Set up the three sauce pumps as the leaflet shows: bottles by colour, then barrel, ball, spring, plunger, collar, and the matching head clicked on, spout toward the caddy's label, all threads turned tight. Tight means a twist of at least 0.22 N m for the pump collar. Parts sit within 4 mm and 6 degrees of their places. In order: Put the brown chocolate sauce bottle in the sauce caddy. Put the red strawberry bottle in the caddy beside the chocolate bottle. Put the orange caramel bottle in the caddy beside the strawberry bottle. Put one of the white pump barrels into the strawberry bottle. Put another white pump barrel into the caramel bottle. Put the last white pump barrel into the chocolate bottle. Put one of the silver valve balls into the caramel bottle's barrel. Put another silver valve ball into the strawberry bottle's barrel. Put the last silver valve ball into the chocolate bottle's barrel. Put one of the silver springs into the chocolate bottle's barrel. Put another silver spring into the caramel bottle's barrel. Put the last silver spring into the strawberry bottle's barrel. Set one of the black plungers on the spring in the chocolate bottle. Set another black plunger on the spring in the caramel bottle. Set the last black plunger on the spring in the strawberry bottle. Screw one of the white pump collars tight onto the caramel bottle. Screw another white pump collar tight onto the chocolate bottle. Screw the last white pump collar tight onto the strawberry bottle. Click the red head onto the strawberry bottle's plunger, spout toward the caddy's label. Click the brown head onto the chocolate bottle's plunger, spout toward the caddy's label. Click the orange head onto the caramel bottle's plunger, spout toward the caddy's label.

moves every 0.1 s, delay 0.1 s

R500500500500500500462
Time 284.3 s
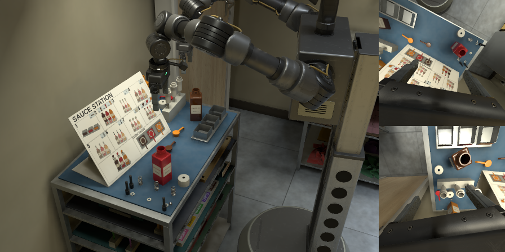C535 R500727690500600500476500403110e554641716 L477706584500600500476500403110e520624540

R502502495500499500500 L505501498500504500500
R506505488500497500500 L513504496500510500500
R511510477500493500500 L521506492500520500500
R515515465500489500500 L528508489500530500500
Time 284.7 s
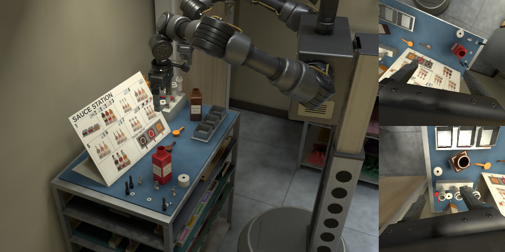C535 R502728687500600500479500402077e554641716 L480707583500600500467500406110e520624538

R517519459501486500500 L532509488500537500500
R518521458500486500500 L532509488500540500500e509493478
R515521467500489500500 L532510488500540499500e509494480
R510519479 L533511488500539499500e508496481
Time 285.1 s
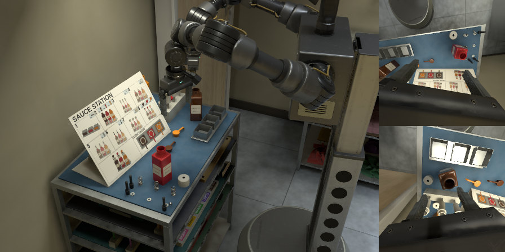C535 R508736671500600500497500400072e550645711 L493711578499600500424499434110e523622528

R505514489500498500500 L531515490500533499500
L526517491500522500500
L517515494500511499500
hold
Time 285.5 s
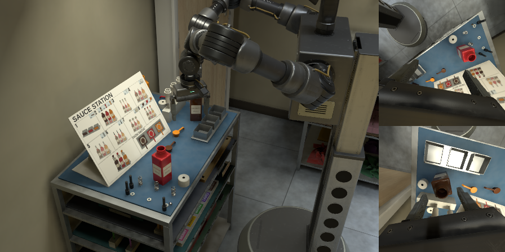C535 R510741667500600501500501400072e548648709 L505717574500600500405500470110e525622521

hold
L500500500500500500500
hold
hold
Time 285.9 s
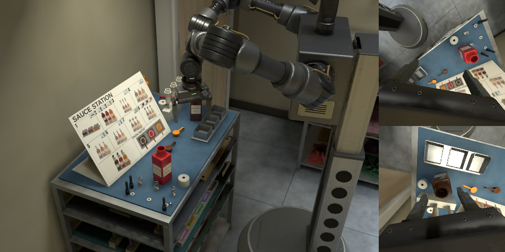C535 R510741667500600500500500400072e548648709 L505718574500600500404500472110e525623520

R500510500500499500500
R500522500499498500500
R500530500e495517498
R500530501
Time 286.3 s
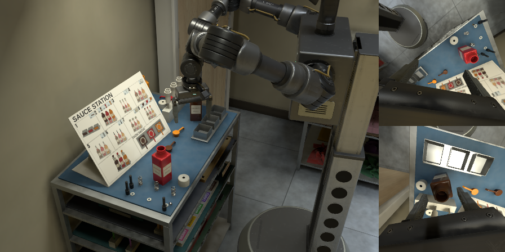C535 R510746667500600500502500400072e547651709 L506718574500600500404500472110e525624520

R500525500
R500519499
R500510499
hold
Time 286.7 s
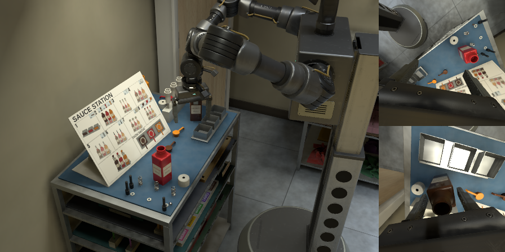C535 R510756667500600500502500400072e546658708 L505718574500600500404500472110e525624520

hold
hold
R501500500500500500474
hold
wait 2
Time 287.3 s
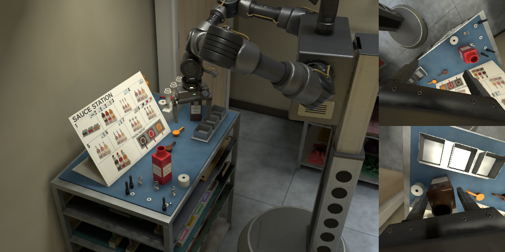C535 R510756667500600500502500400066e546658708 L505718574500600500404500472110e525624520

hold
hold
R500494501501499500500
R500485501501496500493
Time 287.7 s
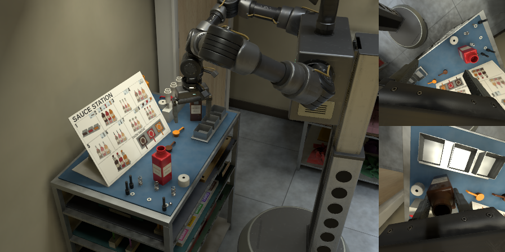C535 R510756667500600500502500400052e546658708 L505718574500600500404500472110e525624520

R501473500500488500500
R505461499500476500504 L501499500
R512458500500466500500e511463504
R519463501500462500500e514465508
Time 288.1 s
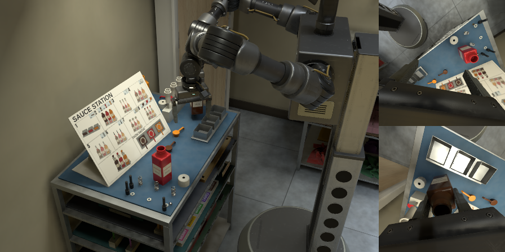C535 R511745667500600500525500403052e547651709 L505718574500600500404500472110e525624520

R527474503500461500500e514473510
R533486503500460500500e514481513
R538497503500462499500e512488514
R542505504500464499500e510495514
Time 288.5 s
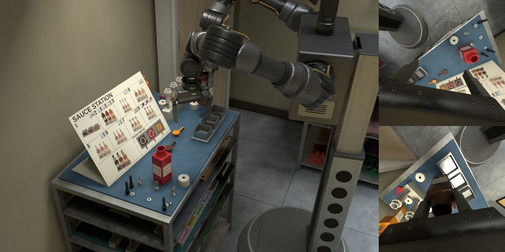C535 R523736668499600500573500432052e553640713 L505718574500600500404500472110e525623520

R535510503500473499500e505501511
R522514501500486500500e500507506
R510513500e497509501
R503507500e499504501
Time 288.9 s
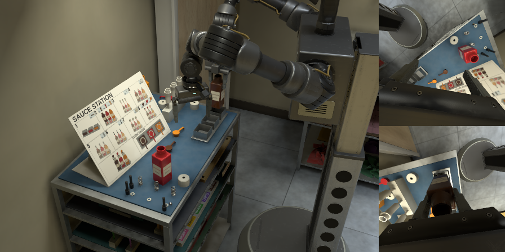C535 R535741669500600500591500458052e555640717 L506718574500600500404500472110e525623520

hold
R501498500500500500500
hold
hold
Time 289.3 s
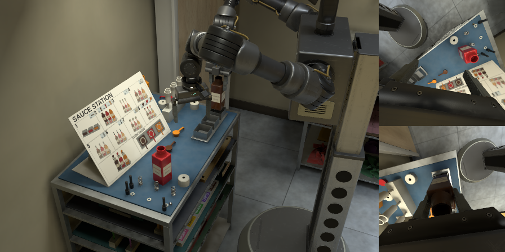C535 R535742669500600500591500458052e555641717 L505718574500600500404500472110e525623520

hold
R500503499
R500507499
R500512500
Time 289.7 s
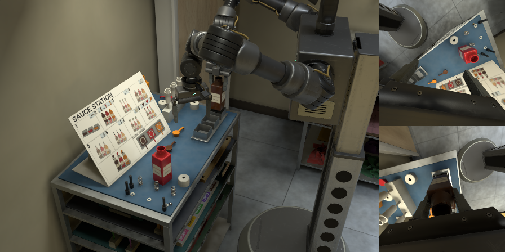C535 R535743669500600500591500458052e555641717 L505718574500600500404500472110e525623520

R500515500
R500517500
R501515500
R501512500
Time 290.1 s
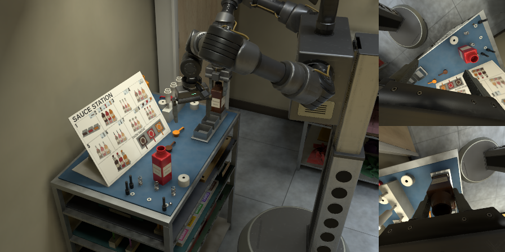C535 R535750669500600500591500458052e553646717 L505718574500600500404500472110e525623520

R501508500
hold
R500500500
hold
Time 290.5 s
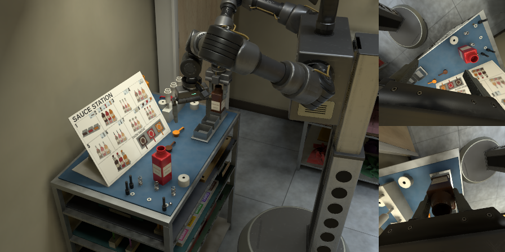C535 R535753669500600500591500458052e552650717 L505718574500600500404500472110e525623520

hold
R501500500500500500520
hold
hold
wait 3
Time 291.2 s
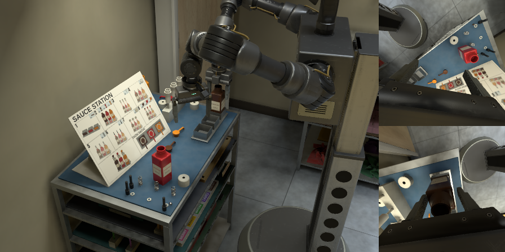C535 R535753669500600500591500458072e552650717 L505718574500600500404500472110e525623520

R500498500
R500490500
R500479500500499500500e505482498
R498463499501492500500e509468496
R494453497502482499500e510461491
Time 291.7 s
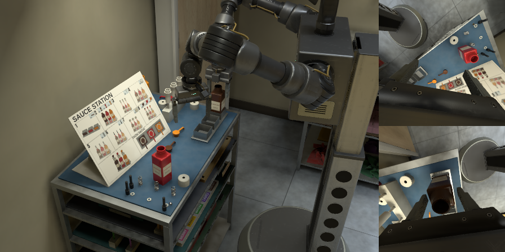C535 R535749669500600500591500458072e553647717 L505718574500600500404500472110e525623520

R484453493504472499500e506463481
R475462488505465499500e500469471
R469474486506462499500e495478464
R465482484506461500500e493484462
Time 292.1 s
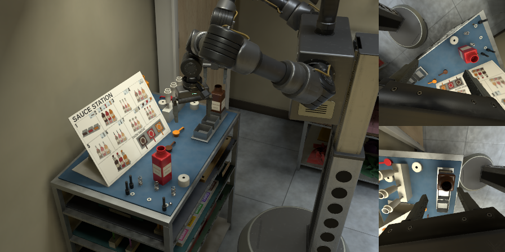C535 R530731666500600505600500492072e555632710 L506718574500600500404500472110e525623520

R464489484505461501500e493490463
R465492484505461502500e494492466
R466495485505461503500e495495470
R465498485504461504500e495497474
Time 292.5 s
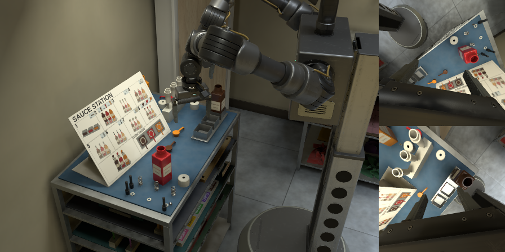C535 R515726660495599511589499546072e552627695 L505718574500600500404500472110e525624520

R464500484503460504500
R464500483503460505500
R464501482503460506500
R463503481502461506500e493512492
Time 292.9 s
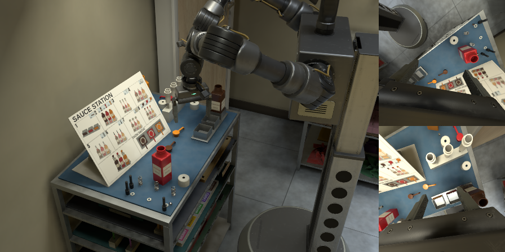C535 R501725653483598510551500586072e550627685 L505718574500600500404500472110e525623520

R462505480501461505500e491517495
R460509479500461505500e489524499
R460516479499462506500e487529498
R463523479498466506500e486536499
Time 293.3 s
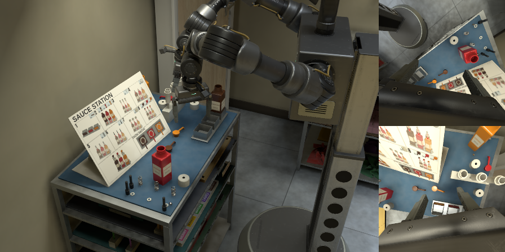C535 R485727645473596500497499600072e547633682 L506718574500600500404500472110e525623520

R474525485499477504500e489533499
R487522493499489502500e492524498
R496514498499496501500
hold
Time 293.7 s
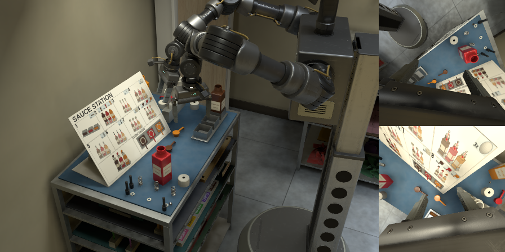C535 R474736639470595489464500593072e542645680 L505718574500600500404500472110e525623520

hold
hold
hold
B500500504
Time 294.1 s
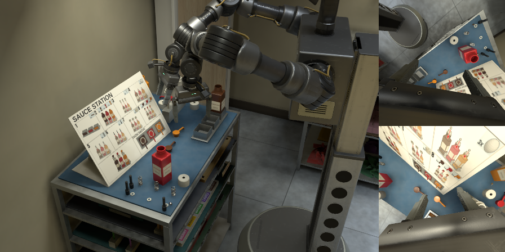C535 R474738639470595488463500593072e542647681 L506718574500600500404500472110e525623520

B500500514
B500500530
R500499497 L501500498 B500500545
B500500557
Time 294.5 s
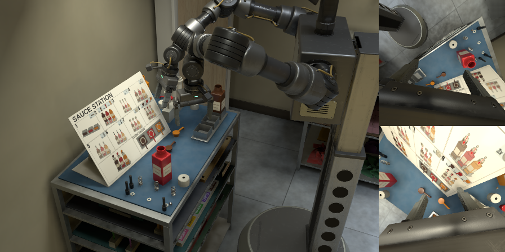C535 R472738630471595486458501591072e539646677 L507718567500600500406500466110e528623516

R500500496 L500500496 B500500567
B500500572
B500500573
B500500570
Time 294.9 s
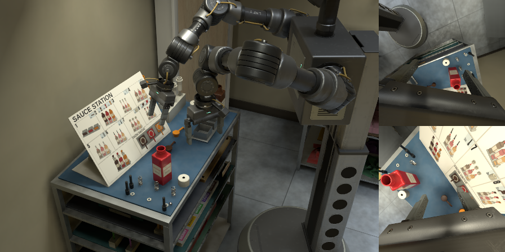C535 R470738596474595481441500580072e527647657 L518718542500600500414500448110e547624497

B500500567
B500500557
L500500501 B500500543
B500500529
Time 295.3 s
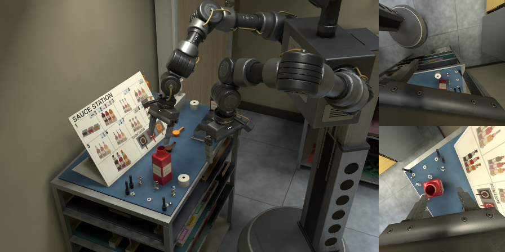C535 R475738566478595476427500568072e519647635 L532718521500600500425500433110e570624482

R499500503 B500500514
R499500504 L499499504
L499500503
L499500501
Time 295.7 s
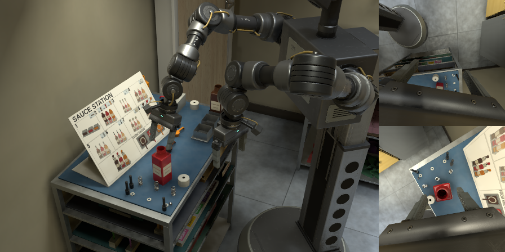C535 R476738561479595476424500565072e517647629 L535718518500600500428500431110e577624479

L500500499
hold
hold
hold
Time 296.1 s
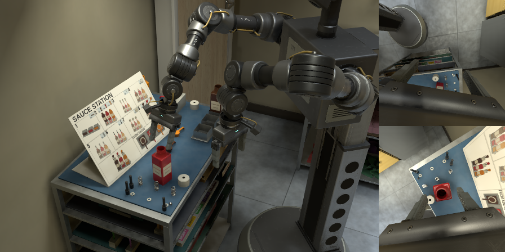C535 R476738561479595475424500565072e517647630 L534718518500600500428500431110e576624479

R501514500
R502528499500501500500e494525499
R502536499e493531499
R500532499
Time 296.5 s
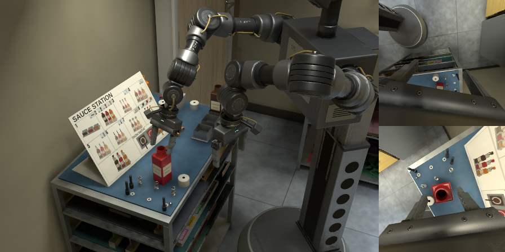C535 R477745561479595476425500566072e516651629 L535718518500600500428500431110e576624479

R499526500
R501519500
R501510501
hold
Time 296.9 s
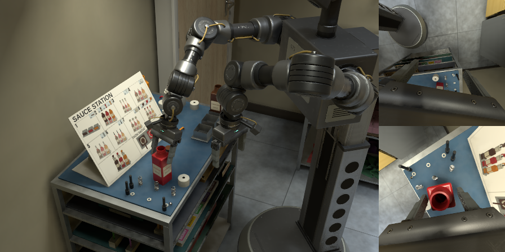C535 R477755561479595476425500566072e515660628 L534718518500600500428500431110e576624479

hold
hold
R500499500500500500474
hold
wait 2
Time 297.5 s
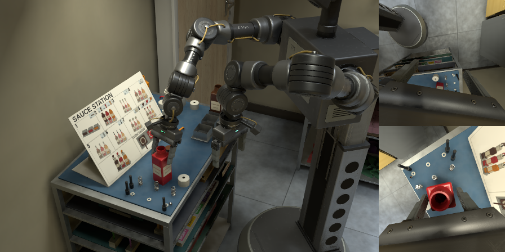C535 R477755561479595476425500566062e515660628 L534718518500600500428500431110e576624479

hold
hold
R500495501500501500493
R500486502500503500500
R504476511500511500504
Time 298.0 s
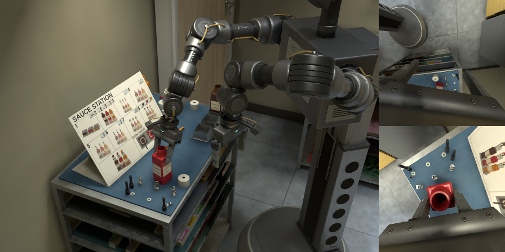C535 R477754561479595476426500567052e515660628 L534718518500600500428500431110e576624479

R513472526500523500500
R520474540500533500500
R523481547500539500500
R523488548500542500500e498486518
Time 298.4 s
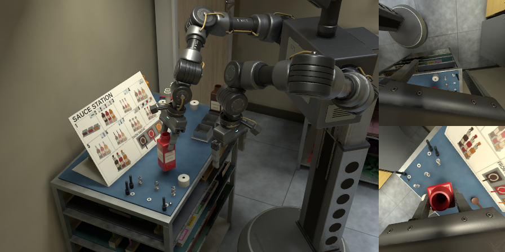C535 R482745572472595485453500588052e514652635 L534718518500600500428500431110e576624479

R523493545500542500500e499490512
R522495543500542500500e500492508
R522495542500542500500e502490504
R522495542500542500500e505484500
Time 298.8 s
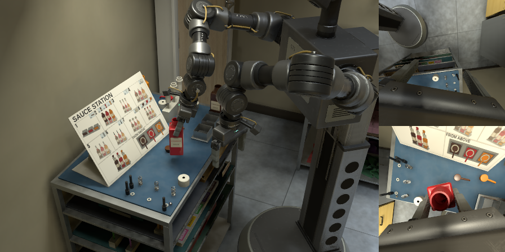C535 R491742590468595502509501600052e513648641 L534718518500600500428500431110e576623479

R522495541501542500500e507479498
R523496541501542500500e508478499
R523496540500542500500e505483505
R523495540500542499500e501490513
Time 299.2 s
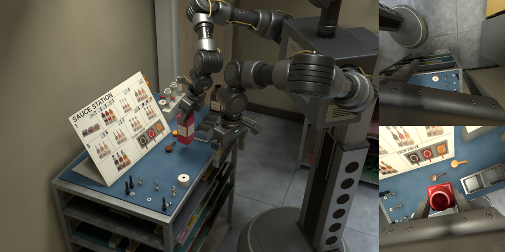C535 R500741607474595520563501578052e515640642 L534718518500600500428500431110e576624479

R524495541500543499500e501489516
R525496541501542499500e500490520
R526495542501542500500e497494529
R527494543500542500500e495499539
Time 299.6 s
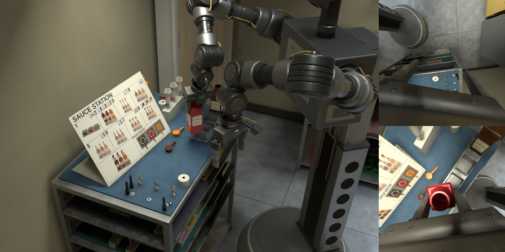C535 R510739623490595530596500530052e516636648 L534718518500600500428500431110e576624479

R529494546500542500500e496500548
R530496547500540499500e498502553
R530499548500535499500e501504555
R525504539500526499500e502506544
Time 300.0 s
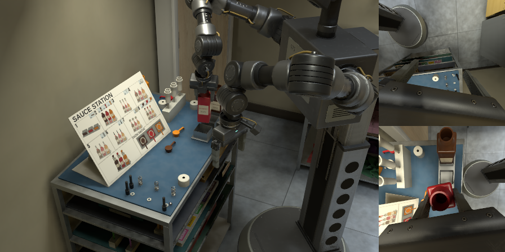C535 R521738641508595530596500474052e514636667 L534718518500600500428500431110e576624479

R515510523
R507510509501504499500
hold
hold
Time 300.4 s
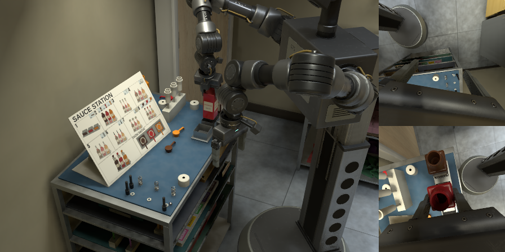C535 R526741650514595529591500458052e514639679 L534718518500600500428500431110e576624479

R500499500
R501499501
hold
hold
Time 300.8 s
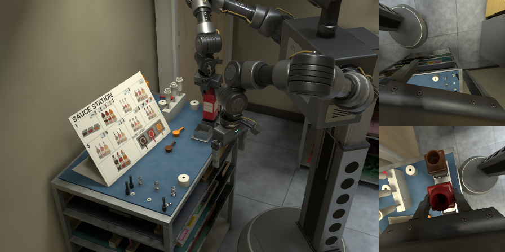C535 R526741650514595529591500458052e514639679 L534718518500600500428500431110e576624479

R501503499
R501507499
R501512500
R501515501
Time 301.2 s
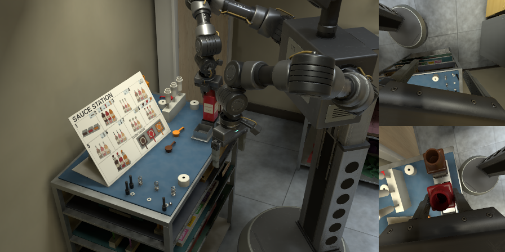C535 R527744650514595529591500458052e513641678 L534718518500600500428500431110e576624479

R501517500
R501515500
R500512500
R500508500
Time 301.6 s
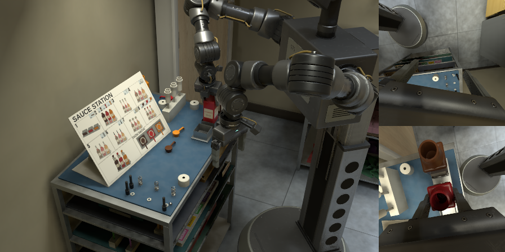C535 R527750650514595529591500458052e511647677 L534718518500600500428500431110e576624479

hold
R501500500
hold
hold
R501501500500500500520
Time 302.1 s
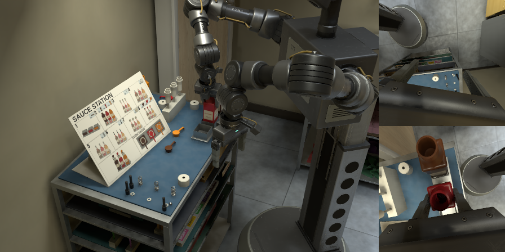C535 R527752650514595529591500458052e511649677 L534718518500600500428500431110e576624479

hold
hold
hold
R500494500
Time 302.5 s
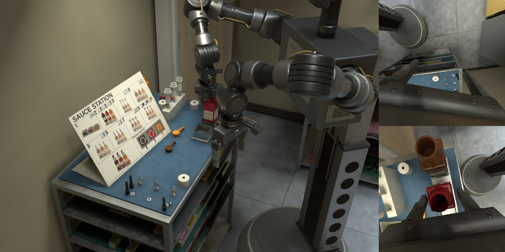C535 R527752650514595529591500458072e511649677 L534718518500600500428500431110e576624479

R500484500
R499470501500499500500e509473505
R497456502500496500500
R490450506500492500500
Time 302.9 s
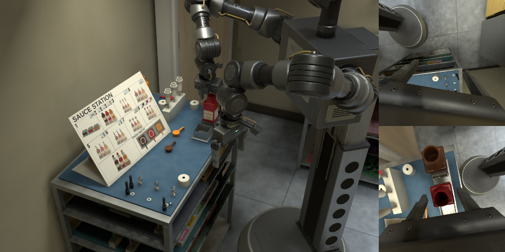C535 R526744650513595529591500459072e512643678 L534718518500600500428500431110e576624479

R479452513500488500500
R467462520500486500500e520466515
R457474526501484500500e518471511
R452486529501482500500e511485511
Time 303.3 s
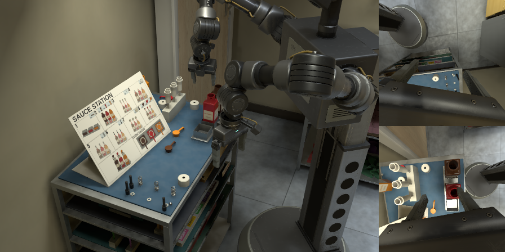C535 R517726656508595531597500475072e520628684 L535718518500600500428500431110e576624479

R450495529500481500500e505498513
R449502530500480500500e501505512
R449507530500480500500e497512513
R450510530501480501500e495516513
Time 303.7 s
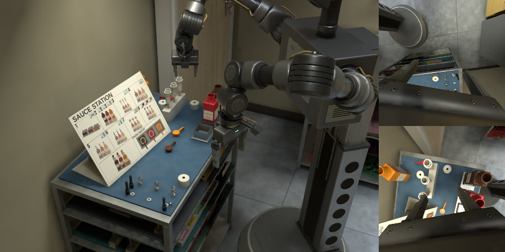C535 R497724668500595532600499502072e523625689 L534718518500600500428500431110e576624479

R450511530501480501500e495516511
R450512529500480501500e495518511
R450512529500481501500e493523513
R450513529500482501500e492528513
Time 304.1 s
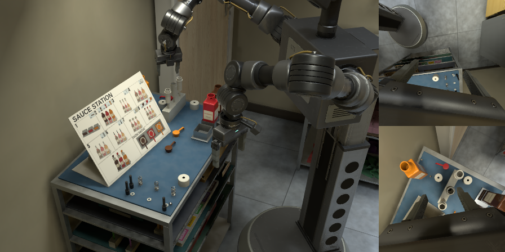C535 R476728680492595530596499529072e522631694 L534718518500600500428500431110e576624479

R450514530501482501500e491531511
R450515530501483501500e490535508
R451515529500485501500e489534502
R459517524500490501500e490531496
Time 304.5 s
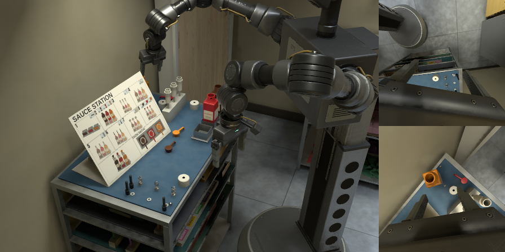C535 R456734692484595528586499551072e518643698 L534718518500600500428500431110e576623479

R471518517500494501500e491526494
R484515508e494519495
R494508503e497510498
hold
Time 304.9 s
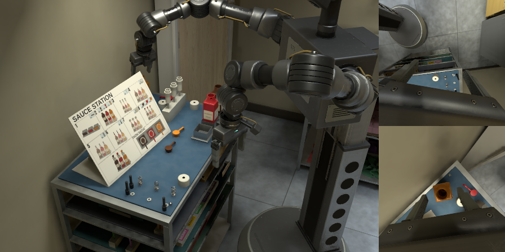C535 R446740698482595526582500557072e514654696 L534718518500600500428500431110e576623479

hold
hold
hold
hold
R500511500
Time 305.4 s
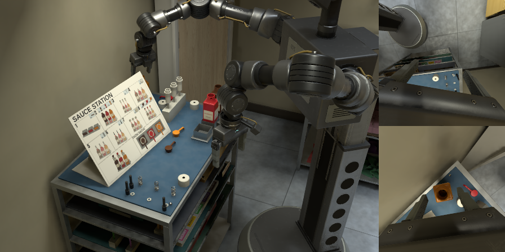C535 R446740698482595526582500557072e514654696 L534718518500600500428500431110e576624479

R501521499
R501530500e497523502
R500530500
R500527501
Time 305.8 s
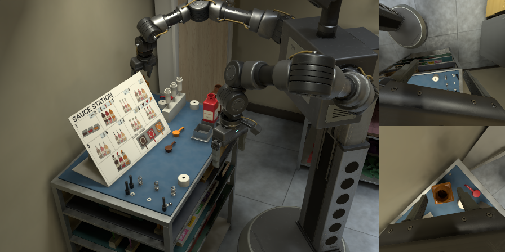C535 R446747698482595526582500557072e513659696 L534718518500600500428500431110e576624479

R500518500
R500509499
hold
R500500500
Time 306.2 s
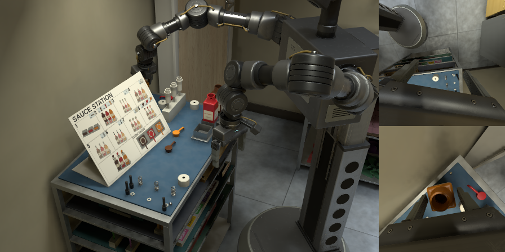C535 R446755698482595526582500557072e512665696 L534718518500600500428500431110e576624479

hold
hold
R500499500500500500474
R500499500
hold
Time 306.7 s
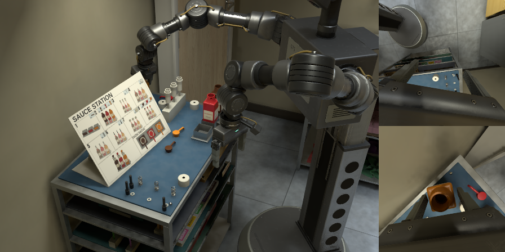C535 R446755698482595526582500557072e512665696 L534718518500600500428500431110e576624479

hold
hold
hold
R500494500
R500483500500501500493
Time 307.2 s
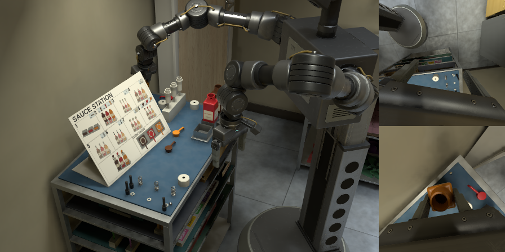C535 R446755698482595526582500557052e512665696 L534718518500600500428500431110e576624479

R502466499500504500500
R505450496500507500504
R509440492500509501500
R513438487500511501500
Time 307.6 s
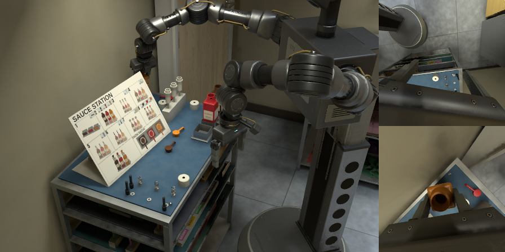C535 R446744698483595527585500553052e513659696 L534718518500600500428500431110e576624479

R519443483501512500500e508460492
R525448477500513500500e510453488
R531454471500514500500e512452485
R537461466500514500500e513455483
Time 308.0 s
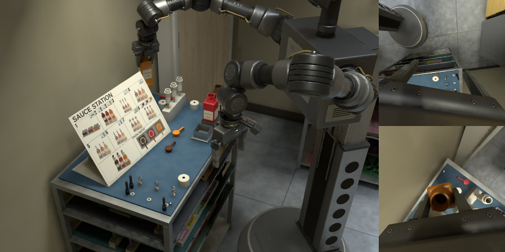C535 R453721691487595529592500539052e516643694 L534718518500600500428500431110e576624479

R541469463501515500500e514458481
R543477461500516500500e514461478
R544484459500516499500e514466477
R546490458500516499500e512474478
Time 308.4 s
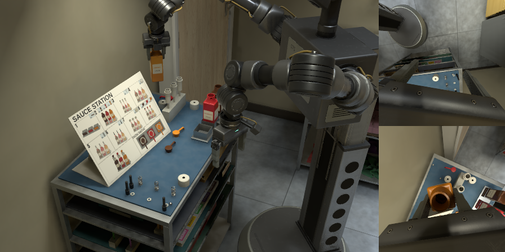C535 R469709677493595532598501519052e522626687 L534718518500600500428500431110e576623479

R546494458500516500500e510479478
R547498457500515500500e507485479
R546502457500515499500e505487477
R547507456500515499500e503491476
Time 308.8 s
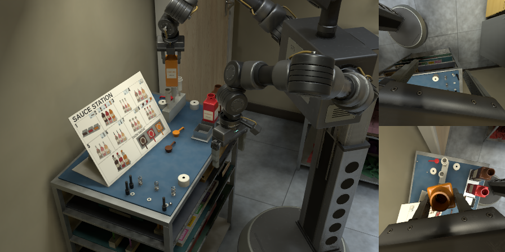C535 R487706660500595532600501497052e526617679 L534718518500600500428500431110e576624479

R544513458500515500500e499498478
R543520459500514500500e493508479
R540529463500513499500e487517480
R536538467500513499500e482525479
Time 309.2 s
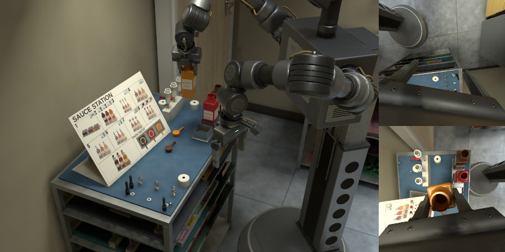C535 R504711643507595532597501477052e526616670 L534718518500600500428500431110e576624479

R528546474500512499500e480531479
R520553481499510499500e477541484
R513550488499507499500e479542490
R507540495500504500500
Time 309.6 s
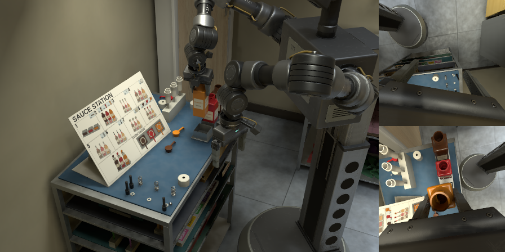C535 R516729632512595530592500461052e518628662 L534718518500600500428500431110e576624479

R503524499500502500500
R502510500
hold
hold
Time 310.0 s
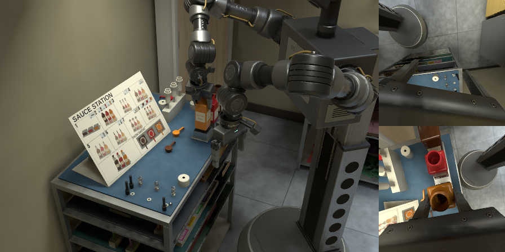C535 R518741631514595529591500458052e513638660 L534718518500600500428500431110e576624479

hold
R500502499
R500507499
R501512499
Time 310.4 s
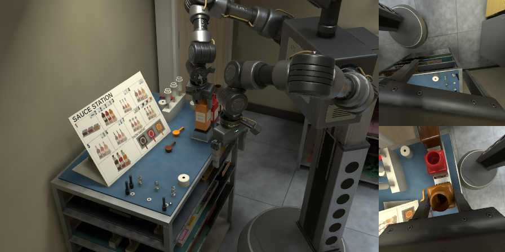C535 R518742631514595529591500458052e513639660 L534718518500600500428500431110e576624479

R501515500
R500516500
R500515500
R500512500
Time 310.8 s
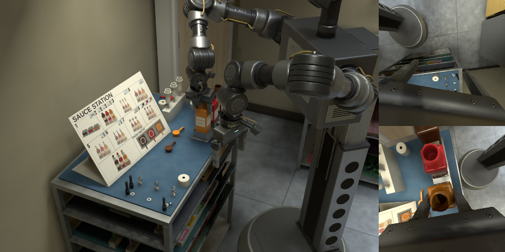C535 R518748630514595529591500458052e512644658 L534718518500600500428500431110e576624479

R501508500
R501503500
hold
hold
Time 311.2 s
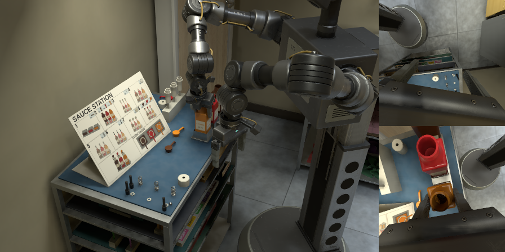C535 R518752630514595529591500458052e511647658 L534718518500600500428500431110e576624479

R500499500
hold
R500500500500500500520
hold
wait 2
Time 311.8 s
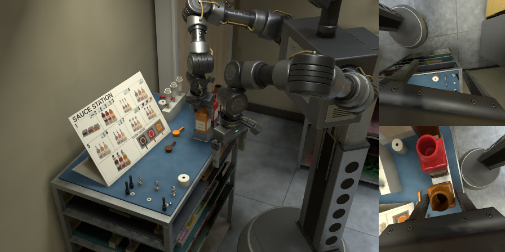C535 R518752630514595529591500458070e511647658 L534718518500600500428500431110e576624479

R500495500
R501485500
R500470501499500501500e508474507
R498456503498500501500
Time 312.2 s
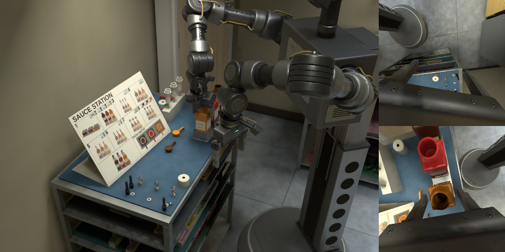C535 R518750630514595529591500458072e511645658 L534718518500600500428500431110e576624479

R492453511496500502500
R484458524495500502500
R476471536493499503500
R471485543492499503500e512491557
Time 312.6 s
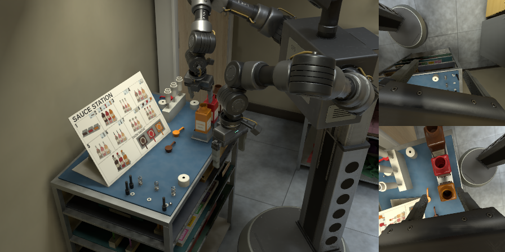C535 R515732635511596525591500458072e516632669 L535718518500600500428500431110e576624479

R469497546492499503500e512499558
R469504546492500504500e512507554
R468508546492500504500e511518556
R469509545492499504500e511525554
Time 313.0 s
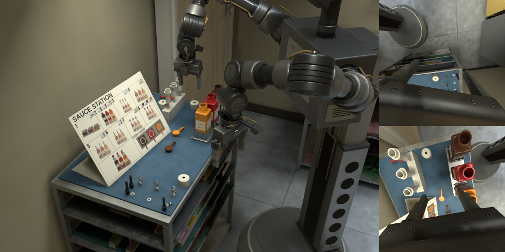C535 R502729653507599513591499459072e521631693 L534718518500600500428500431110e576624479

R470510545493499504500e513523548
R470512545494500504500e512525540
R475513538495500503500e509524530
R482515527
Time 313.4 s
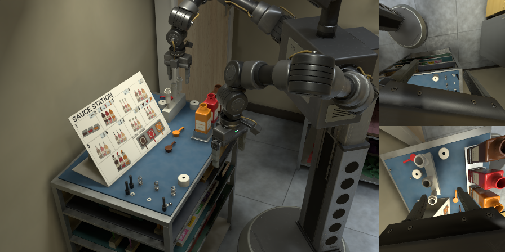C535 R490733671501600502591500460072e526640712 L534718518500600500428500431110e576624479

R490512514
hold
R499501500
hold
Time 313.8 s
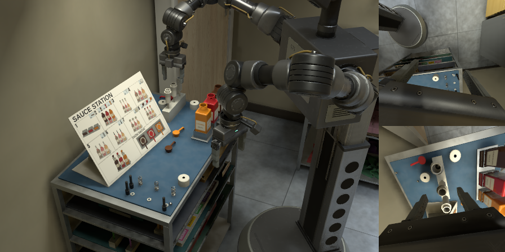C535 R485738679500600500592500460072e527646717 L534718518500600500428500431110e576624479

hold
R501504500
R501508499
R501513499e497511501
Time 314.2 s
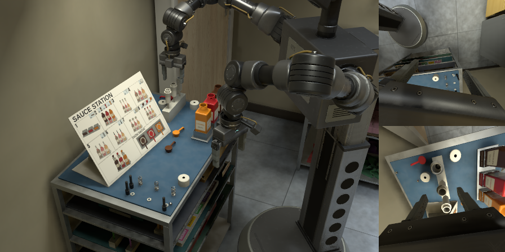C535 R485739679500600500592500460072e527646717 L534718518500600500428500431110e576624479

R500514499e497516503
R500510500
hold
hold
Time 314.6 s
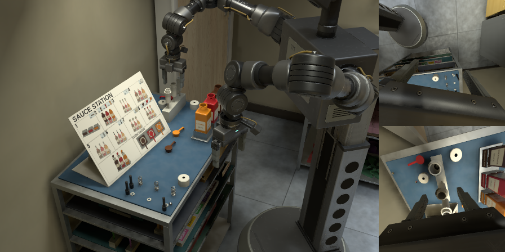C535 R485744679500600500591500460072e526651718 L534718518500600500428500431110e576624479

hold
hold
R500500500500500500460
R500500500500500500460
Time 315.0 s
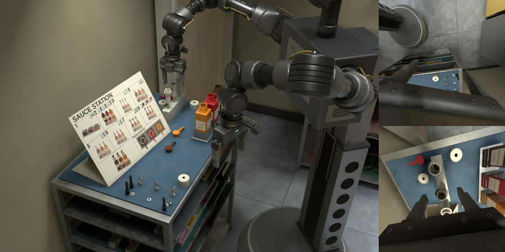C535 R485744679500600500591500460072e526651718 L534718518500600500428500431110e576624479

R500500500500500500460
R500500500500500500460
R500500500500500500460
R501500500500500500464
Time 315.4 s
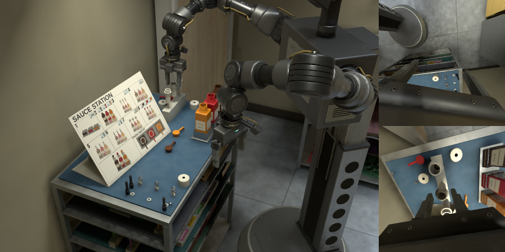C535 R485744679500600500591500460036e526651718 L534718518500600500428500431110e576624479

hold
hold
R500498500
R500490500
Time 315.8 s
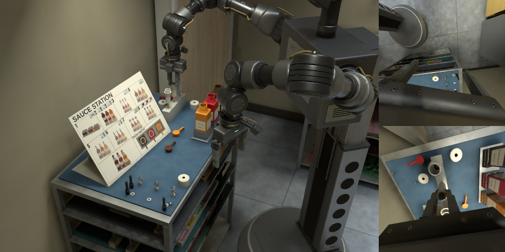C535 R485744679500600500591500460023e526651718 L534718518500600500428500431110e576624479

R500479500
R500465500
R501453500
R501447499e511467497
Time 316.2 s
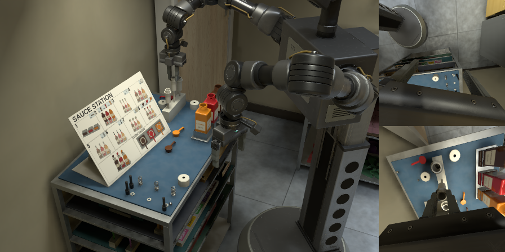C535 R485733679500600500592500460023e528647718 L534718518500600500428500431110e576624479

R503446497e512462493
R510448492e515459492
R520453486e517463494
R530462479e517469496
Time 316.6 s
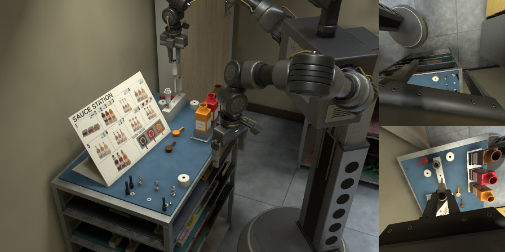C535 R488712677500600500591500460023e533633717 L534718518500600500428500431110e576624479

R537472475e517472496
R542481471e514477496
R543488470e510484496
R544492468e506488495
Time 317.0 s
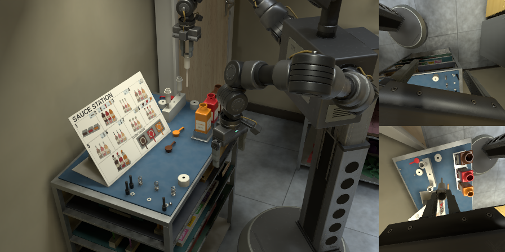C535 R503701666499600500591501460023e540621715 L534718518500600500428500431110e576624479

R544494468e504489493
R544495469e503488490
R540497472e502489489
R528500480e500492491
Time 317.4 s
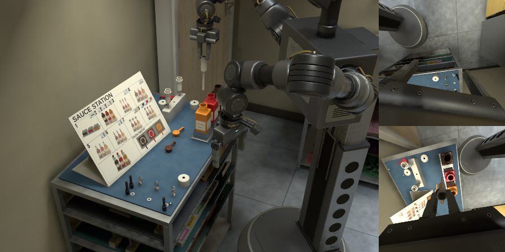C535 R520699654499600501591501460023e542616712 L534718518500600500428500431110e576624479

R516503488
R506504495
hold
hold
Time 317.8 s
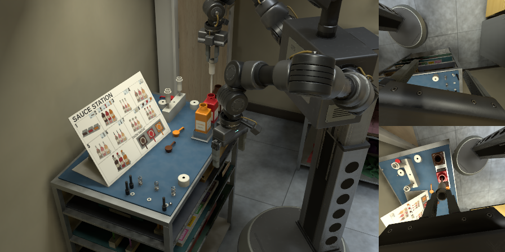C535 R526699650500600500592500460023e542614708 L534718518500600500428500431110e576624479

R501500499
hold
hold
R499507499
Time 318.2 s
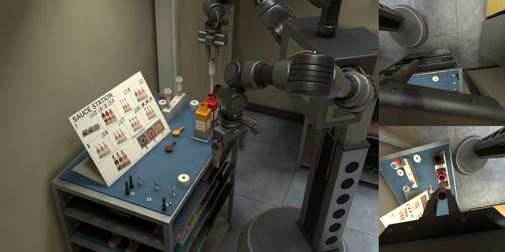C535 R527699649500600500592500460023e541614708 L534718518500600500428500431110e576624479

R499517499
R500530499
R500539499
R500543500
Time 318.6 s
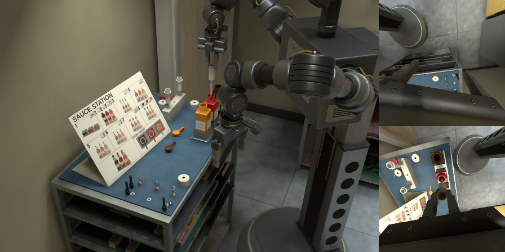C535 R526708649500600500592500460023e538617707 L534718518500600500428500431110e576624479

R500541500e480522492
R500531500
R501520500
R501509500
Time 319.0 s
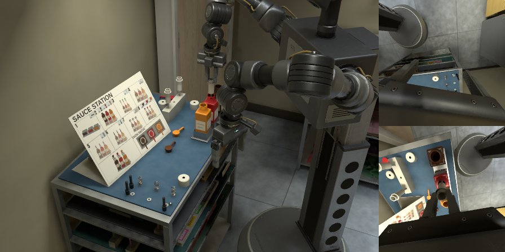C535 R526723649500600500591500460023e529626704 L534718518500600500428500431110e576624479

R501503500
R500500500
hold
hold
R500504501
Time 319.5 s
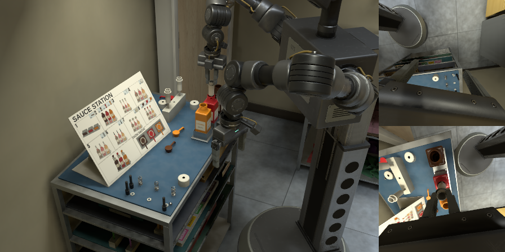C535 R526725649500600500592500460023e528628704 L534718518500600500428500431110e576624479

R499508501
R499513501
R500515500
R500515500
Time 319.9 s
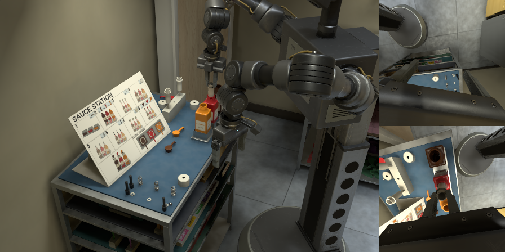C535 R526728649500600500592500460023e526630704 L534718518500600500428500431110e576624479

R501515500
R500515500
R500515500
R500513500
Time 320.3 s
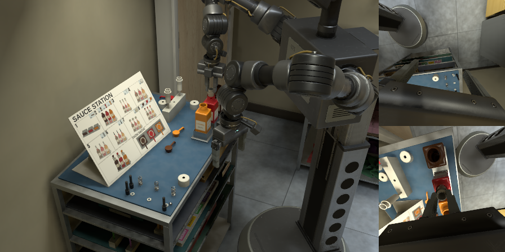C535 R526735649500600500591500460023e523635702 L534718518500600500428500431110e576624479

R500510500
R501505500
hold
hold
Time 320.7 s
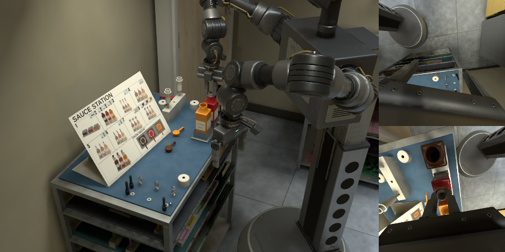C535 R526738649500600500591500460023e521638702 L534718518500600500428500431110e576624479

R500500500
hold
R500500500500500500523
hold
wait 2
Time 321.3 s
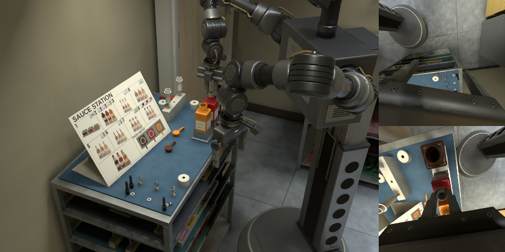C535 R526738649500600500591500460032e521638702 L534718518500600500428500431110e576624479

hold
hold
R500494500e503492499
R499484500
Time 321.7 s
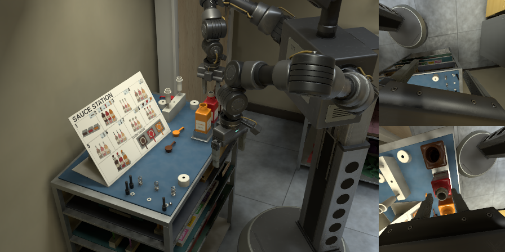C535 R526738649500600500592500460046e521638702 L534718518500600500428500431110e576624479

R491478503
R476478509
R460486514
R448496518
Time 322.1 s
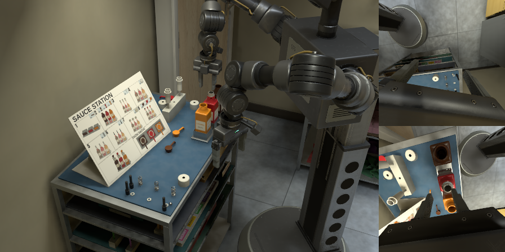C535 R520730651500600500592500460046e525633705 L535718518500600500428500431110e576624479

R443505519e497517509
R442508520e493520503
R443510519e491516497
R444512519e490512491
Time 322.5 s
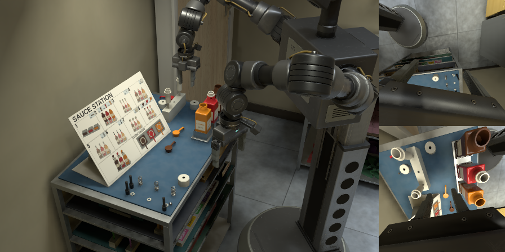C535 R497731659501600500592499460046e525638709 L534718518500600500428500431110e576624479

R452514516e489511488
R465516512e490514490
R480514507e493513495
R492508503e496509498
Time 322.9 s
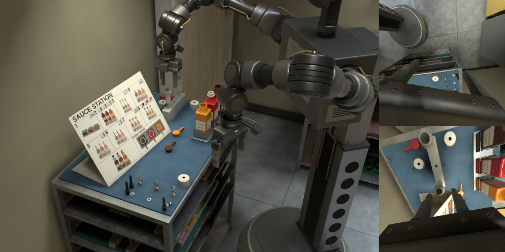C535 R480737665501600500591499460046e521643705 L534718518500600500428500431110e576623479

hold
hold
hold
R500504499
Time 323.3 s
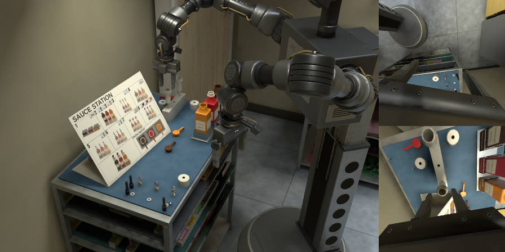C535 R479738666500600500592500460046e520645705 L534718518500600500428500431110e576624479

R501509499
R501513499
R501515499
R500510500
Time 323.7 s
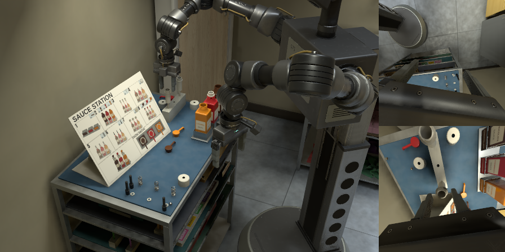C535 R479742665500600500592500460046e519647705 L534718518500600500428500431110e576624479

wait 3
R501500500500500500460
R500500500500500500460
R500500500500500500460
hold
hold
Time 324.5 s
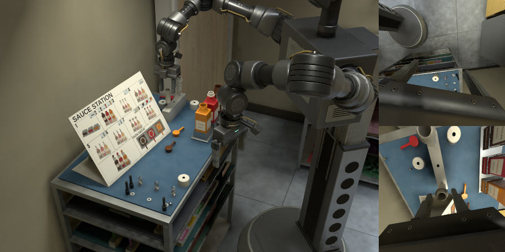C535 R479744665500600500591500460046e519649704 L534718518500600500428500431110e576624479

hold
R500500500500500500460
hold
hold
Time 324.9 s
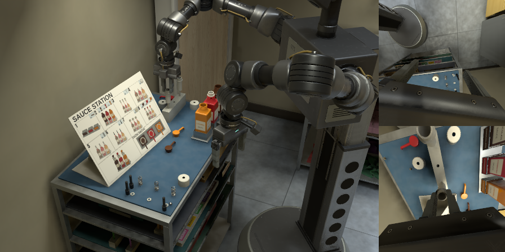C535 R479744665500600500592500460023e519649704 L534718518500600500428500431110e576624479

hold
R500494500
R500485500
R500470500
R501456500
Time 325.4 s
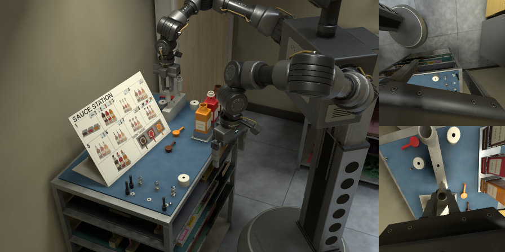C535 R479741665500600500592500460023e519648705 L534718518500600500428500431110e576624479

R501447499
R502443498
R507445493e514463493
R516449485e516460490
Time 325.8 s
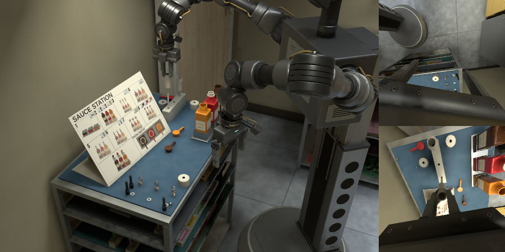C535 R479722665500600500592500460023e523637705 L534718518500600500428500431110e576624479

R525457477e517461489
R533465470e515469490
R538475466e511477491
R540483464e507484490
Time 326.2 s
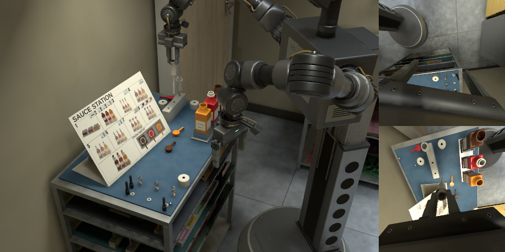C535 R488703657499600500592501460022e530622701 L534718518500600500428500431110e576624479

R541488463e504487488
R540490463e503488485
R540492463e501489483
R540495463e500491481
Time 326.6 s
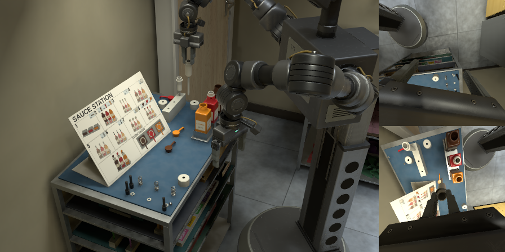C535 R504697642499600501592501460022e532616696 L534718518500600500428500431110e576624479

R531501471e497495484
R518510483e495502489
R507512493
R502508498
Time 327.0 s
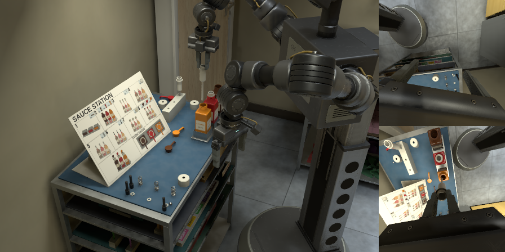C535 R517697630499600501592501460022e532613689 L535718518500600500428500431110e576624479

hold
hold
hold
hold
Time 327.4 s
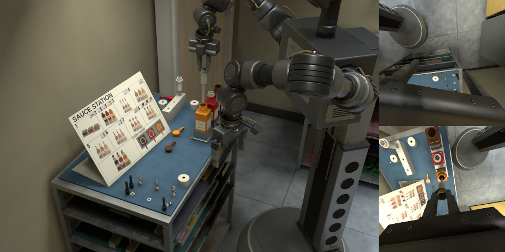C535 R518699630500600500592500460022e531614689 L534718518500600500428500431110e576624479

hold
R499508501
R499517501
R500530500
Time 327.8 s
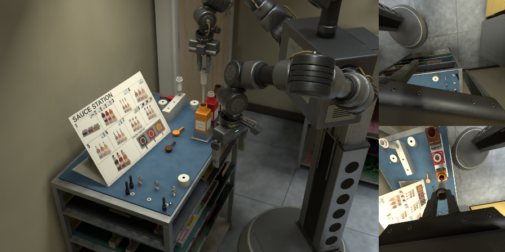C535 R518700630500600500592500460022e530615689 L534718518500600500428500431110e576624479

R500539499
R500544500
R500541500e484522493
R500532500
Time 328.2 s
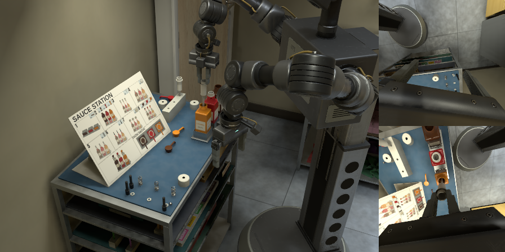C535 R517715630500600500592500460022e524624687 L534718518500600500428500431110e576624479

R501519500
R501509500
hold
R500500500
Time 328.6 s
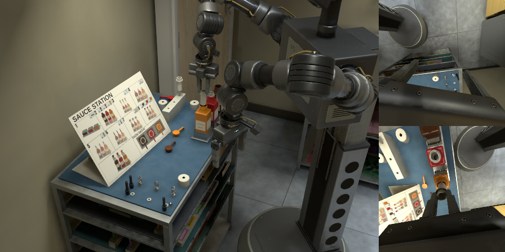C535 R517724630500600500592500460022e520629686 L534718518500600500428500431110e576624479

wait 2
R501504500
R501509500
R500513501
R499514500
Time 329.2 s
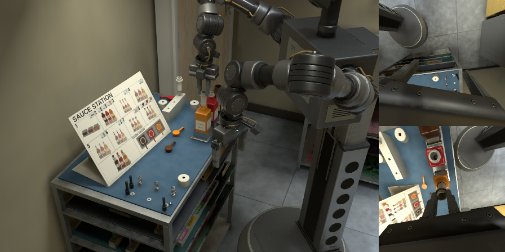C535 R518726630500600500592500460022e519630685 L534718518500600500428500431110e576624479

R500515500
R501515500
R501515500
R500515500
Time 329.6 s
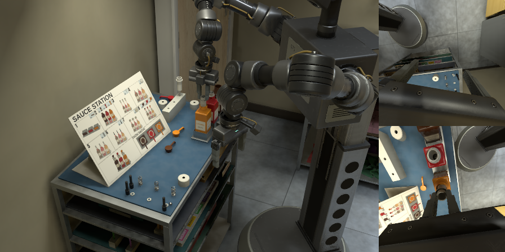C535 R518732630500600500592500460022e517635684 L534718518500600500428500431110e576624479

R500513501
R500510501
R500506500
hold
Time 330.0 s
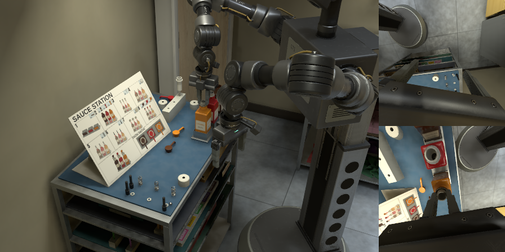C535 R518738630500600500592500460022e515639683 L534718518500600500428500431110e576624479

hold
hold
hold
R500500500500500500524
hold
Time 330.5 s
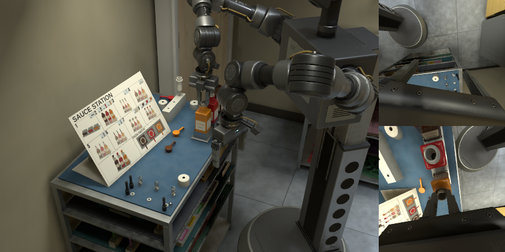C535 R518738630500600500592500460022e515639683 L534718518500600500428500431110e576624479

hold
hold
hold
hold
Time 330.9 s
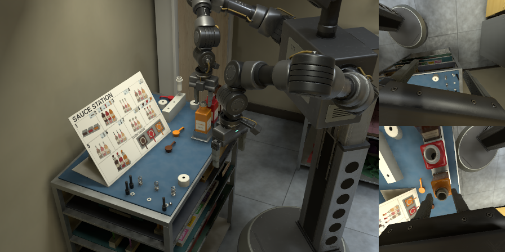C535 R518738630500600500592500460046e515639683 L534718518500600500428500431110e576624479

R500495500
R500487500
R498480506499497500500e509484512
R493477517498492501500
R487481531496485501500
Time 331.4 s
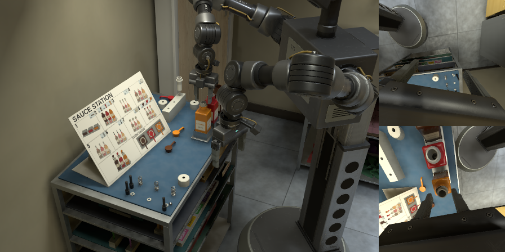C535 R517734630500600500592500461046e517636685 L534718518500600500428500431110e576624479

R481490544494480501500
R477498552492475501500
R476504554491472501500
R477506553490470500500
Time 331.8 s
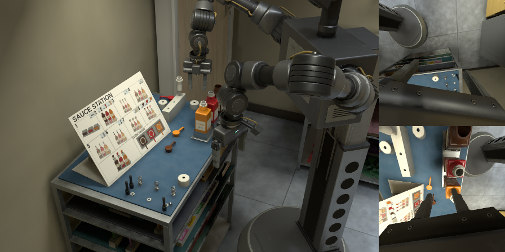C535 R510729646500600492599499486046e525637707 L534718518500600500428500431110e576624479

R478506552490469499500
R479505552491470499500
R479506553492471498500
R479507553493474498500
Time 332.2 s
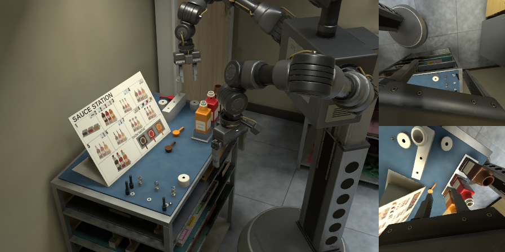C535 R501731668507597478596499528046e536647728 L534718518500600500428500431110e576624479

R479509550494477497500
R483510542496483498500
R488512528499490499500
R494511515
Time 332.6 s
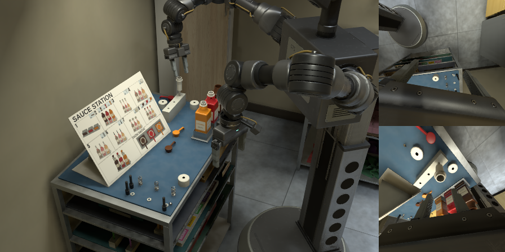C535 R493734688518595473583500556046e536650729 L534718518500600500428500431110e576624479

R498506505
hold
R500500500500500500500
hold
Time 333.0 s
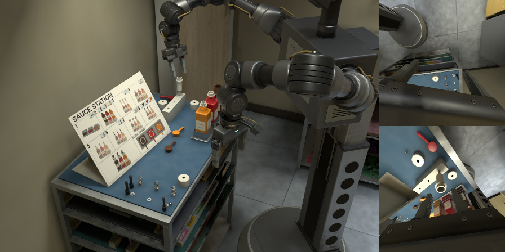C535 R492737692519595474581500559046e535651728 L534718518500600500428500431110e576624479

hold
R500503499
R500507499
R500512500e499510502
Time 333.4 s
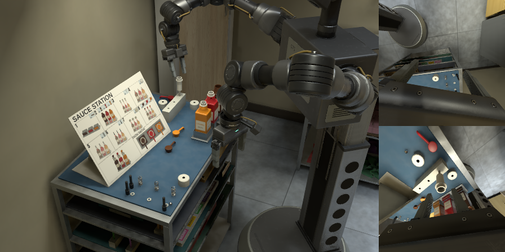C535 R492738692519595474581500559046e535651728 L534718518500600500428500431110e576624479

R500514500e498514502
R500511500e499510502
Re500503501
hold
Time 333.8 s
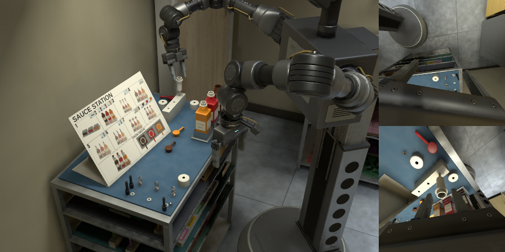C535 R491743692519595474581500559046e534655729 L534718518500600500428500431110e576623479

hold
hold
R500500500500500500460
R500500501500500500460
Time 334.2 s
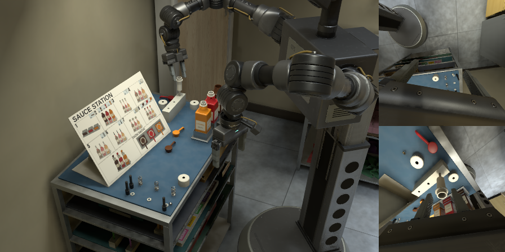C535 R492743692519595474581500559046e534655729 L534718518500600500428500431110e576624479

R500500500500500500460
R500500500500500500462
hold
hold
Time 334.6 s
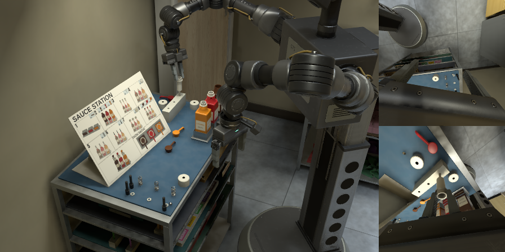C535 R491743692519595474581500559023e534655729 L534718518500600500428500431110e576624479

R501495500
R501486500
R500472500
R500458499
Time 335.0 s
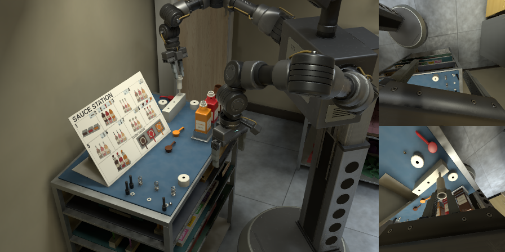C535 R492739692519595474581500559023e534655729 L534718518500600500428500431110e576624479

R501449499e506472496
R502446499e507465493
R507447496e511461493
R515451491e515466498
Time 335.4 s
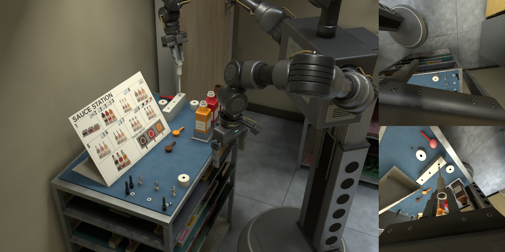C535 R492719692519595474581500559023e537644728 L534718518500600500428500431110e576624479

R526458486e521472504
R536466481e525480511
R543476478e525491516
R546484476e522500518
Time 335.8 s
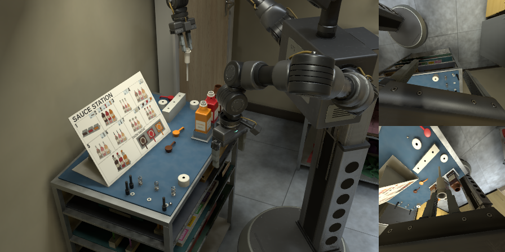C535 R503703686519595474581500559023e545632729 L534718518500600500428500431110e576624479

R547490474e519505517
R548493473e517506515
R547495474e513508513
R545495476
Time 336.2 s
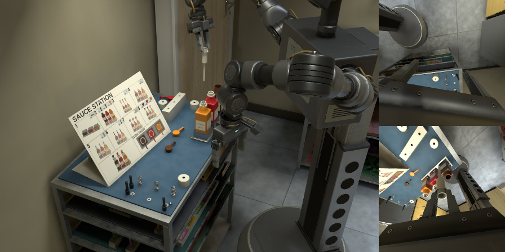C535 R522699675519595474581500559023e554633736 L534718518500600500428500431110e576624479

R536497480
R523502487
R511504493
hold
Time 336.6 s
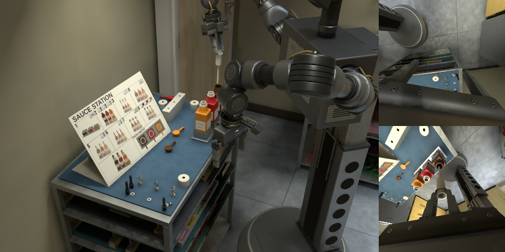C535 R535698668519595474580500559023e557635739 L535718518500600500428500431110e576624479

hold
hold
hold
R501507500
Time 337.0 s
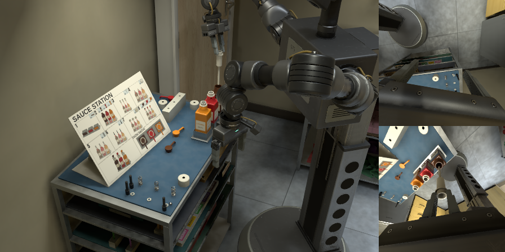C535 R536698668519595474580500559023e557635739 L534718518500600500428500431110e576624479

R500517501
R500531501
R500540501
R500543500
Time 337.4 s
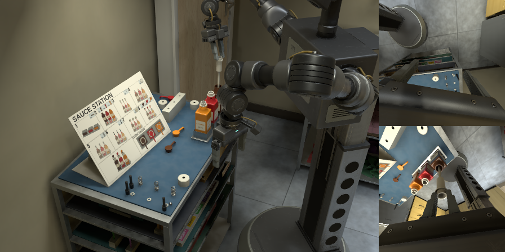C535 R536707668520595474580500559023e555639740 L534718518500600500428500431110e576624479

R500541500
R501531500
R501520500
R500509500
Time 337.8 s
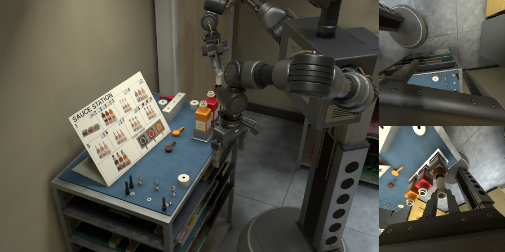C535 R536722668520594474580500559023e552646741 L534718518500600500428500431110e576624479

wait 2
R500500500
hold
R500502500
R499506500
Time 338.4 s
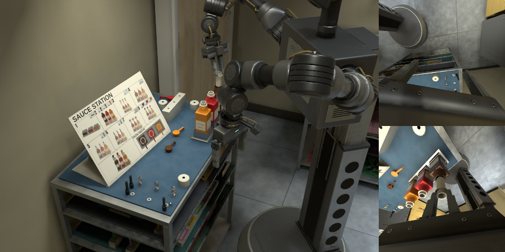C535 R536724668519595474581500559023e551648741 L534718518500600500428500431110e576624479

R499511500
R500514500
R500515500
R500515500e496510501
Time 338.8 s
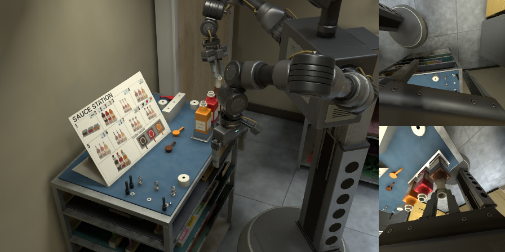C535 R535728668520595474581500559023e550649741 L534718518500600500428500431110e576624479

R500515500e496513502
R500515500e496513501
R500514500
R500511500
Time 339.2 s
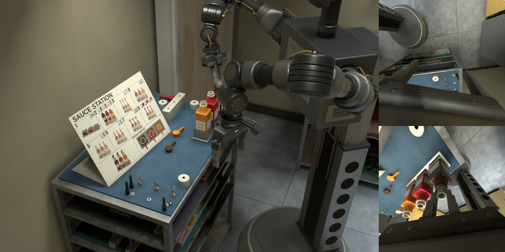C535 R535735668519595474581500559023e548654741 L534718518500600500428500431110e576624479

R501507500
hold
R500501500
hold
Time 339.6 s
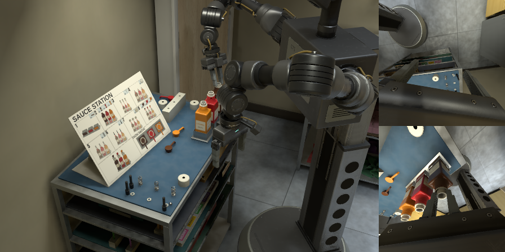C535 R535737668519595474581500559023e547656741 L534718518500600500428500431110e576624479

hold
R500501500500500500523
hold
hold
hold
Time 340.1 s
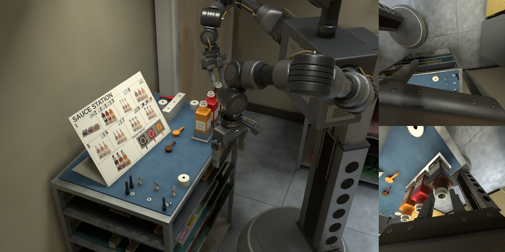C535 R535738668519595474581500559044e547656741 L534718518500600500428500431110e576624479

hold
hold
R500494500
R500485500
R494481502501499501500
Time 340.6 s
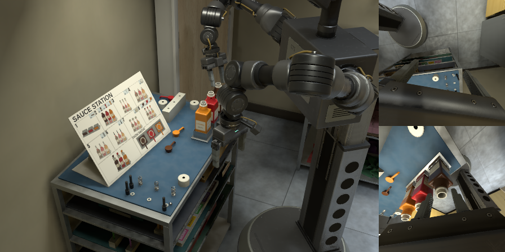C535 R535736669519595474581500559046e547655741 L534718518500600500428500431110e576624479

R484484505502497501500
R471496509503494502500
R459510513503491503500
R453522516504488503500
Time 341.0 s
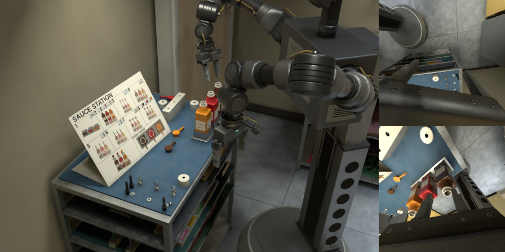C535 R527732671519596477577500564046e546652739 L535718518500600500428500431110e576624479

R451527517504487504500e475498477
R452528516505486505500
R453528516505486506500
R453529516505485507500e476513478
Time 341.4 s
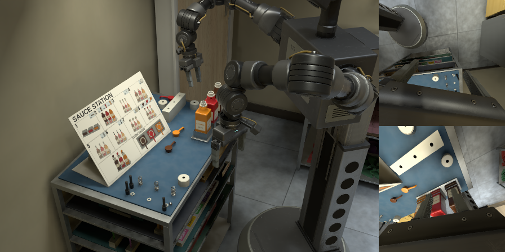C535 R507742678517598486564500577046e536652730 L534718518500600500428500431110e576624479

R452529516504485507500e478516479
R452529516503485507500e480518480
R452529516503486507500e481520479
R452528515503486507500e482523479
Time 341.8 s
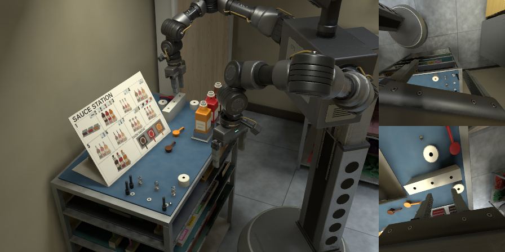C535 R488754684511599494546500589046e527657721 L534718518500600500428500431110e576623479

R451528515503487507500e482525477
R452529515502488506500e482526474
R453530514502489506500e482529471
R461529512502492505500
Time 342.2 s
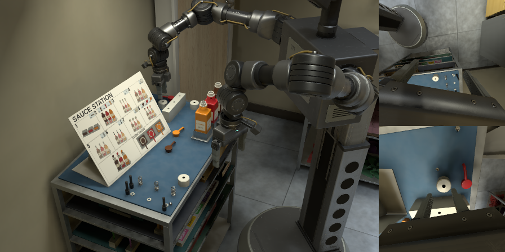C535 R469766691504600499529500596046e519667711 L534718518500600500428500431110e576624479

R474525508501496503500
R486518504500498502500
R495508502
hold
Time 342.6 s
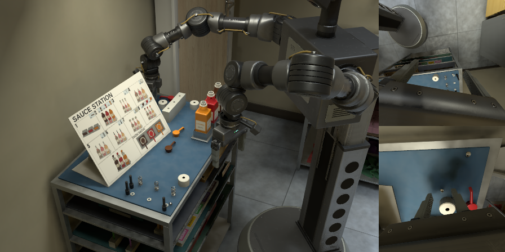C535 R459775693501600499524500597046e514677701 L534718518500600500428500431110e576624479

hold
hold
R500505500
R500509499
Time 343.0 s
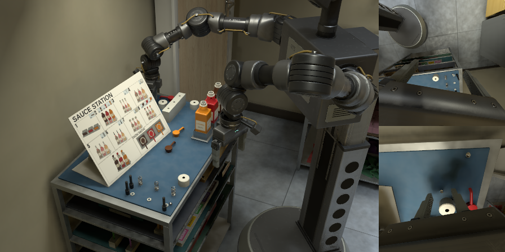C535 R459775694500600500524500597046e514677701 L534718518500600500428500431110e576624479

R500514499
R500514499
R501511500
hold
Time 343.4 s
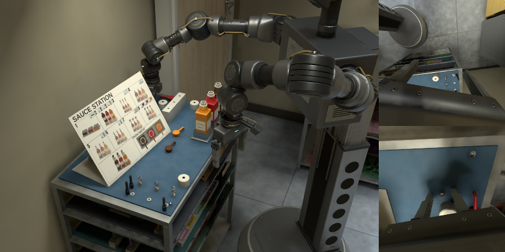C535 R459780693500600500524500597046e514681699 L534718518500600500428500431110e576624479

hold
hold
R500499500500500500460
R500500500500500500460
R500500500500500500460
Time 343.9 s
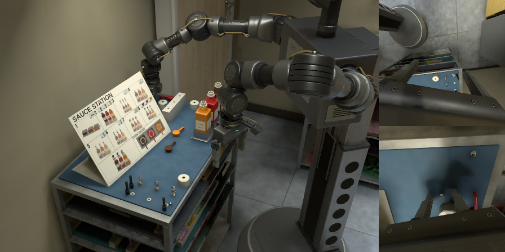C535 R459781693500600500524500597041e514681699 L534718518500600500428500431110e576624479

R500500500500500500473
hold
hold
R500494500
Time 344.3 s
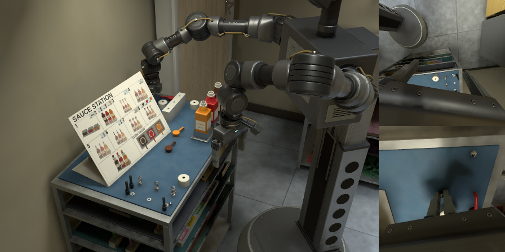C535 R459781693500600500524500597009e514681699 L534718518500600500428500431110e576624479

R500483500
R502468499
R505454495
R510446490
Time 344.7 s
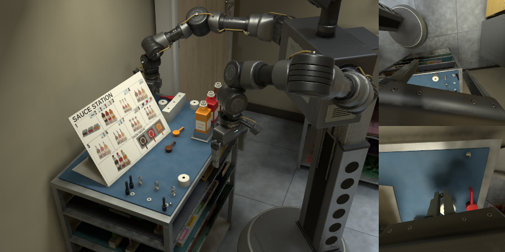C535 R459772693500600500524500597009e514677702 L534718518500600500428500431110e576624479

R515444484
R520448479
R525453473
R529459468e509469507
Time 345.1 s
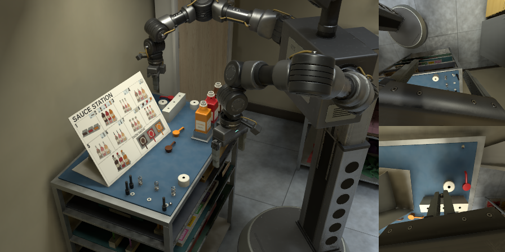C535 R466750686499600500524501597009e518662709 L534718518500600500428500431110e576624479

R533465465e508469503
R536471462e506469497
R539476459e504473494
R540480458500500499500
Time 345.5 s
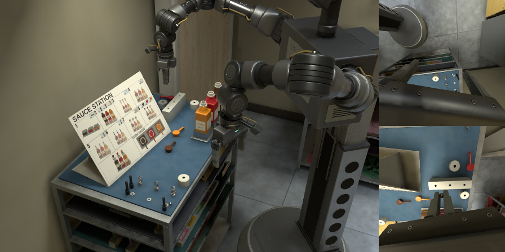C535 R479736672499600500524500597009e522650711 L534718518500600500428500431110e576624479

R540483457
R540485456e498479481
R540487456e497476476
R541488455e495481473
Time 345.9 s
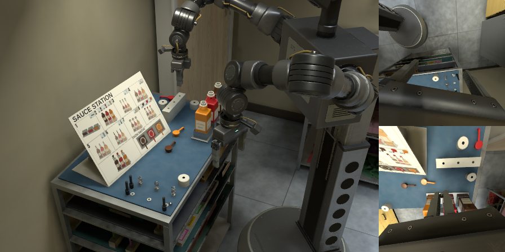C535 R495729655499600500524500597009e522642707 L534718518500600500428500431110e576624479

R542491454e493487470
R541499457
R538508459
R529517468
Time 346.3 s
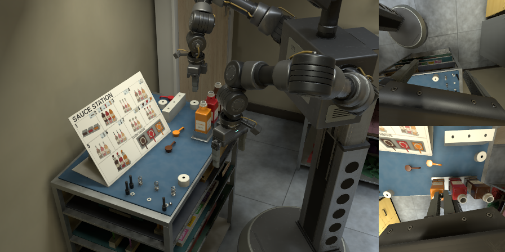C535 R511727637499600500524500597009e520636695 L535718518500600500428500431110e576624479

R517523481
R507520493
R502511499
hold
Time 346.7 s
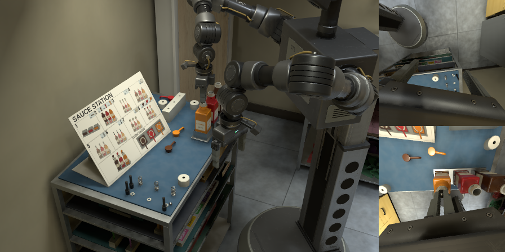C535 R517735630500600500524500597009e515640686 L534718518500600500428500431110e576624479

hold
hold
hold
hold
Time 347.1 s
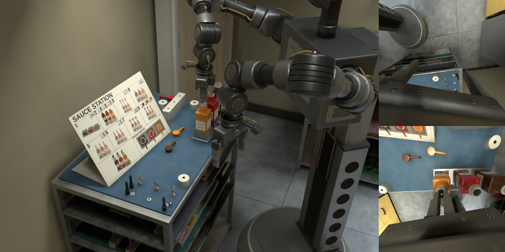C535 R518735630500600500524500597009e515641686 L534718518500600500428500431110e576624479

R500500500500500500525
hold
hold
hold
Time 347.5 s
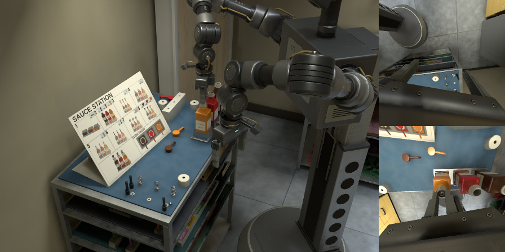C535 R517735630500600500524500597023e515641685 L534718518500600500428500431110e576624479

hold
hold
R499495502500502500500
R498487503500504500500
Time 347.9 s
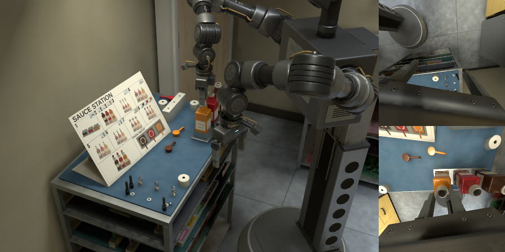C535 R517735630500600500524500597034e515641685 L534718518500600500428500431110e576624479

R490485512500511499500
R479493526499520498500e509499529
R469505538498530497500e509510539
R465515543498537496500e508519540
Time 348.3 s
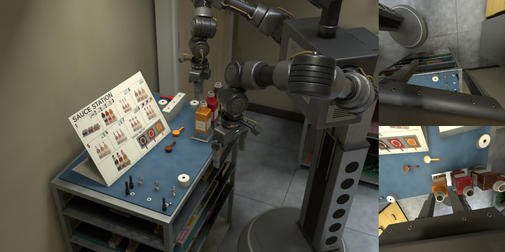C535 R512731637502600499543500590034e517639692 L535718518500600500428500431110e576624479

R464520544497541496500e509524539
R466522541497543497500e510524537
R468520537496542498500e510523531
R469520535496543499500e510522528
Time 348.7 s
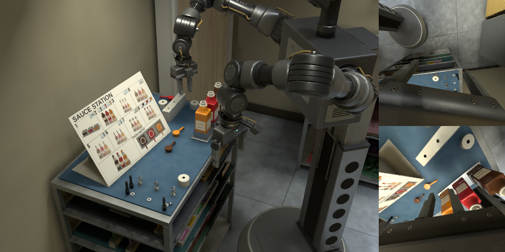C535 R497739654505600492586500552034e521647708 L534718518500600500428500431110e576624479

R469519535496542499500
R469519535496542500500
R469519534495542501500
R469518534495543501500
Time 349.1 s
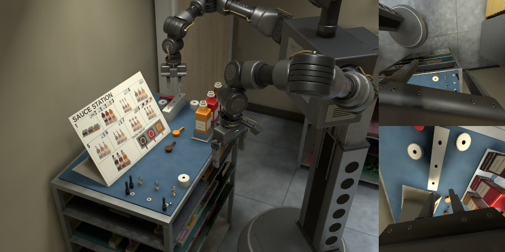C535 R485747669499599485600500494034e525656719 L534718518500600500428500431110e576623479

R469518534496542502500
R468518536496543503500e508515512
R467519537497543504500
R465519539497543504500
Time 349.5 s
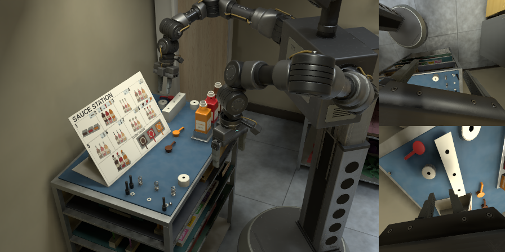C535 R472755683487598483578500437034e529664725 L534718518500600500428500431110e576624479

R464520540497542504500
R463522543498542505500
R462524545499540505500
R462525545500537505500e487520483
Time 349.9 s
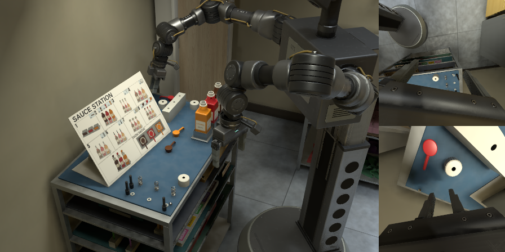C535 R457763701473596492529500404034e529672726 L534718518500600500428500431110e576624479

R467524539500529504500e484519479
R477522526500517503500
R488516513501507502500
R495508504
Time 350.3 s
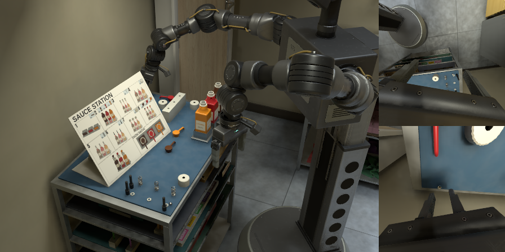C535 R446773715468595501494500400034e524679719 L534718518500600500428500431110e576624479

hold
hold
hold
hold
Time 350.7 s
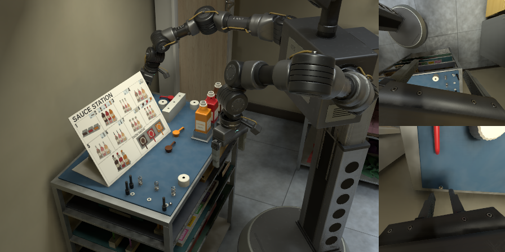C535 R445774715467595503493500400034e523681717 L534718518500600500428500431110e576624479

hold
R500504500
R500509500
R500514500
R499514500
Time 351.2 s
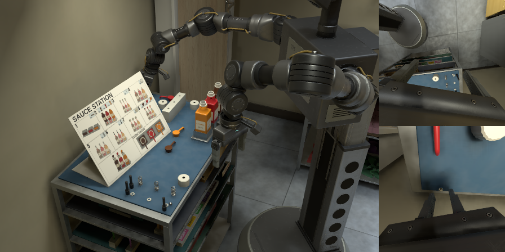C535 R445777715467595502494500400034e523682717 L534718518500600500428500431110e576624479

R500510500
hold
hold
hold
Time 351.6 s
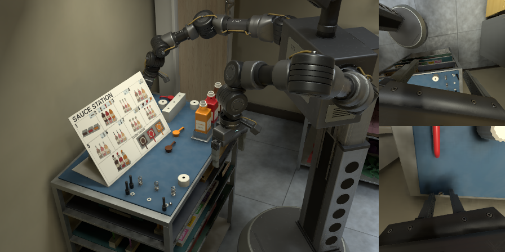C535 R445780715467595502494500400034e523685715 L534718518500600500428500431110e576624479

hold
R500500500499500500466
hold
R500500500500500500500
hold
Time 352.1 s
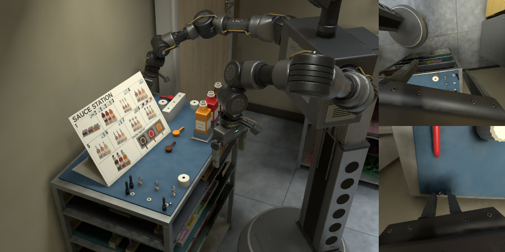C535 R445780715467595502494500400019e523685716 L534718518500600500428500431110e576624479

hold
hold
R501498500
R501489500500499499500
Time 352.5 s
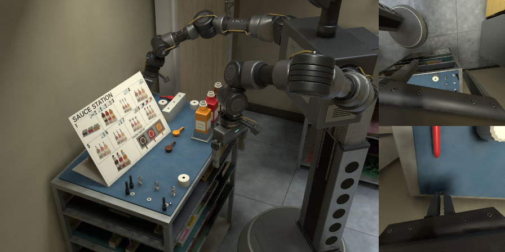C535 R445780715467595502494500400009e523685715 L534718518500600500428500431110e576624479

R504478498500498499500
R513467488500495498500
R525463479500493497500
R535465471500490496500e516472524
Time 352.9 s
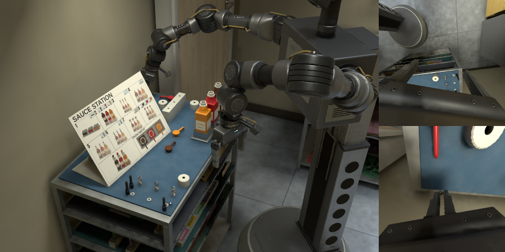C535 R448770712469595501498500400011e525680719 L534718518500600500428500431110e576624479

R541470466500489495500e515476521
R543474464500488495500e514480516
R542474464500487495500
R543475464501486494500
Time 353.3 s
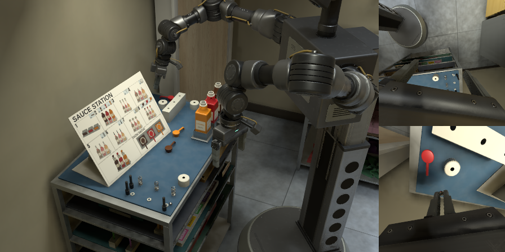C535 R464758699475597497514500401009e531670728 L534718518500600500428500431110e576623479

R543474464501486494500
R543474464501485494500
R544475464502485493500
R543475464502485494500e495477490
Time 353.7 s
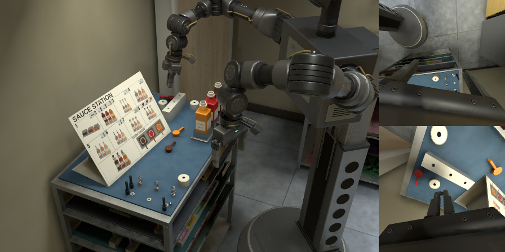C535 R481747684482598494534500406009e534664731 L534718518500600500428500431110e576623479

R543474464502485494500e494470487
R543474465502486494500e494465484
R544473465503486494500e492466480
R543474466503487495500e492464475
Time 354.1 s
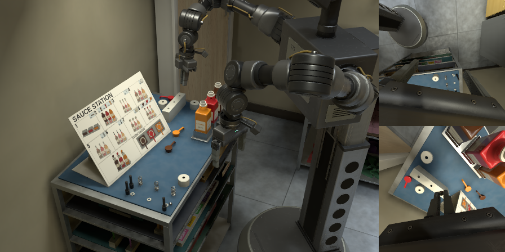C535 R499737670491599495552500415009e532654726 L534718518500600500428500431110e576623479

R543474465503487495500e491465472
R543475465503488495500e491468470
R542479466503489496500e490474468
R535495471502491496500e488485469
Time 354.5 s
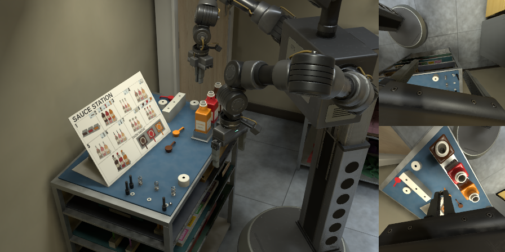C535 R516727656497600498566501425009e529640716 L534718518500600500428500431110e576623479

R527513478501493497500e485498472
R516524487501496498500e483513480
R506525495e487517489
R501517499e493512496
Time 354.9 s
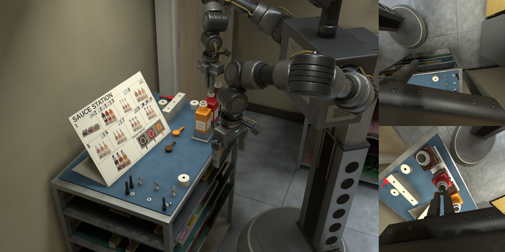C535 R525732648500600501572501431009e523638705 L534718518500600500428500431110e576623479

hold
hold
hold
R501500499
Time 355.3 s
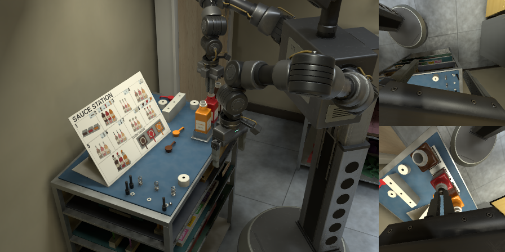C535 R525735648500600500572500431009e521641704 L534718518500600500428500431110e576624479

hold
hold
R500500501500500500525 L500500500500500500460
L501500500500500500460
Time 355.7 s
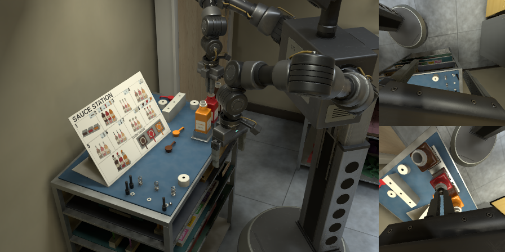C535 R525735648500600500572500431009e521641703 L534718518500600500428500431110e576624479

L501500500500500500460
L500500500500500500460
L500500500500500500460
L500500500500500500460
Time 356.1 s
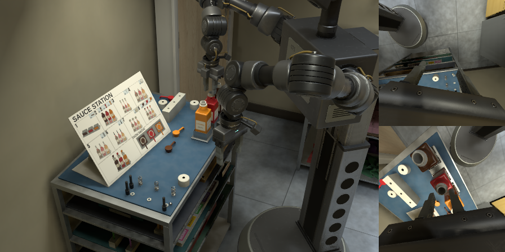C535 R525735648500600500572500431034e521641703 L534718518500600500428500431069e576624479

L500500500500500500473
hold
hold
hold
R500494500500498500500 L497504501500502500500
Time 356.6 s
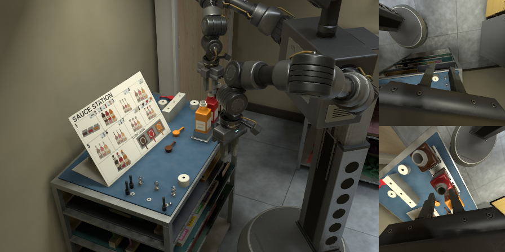C535 R525735648500600500572500431034e521641703 L534718518500600500428500431035e576624479

R500482500500495500500 L490511502500506500500
R500467504500485500500 L479522504500513500500e478518507
R499451510500472500500e527465518 L468534506500522500500e468530511
R499447514500468500500e534460520 L461543508500530500500
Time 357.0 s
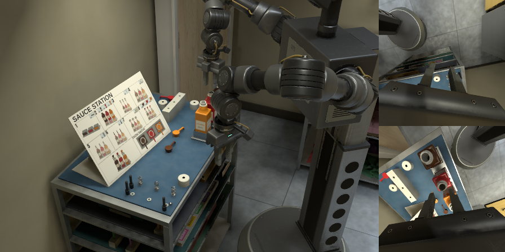C535 R525725649500600500581500442034e524637705 L529724519501600500420501440035e572627481

R499453513500474499500e531468517 L458546509500536501500e463537522
R500468509500484499500 L456546508500539501500e465539524
R500484504 L455548508500541501500e467543526
R499497500500498500500 L455547508500541501500e470545528
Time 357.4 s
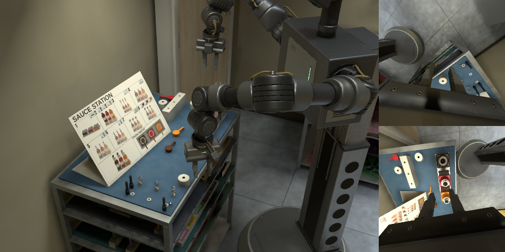C535 R525708654500600500596500471034e536624713 L511743523501600500401501487035e557642489

L456548508500541501500e472547532
L457548508500537501500e475549535
L459547508500532501500e478553540
L467541507500524501500e483548538
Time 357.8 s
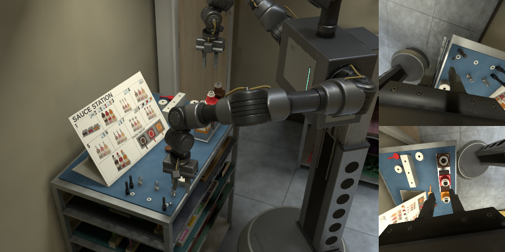C535 R525708654500600500596500471034e536624713 L494763526501600500408501540035e545661503

L478533505500514501500e490535531
L488520502e497523517
L495509501e499511507
L499502500500500501500
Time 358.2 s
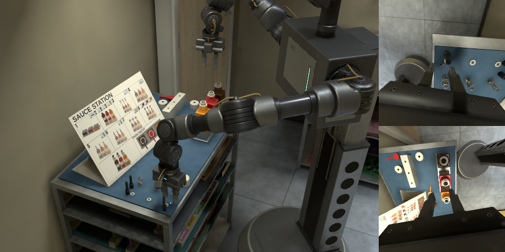C535 R525709654500600500596500471034e536624713 L486774528501600500417501555035e540677516

hold
hold
L500504500
L500509499
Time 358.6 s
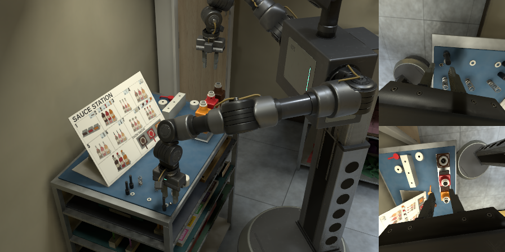C535 R525708654500600500596500471034e536624713 L485774528500600500417500555035e540677516

L500514499
L500515499
L501510500
hold
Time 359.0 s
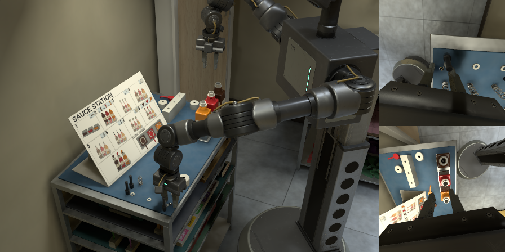C535 R525708654500600500596500471034e536624713 L486780527500600500417500555035e540681517

hold
L500501499500500500466
hold
hold
hold
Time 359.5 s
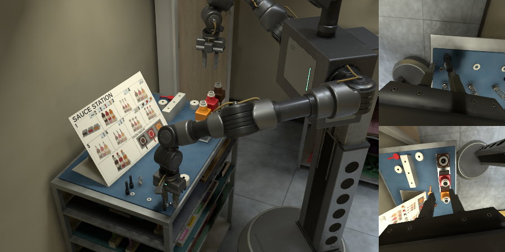C535 R525708654500600500596500471034e536624713 L485780528500600500417500555026e540682517

hold
hold
L501500500
L501491501
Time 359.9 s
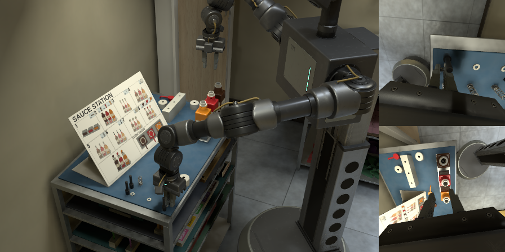C535 R525708654500600500596500471034e536624713 L485780527500600500417500555010e540682517

L502480504
L507467513
L513461525
L518459534
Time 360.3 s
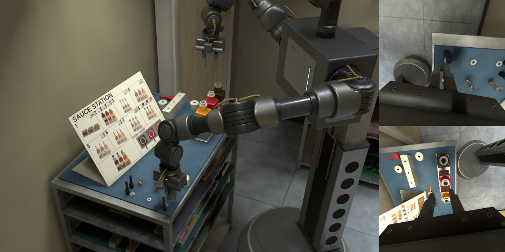C535 R525709654500600500596500471034e536624713 L487773530500600500417500555010e541676514

L521462539
L522465541500499499500
L522467542
L522468542
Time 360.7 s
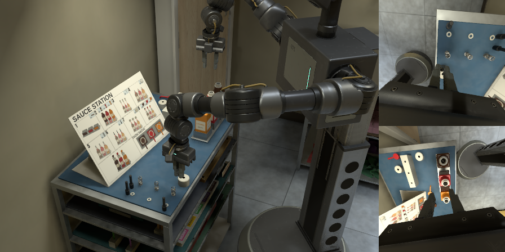C535 R525708654500600500596500471034e536624713 L495757544499600500416500555010e542664512

L523467543e500475515
L523467543e501468521
L523467543e502467524
L522468542e502473525
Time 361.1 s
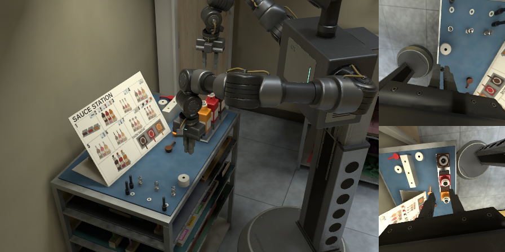C535 R525708654500600500596500471034e536624713 L504744562500600500416500555010e542653518

L522468543500499500500e504470528
L522471541e505472528
L521473539
L517484530
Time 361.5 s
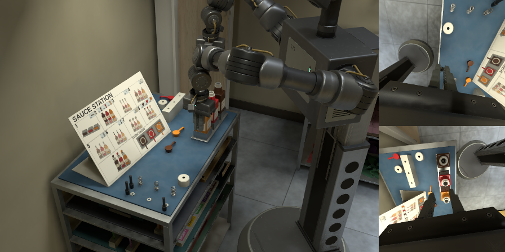C535 R525708654500600500596500471034e536624713 L513731579499600499416500554010e543641529

L511495520
L505501509
L501501502
hold
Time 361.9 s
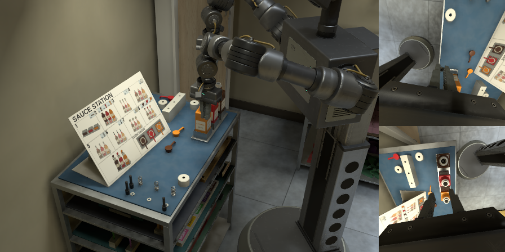C535 R525708654500600500596500471034e536624713 L518727588500600499416500554010e544639536

hold
hold
B500500497
B500500489
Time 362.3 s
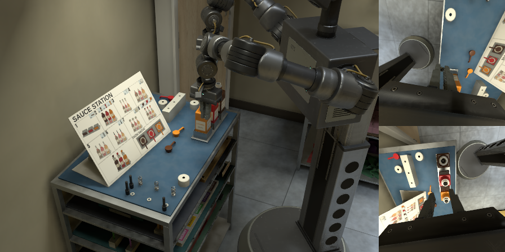C535 R525708654500600500596500471034e536624713 L518727588500600500416500554010e544639536

B500500476
R501500501 L500500501 B500500463
R501500503 B500500452
L501500503 B500500442
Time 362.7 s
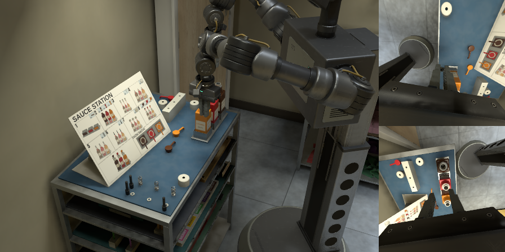C535 R528708660500600500594500465034e543624719 L517727595500600500419500559010e540639541

B500500434
B500500428
R501499500 L500499500 B500500424
B500500422
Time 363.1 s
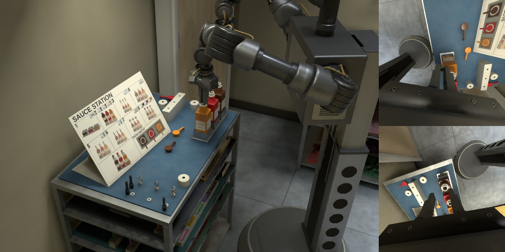C535 R540709680500600500586500449034e566624734 L517727618500600500432500573010e529639560

B500500421
B500500424
B500500428
B500500433
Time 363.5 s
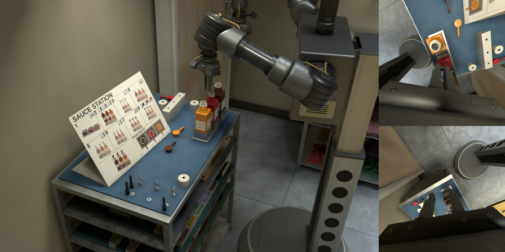C535 R560708699500600500572500430034e597624746 L523727644500600500450500587010e522639586

B500500441
R500500499 B500500451
L500500499 B500500462
B500500474
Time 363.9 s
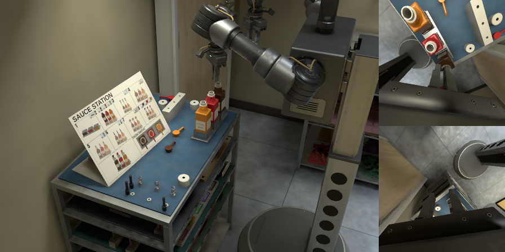C535 R578708711500600500558500419034e623624751 L532727664500600500466500594010e520639606

R498500498 L499500498 B500500486
hold
hold
R499499499 L499500499
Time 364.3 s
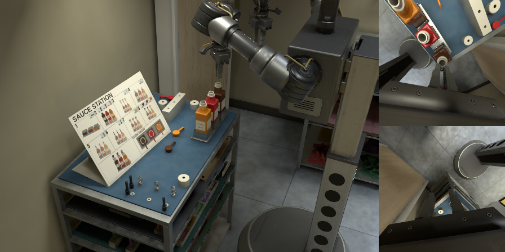C535 R583709714500600500554500416034e630624751 L535727668499600500471500596010e520639612

hold
hold
hold
hold
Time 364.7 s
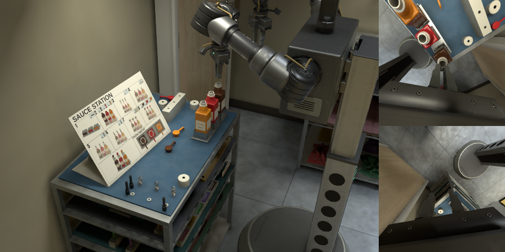C535 R583708713500600500554500416034e630624751 L535727668500600500471500596010e520639611

L500501500
L500508501
L500515503
L500518503
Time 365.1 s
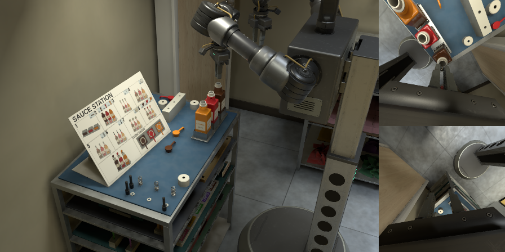C535 R582708713500600500554500416034e630624751 L535728668500600500471500596010e520639612

L500515502
L500509499
L500503499
hold
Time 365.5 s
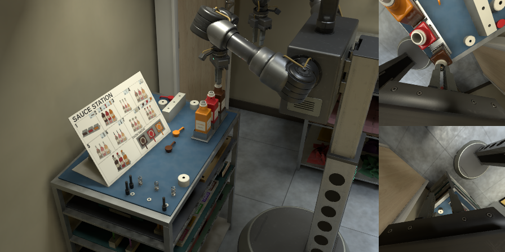C535 R582708713500600500554500416034e630624751 L535734669500600500471500596010e519644613

hold
hold
L500500500500500500527
hold
hold
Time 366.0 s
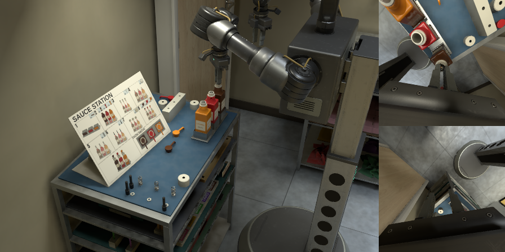C535 R582708713500600500554500416034e630624751 L535734669500600500471500596010e519644613

hold
hold
hold
L500494499
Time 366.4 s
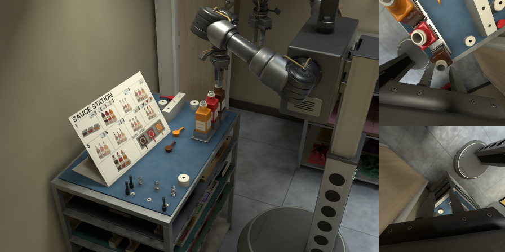C535 R583708713500600500554500416034e630624751 L535734669500600500471500596037e519644613

L499484498
L493475490
L485472477e491477474
L476479465e487473463
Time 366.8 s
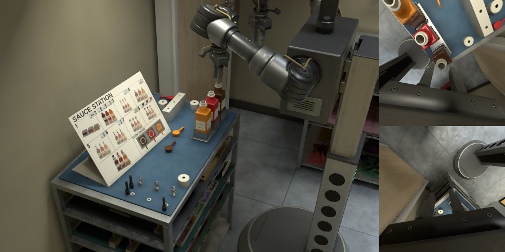C535 R583708713500600500554500416034e630624751 L534729668500600500471500596037e519640611

L470491456e482480456
L468502452e478493454
L467510451e477503454
L468514452e479506455
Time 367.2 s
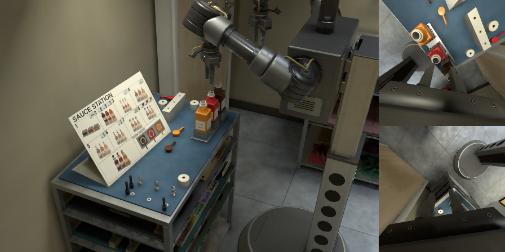C535 R583708713500600500554500416034e630624751 L523724651499600500471499596037e512633594

L468517454
L469518454
L469520453e483518456
L468520453
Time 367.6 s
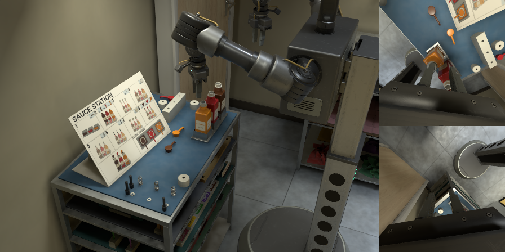C535 R583708713500600500554500416034e630624751 L509731632500600500471500596037e504636576

L468520454
L469520454
L469520454
L469520454
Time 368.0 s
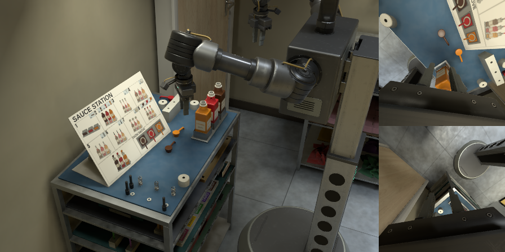C535 R582708713500600500554500416034e630624751 L496739613500600500471500596037e499644558

L468520454500501500500e500511464
L468521454e501513465
L469520455e501518466
L470520455e501525467
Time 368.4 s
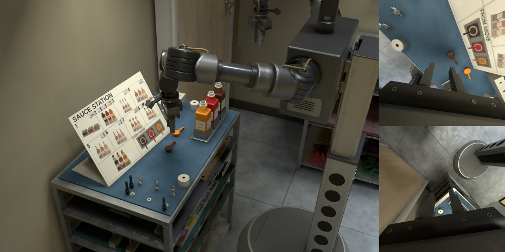C535 R582708713500600500554500416034e630624751 L483747595500600500472500596037e498649542

L469520454e503523468
L469520454e504520473
L469520454
L469521455e504519480
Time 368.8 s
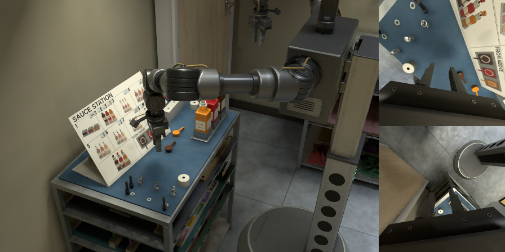C535 R582708713500600500554500416034e630624751 L470756576500600500472500596037e499659529

L469522456e503520484
L474522462
L482521474
L490516487
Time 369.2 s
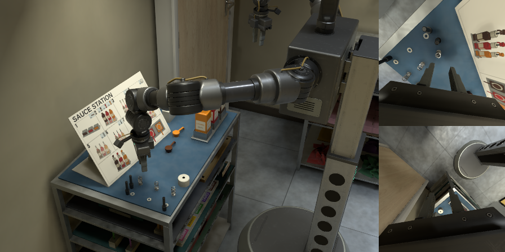C535 R582708713500600500554500416034e630624751 L458764558501600500472500596037e500666524

L496507495
hold
hold
hold
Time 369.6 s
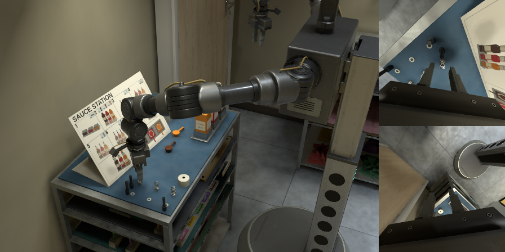C535 R582708713500600500554500416034e630624751 L456769555500600500472500596037e500669524

L500505501
L501511502
L501515502
L500515501
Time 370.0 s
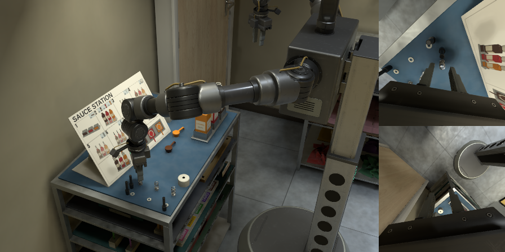C535 R582708713500600500554500416034e630624751 L456771555500600500472500596037e500670524

L500510500
hold
hold
hold
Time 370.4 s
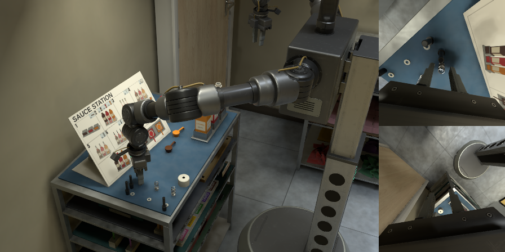C535 R582708713500600500554500416034e630624751 L456775555500600500472500596037e499673525

hold
L500500500500500500472
hold
hold
hold
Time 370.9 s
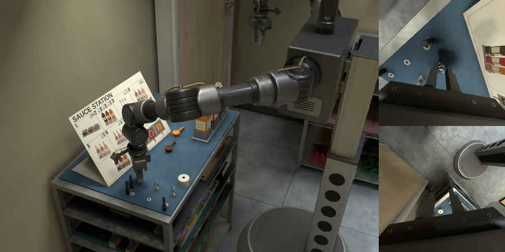C535 R582708713500600500554500416034e630624751 L456775555500600500472500596015e499673525

hold
hold
L500498500
L500489500
L501477500
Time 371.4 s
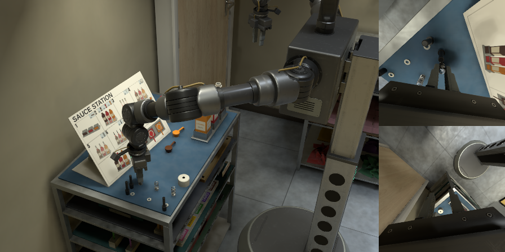C535 R582708713500600500554500416034e630624751 L456774555500600500472500596015e499673525

L502461502
L504450505
L510448515
L518454525e503472501
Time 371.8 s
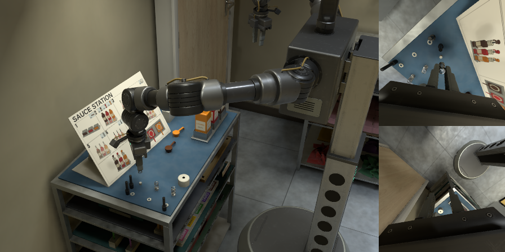C535 R582708713500600500554500416034e630624751 L457758557499600500472500596015e501665522

L524462535e501475507
L528469541
L531476545
L531480547e496483523
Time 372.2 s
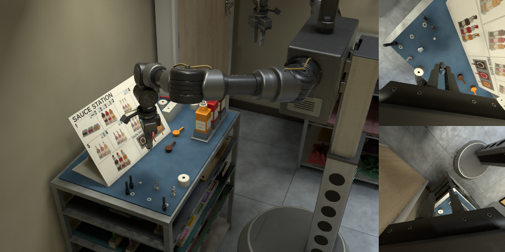C535 R583708713500600500554500416034e630624751 L467743571499600500472500596015e501655524

L532483547e497477528
L532485547
L534487548
L533489548
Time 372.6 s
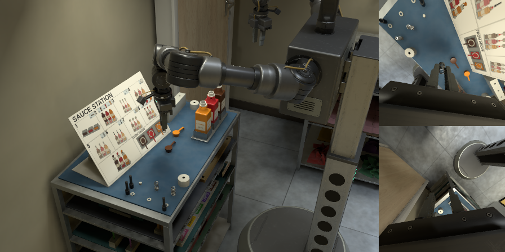C535 R583708713500600500554500416034e629624751 L480736590500600500472500596015e500647534

L533489548e499484540
L533489548e502480544
L533489548e504481545
L534489548
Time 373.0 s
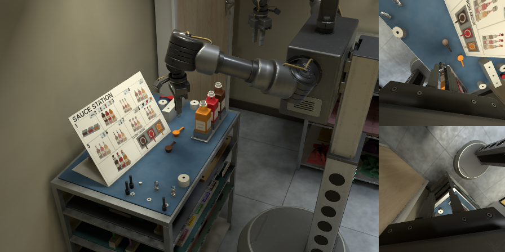C535 R582708713500600500554500416034e629623751 L494732610500600500472500596015e499641551

L533489548
L533489548
L532489548
L533489548e515492548
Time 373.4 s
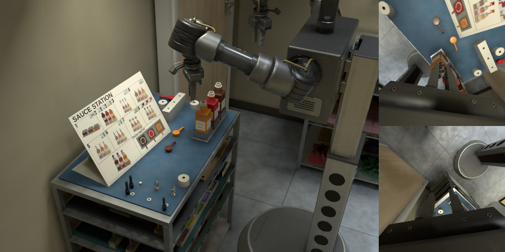C535 R582708713500600500554500416034e629623751 L507727629500600500472500596015e502637570

L534489548e518491548
L533489548
L533490548
L533492548
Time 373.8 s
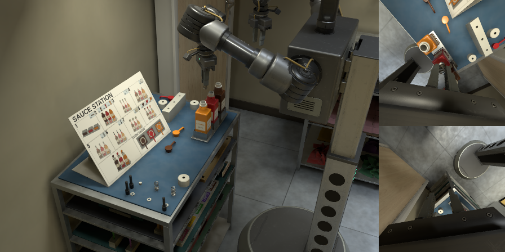C535 R583708713500600500554500416034e629623751 L521723649500600500472500596015e509634589

L531498546
L529505543
L520514529
L510518514
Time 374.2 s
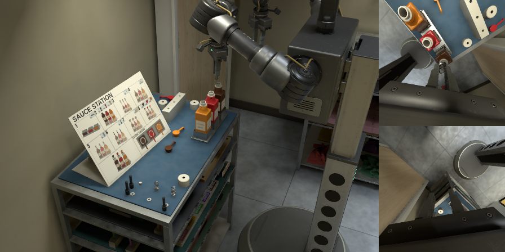C535 R583708713500600500554500416034e629623751 L534723667500600500472500596015e519635608

L503514504
hold
hold
hold
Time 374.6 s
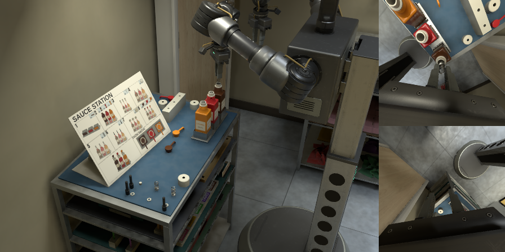C535 R582708713500600500554500416034e630624751 L535727669500600500472500596015e521639612

hold
hold
L499502498
L499505497
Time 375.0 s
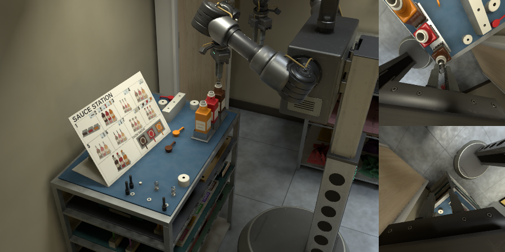C535 R583708713500600500554500416034e630624751 L535727669500600500472500596015e520639612

L500507498e500502501
L500508500
L500509501
L500511500
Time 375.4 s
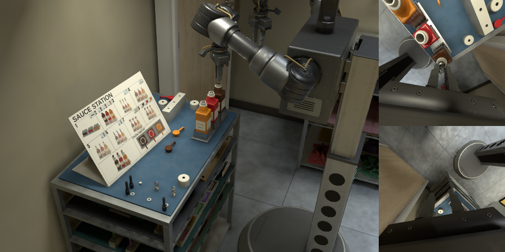C535 R583708713500600500554500416034e630624751 L535730669500600500472500596015e520640612

L500512500
L500511499
hold
L500502500
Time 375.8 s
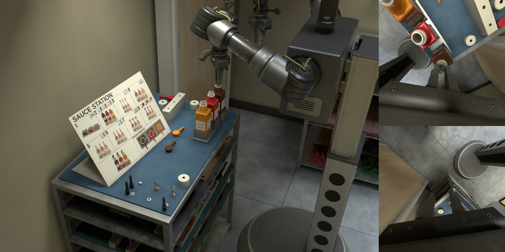C535 R582708713500600500554500416034e630624751 L535735669500600500472500596015e519643613

hold
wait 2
L500499500500500500521
hold
hold
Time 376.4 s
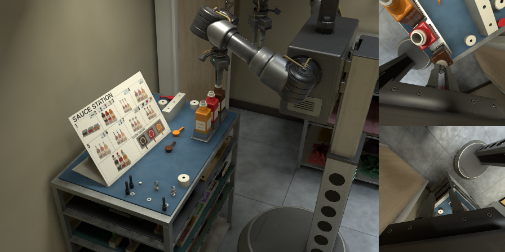C535 R582708713500600500554500416034e630624751 L535735669500600500472500596020e519644613

hold
L500495499
L499485497
L493477487
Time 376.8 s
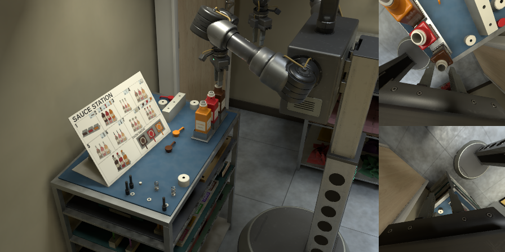C535 R582708713500600500554500416034e630624751 L535734669500600500472500596036e519643613

L486477471
L479484458
L474494450e476490452
L472502447
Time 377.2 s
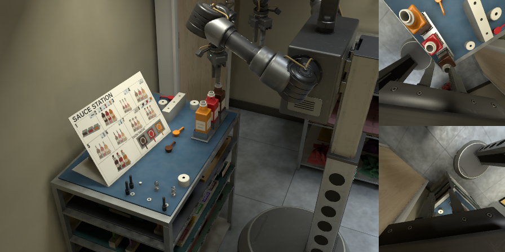C535 R583708714500600500554500416034e630624751 L530726659500600500472500596036e514637602

L473507447
L474510448
L474512449
L473512448e486506450
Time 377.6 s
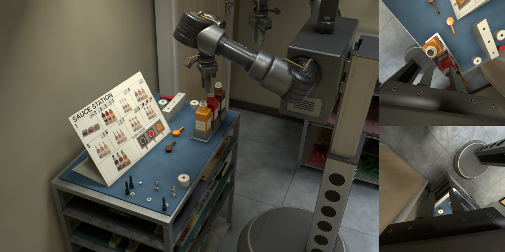C535 R582708713500600500554500416034e630624751 L519728638500600500472500596036e505637582

L474512448e490506450
L474512449e492507449
L474512449
L474512449
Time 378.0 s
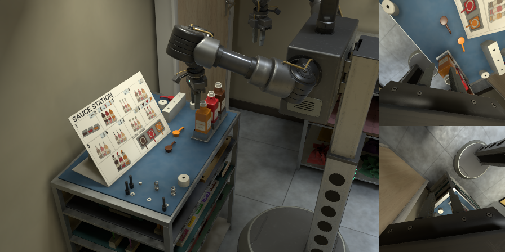C535 R582708713500600500554500416034e630624751 L508733617500600500472500596036e500641560

L474513448
L473512448
L473512448e507509453
L474513449
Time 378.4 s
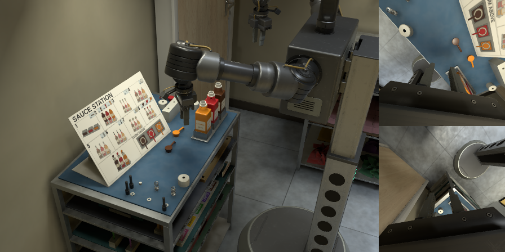C535 R582708713500600500554500416034e630624751 L497738596500600500472500596036e499646539

L474514449
L475516450
L474519451
L474522451e510514470
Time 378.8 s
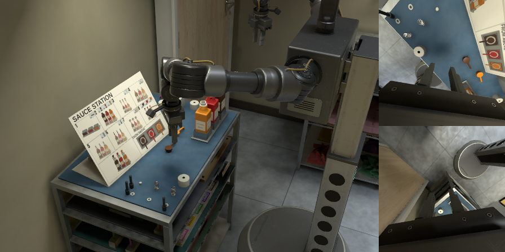C535 R583708713500600500554500416034e630624751 L486744575500600500472500596036e503651521

L476525453e509518474
L478530457e507525478
L481538462e505533482
L485538472e503529488
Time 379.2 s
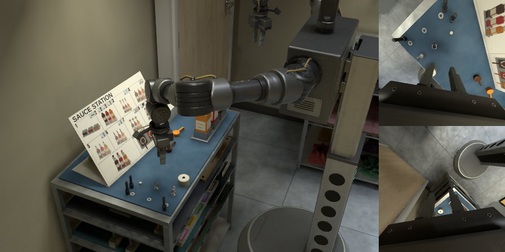C535 R583708713500600500554500416034e630624751 L476755556501600500472500596036e507659510

L492534483
L496522494
hold
hold
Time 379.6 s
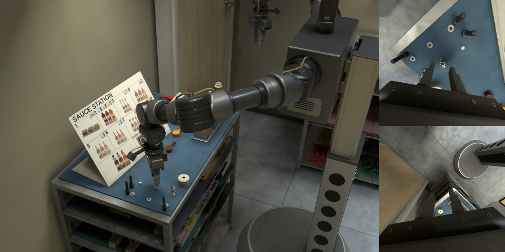C535 R582708713500600500554500416034e630624751 L472768547501600500472500596036e507669508

L501499501
hold
L500501500
L500505501
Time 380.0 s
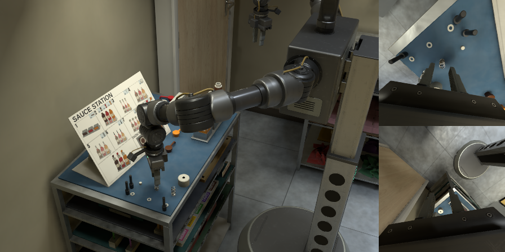C535 R583708713500600500554500416034e629624751 L472769547500600500472500596036e507669508

L501510501
L501514501
L500515500
L500510500
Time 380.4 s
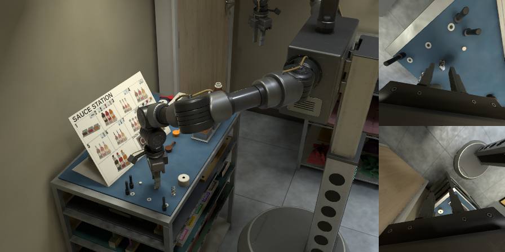C535 R583708713500600500554500416034e629624751 L472772548500600500472500596036e506671509

hold
hold
hold
hold
L500500500500500500473
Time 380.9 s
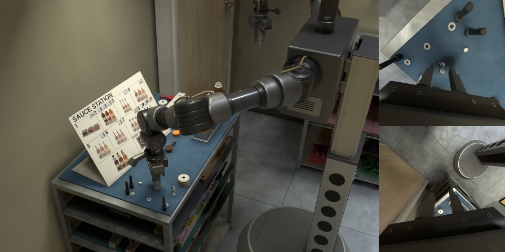C535 R583708713500600500554500416034e629624751 L472775548500600500472500596036e506672510

hold
hold
hold
L500498500
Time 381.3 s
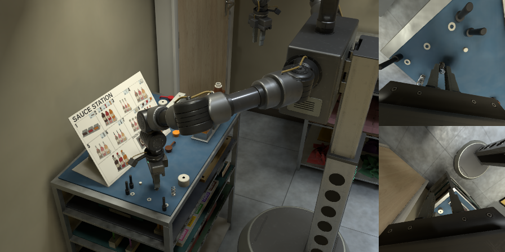C535 R582708713500600500554500416034e629624751 L472775548500600500472500596015e506672510

L500490500
L500480500
L500469501
L502464503
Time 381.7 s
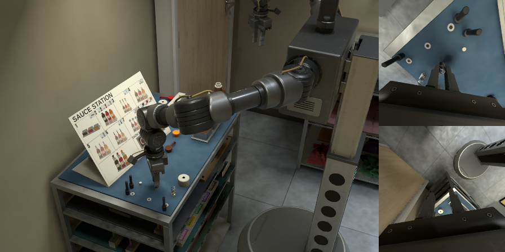C535 R582708713500600500554500416034e629624751 L472771548500600500472500596015e507670508

L508465514
L515470526e497483508
L521475537e493484515
L524478544e490485522
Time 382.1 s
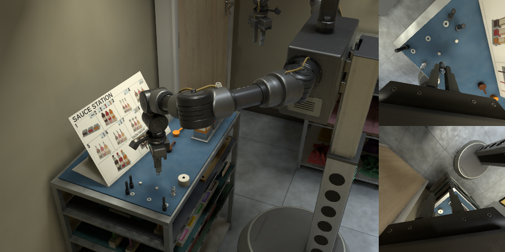C535 R583708713500600500554500416034e629624751 L475757553500600500472500596015e507664508

L525479546
L526479547
L526479546e489481533
L526480546e490476538
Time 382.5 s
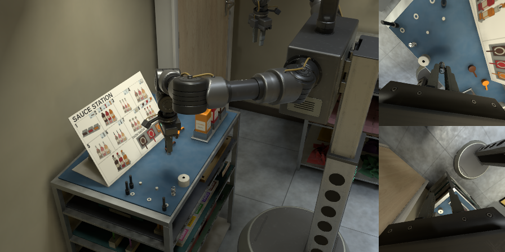C535 R582708713500600500554500416034e630624751 L485748571500600500472500596015e503658518

L525479546e492476539
L525480546e493481540
L525480546e495482542
L525479546e497481544
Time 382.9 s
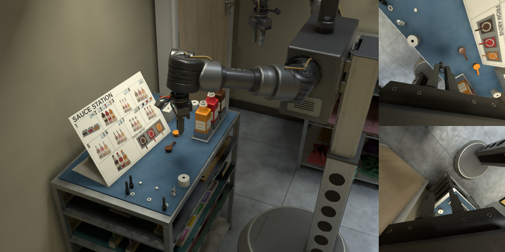C535 R583708713500600500554500416034e629624751 L495740590500600500472500596015e500649533

L526479546e502474547
L525479546e505474547
L525480545e507478546
L525480546
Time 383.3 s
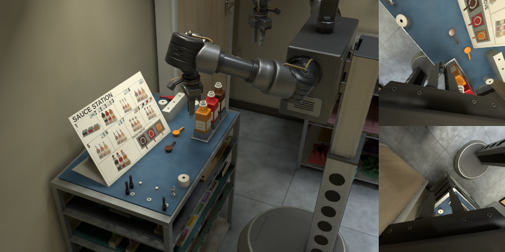C535 R582708713500600500554500416034e629624751 L506732609500600500472500596015e500639552

L524484543
L521489538
L514499526
L507508513
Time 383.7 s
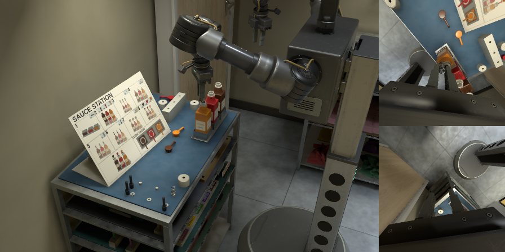C535 R583708713500600500554500416034e629624751 L516725626500600500472500596015e503634570

L502508503
L500504500
hold
hold
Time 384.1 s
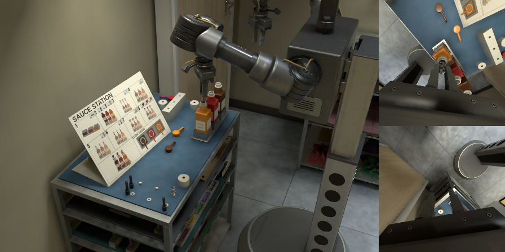C535 R582708713500600500554500416034e630624751 L517727630500600500472500596015e503636574

hold
L500502501
L499505501
L499507501
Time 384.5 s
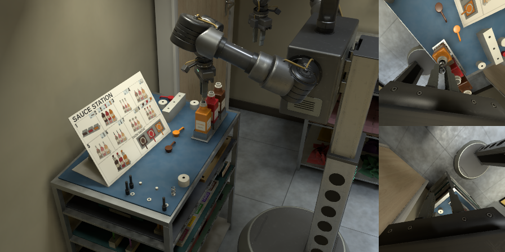C535 R583708713500600500554500416034e630624751 L517728630500600500472500596015e503636574

L500508500
L500510500
L500511500
L500511500
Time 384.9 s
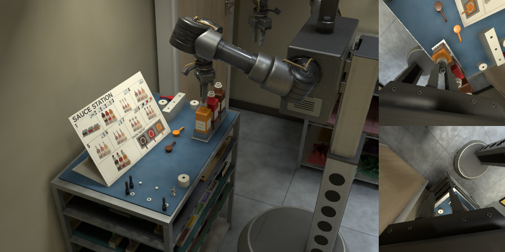C535 R582708713500600500554500416034e630624751 L517731630500600500472500596015e503638575

L500510500
L500507500
hold
hold
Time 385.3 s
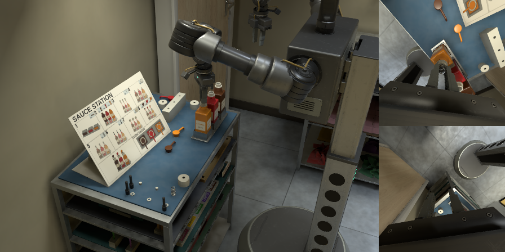C535 R582708713500600500554500416034e630624751 L517735630500600500472500596015e502641576

hold
L500500500500500500521
hold
hold
hold
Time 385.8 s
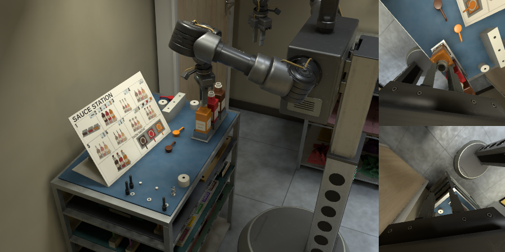C535 R582708713500600500554500416034e630624751 L517735630500600500472500596035e502642576

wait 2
L500494499
L500486498e504486495
L497481489
L493483475
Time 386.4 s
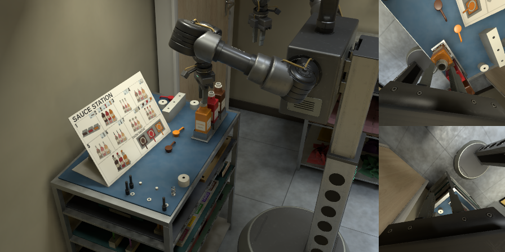C535 R582708713500600500554500416034e630624751 L517733630500600500472500596036e502639575

L488492461
L484504453
L483514450500500500500
L484519449
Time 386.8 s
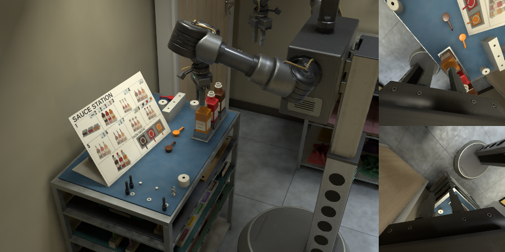C535 R583708713500600500554500416034e630624751 L513729617500600500472500596036e501637561

L485521451e498515453
L485523452e501515455
L485523453
L485524452
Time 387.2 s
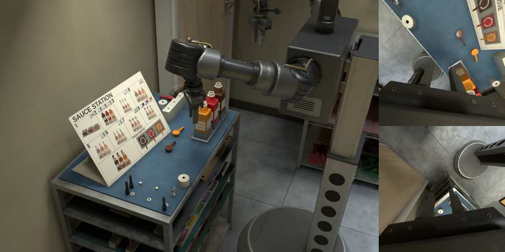C535 R582708713500600500554500416034e630624751 L506738596500600500472500596036e500643541

L484524451
L484524451
L485523452
L485523453e515517460
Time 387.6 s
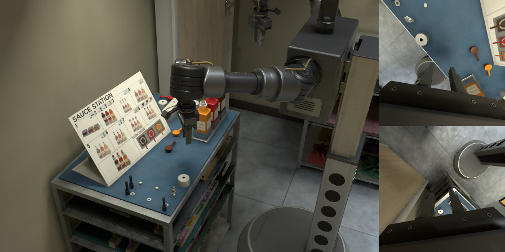C535 R582708713500600500554500416034e630624751 L500747577500600500472500596036e503653521

L485523453e517517461
L485523453e519523461
L485524453
L485525454
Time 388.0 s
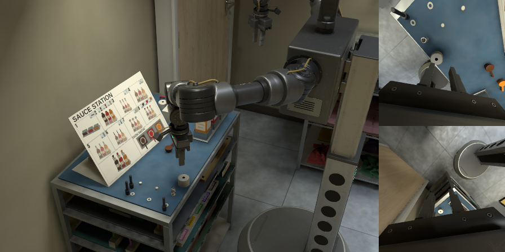C535 R583708713500600500554500416034e630624751 L493757557500600500472500596036e510661505

L488523463e515519477
L493521475e510517485
L496515487
L498507495
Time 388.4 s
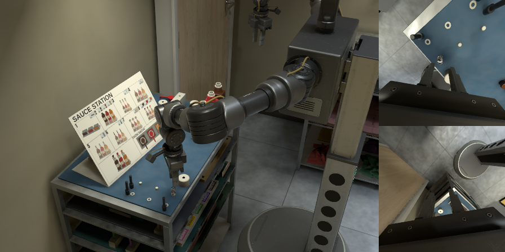C535 R582708713500600500554500416034e630623751 L488767541500600500472500596036e516669495

L499501500
hold
hold
L500504501
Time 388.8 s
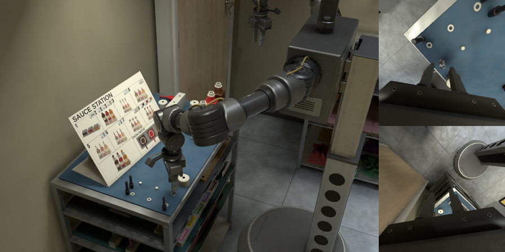C535 R582708713500600500554500416034e630624751 L488769540500600500472500596036e516670495

L500509501
L500514501
L500515501
L500510500
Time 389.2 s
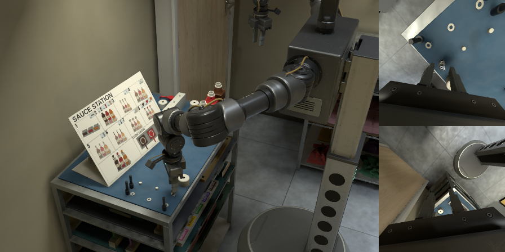C535 R582708713500600500554500416034e630624751 L488772541500600500472500596036e515671496

hold
hold
L501500500
hold
L500500500500500500473
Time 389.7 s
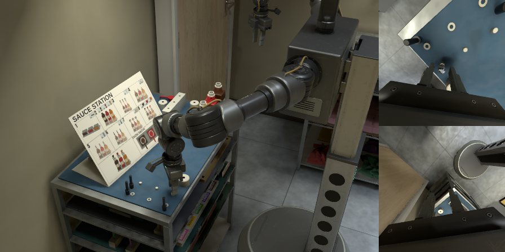C535 R583708713500600500554500416034e630624751 L488775541500600500472500596036e515672497

hold
hold
hold
hold
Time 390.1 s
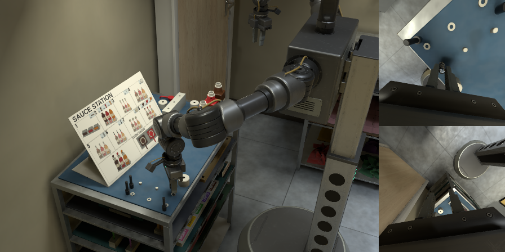C535 R582708713500600500554500416034e630624751 L488775541500600500472500596015e515672497

hold
L500494500
L501483500
L501468501
L501453502
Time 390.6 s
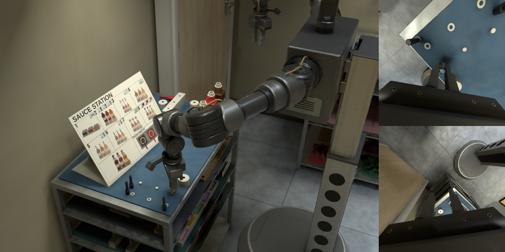C535 R582708713500600500554500416034e630624751 L488772541500600500472500596015e515671496

L503446508
L507446518e499478503
L510452531e490471517
L513458541e485464526
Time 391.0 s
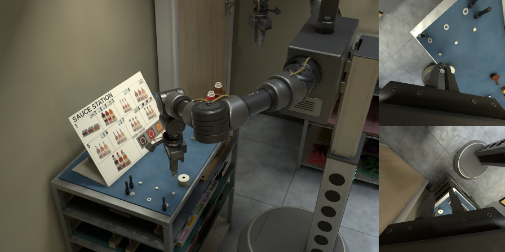C535 R583708713500600500554500416034e629624751 L489752544499600501472499596015e517665494

L516467547e482465533
L518473551e481469539
L519479553e482467544
L520482554e483470549
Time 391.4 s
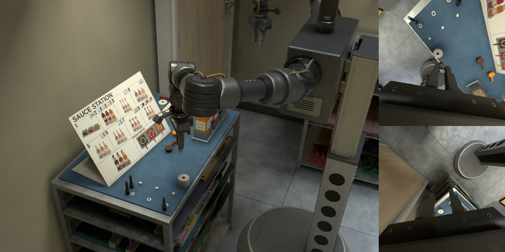C535 R582708713500600500554500416034e630624751 L495737562499600500472500596015e511651506

L520485555e484476551
L520488557e485482554
L519491557e488485556
L519492557e492486558
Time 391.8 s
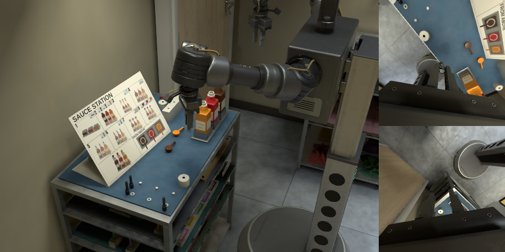C535 R582708713500600500554500416034e629623751 L504731584500600500472500596015e504640528

L520492557
L521492557
L520492557
L519493557
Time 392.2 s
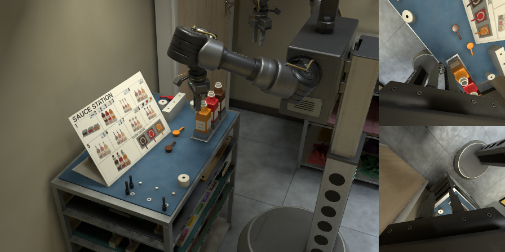C535 R582708713500600500554500416034e630624751 L512727608500600500472500596015e502635552

L519493556e510491557
L520493556
L520493555
L519496554
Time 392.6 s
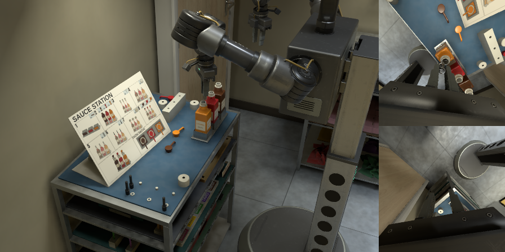C535 R582708713500600500554500416034e629623751 L520724631500600500472500596015e505632576

L514502543
L509510526
L504512511
L501507502
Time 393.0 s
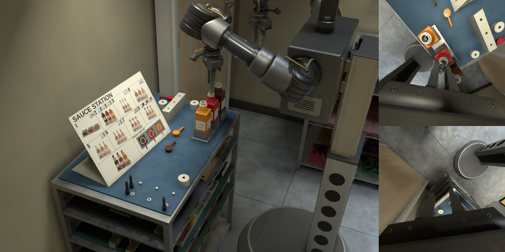C535 R583708714500600500554500416034e629624751 L526725649500600500472500596015e511634593

hold
hold
L500500500
hold
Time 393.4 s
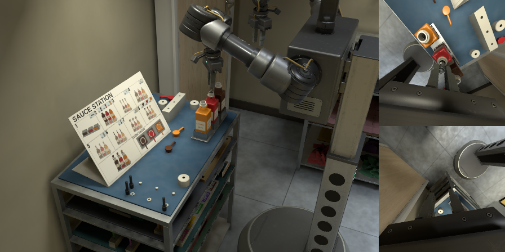C535 R582708713500600500554500416034e630624751 L526727649500600500472500596015e510635594

L500502501
L500505501
L500507501
L500508500
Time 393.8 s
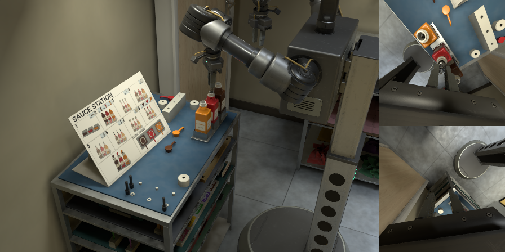C535 R582708713500600500554500416034e630624751 L526728650500600500472500596015e510636594

L500510500
L500511499
L500511499
L500511499
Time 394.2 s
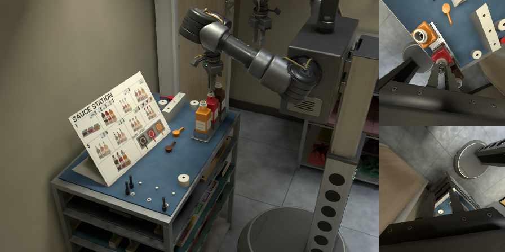C535 R583708713500600500554500416034e630624751 L526732650500600500472500596015e510639595

L500507500
hold
hold
hold
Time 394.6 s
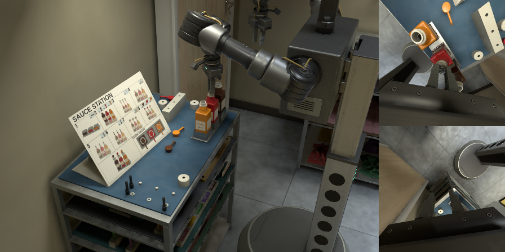C535 R582708713500600500554500416034e630624751 L526735650500600500472500596015e509641596

L501500500500500500521
hold
L500500500
hold
hold
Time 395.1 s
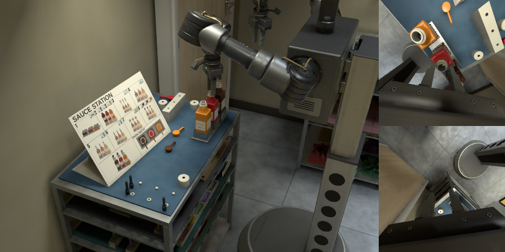C535 R582708713500600500554500416034e630624751 L526735650500600500472500596036e509641596

hold
L500494499
L499485498500499500500e503487495
L492479489500497500500e500482484
L482480476500496500500
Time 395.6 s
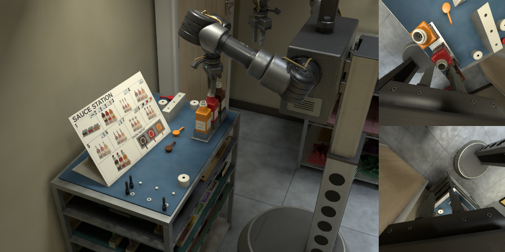C535 R582708713500600500554500416034e630624751 L526732650500600500471500596036e510639595

L473487465500494500500
L467498457500493500500
L465507455500492500500
L465513455500492500500
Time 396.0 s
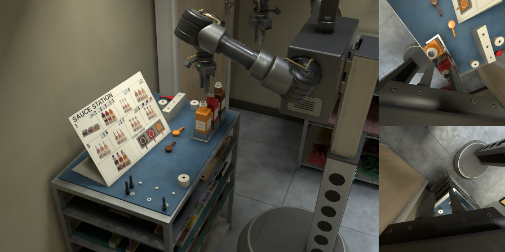C535 R583708713500600500554500416034e630624751 L517727637500600500464500593036e505635581

L466515456500491500500e489510457
L466516456500491500500e492510458
L466516456500490500500
L466517456499490500500
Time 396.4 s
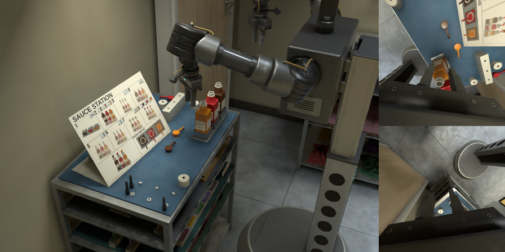C535 R582708713500600500554500416034e630624751 L502733619500600501453499588036e500639562

L466517457499490500500
L467517457500490500500
L467516457500489501500e500512465
L467517456500489501500e502510468
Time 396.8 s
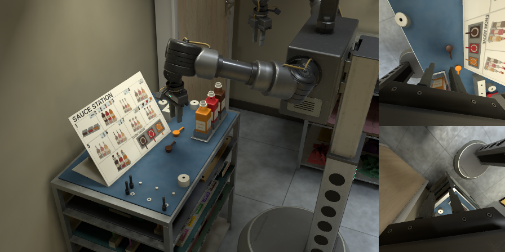C535 R582708713500600500554500416034e630624751 L488740601500600500441500581036e498646546

L466516456500490501500
L466517457500490500500
L466516458500491500500
L466517456499491500500e502521477
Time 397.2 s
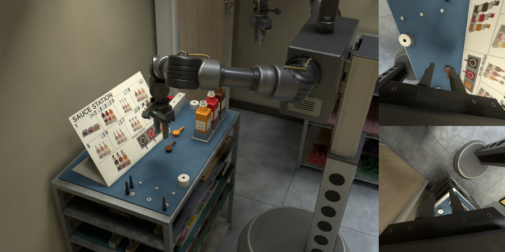C535 R583708713500600500554500416034e630624751 L474746584500600501430500571036e499651534

L466517457500491501500
L466517457500491501500
L466517457500493501500e500518492
L467518458500494500500e499519496
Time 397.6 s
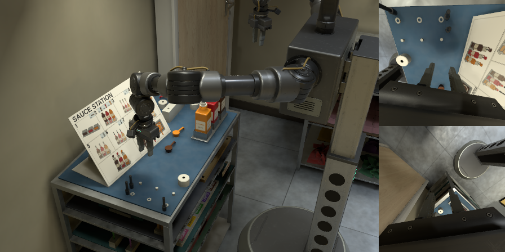C535 R582708713500600500554500416034e630624751 L460754566500600501421500561036e500659526

L473519465500495500500e498519500
L481519476e497517502
L490514488499499501500e498512503
L496507496e499507501
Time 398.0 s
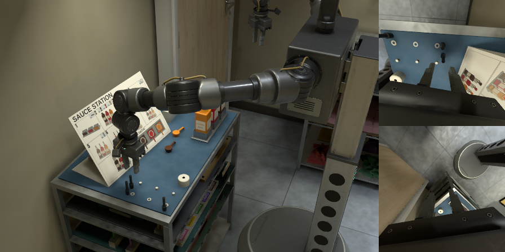C535 R582708713500600500554500416034e629623751 L449761551501600501417500556036e499666526

hold
hold
hold
L501507501
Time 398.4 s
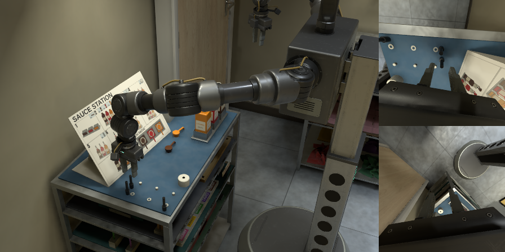C535 R583708713500600500554500416034e630624751 L448763550500600500417500556036e499668526

L501514501
L501518501
L500516500
L500510500
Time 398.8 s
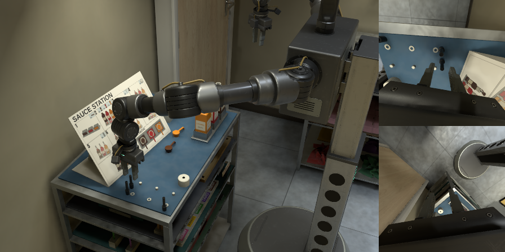C535 R582708713500600500554500416034e630624751 L448768551500600500417500556036e499671527

hold
hold
hold
hold
L500500500500500500464
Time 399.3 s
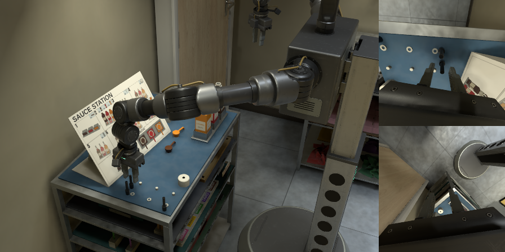C535 R582708713500600500554500416034e630624751 L448770551500600500417500556036e498673527

hold
hold
hold
hold
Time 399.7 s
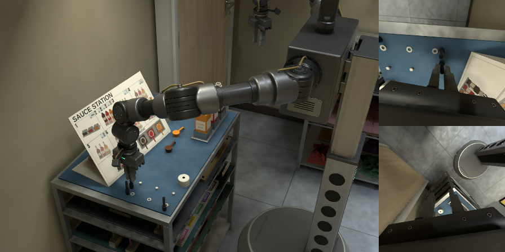C535 R582708713500600500554500416034e630624751 L448770551500600500417500556009e498673528

hold
L500498500
L500489501
L502479505
L507470519
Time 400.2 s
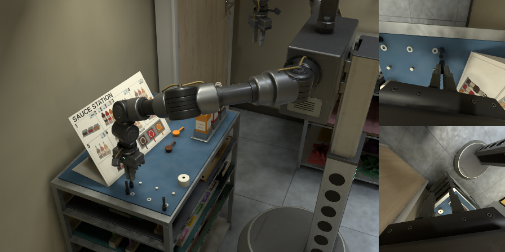C535 R582708713500600500554500416034e630624751 L448769551500600500417500556008e499672527

L513468535
L517472547
L518478552e495484522
L518482554
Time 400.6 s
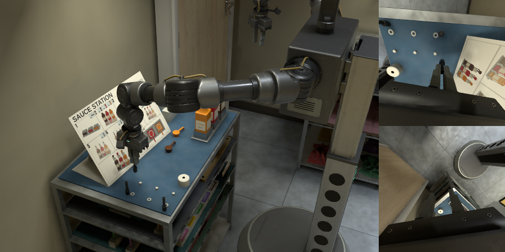C535 R583708713500600500554500416034e630624751 L453757563499600500417499556008e498665529

L518484554
L520484553
L521484552e497486531
L523484552e498484535
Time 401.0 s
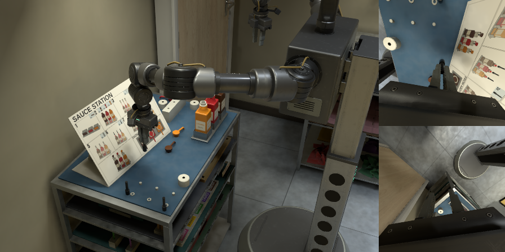C535 R582708713500600500554500416034e630624751 L460750585499600500417500556008e496660540

L525483553e499485537
L527484552e501486534
L528484550e504480537
L530484548e505483537
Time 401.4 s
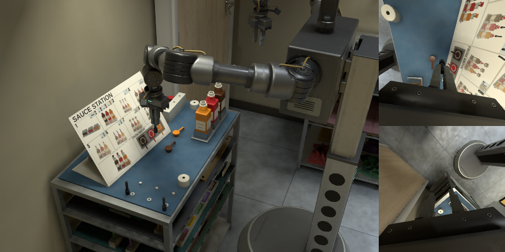C535 R582708713500600500554500416034e629623751 L470743606499600500417500556008e496654554

L532483547e506486536
L534483545e508485535
L536483544e511482537
L538483543e513482536
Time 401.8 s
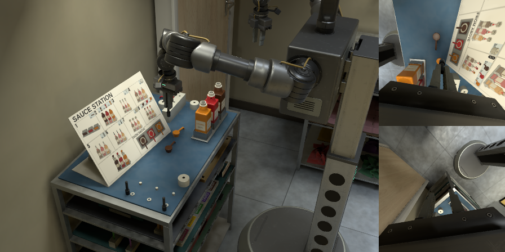C535 R582708713500600500554500416034e629624751 L483737625500600500417500556008e499647570

L541484541e513487534
L543484538e513489532
L544484536e517485533
L544484535e521480533
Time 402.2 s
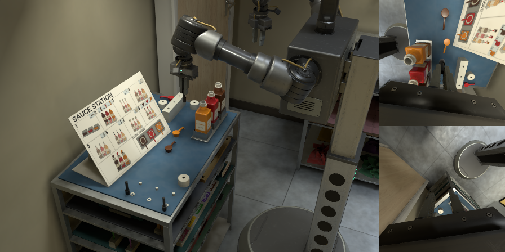C535 R583708713500600500554500416034e630624751 L500730642499600500417500556008e504641584

L545484534e522484533
L546484534e522488533
L546485534e523492534
L544487533e524493533
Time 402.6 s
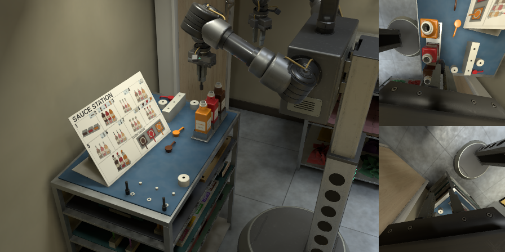C535 R583708713500600500554500416034e630624751 L518723656499600500417500556008e513635598

L539492529
L527502520
L515509511
L505509504
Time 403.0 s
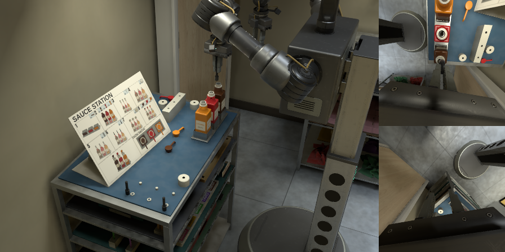C535 R583708713500600500554500416034e629624751 L534720668499600500417500556008e522633610

hold
hold
hold
L500500500
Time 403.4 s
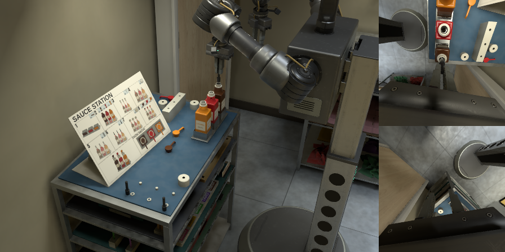C535 R582708713500600500554500416034e630624751 L535723669500600500417500556008e522635611

L499501500
L499504499
L499506499
L500507499
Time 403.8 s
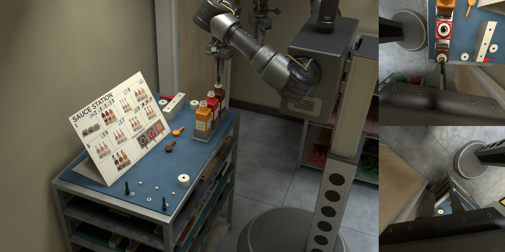C535 R583708713500600500554500416034e630624751 L535723669500600500417500556008e522635611

L500508499
L501509500
L500510500
L500511500
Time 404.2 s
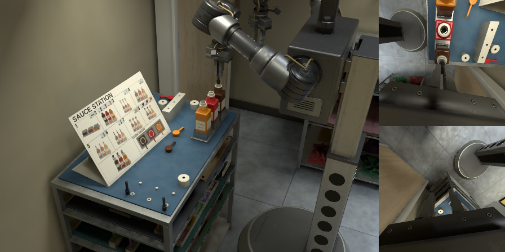C535 R583708713500600500554500416034e630624751 L535726669500600500417500556008e521638612

L500512499
L500512499
L500512500
L499511500
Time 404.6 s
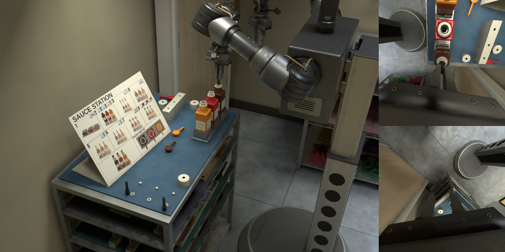C535 R583708713500600500554500416034e630624751 L535730669500600500417500556008e520640612

L499510500
L499511500
L499513500
L499514500
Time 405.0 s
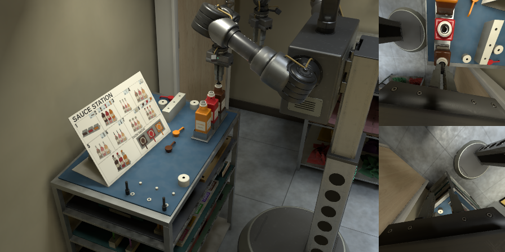C535 R583708713499600500554500416034e629624751 L535731669499600500417499556008e520641613

L499515500
hold
L499511499
L499507499
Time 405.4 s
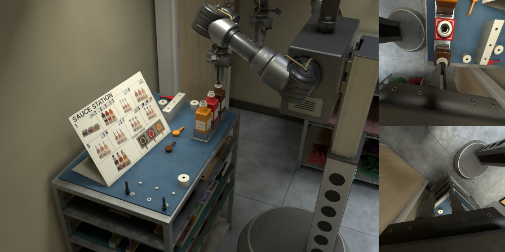C535 R583708713499600500554500416034e629624751 L535732669499600501417499556008e520642613

L499504500
L499501500
L499499499
hold
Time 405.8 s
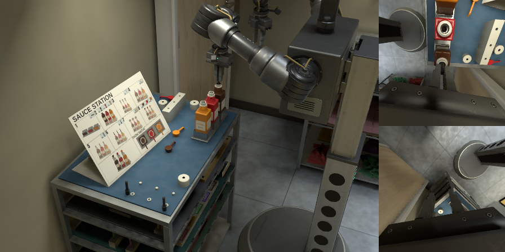C535 R583708713500600500554500416034e630624751 L535732669500600500417500556008e520642613

hold
hold
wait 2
L500500500500500500524
hold
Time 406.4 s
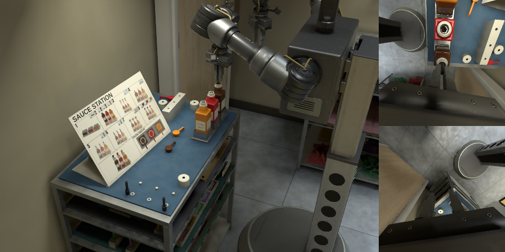C535 R583708713500600500554500416034e630624751 L535731669500600500417500556008e520641613

hold
hold
hold
hold
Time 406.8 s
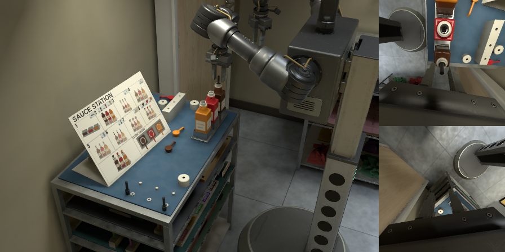C535 R582708713500600500554500416034e630624751 L535731669500600500417500556032e520641613

L500494500
L500484499
L499475496e504479492
L497472489e501478487
L492479475e491483476
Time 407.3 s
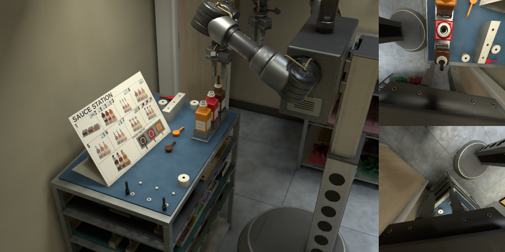C535 R582708713500600500554500416034e630624751 L535726669500600500417500556032e521637611

L485491460
L480504450
L479511446
L480514446
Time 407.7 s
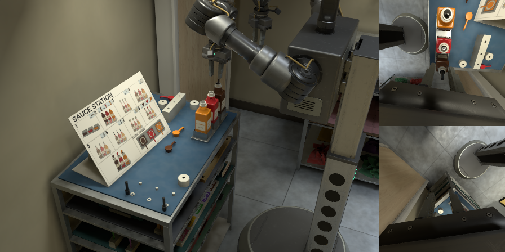C535 R583708713500600500554500416034e630624751 L530721654500600501417499556032e514633597

L481515447e479506452
L482515447
L482515447
L481516446
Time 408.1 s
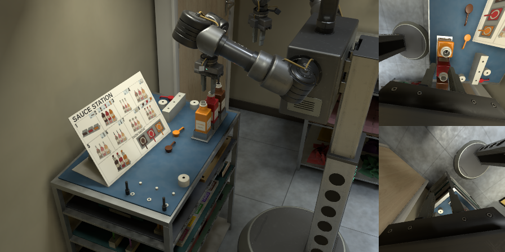C535 R582708713500600500554500416034e630624751 L522727633500600501417499556032e504636578

L480516447
L480516446e494511448
L481515447e498510449
L481514447
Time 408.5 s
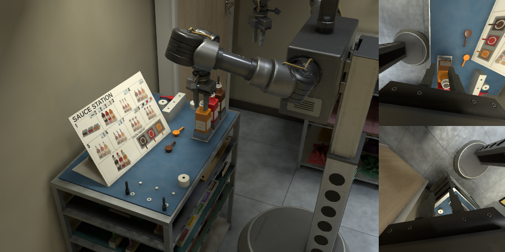C535 R582708713500600500554500416034e630624751 L514734611500600501417500556032e499641556

L481514448
L481515447
L480516447
L480516447e513516449
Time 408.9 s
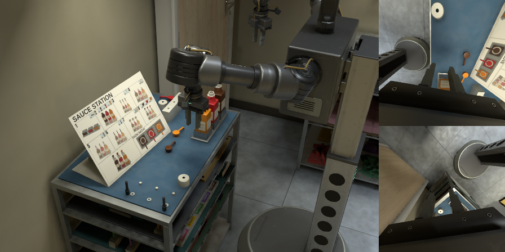C535 R583708713500600500554500416034e630624751 L506740589500600501417500556032e500647533

L481515447e516515453
L481515447e519515453
L481515447e521516456
L481515448
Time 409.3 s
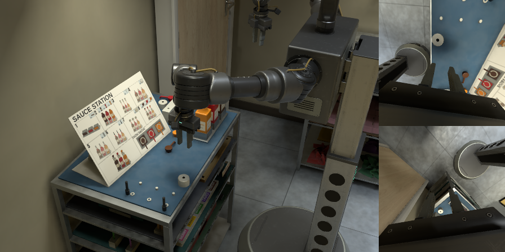C535 R583708713500600500554500416034e629624751 L498746567500600500417500556032e507654512

L480515447
L481515447
L481515447
L481516447
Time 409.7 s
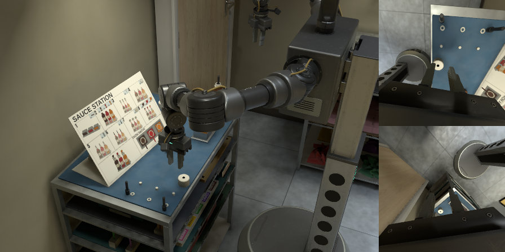C535 R582708713500600500554500416034e630624751 L489753546500600501417500556032e516661496

L481517449
L484518457
L489518470
L494513484
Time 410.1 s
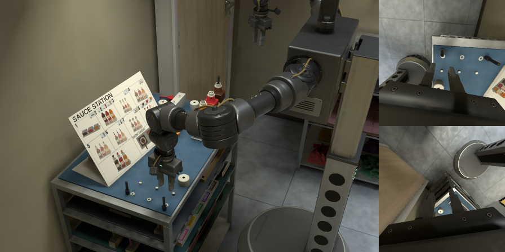C535 R582708713500600500554500416034e630624751 L482760525500600501417500556032e523667488

L497506494
L499501500
hold
hold
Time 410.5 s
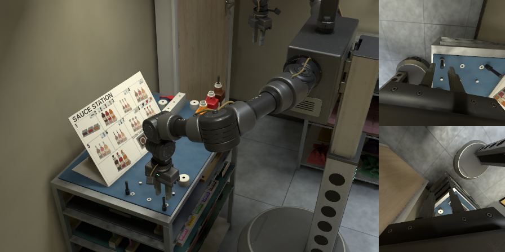C535 R582708713500600500554500416034e630624751 L480763521500600500417500556032e523668487

hold
hold
L500506501
L500513501e497508502
L500517500e497509503
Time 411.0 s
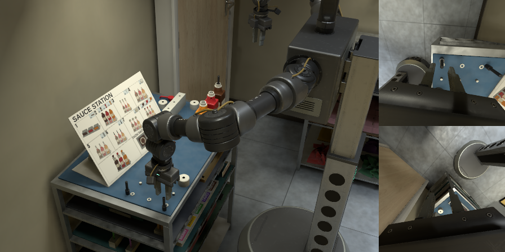C535 R582708713500600500554500416034e630624751 L480764521500600500417500556032e523668487

L500516500e497509501
L500510500
hold
hold
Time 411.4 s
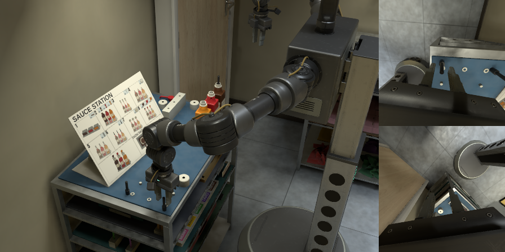C535 R582708713500600500554500416034e630624751 L480770521500600500417500556032e522672488

hold
hold
L500500500500500500468
hold
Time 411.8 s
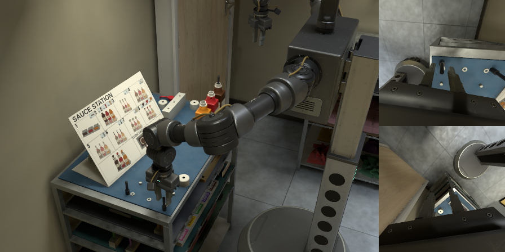C535 R582708713500600500554500416034e630624751 L480770521500600500417500556032e522672488

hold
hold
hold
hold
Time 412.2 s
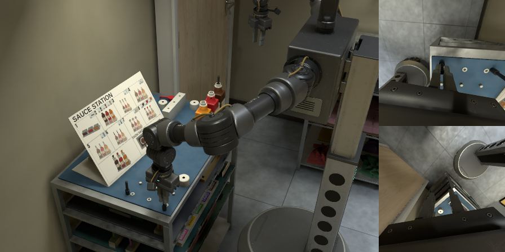C535 R582708713500600500554500416034e630624751 L480770521500600500417500556008e522672488

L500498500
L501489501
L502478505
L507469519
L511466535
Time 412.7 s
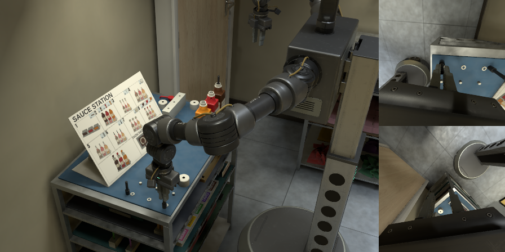C535 R582708713500600500554500416034e630624751 L481766522500600500417500556008e523671487

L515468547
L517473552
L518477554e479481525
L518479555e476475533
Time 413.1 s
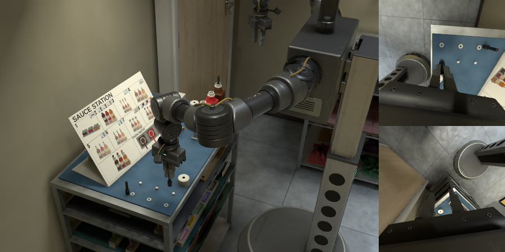C535 R583708713500600500554500416034e629624751 L486753539499600500417499556009e519667492

L518479553e477475535
L519479554e478472540
L519479555e479471543
L518479554
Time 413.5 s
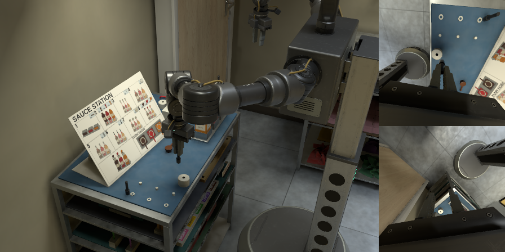C535 R582708713500600500554500416034e630624751 L494745561499600500417499556008e510656506

L518479554
L518479553
L518479553e492470553
L517479553e496468555
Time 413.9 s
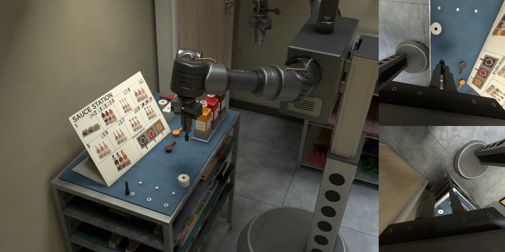C535 R582708713500600500554500416034e629624751 L501736583500600500417500556008e503647526

L518479553e499473555
L519479555
L518479554
L517480552
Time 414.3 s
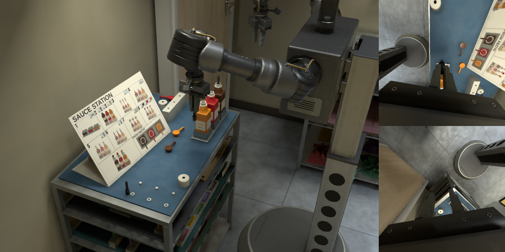C535 R583708713500600500554500416034e629623751 L509727605500600500417500556008e502636548

L517483551
L516488546e510489545
L511498533
L505507517
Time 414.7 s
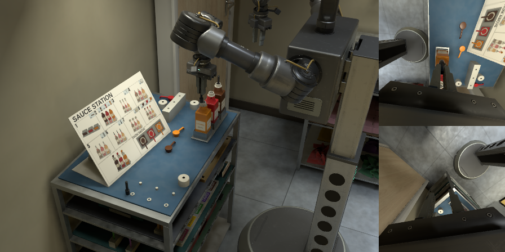C535 R582708713500600500554500416034e629623751 L516720626500600500417500556008e505630569

L502509505
hold
hold
L500499500
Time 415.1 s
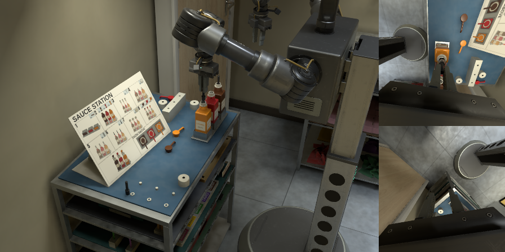C535 R582708713500600500554500416034e630623751 L517723630500600500417500556008e505631574

hold
L500501500
L500504500
L500506500
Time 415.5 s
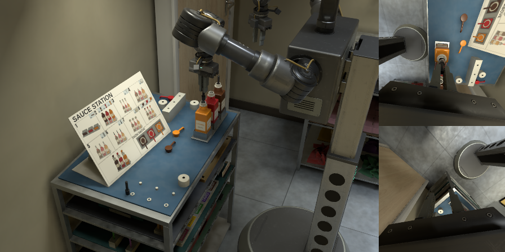C535 R583708713500600500554500416034e629623751 L517723630500600500417500556008e505632573

L500506500
L500507500
L500509500
L500511500
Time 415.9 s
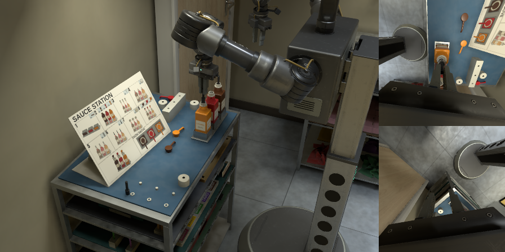C535 R582708713500600500554500416034e629623751 L517725630500600500417500556008e504633574

L500511499
L500512499
L500513499
L499513500
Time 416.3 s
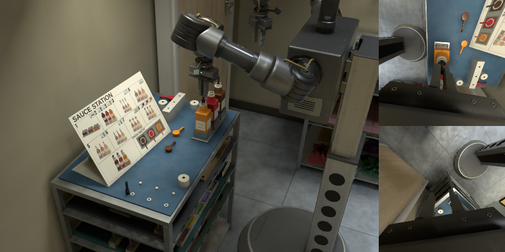C535 R583708713500600500554500416034e629623751 L517728630500600501417499556008e504636575

L499513500
L500512499
L500511499
L500512499
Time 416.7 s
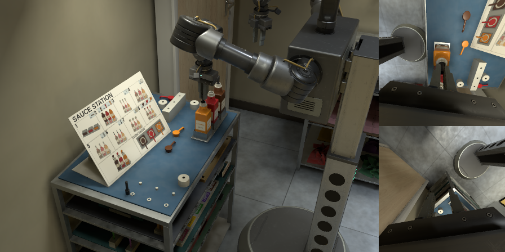C535 R583708713500600500554500416034e629623751 L517731630500600500417499556008e503638575

L500513499
L499514499
hold
L499511499
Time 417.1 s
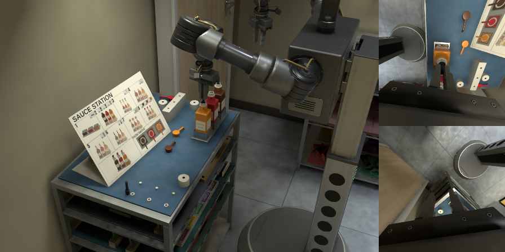C535 R583708713499600500554500416034e629624751 L517731630499600501417499556008e503638575

L499507499
L499503499
L500501499
L500499499
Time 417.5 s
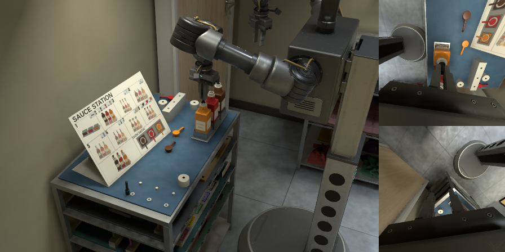C535 R583708713500600500554500416034e629624751 L517731630500600501417499556008e503638575

hold
hold
hold
L500500500500500500524
hold
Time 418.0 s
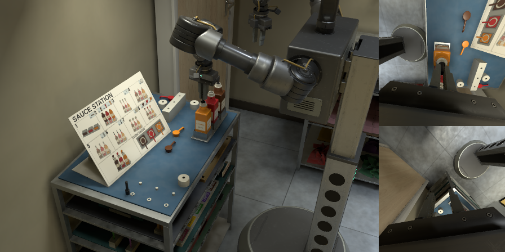C535 R582708713500600500554500416034e630623751 L517731630500600500417500556008e503638575

hold
hold
hold
hold
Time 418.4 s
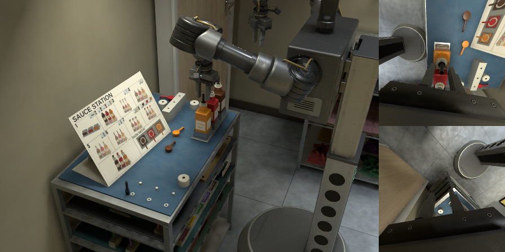C535 R582708713500600500554500416034e630623751 L517731630500600500417500556032e503638575

L500495500
L500485500
L498477497e507482493
L495473492
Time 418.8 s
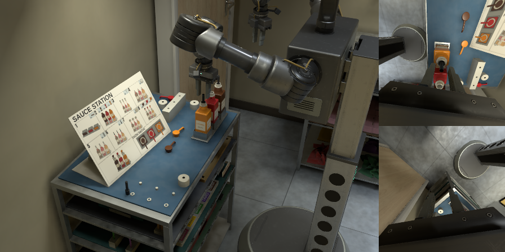C535 R582708713500600500554500416034e630623751 L517727630500600500417500556032e503636575

L487480483
L476494470
L468507461
L466515458
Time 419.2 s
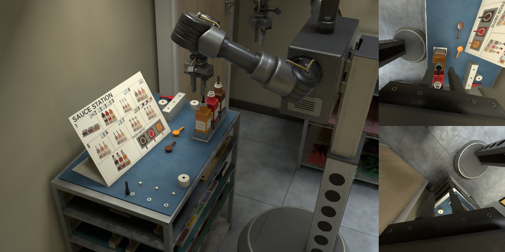C535 R583708714500600500554500416034e630624751 L510721622500600500417500556032e504631565

L466519458e494513462
L467520459
L468519459
L467520458
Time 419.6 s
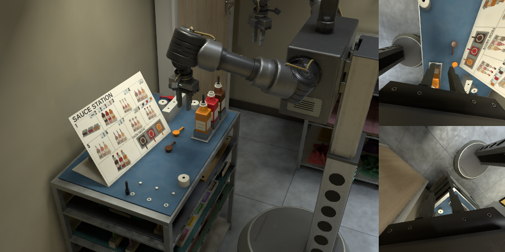C535 R582708713500600500554500416034e630624751 L496729605500600501417500556032e501637549

L467520459
L466520458e501514471
L467520458e502513475
L468519459e502514478
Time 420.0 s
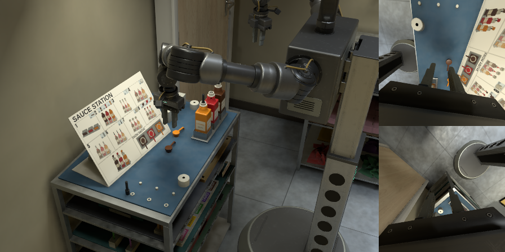C535 R582708713500600500554500416034e630624751 L483737588500600500417500556032e501644535

L467520460
L467519460e501521480
L467520459e501522482
L467520459
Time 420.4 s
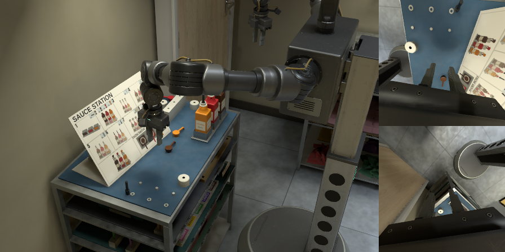C535 R583708713500600500554500416034e630624751 L469745571500600500417500556032e501651526

L467520460e500522489
L467520459e499521493
L468520460e498522497
L468521461e496522504
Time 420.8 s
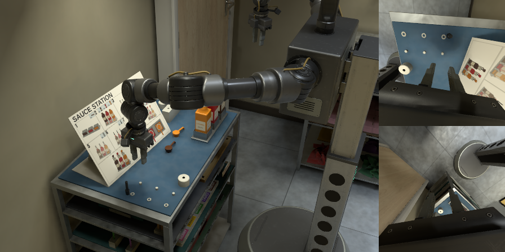C535 R582708713500600500554500416034e630624751 L455754554500600500417500556032e501659522

L474521467
L482520478
L490515490
L496507497
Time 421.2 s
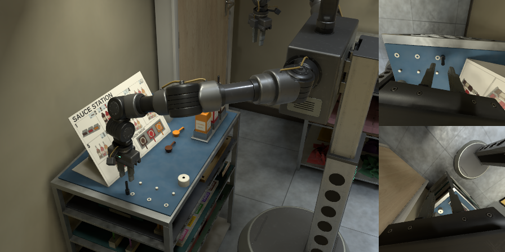C535 R582708713500600500554500416034e630624751 L446762542500600500417500556032e500667524

hold
hold
hold
L500506501
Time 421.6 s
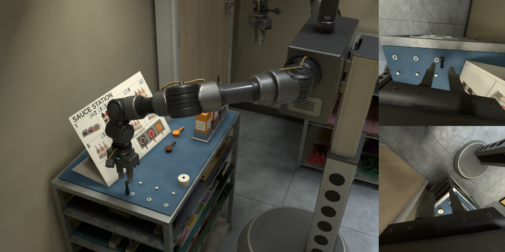C535 R583708713500600500554500416034e630624751 L445763542500600500417500556032e499669525

L500513501
L501517501
L501516500
L500510500
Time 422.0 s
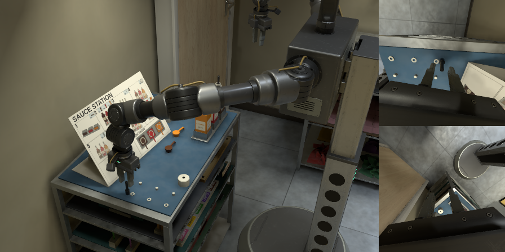C535 R582708713500600500554500416034e630624751 L445768542500600500417500556032e499671525

L500504500
hold
hold
hold
L500500500500500500468
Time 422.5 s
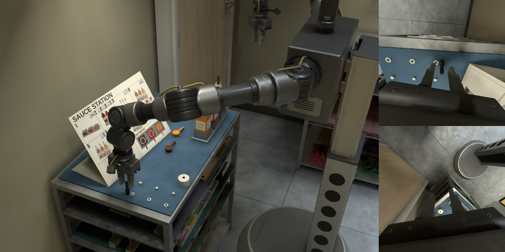C535 R582708713500600500554500416034e630624751 L445770542500600500417500556032e499673526

hold
hold
hold
hold
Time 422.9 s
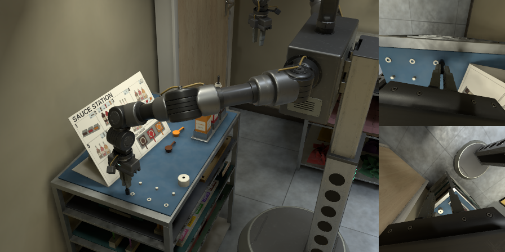C535 R582708713500600500554500416034e630624751 L445770542500600500417500556008e499673526

hold
L500498500
L501489501
L502478505
L507470519
L512467535
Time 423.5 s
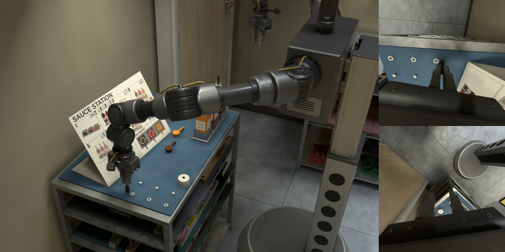C535 R582708713500600500554500416034e630624751 L445766543500600500417500556008e499671525

L515471547
L517476553
L518481553
L518483553
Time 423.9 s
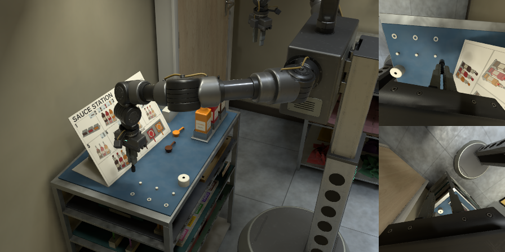C535 R583708713500600500554500416034e630624751 L451754560499600500417500556008e499664528

L520483553
L522483553e496481530
L524482553e497479532
L525482551e498483531
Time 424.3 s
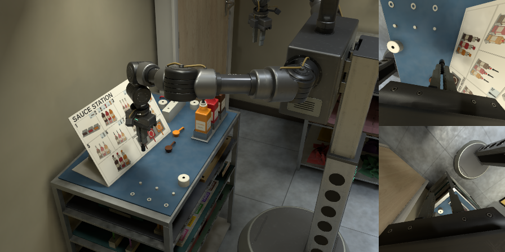C535 R582708713500600500554500416034e629624751 L459747582500600500417500556008e497659538

L527482550e500482530
L530482549e501481533
L532482546e502484532
L535482545e505480532
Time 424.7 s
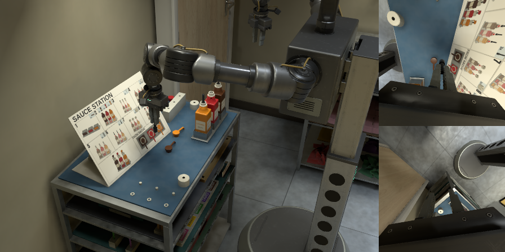C535 R582708713500600500554500416034e629623751 L470740602500600500417500556008e497651551

L537482543e507478532
L540482540
L542482539
L544483537e511480531
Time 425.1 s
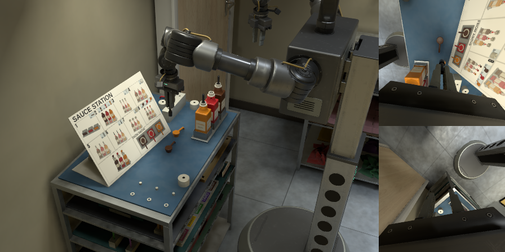C535 R582708713500600500554500416034e630624751 L486733620500600500417500556008e499643563

L545483534e514478532
L547483533e514481531
L548483532
L546483532
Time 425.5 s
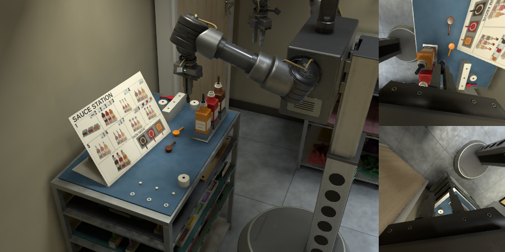C535 R582708713500600500554500416034e630624751 L504726634499600500417499556008e504636576

L544487530
L540491528
L529500520
L515508511
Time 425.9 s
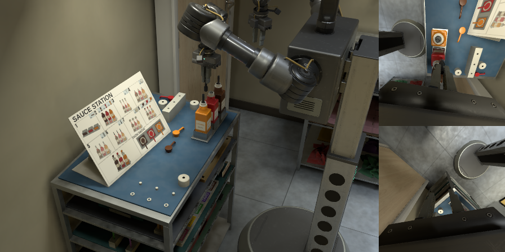C535 R582708713500600500554500416034e629624751 L522720647500600500417500556008e510632589

L505509503
hold
hold
L500500500
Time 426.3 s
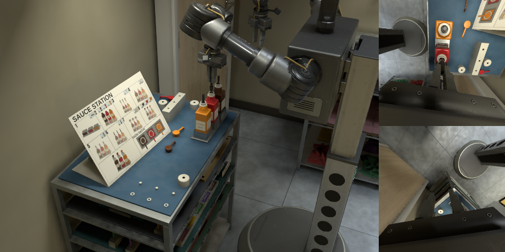C535 R582708713500600500554500416034e630624751 L526723650500600500417500556008e511634593

hold
hold
L500502500
L500505500
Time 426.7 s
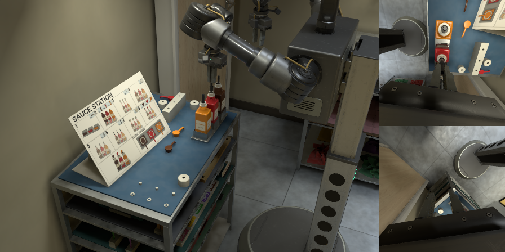C535 R583708713500600500554500416034e630624751 L526723650500600500417500556008e511634593

L501507500
L501507500
L500508500
L500510500
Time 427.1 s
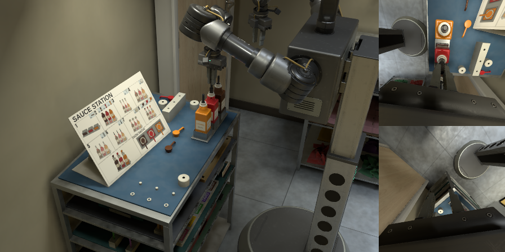C535 R582708713500600500554500416034e630624751 L527725650500600500417500556008e510636594

L500511500
L500512500e500505504
L500512500
L500512500
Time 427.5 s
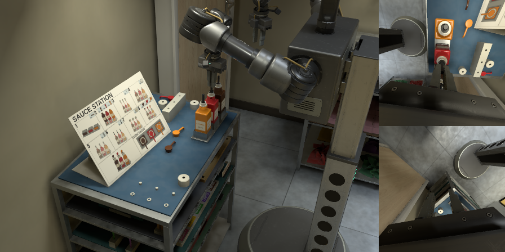C535 R583708713500600500554500416034e630624751 L527728650500600500417500556008e510638595

L500511500
L500511500
L500510500
L500512500
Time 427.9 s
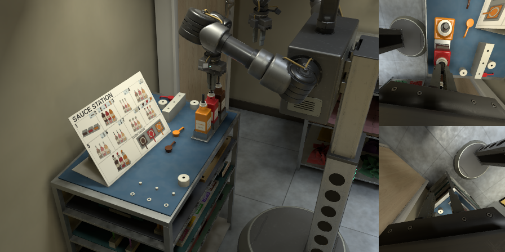C535 R583708713500600500554500416034e630624751 L527731650500600500417500556008e510639595

L499513500
L499514500
hold
hold
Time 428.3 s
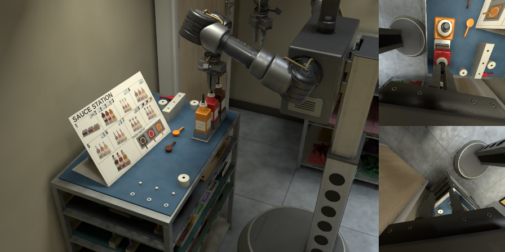C535 R583708713499600500554500416034e629624751 L527731650499600501417499556008e509640595

L499509500
L499505500
L499502500
L500500500
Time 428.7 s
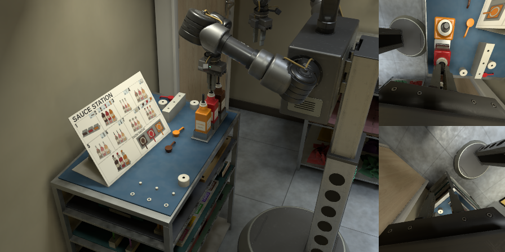C535 R583708713500600500554500416034e630624751 L527731650500600501417500556008e509640595

L500500500
hold
hold
L500500499500500500540
L500500499500500500540
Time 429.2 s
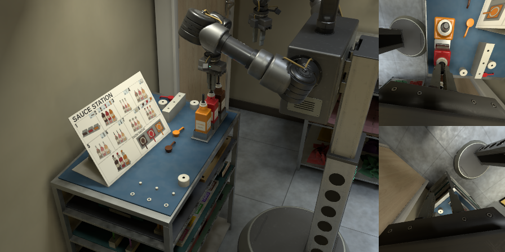C535 R583708713500600500554500416034e630624751 L527731650500600500417500556008e509639595

L500500500500500500540
L500500500500500500536
L500500500
hold
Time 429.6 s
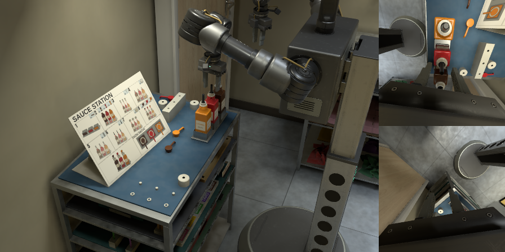C535 R582708713500600500554500416034e630624751 L527731650500600500417500556055e509639595

L500498500
L500489500
L499478498
L497470491
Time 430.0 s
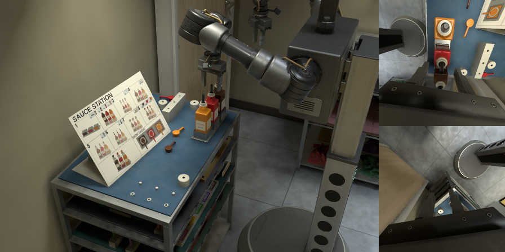C535 R582708713500600500554500416034e630624751 L527730650500600500417500556063e510638595

L495468481
L490478465e495482464
L485493451e489491453
L482505444
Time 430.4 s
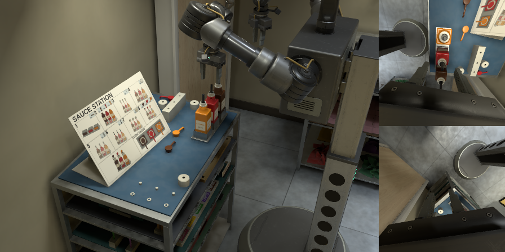C535 R583708714500600500554500416034e630624751 L524718643499600500417499556063e509630585

L482512443
L483516444
L484517446
L484518445e494513448
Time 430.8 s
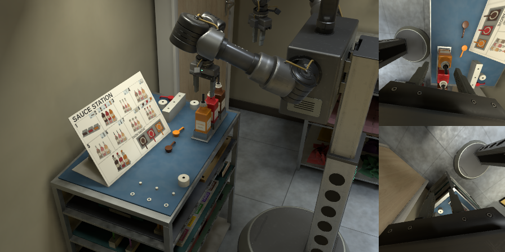C535 R582708713500600500554500416034e630624751 L517722620500600501417499556063e503633563

L484519445
L483519446
L483521446
L484522447
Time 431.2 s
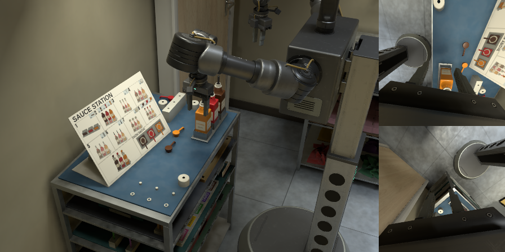C535 R583708713500600500554500416034e630624751 L510730598500600501417500556063e501640541

L485524449e509521451
L485528449e511524452
L485531452e512526459
L486537455e512529464
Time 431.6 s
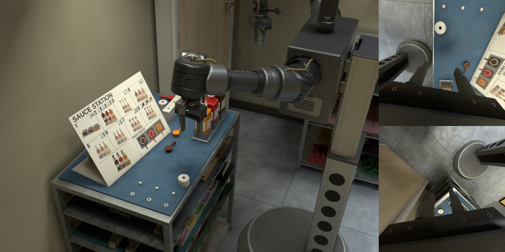C535 R582708713500600500554500416034e630624751 L504740576500600501417500556063e504649519

L488541460e511528471
L490546468
L492549475
L496542485e502529493
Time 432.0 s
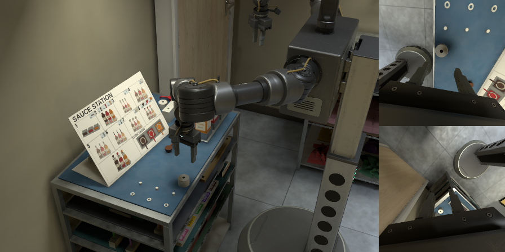C535 R582708713500600500554500416034e629623751 L498756560500600500417500556063e509661506

L498531492e501523496
L499517498
hold
hold
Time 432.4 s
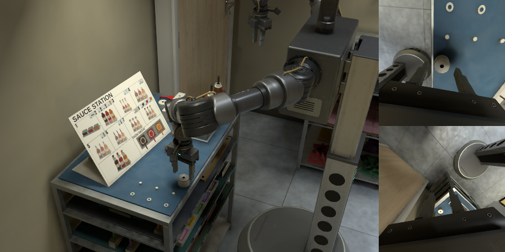C535 R582708713500600500554500416034e630624751 L497770555500600500417500556063e509670504

hold
hold
L501509501
L501518501
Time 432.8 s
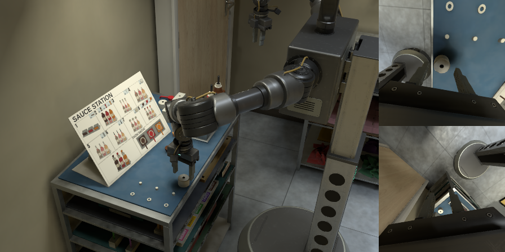C535 R582708713500600500554500416034e630624751 L497770556500600500417500556063e509670505

L501522501
L500518500
L500510500
hold
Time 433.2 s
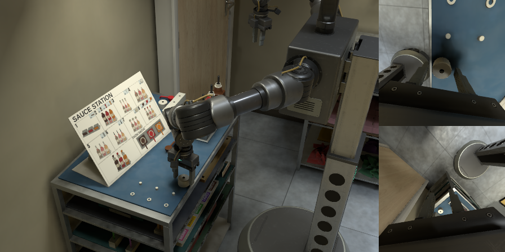C535 R582708713500600500554500416034e630624751 L497778556500600500417500556063e508674507

hold
hold
hold
L500500500500500500470
hold
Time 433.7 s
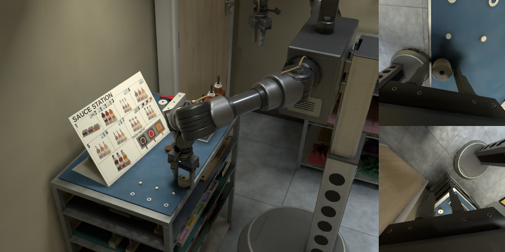C535 R582708713500600500554500416034e630624751 L497779556500600500417500556063e508674507

hold
hold
hold
hold
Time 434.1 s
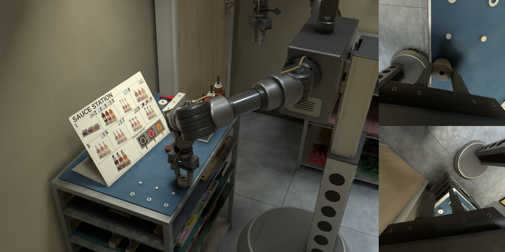C535 R582708713500600500554500416034e630624751 L497779556500600500417500556043e508674507

L500495500500499500500
L501486501500498500500
L502474507500496500500
L505463518500492500500
L507458529499488500500e490477518
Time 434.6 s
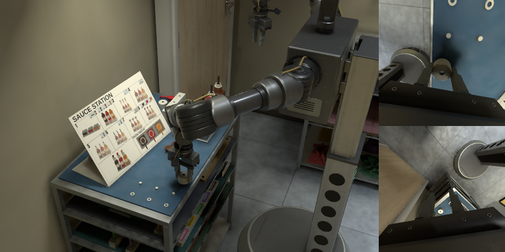C535 R582708713500600500554500416034e630624751 L498773557500600500415500553043e508672506

L509459536499485500500e486474528
L510462540499484499500e485475533
L511464542500482499500e486476536
L511467541500481500500e488477537
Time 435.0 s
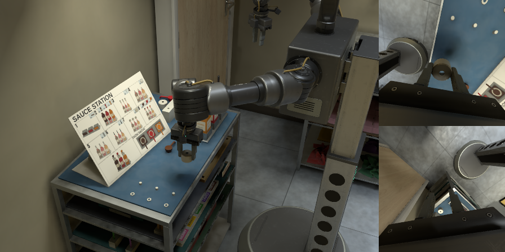C535 R582708713500600500554500416034e630623751 L501757570499600500407500536043e504662516

L511467541500481500500e491470539
L511467540500481500500e495465541
L511467540500481500500e497468539
L511468540500481500500e499472537
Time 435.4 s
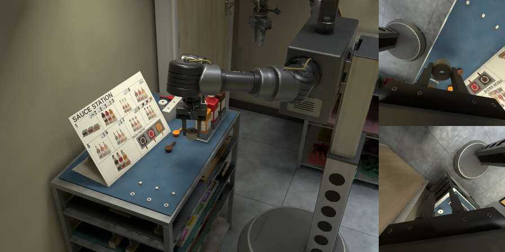C535 R582708713500600500554500416034e630624751 L506743587499600500400499510043e500650532

L511467541501481499500e502474537
L510467542501481499500e505473538
L511467543500482500500e510466540
L512468544500483500500e513466542
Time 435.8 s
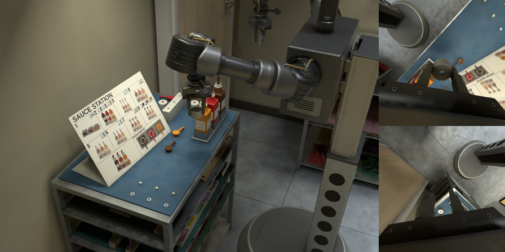C535 R582708713500600500554500416034e629624751 L510730604500600500401500483043e500639547

L513470546500484500500e513473541
L512478544500486500500e510485539
L510490540500489500500e507494537
L507504529501493500500
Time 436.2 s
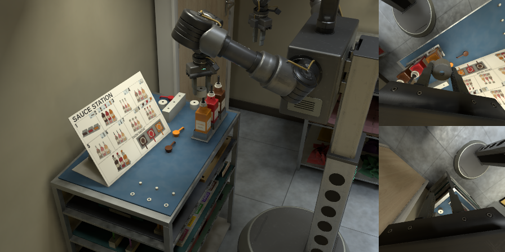C535 R583708713500600500554500416034e630624751 L515718622500600499408499461043e506628565

L503515515501497500500
L501516505
L500509500
hold
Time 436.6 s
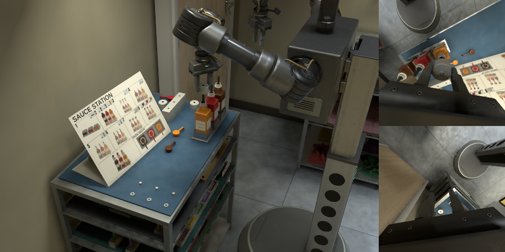C535 R582708713500600500554500416034e630624751 L517722630500600500410500455043e506631573

hold
hold
L500504501
L500509501
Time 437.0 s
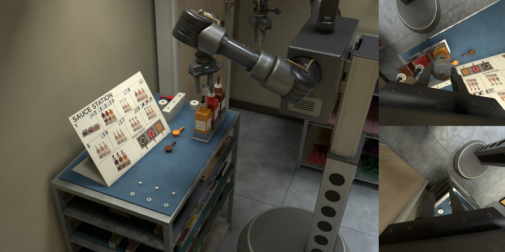C535 R583708713500600500554500416034e630624751 L517722630500600500410500456043e505631573

L500515500
L500517500
L501515500
L501513500
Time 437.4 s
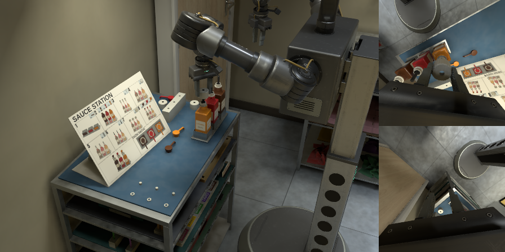C535 R582708713500600500554500416034e630624751 L517727630500600500410500456043e504635575

L500510499
L500510499
L500513500
L500515500
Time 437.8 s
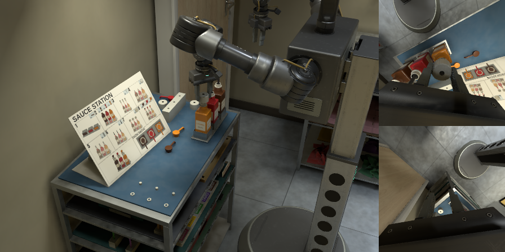C535 R583708713500600500554500416034e630624751 L517732630500600500410500456043e503638576

L499514500e498507503
L500510500
L500506500
L501503500500501500500
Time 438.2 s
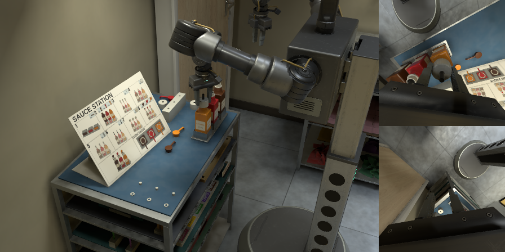C535 R582708713500600500554500416034e630624751 L517738630500600500410500456043e502642577

L500504500500508500500
L500505500500518500500
L500505500500535500500
L500505500500549500500e502496503
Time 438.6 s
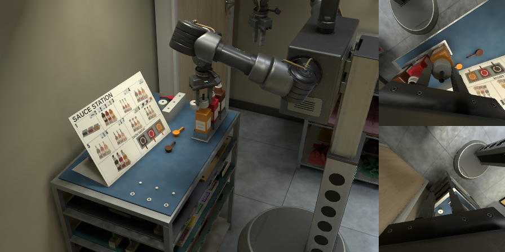C535 R583708713500600500554500416034e630624751 L517738630499600500406500466043e502642577

L500505500500557500500e503494503
L500505500499559500500e503495504
L499505500499558500500e503496504
L499505500500558500500e503496504
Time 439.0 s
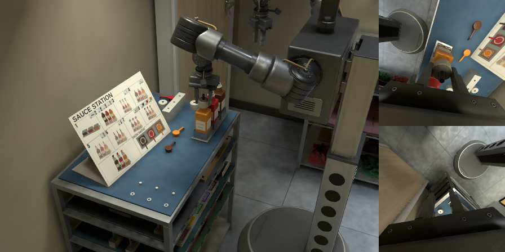C535 R583708713500600500554500416034e630624751 L517738630500600500407499538043e503639578

L499504500500558500500e503495504
L499504500500559500500e503496504
L499504500500559500500e503496504
L499504500500558500500e504494505
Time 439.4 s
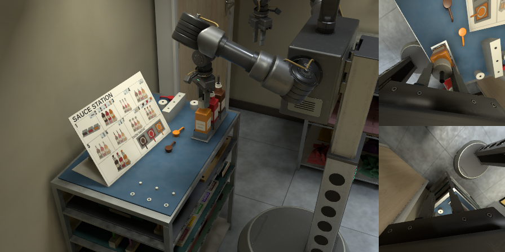C535 R583708713500600500554500416034e630624751 L517738630500600500464500593043e505636579

L499504500500558500500
L499504500500558500500
L499504501500559500500
L499504501500559500500e504495505
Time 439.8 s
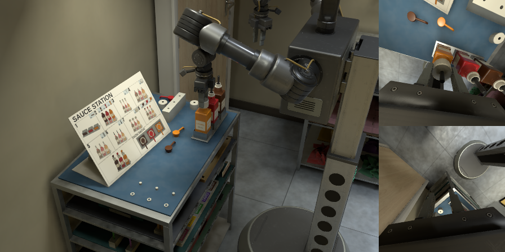C535 R583708713500600500554500416034e630624751 L517738630500600500542500591043e506633580

L499504501500558500500e504494505
L500504501500559500500e500500502
L500504501500559500500e497505499
L500504500501559500500e499503500
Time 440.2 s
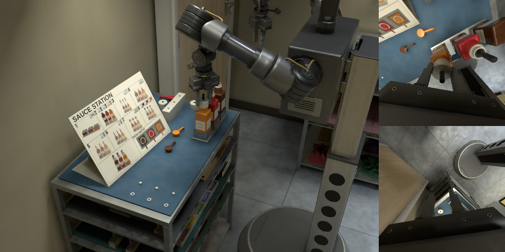C535 R583708713500600500554500416034e630623751 L517738630500600500595500531043e507631581

L499503500501558500500
L500503501501558500500e499502500
L500503501500558500500e497506500
L500503501500559500500
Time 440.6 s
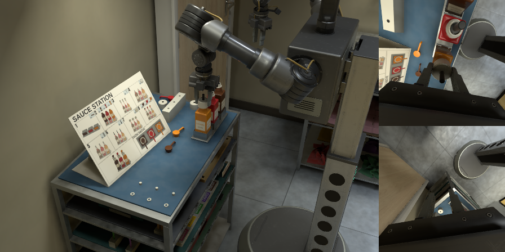C535 R583708713500600500554500416034e630624751 L517738630500600500588500452043e507631581

L500503501500558500500
L500503500500558500500
L500503500500558499500e504494503
L500503500500555499500
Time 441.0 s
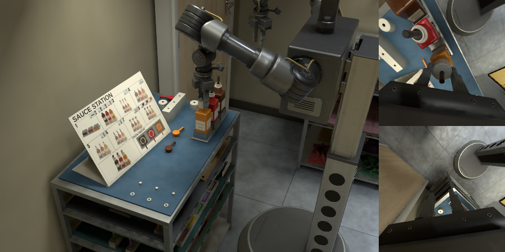C535 R583708713500600500554500416034e629623751 L517738630499600500526500403043e508631582

L501503500500536500500
L501502500500516500500
hold
hold
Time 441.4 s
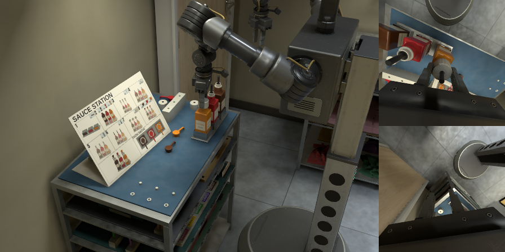C535 R583708713500600500554500416034e630624751 L517738630499600500475500403043e509629583

hold
L501502500500500500512
hold
L500502500
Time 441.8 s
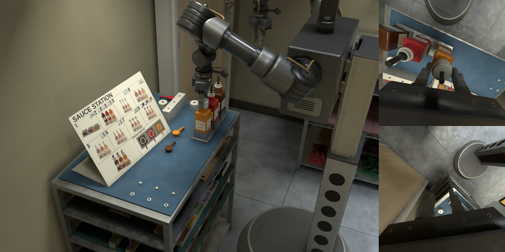C535 R583708713500600500554500416034e630624751 L517739630499600500474500403055e509629583

hold
L500500500500489500500
L500500500500468500500
L500500500500452500500
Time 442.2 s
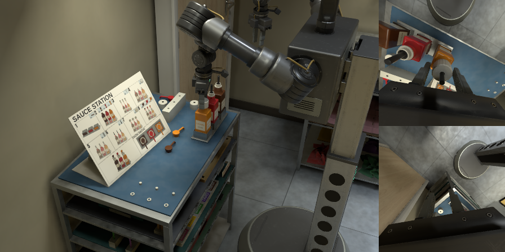C535 R583708713500600500554500416034e630624751 L517739630500600500485500401055e509630583

L500500500500446500500e496505497
L500500500500445500500
L500499500500445500500
L500500500500445500500e496506496
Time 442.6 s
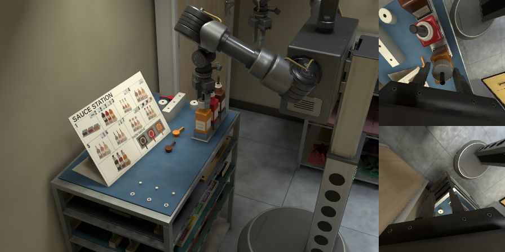C535 R582708713500600500554500416034e630623751 L517739630500600500557500418055e507632582

L500500499500445500500
L500500500500445500500
L500500500500445500500
L500500500500445500500e497505498
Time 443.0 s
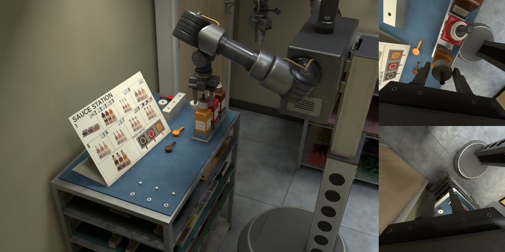C535 R582708713500600500554500416034e630624751 L517739630500600500598500481055e505635580

L500500499500445500500
L501500500500446501500
L501500500500445501500
L500500500500445500500e498506499
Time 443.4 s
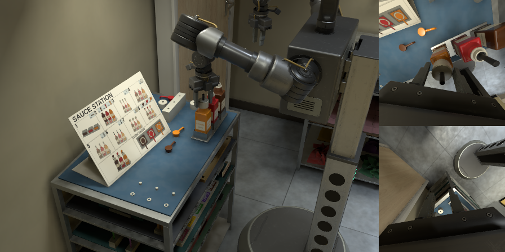C535 R582708713500600500554500416034e629623751 L517739630500600500584500555055e504638579

L500500500500445500500
L500500500500445500500
L500500500500445500500
L500500500500445500500e498505499
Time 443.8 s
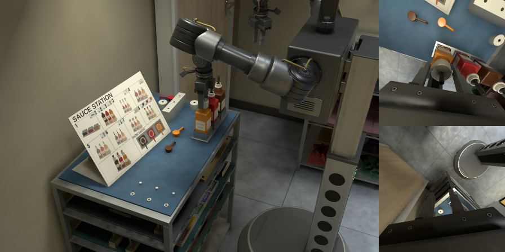C535 R583708713500600500554500416034e630624751 L517739630500600500521500598055e503640578

L500500500500445500500
L500500500500445500500
L500500500500445500500e498506499
L500500499500445500500
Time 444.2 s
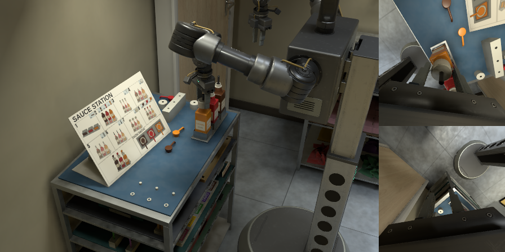C535 R583708713500600500554500416034e630624751 L517739630500600500446500584055e501643577

L500500499500445500500
L500500500500456500500
L500500500500477500500
hold
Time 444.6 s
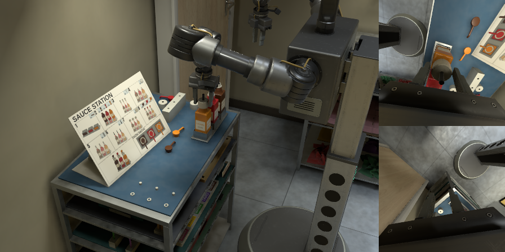C535 R582708713500600500554500416034e630624751 L517739630500600500406500533055e500646577

hold
hold
L500500500500500500477
hold
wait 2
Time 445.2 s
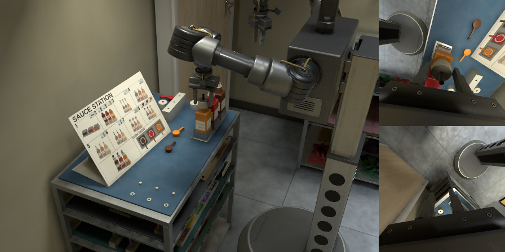C535 R582708713500600500554500416034e630624751 L517739630500600500405500531051e500646577

hold
hold
L500501500500504500500
L500502500500512500500e501497502
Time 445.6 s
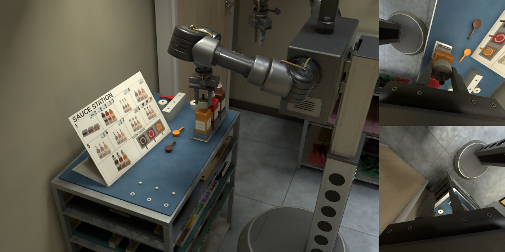C535 R583708713500600500554500416034e630624751 L517739630500600500405500532043e500646577

L500502500500526500500
L500502500500541500500
L500502500500551499500
L500502500500554499500e504492503
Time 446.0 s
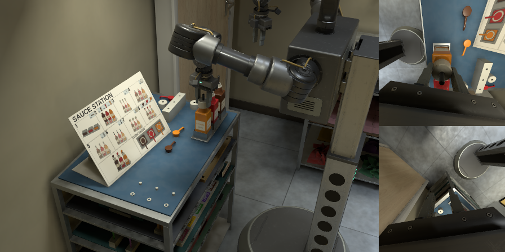C535 R583708713500600500554500416034e629623751 L517739630499600500426499568043e501645577

L500502500500555500500
L500502500500556500500
L500502500500556500500
L500502500499555500500
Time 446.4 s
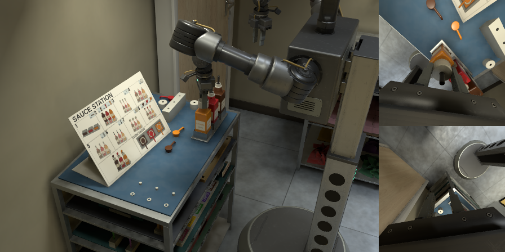C535 R583708713500600500554500416034e630624751 L517739630500600500494500600043e502642578

L500502500500556500500e504492504
L500502500500556500500
L500502500500555500500
L500501500500555500500
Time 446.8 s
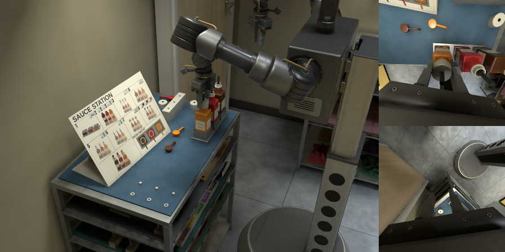C535 R583708713500600500554500416034e630624751 L517739630500600500565500576043e503639578

L500501500500555500500
L500501500500555500500e504493504
L500501500500555500500
L500501500500555500500
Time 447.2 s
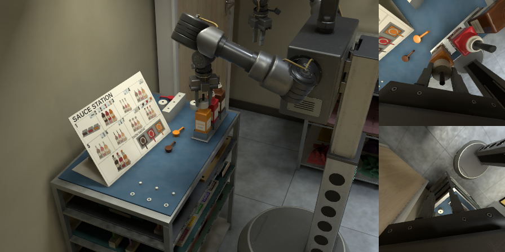C535 R582708713500600500554500416034e630624751 L517739630500600500600500509043e504637579

L500501501500555500500
L500501500500555500500e505492505
L500501500500555500500
L500501500500555500500
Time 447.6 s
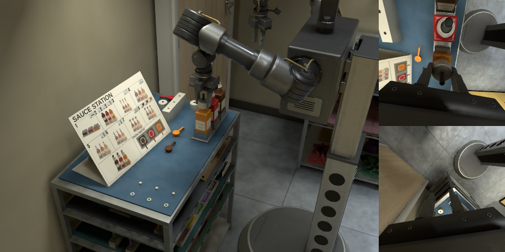C535 R582708713500600500554500416034e630624751 L517739630500600500577500437043e506634581

L500501501500554500500
L500501500500555500500e504493503
L500501500501555500500
L500500500501555500500
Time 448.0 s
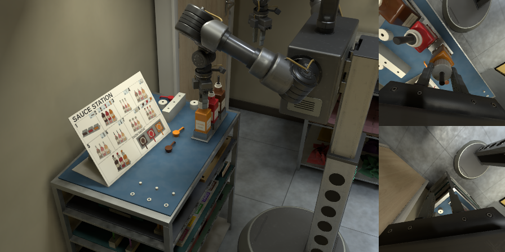C535 R583708713500600500554500416034e630624751 L517739630500600500512500401043e508631582

L500500501500543500500
L500500501500522500500
hold
L500500500
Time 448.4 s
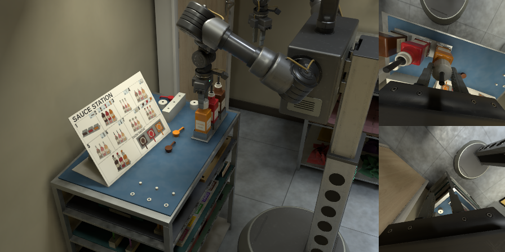C535 R583708713500600500554500416034e630624751 L517739630500600500464499407043e509630583

hold
L500500500500500500513
Le502498501
hold
hold
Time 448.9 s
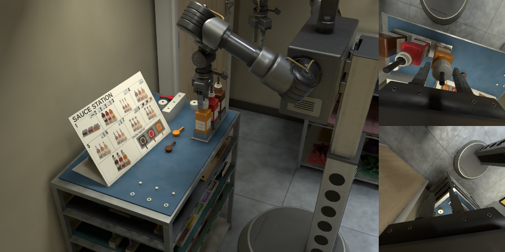C535 R582708713500600500554500416034e630624751 L517739630500600500464499407056e509630583

L500500500501497500500
L500500500500478500500
L500500500500458500500
L500500500500447500500e496505497
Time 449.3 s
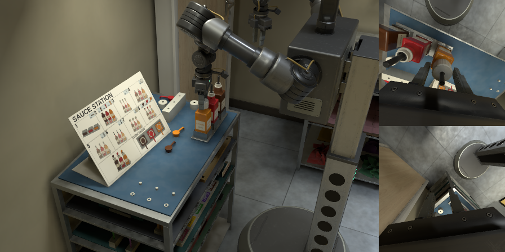C535 R582708713500600500554500416034e630624751 L517739630500600500483500402056e509630583

L500500500500444500500
L500500500500443500500
L500500499500443500500
L500500500500443500500e496506497
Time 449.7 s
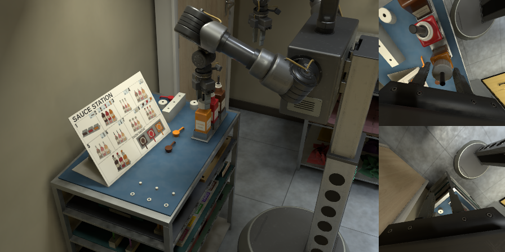C535 R583708713500600500554500416034e630624751 L517739630500600500557500418056e507633582

L500500500500443500500
L500500500500444500500
L500500499500444500500e497506497
L500500500500444500500
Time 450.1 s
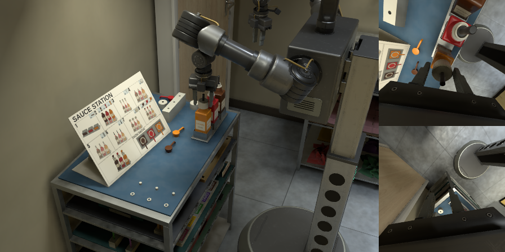C535 R583708713500600500554500416034e630624751 L517739630500600500599500484056e505636580

L500500500500444501500
L501500500500444500500
L500500500500443500500e497506498
L500500500500444500500
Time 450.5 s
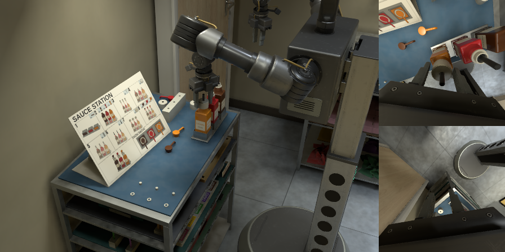C535 R583708713500600500554500416034e630624751 L517739630500600500581500559056e504638579

L500500500499444500500
L500500500500444500500
L500500500500443500500e498505499
L500500499500443500500
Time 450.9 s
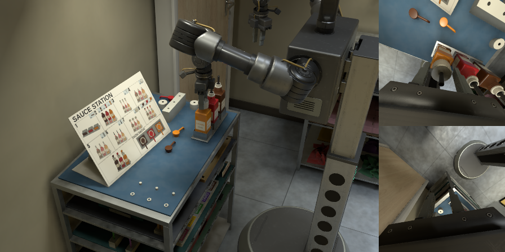C535 R583708713500600500554500416034e630624751 L517739630500600500514500599056e502641578

L500500499500444500500
L500500500500444500500
L501500500500444500500e499505500
L500500500500444500500
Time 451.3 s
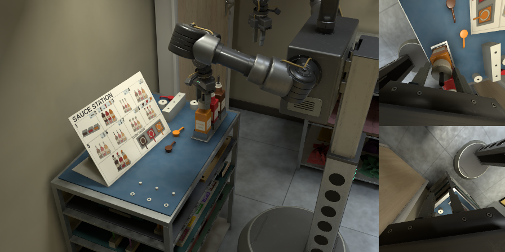C535 R583708713500600500554500416034e630624751 L517739630500600500440500580056e501644577

L500499500500448500500
L500499500500466500500
L500500500500485500500
hold
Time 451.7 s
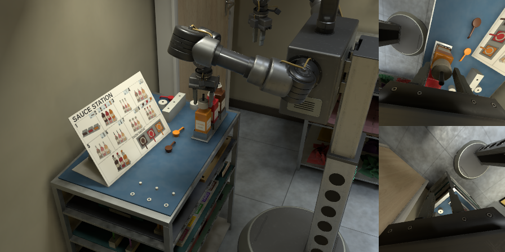C535 R582708713500600500554500416034e630624751 L517739630500600500405499532056e500646577

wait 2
L501500500500500500477
hold
L500500499
hold
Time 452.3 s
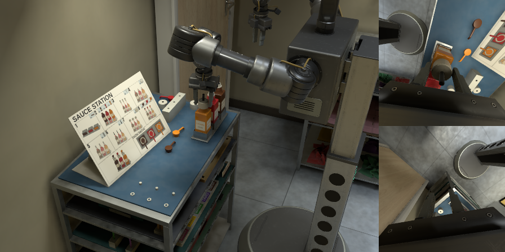C535 R582708713500600500554500416034e630624751 L517739630500600500405499531044e500646577

hold
hold
L500501500499505500500
L500502500499513500500
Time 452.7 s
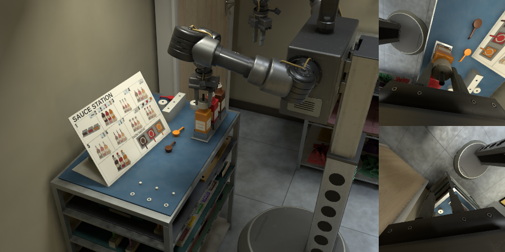C535 R583708713500600500554500416034e630624751 L517739630500600501405500532043e500646576

L500502500500526500500e501496501
L499502500500540500500
L499502500500550500500
L499502500500555500500e503494503
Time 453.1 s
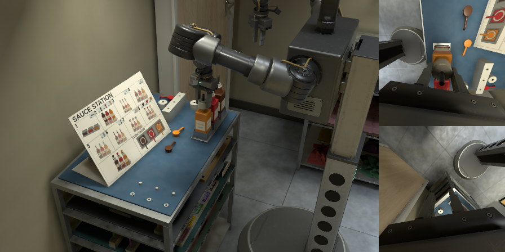C535 R583708713500600500554500416034e630624751 L517739630500600500427500568043e501645577

L499502500500554500500
L499502500500554500500
L499502500500556500500
L499502500500556500500e504493505
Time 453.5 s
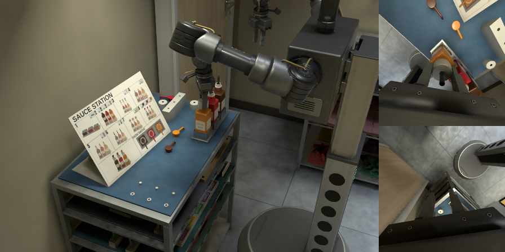C535 R583708713500600500554500416034e630624751 L517739630500600500494500600043e502643577

L499502500500555501500
L499502501500555501500
L499502501500555501500
L499502501500555500500e504493504
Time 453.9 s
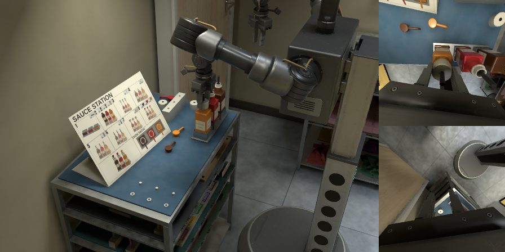C535 R583708713500600500554500416034e630624751 L518740630500600500565500576043e503640578

L499502501500555500500
L499501501500555500500
L499501501501555500500
L499501501501555500500e504492503
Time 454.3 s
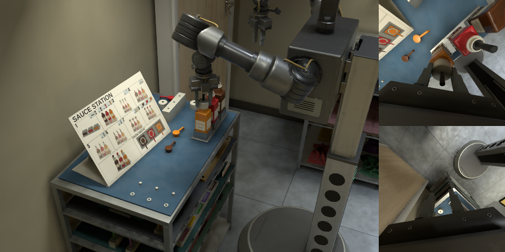C535 R583708713500600500554500416034e630624751 L517740630500600499600500509043e504637580

L500501501501555500500
L500501501501555500500
L500501501501555500500
L500501501500555500500e505493505
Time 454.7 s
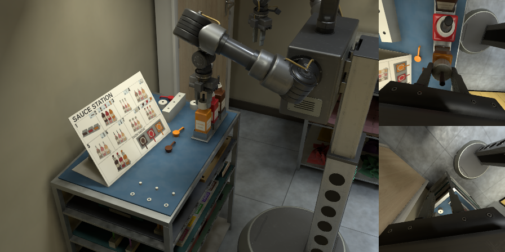C535 R583708713500600500554500416034e630624751 L517740630500600500577500437043e506634581

L500501501500554500500
L500501501501555500500
L500501501501555500500
L500500501500554500500e505492504
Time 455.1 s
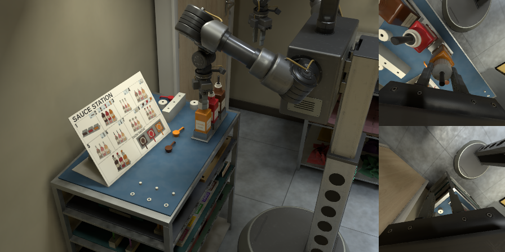C535 R583708713500600500554500416034e630624751 L517740630500600500511500401043e507632582

L501500501500543500500
L501500501500523500500
hold
L500500500
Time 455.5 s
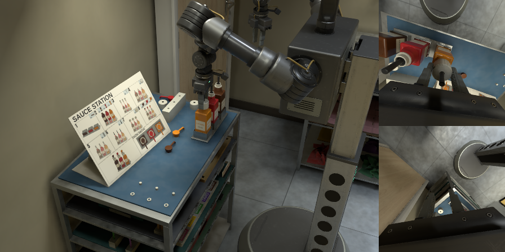C535 R582708713500600500554500416034e630624751 L517740630499600499463499407043e509630584

hold
L500500500501500499512
hold
hold
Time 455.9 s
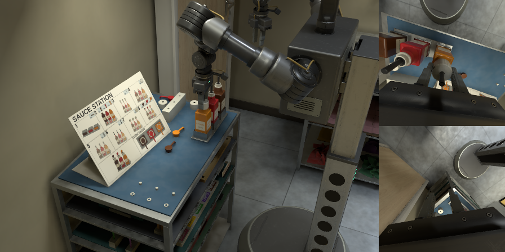C535 R582708713500600500554500416034e630624751 L517740630500600500463500407043e509630583

hold
L500500500500496500500
L500500500500478500500
L500500499500458500500
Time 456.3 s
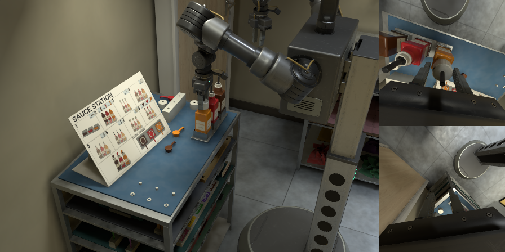C535 R583708713500600500554500416034e630624751 L517740630500600500468500405055e509630583

L500500499500446500500e497505497
L500500500500444500500
L500500500500443500500
L500500500500443500500
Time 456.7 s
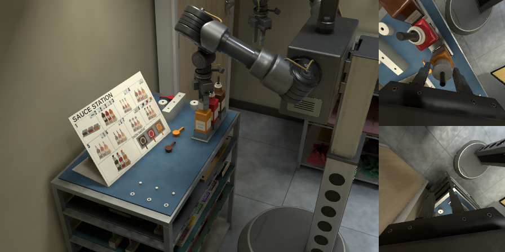C535 R582708713500600500554500416034e630624751 L517740630500600500540500408055e507632582

L500500500500443500500e496506498
L500500500500444500500
L500500500500444500500
L500500499500444500500
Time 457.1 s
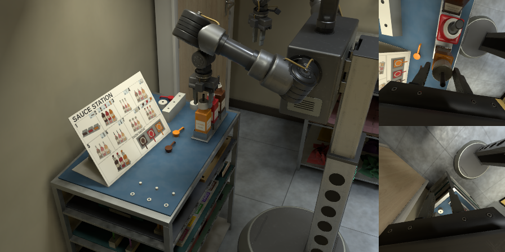C535 R582708713500600500554500416034e630623751 L517740630500600500593500464055e505635581

L500500500500443500500e498505498
L500500500500444500500
L501500500500444500500
L501500500499444500500
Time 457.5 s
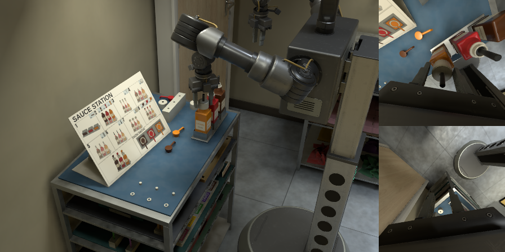C535 R582708713500600500554500416034e630624751 L517740630500600501591500542055e504638579

L500500500499444500500e497506500
L499500500500444500500
L500500500500444501500
L501500499500443500500e498506499
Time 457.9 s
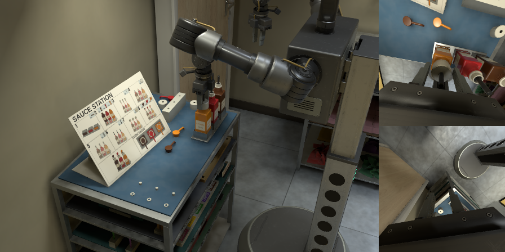C535 R582708713500600500554500416034e629623751 L517740630500600500534500594055e503641579

L500500500500444500500
L500500500500444500500
L500500500500444500500
L500500500500444500500e499505500
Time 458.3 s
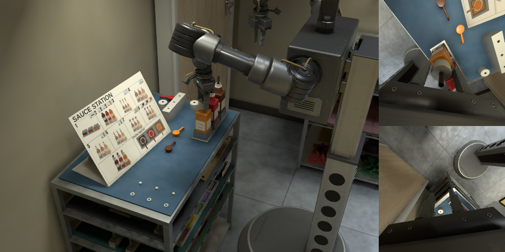C535 R583708713500600500554500416034e629623751 L517740630500600500456500590055e501644578

L500500500500444500500
L500500500500447500500
L500500499500465500500
L500500499
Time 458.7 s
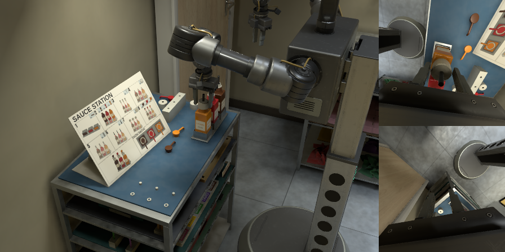C535 R583708713500600500554500416034e630624751 L517740630500600500407500537055e500646577

hold
hold
L501500500500500500477
hold
L500500500
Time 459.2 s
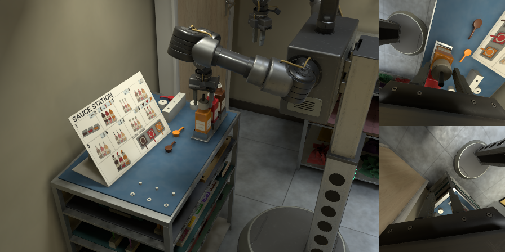C535 R583708713500600500554500416034e630624751 L517740630500600500405500531055e500647577

hold
hold
hold
L500500500500504500500
L500501500500512500500
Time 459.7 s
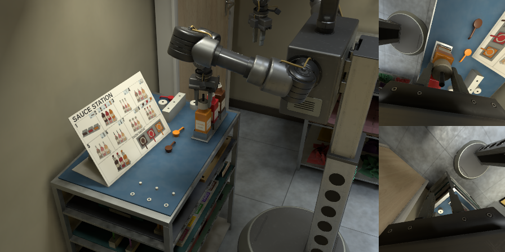C535 R583708713500600500554500416034e630624751 L517740630500600500405500532043e500647577

L500502500500526500500e502496502
L500502500500542500500
L500502500500552500500
L500502500500556500500
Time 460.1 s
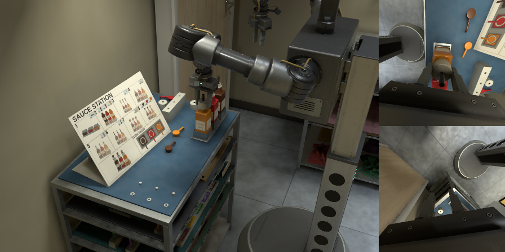C535 R583708713500600500554500416034e630624751 L517740630500600500421500561043e501645577

L499501500500556500500e503492503
L499501500500557500500
L500501500500557500500
L500501500500556501500
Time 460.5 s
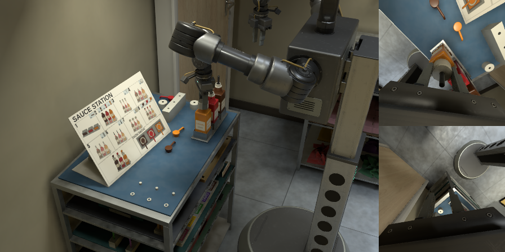C535 R583708713500600500554500416034e630623751 L517740630500600500488500599043e502643578

L500501500500556500500e504492504
L499501501500556500500
L499501501500557500500
L500501501500556500500
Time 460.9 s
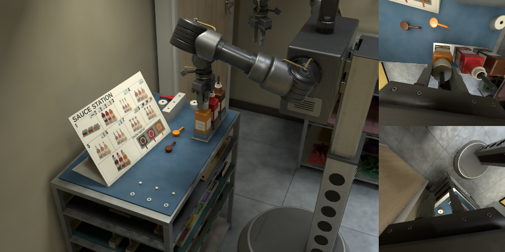C535 R583708713500600500554500416034e630624751 L517740630500600500562500578043e503640579

L500501501500557500500e504492503
L500501501500556500500
L500501501501557500500
L500501501501556500500e504492503
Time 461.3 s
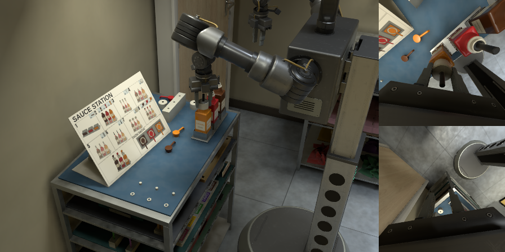C535 R583708713500600500554500416034e630624751 L517740630500600500599500510043e504637580

L499500501500556500500
L500500501500556500500
L500500501501556500500
L500500501501556500500
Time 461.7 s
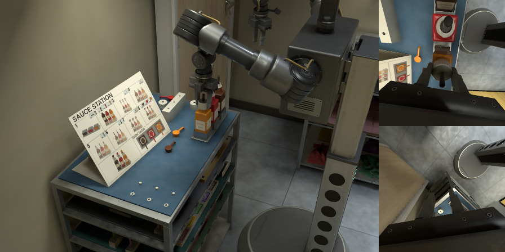C535 R583708713500600500554500416034e630624751 L517740630500600499577500436043e506634582

L500500500501545500500e504494502
L500500501501523500500
L500500501500508500500
hold
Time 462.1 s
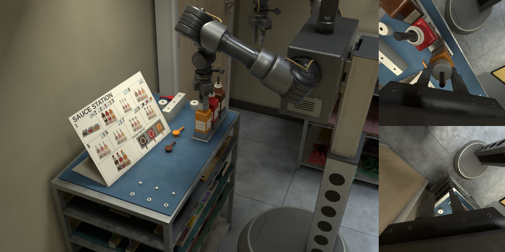C535 R583708713500600500554500416034e630624751 L517740630500600500529500404043e507632582

hold
L500500501500506500500e496505497
L500500501500510500500e494509495
L500500501500509500500
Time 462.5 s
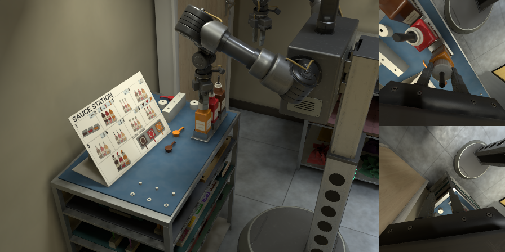C535 R583708713500600500554500416034e630624751 L517740630500600500527500404043e507633582

hold
hold
hold
L500500501500506500500
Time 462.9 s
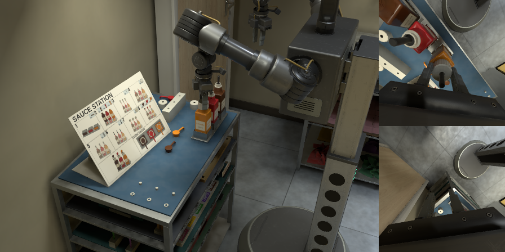C535 R583708713500600500554500416034e630624751 L517740630500600500520500402043e506635581

L500500501500510500500
L499500500500509500500
hold
hold
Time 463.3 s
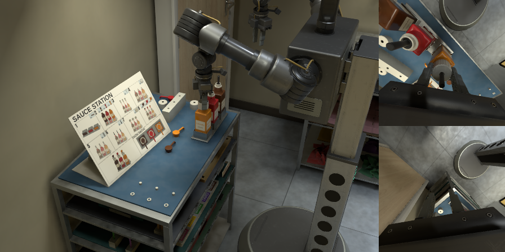C535 R583708713500600500554500416034e630624751 L517740630500600500511500401042e506634581

L499500501500506500500
L500500501500510500500
L500500501500509500500
hold
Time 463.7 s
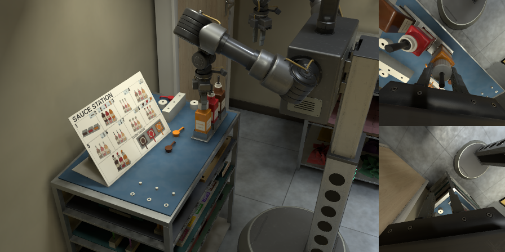C535 R583708713500600500554500416034e630624751 L517740630500600500506500400042e506634582

hold
L499500500500503500516
hold
hold
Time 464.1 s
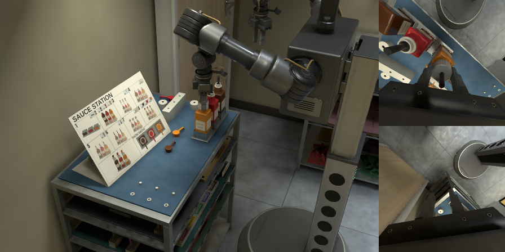C535 R583708713500600500554500416034e630624751 L517740630500600500503500400045e506634581

L500500500500501500500
hold
hold
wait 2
L500490500500500500504
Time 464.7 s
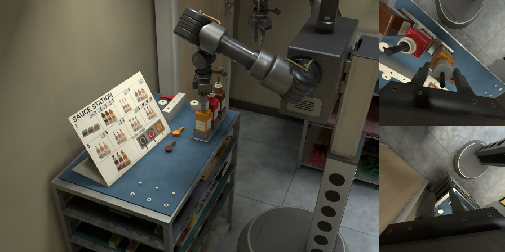C535 R583708713500600500554500416034e630624751 L517740630500600500502500400058e506634582

L499480500
L497473499500498500500
L494474498500495500500
L486487495500490500500
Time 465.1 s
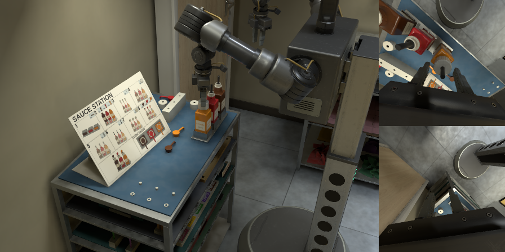C535 R582708713500600500554500416034e630624751 L517734630500600500502500400058e508630579

L477503493500487500500
L473516492500484500500
L473521493500482500500
L475523493500481500500
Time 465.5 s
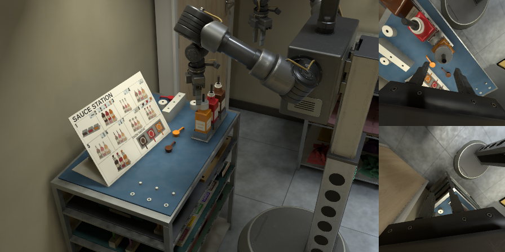C535 R583708713500600500554500416034e630624751 L509733628500600500519500402062e506631575

L476524493500481500500
L475526492500482501500e487529493
L475528492500483501500e487532493
L479527493500488500500e491526496
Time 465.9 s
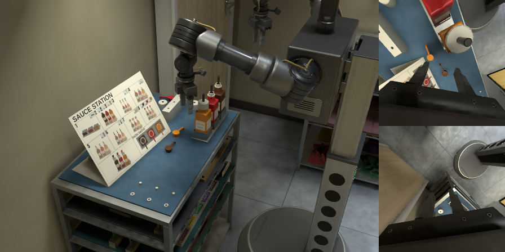C535 R583708713500600500554500416034e630624751 L499743625500600500545500410062e501640573

L486522496500493500500
L494512499
hold
L501500500
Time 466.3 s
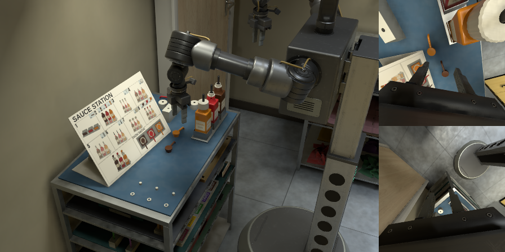C535 R582708713500600500554500416034e630624751 L492752623500600500555500417062e499648572

hold
hold
B500500496
B500500486
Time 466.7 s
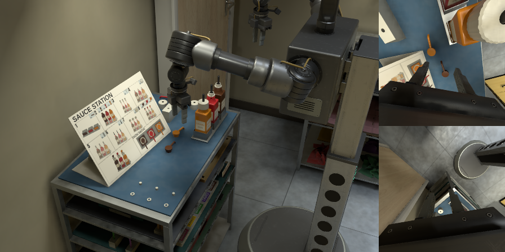C535 R582708713500600500554500416034e630624751 L492752623500600500555500416062e499649572

B500500471
R502500501 L501499502 B500500455
B500500443
R502500502 B500500433
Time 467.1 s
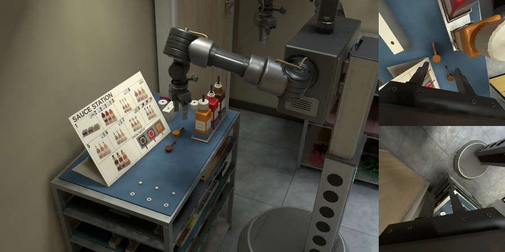C535 R590708716500600500548500412034e640624751 L494752634500600500549500413062e497649582

R502500501 L501500501 B500500429
B500500426
B500500428
B500500433
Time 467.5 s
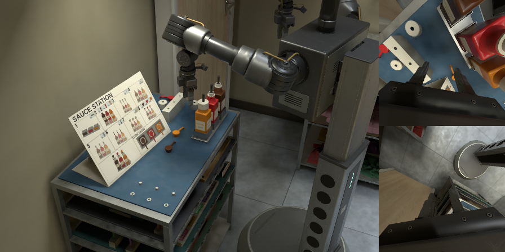C535 R615708724500600500529500404034e670624746 L503752662500600500530500404062e495649611

B500500442
B500500454
B500500467
R498499499 L499500498 B500500484
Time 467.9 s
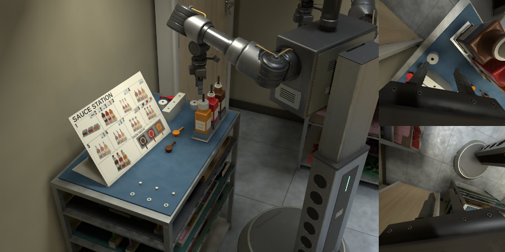C535 R636708725499600500511500401034e695624738 L515752685500600500512500401062e498649636

R497499499 L498500498
hold
hold
hold
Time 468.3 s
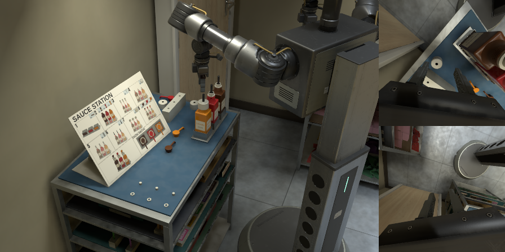C535 R639708725500600500508500400034e698624736 L517752688500600500509500400062e499649639

hold
L497508501500498500500e496513500
L492519502500495500500e493524500
L485532503500490500500
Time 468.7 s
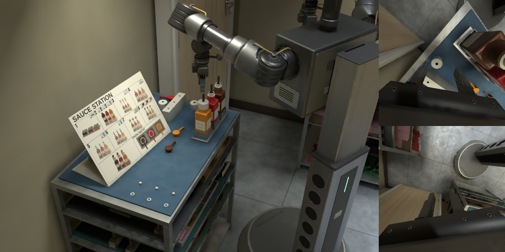C535 R639708725499600500509500400034e698624736 L517753688500600500510500401062e498650639

L482539504500487500500
L485535504500489500500
L490526503500493500500
L495513502
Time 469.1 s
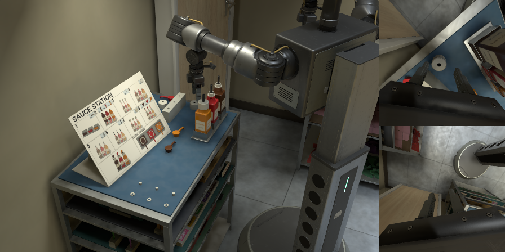C535 R638708725500600500509500400034e698624736 L510767689500600499525499403062e497663640

L498504500501499501500
hold
hold
hold
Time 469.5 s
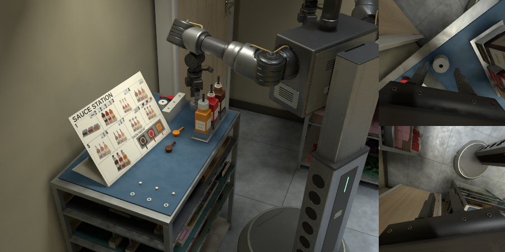C535 R639708725500600500509500400034e698624736 L509770690500600500528500404062e496665641

L499510501
L499519502
L500522501
L500518501
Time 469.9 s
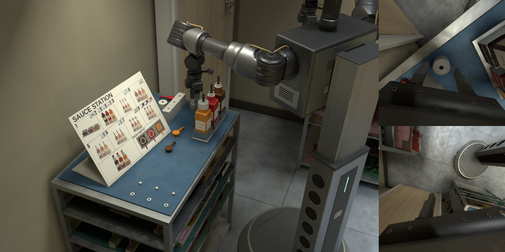C535 R639708725500600500509500400034e698624736 L509774690499600500528500404062e497668642

L500510500
hold
hold
hold
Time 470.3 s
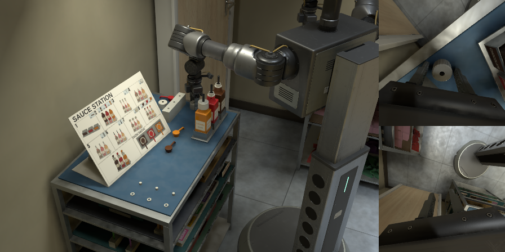C535 R639708725500600500509500400034e698624736 L509779690500600500528500404062e498672642

hold
L500500500500500500470
hold
hold
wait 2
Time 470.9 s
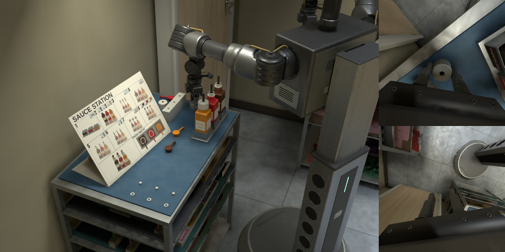C535 R639708725500600500509500400034e698624736 L509779690499600500528500404044e498672642

hold
L500495500500499500500
L500485500500497500500
L500470499500491500500
L501455499500481500500
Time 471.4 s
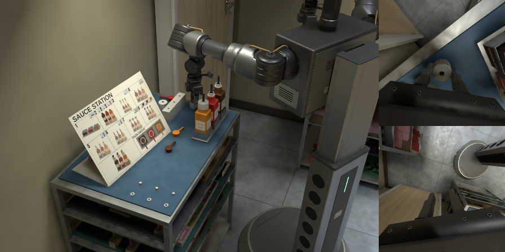C535 R639708725500600500509500400034e698624736 L509776690499600500529500404043e497670642

L502445498500472500500
L503440497500465500500
L506440496499462499500
L507443494499460499500
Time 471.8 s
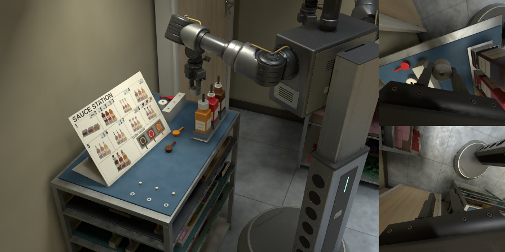C535 R639708725500600500509500400034e698624736 L510755689499600501561501421043e495658637

L511445492499459500500e503462488
L514447489499459500500e506458488
L520450485500459500500e509456486
L527456479500459500500e509459484
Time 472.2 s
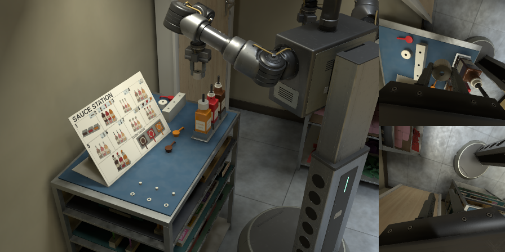C535 R639708725500600500509500400034e698624736 L514733686500600500594500466043e495643631

L533462473499460500500e510462484
L537468469499464500500e507470484
L536481471499469500500e504482489
L530499476500476499500
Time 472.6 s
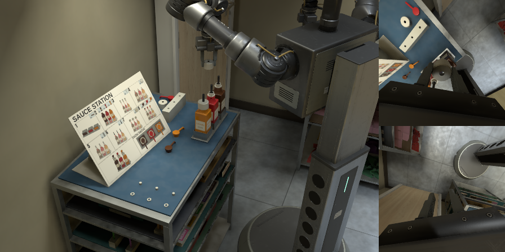C535 R639708725500600500509500400034e698624736 L526716676499600500598501521043e498628624

L520514484500484499500
L510522492
L504520498
hold
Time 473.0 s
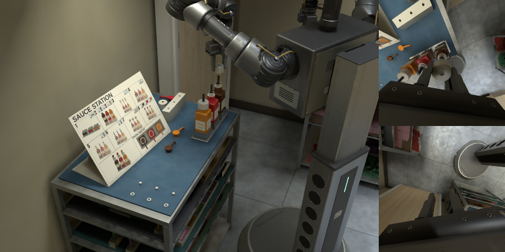C535 R639708725500600500509500400034e698624736 L535719669499600500590500544043e498629625

L500502500500500500500
hold
hold
L500505500
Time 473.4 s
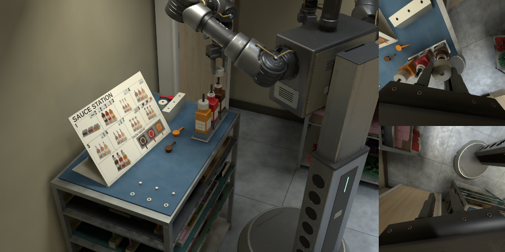C535 R639708725500600500509500400034e698624736 L535722669500600500590500544043e497631626

L499510500
L499515500
L500517500
L500516500
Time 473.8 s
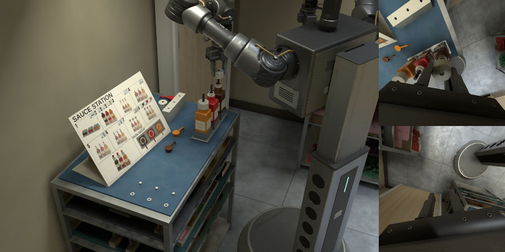C535 R639708725500600500509500400034e698624736 L535725669500600500590500544043e497633627

L500513500
L500510500
L501510500
L500512500
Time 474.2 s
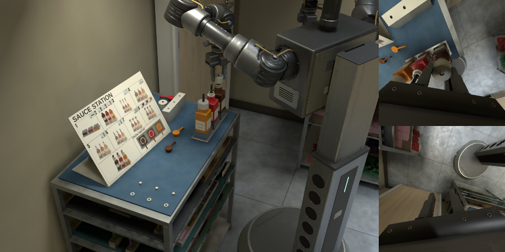C535 R639708725500600500509500400034e698624736 L535731669500600500590500544043e496638629

L500514500
L500514500
L500511500
L500507500
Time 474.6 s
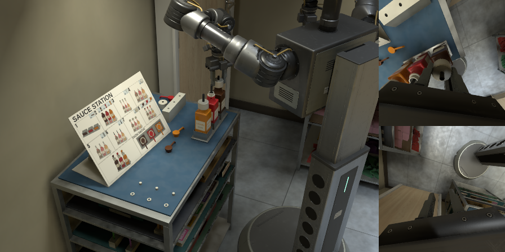C535 R639708725500600500509500400034e698624736 L535737669500600500590500544043e495642631

L500503499500501500500
L500503499500508500500e502497501
L500504500500518500500
L500504500500533500500
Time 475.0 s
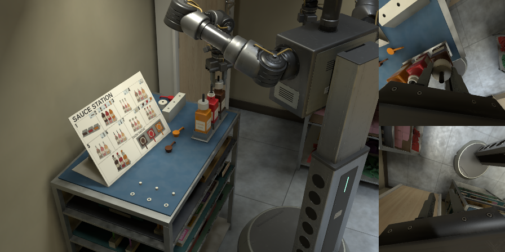C535 R639708725500600500509500400034e698624736 L535738669500600500591500541043e495642631

L500504499500545500500
L499504499500552500500
L499503500500554500500e501499501
L499503500500554500500
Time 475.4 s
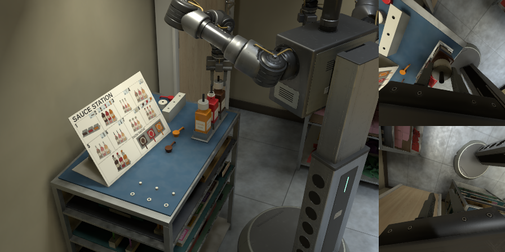C535 R639708725500600500509500400034e698624736 L535738669500600500599500485043e496641631

L499503499500554500500
L499503499500553500500e502498501
L499503500500554500500
L499503500500554500500
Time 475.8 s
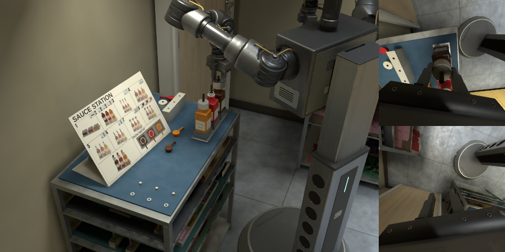C535 R639708725500600500509500400034e698624736 L535738669500600500562500422043e496640631

L499503500500554500500e502498501
L499503500500554500500
L499503500500554500500
L499503500500554500500
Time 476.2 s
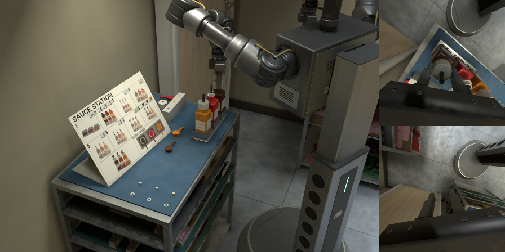C535 R639708725500600500509500400034e698624736 L535738669500600500491500400043e497639631

L499503500500550500500e503497502
L499502500500533500500
hold
L499502500499503500500
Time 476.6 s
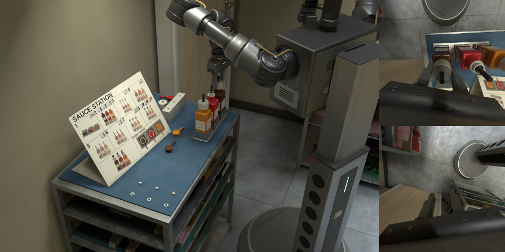C535 R639708725500600500509500400034e698624736 L535738669500600500433500425043e498637631

hold
hold
L499502500500500500513
hold
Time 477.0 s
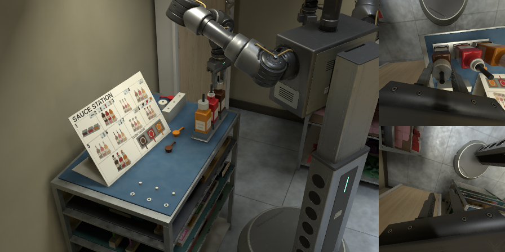C535 R639708725500600500509500400034e698624736 L535738669500600500431500427043e498637631

hold
L500502500
L500500500500488500500
L501499499500467500500
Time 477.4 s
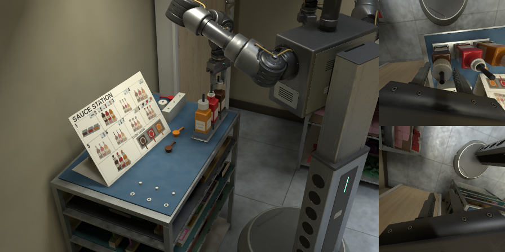C535 R639708725500600500509500400034e698624736 L535739669500600500432500426056e497638631

L500499500500450500500
L500500500500445500500
L500500500500444500500e501501501
L500500500500443500500
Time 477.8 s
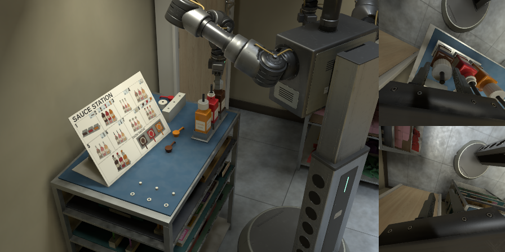C535 R639708725500600500509500400034e698624736 L535739669500600500493500400056e497640631

L500500500500443501500
L500500500500443500500
L500500500500443500500
L500500500500443500500e499502500
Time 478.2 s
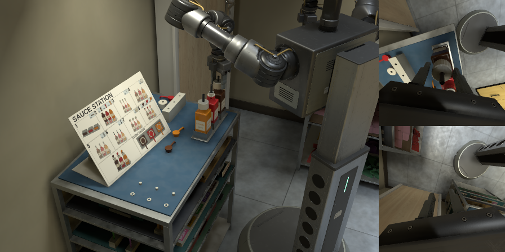C535 R639708725500600500509500400034e698624736 L535739669500600500567500426056e496641631

L500500499500444500500
L500500500500443500500
L500500500500443500500e500501500
L500500500500444501500
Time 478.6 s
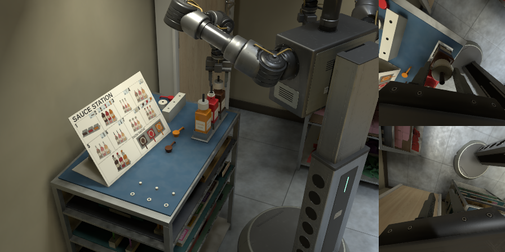C535 R639708725500600500509500400034e698624736 L535739669500600500600500496056e495642631

L500500499500443501500
L500500500500444500500
L500500500500444500500
L500500500500443500500e499502500
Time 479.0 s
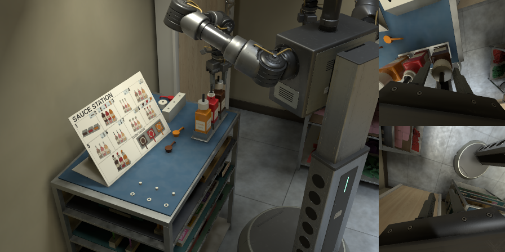C535 R639708725500600500509500400034e698624736 L535739669500600500573500569056e495643631

L500500500500443500500
L500500500500443500500
L500500500500443500500e500502500
L500500500500443500500
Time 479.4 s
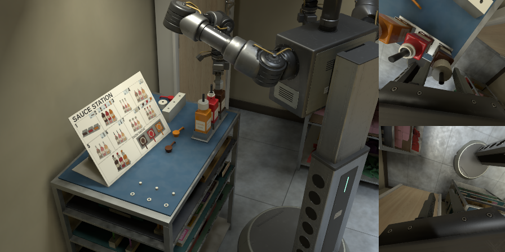C535 R639708725500600500509500400034e698624736 L535739669500600500501500600056e494644631

L500500500500444500500
L500500499500443500500
L500500499500444500500e501501501
L500500500500444500500
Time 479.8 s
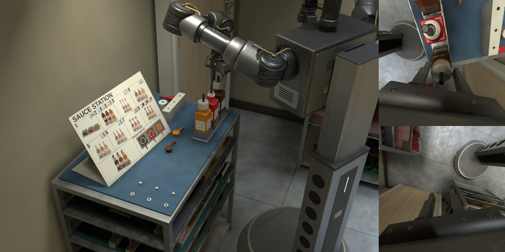C535 R639708725500600500509500400034e698624736 L535739669500600500429500570056e494646631

L500500500500443500500
L500500500500444500500
L500500500500456500500
L500500500500476500500
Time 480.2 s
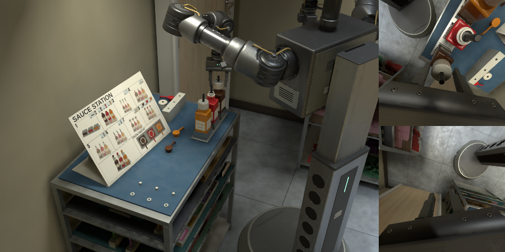C535 R639708725500600500509500400034e698624736 L535739669500600500400500500056e493647631

hold
hold
hold
L500500499500501500477
hold
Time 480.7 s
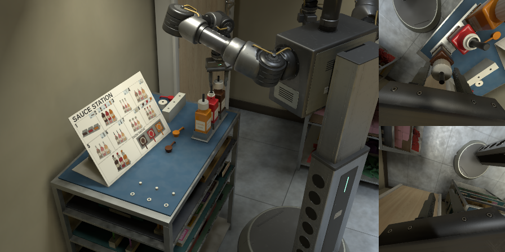C535 R639708725500600500509500400034e698624736 L535739669500600500401500487056e493648631

L500500500
hold
L500500500500504500500
L500501500500512500500e502497501
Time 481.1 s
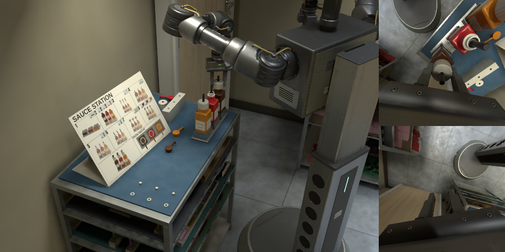C535 R639708725500600500509500400034e698624736 L535739669500600500401500488043e493648631

L500502500500525500500
L500502500500541500500
L500502500500552500500
L500502500499556499500e502496501
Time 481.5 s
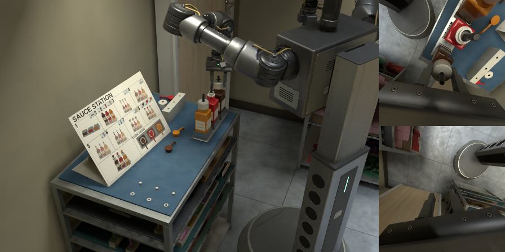C535 R639708725500600500509500400034e698624736 L535739669499600500402499521043e494647631

L500502500499556500500
L500502500500556500500
L500502500499556500500
L500502500499556500500
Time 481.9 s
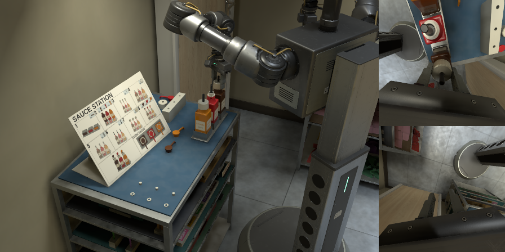C535 R639708725500600500509500400034e698624736 L535739669500600500446499584043e494645631

L500502499499556500500e501497501
L499502499500556500500
L500501499500556500500
L500501500499556500500e503496502
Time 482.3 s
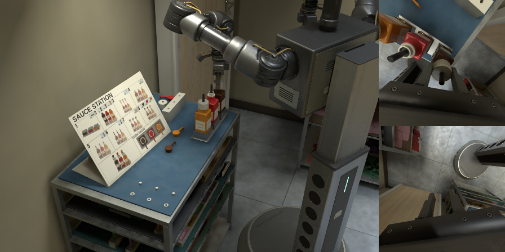C535 R639708725500600500509500400034e698624736 L535739669500600501521500598043e494645631

L500501500499557500500
L500501500500557500500
L500501499500556500500e502496501
L499501500500555500500
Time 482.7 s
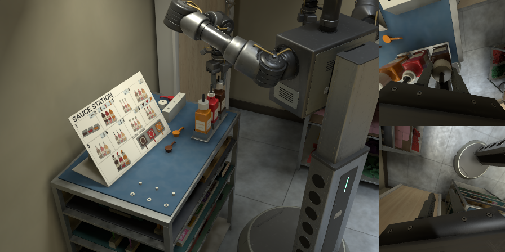C535 R639708725500600500509500400034e698624736 L535739669500600500584500554043e495644631

L499501500500556500500
L500501500500555501500
L500501500500555501500e502497502
L499501500500555500500
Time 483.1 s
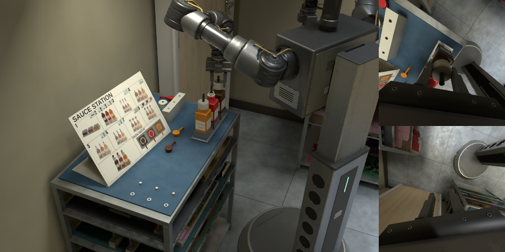C535 R639708725500600500509500400034e698624736 L535739669500600500598500478043e495642631

L499500500500556500500e502495500
L499500500500556500500
L499500500500556500500
L499500500500556500500e502496501
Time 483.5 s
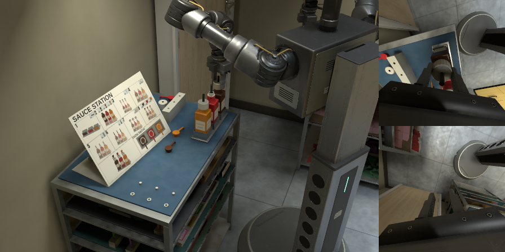C535 R639708725500600500509500400034e698624736 L535739669500600500554500416043e496641631

L500500500500556500500
L500500500500555500500
L500500500500555500500
L500500500500556500500e502495500
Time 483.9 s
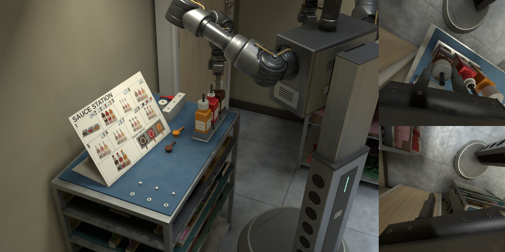C535 R639708725500600500509500400034e698624736 L535739669500600500479500402043e497640632

L500500500500545500500
L500500500500524500500
hold
hold
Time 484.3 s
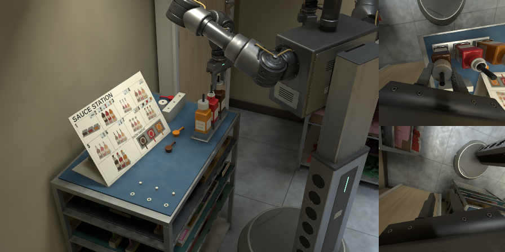C535 R639708725500600500509500400034e698624736 L535739669500600500428500431043e498639632

hold
L500500500500500500512
hold
hold
hold
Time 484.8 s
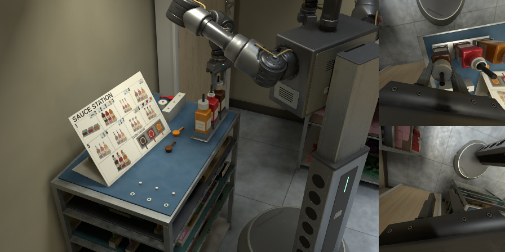C535 R639708725500600500509500400034e698624736 L535739669500600500427500431043e498639632

hold
hold
L500499500500496500500
L500498500500488500500
L500497500500474500500
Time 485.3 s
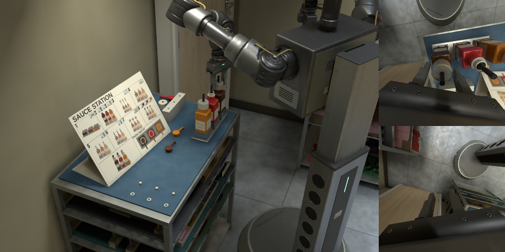C535 R639708725500600500509500400034e698624736 L535739669500600500428500430055e498639632

L500498500500459500500e499500499
L500500500500449500500
L500500499500445500500
L500500499500444500500e499502499
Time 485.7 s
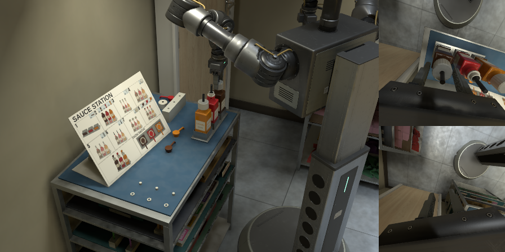C535 R639708725500600500509500400034e698624736 L535739669500600500472500404055e497639632

L500500500500444501500
L500500500500444501500
L500500500500444500500
L500500500500444500500e498503499
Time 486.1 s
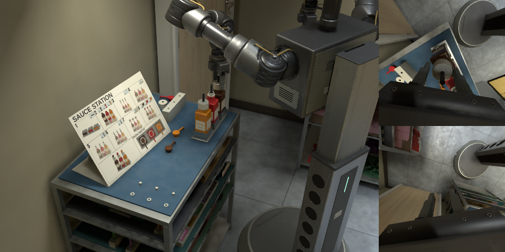C535 R639708725500600500509500400034e698624736 L535739669500600500549500413055e497640632

L500500500500445500500
L500500500500445501500
L500500500500444501500e499501500
L500500500500444500500
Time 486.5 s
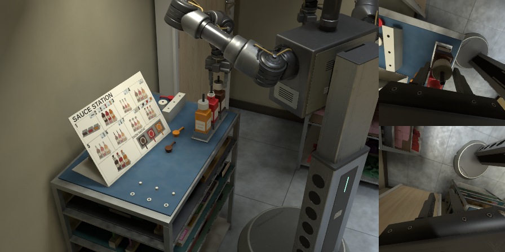C535 R639708725500600500509500400034e698624736 L535739669500600499596500472055e496642631

L500500500501445500500
L500500499500444500500
L500500499500444500500e501501501
L500500500500444501500
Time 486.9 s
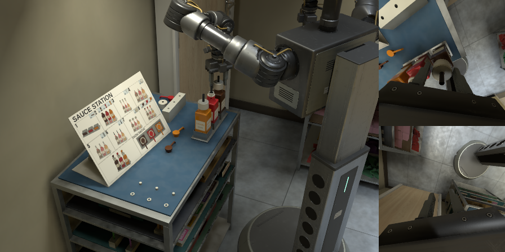C535 R639708725500600500509500400034e698624736 L535739669500600500587500549055e495643631

L500499500500444501500
L501500500500444500500
L500500500500444500500
L500500500500444500500e500501500
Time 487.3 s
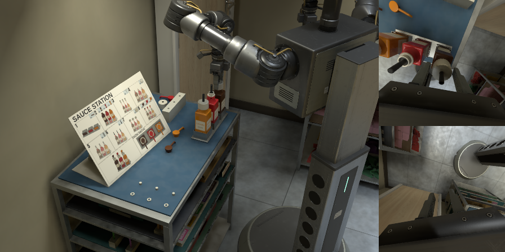C535 R639708725500600500509500400034e698624736 L535739669500600500527500596055e495644631

L500500500500445500500
L500500500500444500500
L500500500500445500500
L500500500500444500500e499501500
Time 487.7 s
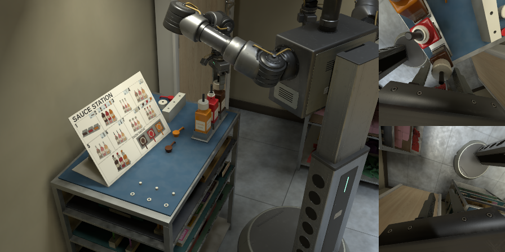C535 R639708725500600500509500400034e698624736 L535739669500600500451500587055e494645631

L500500500500444500500
L500500500500444500500
L500500499500445500500
L500500499500456500500e501499500
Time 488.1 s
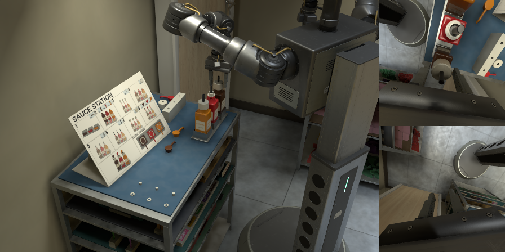C535 R639708725500600500509500400034e698624736 L535739669500600500404500527055e494647631

L500500499500477500500
L500499500500493500500
hold
hold
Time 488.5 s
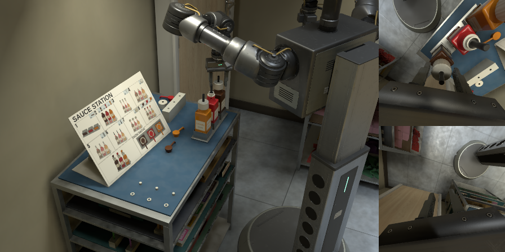C535 R639708725500600500509500400034e698624736 L535739669500600500401500487055e494646631

L500500500500500500477
hold
hold
hold
hold
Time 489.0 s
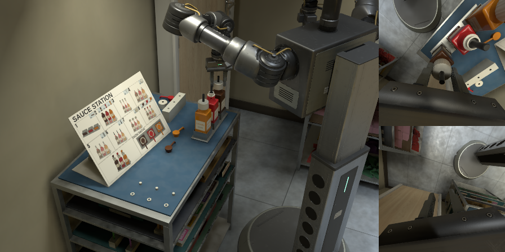C535 R639708725500600500509500400034e698624736 L535739669500600500401500487044e494646631

hold
L500500500500502500500
L500501500500509500500
L500503500500518500500
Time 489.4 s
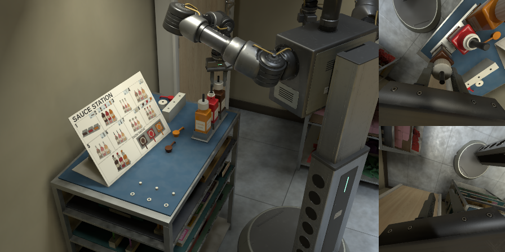C535 R639708725500600500509500400034e698624736 L535739669500600500401500489043e494646631

L500503500500533500500
L499503500500547500500
L499503500500555500500
L499503500500556500500e502497501
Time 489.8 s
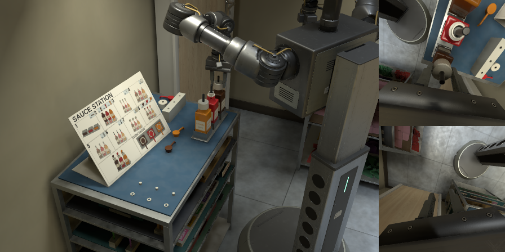C535 R639708725500600500509500400034e698624736 L535739669500600500408500538043e494646631

L499502500500557500500
L499502500500557500500
L499502500500556500500
L499502500500556500500
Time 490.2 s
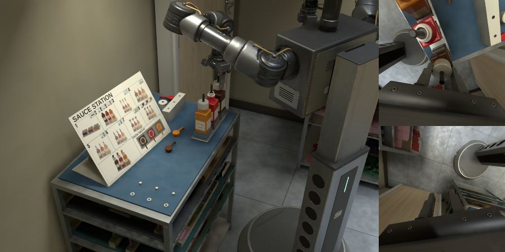C535 R639708725500600500509500400034e698624736 L535739669500600500462500592043e494645631

L499502500500557500500e502496501
L499502500500557500500
L500502500500557500500
L500502500500555500500
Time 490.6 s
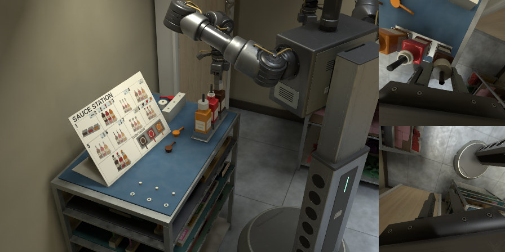C535 R639708725500600500509500400034e698624736 L535739669500600500539500592043e495644631

L499502500500556500500e504495502
L499502500500556500500
L499502500500557500500
L499501500500556500500
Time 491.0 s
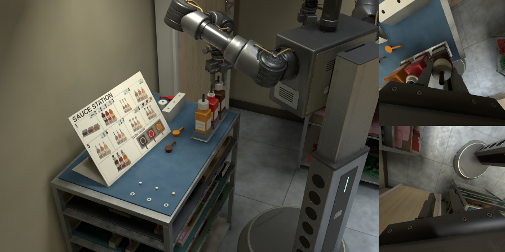C535 R639708725500600500509500400034e698624736 L535739669500600500592500538043e495642631

L499501500500557500500
L500501500500556500500e503497502
L500501500500556500500
L500501500500556500500
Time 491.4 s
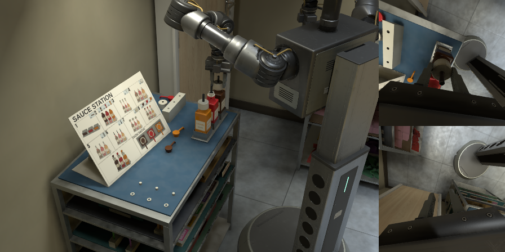C535 R639708725500600500509500400034e698624736 L535739669500600500592500460043e496642631

L500501500500555500500e502496501
L500501500500556500500
L500501500500555500500
L500501500500556500500
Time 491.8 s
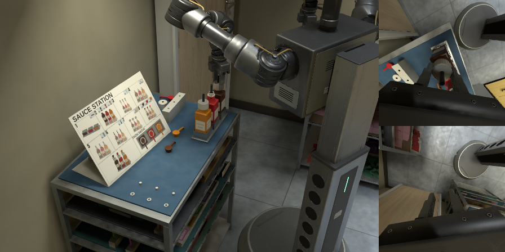C535 R639708725500600500509500400034e698624736 L535739669500600500537500407043e496640631

L500501500500555500500e502496501
L500500500500556500500
L500500500500556500500
L500500500500553500500
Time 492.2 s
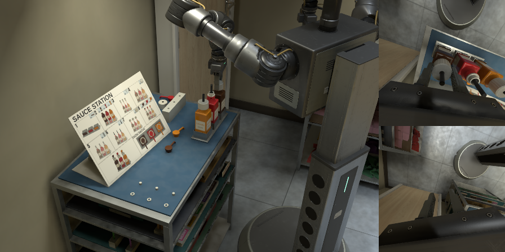C535 R639708725500600500509500400034e698624736 L535739669500600500461500408043e497639632

L500500500500535500500
Le502497501
hold
hold
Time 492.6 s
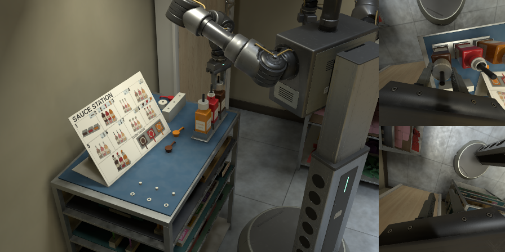C535 R639708725500600500509500400034e698624736 L535739669500600500428500431043e497639632

L500500500500500500512
hold
hold
hold
L500500500500496500500
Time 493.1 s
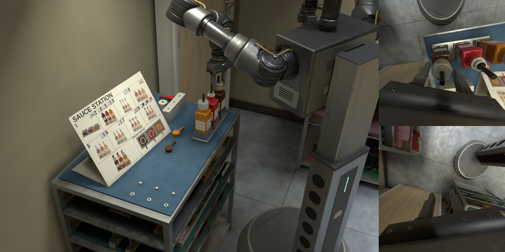C535 R639708725500600500509500400034e698624736 L535739669500600500428500431055e498638632

L500500500500478500500
L500500500500457500500
L500500500500445500500e498503499
L500500500500443500500
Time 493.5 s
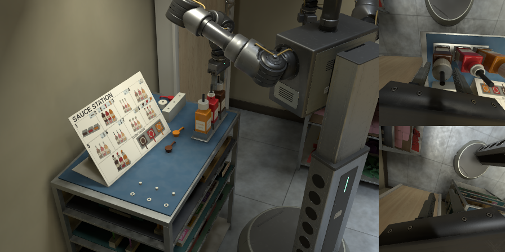C535 R639708725500600500509500400034e698624736 L535739669500600500451500413055e497639632

L500500500500443500500
L500500499500443500500e500502500
L500500499500442500500
L500500500500443500500
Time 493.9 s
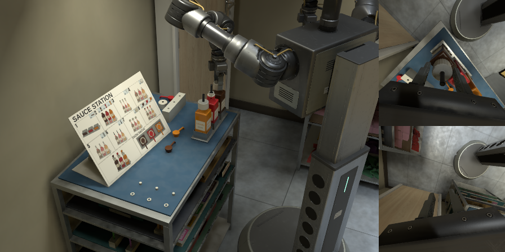C535 R639708725500600500509500400034e698624736 L535739669500600500529500404055e496640632

L500500500500443500500
L499500500500443501500e499502500
L500500500500443501500
L500500500500443500500
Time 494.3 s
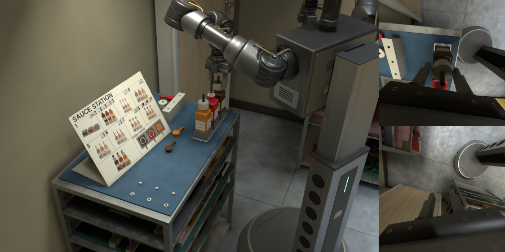C535 R639708725500600500509500400034e698624736 L535739669500600500589500455055e496642631

L500500500500443500500e499502500
L500500500500443500500
L500500500500444501500
L500500499500443500500
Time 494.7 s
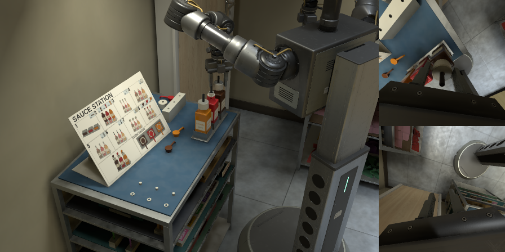C535 R639708725500600500509500400034e698624736 L535739669500600500594500533055e495643631

L500500500500443500500e499502499
L500500500500443500500
L500499500500442501500
L501499500500443500500
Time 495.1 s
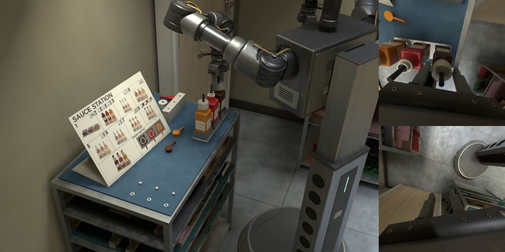C535 R639708725500600500509500400034e698624736 L535740669500600500542500591055e495644631

L501500500500443500500e499501500
L500501499500443500500
L499500500500443500500
L500500500500442500500
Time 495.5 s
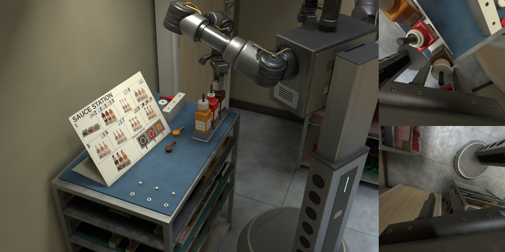C535 R639708725500600500509500400034e698624736 L535739669500600500464500593055e494645631

L500499500500442500500e501501501
L500500499500442500500
L500500500500444500500
L500500500500447500500
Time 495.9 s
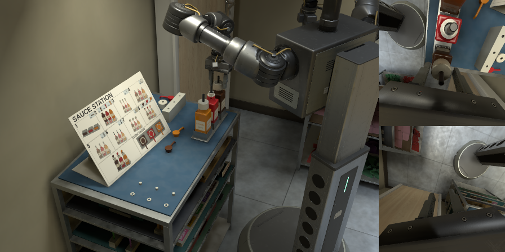C535 R639708725500600500509500400034e698624736 L535739669500600500407500537055e494647631

L500500500500465500500
hold
L500500500500498500500
hold
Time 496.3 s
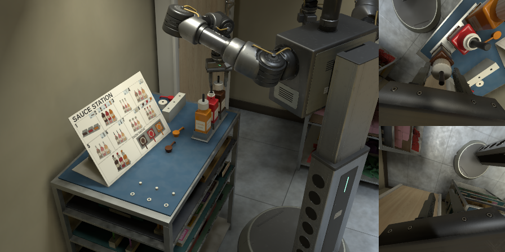C535 R639708725500600500509500400034e698624736 L535739669500600500401500488055e493648631

hold
L500500499500500500477
Le501496500
hold
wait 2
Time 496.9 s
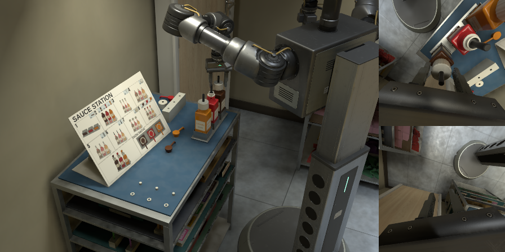C535 R639708725500600500509500400034e698623736 L535739669500600500401500487055e493647631

hold
L500500500
hold
L500500500500504500500
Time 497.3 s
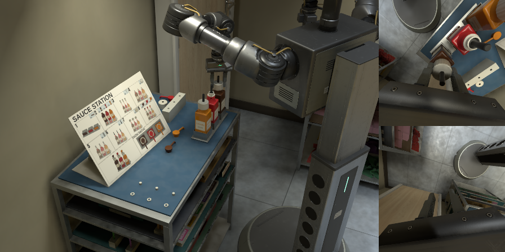C535 R639708725500600500509500400034e698624736 L535739669500600500401500488043e493647631

L500501500500512500500
L500502500500526500500
L500502500500542500500
L500502500500553500500e501497500
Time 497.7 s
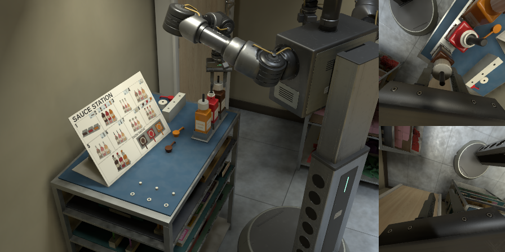C535 R639708725500600500509500400034e698624736 L535739669500600500400500505042e494647631

L499502500500558499500
L499502500499559499500
L500502500499557500500
L500502500500557500500e503495502
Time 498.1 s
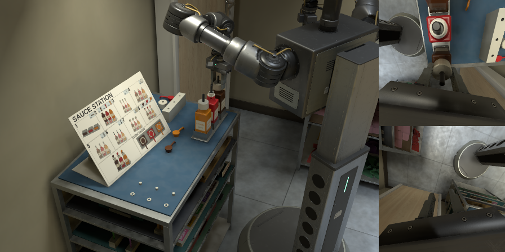C535 R639708725500600500509500400034e698624736 L535740669500600500432500573042e494646631

L500502500500558500500
L499501500499559500500
L499501500499558500500
L499501500499558500500
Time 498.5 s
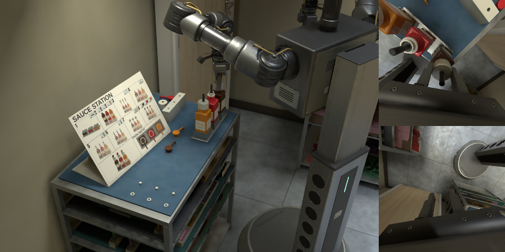C535 R639708725500600500509500400034e698624736 L535740669500600500506500600042e494645631

L500501499500558500500e503496502
L500501499500558500500
L500501500500557500500
L499501500499557500500e503496502
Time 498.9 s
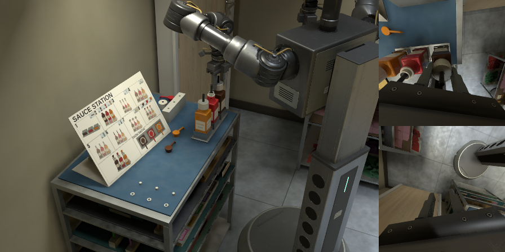C535 R639708725500600500509500400034e698623736 L535740669500600500577499564042e495644631

L499501500499557500500
L499501500500558500500
L499501500500558501500
L499500500500557500500e504495502
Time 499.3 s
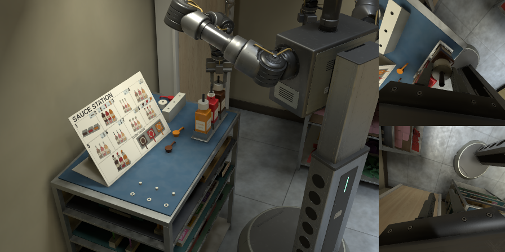C535 R639708725500600500509500400034e698624736 L535740669500600500599500489042e495643631

L499500500500558500500
L500500500500557501500
L500500500500557501500
L499500501500557500500e503495501
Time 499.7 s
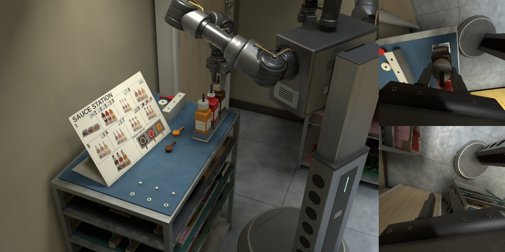C535 R639708725500600500509500400034e698624736 L535740669500600500561500420042e496641632

L499500500500558500500
L500500500500545500500
L500500500500524500500
hold
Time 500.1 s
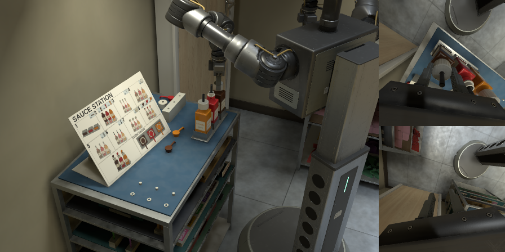C535 R639708725500600500509500400034e698624736 L535740669500600500491500400042e497640632

hold
L500500500500501500500
L500500500500502500500
L500500500500506500500
L500500500500510500500
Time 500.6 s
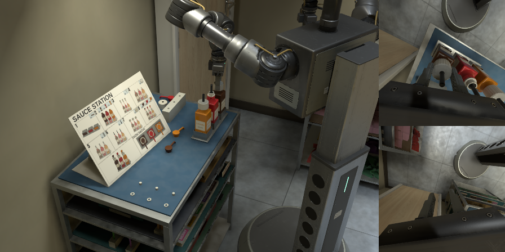C535 R639708725500600500509500400034e698624736 L535740669500600500484500401042e497640632

hold
L500500500500505500500
hold
hold
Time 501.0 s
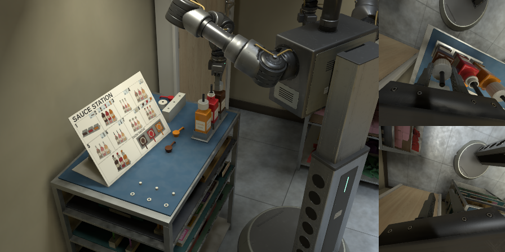C535 R639708725500600500509500400034e698624736 L535740669500600500477500403042e497640632

L500500500500502500516
hold
hold
hold
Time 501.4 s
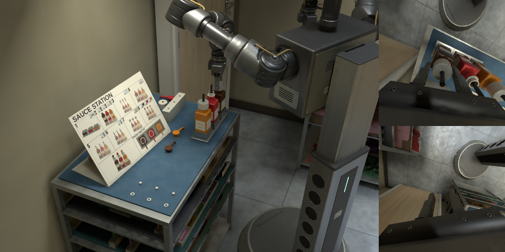C535 R639708725500600500509500400034e698624736 L535740669500600500476500403058e497640632

hold
hold
L500488500500500500504
L499477500500499500500
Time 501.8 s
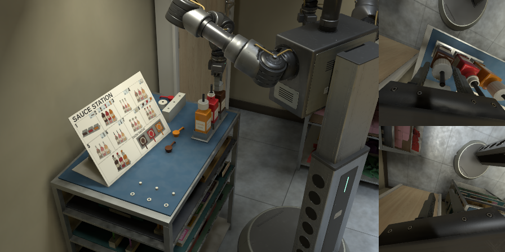C535 R639708725500600500509500400034e698624736 L535740669500600500475500403058e497640632

L493471503500494500500
L483474505500487500500e500482485
L466485512500475500500
L451498517500464500500
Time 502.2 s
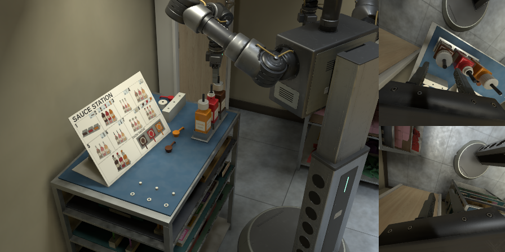C535 R639708725500600500509500400034e698624736 L530729670500600500488500401062e497633627

L446509518500458500500
L448513518500457500500
L451515517500456501500
L455514516500456501500
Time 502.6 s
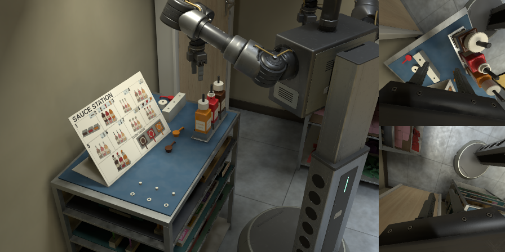C535 R638708725500600500509500400034e698624736 L509732678501600499544499410062e493638624

L456515515500456501500
L456518515500456501500
L457522515501456501500
L459526515501456501500
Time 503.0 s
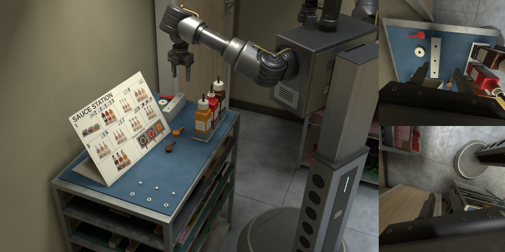C535 R639708725500600500509500400034e698624736 L491739684501600499588499453062e491647626

L462532514500456501500
L464539513500456501500
L470548511500458501500
L477553509500463501500
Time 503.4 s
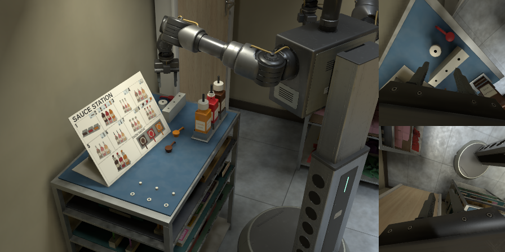C535 R639708725500600500509500400034e698624736 L476752690501600500599499514062e492660633

L487547505500475501500
L495536503501487501500
L499518501501496501500
L501507500
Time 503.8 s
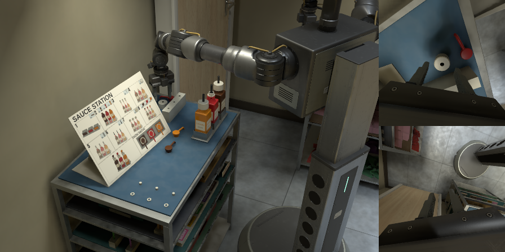C535 R639708725500600500509500400034e698624736 L471769691500600500590500544062e496676640

hold
hold
hold
L500510501
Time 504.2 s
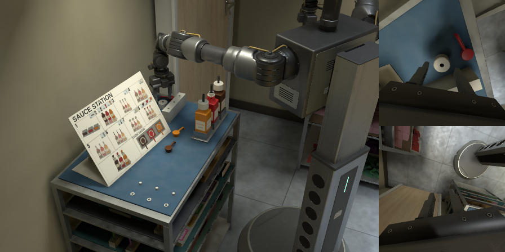C535 R639708725500600500509500400034e698624736 L471770691500600500590500544062e496677640

L499519502
L500522501
L500518501
L500510500
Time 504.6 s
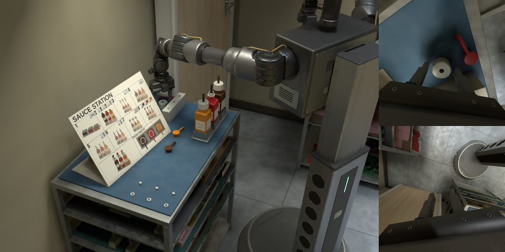C535 R639708725500600500509500400034e698624736 L471777692500600500590500543062e498681642

hold
hold
hold
hold
L500500500500499500470
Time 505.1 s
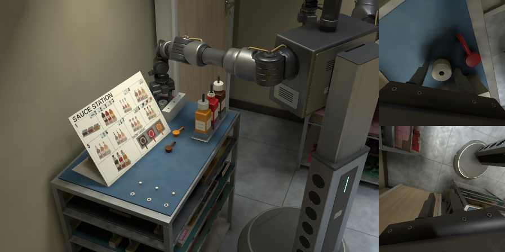C535 R639708725500600500509500400034e698624736 L471779692500600500590500544062e498683642

hold
L500500500
hold
hold
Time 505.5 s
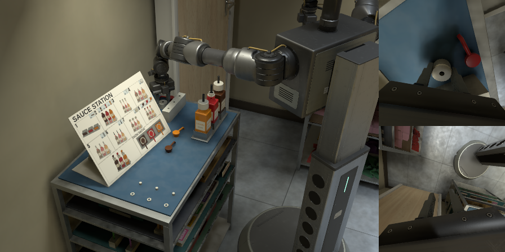C535 R639708725500600500509500400034e698624736 L471779692500600500590500544043e498683642

hold
L500494500
L501484500500499500500
L504470497500494500500
L509457492500488500500e483466480
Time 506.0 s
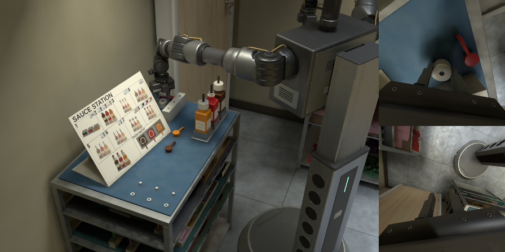C535 R639708725500600500509500400034e698624736 L471776692500600500589500545043e497681642

L515451487500484500500e481462473
L522452484500482500500e483465472
L526459481499481499500e486469473
L528462480499480499500e490465475
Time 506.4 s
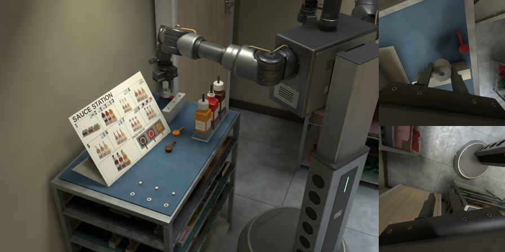C535 R639708725500600500509500400034e698624736 L476758688499600501579500562043e490668632

L529468478499480499500e493467477
L529471477499479499500e495469478
L529473477499479499500e497473480
L530475477500480500500e498475481
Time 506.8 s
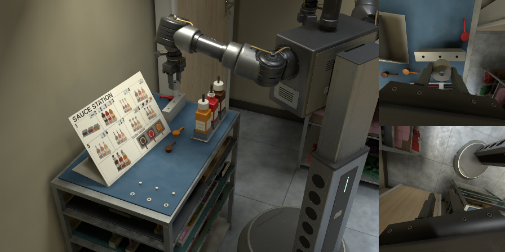C535 R639708725500600500509500400034e698624736 L488744679499600500558500581043e486654622

L531476477500480500500e499477482
L532476477499480499500e502473484
L533476476499480499500e503475485
L533475475499480499500e503479485
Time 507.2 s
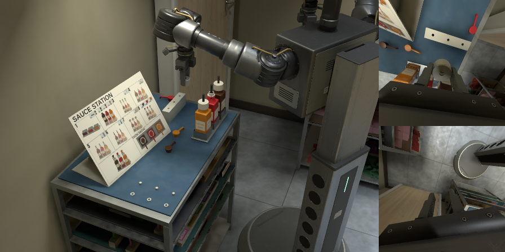C535 R639708725500600500509500400034e698624736 L500734670499600501533500594043e486644614

L535473473499480499500e504476484
L538472472499480499500e508470485
L539476471499482499500e509473488
L538483471499484499500e507481491
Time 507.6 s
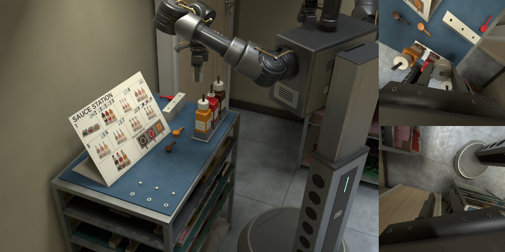C535 R639708725500600500509500400034e698624736 L514723659499600501506499600043e488634607

L530494478499489499500
L518508487
L508513494
L502509498
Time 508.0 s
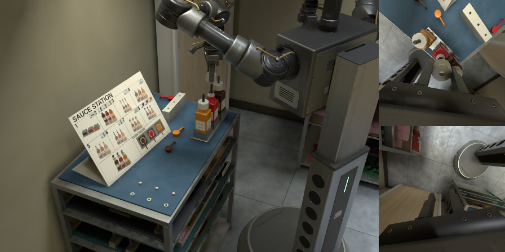C535 R639708725500600500509500400034e698623736 L526720650500600500489500599043e490629605

L500503500500500500500
hold
hold
L501503500
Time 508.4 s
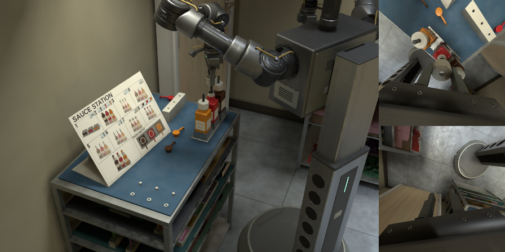C535 R639708725500600500509500400034e698624736 L526722650500600500489500599043e489631606

L500509500
L500514500
L500517500
L500516500
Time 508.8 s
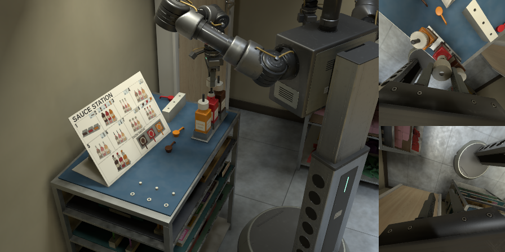C535 R639708725500600500509500400034e698624736 L526725650500600500489500599043e488633608

L500513500
L500510500
L500510500
L500512500
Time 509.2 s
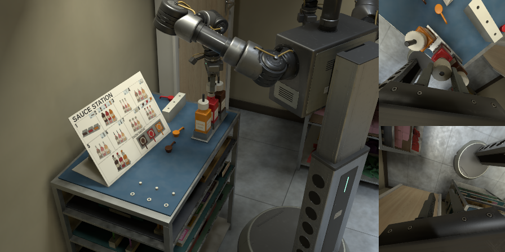C535 R639708725500600500509500400034e698623736 L526731650500600500489500599043e487637610

L500515500
L500514500
L500511500
L500506500
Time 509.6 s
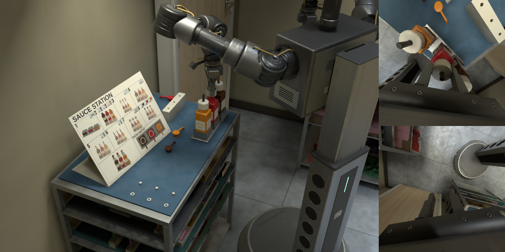C535 R639708725500600500509500400034e698624736 L526737650500600500489500599043e486641612

L500503499500501501500e501498502
L500503500500508501500
L500503500500518500500
L500503500500534500500
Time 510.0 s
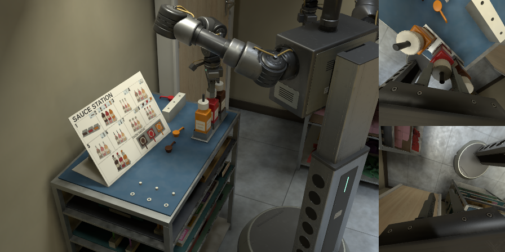C535 R639708725500600500509500400034e698624736 L526738650500600500493500600043e486641613

L500503500500547500500
L500503500500553500500e500501502
L500503500500554500500
L500503500500555500500
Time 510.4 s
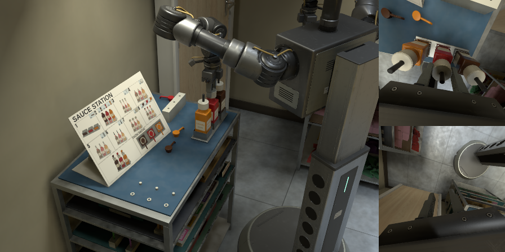C535 R639708725500600500509500400034e698624736 L526738650500600500549500587043e486642612

L500503500500555500500
L500503500500555500500e500501501
L500503500500554500500
L500503500500555500500
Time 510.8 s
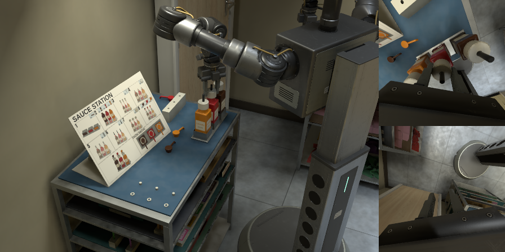C535 R639708725500600500509500400034e698624736 L526738650500600500596500529043e486643613

L500503500500555500500e498502500
L500503499500555500500
L500502499500555500500
L500502500500555499500e499502499
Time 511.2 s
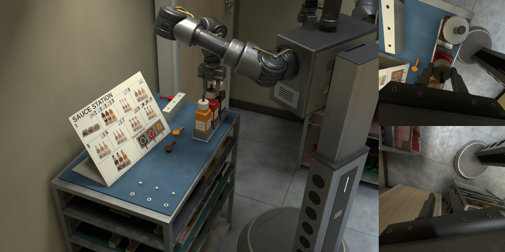C535 R639708725500600500509500400034e698624736 L526738650499600500589500455043e486643613

L500502500500556499500
L500502500500556500500
L500502500500555500500e499502500
L500502500500555499500
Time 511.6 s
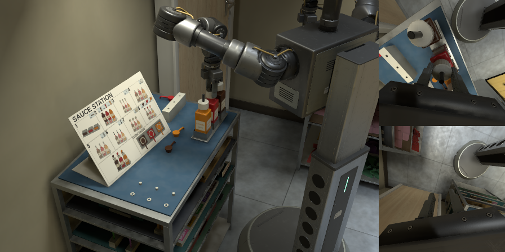C535 R639708725500600500509500400034e698624736 L527738650499600500533500406043e486643613

L500502500500555499500
L500502500500555500500e499501500
L500502500499552500500
L500502500499534500500
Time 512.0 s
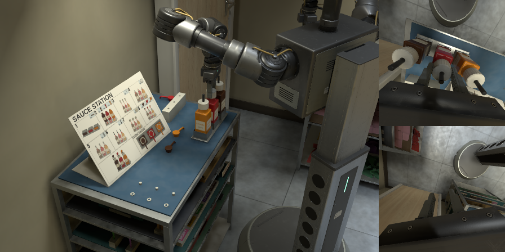C535 R639708725500600500509500400034e698624736 L527738650499600500459500409043e486644613

hold
L500502500500503499500
hold
hold
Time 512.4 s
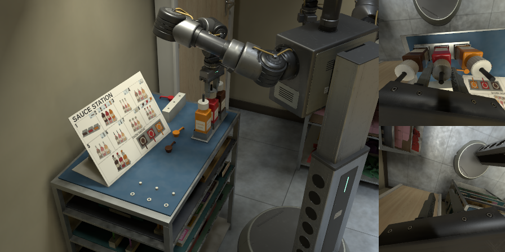C535 R639708725500600500509500400034e698624736 L527738650499600500434500425043e486644613

hold
L500502500499500500513
hold
hold
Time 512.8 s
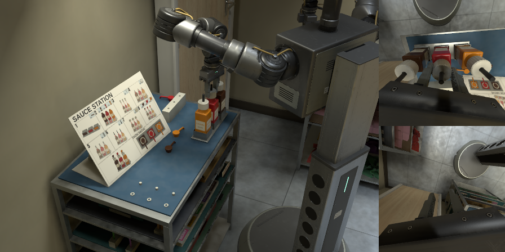C535 R639708725500600500509500400034e698624736 L527738650499600500434500425043e486644613

hold
L500499500
L500499500
L500499500500488500500
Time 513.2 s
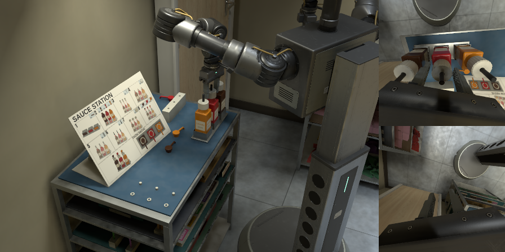C535 R639708725500600500509500400034e698624736 L526739650500600500434499425056e486644613

L500500500500467500500
L500500500500451500500e501498500
L500500500500445500500
L500500500500444500500
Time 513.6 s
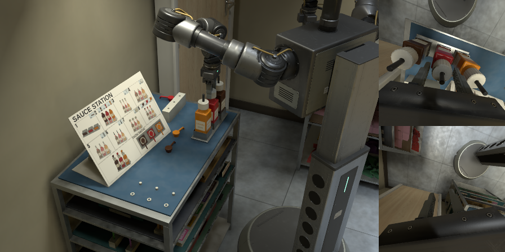C535 R639708725500600500509500400034e698624736 L526739650500600500476499403056e486644613

L500500500500443500500e501498500
L500500500500444500500
L500500500500444501500
L501500499500443501500
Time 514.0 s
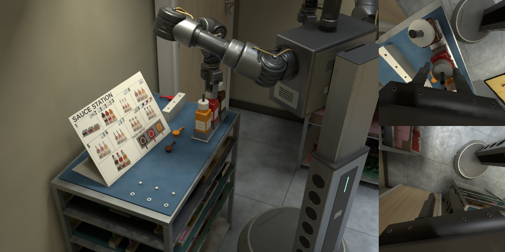C535 R639708725500600500509500400034e698624736 L526739650500600500553500415056e486643613

L500500499500444500500e502496500
L500500500501443500500
L500500500500443500500
L500500500500443500500
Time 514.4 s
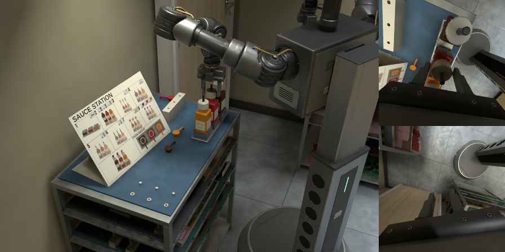C535 R639708725500600500509500400034e698624736 L526739650500600500598500479056e486643613

L500500500500443500500
L500500500500444501500e501497501
L500500500500444501500
L500499500500444500500
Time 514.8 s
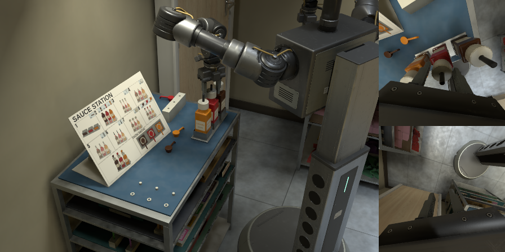C535 R639708725500600500509500400034e698624736 L526739650500600500583500556056e486643613

L500499500500444500500e501498500
L500500500500443500500
L500500500500443500500
L500500499500444500500e502498501
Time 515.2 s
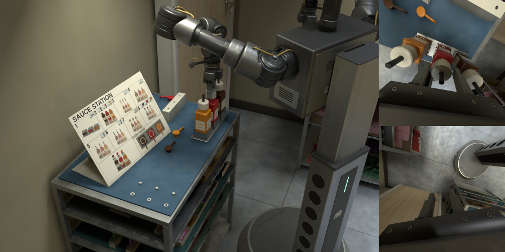C535 R639708725500600500509500400034e698624736 L526739650500600500518500598056e486642613

L500500500500443500500
L500500500500443500500
L501500500500443500500
L500500500500444500500e502497502
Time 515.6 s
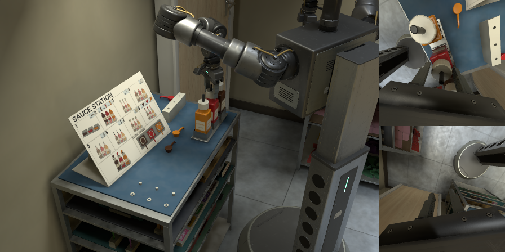C535 R639708725500600500509500400034e698624736 L526739650500600500441500581056e486642613

L500500500500444500500
L500500500500455500500
L500500500500477500500
L500500500500493500500
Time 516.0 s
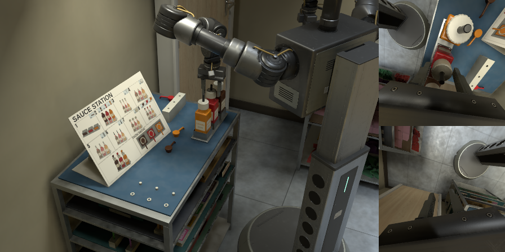C535 R639708725500600500509500400034e698623736 L526739650500600500403500526056e487642613

hold
hold
L500500500500501500477
hold
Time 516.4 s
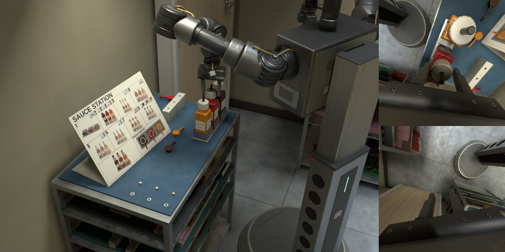C535 R639708725500600500509500400034e698623736 L526739650500600500403500524056e486642613

hold
hold
L500500499500501500500
L500501499500508500500
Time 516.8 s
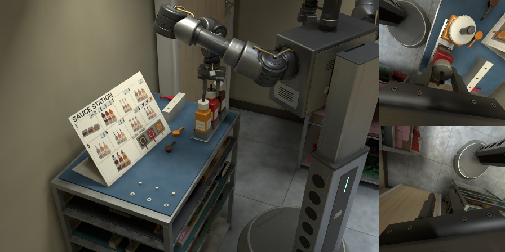C535 R639708725500600500509500400034e698623736 L526739650500600500403500524043e486642613

L500502500500518500500
L500502500500534500500e501499501
L500502500500547500500
L500502500500555500500
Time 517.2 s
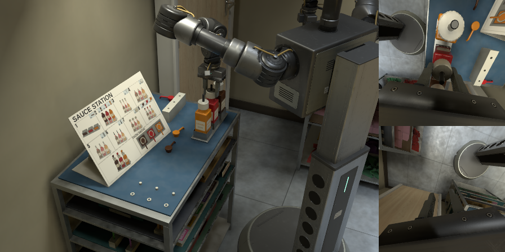C535 R639708725500600500509500400034e698624736 L526739650500600500416500555043e487642613

L500502500500556500500
L500502500500556500500e500502501
L500502500500556500500
L500502500500556500500
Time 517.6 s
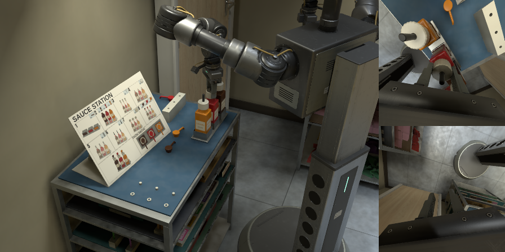C535 R639708725500600500509500400034e698624736 L527739650500600500479500598043e486642613

L500501500500556500500e500501501
L499501500500556500500
L499501500500557500500
L500501501500556500500e500502501
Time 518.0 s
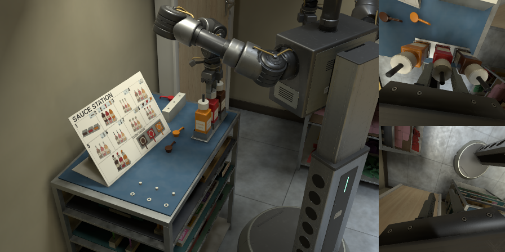C535 R639708725500600500509500400034e698623736 L526739649500600500554500584043e486643613

L500501501500556500500
L500501501500555500500
L500501501500556500500e499502500
L500501501500556500500
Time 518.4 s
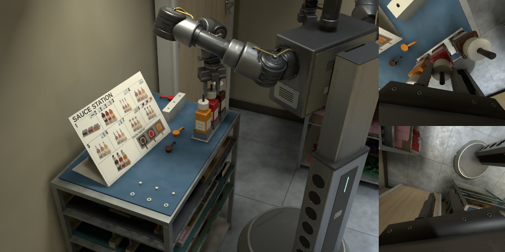C535 R639708725500600500509500400034e698624736 L526739650500600500598500521043e486643613

L500501500500555500500e500500500
L500501500500556499500
L500501500500556499500
L500501501500556500500e500500501
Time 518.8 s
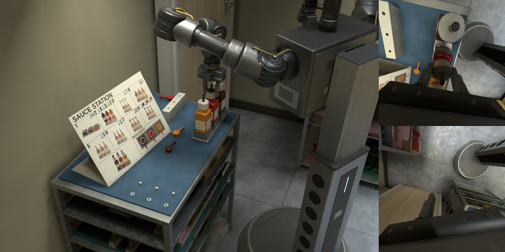C535 R639708725500600500509500400034e698624736 L526739650500600500584500446043e486644613

L501500500500556500500
L501500500500556500500
L500500500500556499500e500500499
L500500500500555499500
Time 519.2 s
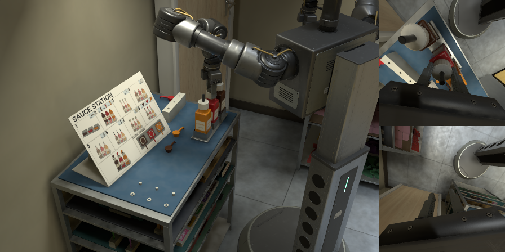C535 R639708725500600500509500400034e698624736 L526739650499600500520500402043e486644613

L500500500500555499500
L501500500500555500500
L501500500500552500500e500500501
L501500500500534500500
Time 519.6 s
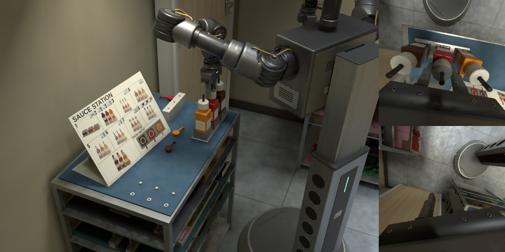C535 R639708725500600500509500400034e698624736 L526739650500600500446500416043e485645613

hold
hold
hold
L500500500500500500513
hold
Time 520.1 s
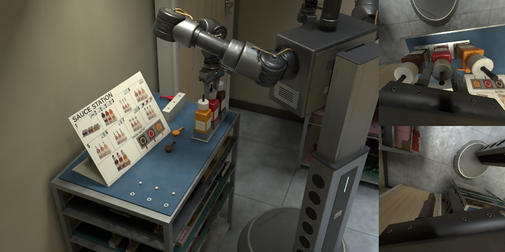C535 R639708725500600500509500400034e698623736 L526739650499600500430500429043e486644613

hold
hold
L500500500500488500500
L500500500500467500500
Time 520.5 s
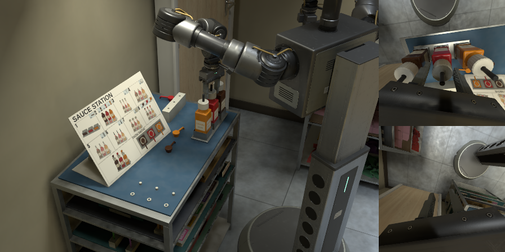C535 R639708725500600500509500400034e698623736 L526739650499600500431500428056e486644613

L500500500500450500500
L500500500500443500500e500498499
L500500500500443500500
L500499500500443500500
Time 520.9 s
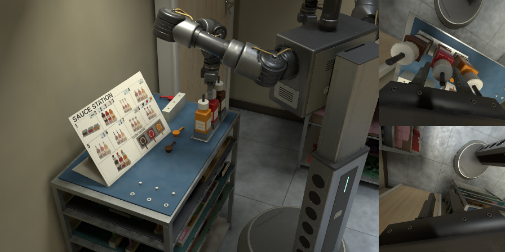C535 R639708725500600500509500400034e698624736 L526739650500600500492500400056e486645613

L500499500500442500500e500498499
L500500500500443500500
L500500500500442500500
L501500500500443500500e501498500
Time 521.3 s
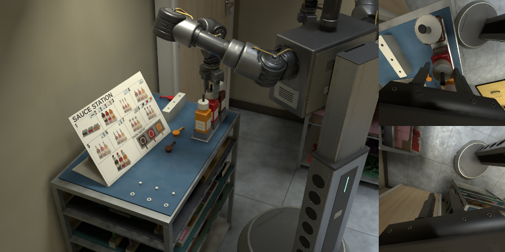C535 R639708725500600500509500400034e698624736 L526739650500600500567500425056e486644613

L500500500500443501500
L500500500500443501500
L500500499500443500500e500499499
L500500499500443500500
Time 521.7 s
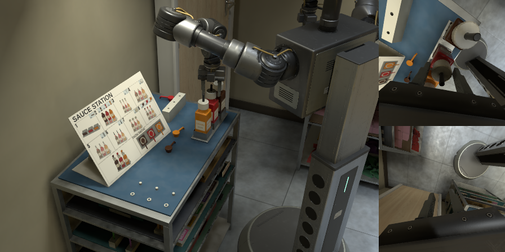C535 R639708725500600500509500400034e698624736 L526739650500600500600500497056e486644613

L500500500500443500500
L500500500500442501500e500499501
L500500500500443501500
L501500500500443500500e502496501
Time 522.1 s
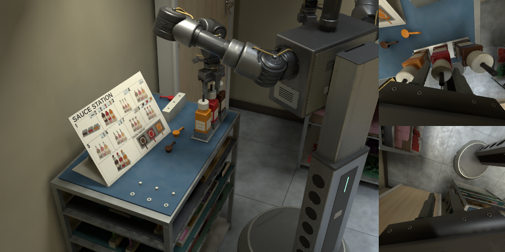C535 R639708725500600500509500400034e698624736 L526739650500600500572500570056e486644613

L501500500500443500500
L500499500500442500500
L500500500500443500500
L499500500500442500500e501498500
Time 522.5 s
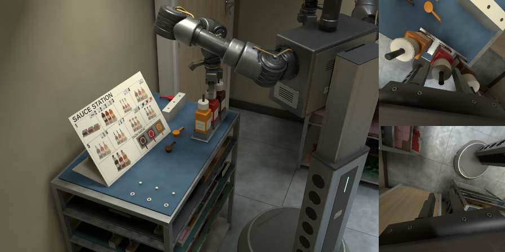C535 R639708725500600500509500400034e698624736 L527739650500600500499500600056e486643613

L499500500500443500500
L500499500500443500500
L501500500500443500500
L501500499500442500500e503497502
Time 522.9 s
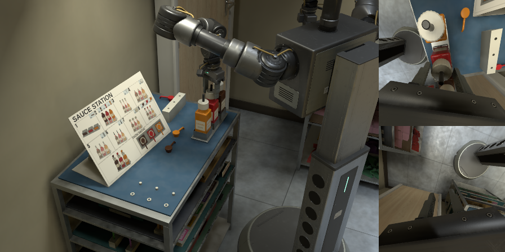C535 R639708725500600500509500400034e698624736 L526739650500600500427500569056e486643613

L500500499500454500500
L500499500500476500500
L500500500
hold
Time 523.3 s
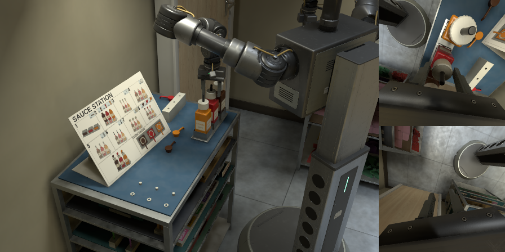C535 R639708725500600500509500400034e698624736 L527739650500600500403500523056e487642613

hold
L500500500500500500477
hold
hold
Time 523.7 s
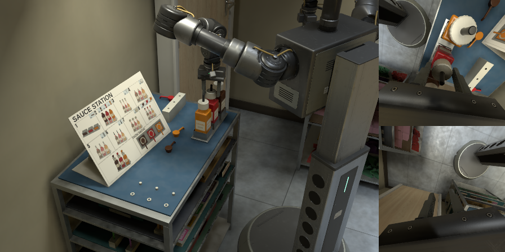C535 R639708725500600500509500400034e698624736 L526739650500600500403500523045e487642613

hold
L500500500500502500500
L500501500500509500500
L500502500500518500500
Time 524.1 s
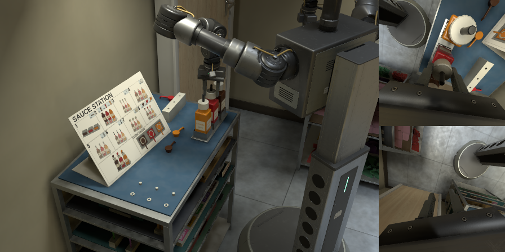C535 R639708725500600500509500400034e698624736 L526739650500600500403500526043e487642613

L500502500500533500500
L500502500500547500500
L500502500500554500500e501501502
L500502500500555500500
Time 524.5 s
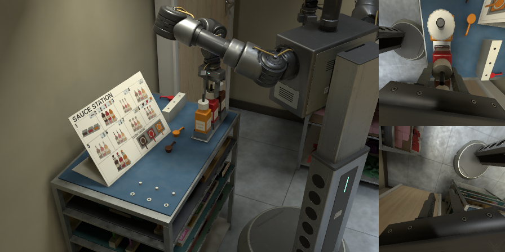C535 R639708725500600500509500400034e698624736 L527739650500600500428500570043e486643613

L500502500500556500500
L500502500500556500500e500501501
L499502500500557500500
L499502500500557500500
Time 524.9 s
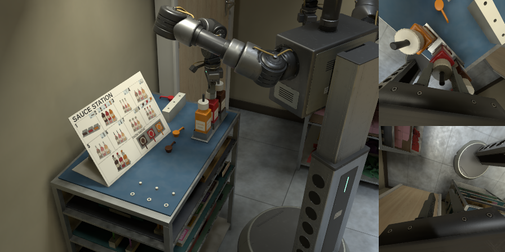C535 R639708725500600500509500400034e698624736 L527739650500600500498500600043e486643613

L500502501500557500500
L500501501500556500500e500500501
L500501501500556500500
L500501501500556500500
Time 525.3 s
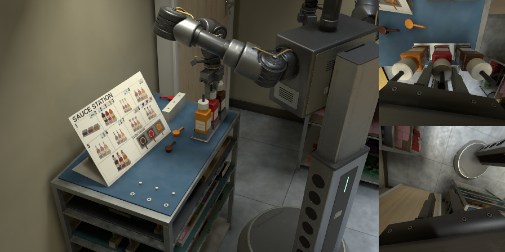C535 R639708725500600500509500400034e698624736 L527740649500600500569500572043e486643613

L500501501500556499500e499501499
L500501501500557499500
L500501501501557499500
L500501501501556499500
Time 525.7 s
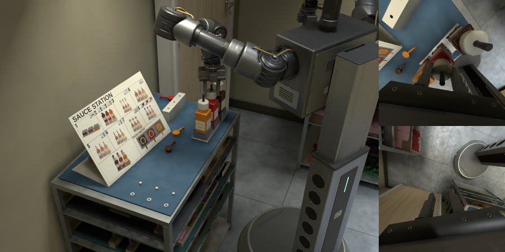C535 R639708725500600500509500400034e698624736 L526740650499600499600501501043e486643614

L500501501500555499500e499501499
L500501501500556499500
L501501501500556499500
L501501500500556499500e499501499
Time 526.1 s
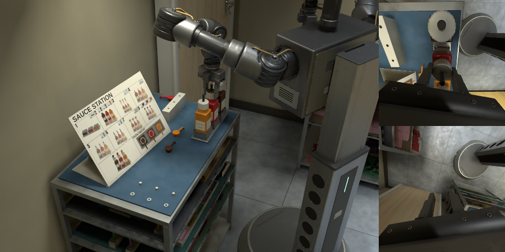C535 R639708725500600500509500400034e698624736 L526740650500600499571500430043e486644613

L501501500500555499500
L501501500500556499500
L501500500500556499500e499501499
L501500500500556499500
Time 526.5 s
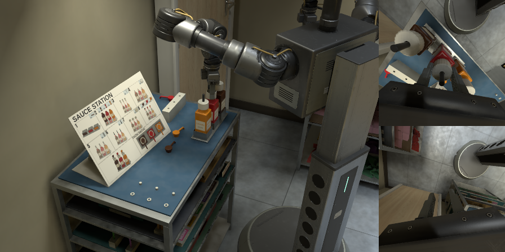C535 R639708725500600500509500400034e698624736 L526740650499600500502500400043e486645613

L501500500500556499500
L501500500500552500500e500500500
L500500500500535500500
hold
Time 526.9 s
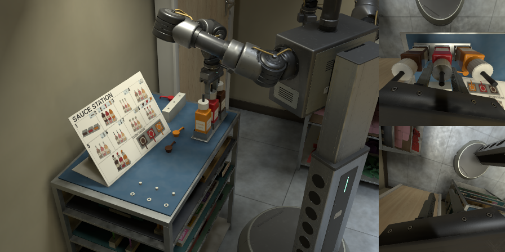C535 R639708725500600500509500400034e698624736 L526740650500600500434500425043e486645613

hold
hold
L500500500500500500513
hold
hold
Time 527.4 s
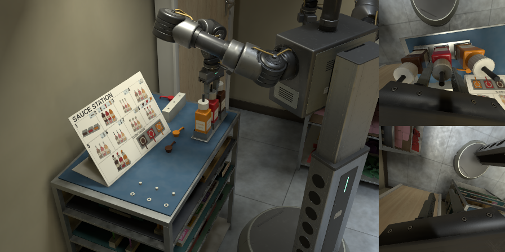C535 R639708725500600500509500400034e698624736 L526740650500600500430500429043e485645613

hold
hold
hold
L500500499500488500500
L500500499500466500500
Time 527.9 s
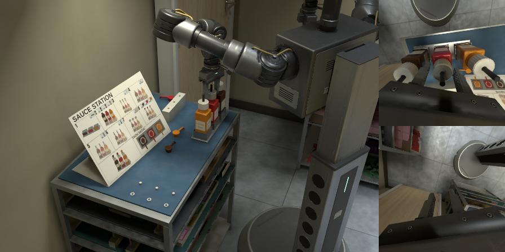C535 R639708725500600500509500400034e698624736 L526740650500600500430500429056e485645613

L500500500500449500500
L500500500500444500500e502496501
L500500500500443500500
L501499500500443500500
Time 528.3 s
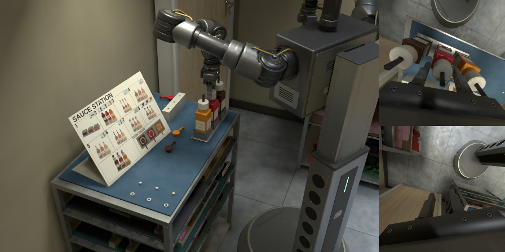C535 R639708725500600500509500400034e698624736 L526740650500600500482500402056e486645613

L501499500500443500500
L500500500500443500500
L499500500500442500500e501498500
L500500500500442500500
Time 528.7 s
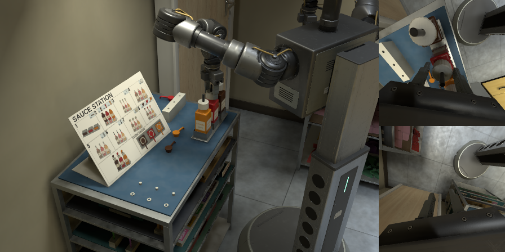C535 R639708725500600500509500400034e698624736 L527740650500600500558500419056e485645613

L500500500500443501500
L501500500500443501500e500498501
L500500500500442500500
L500500500500443500500
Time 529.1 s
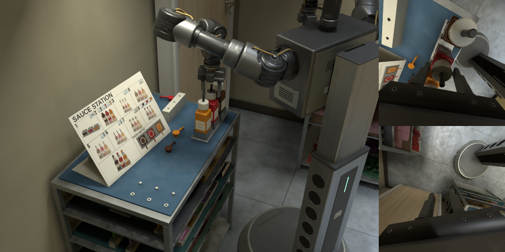C535 R639708725500600500509500400034e698624736 L526740650500600500599500487056e486644613

L500500499500443500500e501498500
L500500500500443501500
L500500500500443501500
L500500500500443500500e501498500
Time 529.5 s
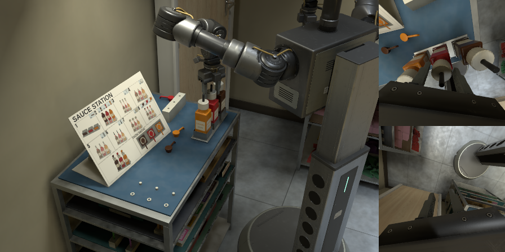C535 R639708725500600500509500400034e698624736 L526740650500600500578500563056e486643613

L500500500500443500500
L500500499500442500500
L500500499500442500500
L500500500500442500500e501498500
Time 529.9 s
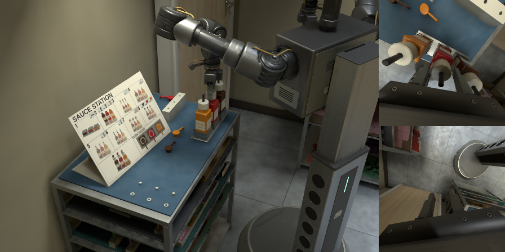C535 R639708725500600500509500400034e698624736 L526740650500600500509500600056e486643613

L500500500500443500500
L500499500500444500500
L501499500500442500500e501498501
L500500500500443500500
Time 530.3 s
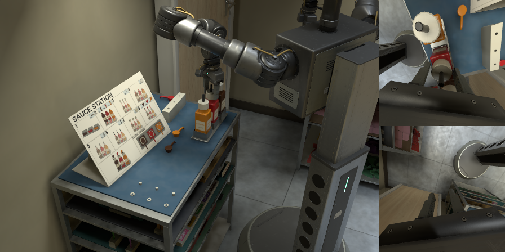C535 R639708725500600500509500400034e698624736 L526740650500600500434500575056e486643613

L500500500500454500500
L500500500500476500500
hold
hold
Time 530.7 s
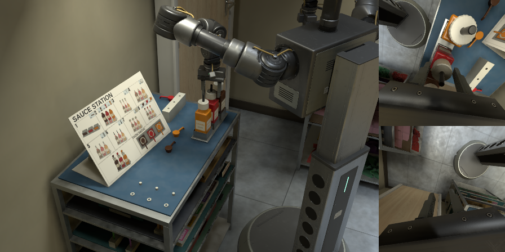C535 R639708725500600500509500400034e698624736 L526740650500600500403500523056e486643613

hold
L500500500500500500477
hold
hold
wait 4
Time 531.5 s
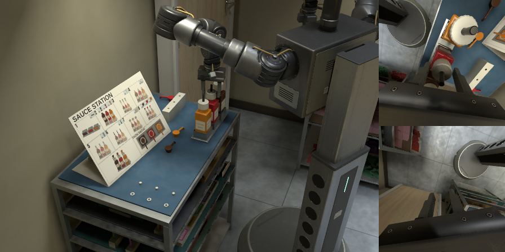C535 R639708725500600500509500400034e698624736 L526740650500600500403500523056e486643613

hold
hold
hold
L500500500500505500500
L500501500500513500500
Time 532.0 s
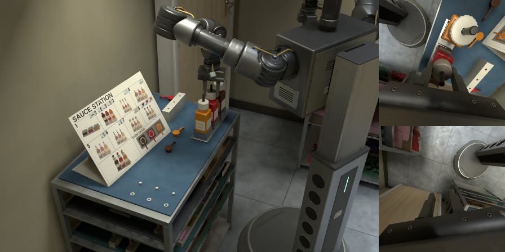C535 R639708725500600500509500400034e698624736 L526740650500600500403500523043e486643613

L500502500500526500500e500501501
L500502500500542500500
L500502500500553500500e501499501
L500502500500557500500
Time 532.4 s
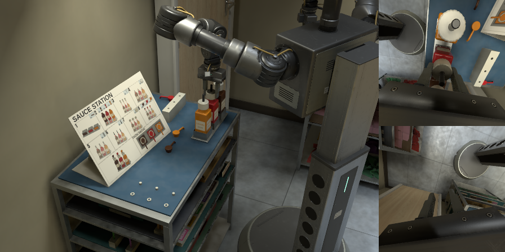C535 R639708725500600500509500400034e698624736 L526740650500600500416500554043e486643614

L500502500500558500500
L500502500500558500500
L499502500500558500500e500502501
L499501500500558500500
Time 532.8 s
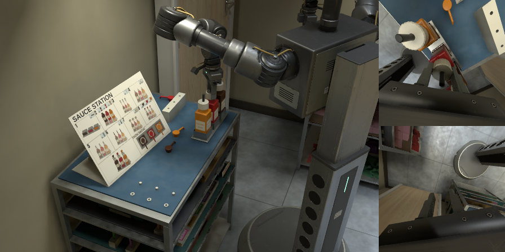C535 R639708725500600500509500400034e698624736 L527740650500600500481500598043e486643613

L499501501500558500500
L500501501500558500500e500501501
L500501501500557500500
L500501501500558500500
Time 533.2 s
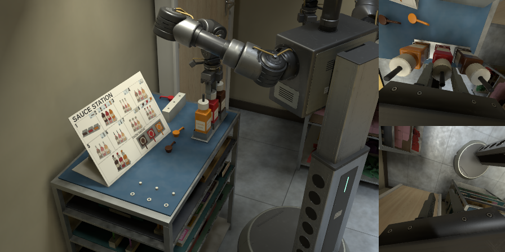C535 R639708725500600500509500400034e698624736 L527740650500600500558500581043e486644613

L500501501500558500500e499502500
L500501501500557499500
L500501501500558499500e499501499
L500501500501558499500
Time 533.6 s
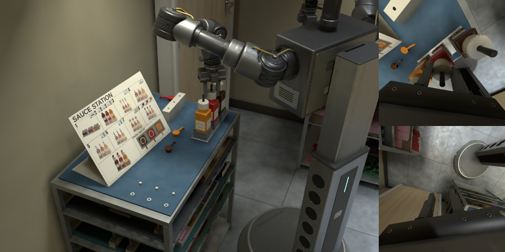C535 R639708725500600500509500400034e698624736 L527740650500600499599501514043e486644614

L500501500501558499500
L500501501500558499500e500501500
L501501501500557500500
L501500501500558500500
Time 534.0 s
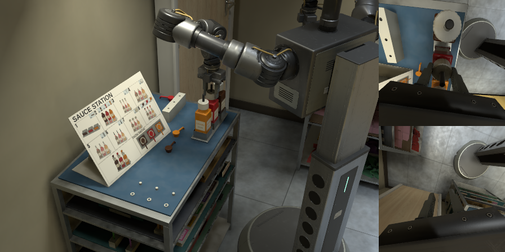C535 R639708725500600500509500400034e698624736 L526740649500600500578500438043e486645613

L501500501500558499500e499501499
L500500500500558499500
L500500500501545499500
L501500500501524499500
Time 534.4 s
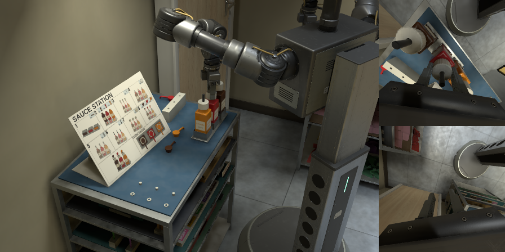C535 R639708725500600500509500400034e698624736 L526740650499600499509499400043e486645614

L501500500500508500500
hold
hold
L501500501500507500500
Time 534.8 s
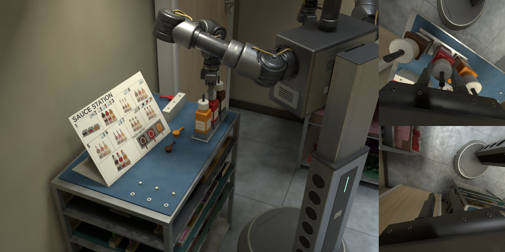C535 R639708725500600500509500400034e698624736 L526740650500600500490500401043e485646613

L501500500500511500500
L501500500500509500500
hold
hold
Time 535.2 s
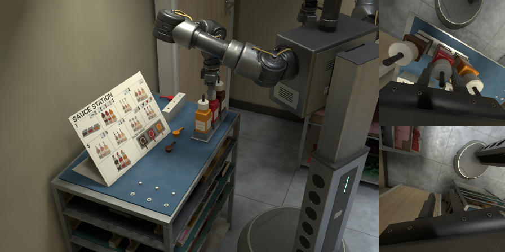C535 R639708725500600500509500400034e698624736 L526740650500600500482500402043e485646613

L501500501500503500515
hold
hold
L500500500
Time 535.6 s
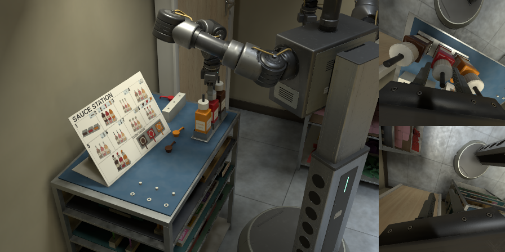C535 R639708725500600500509500400034e698624736 L527740650500600500481500402058e485646613

hold
hold
hold
hold
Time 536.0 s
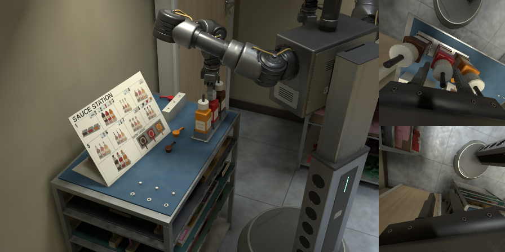C535 R639708725500600500509500400034e698624736 L526740650500600500480500402058e485646613

L500490500e503488497
L500478500500499500500e504481492
L499461501500492500500e506471486
L498450502500484500500e508466482
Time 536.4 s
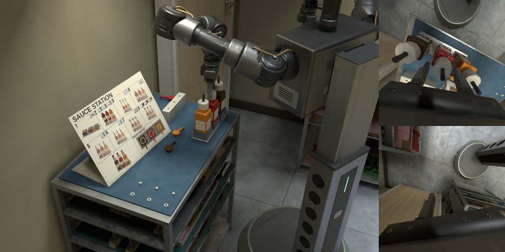C535 R639708725500600500509500400034e698624736 L526735650500600500481500402058e486642612

L493446508500475500500e511464482
L488452515500470500500e514466487
L480472525500467500500e513477499
L474493533500465500500e508493512
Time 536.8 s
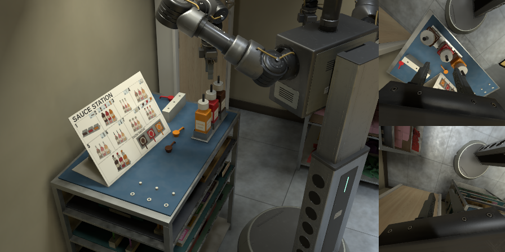C535 R639708725500600500509500400034e698624736 L523714654500600500517500401058e490628605

L471515535499464500500e501511522
L471527534500462500500e497521526
L473534532500460501500e496526527
L475537530501459501500e496529526
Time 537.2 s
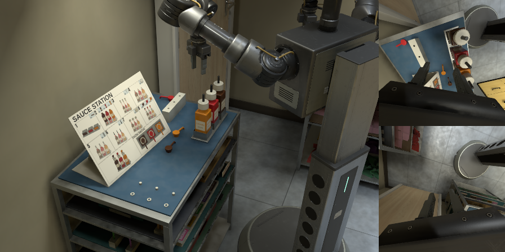C535 R639708725500600500509500400034e698624736 L512720668500600499564499423058e492630612

L477537528501459501500
L477537528500460501500
L477537528500460501500
L476538528501460501500
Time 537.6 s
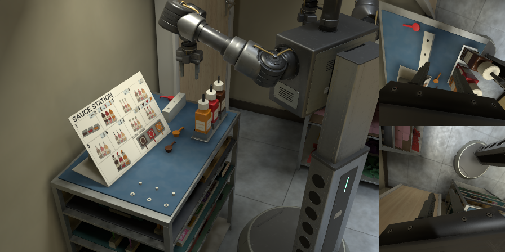C535 R639708725500600500509500400034e698624736 L502735680500600499596500471058e491641623

L476539529501459501500
L475541530501459500500
L474543532500460500500
L473543533500462501500
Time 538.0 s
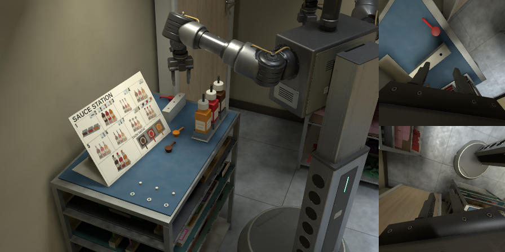C535 R639708725500600500509500400034e698624736 L492750692501600500596499528058e493656634

L476541530500468501500
L479539526500473501500
L483534520500480501500
L488529514501489501500
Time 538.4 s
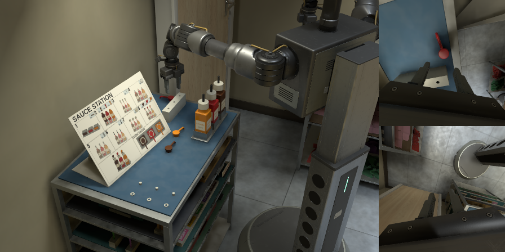C535 R639708725500600500509500400034e698624736 L482766704501600499575500567058e503673649

L494520508501496501500
L498511503
L499504501500500501500
L499501500
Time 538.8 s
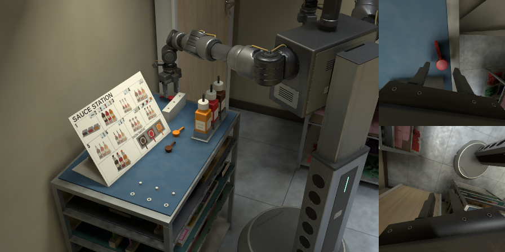C535 R639708725500600500509500400034e698624736 L480772707500600500570500571058e513683656

hold
L500501500
L499506500500501500500
L499513501500502500500
L500517501
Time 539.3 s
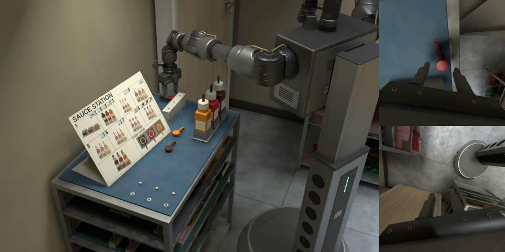C535 R639708725500600500509500400034e698624736 L480773707500600500570500571058e513685657

L501517501
L499510500
hold
hold
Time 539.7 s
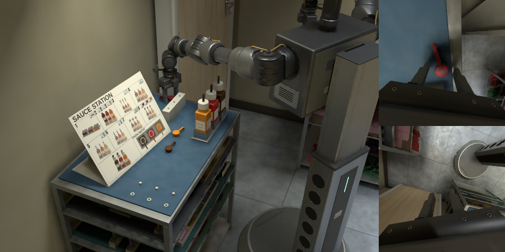C535 R639708725500600500509500400034e698624736 L480780707500600500571500570058e517691658

hold
L500500500500500500460
L500500500500500500460
L500500500500500500460
hold
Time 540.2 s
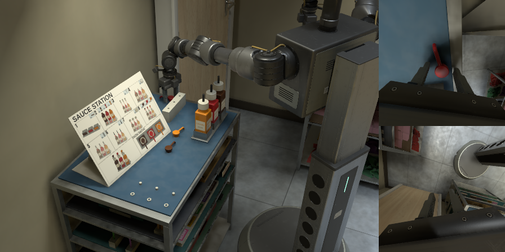C535 R639708725500600500509500400034e698624736 L479780707500600500571500570057e517691658

L500499499500500500460
L500499500500500500469
L500500500
hold
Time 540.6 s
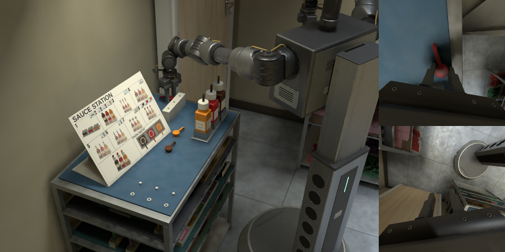C535 R639708725500600500509500400034e698624736 L479779707500600500571500570030e517691658

L500494499
L500484499
L503470496
L508459490500501500500
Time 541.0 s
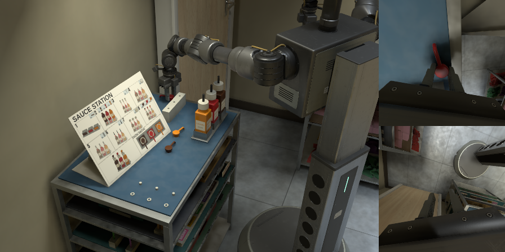C535 R639708725500600500509500400034e698624736 L479777707500600500571500570030e515688658

L513450484500502500500
L519449477500503499500
L524453471500503499500e468453460
L528458466e475454462
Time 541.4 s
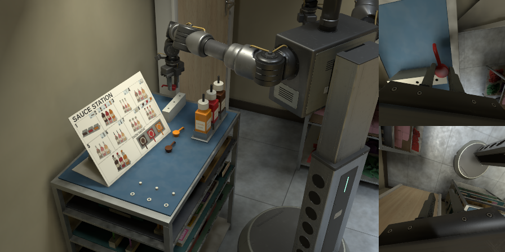C535 R639708725500600500509500400034e698624736 L484759701499600500573500569030e500671645

L531462462499502499500e481457463
L532465461499503499500e486462466
L533468460499503499500e490466468
L533469459499503499500e494466470
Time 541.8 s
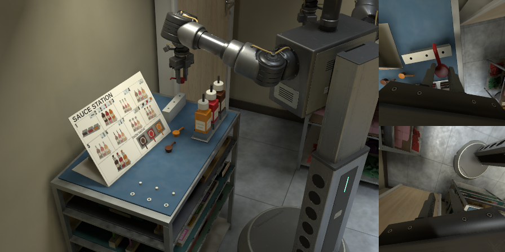C535 R639708725500600500509500400034e698624736 L496743687499600501575500566030e491653629

L533471459e496469471
L534470458498502499500
L534471459498502499500e500473474
L533471459499502499500e504468473
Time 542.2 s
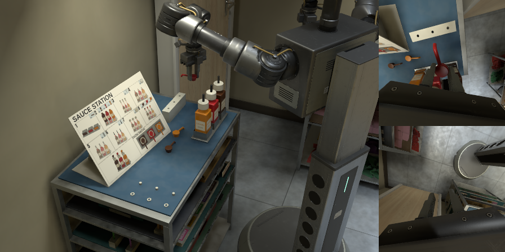C535 R639708725500600500509500400034e698624736 L509730671499600501578500563030e488641617

L534475459499502499500e505471475
L533482459e503480479
L527494467498501499500
L516507480
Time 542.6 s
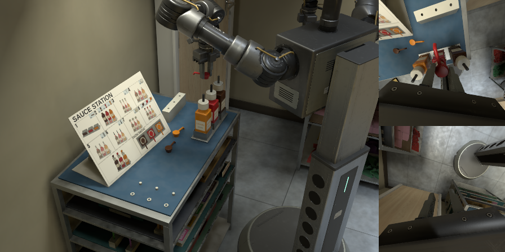C535 R639708725500600500509500400034e698624736 L522720655499600501580500561030e490630607

L507514491
L502510497
hold
hold
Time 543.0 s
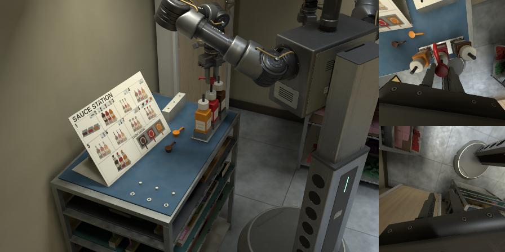C535 R639708725500600500509500400034e698624736 L526723650500600500580500560030e489631607

hold
hold
hold
L499503500
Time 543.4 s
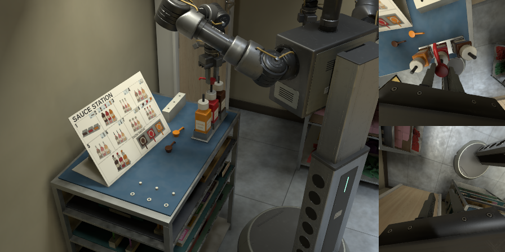C535 R639708725500600500509500400034e698624736 L527723650500600500580500560030e489631607

L499504499500501500500
L500505499
L500505500
L500506500
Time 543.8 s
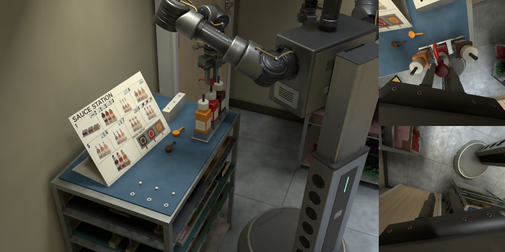C535 R639708725500600500509500400034e698624736 L526724649500600500580500560030e489632607

L500507500
L500508500
L500510500
L500512500
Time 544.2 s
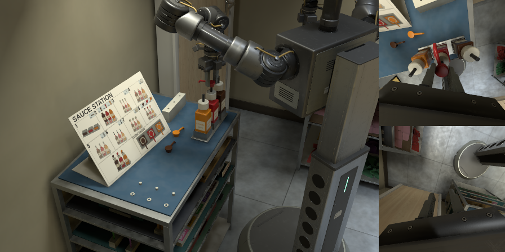C535 R639708725500600500509500400034e698624736 L526726649500600500580500560030e488633608

L500513500
L500513500
L499515500
L499516500
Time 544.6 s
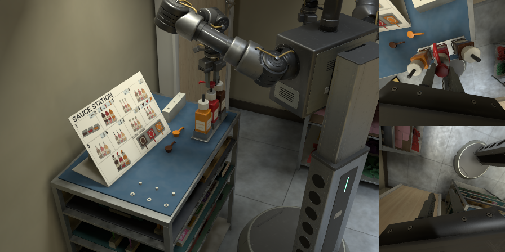C535 R639708725499600500509500400034e698624736 L527727649499600500580501560030e488635609

L499517500
hold
L499516500
L499512500
L499508500
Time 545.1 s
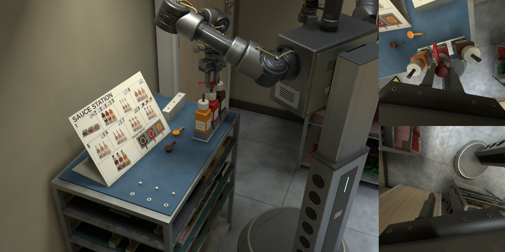C535 R639708724499600500509500400034e698624736 L527728649499600500580501560030e488635609

L499503500
L499500500
L500500500
L500500500
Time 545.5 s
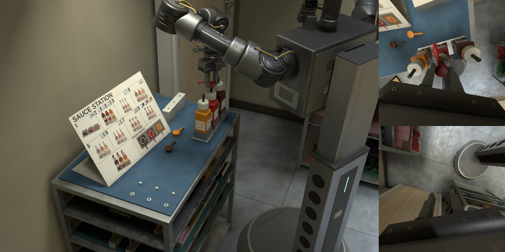C535 R639708725500600500509500400034e698624736 L526727649500600499580500560030e488635608

hold
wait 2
L500500500500500500522
hold
hold
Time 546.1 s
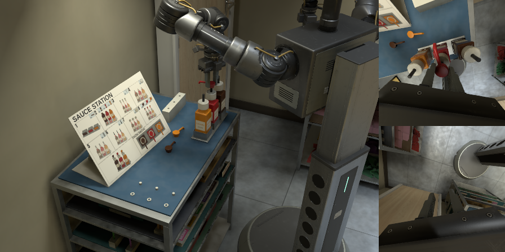C535 R639708725500600500509500400034e698624736 L526727649500600499580500560030e488635608

hold
hold
hold
L500495500e502493497
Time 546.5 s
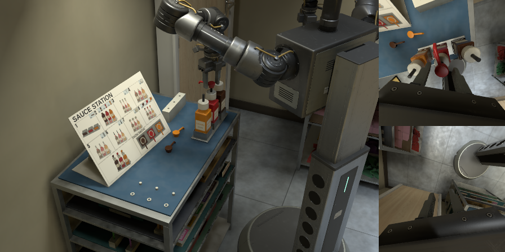C535 R639708725500600500509500400034e698624736 L526727649500600500580500560052e488635608

L500484500
L496473499500502500500
L490464498500507500500
L476471495500512500500
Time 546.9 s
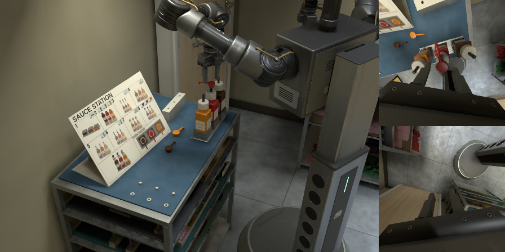C535 R639708725500600500509500400034e698624736 L525720649500600500582500558052e489630605

L461490492500515500500
L452510490500518500500e487515471
L452523490500519500500e487520477
L458533491500520500500
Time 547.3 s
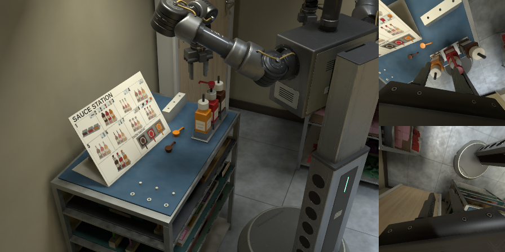C535 R639708725500600500509500400034e698624736 L510717646500600500592500538052e487630593

L467542493500520500500
L476549495500520501500
L485554497500518501500
L491551498500514501500e493527509
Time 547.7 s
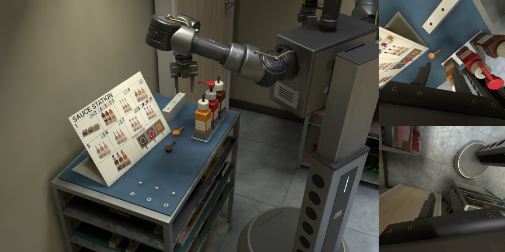C535 R639708725500600500509500400034e698624736 L497734644500600500599500511052e481642589

L496540499501508500500
L499525500501504500500
L501511500
hold
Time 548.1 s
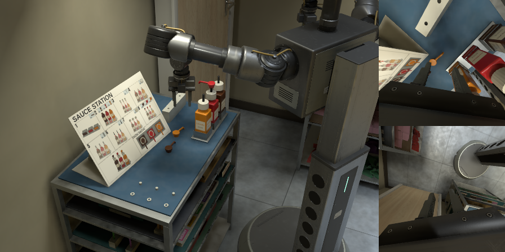C535 R639708725500600500509500400034e698624736 L495749643500600500600500500052e479651592

hold
hold
B500500501
B500500510
B500500527
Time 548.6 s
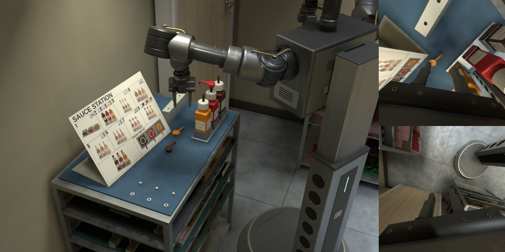C535 R639708725500600500509500400034e698624736 L495749643500600500600500500052e479652592

R499500499 L499500498 B500500546
R497499499 B500500558
L498501497500499500500 B500500560
B500500552
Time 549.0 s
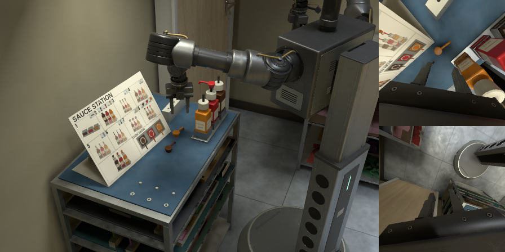C535 R625708725499600500520500402034e682624743 L492749627500600500599500512052e481652573

B500500539
B500500520
R503501501 L502499503
R502501501 L501499503500501500500
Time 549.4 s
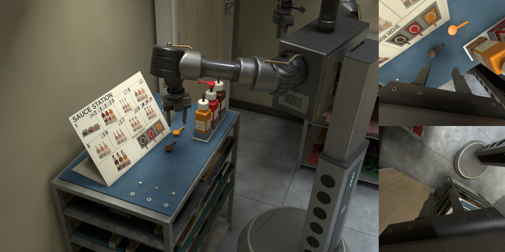C535 R610708722500600500532500405034e665623747 L490749609500600500597500525052e486652555

R501500501
hold
hold
hold
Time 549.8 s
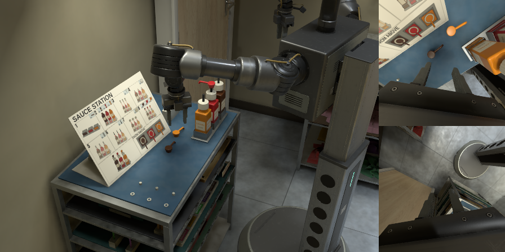C535 R611708723500600500532500405034e666624747 L490749610500600500597500524052e486652556

hold
L498507499500501500500
L494515497500503500500e497516497
L489527494500507500500e496525496
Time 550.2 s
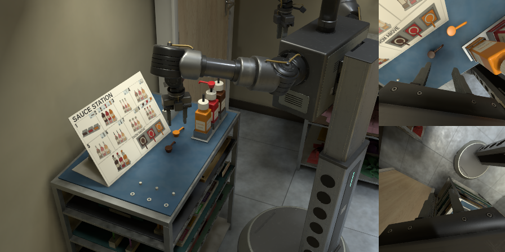C535 R611708723500600500531500405034e666624747 L490749610500600500597500523052e486652556

L485536493500510500500e496528497
L484541492500512500500e497533497
L485539492500511500500
L488531493500508500500
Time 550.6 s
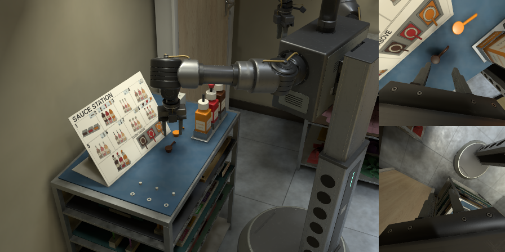C535 R611708723500600500531500405034e666624747 L485763607500600500599500511052e485664555

L491521496501504501500
L496511498
hold
L500499500500500500500
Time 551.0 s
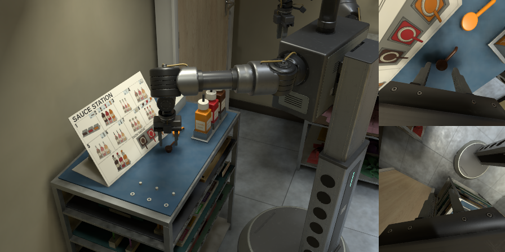C535 R611708723500600500532500405034e666624747 L481773605500600500600500503052e484670554

hold
hold
L500507500
L500514501500499500500
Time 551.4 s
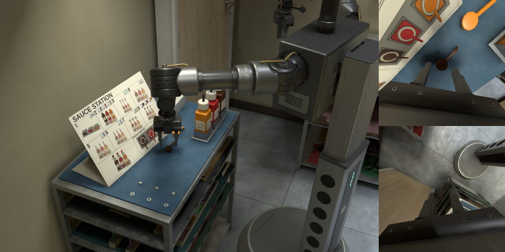C535 R611708723500600500531500405034e666624747 L481772605500600500600500503052e484670554

L500518500
L500516500
L500510500
hold
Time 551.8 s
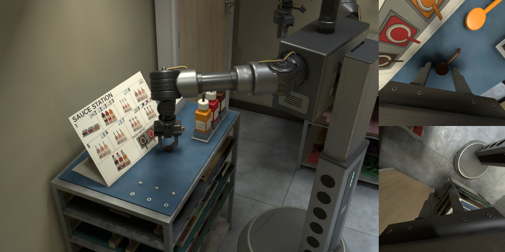C535 R611708723500600500532500405034e666624747 L481779606500600500600500504052e484674556

hold
hold
hold
L500500500500500500460
L500500500500500500460
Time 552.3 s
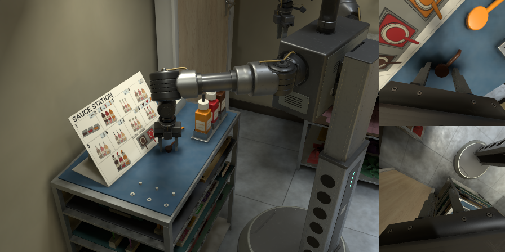C535 R611708723500600500531500405034e666624747 L481780606500600500600500504052e484674556

L500500500500500500460
L500500500500500500460
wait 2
L500498500
L500488500500499500500
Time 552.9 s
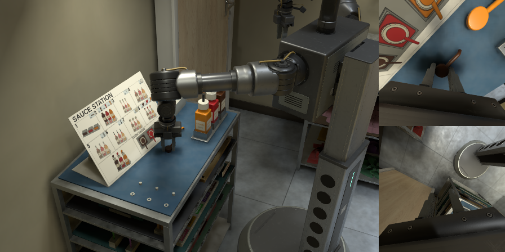C535 R611708723500600500531500405034e666624747 L481780606500600500600500504030e484674556

L501476500500497500500
L502460502500491500500
L504448504500485500500
L506442508500481500500e503468497
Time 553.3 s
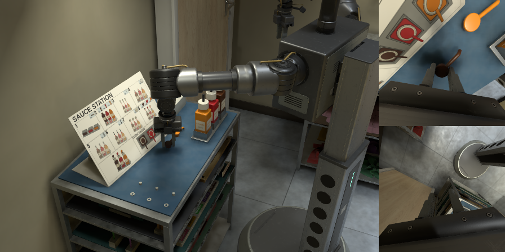C535 R611708723500600500531500405034e666624747 L481771606500600500600500509030e484670554

L509444511499480500500
L512449515499480499500
L515455517499480499500e504466513
L517459520500479500500e505466517
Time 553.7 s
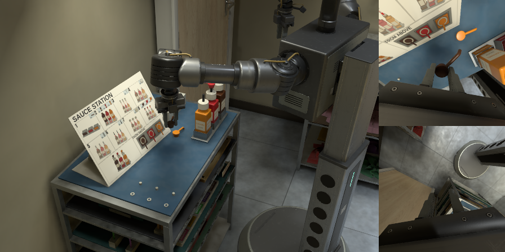C535 R611708723500600500531500405034e666624747 L485748610500600500593500536030e486658553

L519462523500479500500e506465521
L522467524500480500500e507468524
L523470526500479500500e507472527
L524475528500479499500e507479529
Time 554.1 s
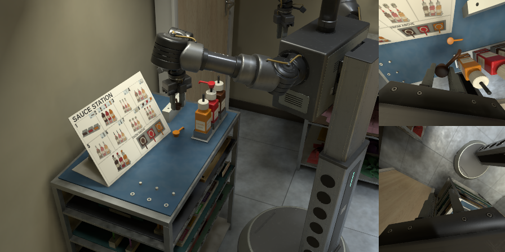C535 R611708723500600500531500405034e666624747 L492732619500600500579500561030e488643561

L525478530500479499500e507482531
L526482532500480499500e511478534
L528484533500480500500e513477536
L529486533500479500500e513482537
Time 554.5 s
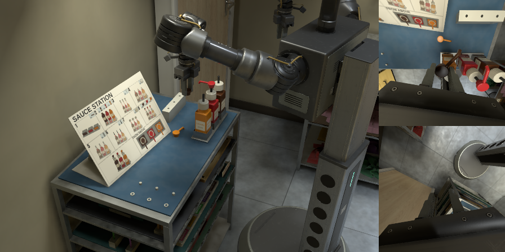C535 R611708723500600500531500405034e666624747 L502723631500600500558500582030e491634574

L530486535500479500500
L530488536500479500500
L532489538500479500500
L535490540500480500500
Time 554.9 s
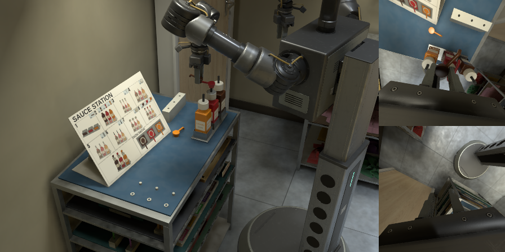C535 R611708723500600500531500405034e666624747 L515718645500600500532501595030e497628590

L537493542501480500500e521495545
L536501542501482500500e521500545
L533511539501484499500e519508544
L521520525500490499500
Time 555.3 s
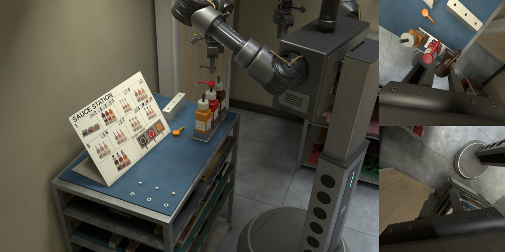C535 R611708723500600500531500405034e666624747 L529715662499600500504500600030e505626608

L510523512
L502516503
L500506499501500500500
hold
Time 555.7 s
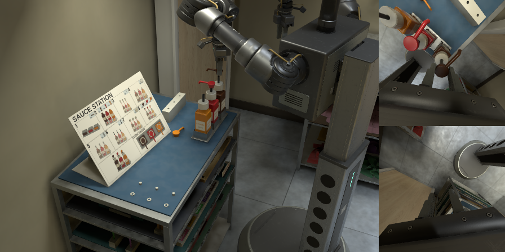C535 R611708723500600500531500405034e666624747 L535723669500600499495501600030e508632618

hold
hold
hold
L499502500
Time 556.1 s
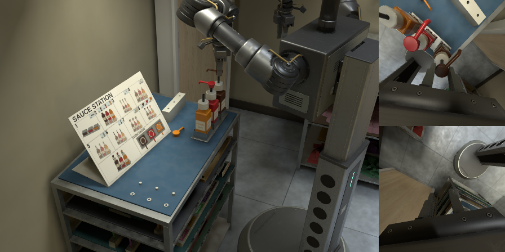C535 R611708723500600500532500405034e666624747 L535723669500600500495500600030e508632618

L499504500
L500505500
L500505500
L500506500
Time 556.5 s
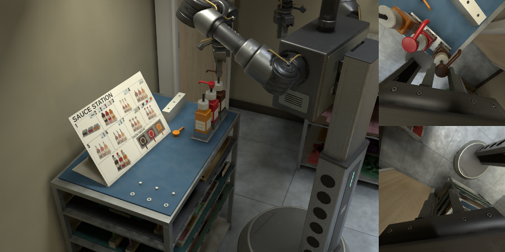C535 R611708723500600500531500405034e666624747 L535724669500600500495500600030e507633618

L500507500
L500508500
L500511500
L500514500
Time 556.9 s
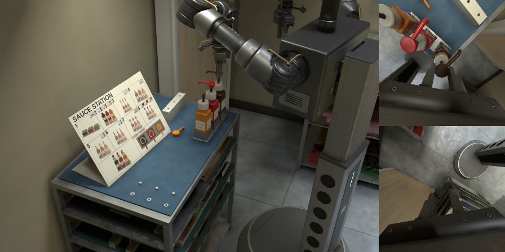C535 R611708723500600500531500405034e666623747 L535725669500600500495500600030e507634619

L499513500
L499513499
L499513499
L500515500
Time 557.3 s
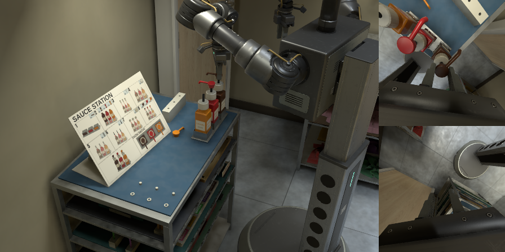C535 R611708722499600500532500405034e666623747 L535728669500600501495499600030e507636619

L499516500
L499516500
L499515500
L499511500
L499507500
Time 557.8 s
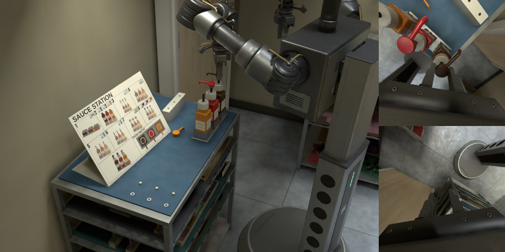C535 R611708722499600500532500405034e666624748 L535728669499600501495499600030e507636619

L499503500
L499499500
L500499500
hold
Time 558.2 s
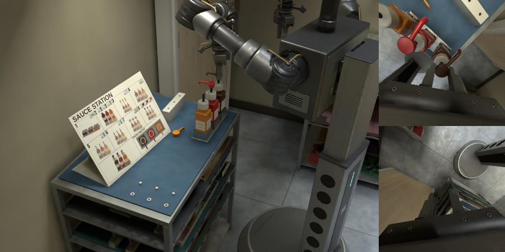C535 R611708723500600500531500405034e666624747 L535728669500600500495500600030e507636619

hold
hold
L500500500500500500522
hold
hold
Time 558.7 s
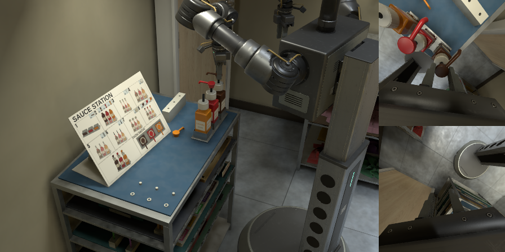C535 R611708723500600500531500405034e666623747 L535727669500600500495500600030e507636619

hold
hold
hold
hold
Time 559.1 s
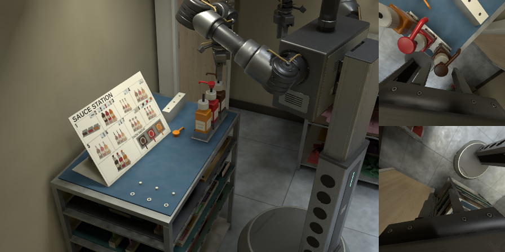C535 R611708723500600500531500405034e666623747 L535727669500600500495500600052e507635619

hold
L500494499
L500484499
L495476496500503501500
L487471490500508502500e502477482
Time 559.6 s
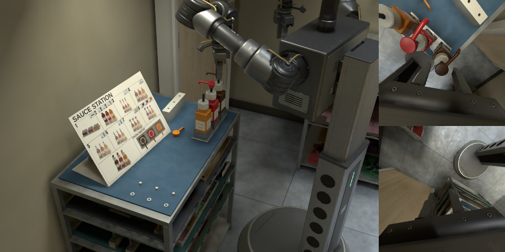C535 R611708723500600500531500405034e666623747 L535725669500600500495500600052e507634618

L474475480500516503500e496477471
L461484469500523504500e488484460
L452494462501528505500e482492453
L447499459502532506500e479498447
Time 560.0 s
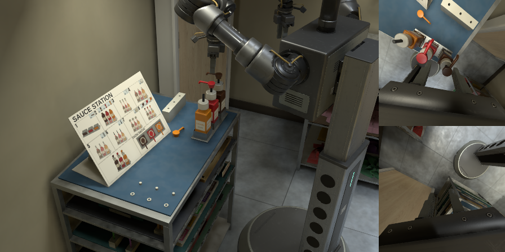C535 R611708723499600500532500405034e666624747 L526715662496600501515500599052e505626607

L448505460502535506500e479503445
L450513462503537506500e479512444
L457525467504537505500e478522447
L462538471505538505500e478533450
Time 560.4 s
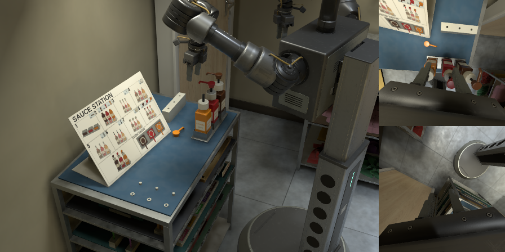C535 R611708723500600500532500405034e666624747 L504717646490599508559500581052e497627585

L469548477506538505500e479542455
L477556483506538504500e481548461
L485559489507536503500e484555467
L490562492507534502500e488556473
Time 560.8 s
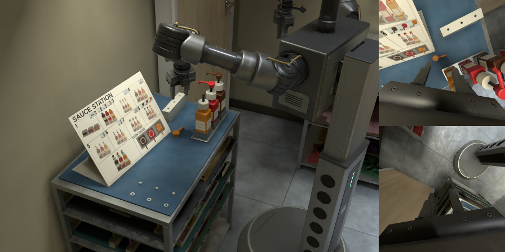C535 R611708723500600500531500405034e666624747 L491735636492598521592499540052e488643567

L494562495506531501500
L496560498505527501500e495547491
L499554499504520500500e497545495
L500540500503511500500e498533497
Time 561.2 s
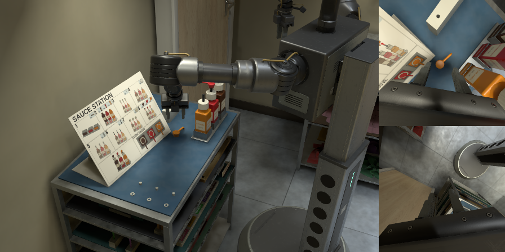C535 R611708723500600500531500405034e666624747 L488760633501595530600500497052e484664559

L501523501502505500500e499517501
L501509501
hold
hold
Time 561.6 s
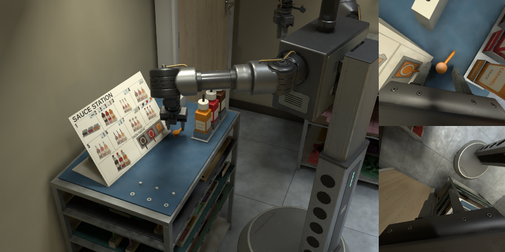C535 R611708723500600500531500405034e666624747 L488772633505595532599500486052e484673559

hold
L500500500500500500491
hold
hold
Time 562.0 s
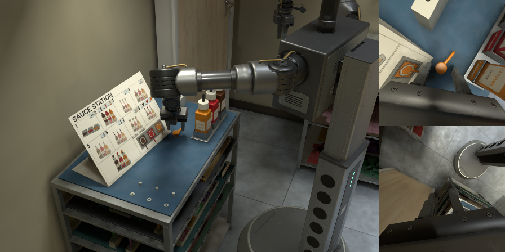C535 R611708723500600500532500405034e666624747 L488772633505595532599500486051e484673559

hold
L500501500
L500507500
L500513500500499500500
L500516500
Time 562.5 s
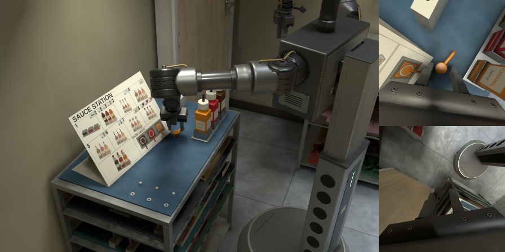C535 R611708723500600500531500405034e666624747 L488773633505595532599500486043e484673559

L500516500
L500510500
hold
hold
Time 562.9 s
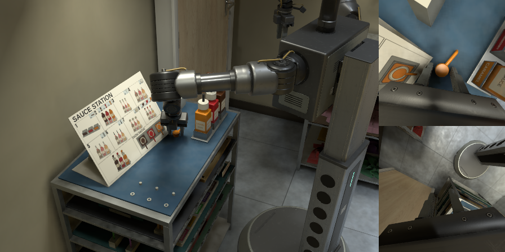C535 R611708723500600500531500405034e666624747 L488779633504595532599500487043e484677560

hold
L500500500500500500460
L500500500500500500460
L500500500500500500460
L500500500500500500469
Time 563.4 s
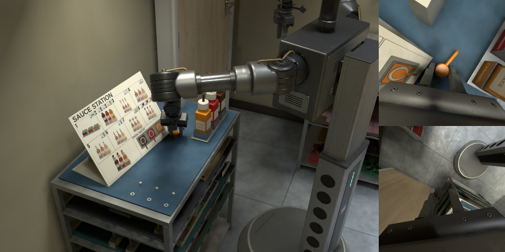C535 R611708723500600500531500405034e666624747 L488779633504595532599500487031e484677560

hold
hold
L500494500500499500500
L500485500500497500500
L500471500500490500500
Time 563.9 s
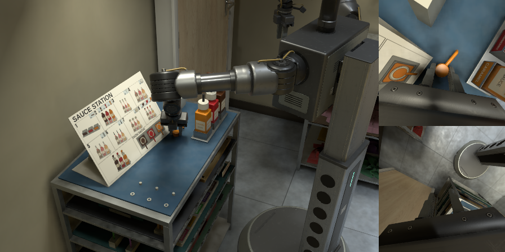C535 R611708723500600500531500405034e666624747 L488777633504595532599500488030e484677560

L500456500500481500500
L500445500500472500500e502467494
L501441499499465500500e502464499
L504441499499461500500e503461509
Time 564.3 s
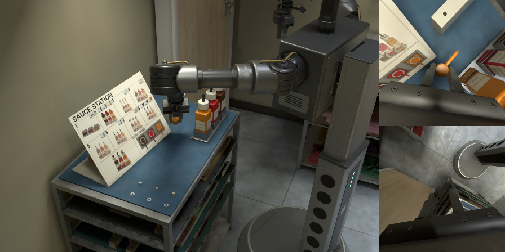C535 R611708723500600500532500405034e666624747 L488759633494594532598500518030e484668556

L505443500499460500500
L508446499499459500500
L513448498499459500500
L521451497499460500500e517443540
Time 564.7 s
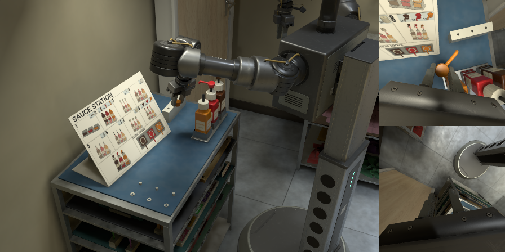C535 R611708723500600500531500405034e666624747 L491736633478595524573499568030e486652561

L530455497499459500500e527430546
L538460496499461500500e536430549
L545465496499463500500e538442547
L544479496499468500500e533460543
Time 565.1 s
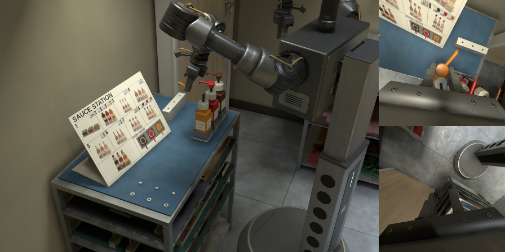C535 R611708723500600500531500405034e666624747 L503718631469594509526499596030e495627578

L537499496499475499500
L525515497499484499500
L512522498499492499500
L504520499
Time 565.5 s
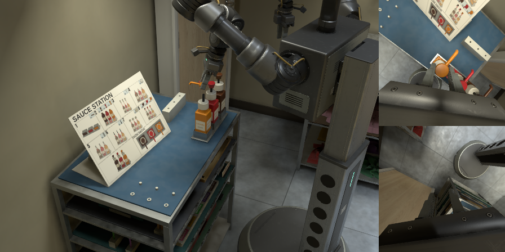C535 R611708723500600500532500405034e666624747 L516718630467594499496500600030e505617593

hold
hold
hold
hold
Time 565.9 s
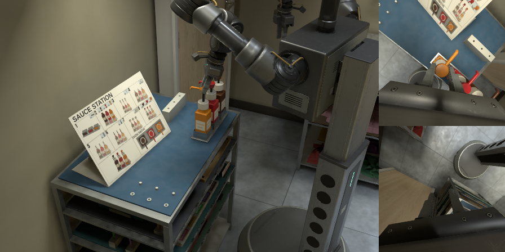C535 R611708723500600500532500405034e666624747 L517722630468595498495500600030e504621598

L500503501
L499505501
L500505500
L500505500
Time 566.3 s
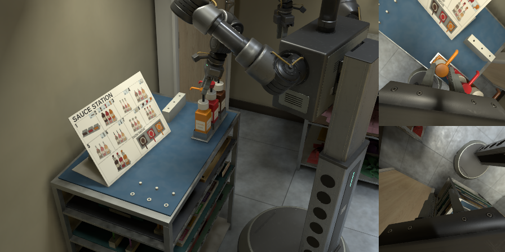C535 R611708723500600500531500405034e666624747 L517723630468595498495500600030e504621598

L501506500
L500507500
L500508500
L500510500
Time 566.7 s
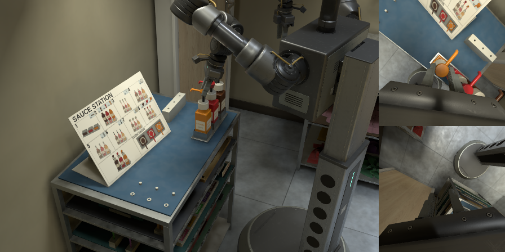C535 R611708723500600500531500405034e666624747 L517725630467595498495500600030e503623600

L500511500
L499513499
L499515499
L499514500
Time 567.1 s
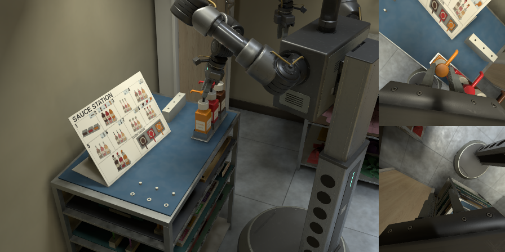C535 R611708723499600500531500405034e666624747 L517727630467594498495500600030e503625601

L499515500
L499516500
hold
hold
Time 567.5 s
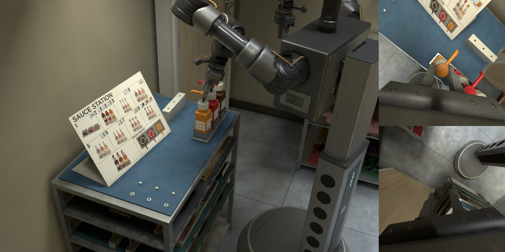C535 R612708722499600500532500405034e666624747 L517727630465594498495500600030e503625602

L499511500
L499507500
L499503500
L499499500
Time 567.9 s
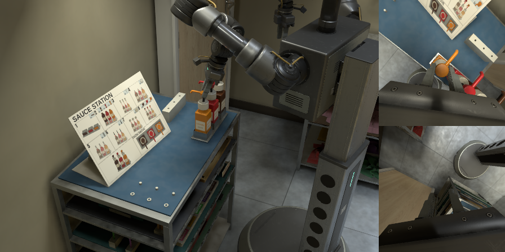C535 R611708723500600500532500405034e666624747 L517727630467594498495500600030e503625602

L499499500
hold
hold
hold
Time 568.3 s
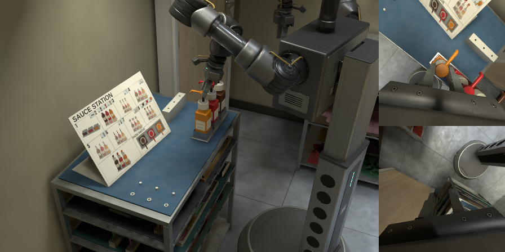C535 R611708723500600500531500405034e666624747 L517727630468595498495500600030e503625600

hold
L500500499500501500540
hold
hold
hold
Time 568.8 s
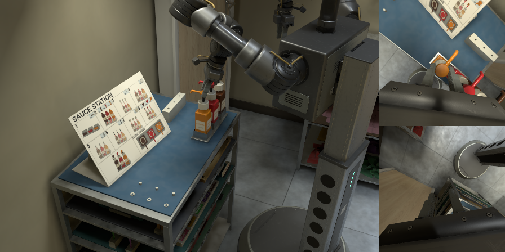C535 R611708723500600500531500405034e666624747 L517727630468595498496500600030e503625600

hold
hold
hold
L500500500
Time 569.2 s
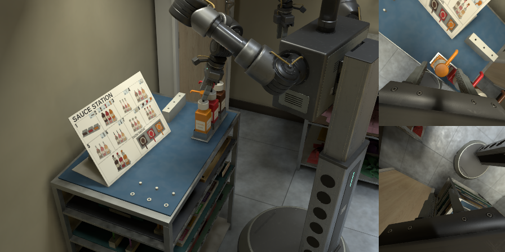C535 R611708723500600500532500405034e666624747 L517727630468595498496500600070e503625600

L500495500
L500486500e506486493
L500474500e510477485
L500461500e515468477
L501453500e524459471
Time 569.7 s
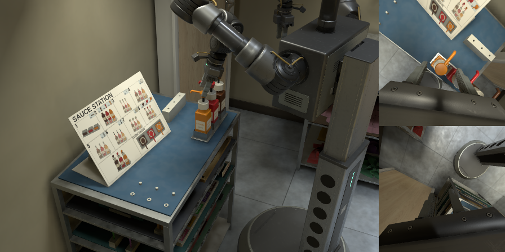C535 R611708723500600500531500405034e666624747 L517721630468595498496500600070e505619597

L500449500e527459469
L500455499
L500466500
L500480500
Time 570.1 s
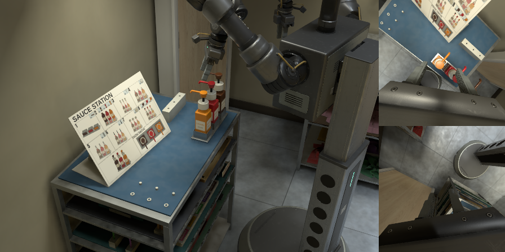C535 R611708723500600500531500405034e666624747 L517702630468595499496500600070e514605585

L499492501
hold
L500500500
hold
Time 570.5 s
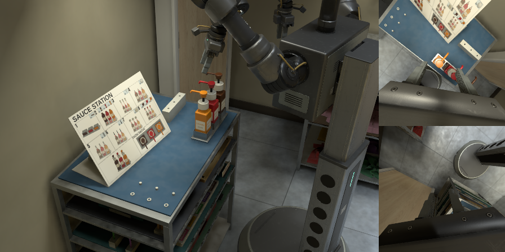C535 R611708723500600500531500405034e666624747 L517696630468595498496500600070e516602582

hold
hold
hold
hold
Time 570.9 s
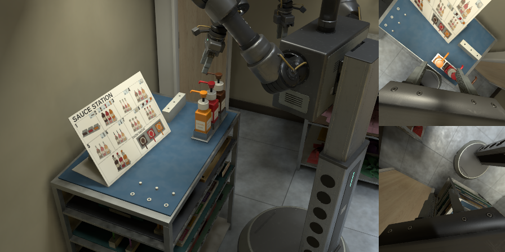C535 R611708723500600500531500405034e666624747 L517696630468595498496500600070e516602582

hold
hold
hold
hold
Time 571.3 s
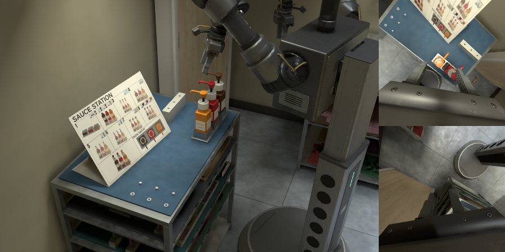C535 R611708723500600500531500405034e666624747 L517696630468595498496500600070e516602582

hold
hold
hold
hold
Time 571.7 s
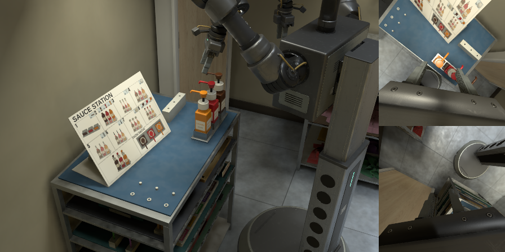C535 R611708723500600500531500405034e666624747 L517696630468595498496500600070e516602582

done
